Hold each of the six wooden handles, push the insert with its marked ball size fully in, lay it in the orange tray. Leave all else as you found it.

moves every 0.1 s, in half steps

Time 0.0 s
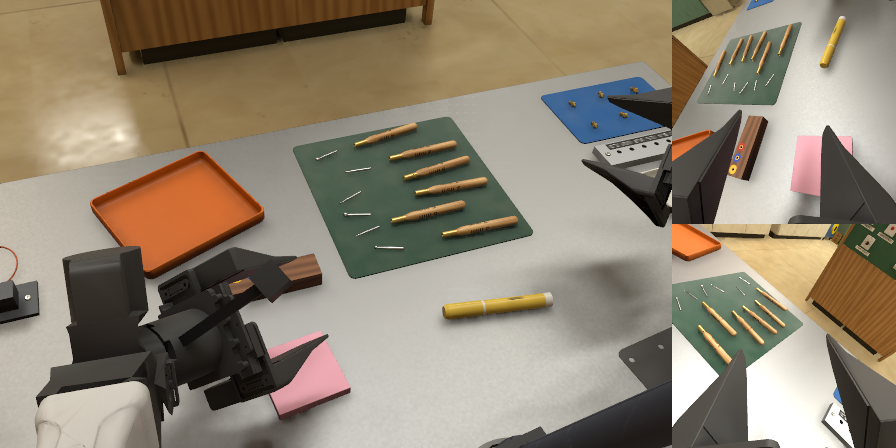C545 R577621406427530561534438571075 L500632357559546566542553426075

R500500500500500500460 L500500500500500500460
R494498502498498496460 L502498506504508506460
R486496505497496492460 L505494514513518513460
R481494509495496490479 L508488523521526518476
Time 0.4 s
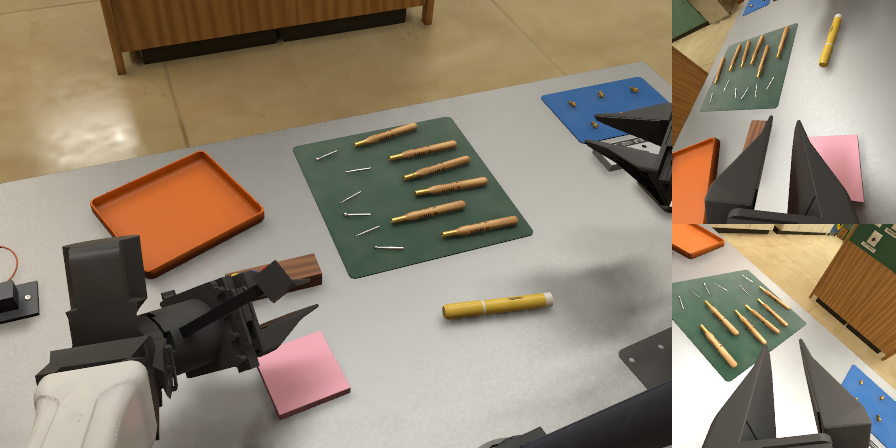C545 R575621406427533559531439573020 L500632358561546564533559426015

R479496512493496490500 L510490525524528520500
R479496512493494490500 L510494527522528520500
R479498512493494490500 L512500525517530519500
R479498512493494490500 L514498523517530519500
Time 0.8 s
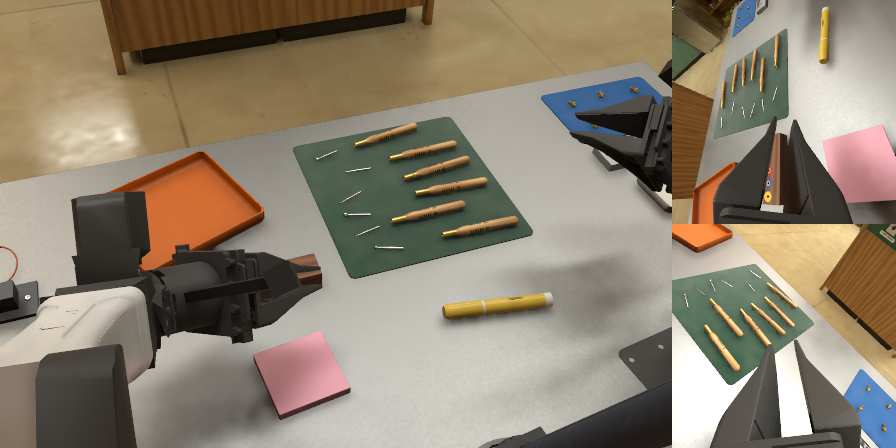C545 R571621408427540555525441577020 L502631362566547558512570430015

R479498512493494490500 L514498523519530519500
R479500512493494490500 L512498525522530520500
R479502512493496490500 L510500525520528521500
R479504510491496491500 L510502525520528521500
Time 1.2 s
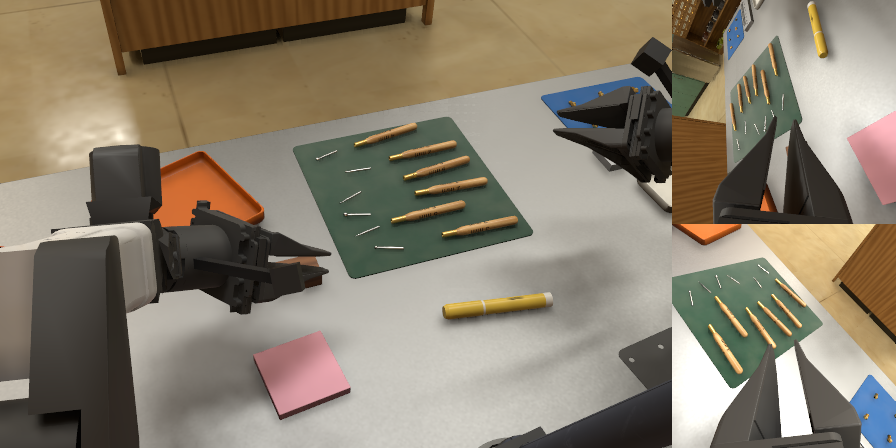C545 R567622410428549549518444581020 L505631368571549550486580441015

R479506510491494491500 L508504525520528521500
R479508510493494490500 L508506525520528521500
R481508509493494490500 L510506523518528521500
R481508509493494490500 L512506525518528521500
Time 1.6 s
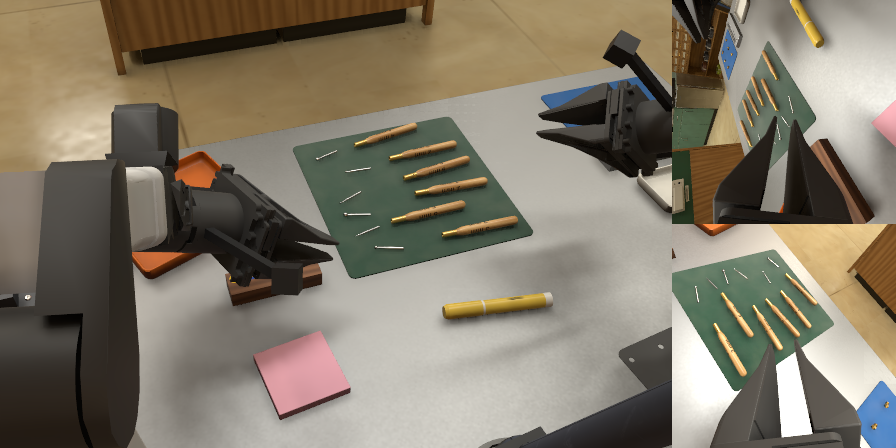C545 R562624412429556543511448585020 L506632373573553543465583457015

R481508511493496490500 L512506525520528521500
R479514510491496491500 L510508523520528521500
R479514510491496491500 L508508521520528521500
R481514509493494490500 L508508521520528521500
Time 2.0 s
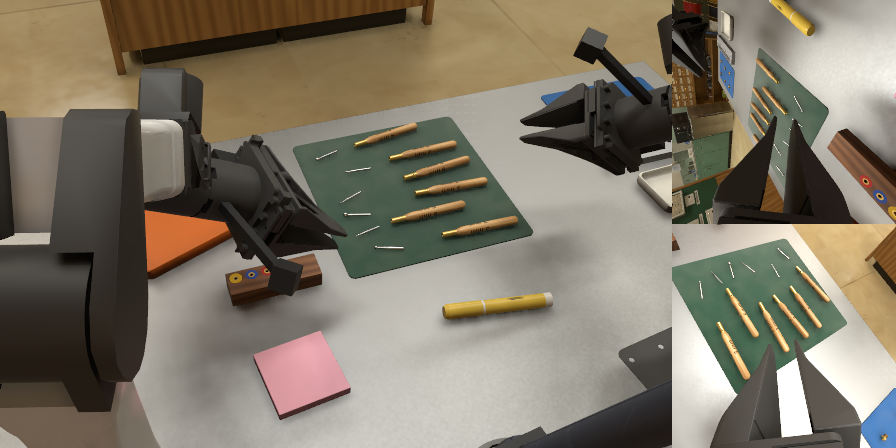C545 R558627413432563537504453588020 L508633377573557537447582477015

R483514507493494490500 L510508521518528521500
R483514507491494489500 L510510523518530523500
R483514509491494489500 L510510523520530523500
R483516509493494490500 L510510523520528521500
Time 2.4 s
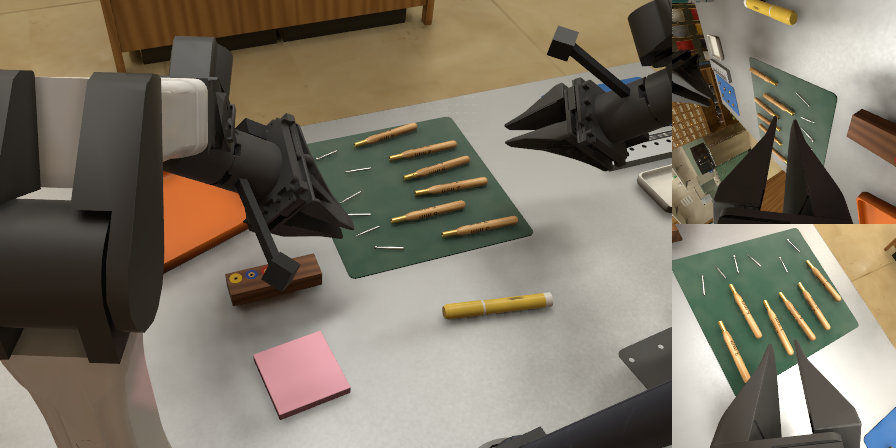C545 R555630415434569530498458591020 L510634381571563531433575500015

R483518507493494490500 L508510521518528521500
R483518507493494490500 L508512523518528521500
R483516509493494488500 L508512523520528521500
R485516509493494488500 L508514523520530521500
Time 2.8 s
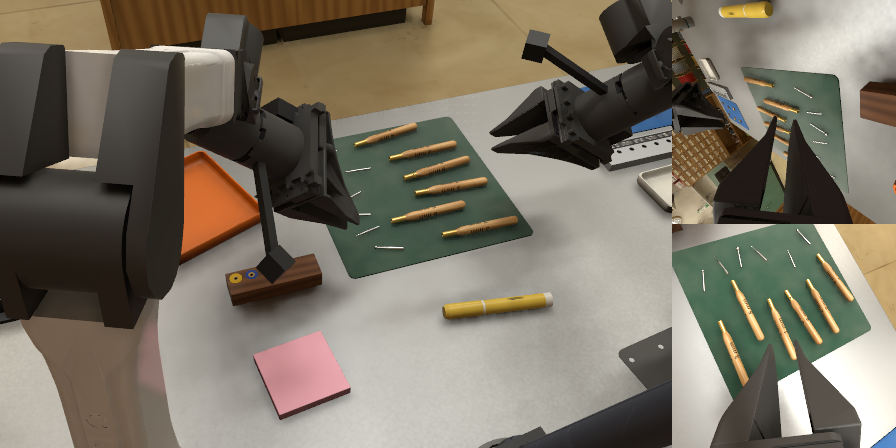C545 R552634416438575524491463593020 L511636386567569526426563523015

R484516507491494491500 L508514523518530521500
R484518507491494491500 L510514523518528521500
R484518507491494489500 L510512521520528521500
R485518509493494488500 L508512521520528521500
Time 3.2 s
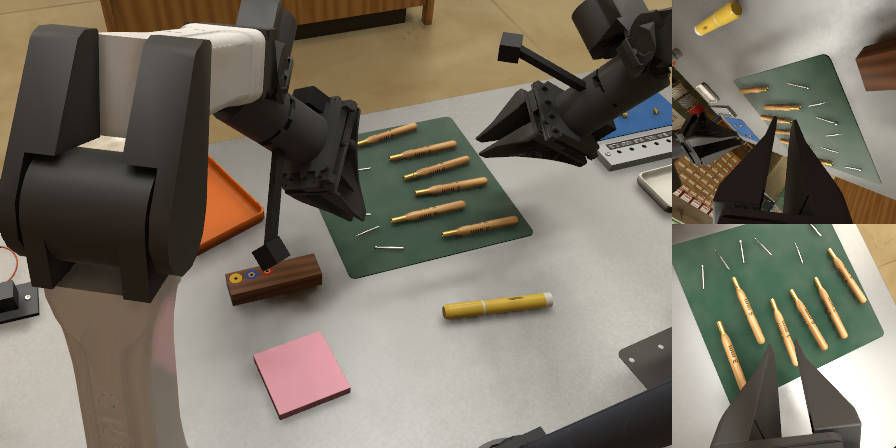C545 R549637417442580517486470594020 L513639390562575523425548545015

R483518509493494490500 L506512524520530521500
R483518507491494491500 L506514524518530523500
R484518507491494489500 L508516521518528523500
R486518507491492489500 L508516521518528521500
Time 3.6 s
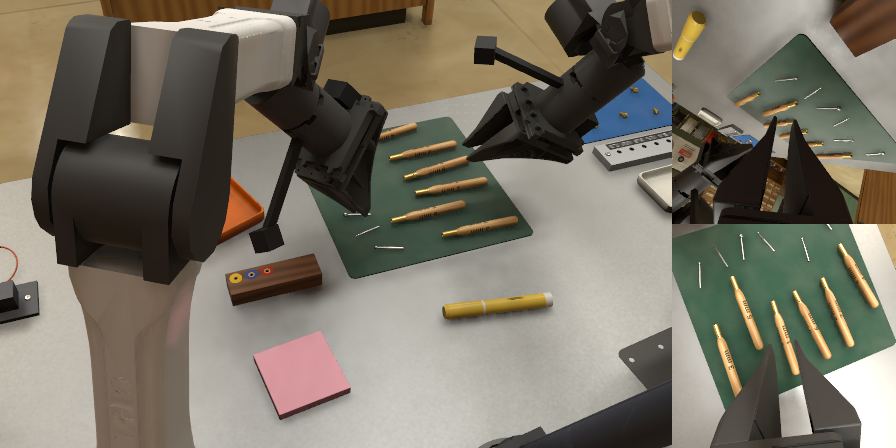C545 R545641419447584510480476595020 L514641395556580522430531565015

R486518507491492491500 L508516521520528521500
R486518507491494491500 L508516523520530521500
R488518505493494490500 L508516523522530520500
R490518503493494490500 L508518527522528520500
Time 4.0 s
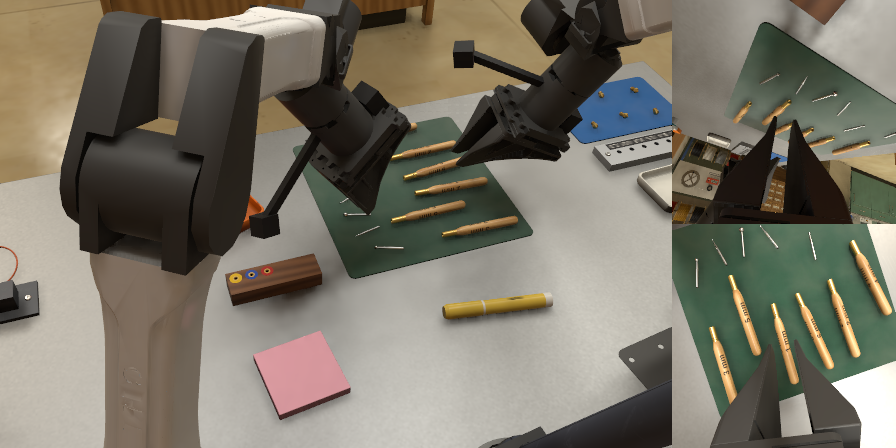C545 R543644420451587503475483595020 L516644399549584523442511581015

R490516503495496492500 L506520526520528521500
R492512503496498494500 L506516522515522515500
L503508514509512509500
hold
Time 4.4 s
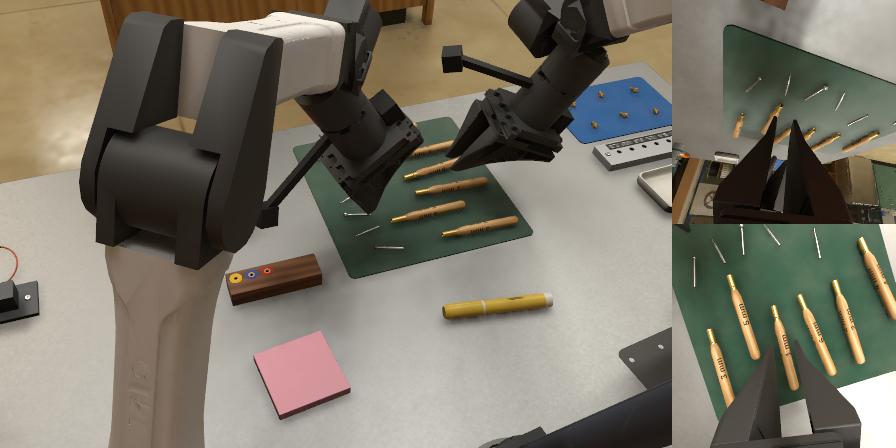C545 R542646420454589500473486595020 L516646402544586525451500587015

R500502502
hold
R498520500504494498500 L502520502500498500500
R498546500512486497500 L504550498496494500500
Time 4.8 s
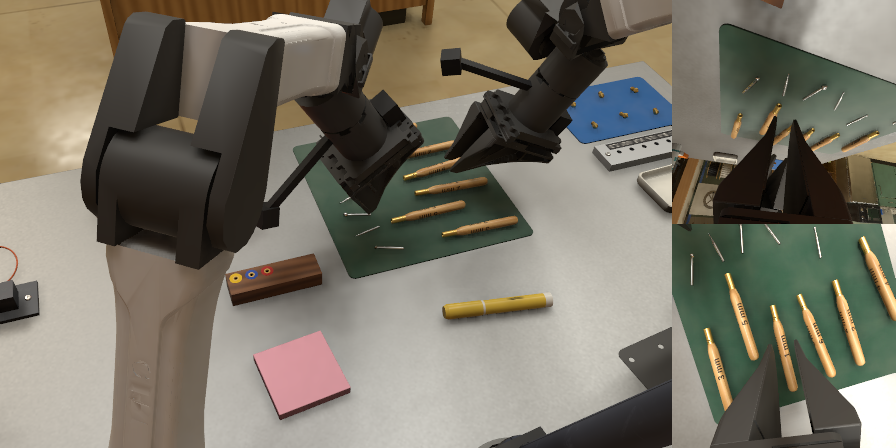C545 R541648420454589501471484594020 L517648403544586525451500587015

R500560498512486499500 L504566496494494500500
R502556494 L502562494
R502536496 L498540496
L498520498
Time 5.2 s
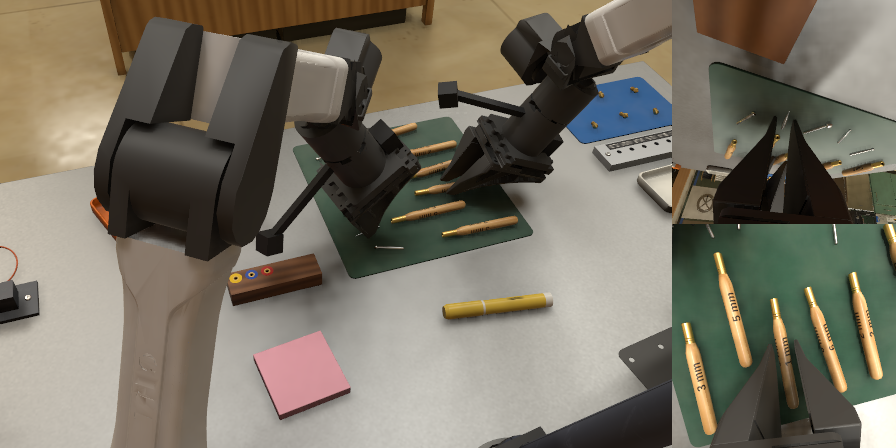C545 R542656420454589502467480592020 L517656402544587524449502586015

hold
hold
R502510498500500498480 L500514498500498502486
hold
hold
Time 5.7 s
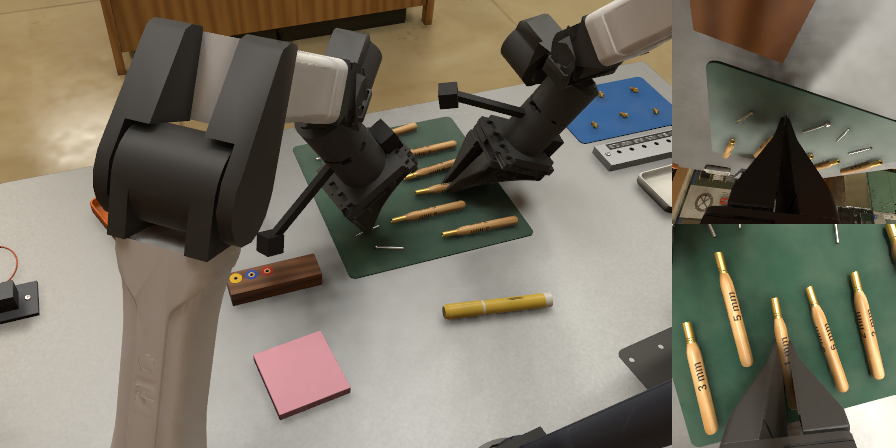C545 R542656420454589502467481592010 L517656402543586525448501585002

R500508500
R500504502504498500500 L500510496
R502484506512498505500 L500488496498502500500
R503464508523496510500 L502468496
R505458508531492514500 L512458499498500500500
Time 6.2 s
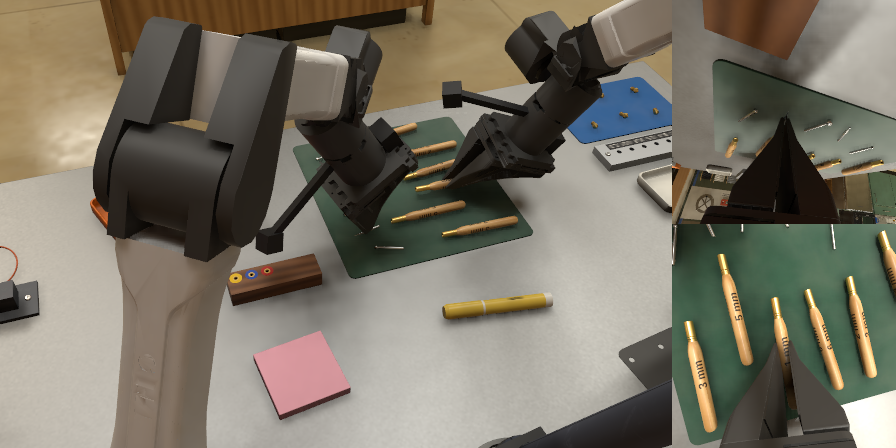C545 R542653420451587507466473590010 L517654401543587523449502586002

R505466508535490515500 L517454511
R508474505537488517500 L527456518
R512476503537488517500 L534462524
R514478505537488517500 L536474523500498502500
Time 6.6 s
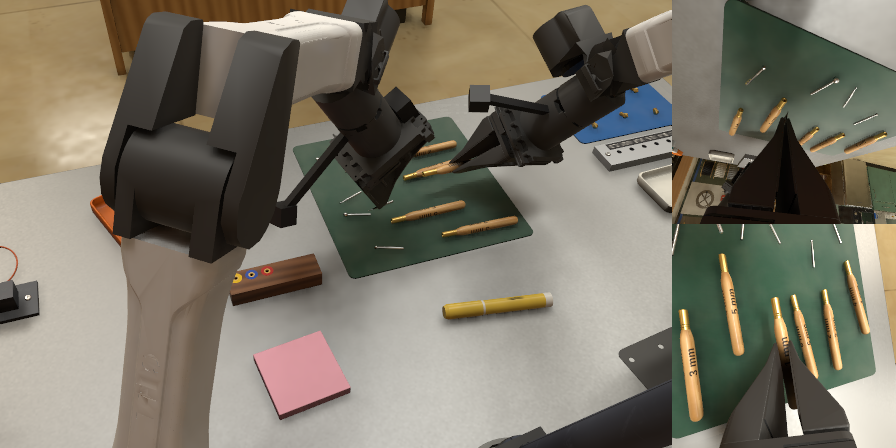C545 R544648422441578523464449578010 L521646405544586525448502586002

R514482503537488517500 L536484523
R516484503537488517500 L536490521
R518482501535488517500 L534492520
R516482501537488517500 L529492518498498500500
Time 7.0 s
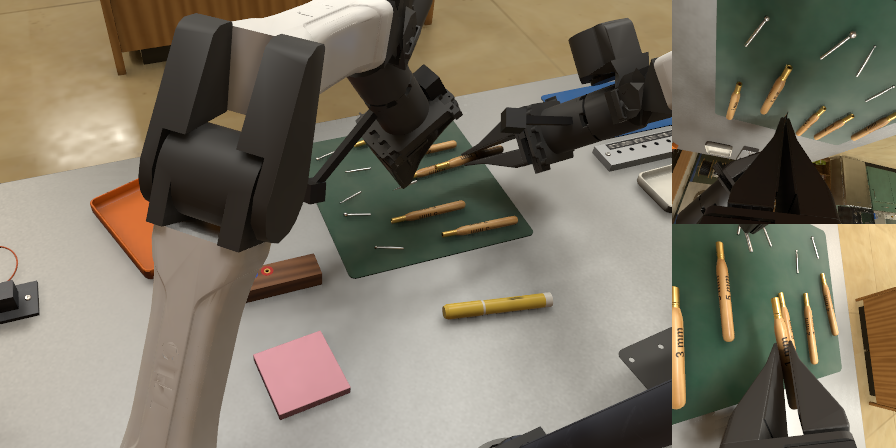C545 R547645422431563536465428560010 L528643409543587525447502585002

R512484497537488517500 L525494516
R499488490533488516500 L521498512
R489492483525488512500 L517504509
R491494489515492509500 L510504505
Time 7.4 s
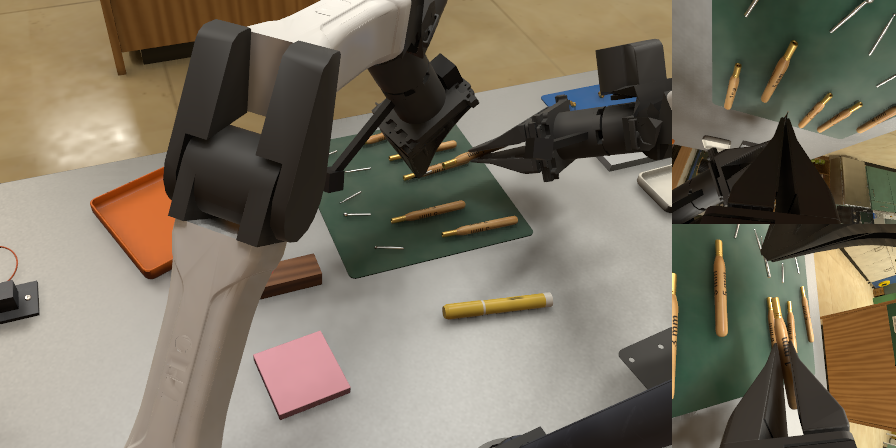C545 R547643421423547542469414540010 L532641412543587525447502585002

R495498492506496504500
L502504500
hold
R498502498500500500500
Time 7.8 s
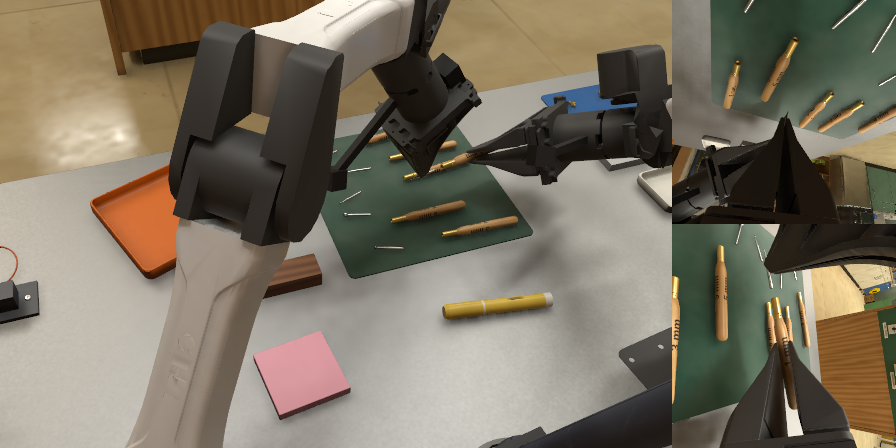C545 R547642420422545543470412538010 L533642412543587525447502585002

R494502496500502500500
R490504495498502498500
R492504497498502498500
R496502498
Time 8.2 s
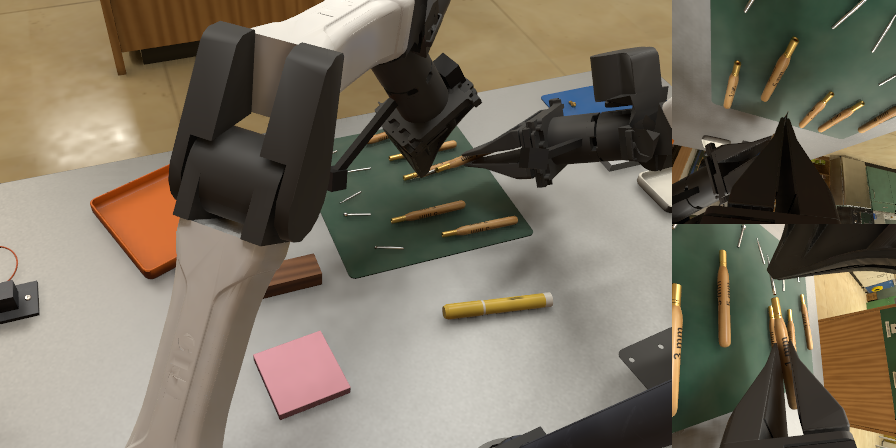C545 R546643420422546543469413539010 L533641412543587525447502585002

hold
hold
R498498500498502500500
hold
R494498498496502500500
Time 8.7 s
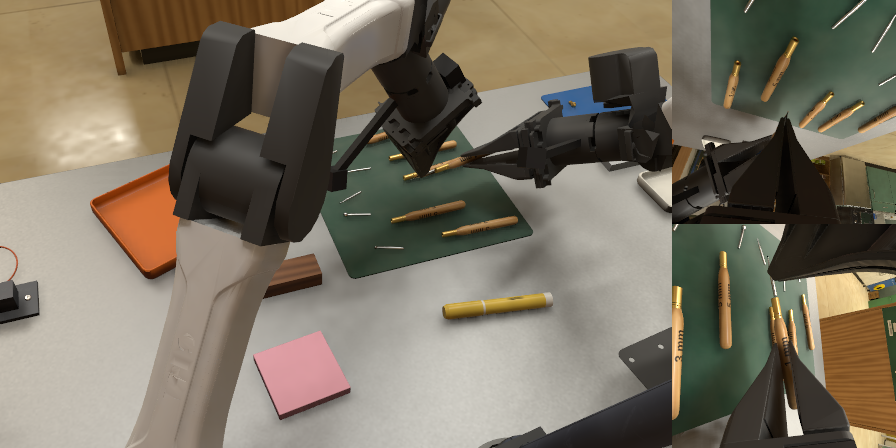C545 R545643419423547543470414540010 L533641412543587525447502585002

R492496497
hold
R496494498500500502500
hold
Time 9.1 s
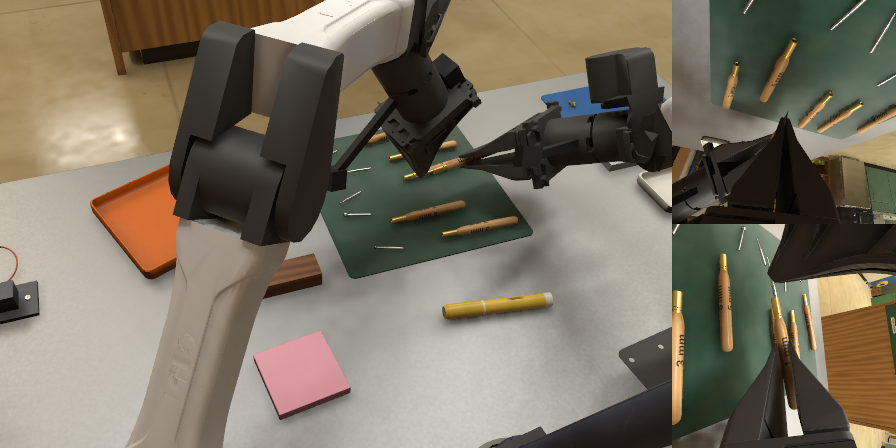C545 R545643419423548543470414542010 L533642412543587525447502585002

hold
R498496500500500502500
R498496500498502502500
R496496498
R494498498498502500500
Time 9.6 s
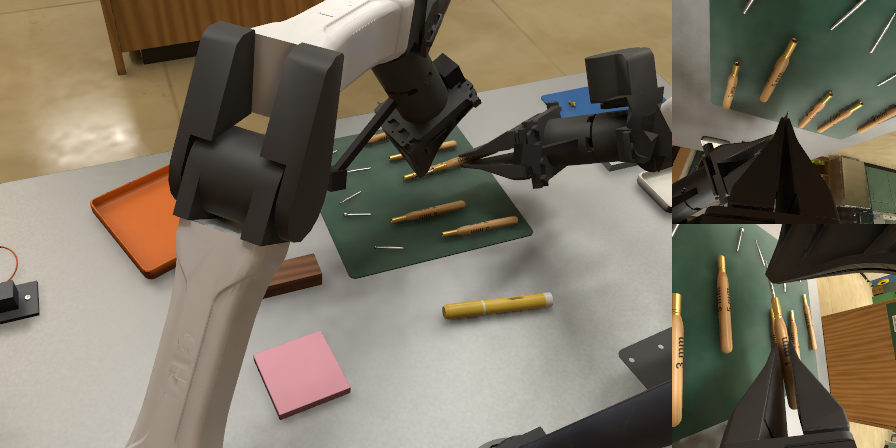C545 R544643419424548543471415543010 L533642412543587525447502585002

R494498496498500500500
R494496494498498502500
hold
hold
R491494491498492502500 L521498510504506496500
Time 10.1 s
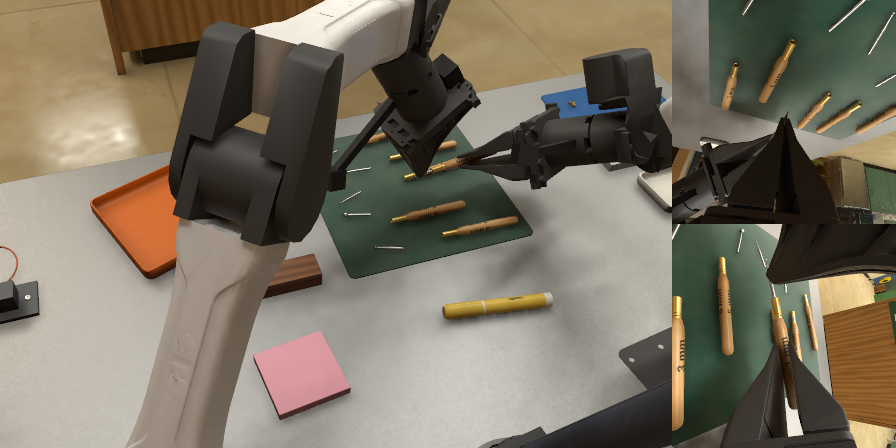C545 R544643419424548543471415544010 L532642412542587525447501584002

R489492485498486502500 L534494520507510491500
R489492483 L532492520
R486492475496486504500 L531490516507506491500
R477488464495480508500 L554478524517510483500
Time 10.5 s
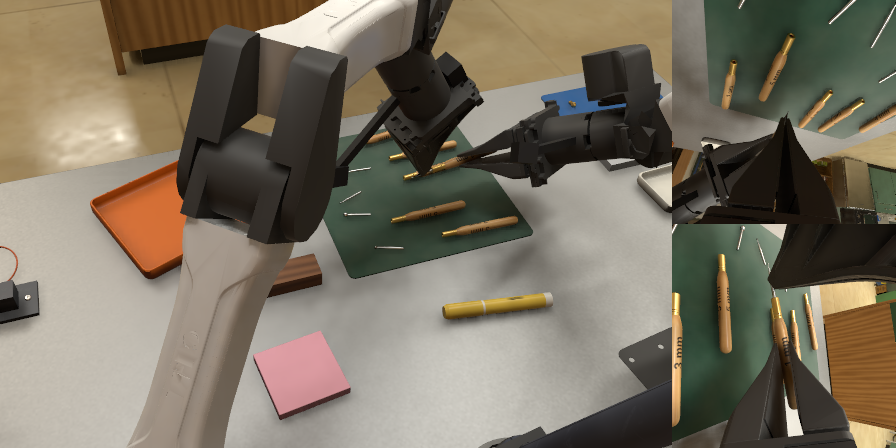C545 R544643419424549542469415544010 L534642413543587524448502586002

R470484452493472513500 L577468534524514476500
R470484450493472513500 L579468534524512476500
R472484454 L573470533522512478500
R479488465497482508500 L552480522515508485500
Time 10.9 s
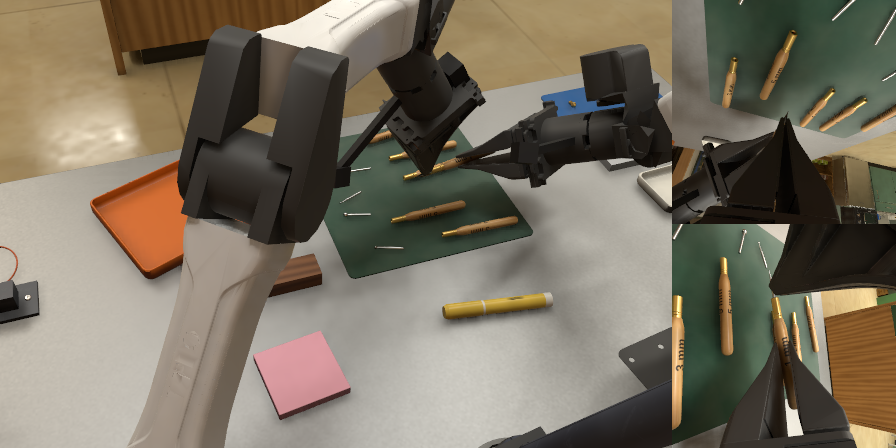C545 R543643419423549541469416544010 L535642414544586525448502586002

R486492479498490504500 L529492512510506493500
R491494491500496502500 L512498505504502498500
R498496498502500502500 L500504498500500502500
R500496500502500502500 L498504496498500502500
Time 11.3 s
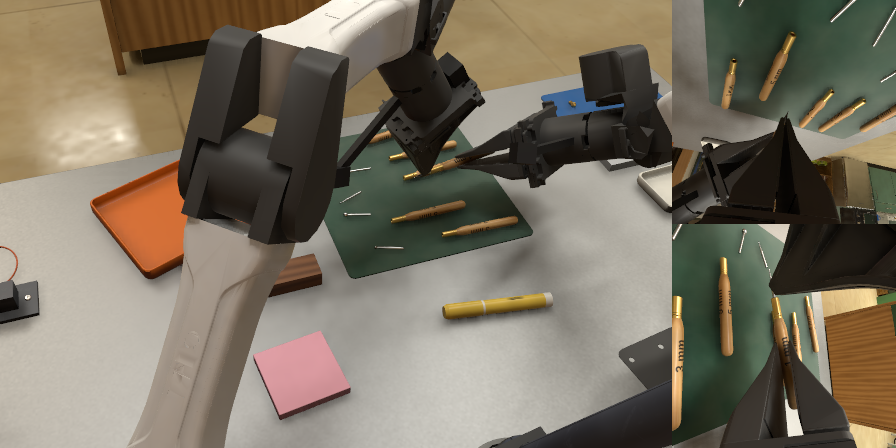C545 R543644419424549542469415544010 L534642413543587525448501585002

hold
hold
L502502496498500502510
L500502496498500502508
hold
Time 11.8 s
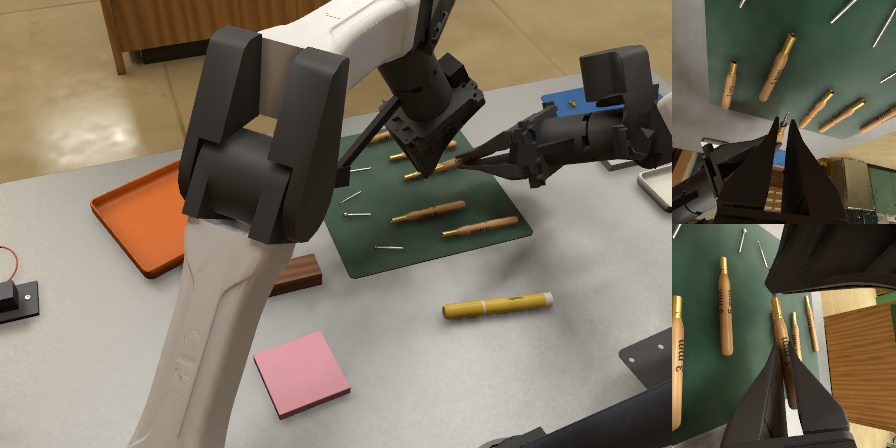C545 R544644419424549542469415544010 L534642413542587524448501585010

hold
L500506496
L492514495498500504500
L487522491497500508500
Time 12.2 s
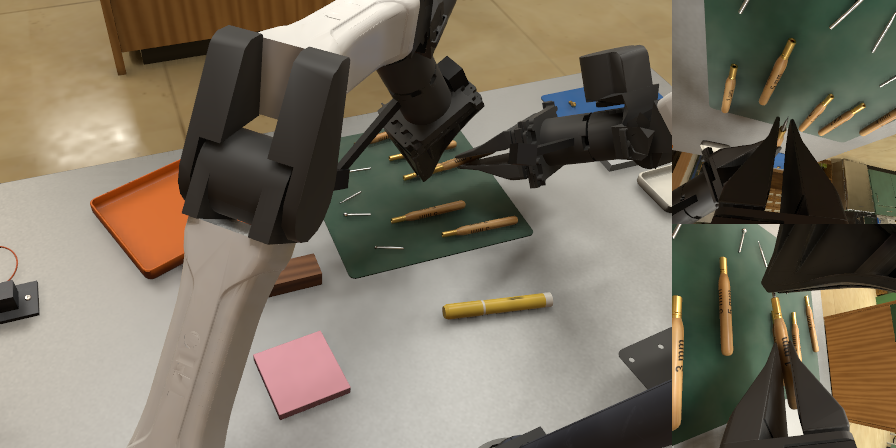C545 R544644419424549542469415544010 L533643413541588524448501585010

L491518491
L494506498500500504500
hold
hold
L500494504502502500500
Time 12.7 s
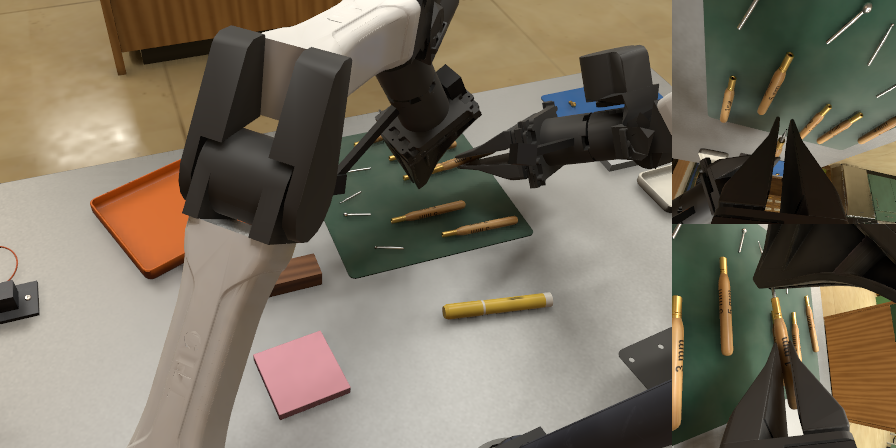C545 R544644419424549542469415544010 L532645412539589523448501585010

L500490506504504500500
L502488504
hold
hold
L500494502502500500490
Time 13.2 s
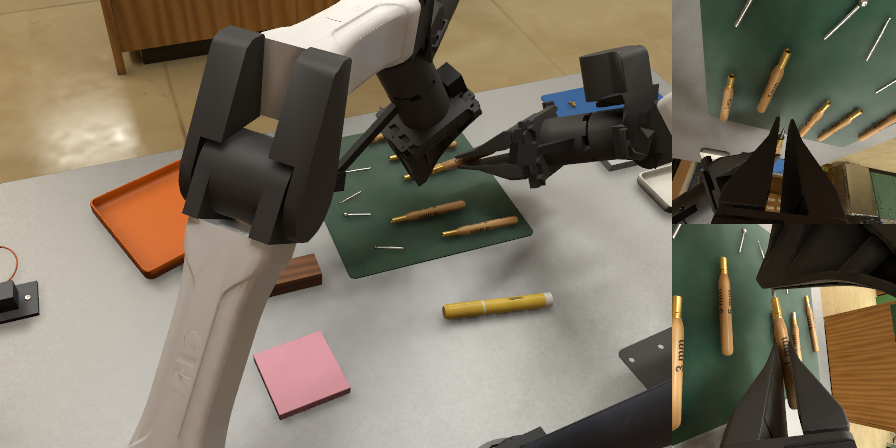C545 R544644419424549542469415544010 L532644413539589523449500586010

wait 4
L502494502
hold
hold
R487490485498492506500 L531482518511504489500
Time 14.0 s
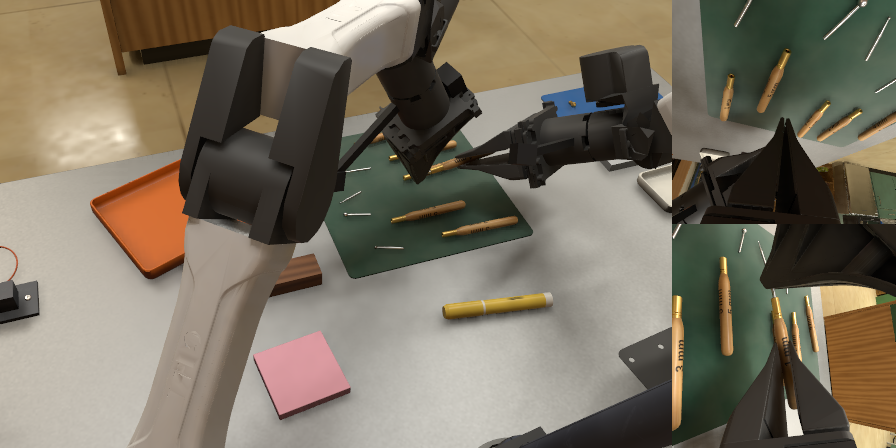C545 R544644419424549542469415544010 L532644413539589523449500586002

R476486470497482508500 L565470533520508478500
R468480452493474513500 L590454547530512470500
R463474433491466517500 L619438561539520461500
R454468419492458521500 L647418567546526450500
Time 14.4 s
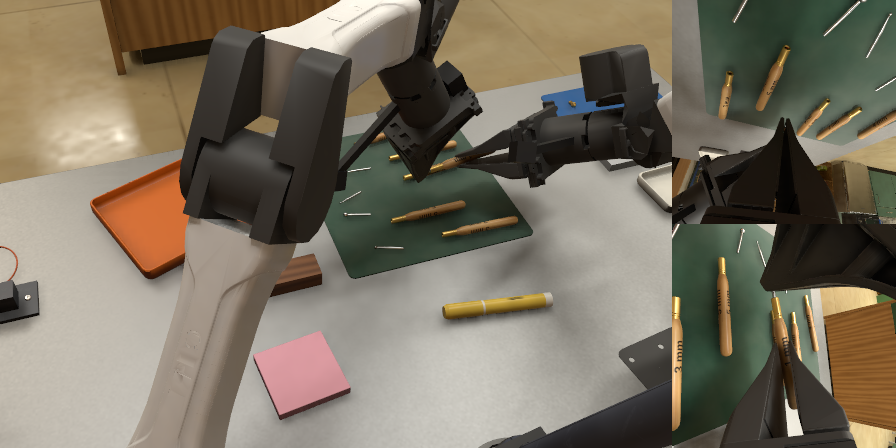C545 R543643419423549541470416544010 L533644413540588524449500586002

R449460406490450525500 L670400573552532442500
R450466395488446523500 L666396578556530444500
R454470391484444521500 L657398582556528446500
R459474409487454519500 L634416570549522454500
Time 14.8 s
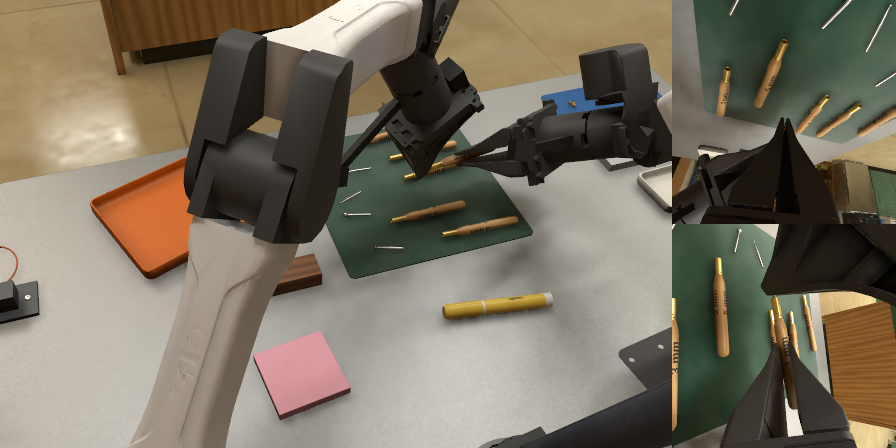C545 R543643419423549542470415544010 L534643414541588525449499586002

R467478430493464515500 L611436556535518463500
R474484450497474510500 L581458542526514474500
R484492469496484506500 L550478526517508485500
R493500486498492502500 L519492509508502493500
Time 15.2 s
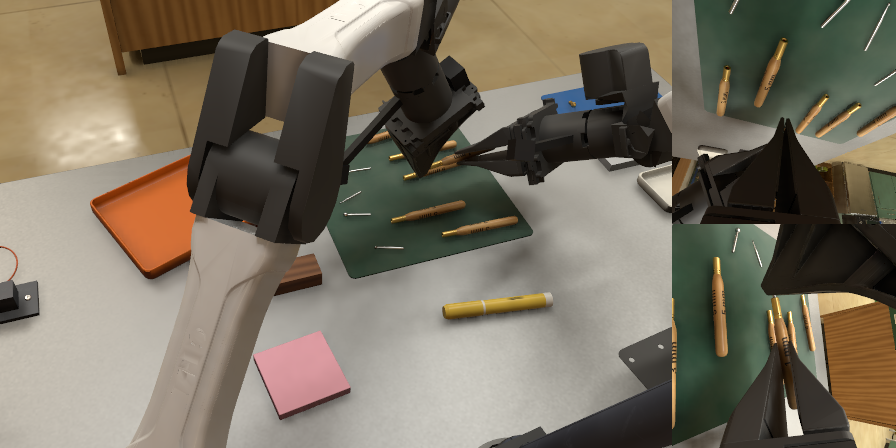C545 R543643420424549543470415544010 L533643414539589524449500586002

R502504500500500498500 L494502494500500502500
R502502502 L496502496500500502500
R500500500 L502500500502500500500
R498500496500498500500 L504498500502500498500
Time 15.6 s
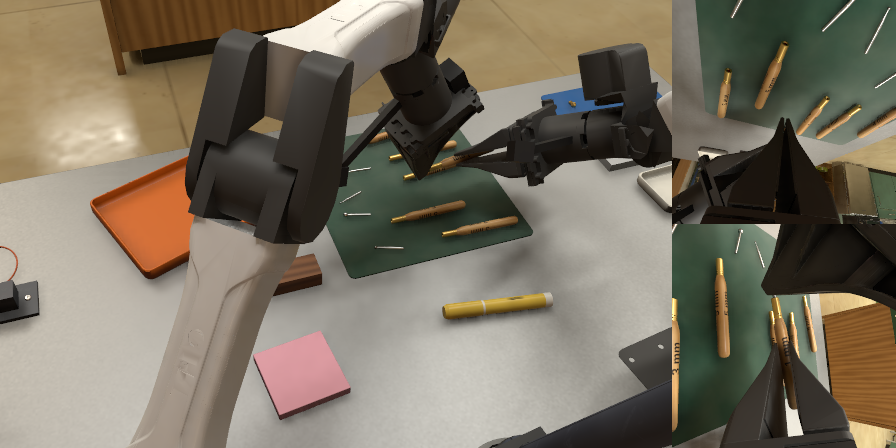C545 R543643419424549543470415544010 L533643414539589524449499586002

hold
L504498500
hold
hold
R498500500500498500510
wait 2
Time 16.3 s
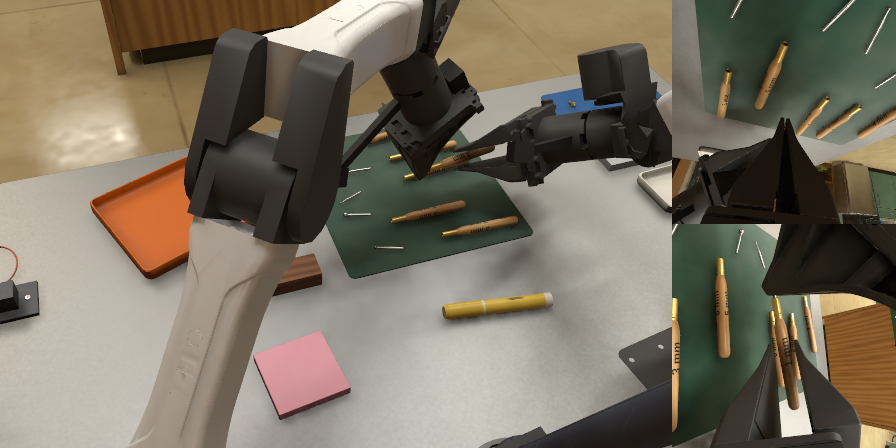C545 R543643420424549543469415544020 L533644414539589524449499586002

R498498498
R502496498500500500500 L498496498
R524486498 L477496490
R542478495498500498500 L452496482
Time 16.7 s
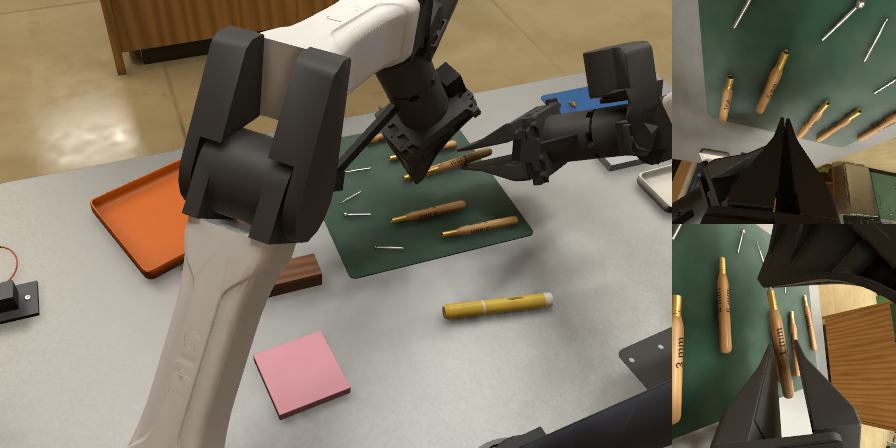C545 R546642419424550543469416544020 L530644412539589523449500586002

R535484489490504495500 L417494486502498500500
R513498483481506491500 L393494496502494500500
R501508482475508488500 L384496499500492500500
R501510482473508486500 L383496497498494498500
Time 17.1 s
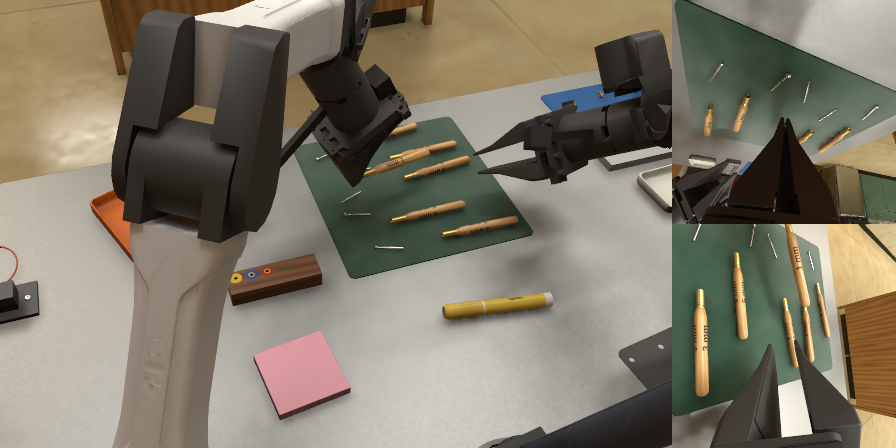C545 R549642416430561538466425557020 L509645411537590524445500584002

R501510482473508486500 L385498495498494498500
R499512482473508486500 L387498494500494500500
R498512480473508486500 L389496496500494500500
R500514478471508486500 L390492498498494500500
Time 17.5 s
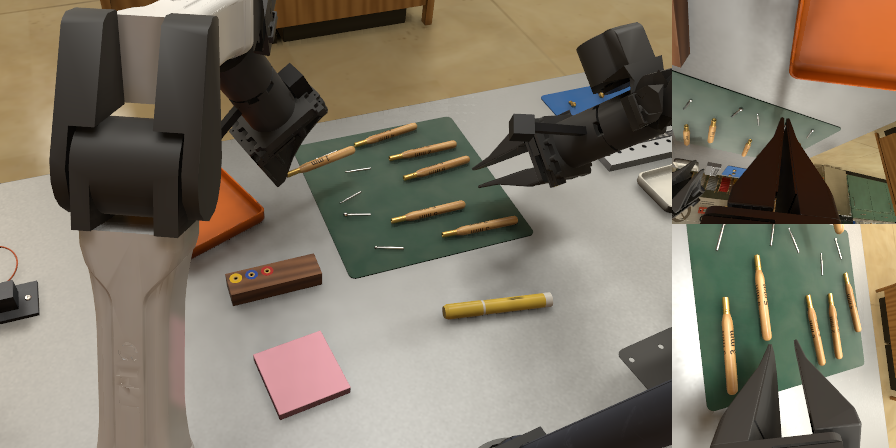C545 R549645412438573529463440571020 L487645411536590525442500581002

R502516480471510486500 L386496501498492498500
R502516480471510486500 L382502503498492498500
R501514482473508486500 L380508501498494500500
R501514482473508486500 L382510499498494500500
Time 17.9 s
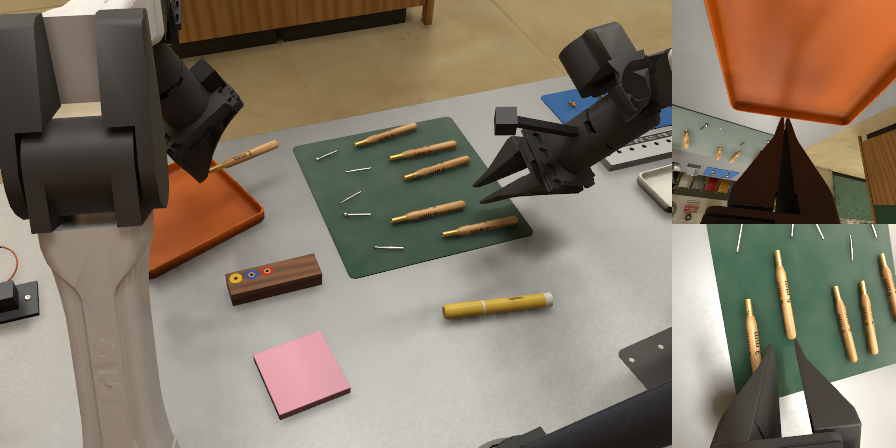C545 R549648407446583516463459583020 L463645411534590526438501578002

R501514482473508486500 L386516499498494498500
R500514480473508486500 L392524500498494498500
R500514480477506486500 L410528499
R498514480479506488500 L432524497498496500500
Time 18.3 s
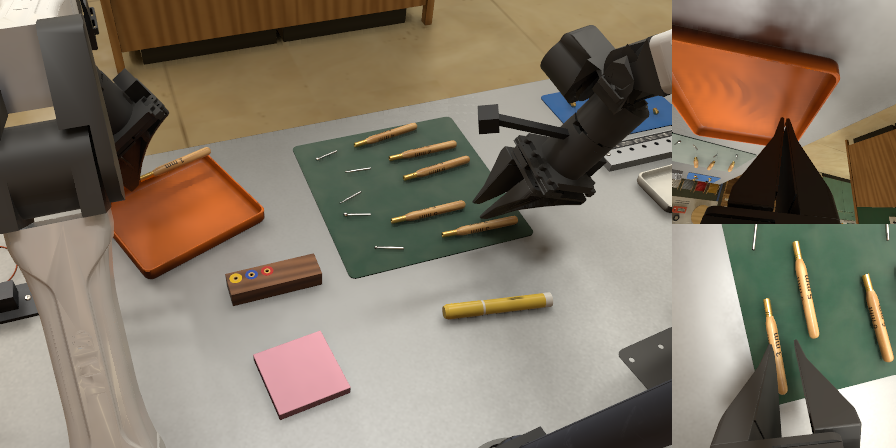C545 R549650404453588505464476590020 L445649411533590527435501576002

R499508486 L460514497
hold
hold
hold
R498516500 L515528513502502494500
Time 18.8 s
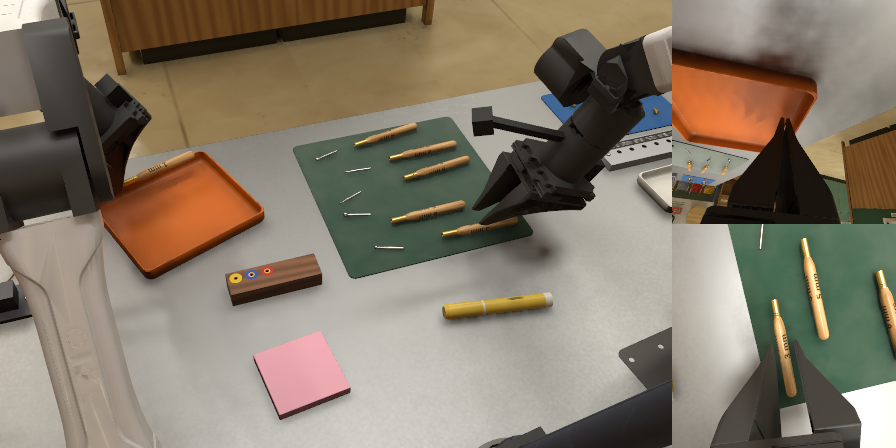C545 R549651402456590501465482592020 L440650411533591527434501575002

R498528500500500500500 L526550522503504490500
R498532498 L521558516
R498524496 L512548505
R498514498 L508534499
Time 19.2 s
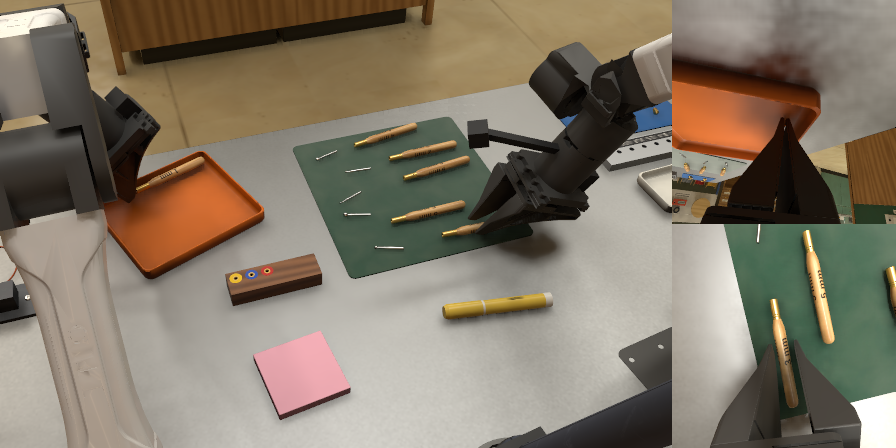C545 R548656402455589501465481592020 L443657414537589529435502576002

hold
L508536495
hold
hold
L508534497498502498500
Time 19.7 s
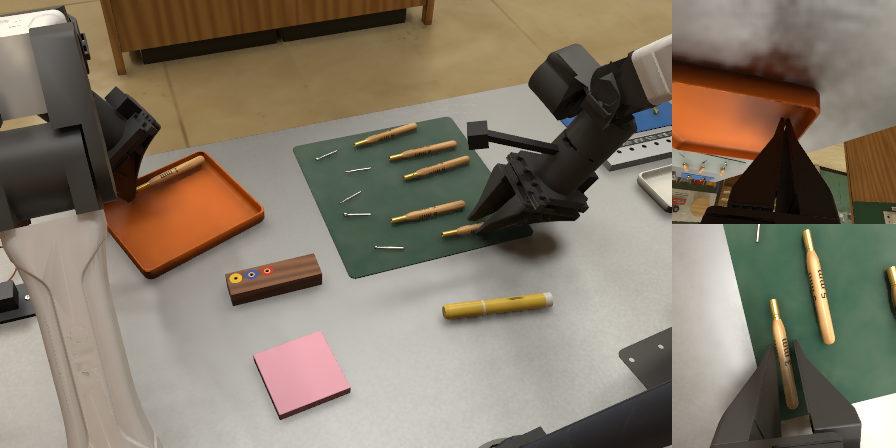C545 R548656402455589501465481592020 L443657414536588530435501576002

L506532498500500498500
hold
hold
L504534494496500498500
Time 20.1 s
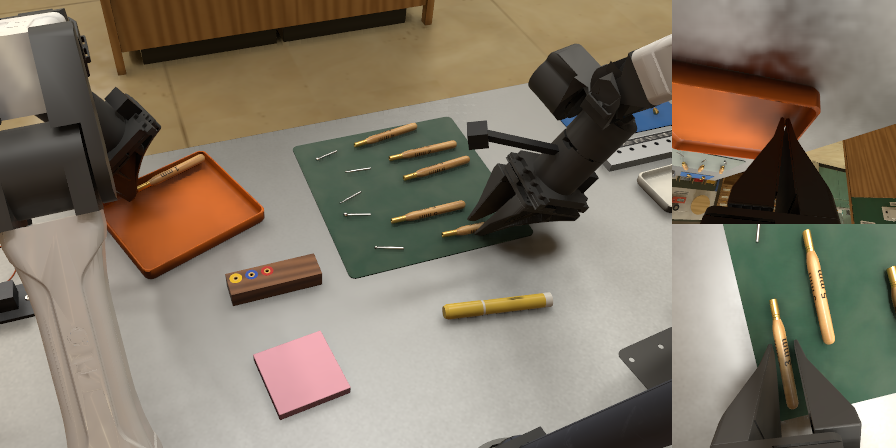C545 R548656402455589501465481592020 L442656415536588532434500575002

L500534494498500498500
L504534494498500498500
hold
hold
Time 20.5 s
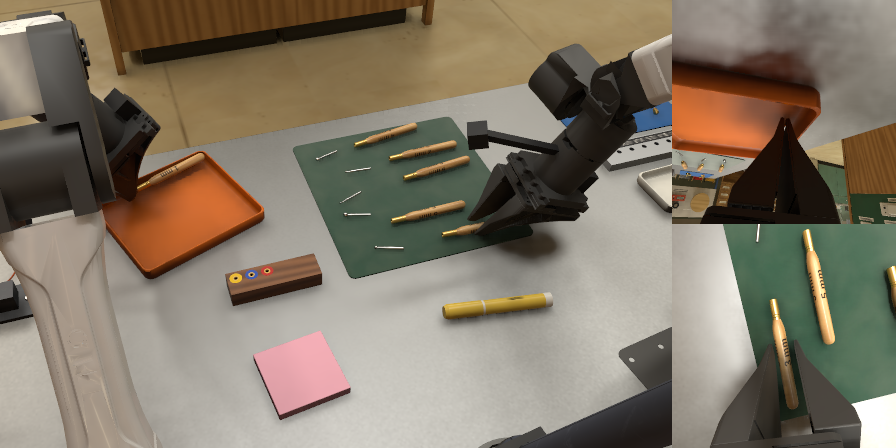C545 R548656402455589501465481592020 L442656415536587534434499575002

R500508498500500500480 L504534494494500498512
hold
L499534490494500498500
hold
R500502500 L503528492
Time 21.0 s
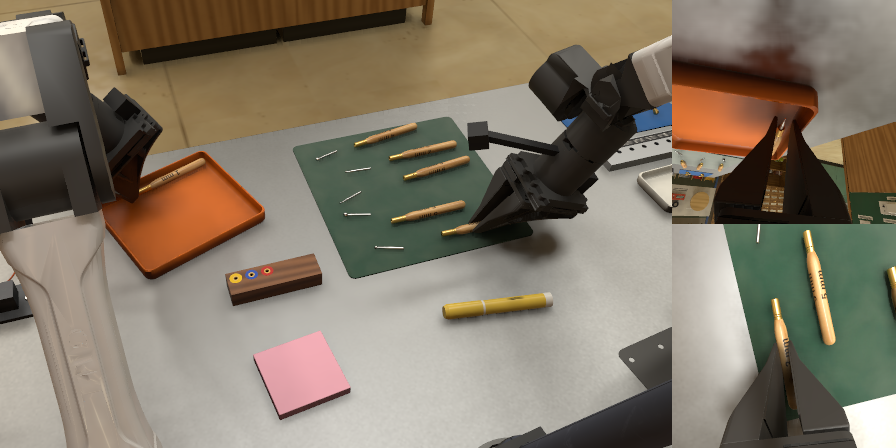C545 R548656402455589501465481592010 L442656415536587534434498575014

R497478508504500500500 L500494494496502500500
R491456515510500501500 L500462496500502500500
R484452523521500506500 L537454505502508498500
R480466526529498510500 L577460514504512496500
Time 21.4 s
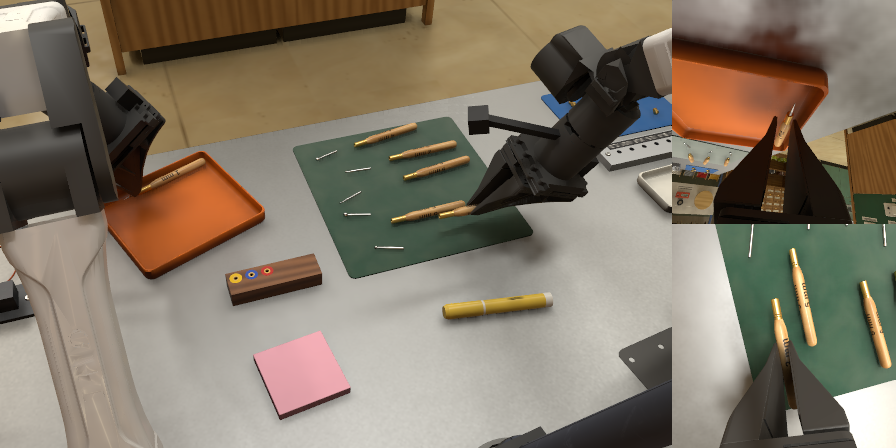C545 R546650405453588509465472589010 L447652415539587532436500577014

R480478528533498512500 L600468523506516494500
R480484530533498512500 L604474522506518494500
R482486529531496512500 L598482519504518494500
R480486530531496512500 L598486519504518494500
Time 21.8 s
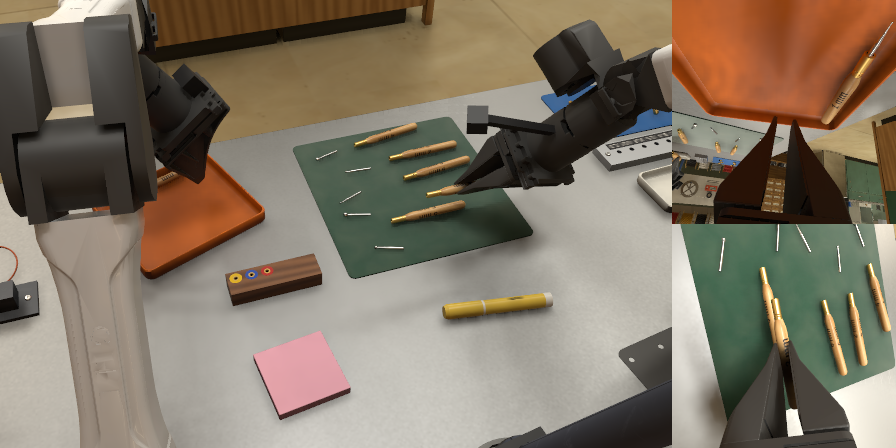C545 R543647411446580526466451581010 L466649418546584528446502584014

R480490528531498510500 L598488525504516494500
R480494528531498510500 L600494527501516492500
R480494528531498510500 L600500525499518492500
R480494528531498512500 L600504519499518492500
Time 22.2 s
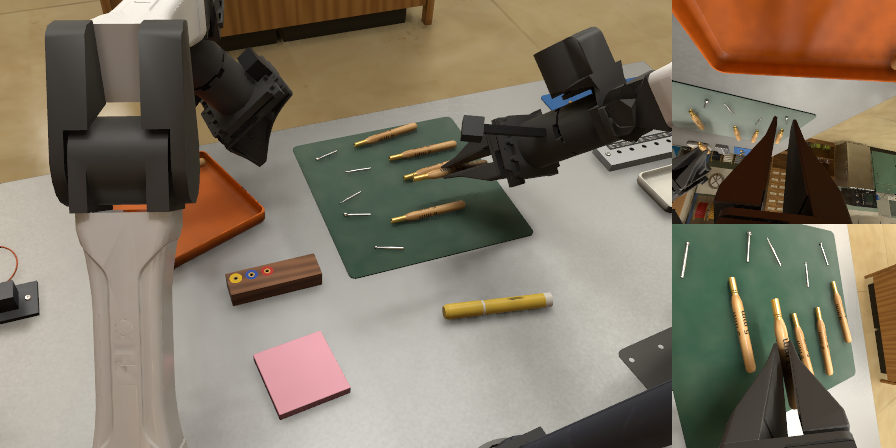C545 R539645416441569541469433568010 L486647424553581524456502590014

R480494526531498512500 L602506516499516492500
R480494528531496510500 L604508518499516492500
R478492528531496510500 L602514518501516492500
R478492528531498510500 L596520517501516492500
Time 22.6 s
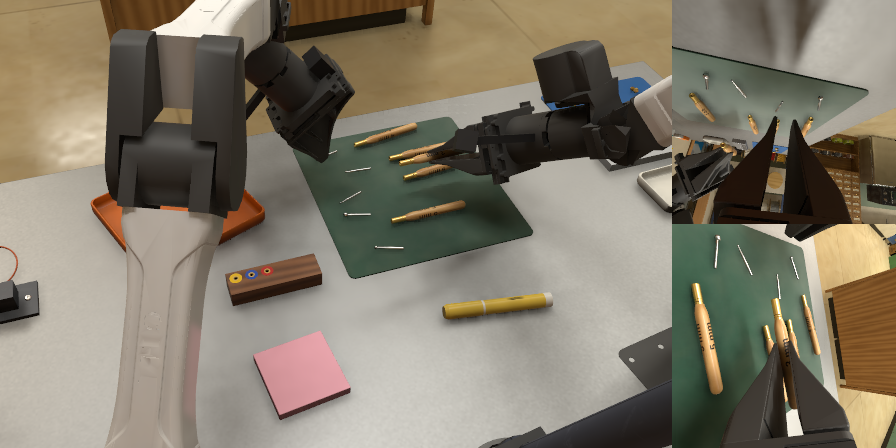C545 R535643422435555553474419552010 L505649427559578519466503594014

R478490528527498510500 L580526518502512494500
R478488530521498508500 L560526520
R484492521 L535518511502502500500
R491496509506500502500
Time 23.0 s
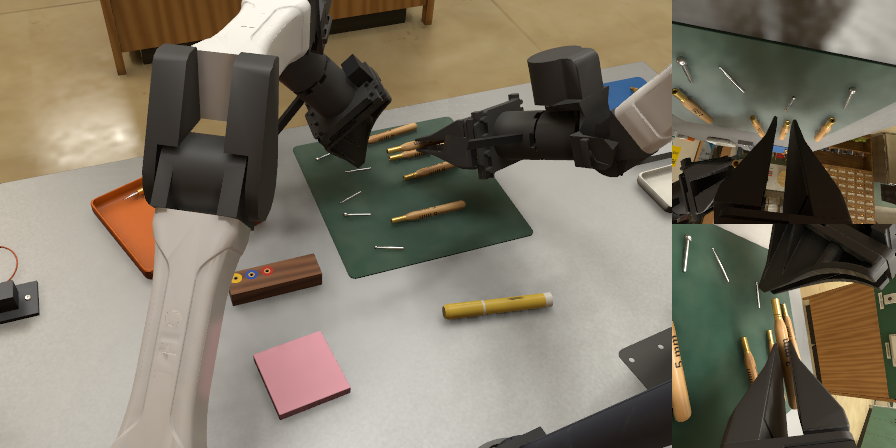C545 R531642426432546558477412542010 L515652430562577517470502595014

hold
L502506502
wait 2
L500518502
L500532502498498502500
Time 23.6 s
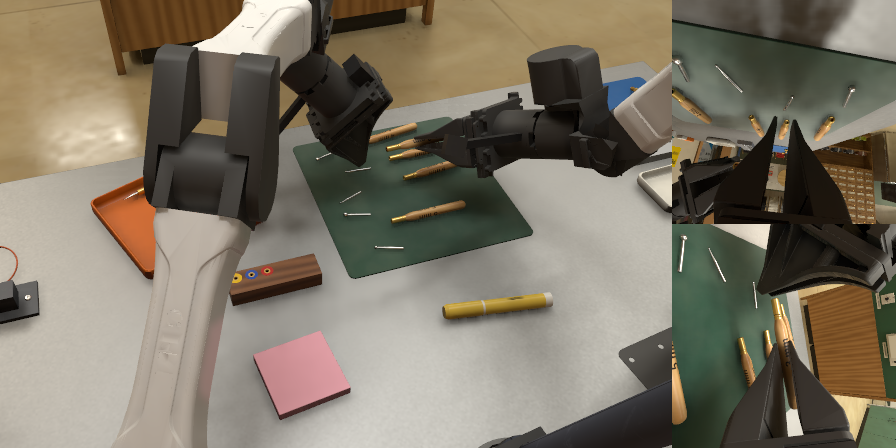C545 R531642426432545558477412541010 L515652430562577518470502595014

L504538498
L500532500
L500524498498500500500
hold
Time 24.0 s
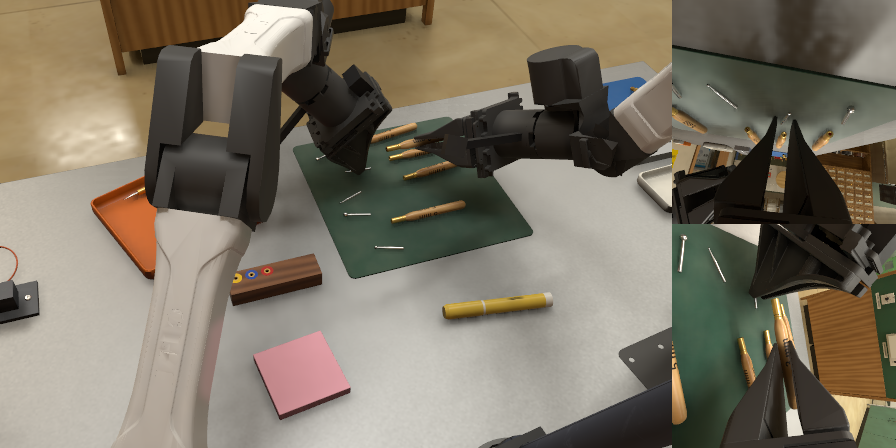C545 R531642426432545558477412541010 L515656431561577518469502595014

L504520498
hold
L500520500498500502486
hold
hold
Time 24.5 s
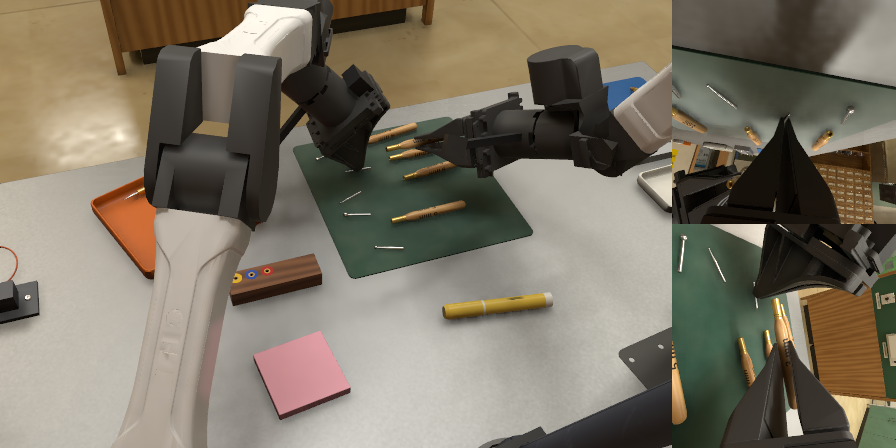C545 R531642426432545558477412541010 L515656430561577518470502595002

hold
L500512498
L500478494498498500500
L501440484500496500500
L501422464502492500500
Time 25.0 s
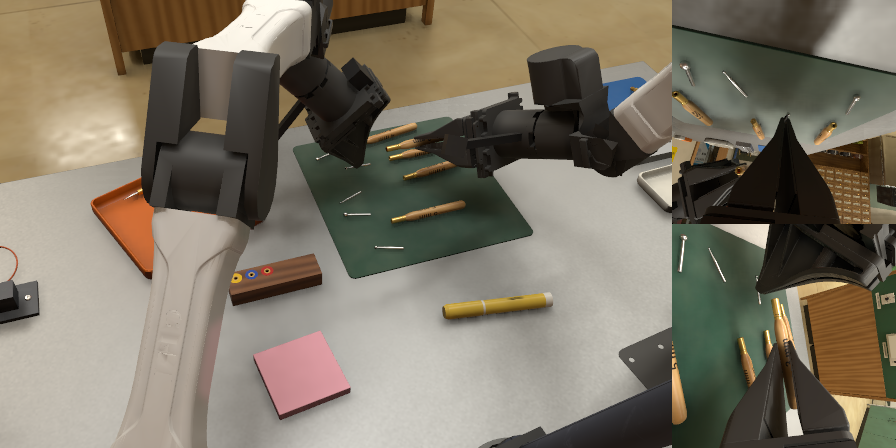C545 R531642426432545558477412541010 L515651428561577518468503595002

L496426452504490500500
L509448459504492500500
L522468478
L519486489500498500500
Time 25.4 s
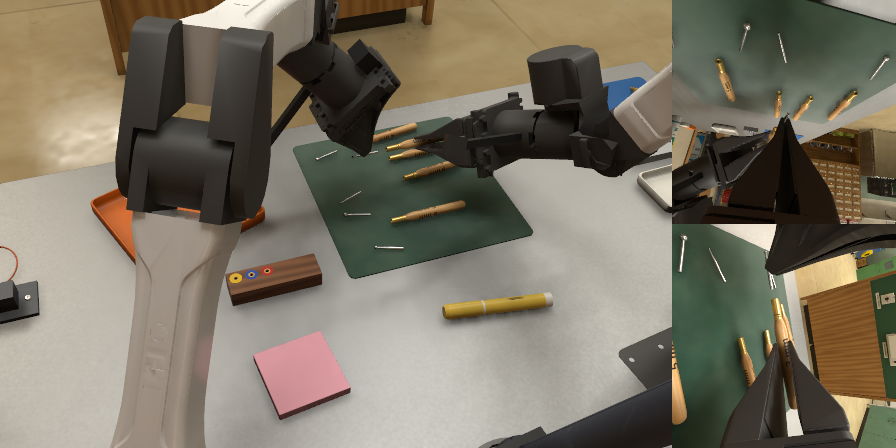C545 R531642426432545558477412541010 L516642422560576523464501593002

L508494493
hold
hold
R496502500504500496500 L500494500
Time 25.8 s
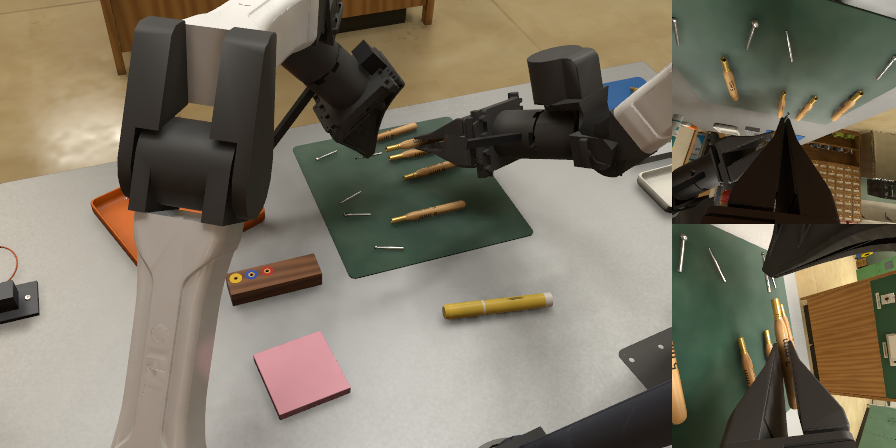C545 R531642426433545559477412541010 L517642421560577522463502593002

R494504496506502494500
hold
hold
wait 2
R498496502500502502500
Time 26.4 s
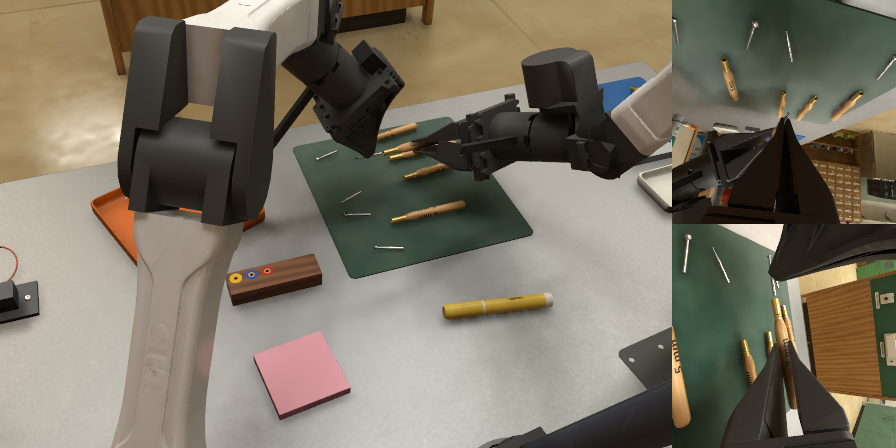C545 R530642426434546560475412540010 L517642421560577522463502593002

R494496498498504502500
R492496495498506502500
R492498495
R496496498 L500494500502498500500
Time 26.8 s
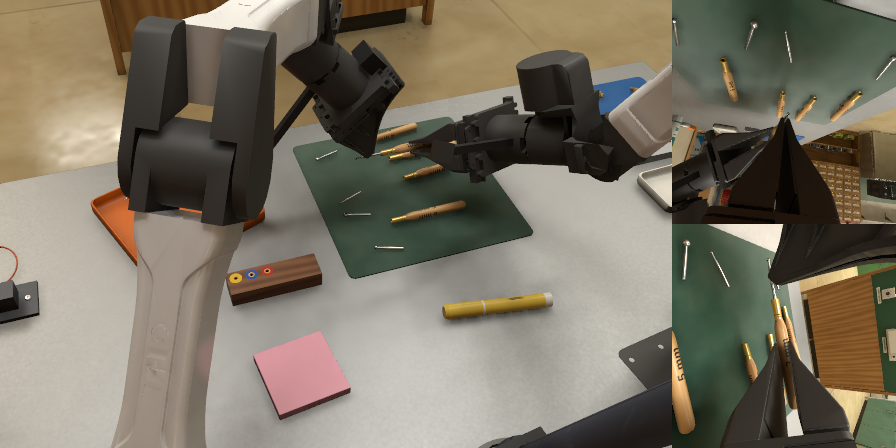C545 R529643425436546561477412542010 L517642421560577522463502593002

hold
hold
R489492491500494506500 L518488505506504494500
R481488483499488510500 L537480511511510487500
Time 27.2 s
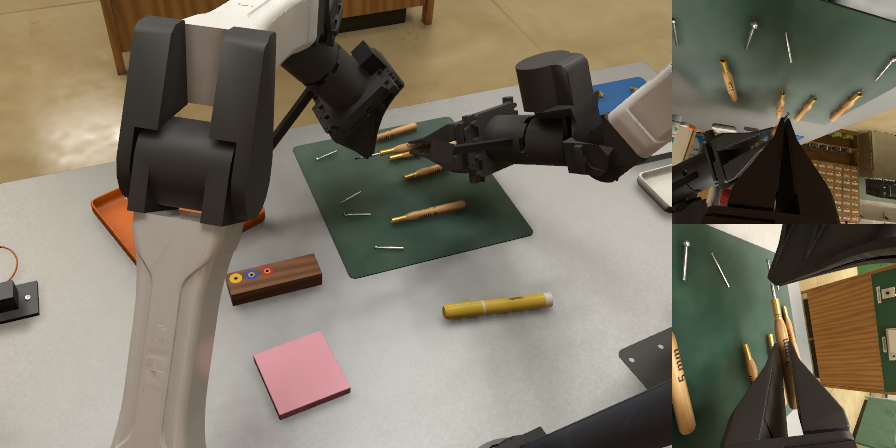C545 R529642425435546561477412542010 L518642421561576522463502593002

R468480470499480514500 L559468516515514481500
R459474459499472516500 L581458516518518475500
R459474457 L584458518
R463478459 L579462516
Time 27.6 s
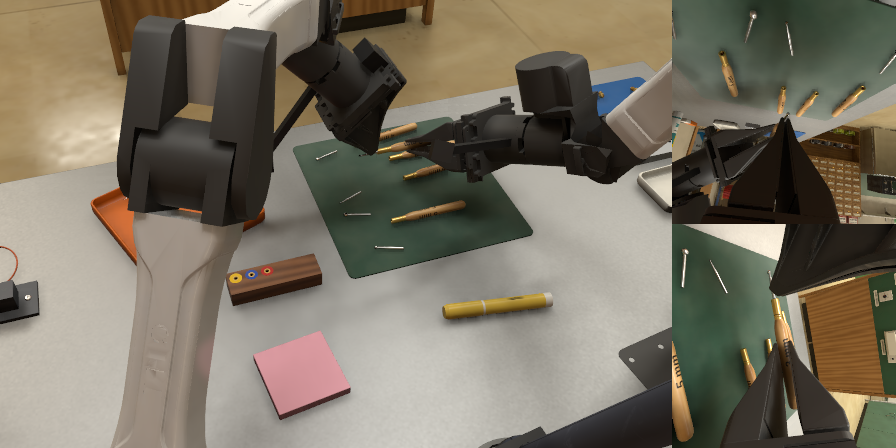C545 R528642425433544560479411541010 L519641422562575523464502593002

R474486470499482508500 L559472514513512485500
R487492483498490504500 L537484507509508491500
R495498492498496500500 L518494503506504496500
R502502500500500498500 L504502500502500502500
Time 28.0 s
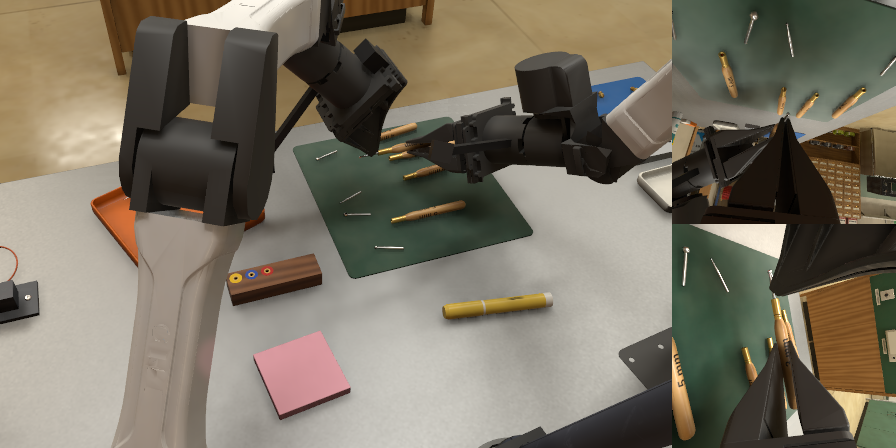C545 R529643425434545560478412542010 L519642422562576522463503593002

R502500502 L500500500500500502500
R500496500500500500500
L502496502502500500500
R500498502
L504498502
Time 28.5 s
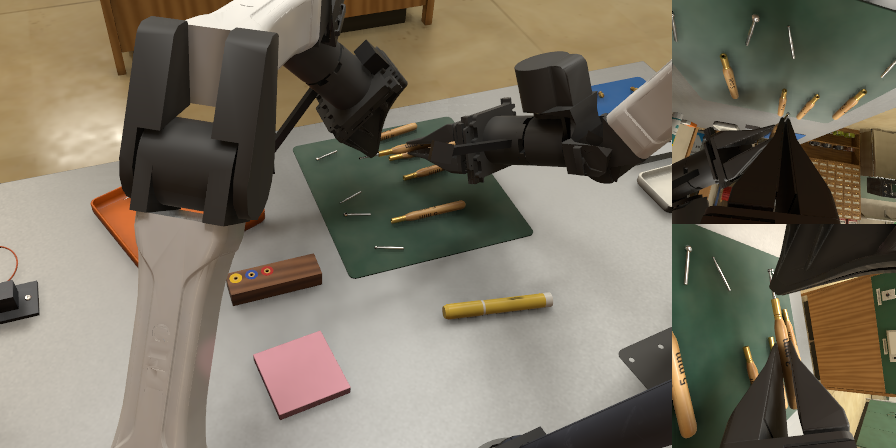C545 R529643425435546560477412542010 L519642422561576522463503593002

L502498502502500502510
L502496502502500500508
hold
L502498502
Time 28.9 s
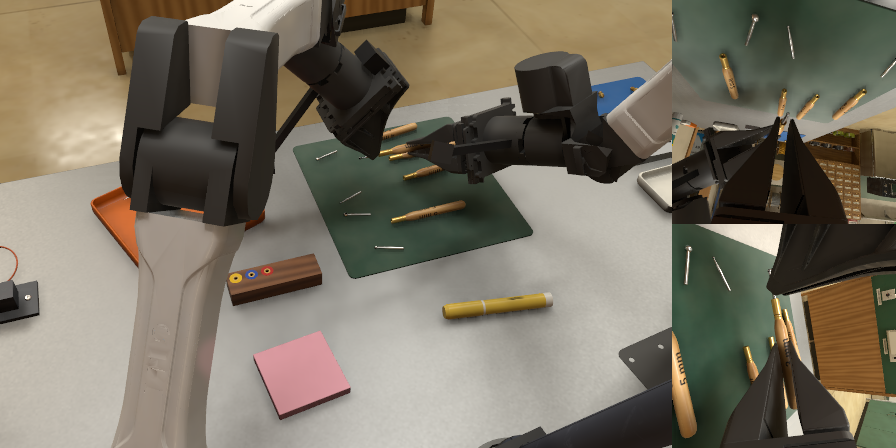C545 R529643425435546560477412542010 L518642422561576522463503593010

L502498500500500502500
L498508496498496504500
L486516495497492508500
L489516493496494506500
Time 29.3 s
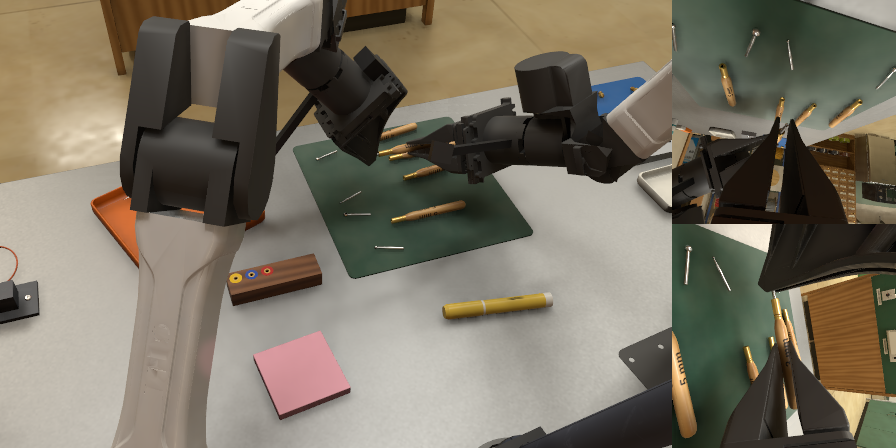C545 R529643425435546560477412542010 L517645421558578523460503592010

hold
hold
hold
L500490504502502500500
L500484504504502502500
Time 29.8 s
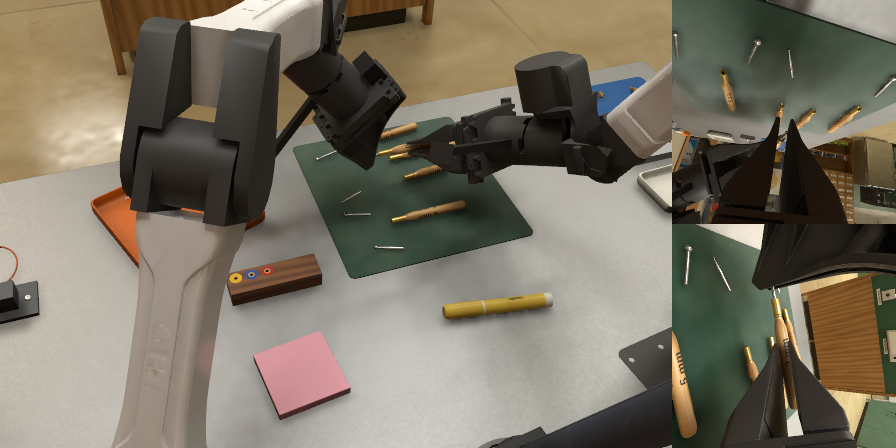C545 R529643425435546560477412542010 L516645421557579522460504592010

hold
hold
L498496502502502500500
hold
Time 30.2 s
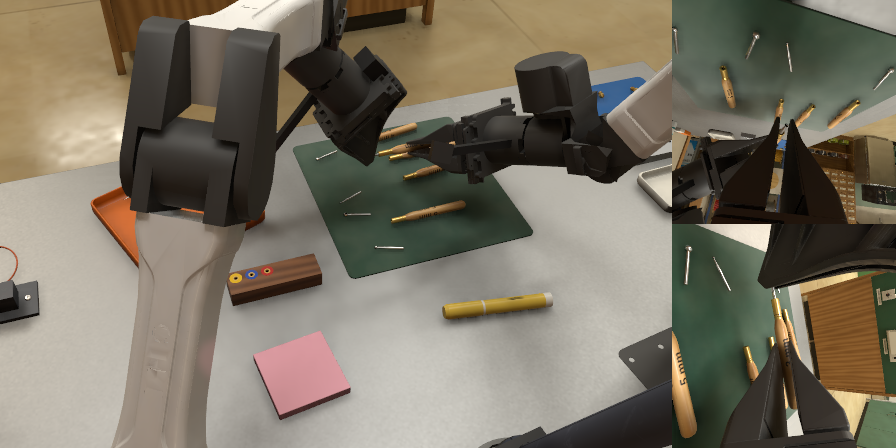C545 R529643425435546560477412542010 L516644421557579523461502592010

hold
L504496500500500500491
hold
hold
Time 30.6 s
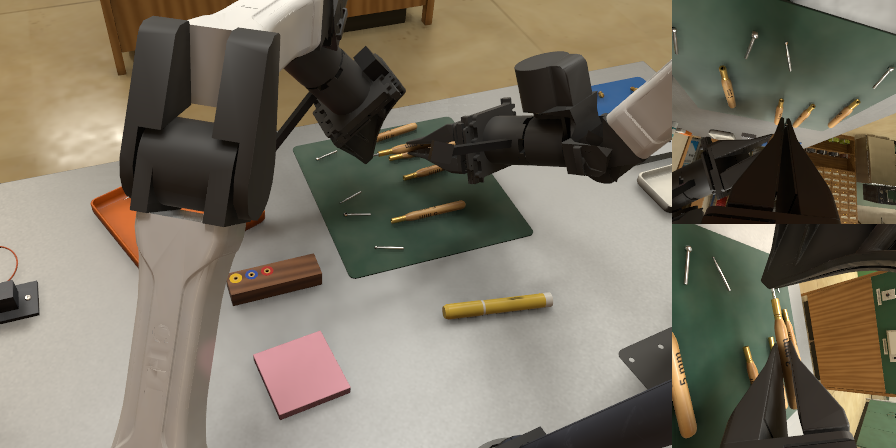C545 R529643425435546560477412542010 L517644421557579522461502592002

hold
L500496502
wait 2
R485488485500488506500 L533484508507508489500
R470478468501476510500 L561474515513514481500
R456468453501468516500 L586462524518520473500
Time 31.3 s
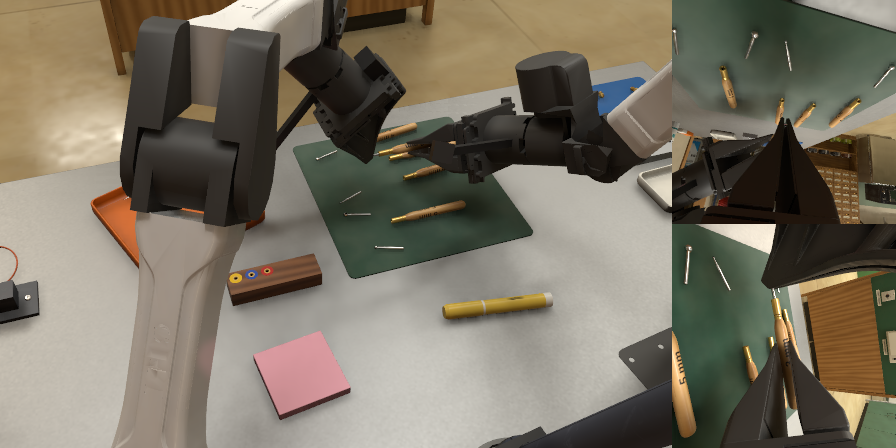C545 R529642425434545560477412541010 L518644421558578522463502593002

R443458436500458520500 L614448525526528466500
R430444421500450526500 L640434520529534458500
R419432408500442530500 L662422514532540451500
R418436398498438530500 L660416524536540451500
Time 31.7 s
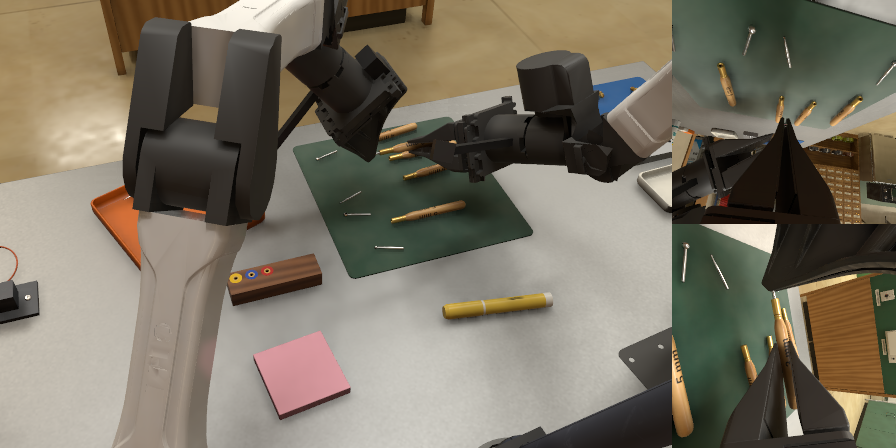C545 R528642425433545559477412541010 L519643422560577522464502593002

R420444394496438528500 L653418533541538453500
R431452415498448522500 L627432529533530461500
R445460440499460518500 L600450521524524470500
R459472457499472514500 L567466517517516481500
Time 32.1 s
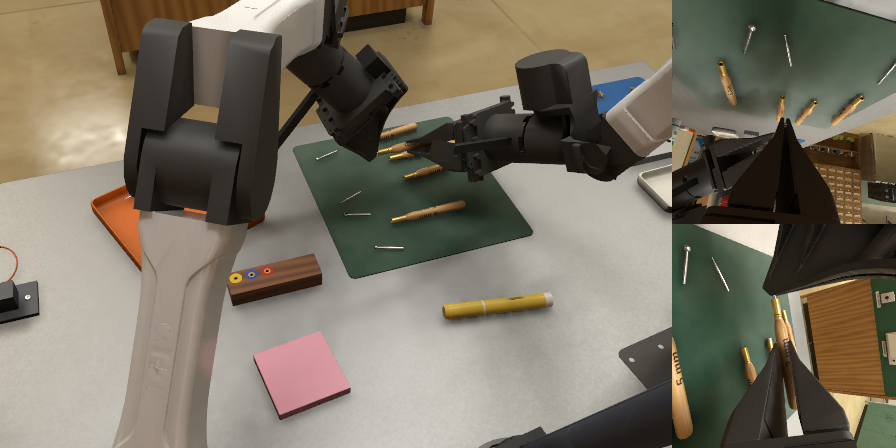C545 R528642425433545559477412541010 L519643422560577521464502593002

R474482474499484508500 L537482511511508489500
R489492491500494504500 L507494508504502498500
R502500504500504498500 L482504503500496506500
L484502505
R498498498500500500500 L492502507
L496500506502498502500
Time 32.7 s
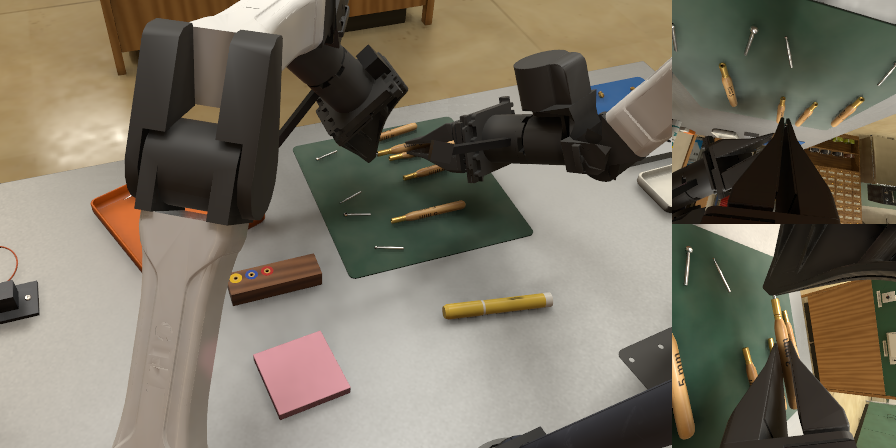C545 R528642425434546559477412542010 L517644421558578521463503593002

hold
hold
R498498500500500502510
hold
R502498498 L490500505
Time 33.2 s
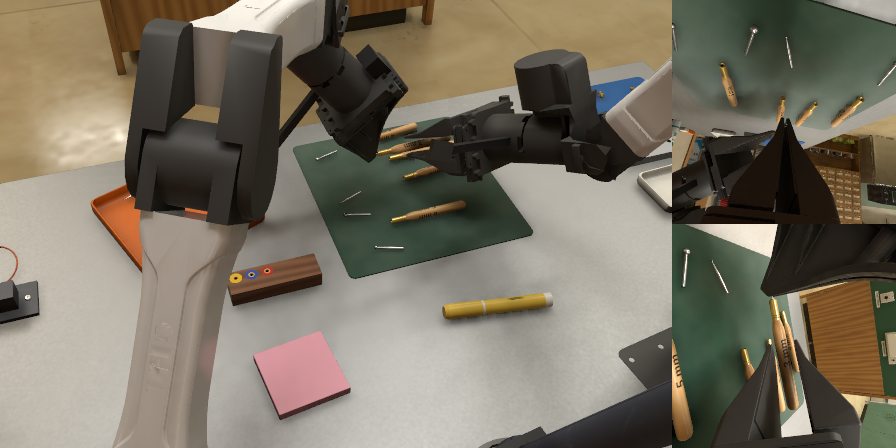C545 R528642425434545560477412541020 L517644421558578521463503593002

R523494490500500498500 L470500498502498500500
R543490485498500496500 L443498488
R540496493485498493500 L416494482502494500500
R520510504473498490500 L404488481504490500500
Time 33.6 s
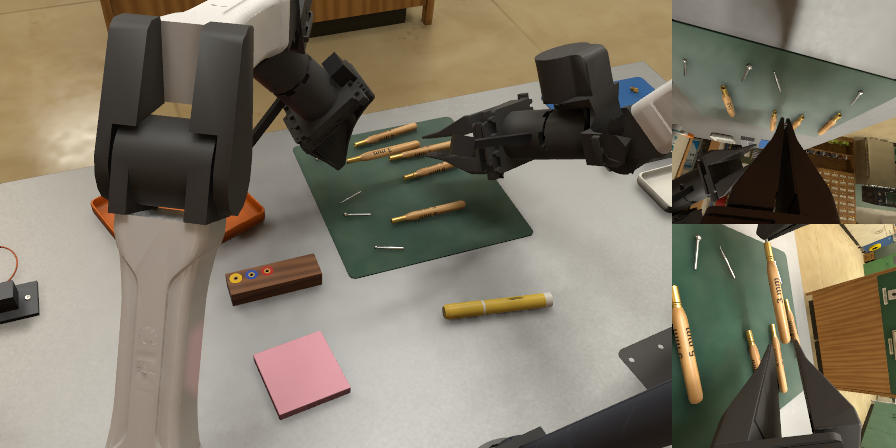C545 R534641424435551557474415547020 L505645419557579522460503592002

R507518508465496489500 L400490481504486500500
R505514510465494487500 L402492483502486500500
R507514512467494486500 L400496479500486500500
R507514510467496486500 L396496476498486500500
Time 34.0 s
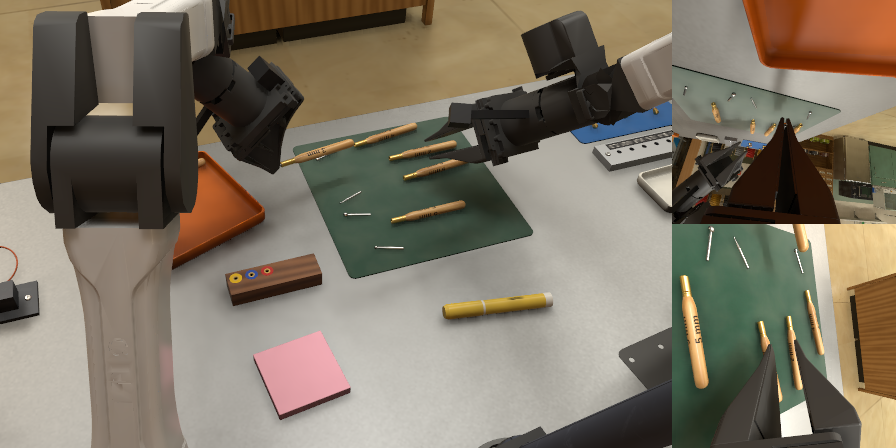C545 R536644426439568541466431564020 L485645415554579528451502587002

R507516508465496487500 L394498474496486500500
R507514508465496489500 L398502480498486502500
R507514510465496489500 L400508479498486502500
R507516508465496487500 L402512477498486500500
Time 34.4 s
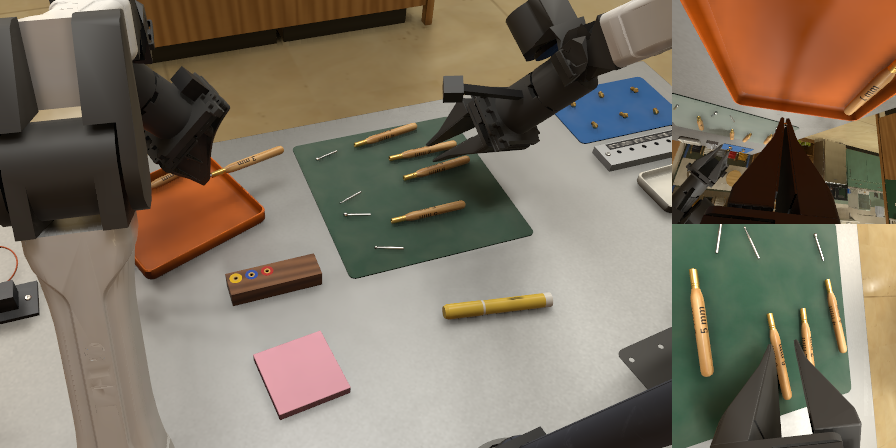C545 R537647427444580521459451577020 L464647411550581532442503582002

R507516508463496487500 L400514477498484500500
R504514506465496487500 L406520479500486500500
R507514508467496488500 L423522484500490500500
R507514510471496490500 L443522488
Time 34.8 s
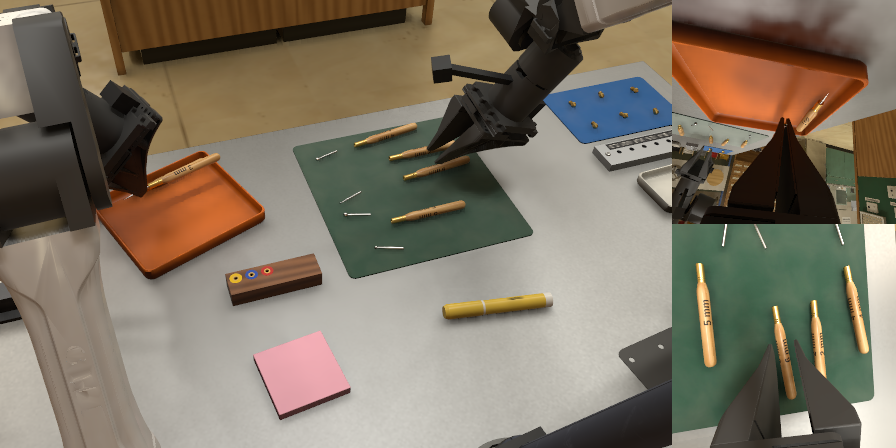C545 R538650429451587501454473584020 L447649408546581537436502577002

R507510508479498494500 L467516492
L488508497
R500500500 L496500500
hold
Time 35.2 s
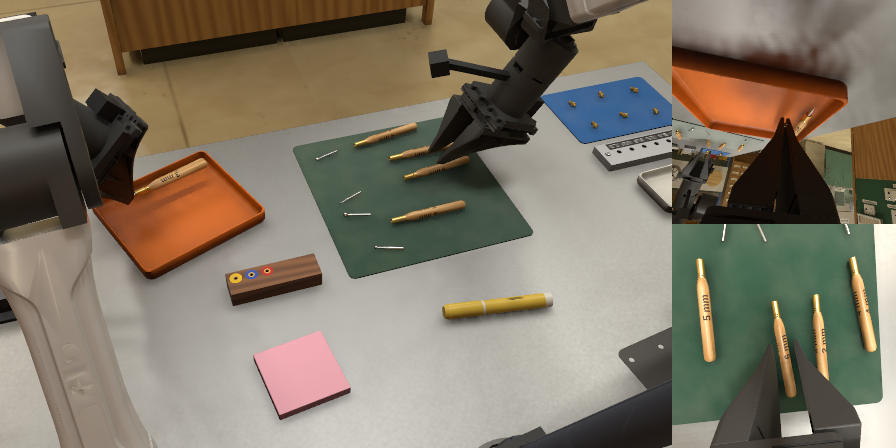C545 R539651429453588495453479586020 L444651407546581536435503576002

R498502502 L500502502
R496516498 L502520502498500500500
R496528498 L506536502
R496532496500498502500 L502538500498498500500
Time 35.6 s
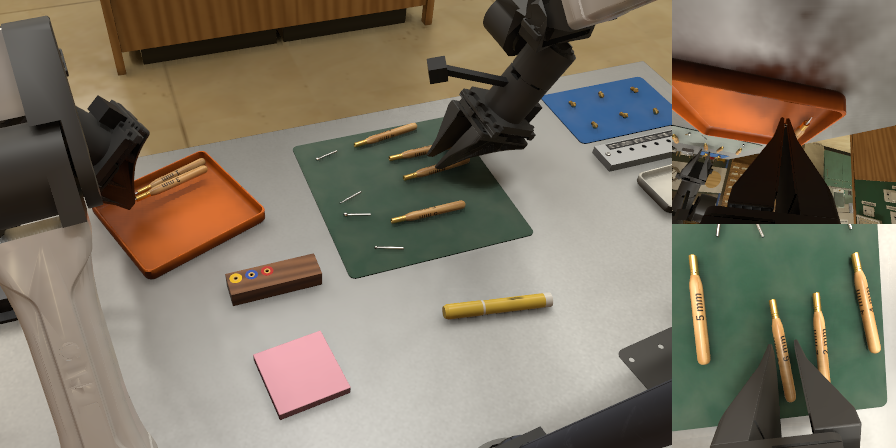C545 R538654429453588496453479586020 L445654408546582536435503576002

R498528494 L502530498
R498518496500500500500 L502516500
R500510496 L504510500
hold
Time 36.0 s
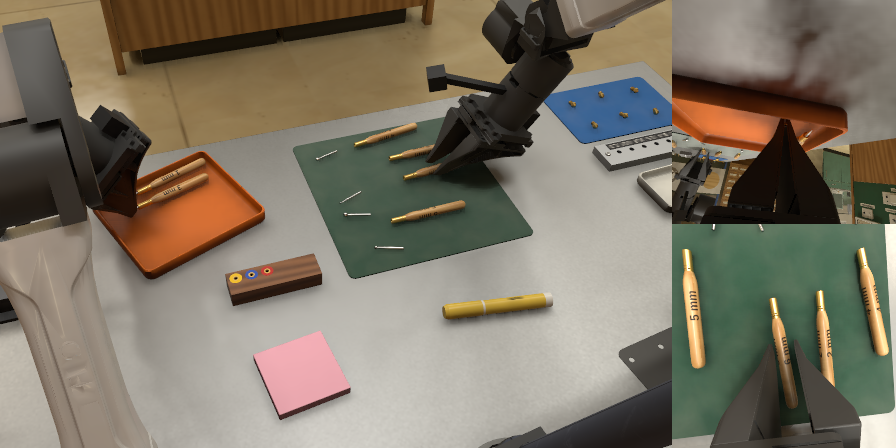C545 R538656429452588496453478585020 L445656408545582536435503576002

hold
R498510494500498500480 L502508500498500500512
hold
R500510498500500498500
hold
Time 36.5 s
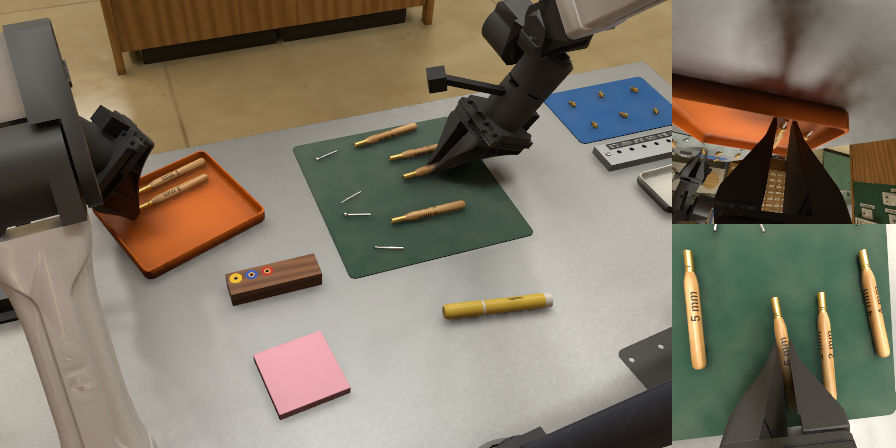C545 R538656429452588496453478585010 L445656408545582536435503576014

R500496498502500500500 L500494500
R502472496506502500500 L498472502502500500500
R501458492514502503500 L520454504502506502500
R499456492525502510500 L557446506502518504500
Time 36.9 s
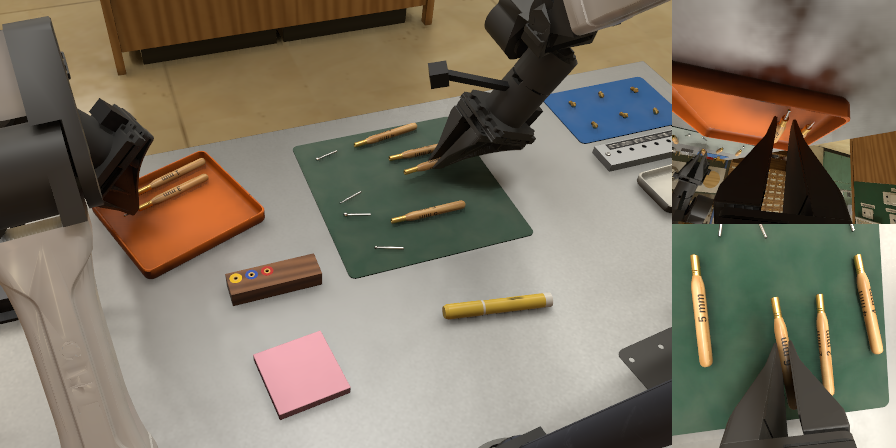C545 R538652428452588499453475585010 L446653408546582535436503577014

R499466488529504514500 L587452503500526506500
R501472484529504514500 L604466500500530504500
R503474482529504512500 L610482498498528504500
R502476480529504512500 L608494500498528504500
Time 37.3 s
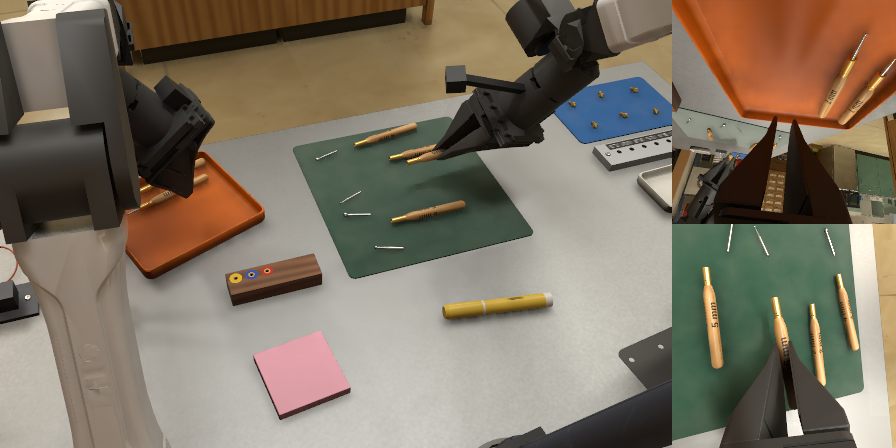C545 R538647426445582515457457580010 L462647408549583527449502586014

R502478478529504514500 L608498500498528504500
R504480476529502514500 L612496498498528504500
R506482477529502512500 L614496499498528506500
R504484478529504512500 L612504500496528506500
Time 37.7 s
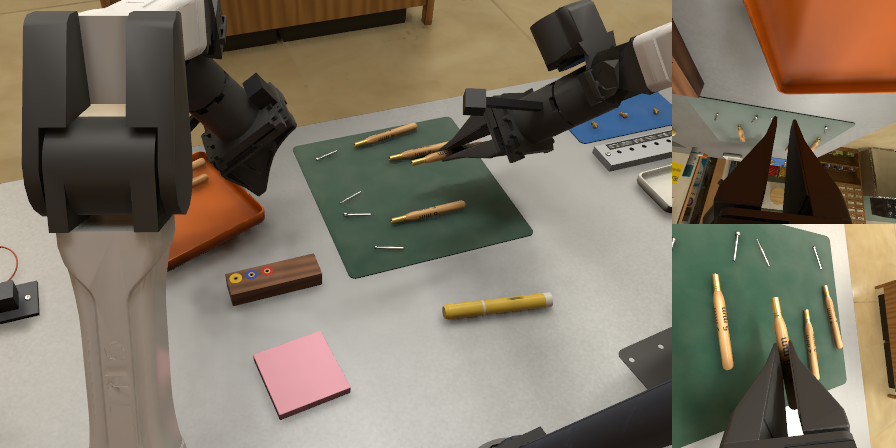C545 R539643421438572533464437569010 L487646408551584516469501595014

R504484476529504514500 L608516500496528506500
R506484473529502514500 L602526500496528506500
R506484473527502512500 L592528501496524506500
R506484473523502510500 L577526504498516504500
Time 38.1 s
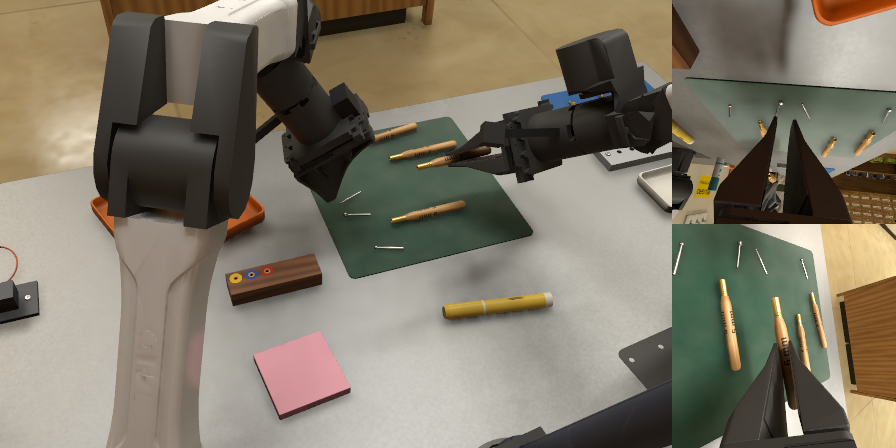C545 R540640415434559547471423556010 L507649409550586505487502599014

R504486478517502509500 L552518504
R503492488 L528510502500502500500
hold
hold
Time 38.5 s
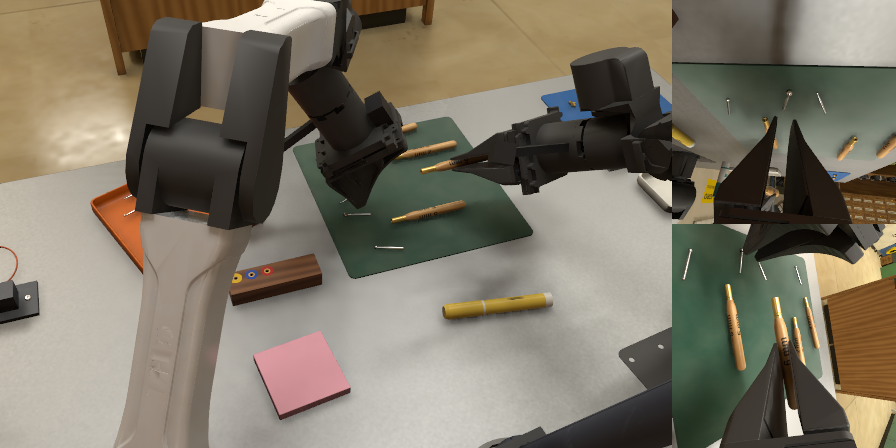C545 R541639412432553551474418551010 L514651409550586504490502599014

hold
L496524502500500500500
L492538501498500498500
L496542498
L496532498
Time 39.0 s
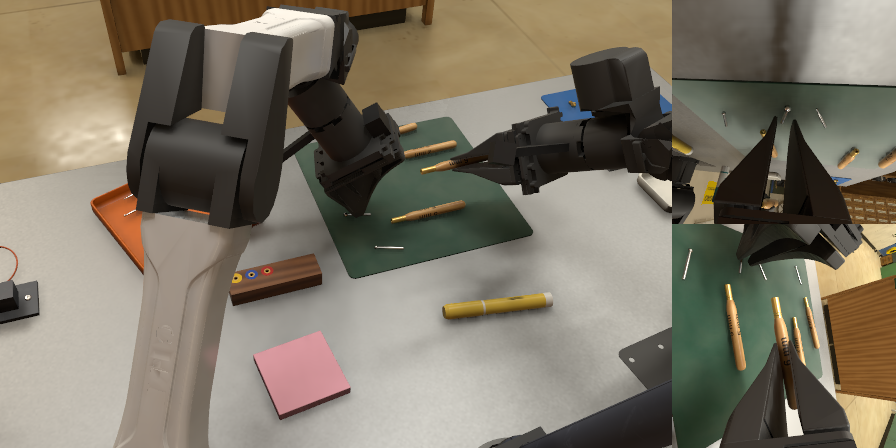C545 R541639412432553551474418551010 L514656409551586503490502599014

L498520500500500500500
hold
hold
L496518500500500500486
hold
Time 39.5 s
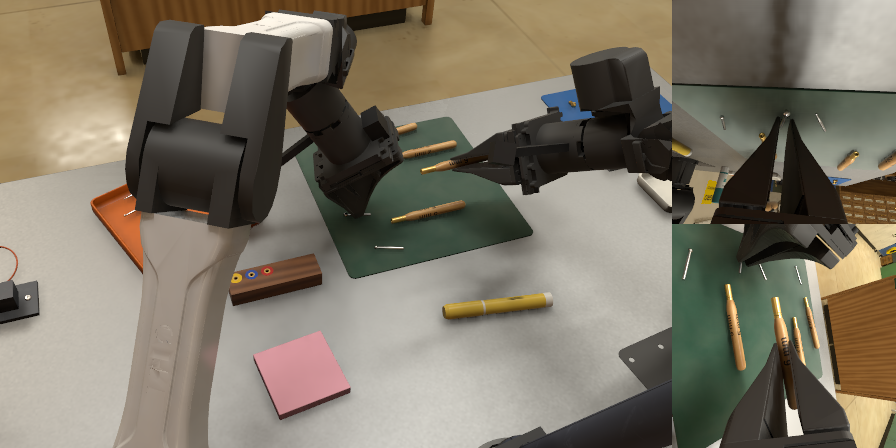C545 R541639412432553551474418551010 L514656409552586504490502600002

hold
hold
L502500498498498500500
L512468497496494498500
L518440497494486496500
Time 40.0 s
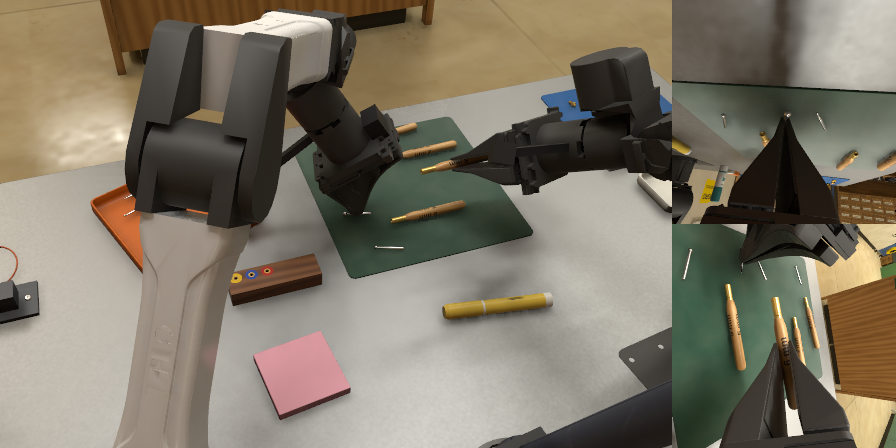C545 R541639412432553551474418551010 L514654409552586503488504599002

L526428494494478494500
L533428489493474492500
L539432487491472493500
L542446493494474494500
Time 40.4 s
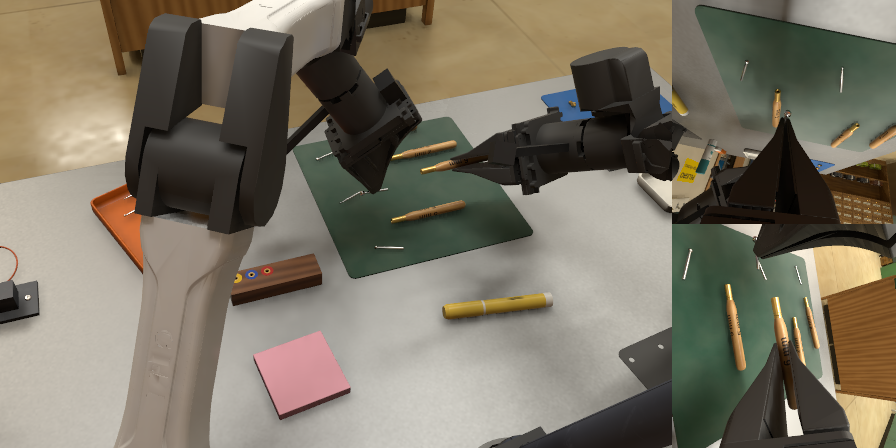C545 R541639412432553551474418551010 L519644407553584506475509596002

L542468499494480496500
L532486504494486498500
hold
hold
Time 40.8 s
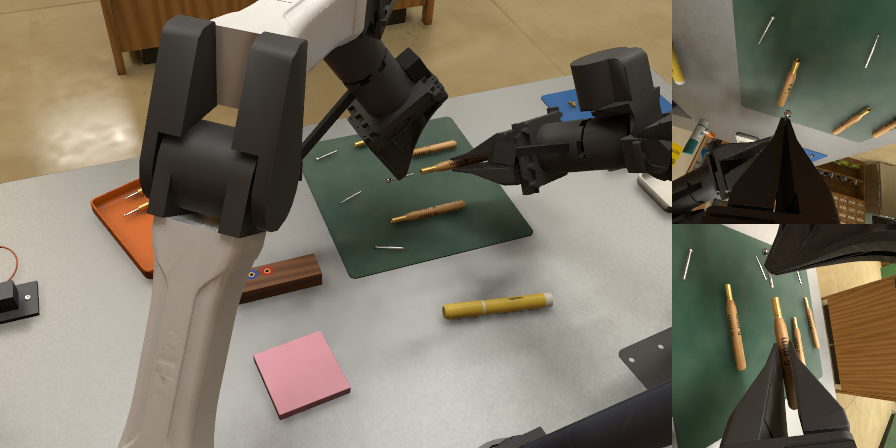C545 R541639412432553551474418551010 L526638407555583509463514592002

hold
R494500498498504502500
R490502497496508502500
hold
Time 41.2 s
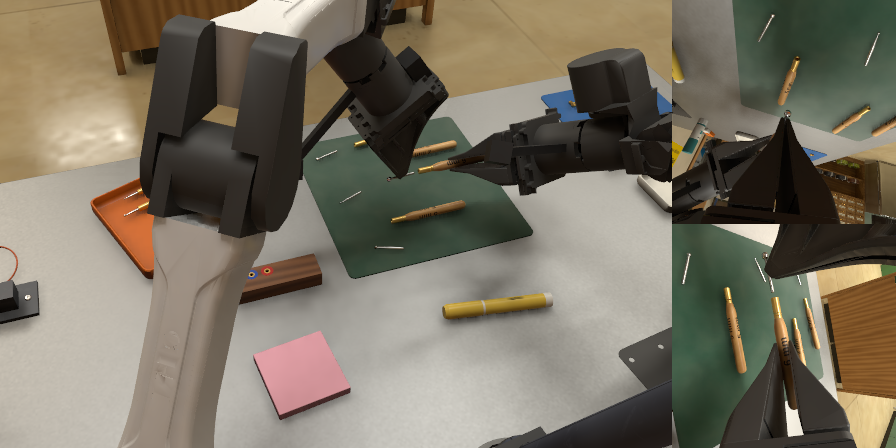C545 R540639412433553551475418552010 L526638407555583510463514592002

hold
hold
R500504500502500498500
hold
R496502496500502498500
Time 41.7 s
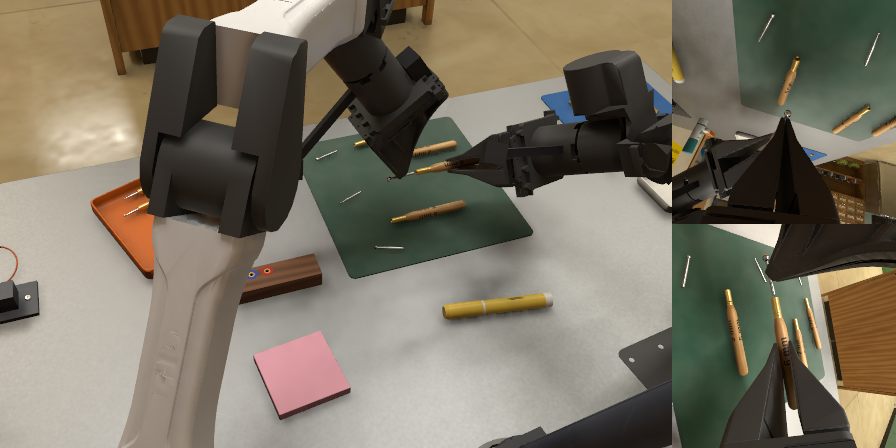C545 R539639412434554552475418552010 L526638407555583510463514592002

R492500495498504500500
R492500495498504500500
L502504498
R496496496500500502500
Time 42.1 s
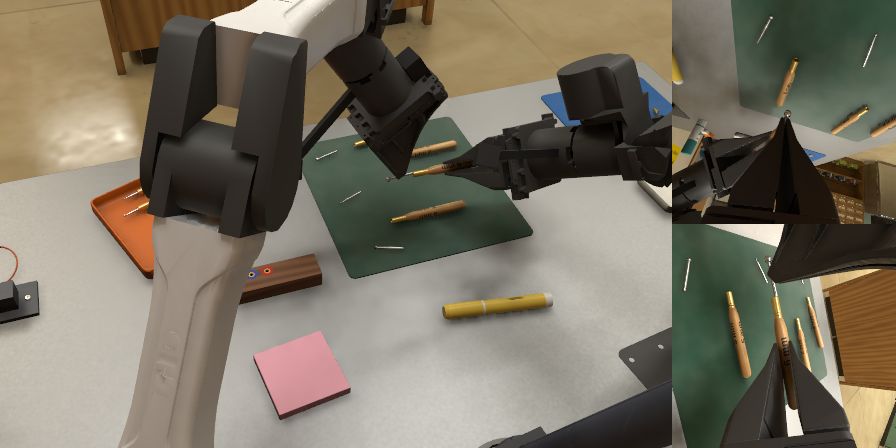C545 R538639411436555554476419554010 L526638407554584510462514592002

R498496498
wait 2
R498496498498500502500
R500496500496502504500
R496496496496502504500
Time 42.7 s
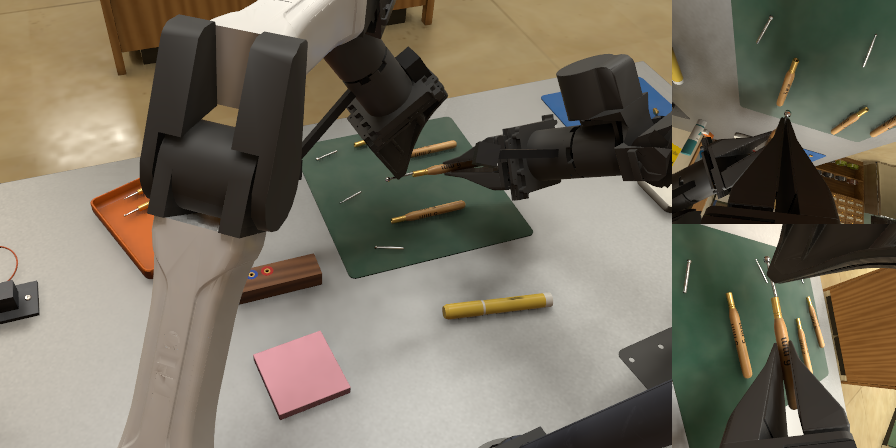C545 R538639411436555553478420555010 L526638407554584510462514592002

R492496495498502502500
R494494494
R493492492500498502500
R494494494
hold
R494494496
hold
L508502499500502496500
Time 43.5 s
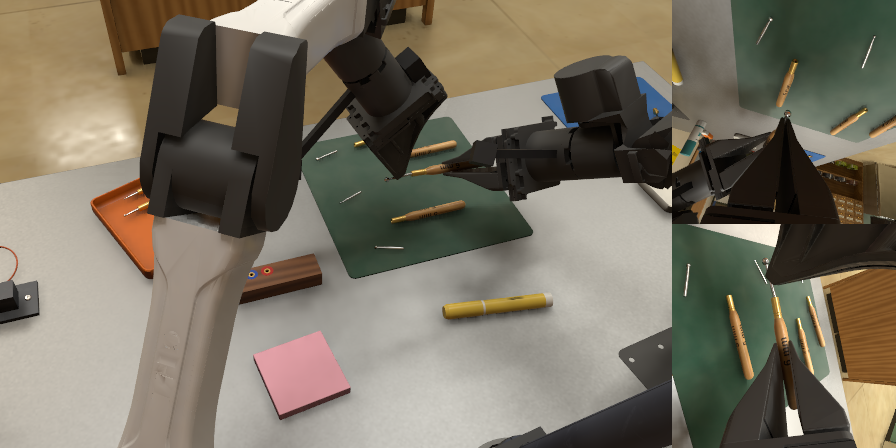C545 R538639411436555554479420556010 L525638407554584510462513592002

R487490493500490504500 L522500502502508494500
R481486489500482504500 L535498505503514492500
R481484489 L533496508505512492500
R479480488500486506500 L537490509507510489500
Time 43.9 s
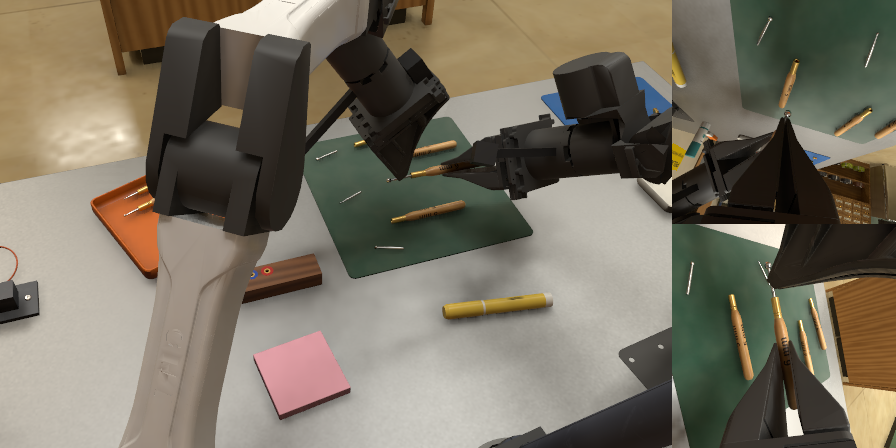C545 R538639411435556552476420555010 L526639407554584507466514593002

R470470478501482512500 L557482512511512483500
R462458471501476518500 L579472516514514477500
R462460471501476518500 L577474516516514477500
R464464471501478516500 L573476517514514477500
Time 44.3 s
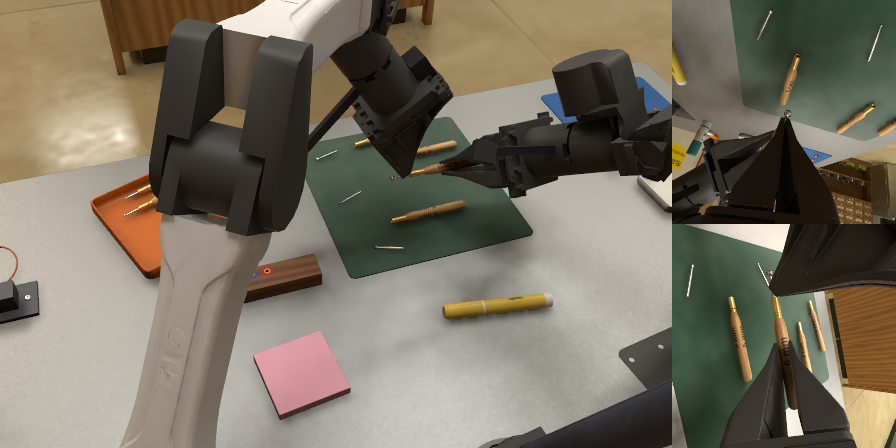C545 R537639411434556551475420555010 L528638408555583507467514593002

R472474478501484512500 L553484512511510485500
R483484489500490506500 L533490508506506494500
R492492495500496504500 L514496503504504498500
R498498500500500502500 L502498500502500502500
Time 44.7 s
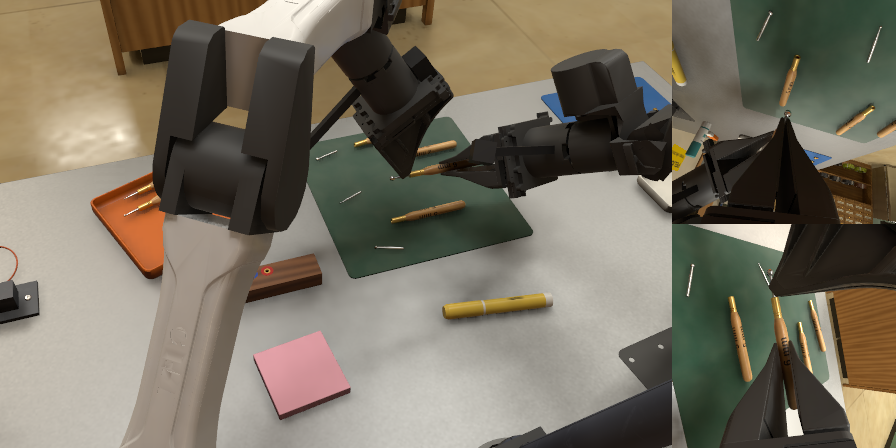C545 R537639411435556551475421555010 L527638408554584507466514593002

R500498500 L500500500500500502500
R498498500
R498498498502500500500 L502500500
R498500500502500500500
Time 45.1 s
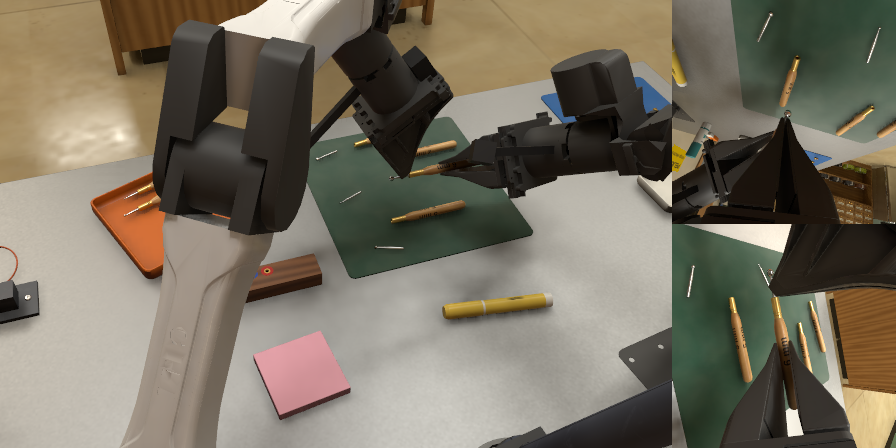C545 R537639411435556552475420555010 L527638408553584507466514593002

hold
hold
L502500500500500500510
R500500500
hold
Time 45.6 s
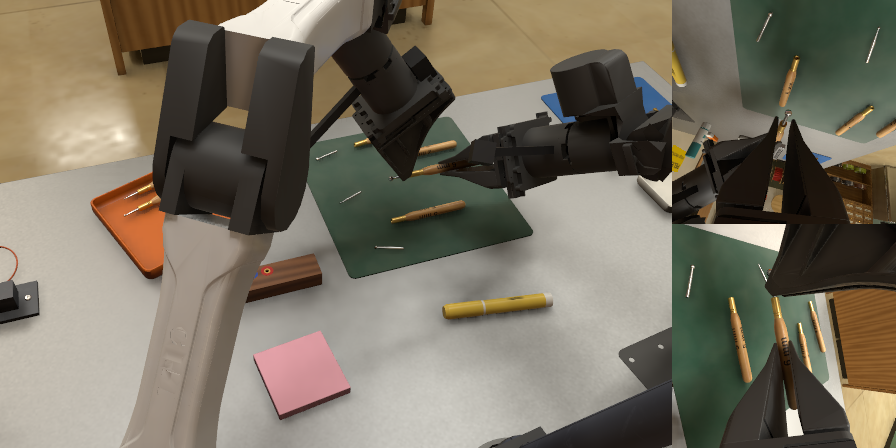C545 R537639411435556551475420555010 L527638408553584507466514593012

hold
L500502498500500502500
L487506493499502508500
L477510488497502514500
L483508487497504512500
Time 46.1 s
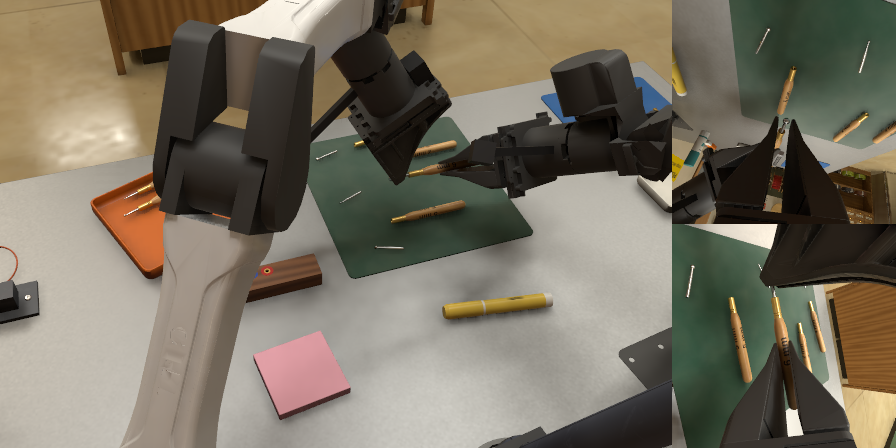C545 R537639411435556551475420555010 L524639407548587506466513593012

hold
hold
L500500500500500502500
hold
L500500500
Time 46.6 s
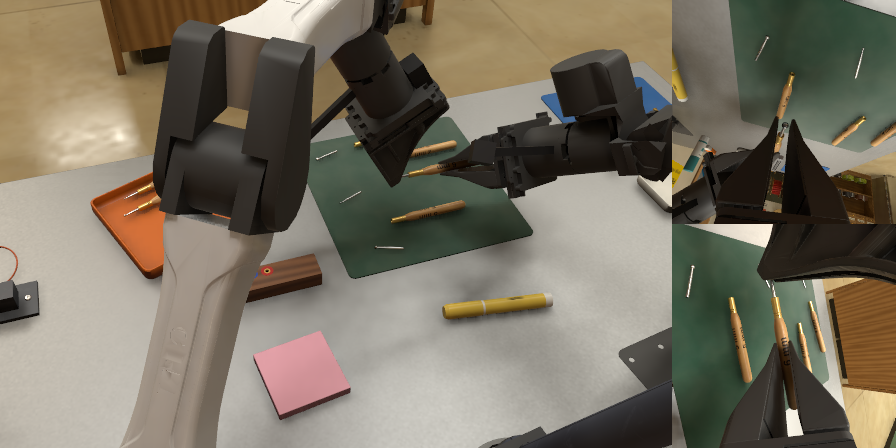C545 R537639411435556551475420555010 L523640406547588505466513593012

L500502498500500500488
hold
L502502498
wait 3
R485486487500492506500 L531492510507504489500
R470472474499484512500 L562486519513510481500
R459460463499476518500 L586478530520514470500
R446446450500468524500 L615466533525520460500
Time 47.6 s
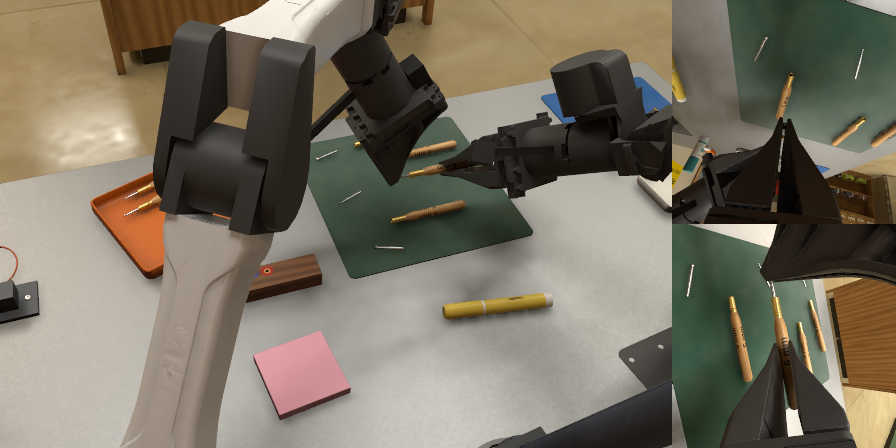C545 R537639411434556551475420555010 L525640406548587505467513594004

R437432439500460532500 L645452533530526450500
R428420427501454536500 L671440533534532439500
R428420419501448536500 L672434543538532439500
R429426415499448534500 L662434552542530443500
R443438432498458530500 L634446546535524453500
R456450453500470524500 L603462534525518464500
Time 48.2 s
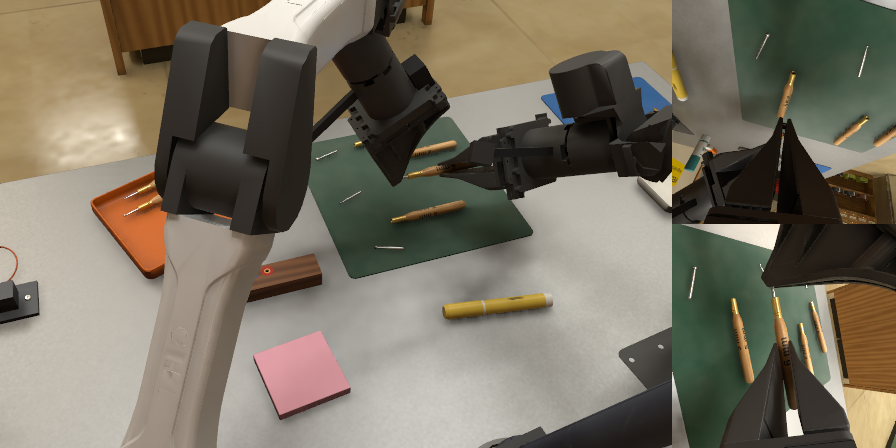C545 R536639410434556550475420555010 L525640407549587505467513594004

R470462468499478516500 L574474524518512475500
R483476481501488510500 L545486517511506485500
R494492494500496504500 L515498507504502498500
R504502506502502498500 L490502501498498506500
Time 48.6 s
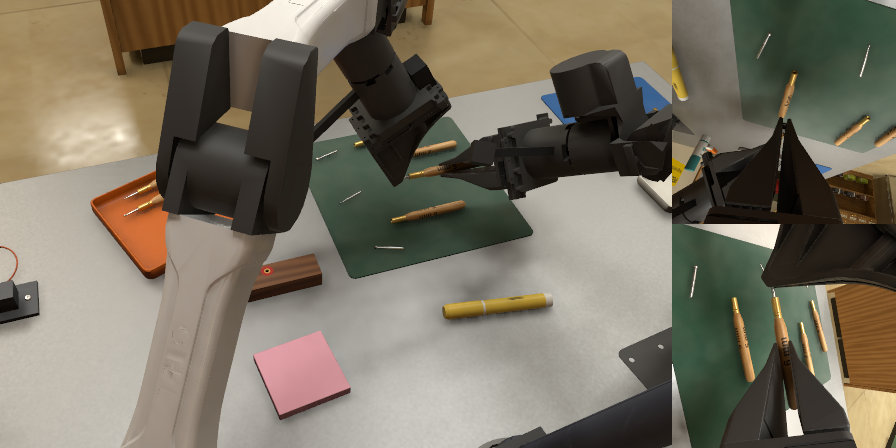C545 R537639410435557551475421556010 L525640406548588505467513593004

R502502504 L490502501
R496500500 L498500502500498500500
R498498500500500502500 L502498502502500500500
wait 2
R498500500502500500510
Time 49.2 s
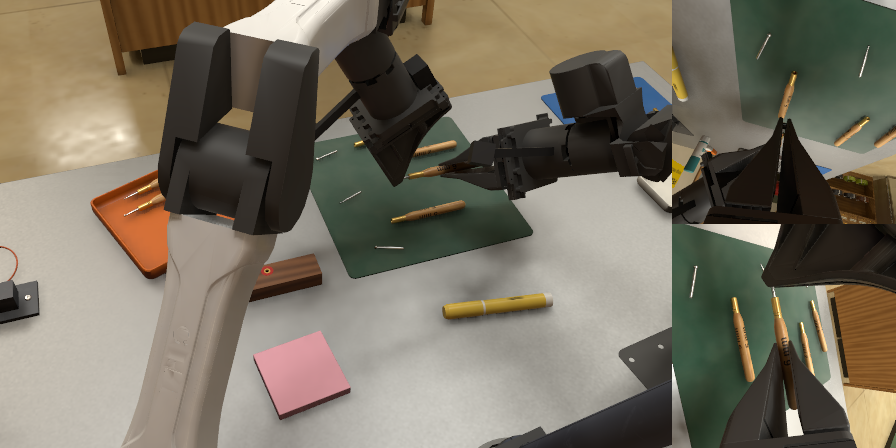C545 R537639410435557551475421556010 L524640406547588504467513593004

hold
hold
hold
R502498498 L494498500
R521490490498500500500 L473496494502500500500
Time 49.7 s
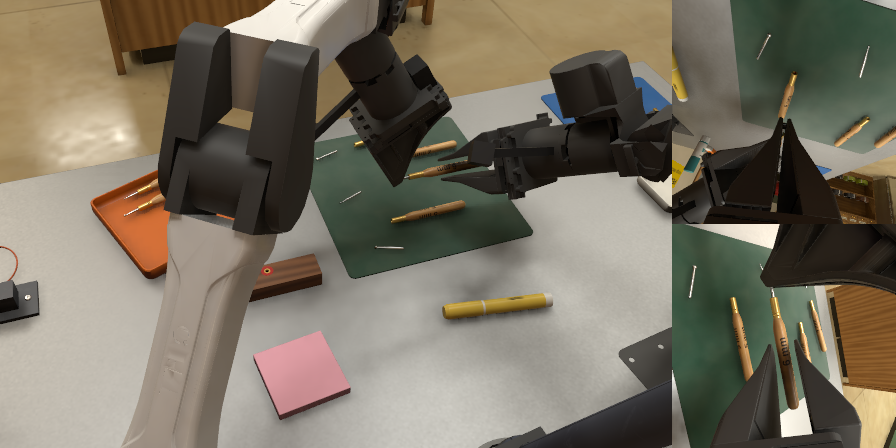C545 R537639410436556552475421555020 L524640406547588504466513593004

R539484487496500498500 L449494486
R523496508487496493500 L417496490504492500500
R493516537477494488500 L400500498508486501500
R472528556469492486500 L392504500508484503500
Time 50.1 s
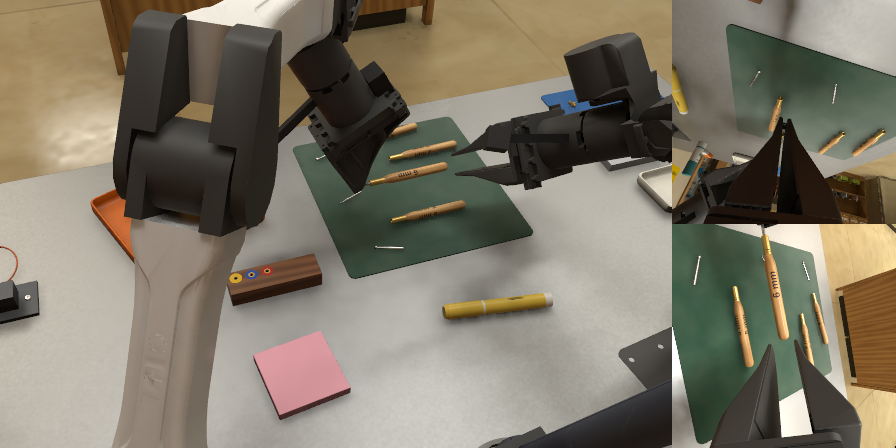C545 R540638413437563546471426561020 L509641404546588508462512592004

R470528556469492486500 L390506498506484504500
R470526556471494486500 L389504496504484504500
R470526556471494486500 L385504495504484504500
R470528556469492486500 L385506497506484504500
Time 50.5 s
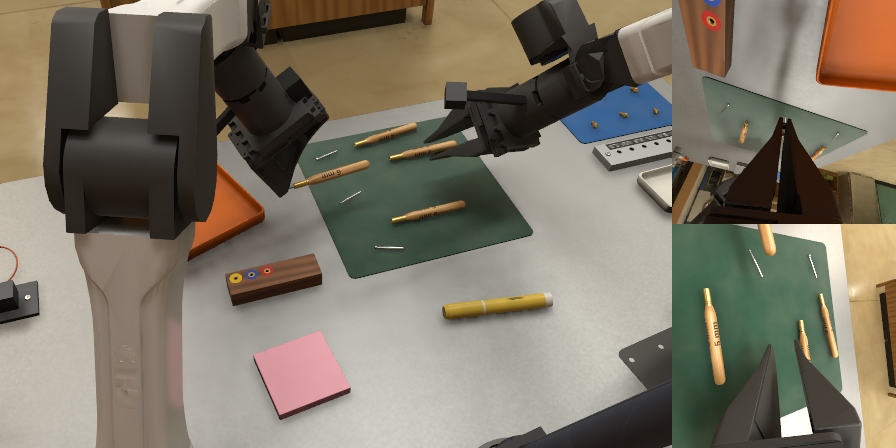C545 R534643424441575529462442572020 L488643404542589515452508587004

R468528555469492486500 L383508497506482504500
R468528555469492486500 L386510499506482504500
R468526555469492486500 L388512498506484504500
R472522554469494486500 L392518498504484504500
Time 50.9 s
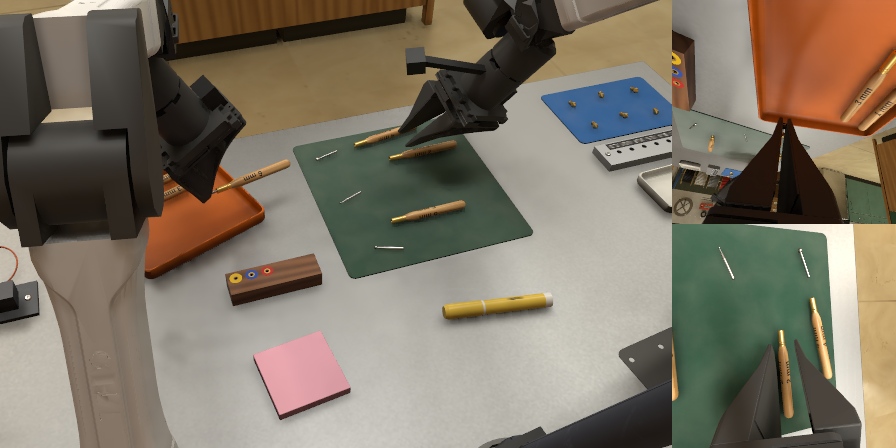C545 R528648435447584510454462580020 L465646403538590523442504581004

R474520550471494486500 L400522498504486502500
R477518546477494490500 L418526500504490502500
R481516540483496493500 L440528501502494500500
R490510523 L464520499
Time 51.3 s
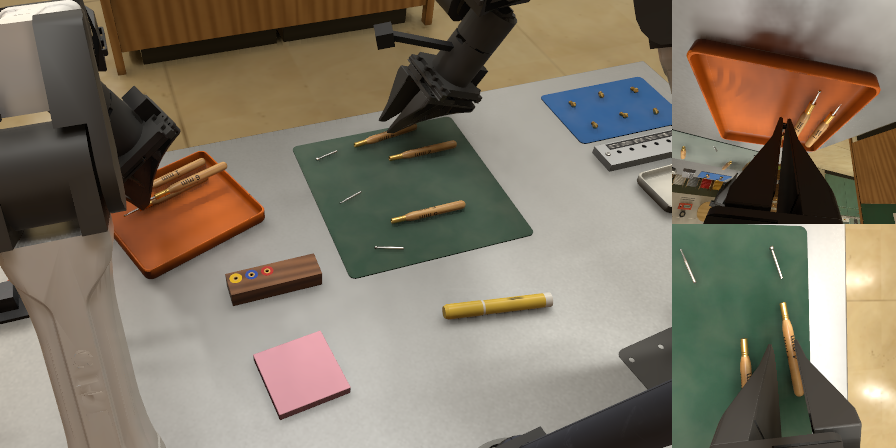C545 R523651445453588495449477583020 L448650403535590528436501576004

hold
L496502502
R500502502
R500504502 L498504502
R500518502 L496516500500500500500
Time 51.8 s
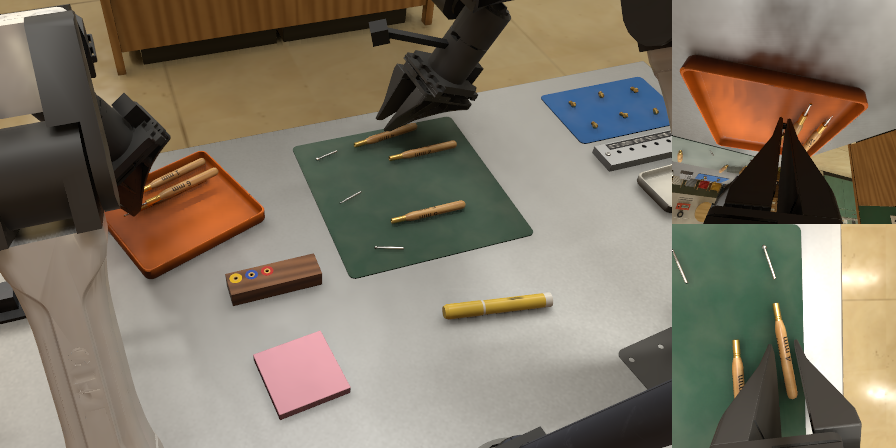C545 R522651446453588494449479583020 L447651403535590527435502576004

R498530502498498502500 L496532498498500500500
R500534502 L496536496
R504530500 L496530496
R504520498500500500500 L496518498
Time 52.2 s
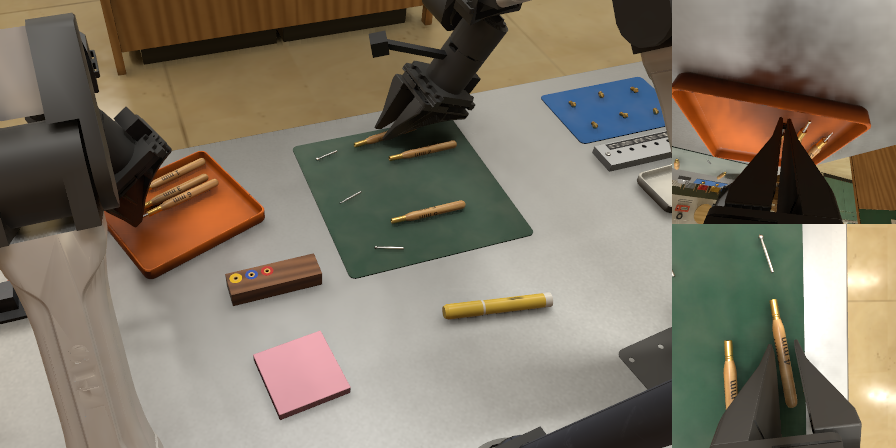C545 R522656446453588493448478583020 L446656402535590527435502576004

L498510500
hold
hold
R502510500498500500480 L496506498498500500510
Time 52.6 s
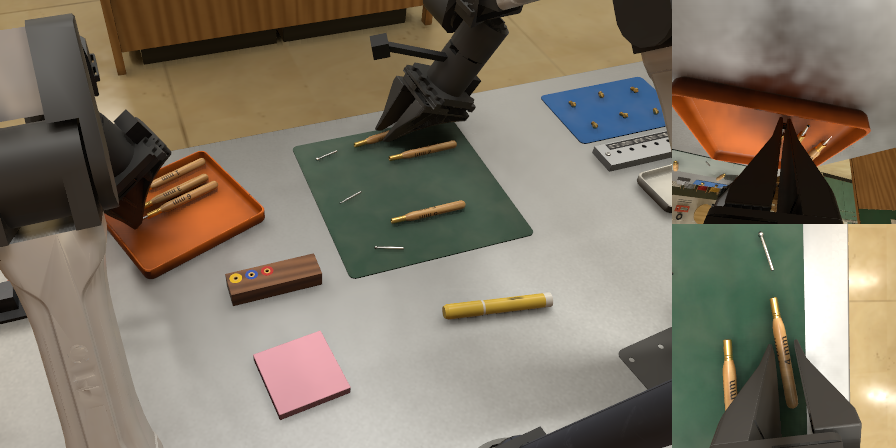C545 R522656446452588494448478583020 L446656403535590527435502576004

hold
hold
hold
R502504498 L498502500
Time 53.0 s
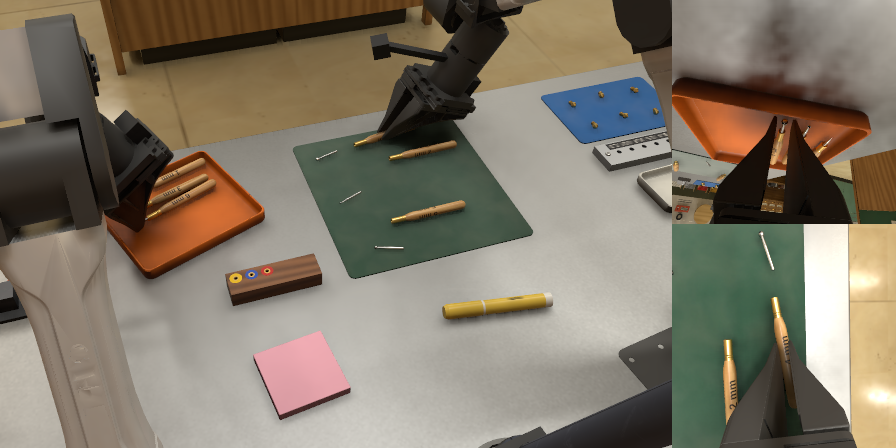C545 R522656446452588493448478583010 L446656402535590527435503576014

R503480492502500500500 L500482502502500500500
R507454483506500502500 L506460502502502500500
R510448477517498507500 L540450497502512500500
R510458473527498514500 L580454494502522498500
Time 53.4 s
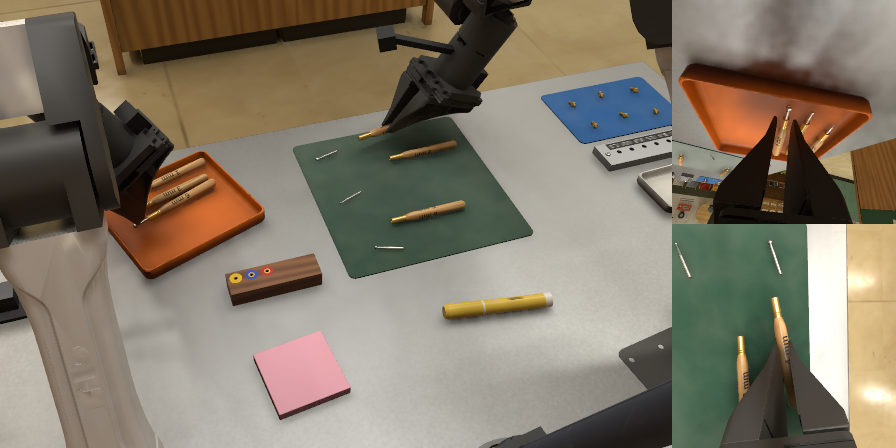C545 R523652444452587495448476582010 L448653402535590526436503577014

R514474469531498516500 L606464494504528496500
R515484465531498516500 L610478494504528496500
R517488465529498516500 L603488488502528498500
R519490462529498516500 L599494486502528498500
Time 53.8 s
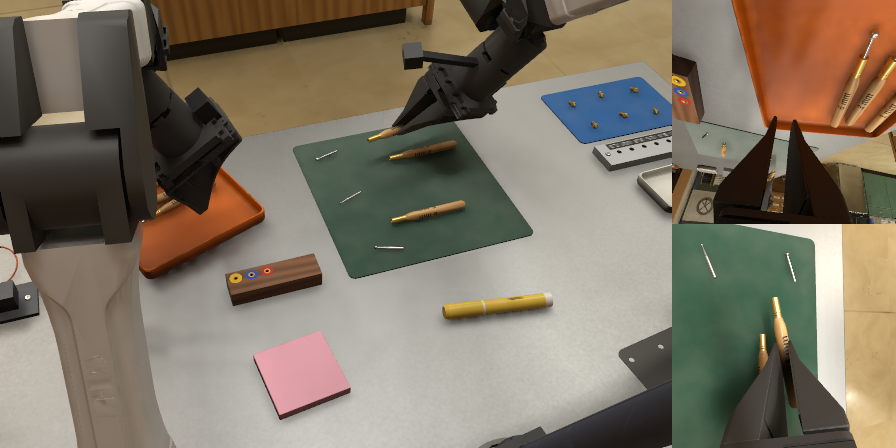C545 R526647437442580513452453574010 L470647401542589520453502588014

R517488463529498516500 L599494484502526498500
R515488463529498518500 L603494482502526498500
R513488463531496518500 L607494484502528498500
R513490463531496516500 L609498488502530498500
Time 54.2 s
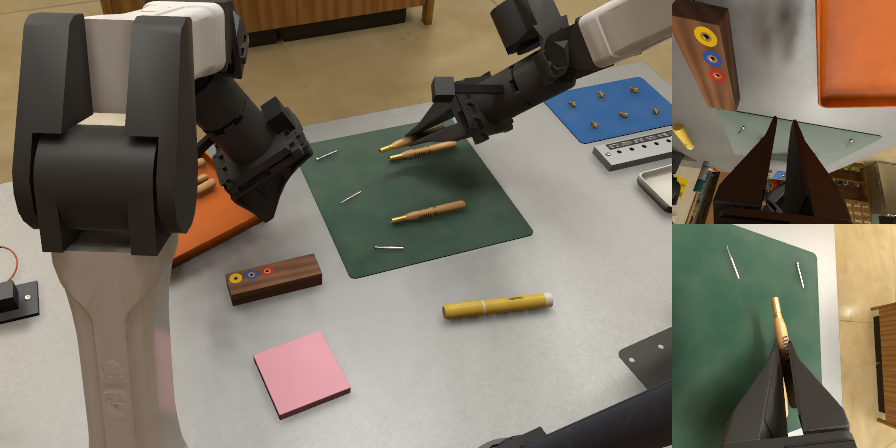C545 R530645430433569527457434562010 L490647398546588512471503596014

R513488463529498516500 L610502490500528498500
R513486463529498518500 L608506492500528498500
R513486463529498518500 L602512494502528498500
R515488463529498516500 L594516497502526498500
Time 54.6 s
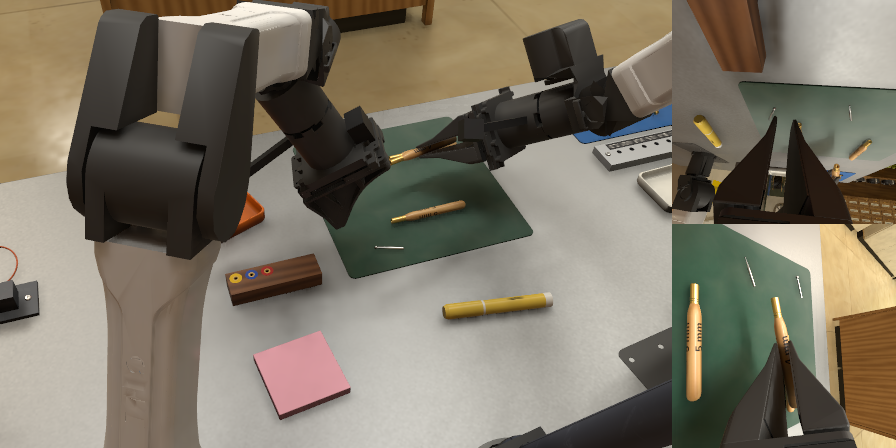C545 R532643423426555538464419547010 L510647396549587503490502599014

R517488465523498512500 L578520498502518498500
R518488467517500511500 L562520497500510500500
R510490479511500507500 L536514497
L516508501
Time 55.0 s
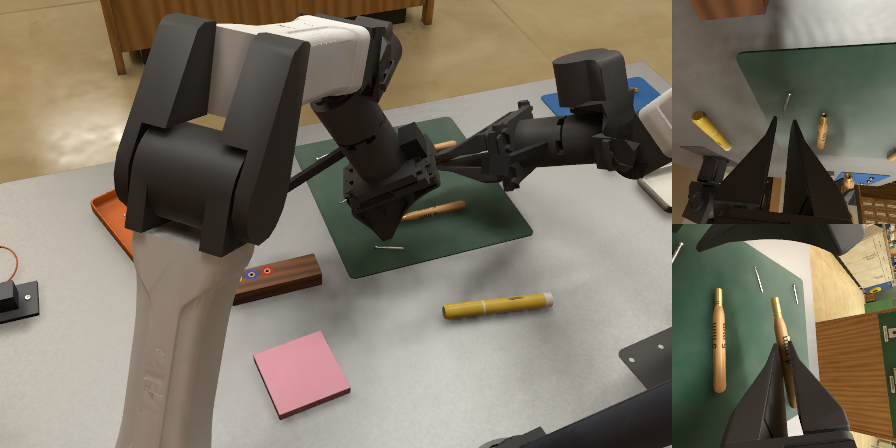C545 R535642417422546544470412537010 L522650395549587499498502600014

hold
hold
L502520502
L504538500498500498500
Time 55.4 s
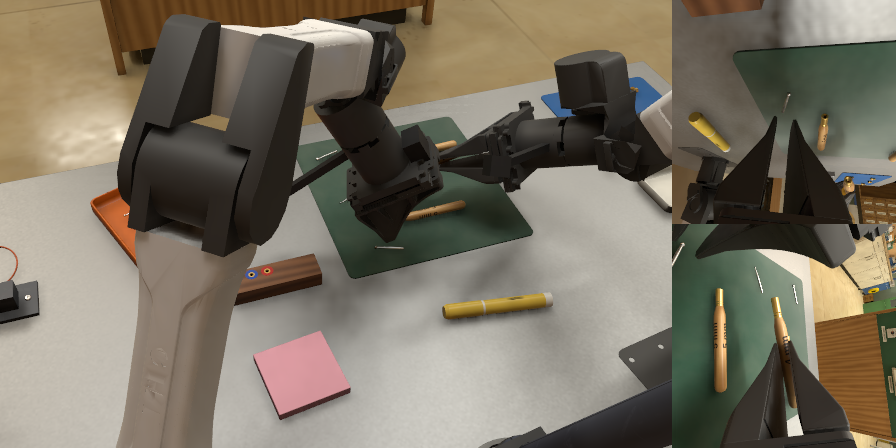C545 R535642416422545544470412537010 L523652395549587500498501600014

L502542498
L504534496
L504520498
hold
hold
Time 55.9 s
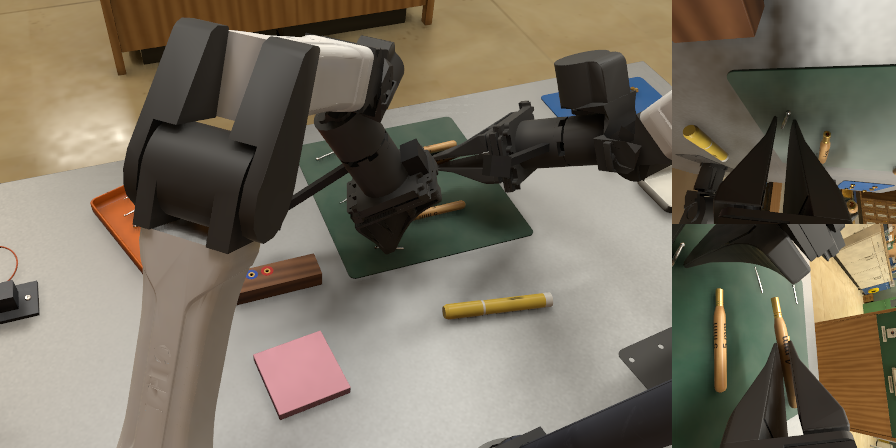C545 R535642416422545544470412537010 L523656395550587499498502600014

L500516500500500500486
L502516500
hold
hold
L496498498498496500500
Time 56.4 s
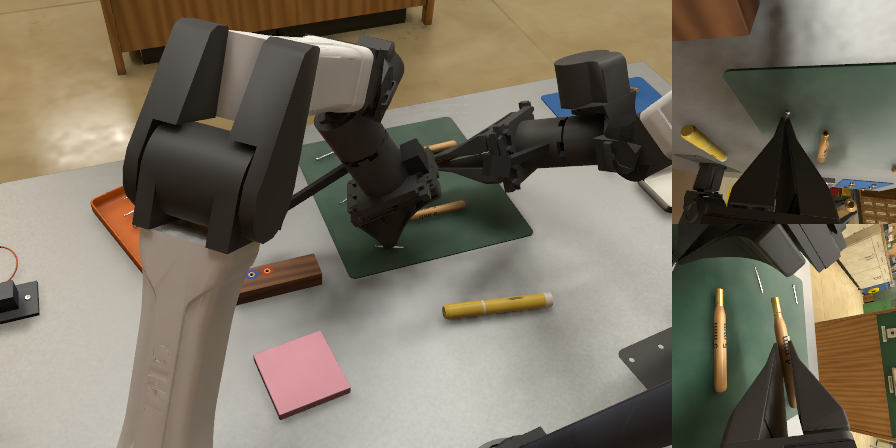C545 R535642416422545544470412537010 L523656396550587500498502600002

L490466503498486500500
L489446511500478500500
L492440527506468498500
L493448537508464497500
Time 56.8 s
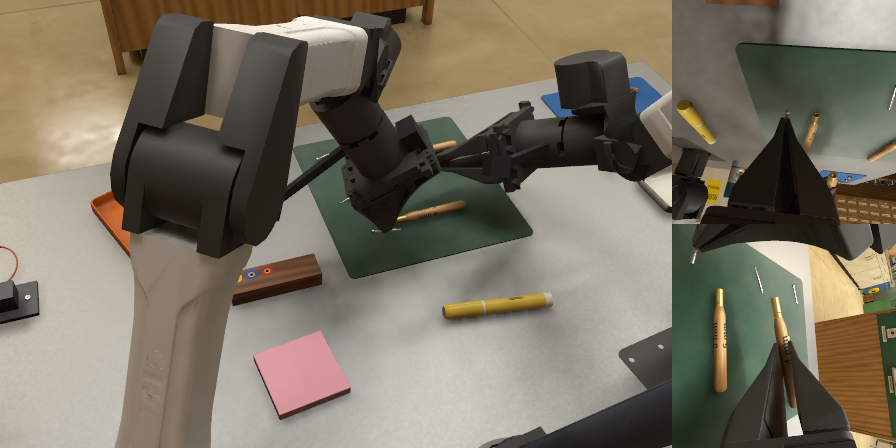C545 R535642416422545544470412537010 L521649398549587507481502598002

L491456539506462498500
L489466541504462500500
L491476539502462500500
L503482538502466500500
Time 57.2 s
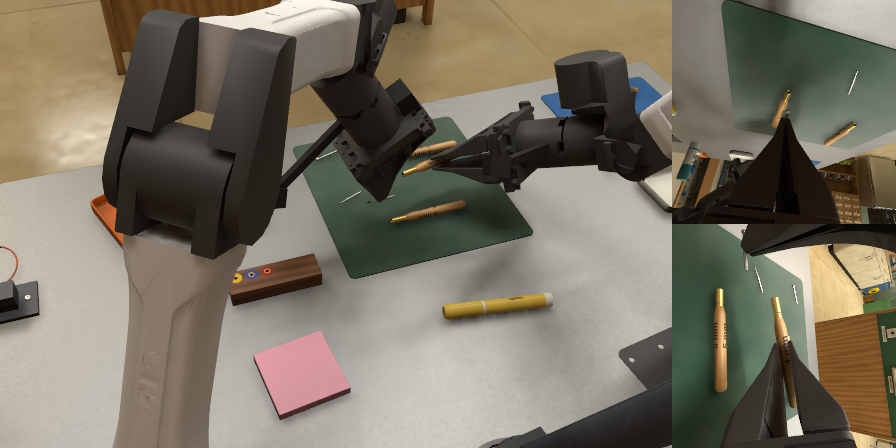C545 R535642416422545544470412537010 L520643404546586520458501591002

L517490537502470500500
L516496531502478500500
hold
L504502506500496500500
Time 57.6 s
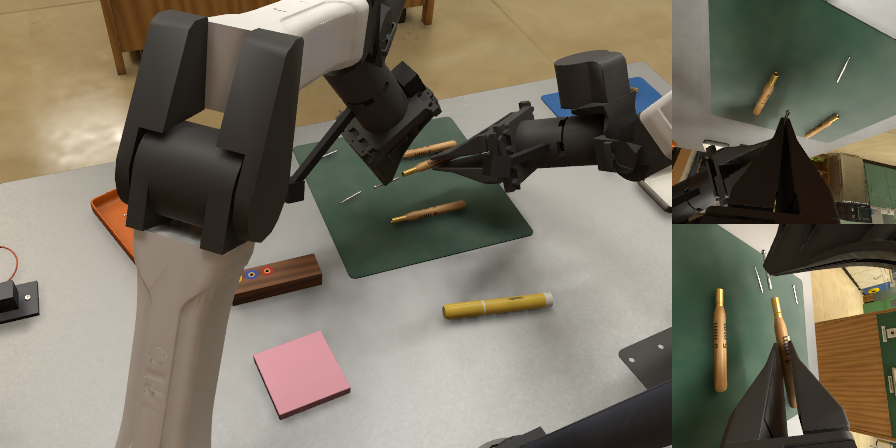C545 R535642417422545544470412537010 L522642409544586526447501585002

hold
R500496498 L504502502500500500500
R498498498
R494500494502498498500
R494500494
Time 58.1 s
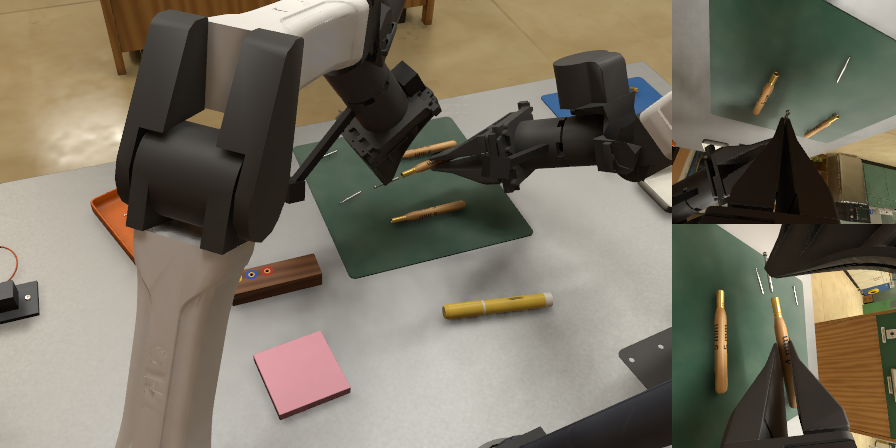C545 R535642416422546544469412536010 L522642409544586526447501585002

hold
R496496500
hold
hold
R498496502498502502500
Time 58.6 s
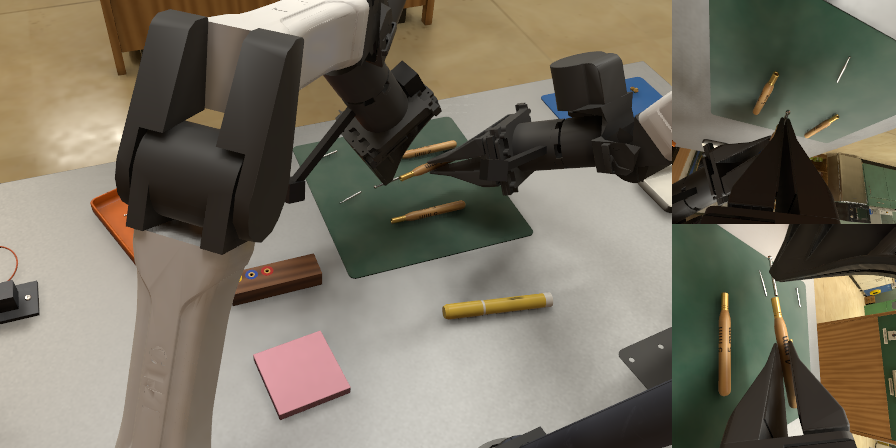C545 R534642415422546543468412536010 L522642409544586527447501584002

R498494504496504502500
R494496500
R492498497498502502500
hold
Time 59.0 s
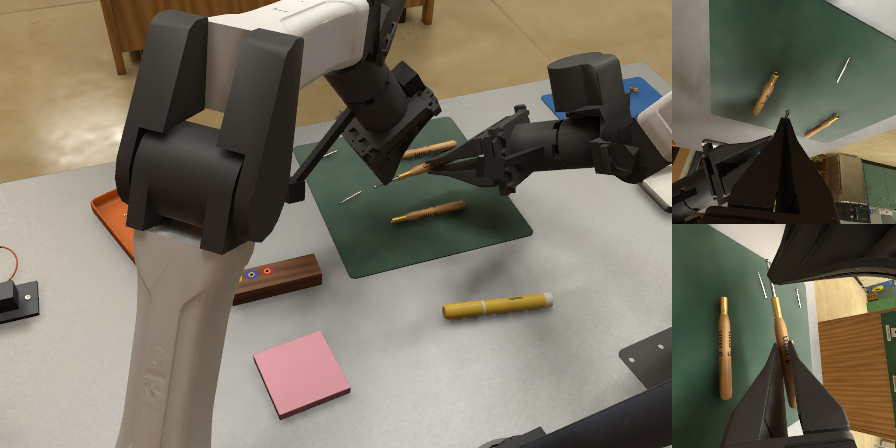C545 R534642415423546544470413539010 L522642409544586527447501584002

R496498498
hold
hold
R491494491500494504500 L521496512506504494500
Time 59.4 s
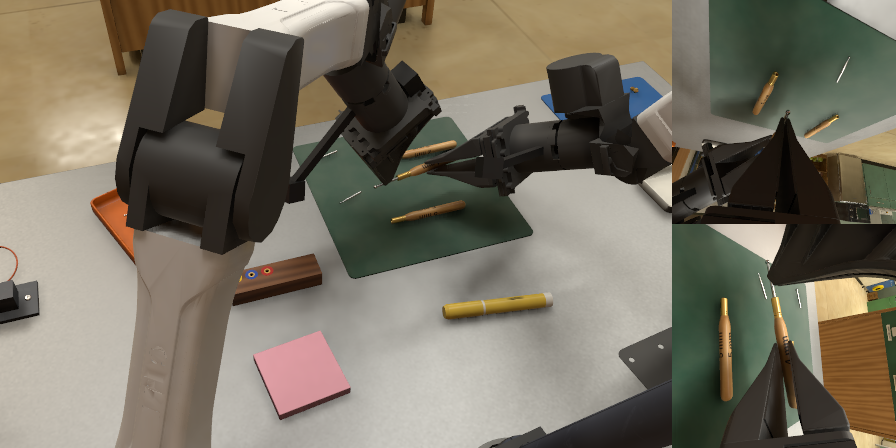C545 R533642415423546543470413539010 L522642409544586527447501585002

R487492481498486506500 L538486521511510489500
R477486466497480508500 L559474534517512481500
R470480452497472510500 L577460542524514474500
R470480452497472512500 L575458542526514476500
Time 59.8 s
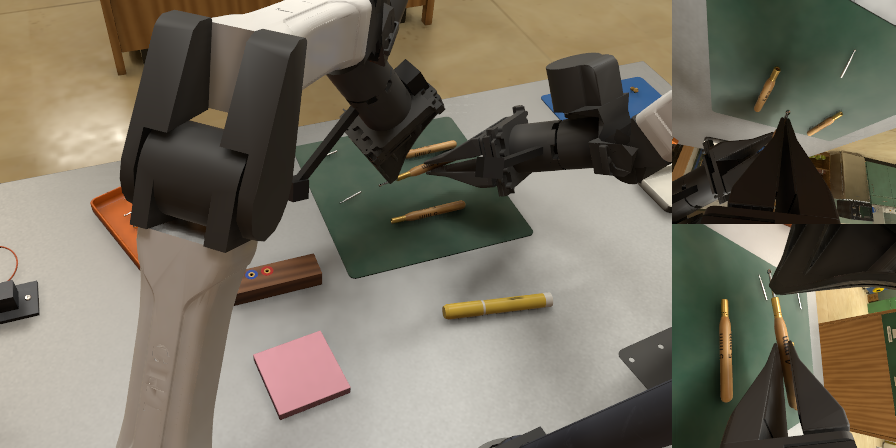C545 R533642414422546542470413539010 L524641410546585526448502585002

R472480454497474510500 L571462541524514478500
R477486466499482508500 L552474528517510485500
R485490481500488506500 L531488518510506493500
R493492490500494504500 L517496509506502498500
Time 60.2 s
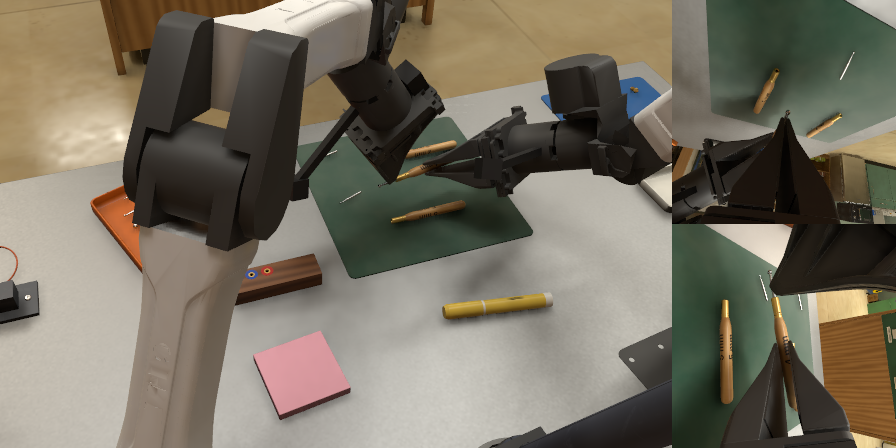C545 R533643415422546543470413539010 L524642410545586526448502585002

R500496498500500500500 L504504500502500502500
R500496500 L502506500502500502500
hold
L504502502
hold
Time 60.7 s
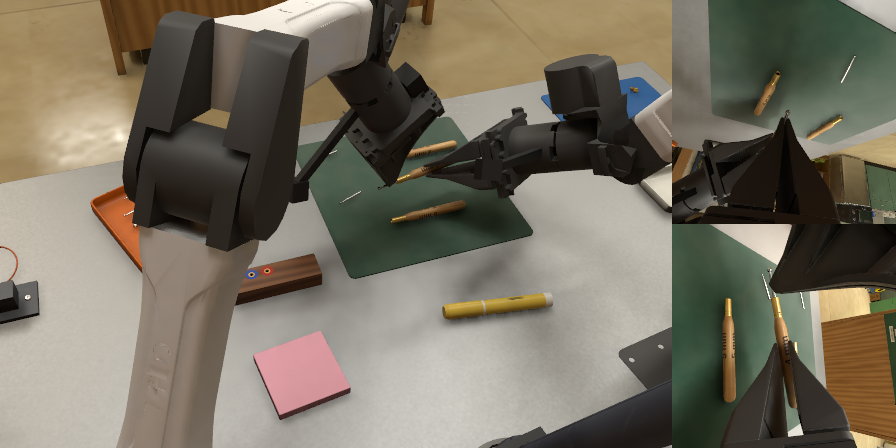C545 R533643415423547543469414540010 L523642409544586525447502585002

R498492500502500502500 L504502502502500502510
L504502502502500502508
hold
L500500504
L498502502
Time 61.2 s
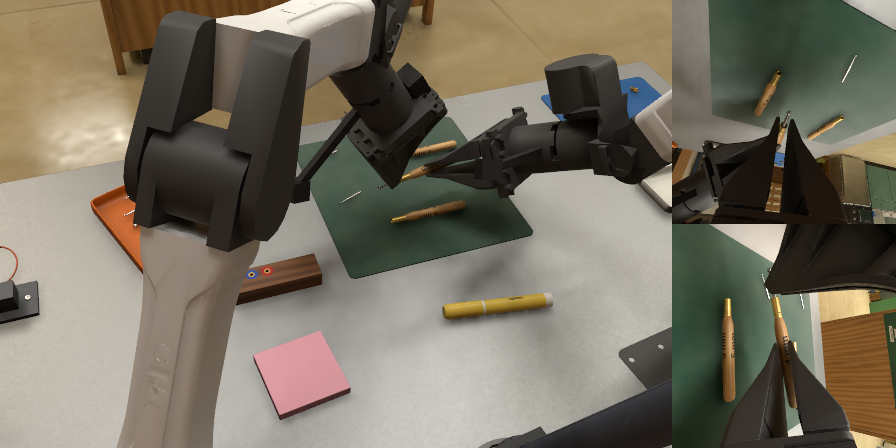C545 R533643415423547543469414539010 L523643409544586525447502585010

L489506493499502508500
L479510484495502514500
L481506485
hold
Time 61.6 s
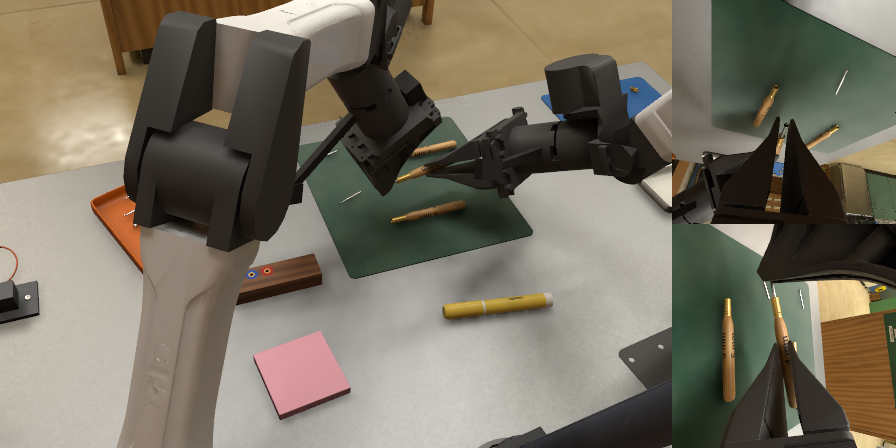C545 R533643415423547543469414539010 L520644407539589524448501585010

L500500496500502502500
hold
L498496500500500500491
L498496500
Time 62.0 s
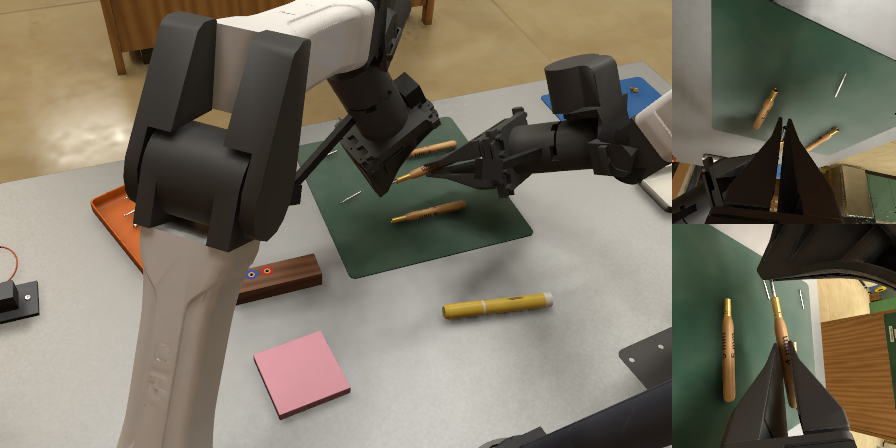C545 R533643414423547542469414539010 L520644407538589523448500585003

hold
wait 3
R489490483500492506500 L530486520509504489500
R481486465497482508500 L559474538521510480500
R474480448495472512500 L582460556530514470500
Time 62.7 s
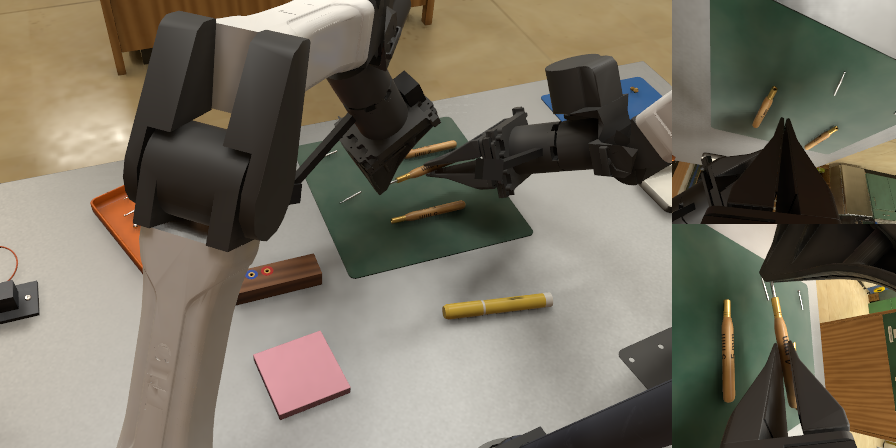C545 R533642414422546542469413539010 L521644408540589524448500586002

R467474430493464515500 L610444572539520461500
R458466417493456519500 L638424578547526452500
R453458403494448523500 L661406584554532444500
R454460391490444523500 L657398592558530445500
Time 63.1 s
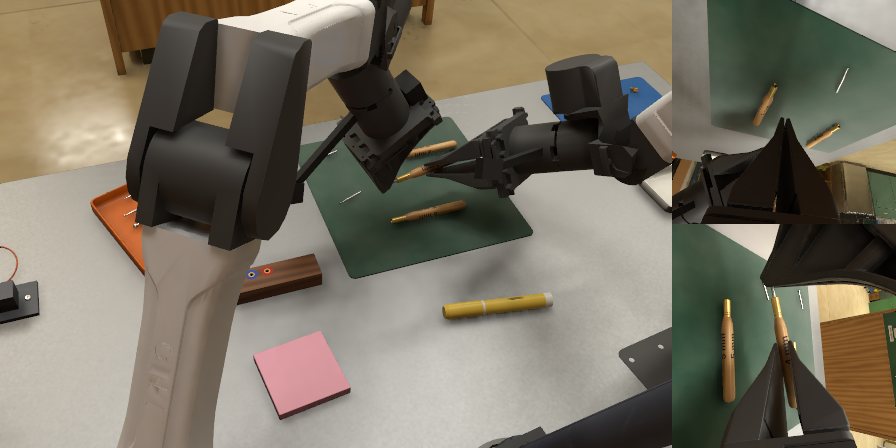C545 R533642414422546542470413539010 L523644408542588524449501586002

R455466387488444521500 L646398597560528447500
R463470407491452519500 L623414583551524456500
R470474428495464514500 L599436563538518467500
R476480448497474510500 L570454547526512476500
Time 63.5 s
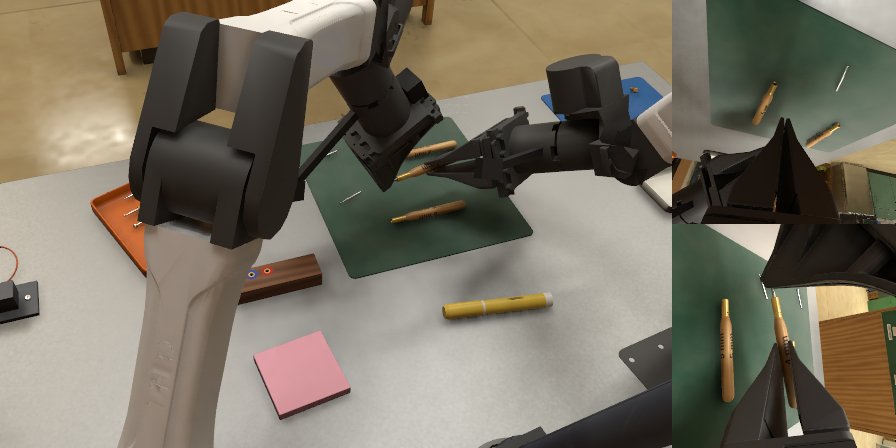C545 R533642414422546543470413539010 L522644409541588523449501586002

R483490467496482506500 L540474529517506487500
R493500484498492502500 L511486511506502498500
R502504498500500498500 L486498497498498506500
hold
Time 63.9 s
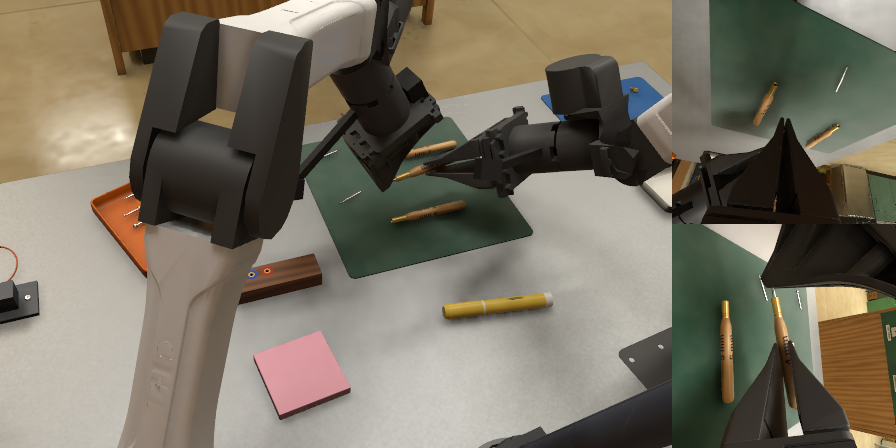C545 R533642414423546544470413539010 L521644408540589522448501586002

R500504496 L500496500502500500500
R498504494498498500500 L502496502
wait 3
R500504496500498498510 L500496502
hold
hold
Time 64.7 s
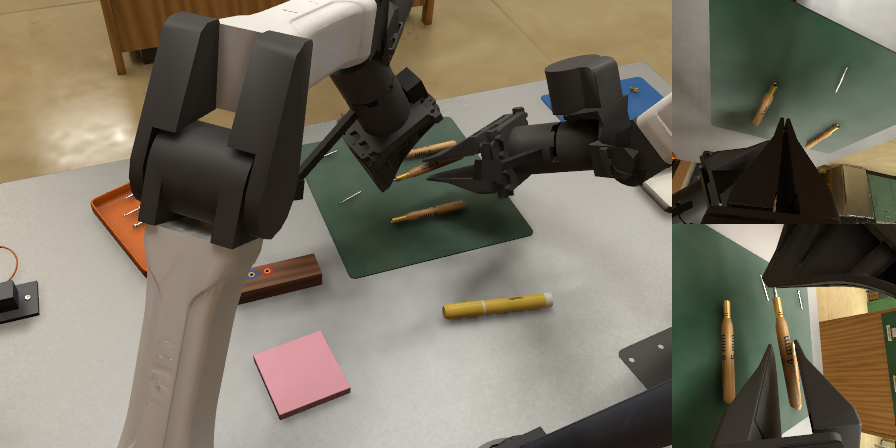C545 R533643414423547544469413539020 L521644408539589522448501586002

hold
R512496495498500500500 L488496495
R535486489 L464496479502500500500
R540486495492502499500 L440498470
R523502514479506492500 L416498480500496500500
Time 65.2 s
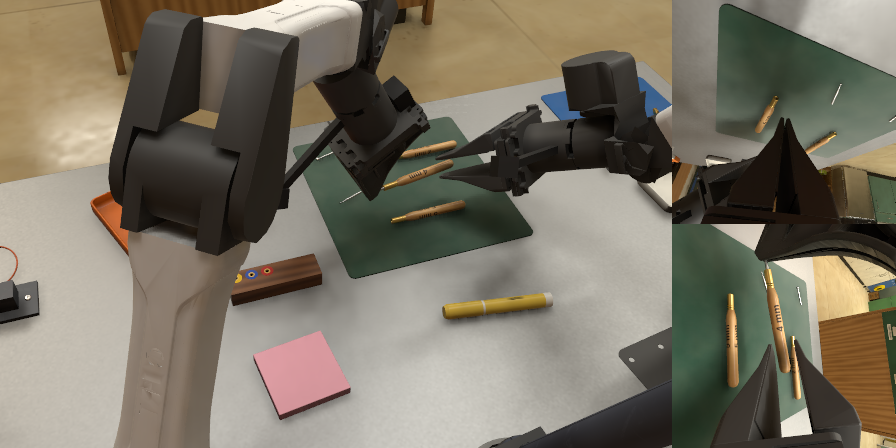C545 R538640414423547543470414541020 L515644404539589522448501586002

R502518530469506486500 L401498491500492500500
R495516537467506484500 L395498490500492500500
R495514538467506484500 L395498486498494500500
R495516538467506484500 L395496488498494500500
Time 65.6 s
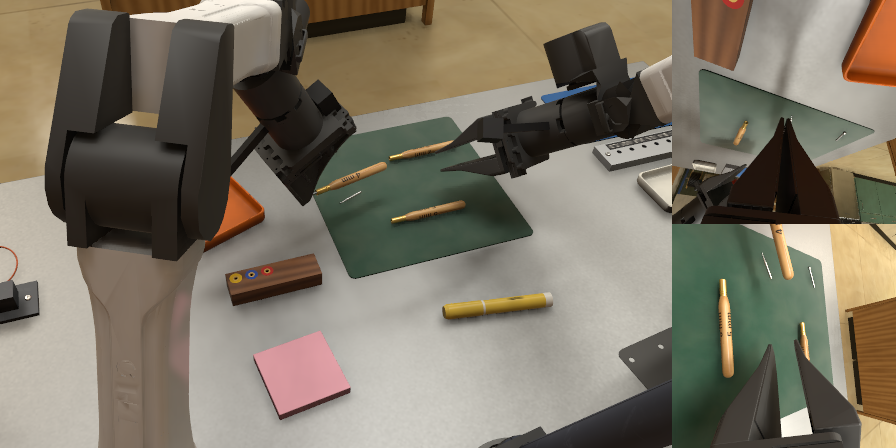C545 R538644420431563535464428559020 L494645402537590523444502583002

R495518538465508485500 L397500490498492500500
R495518537465508483500 L399504486498492500500
R493516535465508483500 L399508486498492500500
R493516535467508484500 L399506486498492500500
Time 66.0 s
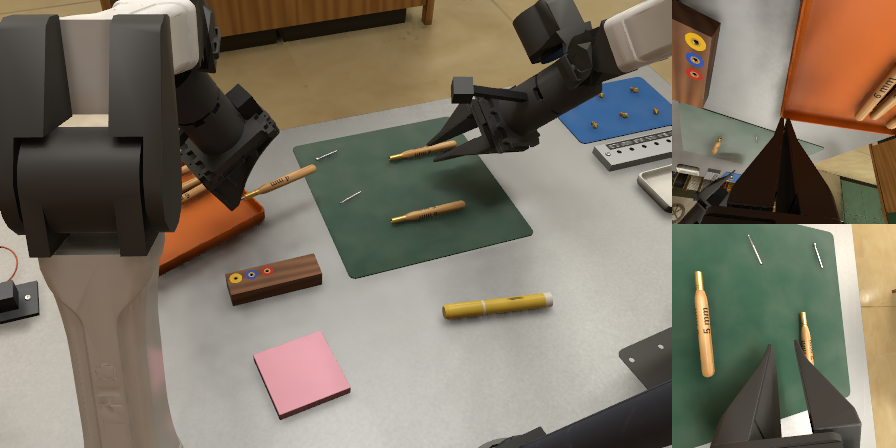C545 R537646426439576523460445574020 L476646401535591524440503580002

R495520535467508484500 L401508487500494500500
R497520536465508483500 L403514487498494500500
R495518537467506484500 L417522490498494500500
R491514537473506486500 L431526493500496500500
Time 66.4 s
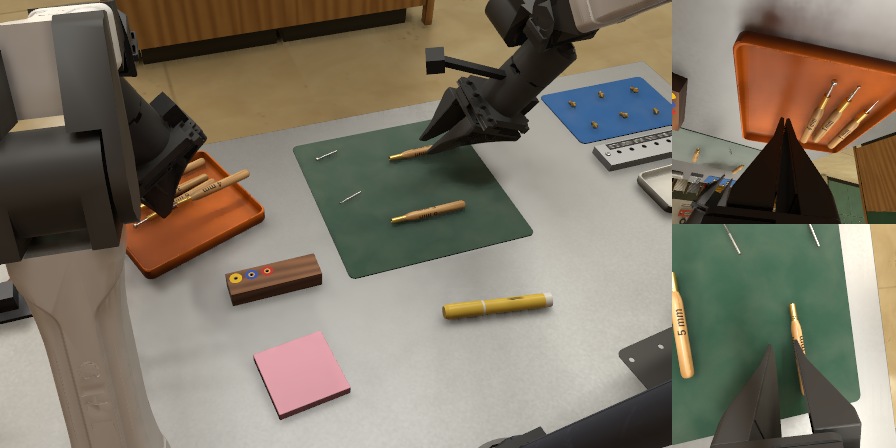C545 R536650433448585507460468586020 L457648399533591525436502577002

R492512529481504491500 L454520497
L476512500
R500504504494502498500
hold
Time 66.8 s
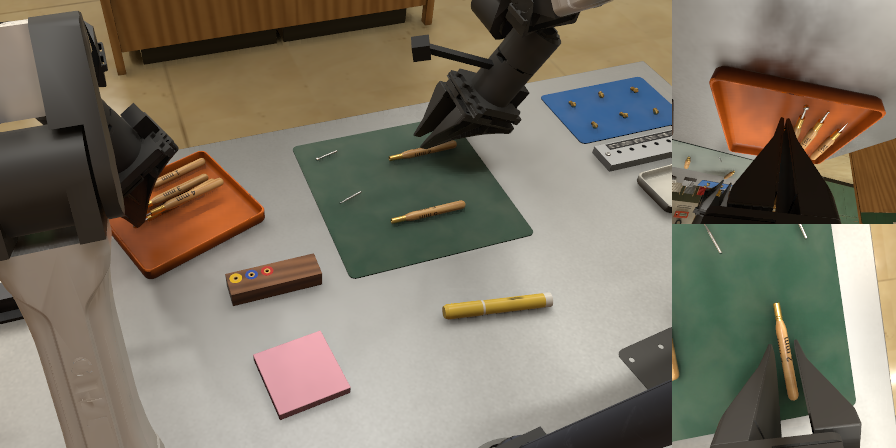C545 R534651437452588499460479589020 L449651398532591526435502576002

hold
R502516504500500498500 L502518502498500500500
R502532506502500498500 L504534500496500502500
R502534506 L504536498
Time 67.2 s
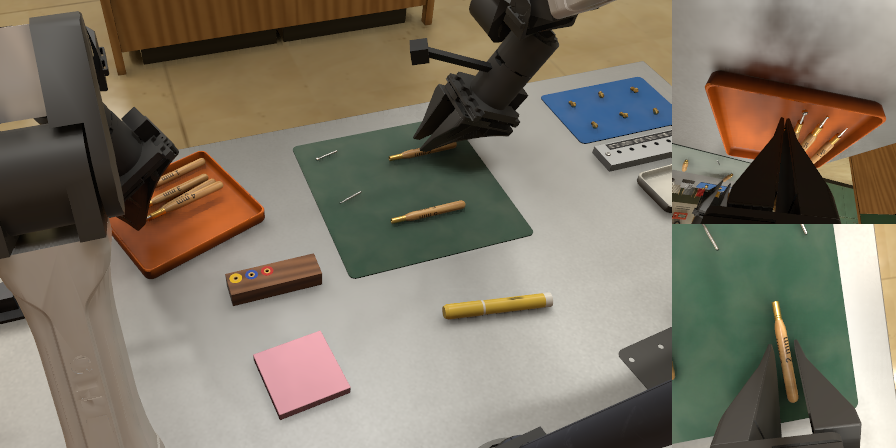C545 R534653438453588499460480589020 L449653398532591525435502576002

R504528502 L506528498
L504516502
hold
hold
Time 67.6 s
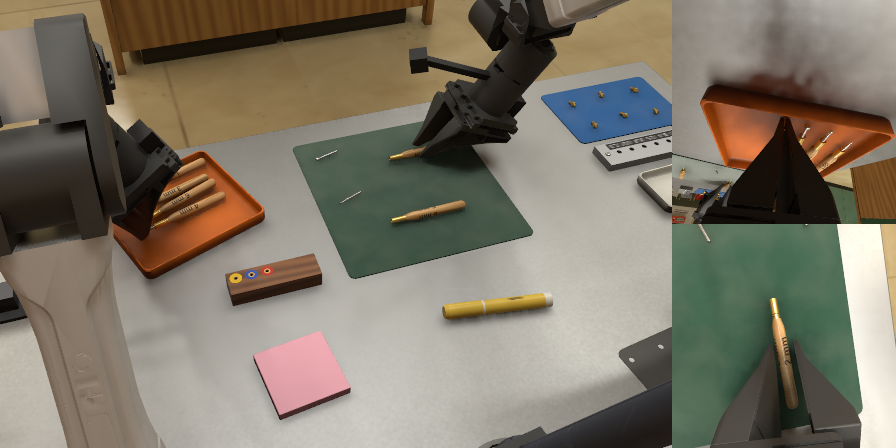C545 R534656438453588500460479589020 L450657398531592524435502576002

R504512500500500498480 L502506500500500500512
hold
hold
hold
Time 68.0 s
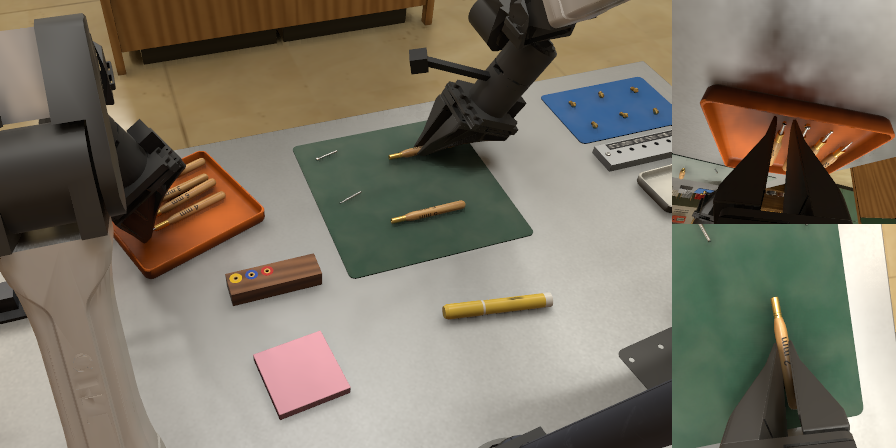C545 R534656438453588500460479589010 L450656398531592525435502576014

R502494496504500500500 L502494500
R497468490510496503500 L502470496
R499452486519496509500 L522452502502500500500
R497456482529494512500 L560446520506500498500
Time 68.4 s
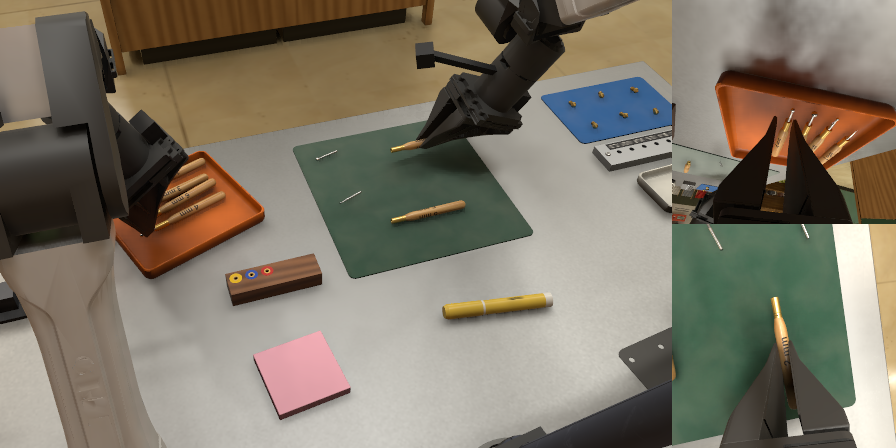C545 R534652437451587504459473587010 L451653397532592524435503576014

R498470478533492516500 L585454534508500497500
R500482476533492516500 L595468537508500497500
R502484474533492516500 L597482535506500498500
R502484472533492516500 L597494533504500496500
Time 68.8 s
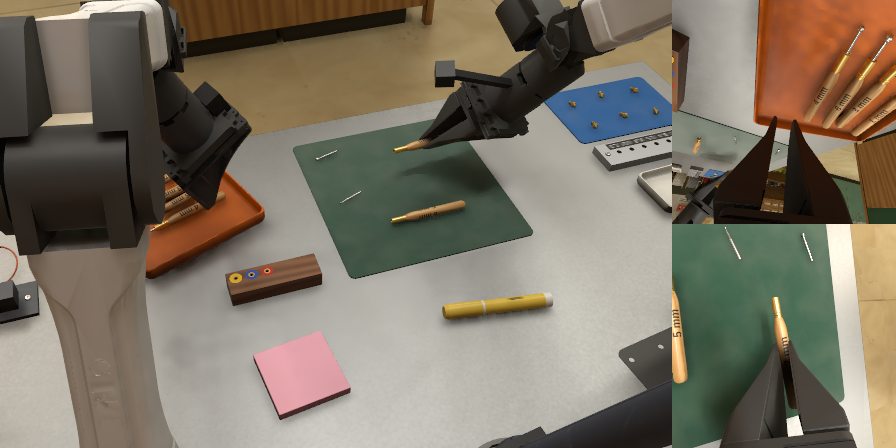C545 R534648432442579519459451577010 L469647403534590527435502576014

R502484470533492518500 L601500535506500496500
R502486470533492518500 L603506534506500496500
R502486468533492518500 L605506534504500496500
R500486468533492516500 L601506535504500496500
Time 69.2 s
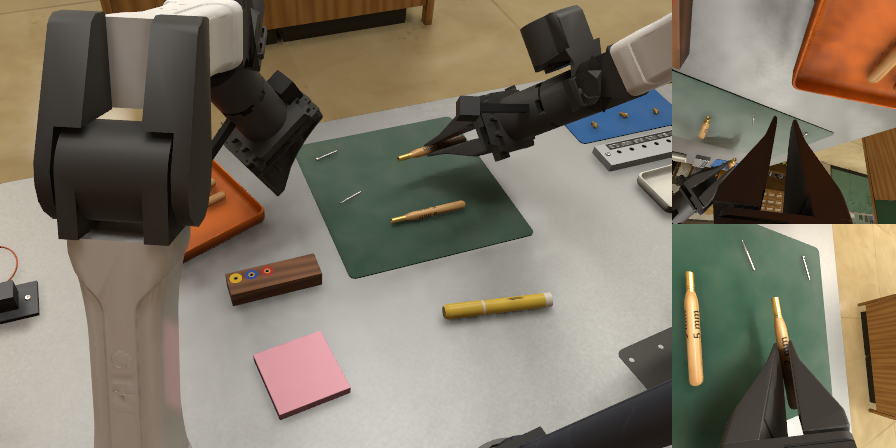C545 R535645426433566532462431562010 L489647410537588530435502576014

R501486466533492516500 L597508533504500496500
R501484466535492517500 L595512531504500498500
R503484466531492516500 L584516528504500498500
R502486468527494514500 L568520521
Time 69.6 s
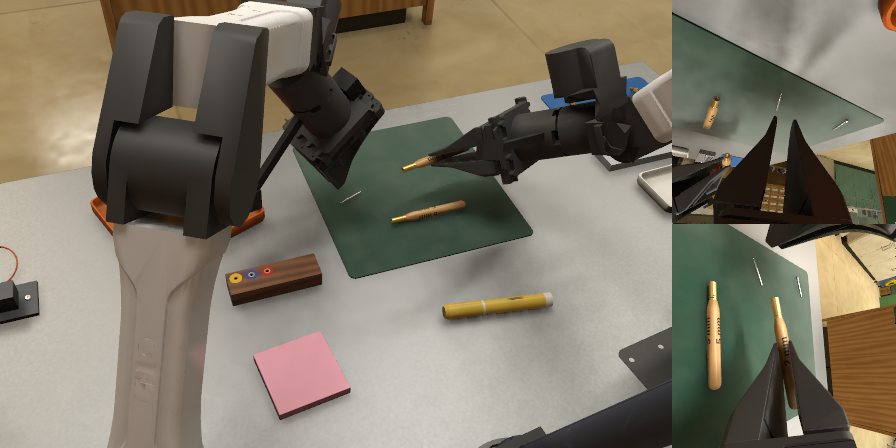C545 R535643419425551541467416544010 L507649416539586532435501576014

R500488474519496511500 L545518513
R501492484510498505500 L523512508
L508506505
hold
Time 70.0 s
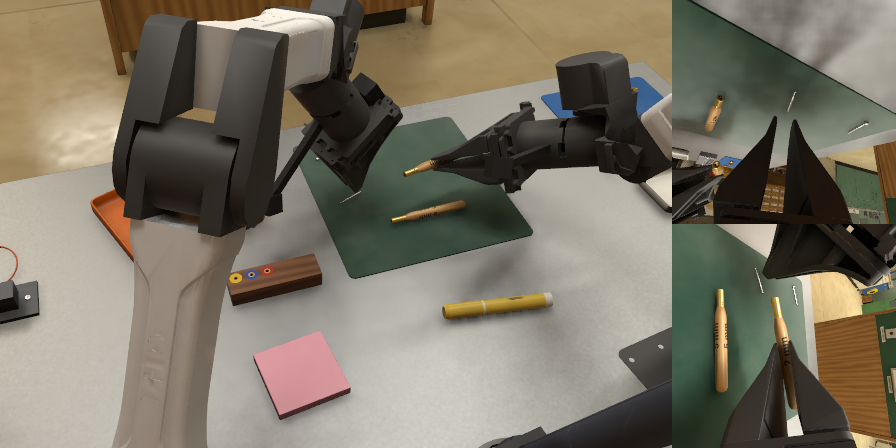C545 R535642416422544544470412536010 L513651417540586532436502576014

hold
L496516506
L492532507500500500500
L494538502
L494534500
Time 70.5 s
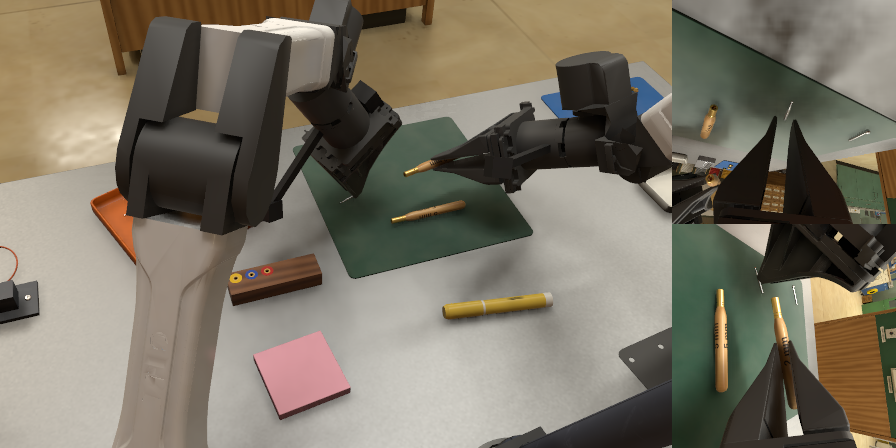C545 R535642416422544544470412536010 L512655418540586532436501577014

L496522500
hold
hold
L496512500500500500486
hold
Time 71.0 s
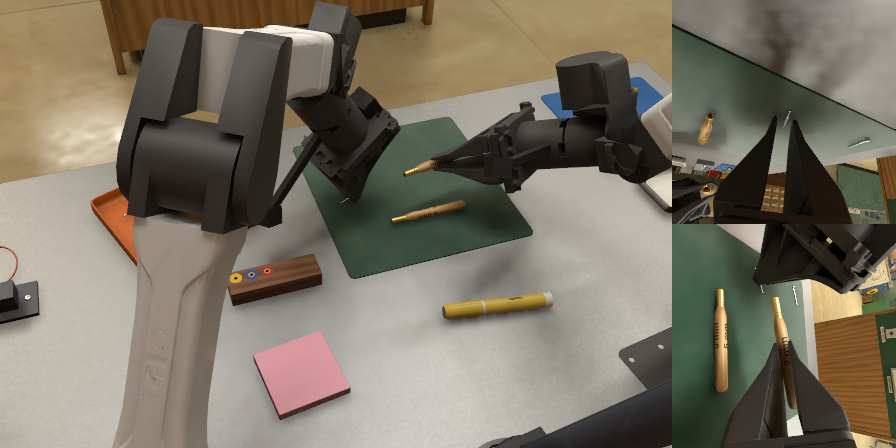C545 R535642416422544544470412536010 L512656418540586532436501577012

hold
hold
L504492494498502500500
L515454485498508500500
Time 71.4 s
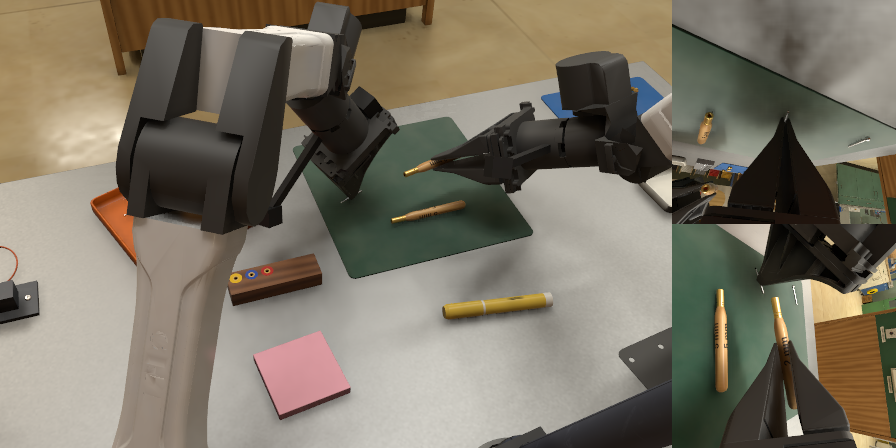C545 R535642416422544544470412536010 L513656417540586532436501577002

L524428468498512500500
L536424451502518498500
L545440453502518498500
L544464473502514500500
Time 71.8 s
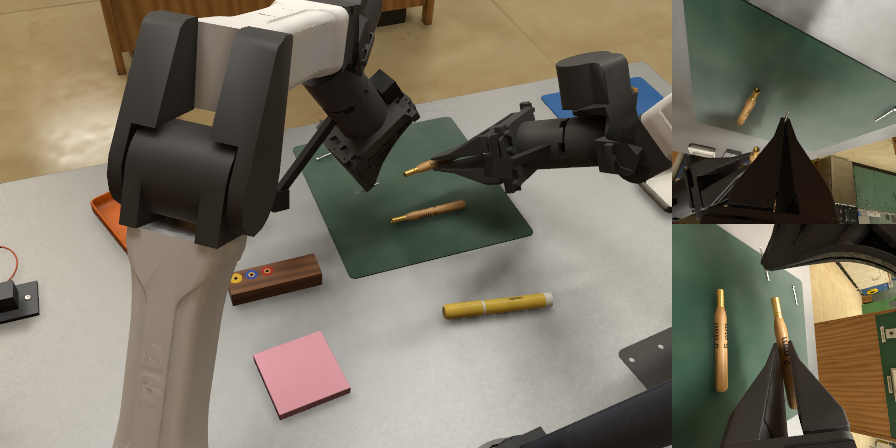C545 R535642416422544544470412536010 L518644410543586527444502583002

L533484489
L516492497
hold
hold
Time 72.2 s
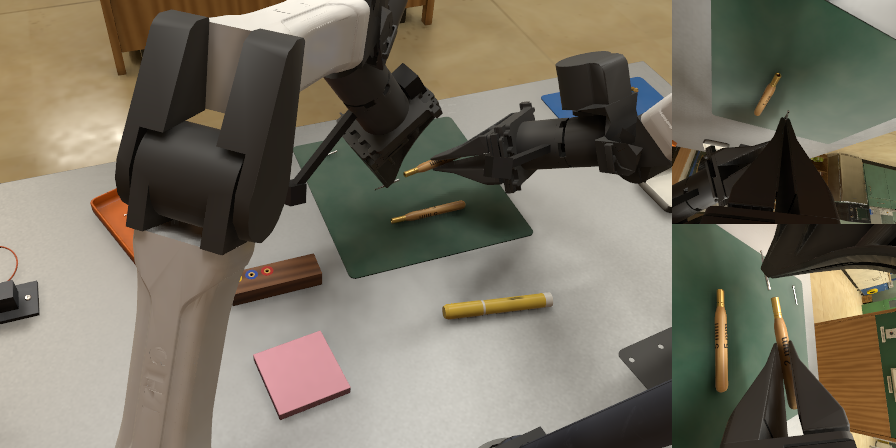C545 R535642416422544544470412536010 L522642408544586526447502584002

hold
R496500496504500498500 L500502498498500502500
R492502495506498496500
R494502494 L500502500
hold
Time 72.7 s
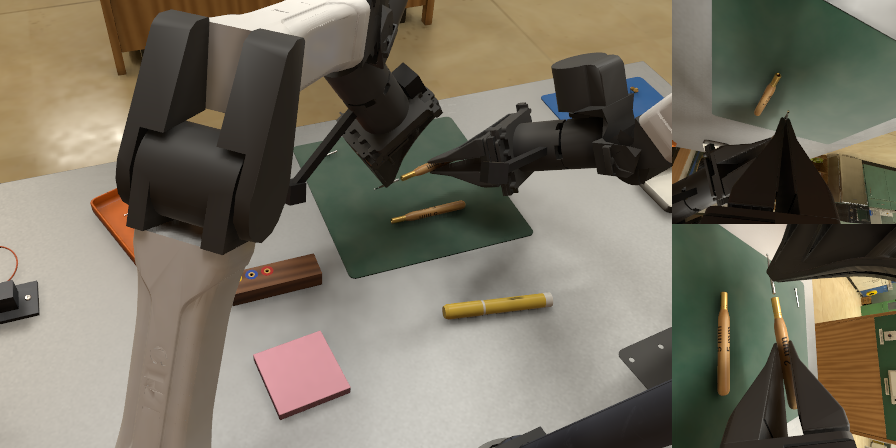C545 R534642415422545544468412534010 L522642408544586526446502584002

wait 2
R498498502500502500500
R496496500498504502500
R492496499496504502500
R490498495
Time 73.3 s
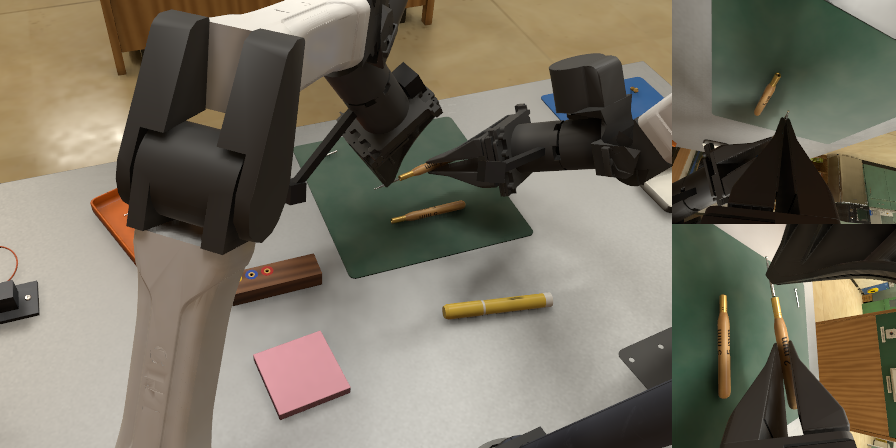C545 R534642415423545545469412536010 L522642408544586526446502584002

hold
hold
hold
R491496491498494502500 L519496511504504494500
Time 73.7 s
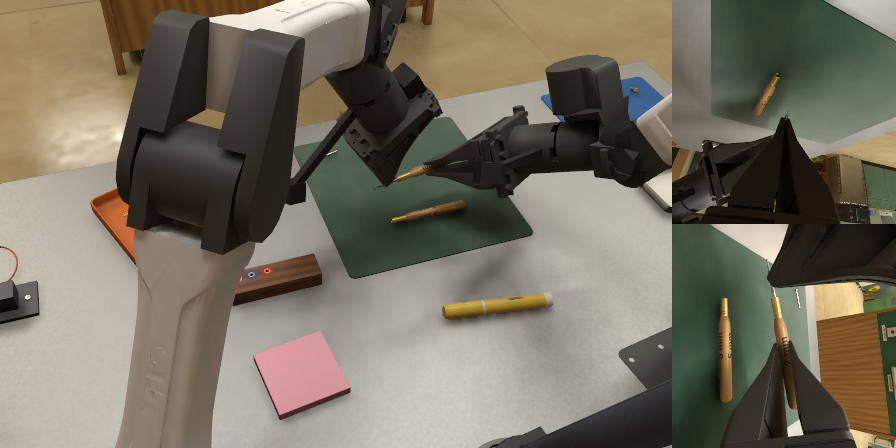C545 R533642415423546545469412537010 L522642408544586526447501585002

R487494481496486504500 L536486521511510489500
R479490467496478506500 L557474532519512483500
R470486454497472510500 L577460542524514476500
R470486452495474510500 L580460544526514474500
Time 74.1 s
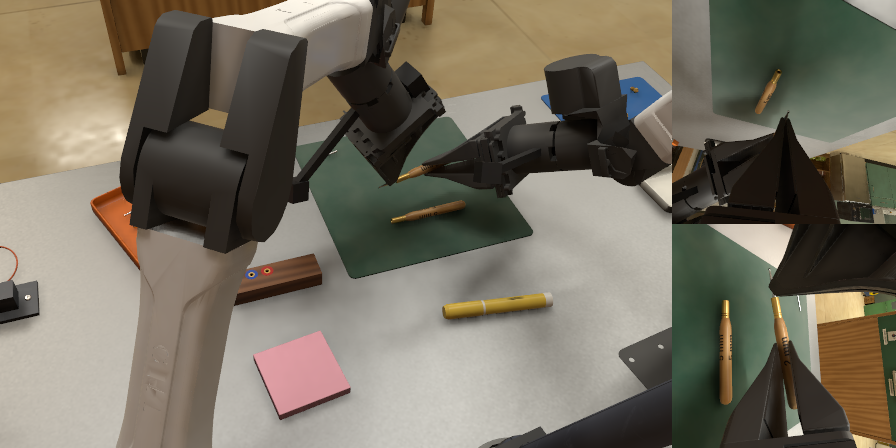C545 R532643414422545543469412536010 L524642409545585526448502585002

L573460541524514476500
R481488467498484506500 L553470532519510485500
R489496485500492504500 L532484522511506491500
R496498494500496502500 L515490511506502496500
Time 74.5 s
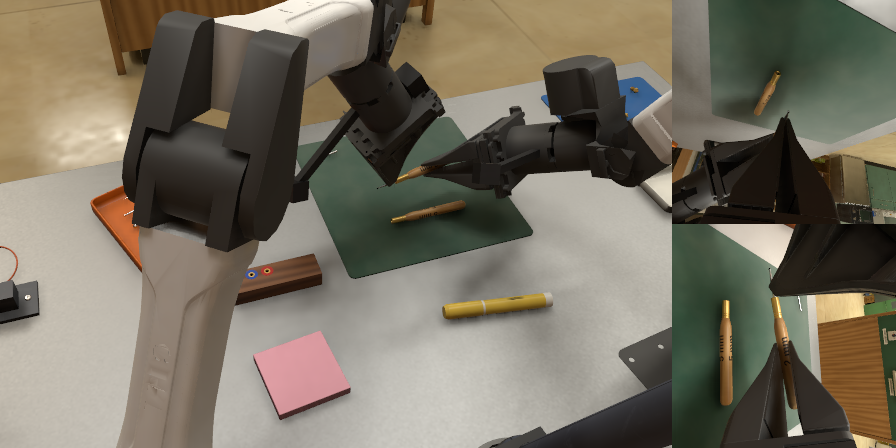C545 R532643414422546543469412536010 L523642409544586525448502585002

R500500502500502500500 L502494504502500500500
R500500502 L502496502500500500500
L502498502500500500500
hold
R500500500
L504498500500500500510
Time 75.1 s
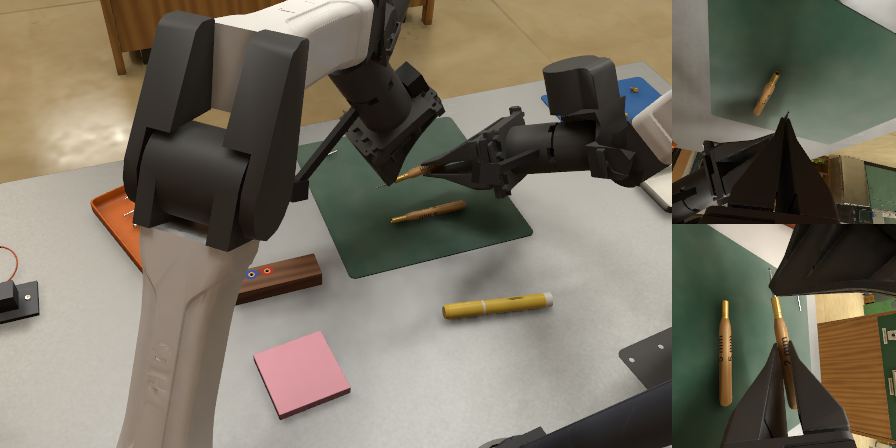C545 R533643415422545544469412537010 L523642409544586525447502585004

L502498502500500500508
L500498500
L492508495498500506500
L483516489497502510500
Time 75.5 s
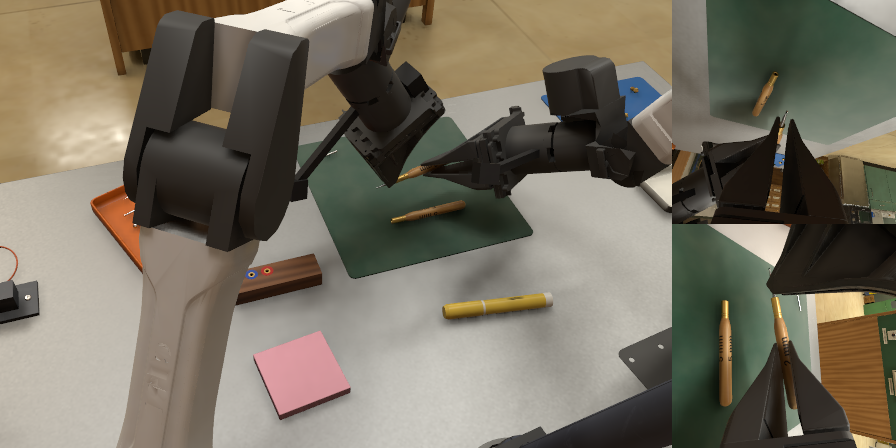C545 R532643415422545544469412537010 L522643409542587526447501585010

L485514489497502508500
L493510492
hold
hold
L498502498498500502491
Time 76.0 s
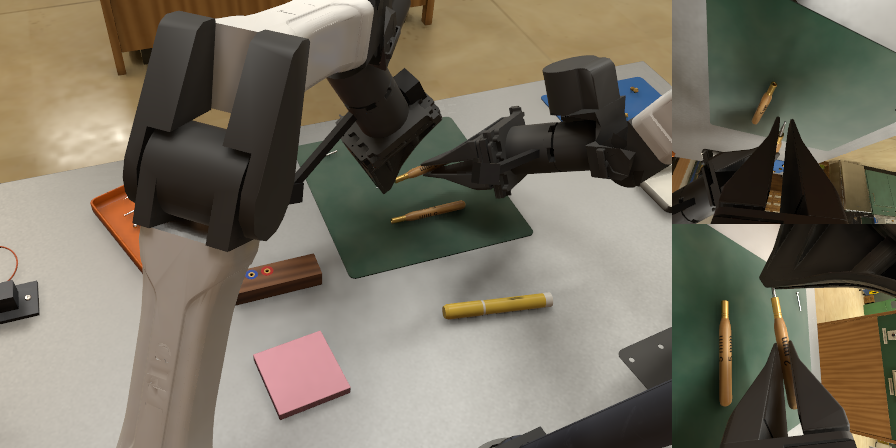C545 R532643415422545544469412537010 L521644408540588524448500585010

hold
hold
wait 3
R489494483498492504500 L528488520509504491500
R479488463497482508500 L557472540521508480500
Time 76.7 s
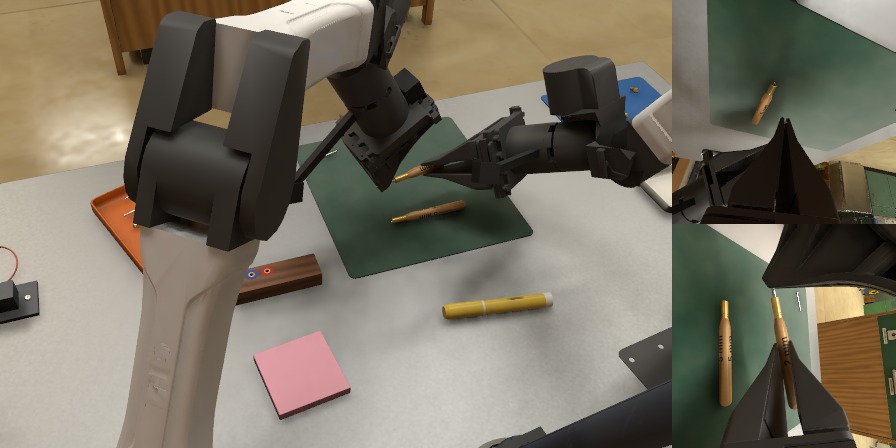C545 R532643415422545543470412537010 L521644408541588524448501585002

R472480448495474512500 L582456554530512472500
R465474430493464515500 L609442566539518463500
R457468415493454519500 L638424574547526452500
R452464401494448521500 L660408580552532446500
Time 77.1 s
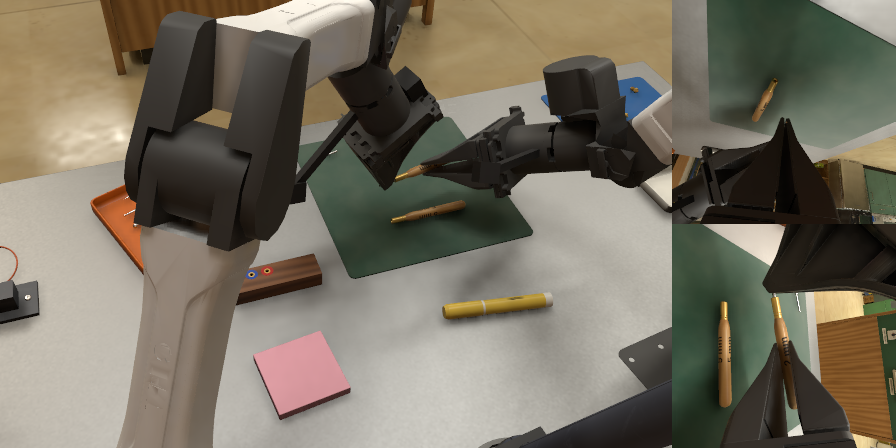C545 R532642414421545543470412537010 L523643409543587525447501585002

R454466391490444521500 L657398590558530447500
R455470387 L645396593561528451500
R461474407491452517500 L624416577551524458500
R467478432493464513500 L601442559538518467500
R472484454495474510500 L572462545526514478500
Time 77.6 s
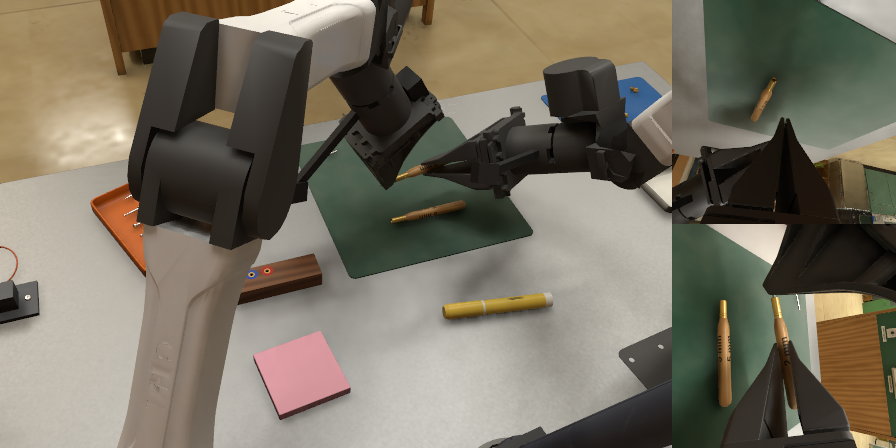C545 R532643414422545544470412537010 L523644409542587525447501585002

R482488471498484506500 L542480529515508489500
R491496489500494500500 L513496509506502498500
R500502502500502498500 L491508493498498504500
R500502502 L492506495
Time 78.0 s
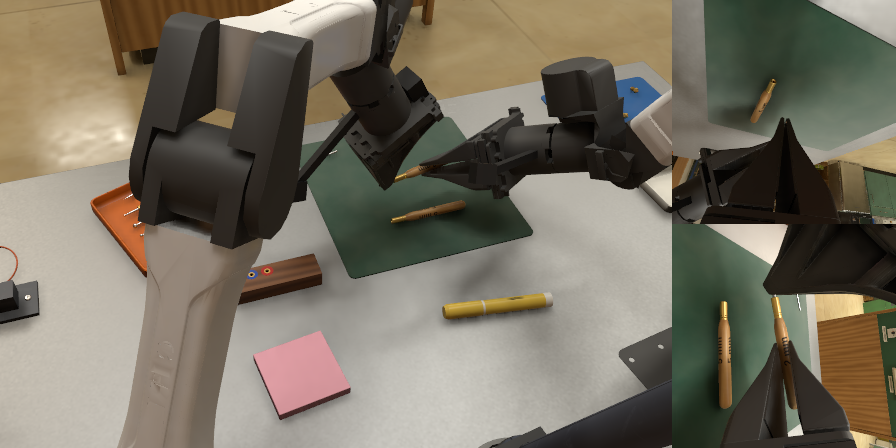C545 R532643415423545545470412537010 L522644409540588524447501585002

R498498500500498500500 L498502500500500502500
R496498496 L502500500
L498498502500500500500
L498498502
hold
R500498500500500500510
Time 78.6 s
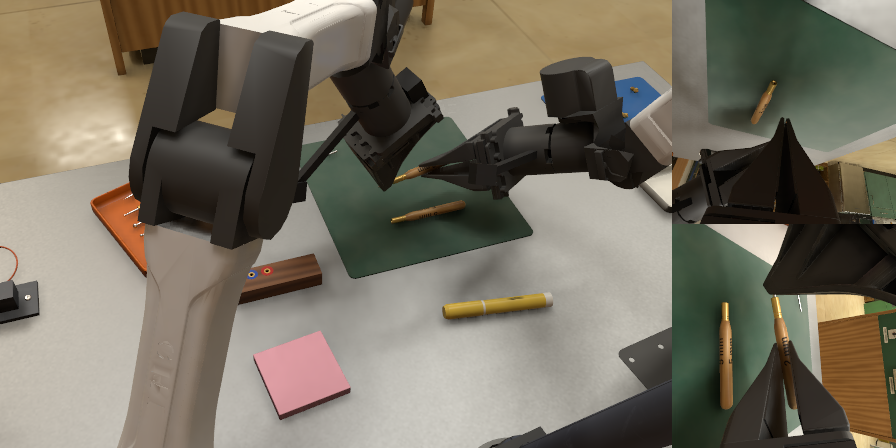C545 R532643415423546544469412537014 L522644409540588524447501585002

hold
R502496498 L498500500
R522488494 L477498490502500500500
R537482489498500498500 L452498478
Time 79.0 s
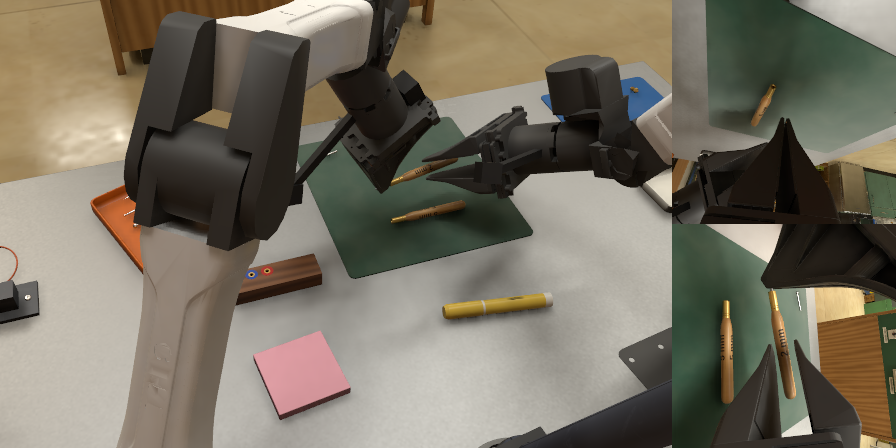C545 R534641414423546544470412537020 L519644408540588524447501585002

R531490490487504493500 L424498474500496500500
R507506489475506488500 L410498481500494498500
R497518490467508484500 L404500481500494500500
R495518492465508485500 L402500479498494500500
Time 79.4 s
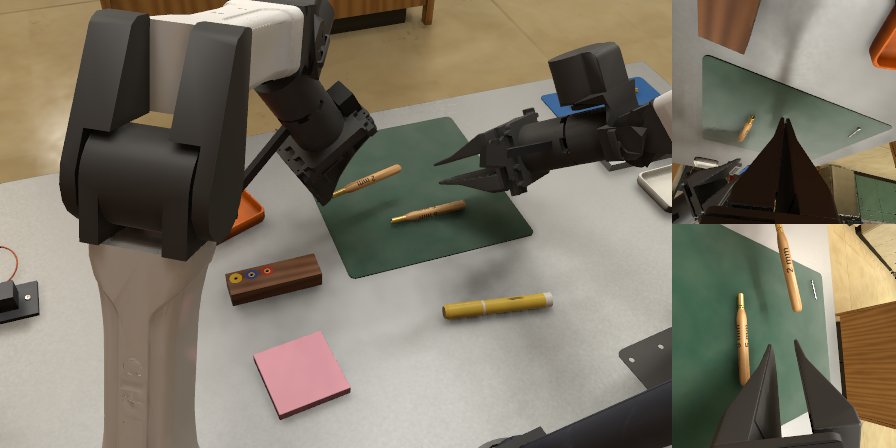C545 R537643412429559538465423553020 L501646403538589524444502583002

R495516492465508485500 L402500481498494500500
R494516494465508483500 L403498487500494500500
R494516494465508483500 L403500485500494502500
R493516492467508482500 L405502485498494500500
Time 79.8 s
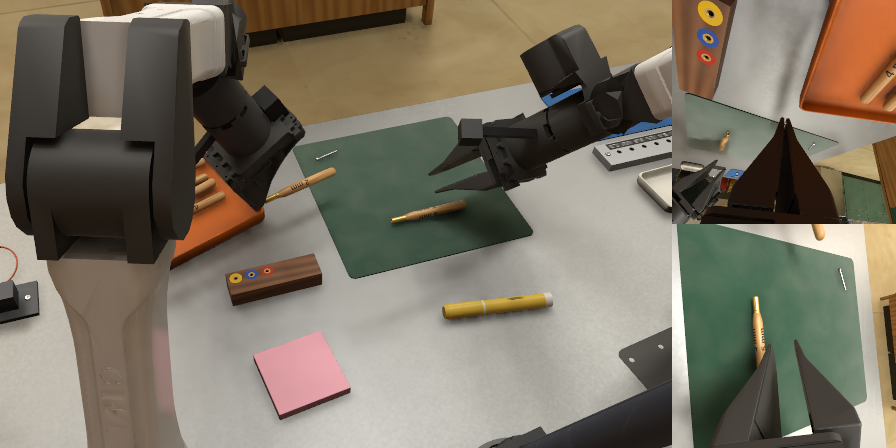C545 R535646411438574526460442571020 L481646401536590525440502580002

R493516492467508482500 L406506481498492500500
R493514490465508485500 L406508479498492500500
R493514492465510485500 L410516475496494500500
R493514490467508484500 L416520478496494500500
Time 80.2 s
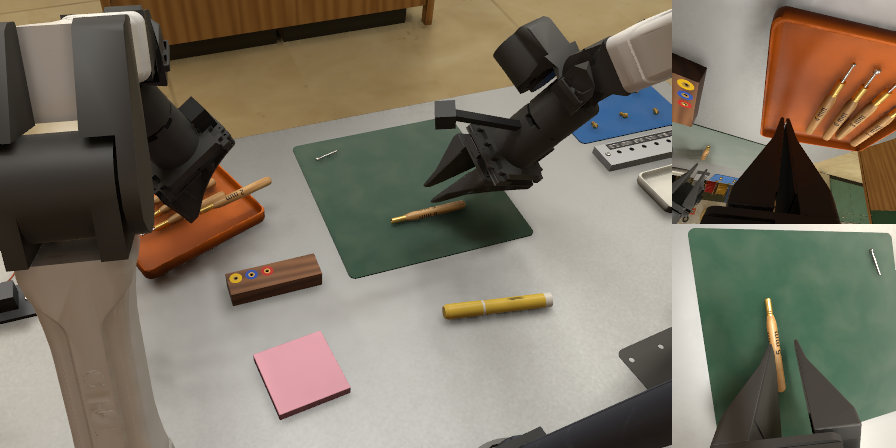C545 R534649409447584510460465585020 L463649397534591526436502577002

R493514490469508484500 L433524487498496500500
R493514490471506486500 L449526494500498498500
R496508494481504491500 L472520496
R496504498
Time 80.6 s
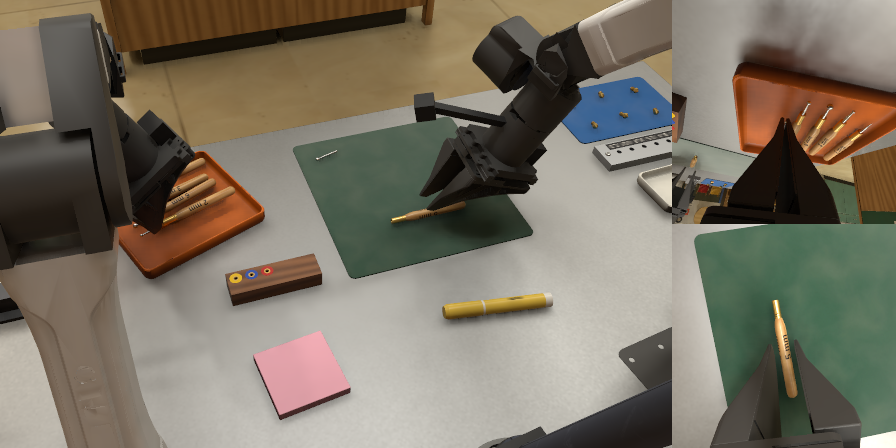C545 R533651408454589499461481590020 L454652396533591526435502576002

R498500498 L498506498
R498500498498500500500
R498502500 L500508498500500500500
R498514500 L500518496
R496528502500500502500 L496528494498500502500
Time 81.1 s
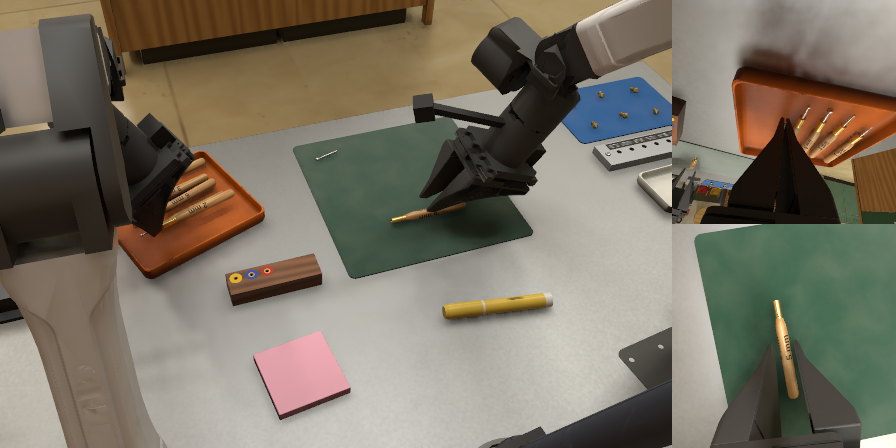C545 R534652408454589498461482590020 L454653396533591526435502576002

R498532502 L498528496
R500526498 L496522498
R502514498 L498514498
hold
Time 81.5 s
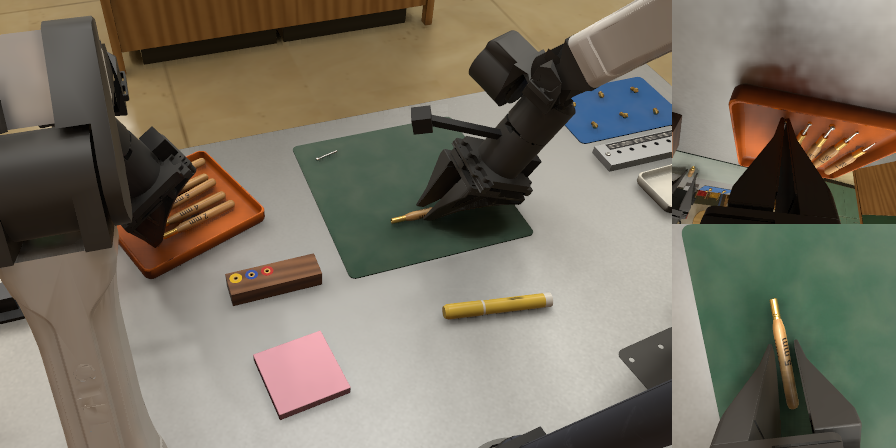C545 R533656408453588499462481590020 L454657395532591526434502576002

hold
R500510498500500498480 L500510500500500500512
hold
hold
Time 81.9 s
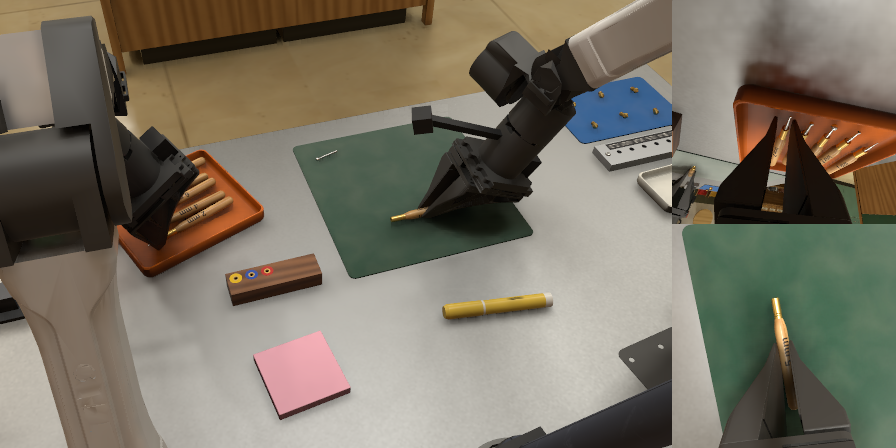C545 R533656408453588498461481590011 L454657395533591526434502576014

hold
R500498502504500500500 L496496500
R498478504512498503500 L496474502500500502500
R497464510523498506500 L513460517502500500500
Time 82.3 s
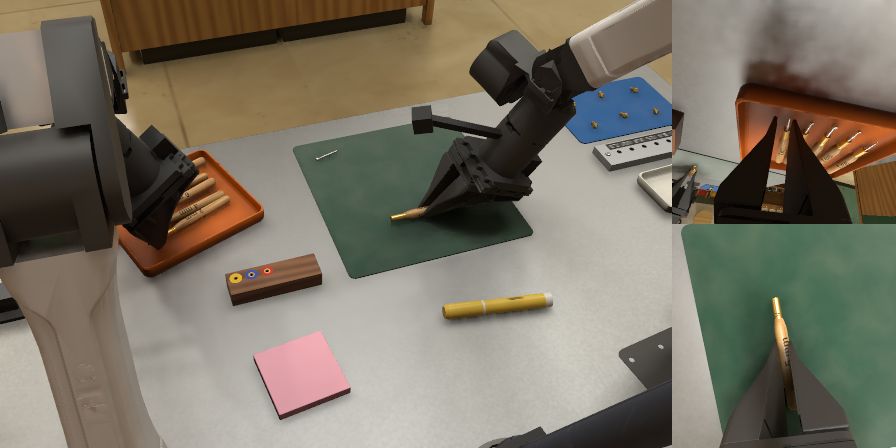C545 R533656408453588499461480590010 L454656395533591525435503576014

R495462516531500512500 L543458541504500496500
R496470522535500515500 L571466561508502493500
R500478522535498513500 L582478574507504491500
R498480524535498513500 L582490574507504491500
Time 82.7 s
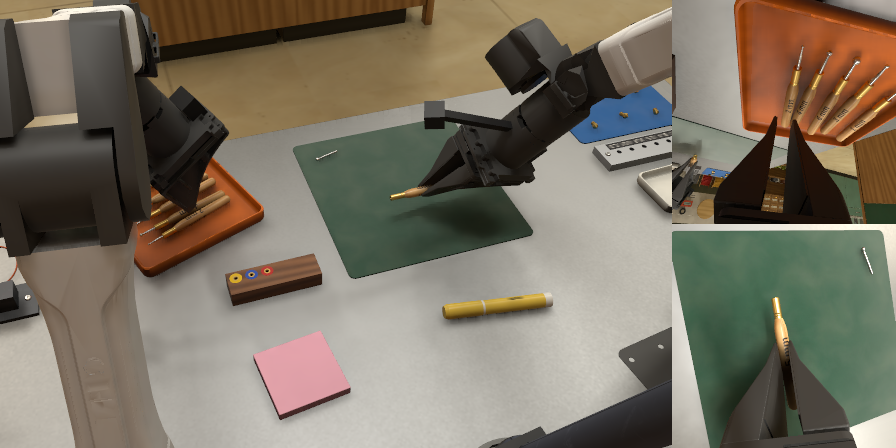C545 R533649411447583516463460584010 L463649403536589528435502576014

R498480526535500513500 L582496572505502492500
R498480528535500513500 L587496566505502492500
R498482528535500513500 L587496566505504492500
R500486528535500511500 L587496564505504492500
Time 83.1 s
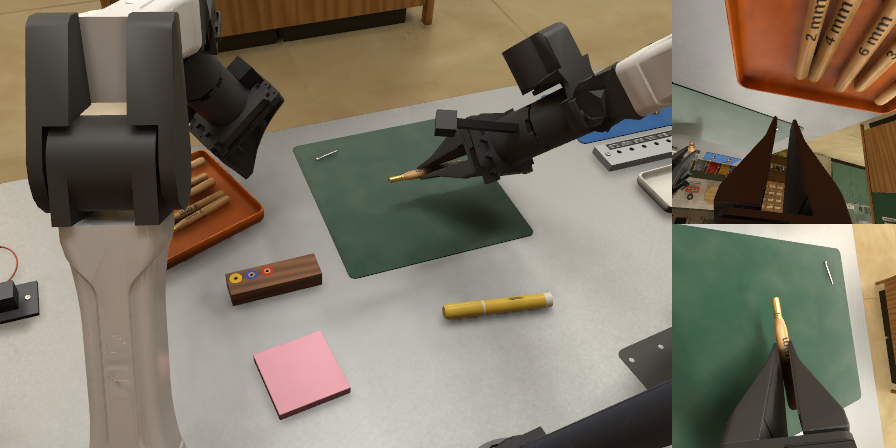C545 R532646416440573534467439572010 L479647417541586531437502577014

R502490526533500512500 L583500562503504492500
R502490526533500512500 L581506558503502492500
R500490526535500511500 L579514560504502494500
R500492526531500512500 L568522555502502496500
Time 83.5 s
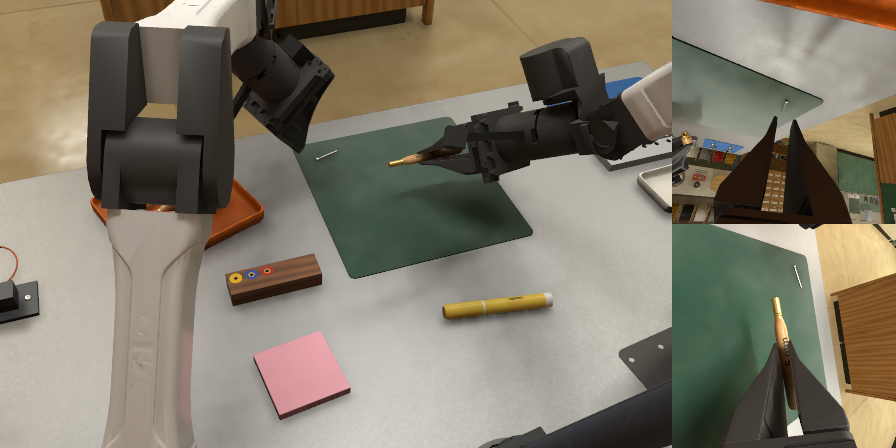C545 R532644422434556551473420553010 L497647431546582534438502579014

R500492524527498510500 L556526546502502498500
R500492520521498506500 L536524529
L519516511
hold
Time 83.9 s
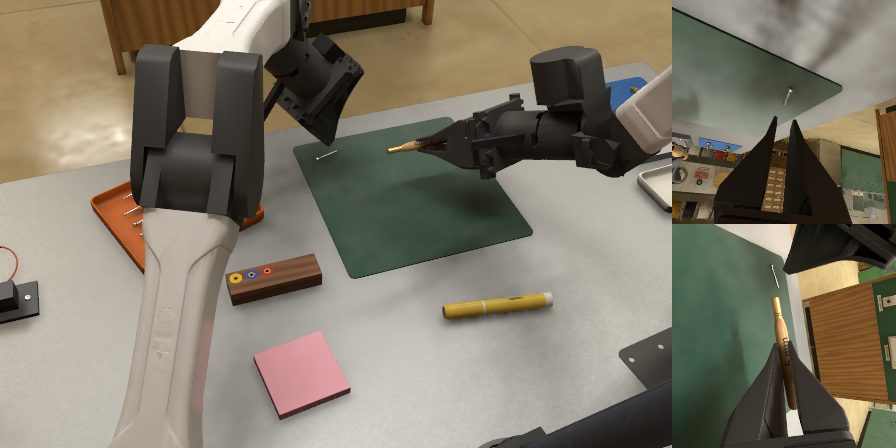C545 R532642426432545557477412542010 L504650438548581535439502579014

hold
hold
L498518502500498500500
L494528504502498500500
L498540500
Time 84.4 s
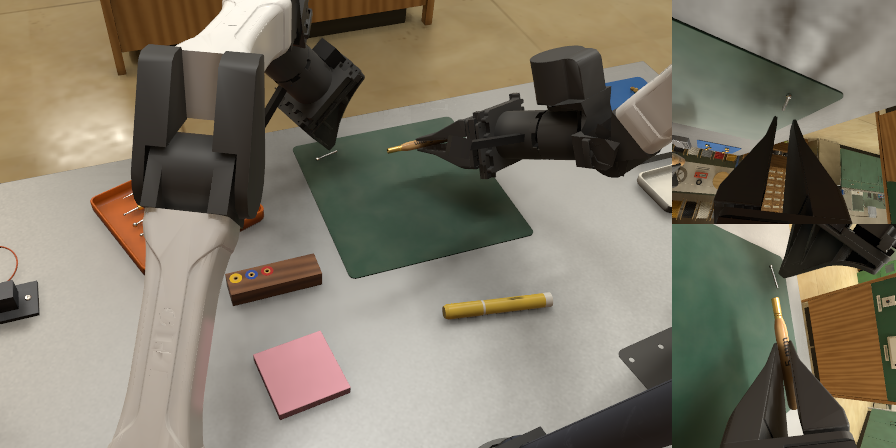C545 R532642426432545557477412541010 L504653439548580536439502579014

L500536496500500502500
L500518500
R500500500500500500500 L498500500500500500500
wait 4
L498498500500500500486
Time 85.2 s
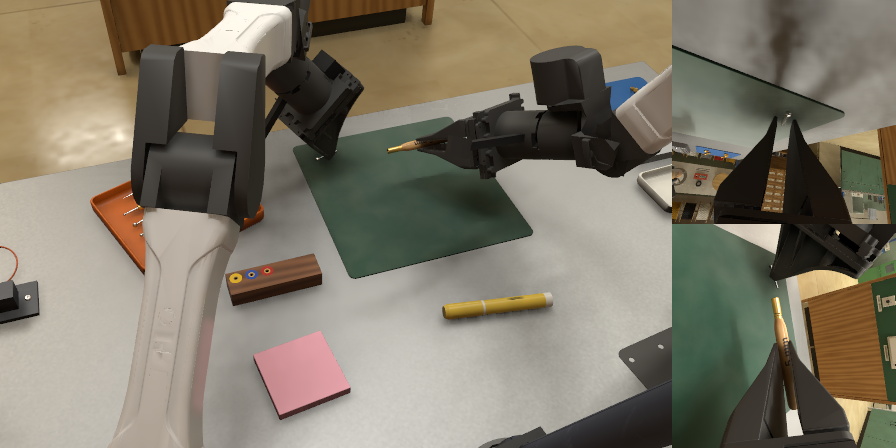C545 R532642426432545557477412542010 L504656438548581535439502579014

hold
hold
hold
L504486496500502500500
L513458485502508500500
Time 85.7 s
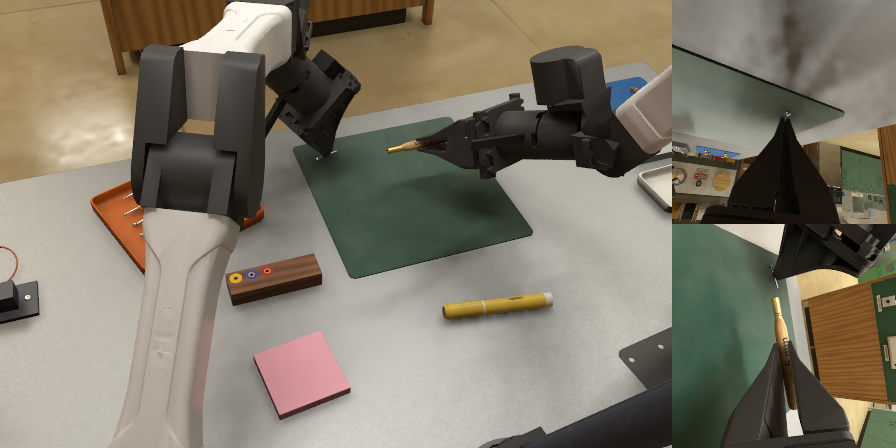C545 R532642426432545557477412542010 L505655438548581535439502579002

L520440470502514498500
L532436449502522496500
L539446435502528496500
L543456431502530498500
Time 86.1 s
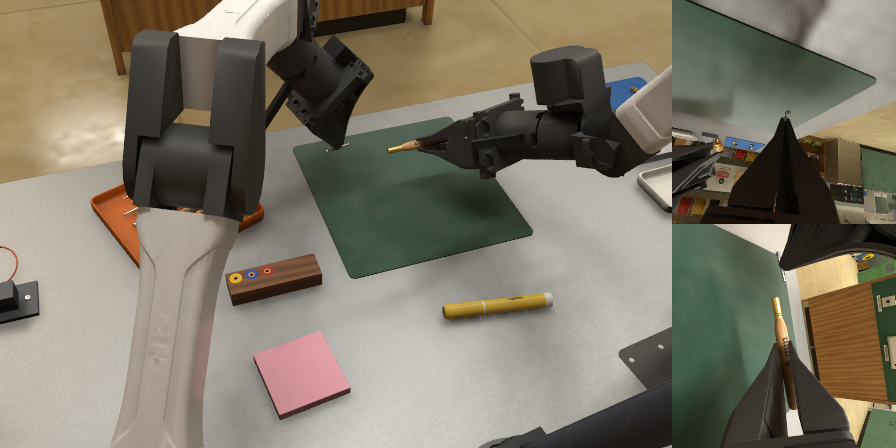C545 R532642426432545557477412542010 L509646430553580529450502587002

L544468443502526498500
L543482461500520498500
L532492477500512498500
L517494489
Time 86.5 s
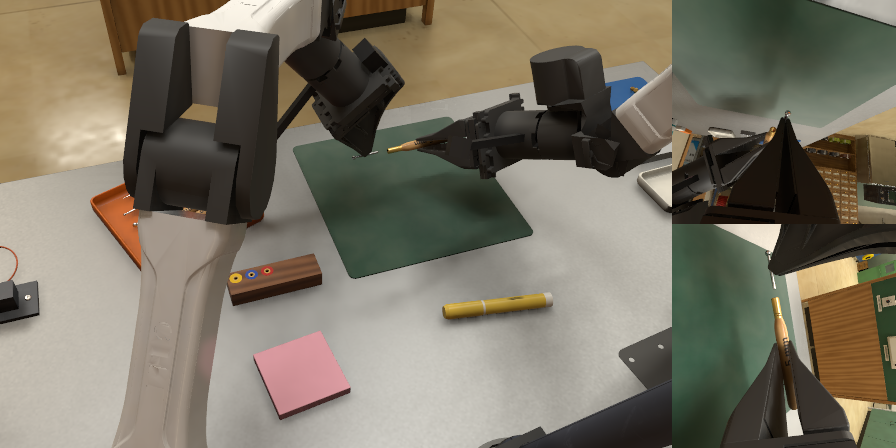C545 R532642426432545557477412542010 L517642422558579522462502593002

L508494493
L504494498500502500500
hold
hold
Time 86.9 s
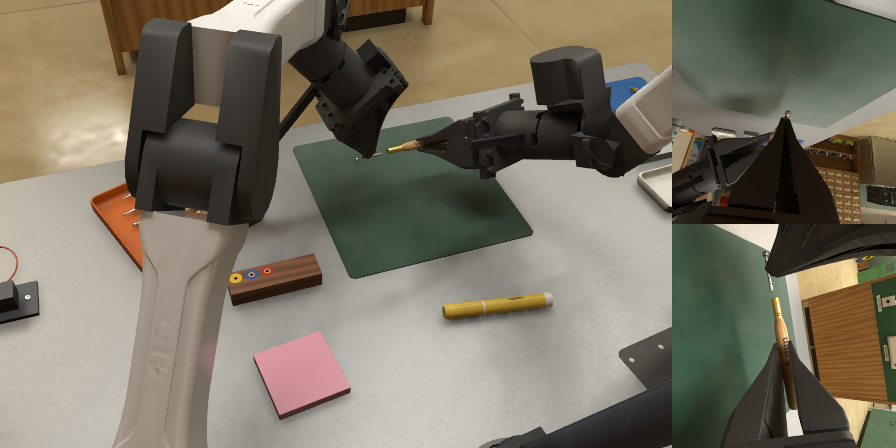C545 R532642426432545557477412542010 L518642421558579521463503593002

R494502498502504496500
R490504497506508494500
hold
R496498500
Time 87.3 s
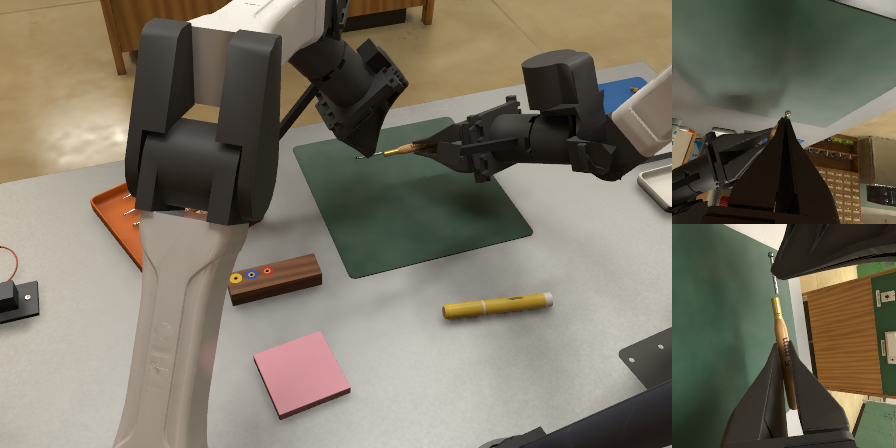C545 R531643425435546560475412540010 L518642421558579521463502593002

hold
hold
R496494498498502504500
R494492498496502506500
R496492498496500506500
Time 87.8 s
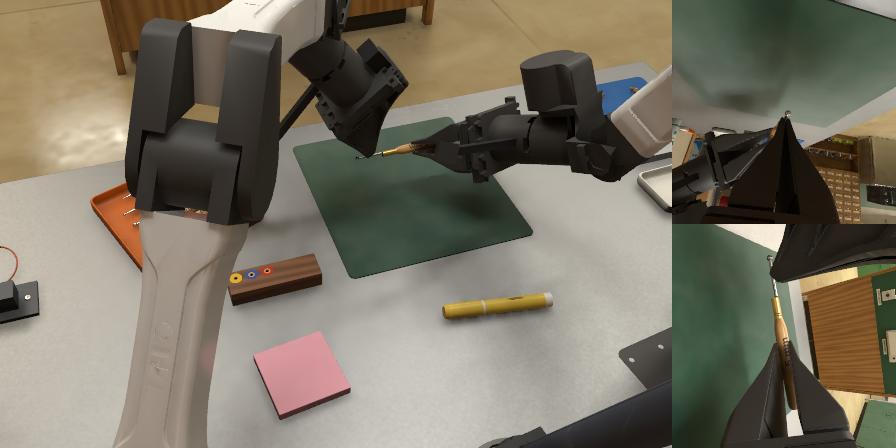C545 R530643425435546560476412542010 L518642421558579521463502593002

hold
hold
R498494500500500502500
R498494500500502502500
R494494498500502502500
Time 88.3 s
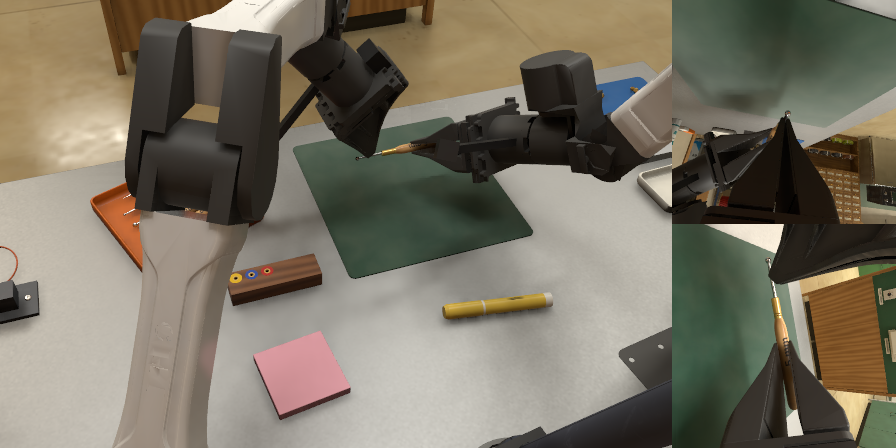C545 R530642425434546560478412543010 L518642421558579521463502593002

R494496500500504502500
R492494499
R492492499500500504500
R494492498500498504500
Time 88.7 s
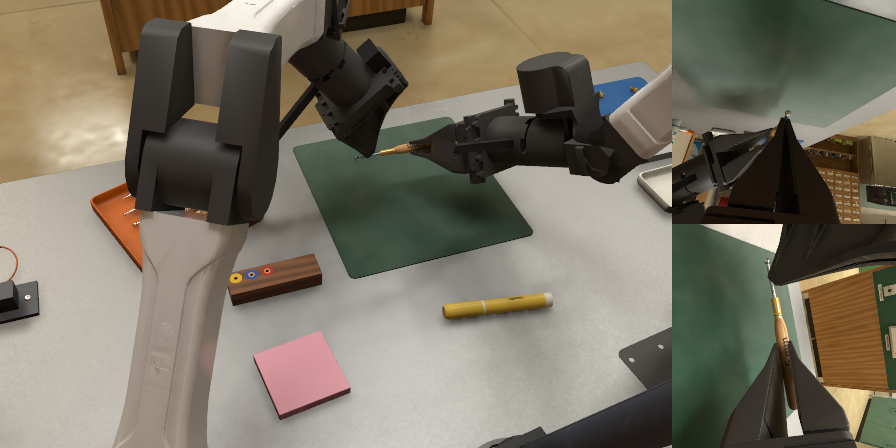C545 R530643425435546561479413544010 L517642421557579521463502593002

hold
hold
R484486495503490508500 L522492502503508492500
R477480494503484510500 L537490507507514487500
R477480492503484510500 L537490507
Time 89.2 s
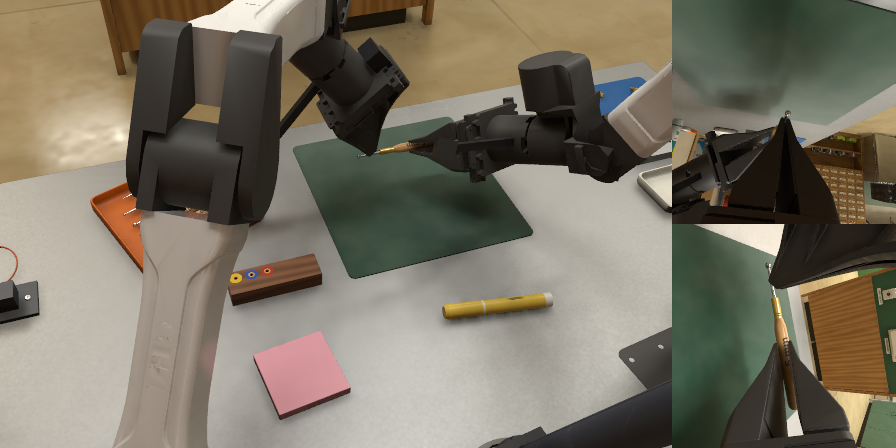C545 R529642425433545559479412543010 L518642422559578521466501594002

R477480488503486508500 L538488505505510488500
R464472473503480512500 L561478505509514481500
R455466461503474516500 L583466508512520475500
R455466461501474516500 L585468508512520475500
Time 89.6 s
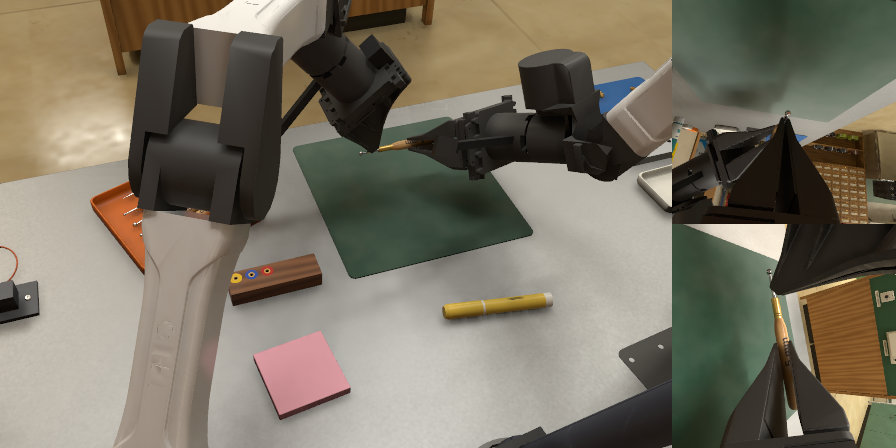C545 R528642425432544559479412542010 L519641422560577521466501594002

R459470461501474514500 L581472506512518477500
R468478472503482510500 L560478501509514483500
R479486486502490506500 L536488499503508492500
R487494493500496504500 L520494496500504496500
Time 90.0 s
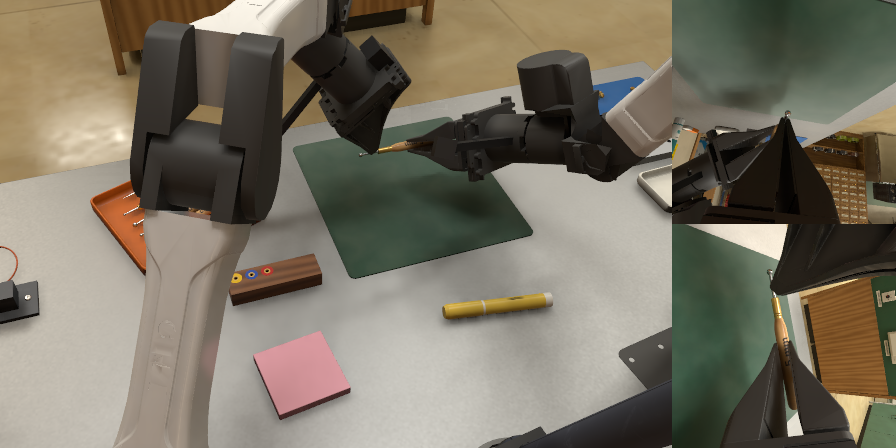C545 R529642425433545559479412543010 L519641422559578520466502594002

R496498500500500500500 L506498496500500500500
R496498500502500500500 L504498496500500500500
hold
R498498500
hold
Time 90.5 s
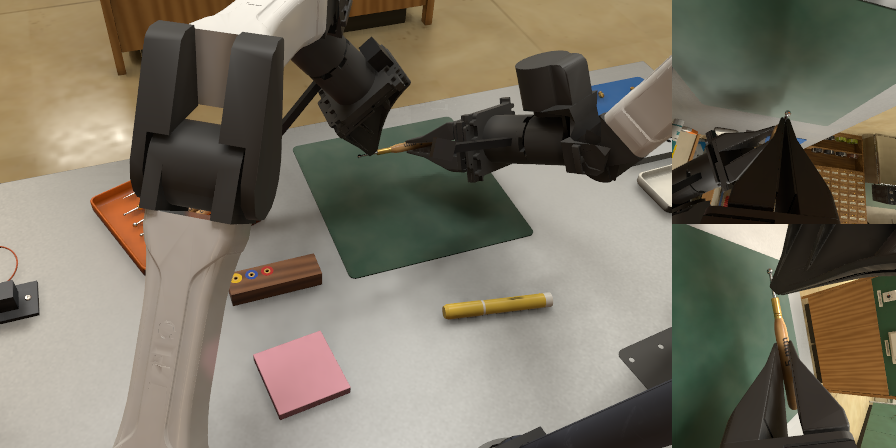C545 R529643425433545559479412543010 L518642422558579520465502594002

L508496495500500498510
hold
hold
hold
L504494498500502500500
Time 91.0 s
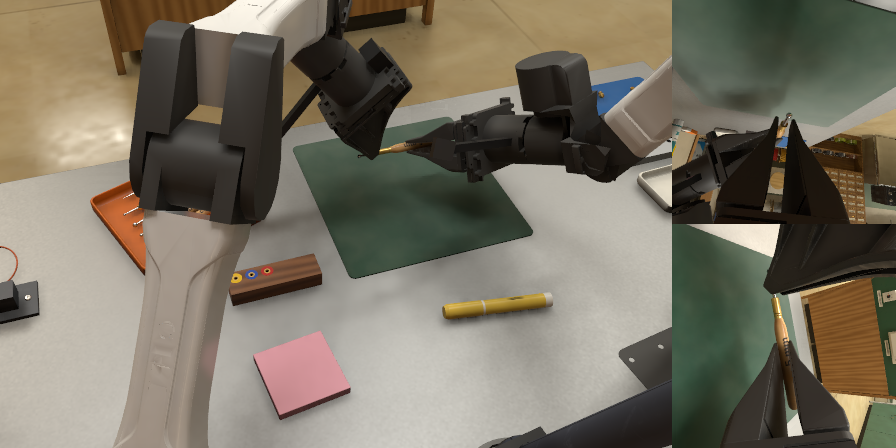C545 R528643425433545559479412543010 L518642422558579520465502594012

L490500495498502506500
L477504492499502512500
L481506493499502510500
L490504497
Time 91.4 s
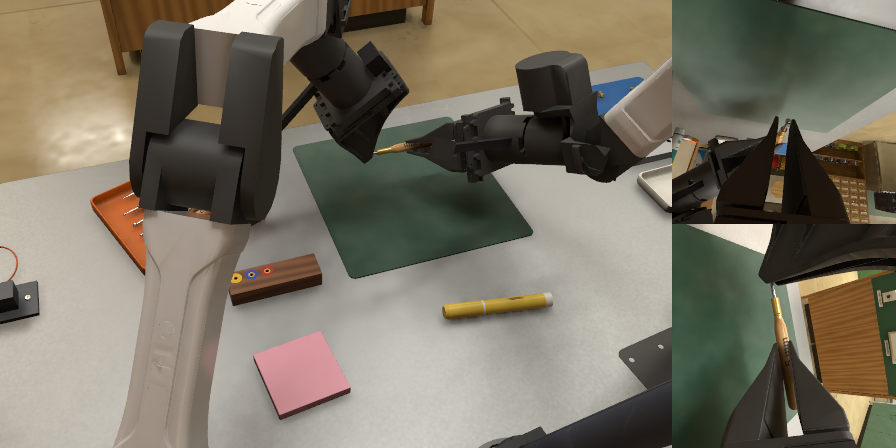C545 R529643425433545559479412543010 L515643421554582519466501594012

hold
hold
L492502501500498504500
L490502503500498506500
hold
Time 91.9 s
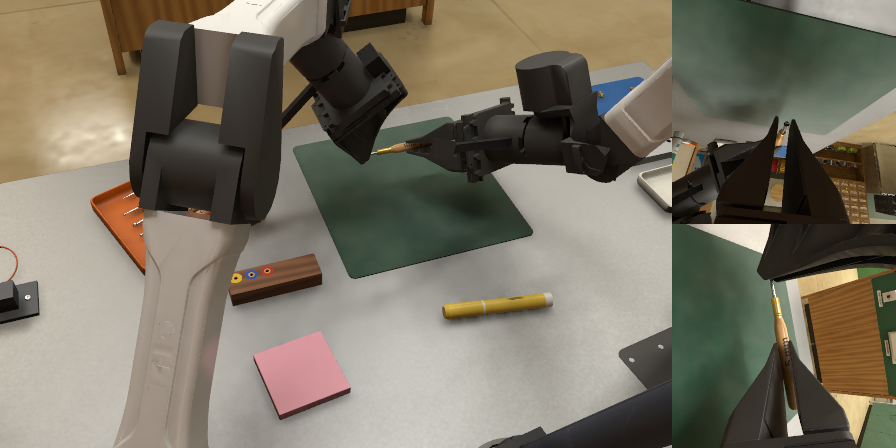C545 R528643425433545559479412543010 L515643421552583519466500594012

L492500503500498502500
hold
hold
L498502502500500500488
hold
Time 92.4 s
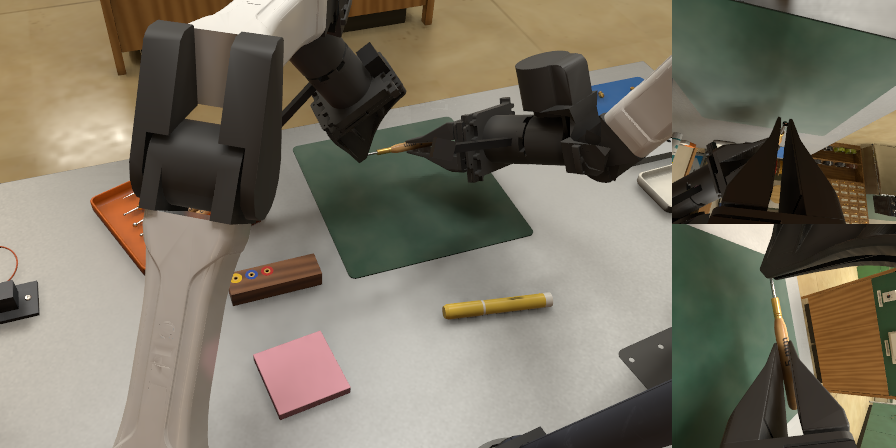C545 R528643425433545559479412543010 L514643421552583519465500594004

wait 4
R481488485502490506500 L533492508505504492500
R466476469503482512500 L565482515513510481500
R455466455501472516500 L590468523518518473500
R443454438502462522500 L618454525523524464500
R432440425502454528500 L646440521527532454500
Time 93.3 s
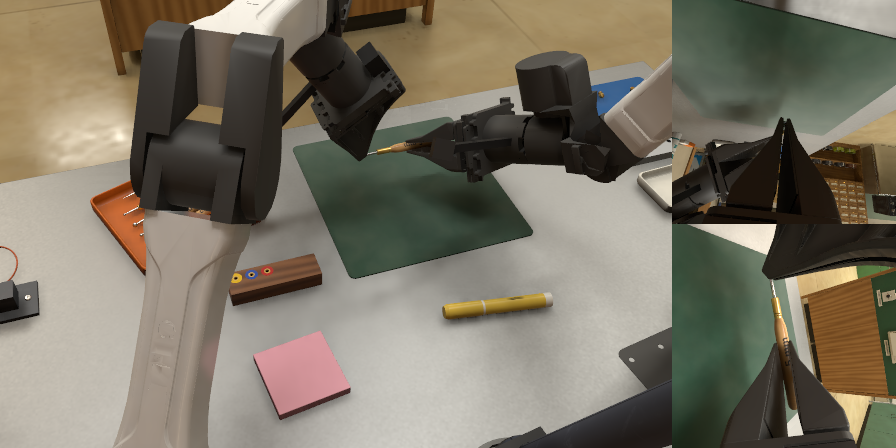C545 R528642425432544558479412542010 L516642421553582519466500594003

R423430412504446532500 L668430519530538446500
R422434402502442530500 L673424527536538445500
R426440397500442528500 L665422536538536449500
R436448417500452524500 L639438532533530457500
R445456440502464520500 L610456526524524466500
R457466459501476516500 L580472520516516477500
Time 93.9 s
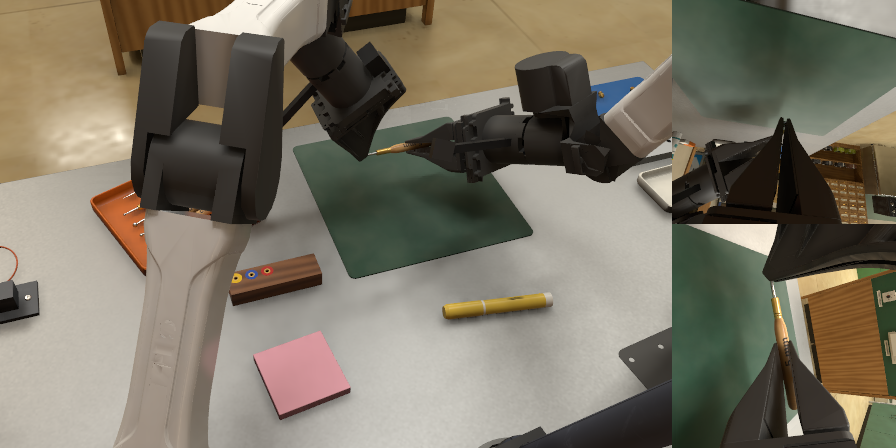C545 R528642425432545559479412542010 L516643421553583519466501594003

R470476478501486510500 L549486514511508487500
R486486495502494504500 L517496509506502496500
R499494508502502500500 L492504505500498502500
R499494508 L492504507500498502500
R494492502502500504500 L501500508502498500500
R492490501502498504500 L503498508
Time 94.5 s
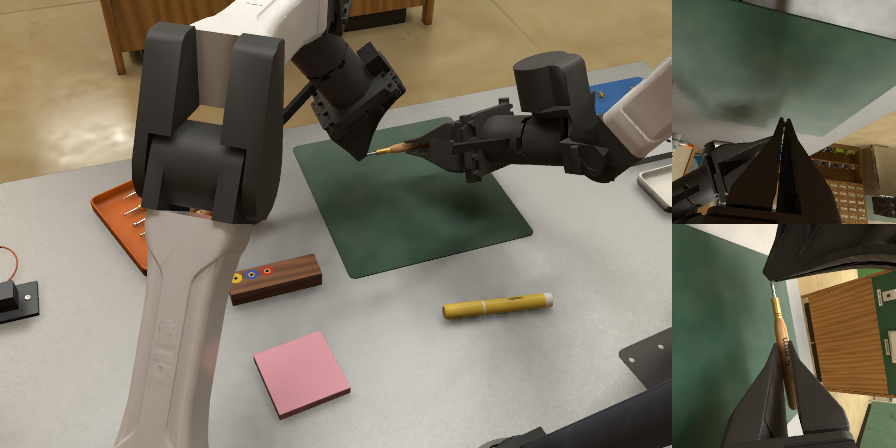C545 R528643425434545560479412543010 L515643421552584519465500594003

hold
R494492502
L502500506
R492490499502498504500 L509498507502502498500
R477480484503486508500 L537488515507508487500
R459470467503474514500 L572474525516516477500
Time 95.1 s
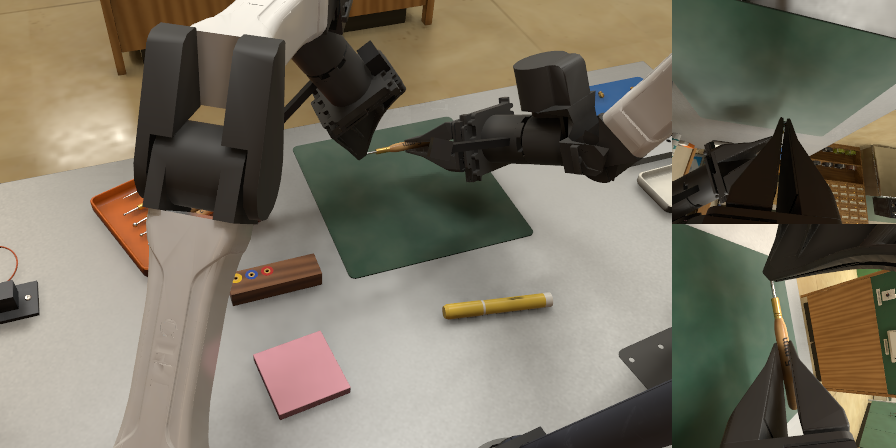C545 R528642425433545559479412542010 L515643422552583519466500594003

R446458446502462520500 L606458528524522466500
R432442427502452526500 L638440528529530454500
R421428410502442532500 L676426521534540443500
R414420394505434534500 L704412515537546437500
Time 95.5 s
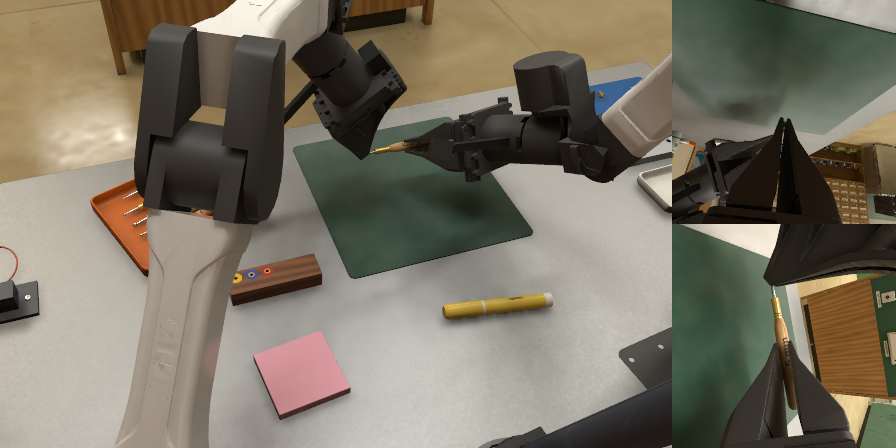C545 R527642425432544558479412542010 L517642422554582519466501594003

R413422382503430534500 L706406523543548437500
R415428378501430534500 L699402533547546438500
R422434396500438530500 L675416531542540447500
R432440417502450526500 L648430527533534455500
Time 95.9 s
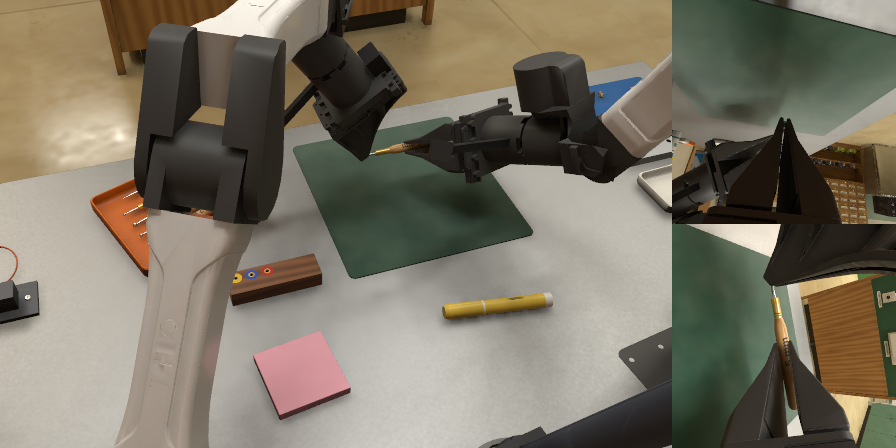C545 R527642425432544558478412542010 L517643422554582519466501594003

R441450434502460522500 L624446525527528464500
R450460450501468518500 L598458521522520472500
R463470463501478512500 L571470515517514481500
R476480478503486508500 L547482509511508489500
R491490493502496504500 L516492503504502498500
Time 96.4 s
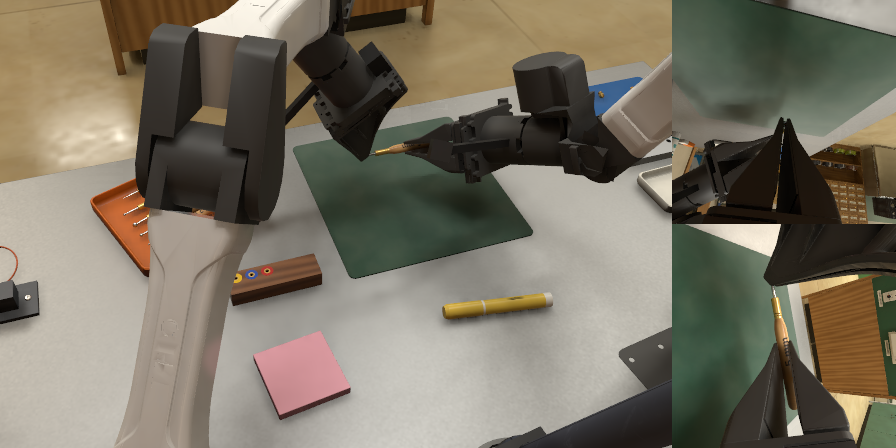C545 R528643425433545559478412543010 L516643421553583518465501594003

R504496506502504500500 L494498500500498504500
L496496502502500502500
R500494500502500502500 L502494502
L504494502502500500500
hold
R498494502
hold
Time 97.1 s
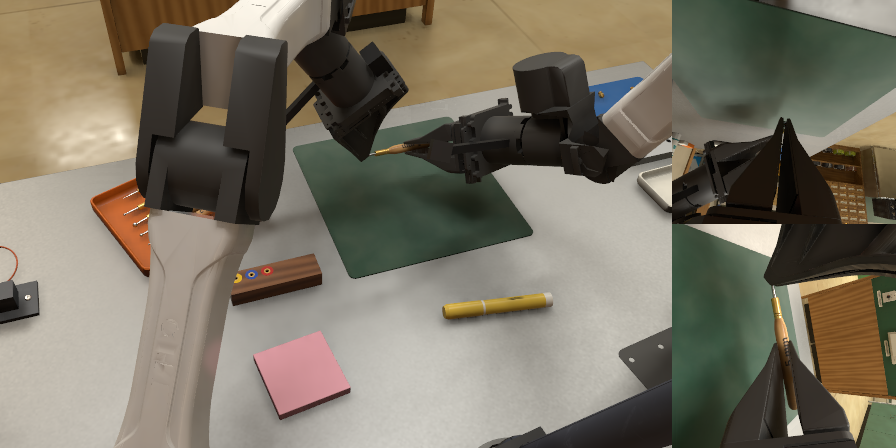C545 R528643425433545559478412543010 L515643421552584518465501594003

R498494502502500502510
hold
R498494500
hold
R504494500 L498492502
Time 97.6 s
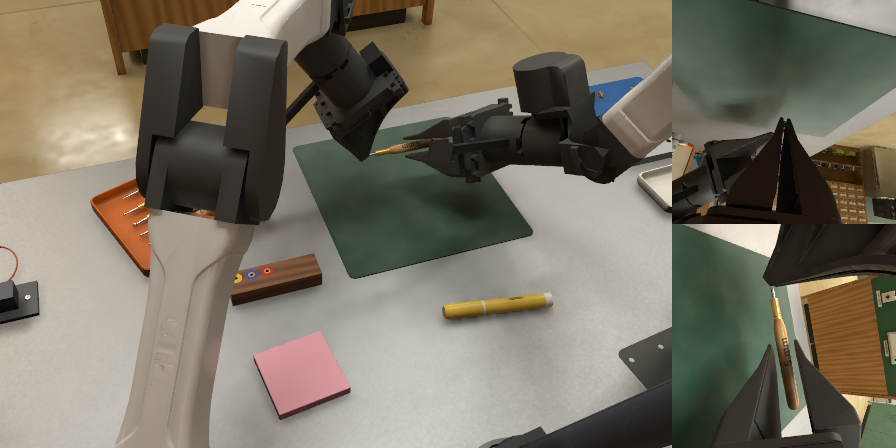C545 R528643425433545559478412542020 L515643421551584518465501594003

R521488490 L473490494504500500500
R541480481 L449490484504500500500
R543480491 L422494470502492498500
R535484505 L407498461502484498500
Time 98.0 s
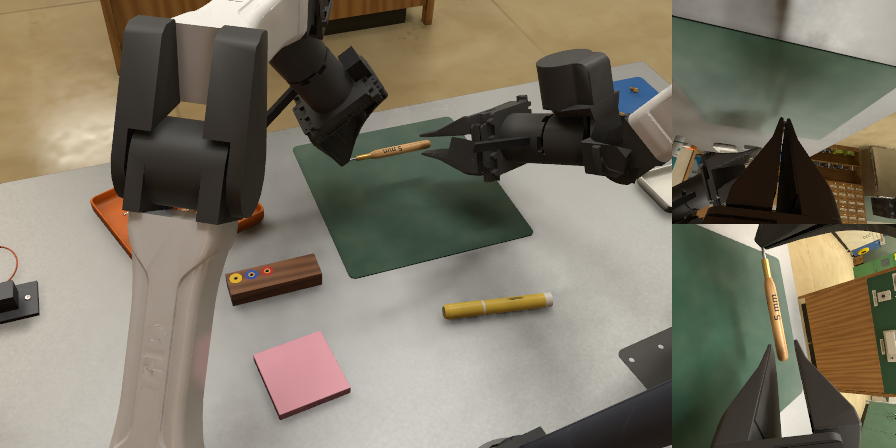C545 R534639424433544560479411541020 L506643418551584520463500593003

R527488512500498498500 L402500449500482500500
R527486512 L406498445500482500500
R523484512 L408500445500482500500
R521484512 L408504445500482500500
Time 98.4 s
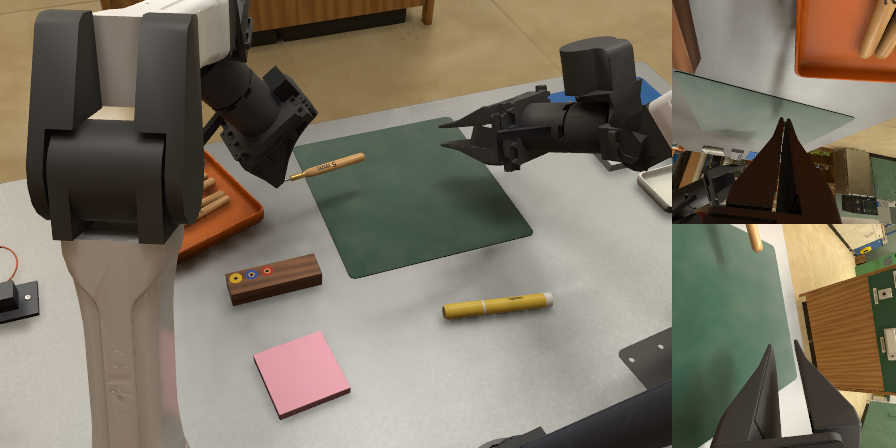C545 R539637426433545560478412542020 L487644408548584526451501587003

R519486511 L406506447502482500500
R519486509 L404506445502482498500
R515488509 L404512445500480498500
R513490509 L408518451500482500500
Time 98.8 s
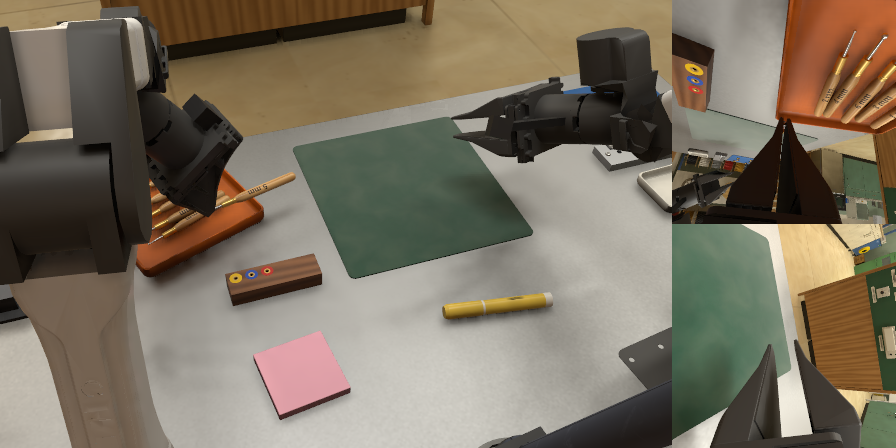C545 R543636427433545560478412542020 L467647397544584531440502580003

R511490507 L427522457500488500500
R510490505 L447520468502494498500
R506492506 L471512482
L488502495502498500500
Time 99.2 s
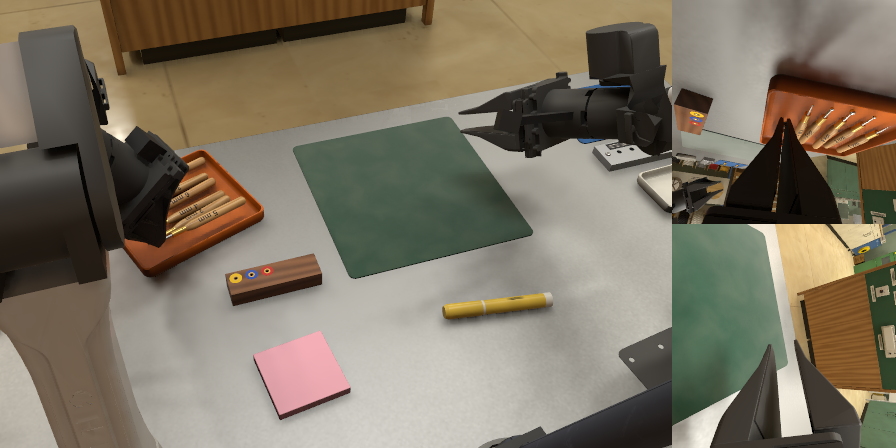C545 R545635429433545560478412542020 L456651390542584533435503576003

hold
hold
L500512502500502502500
L502528506500504502500
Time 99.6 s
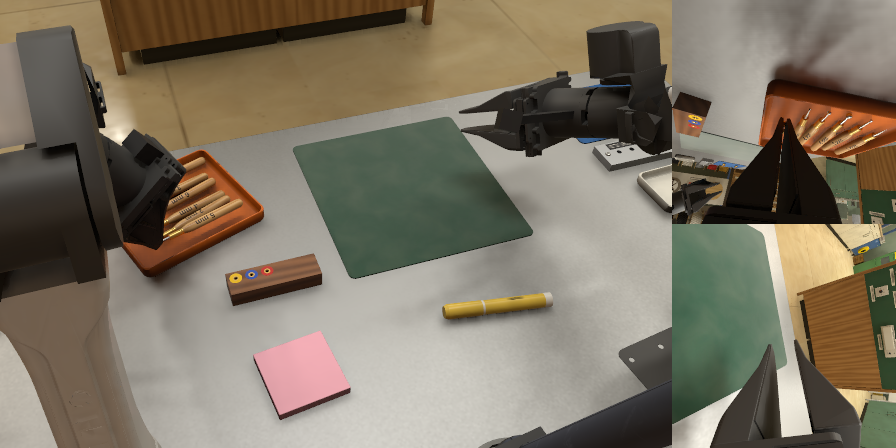C545 R545635429433544560478412542020 L456653390542585533435502576003

L502534504498504502500
L502528502
hold
L502508500500500500500
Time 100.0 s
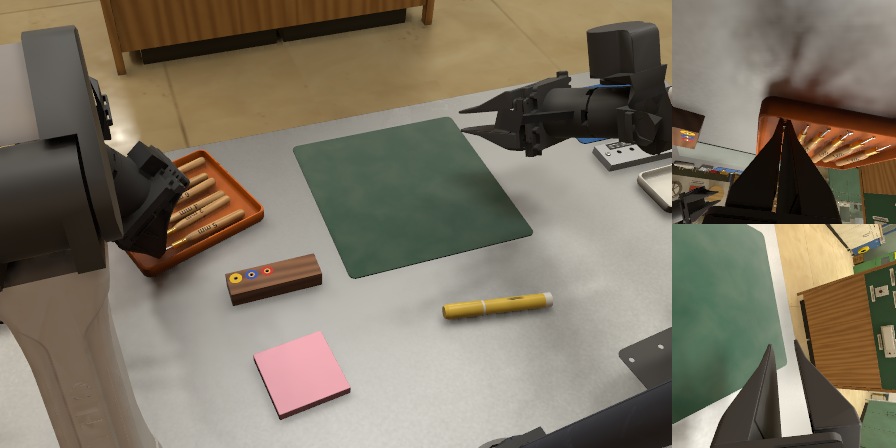C545 R545635429433544560478412542020 L456656391542585532436502577003

hold
hold
L502504500500500500511
hold
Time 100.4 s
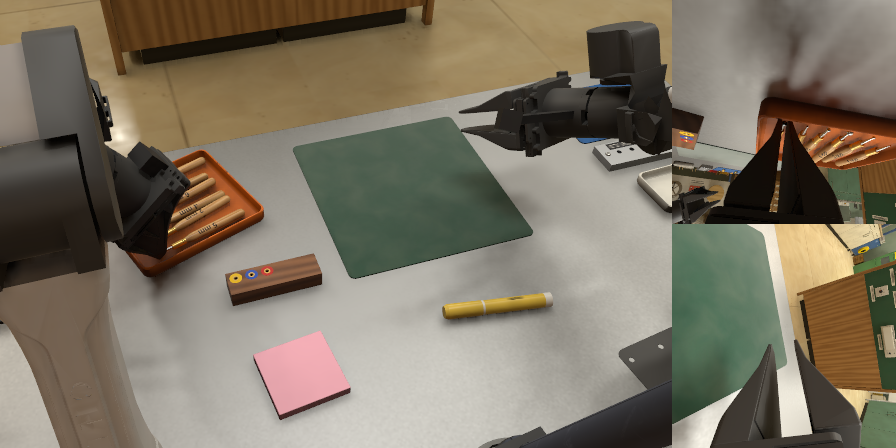C545 R545635429433544560478412542020 L456656391541585533436502577014

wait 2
L502500498
L502480500
L500456500500500502500
L486424497502500502500
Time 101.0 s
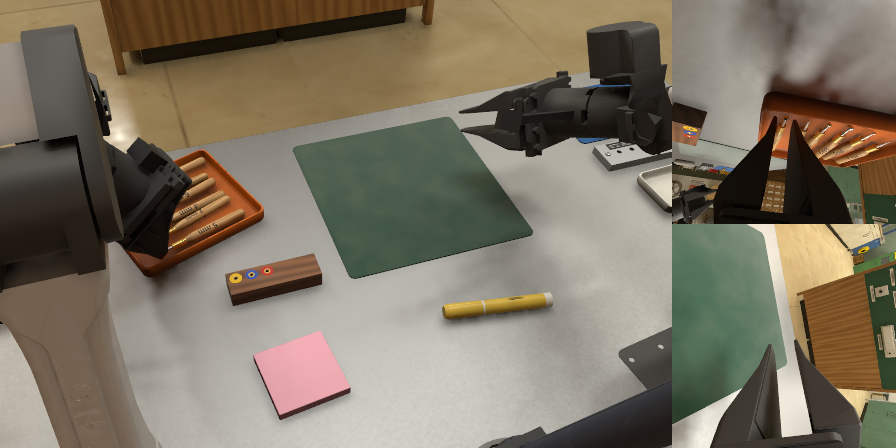C545 R545635429433544560478412542020 L456654391541585532436503577014

L479404492504500500500
L477410490
L483432489
L491462493
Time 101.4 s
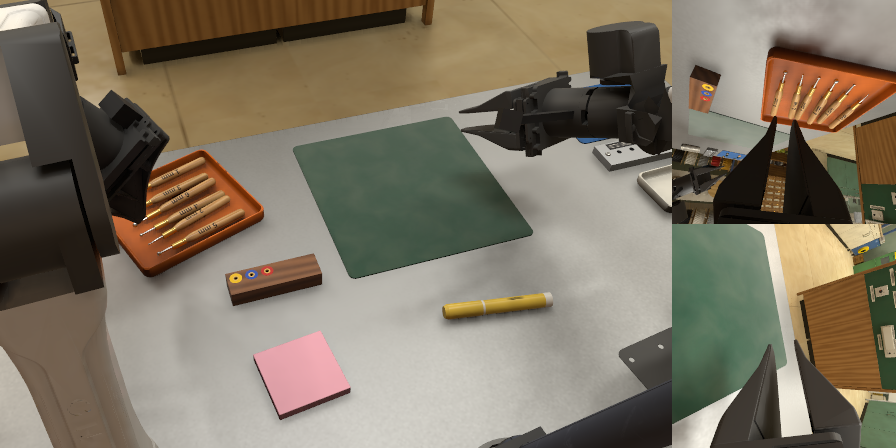C545 R545635429433544560478412542020 L452638389541585533436502577014

L498482496
hold
hold
hold
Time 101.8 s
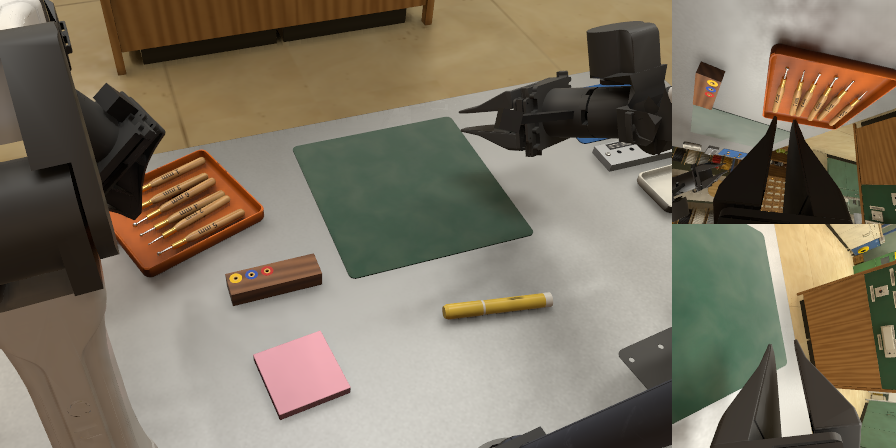C545 R545635429433544560478412542020 L452637388541585532436502577014

hold
hold
hold
hold
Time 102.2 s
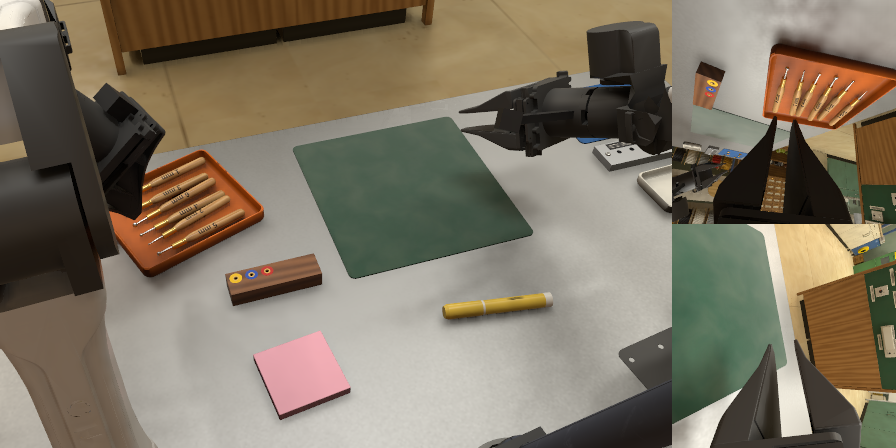C545 R545635429433544560478412542020 L452637388541585532436502577014

hold
hold
hold
hold
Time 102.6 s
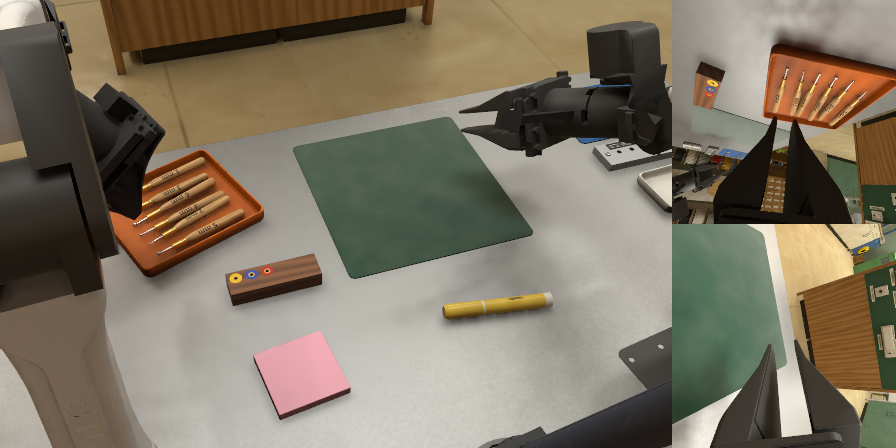C545 R545635429433544560478412542020 L452637388541585532436502577014

done
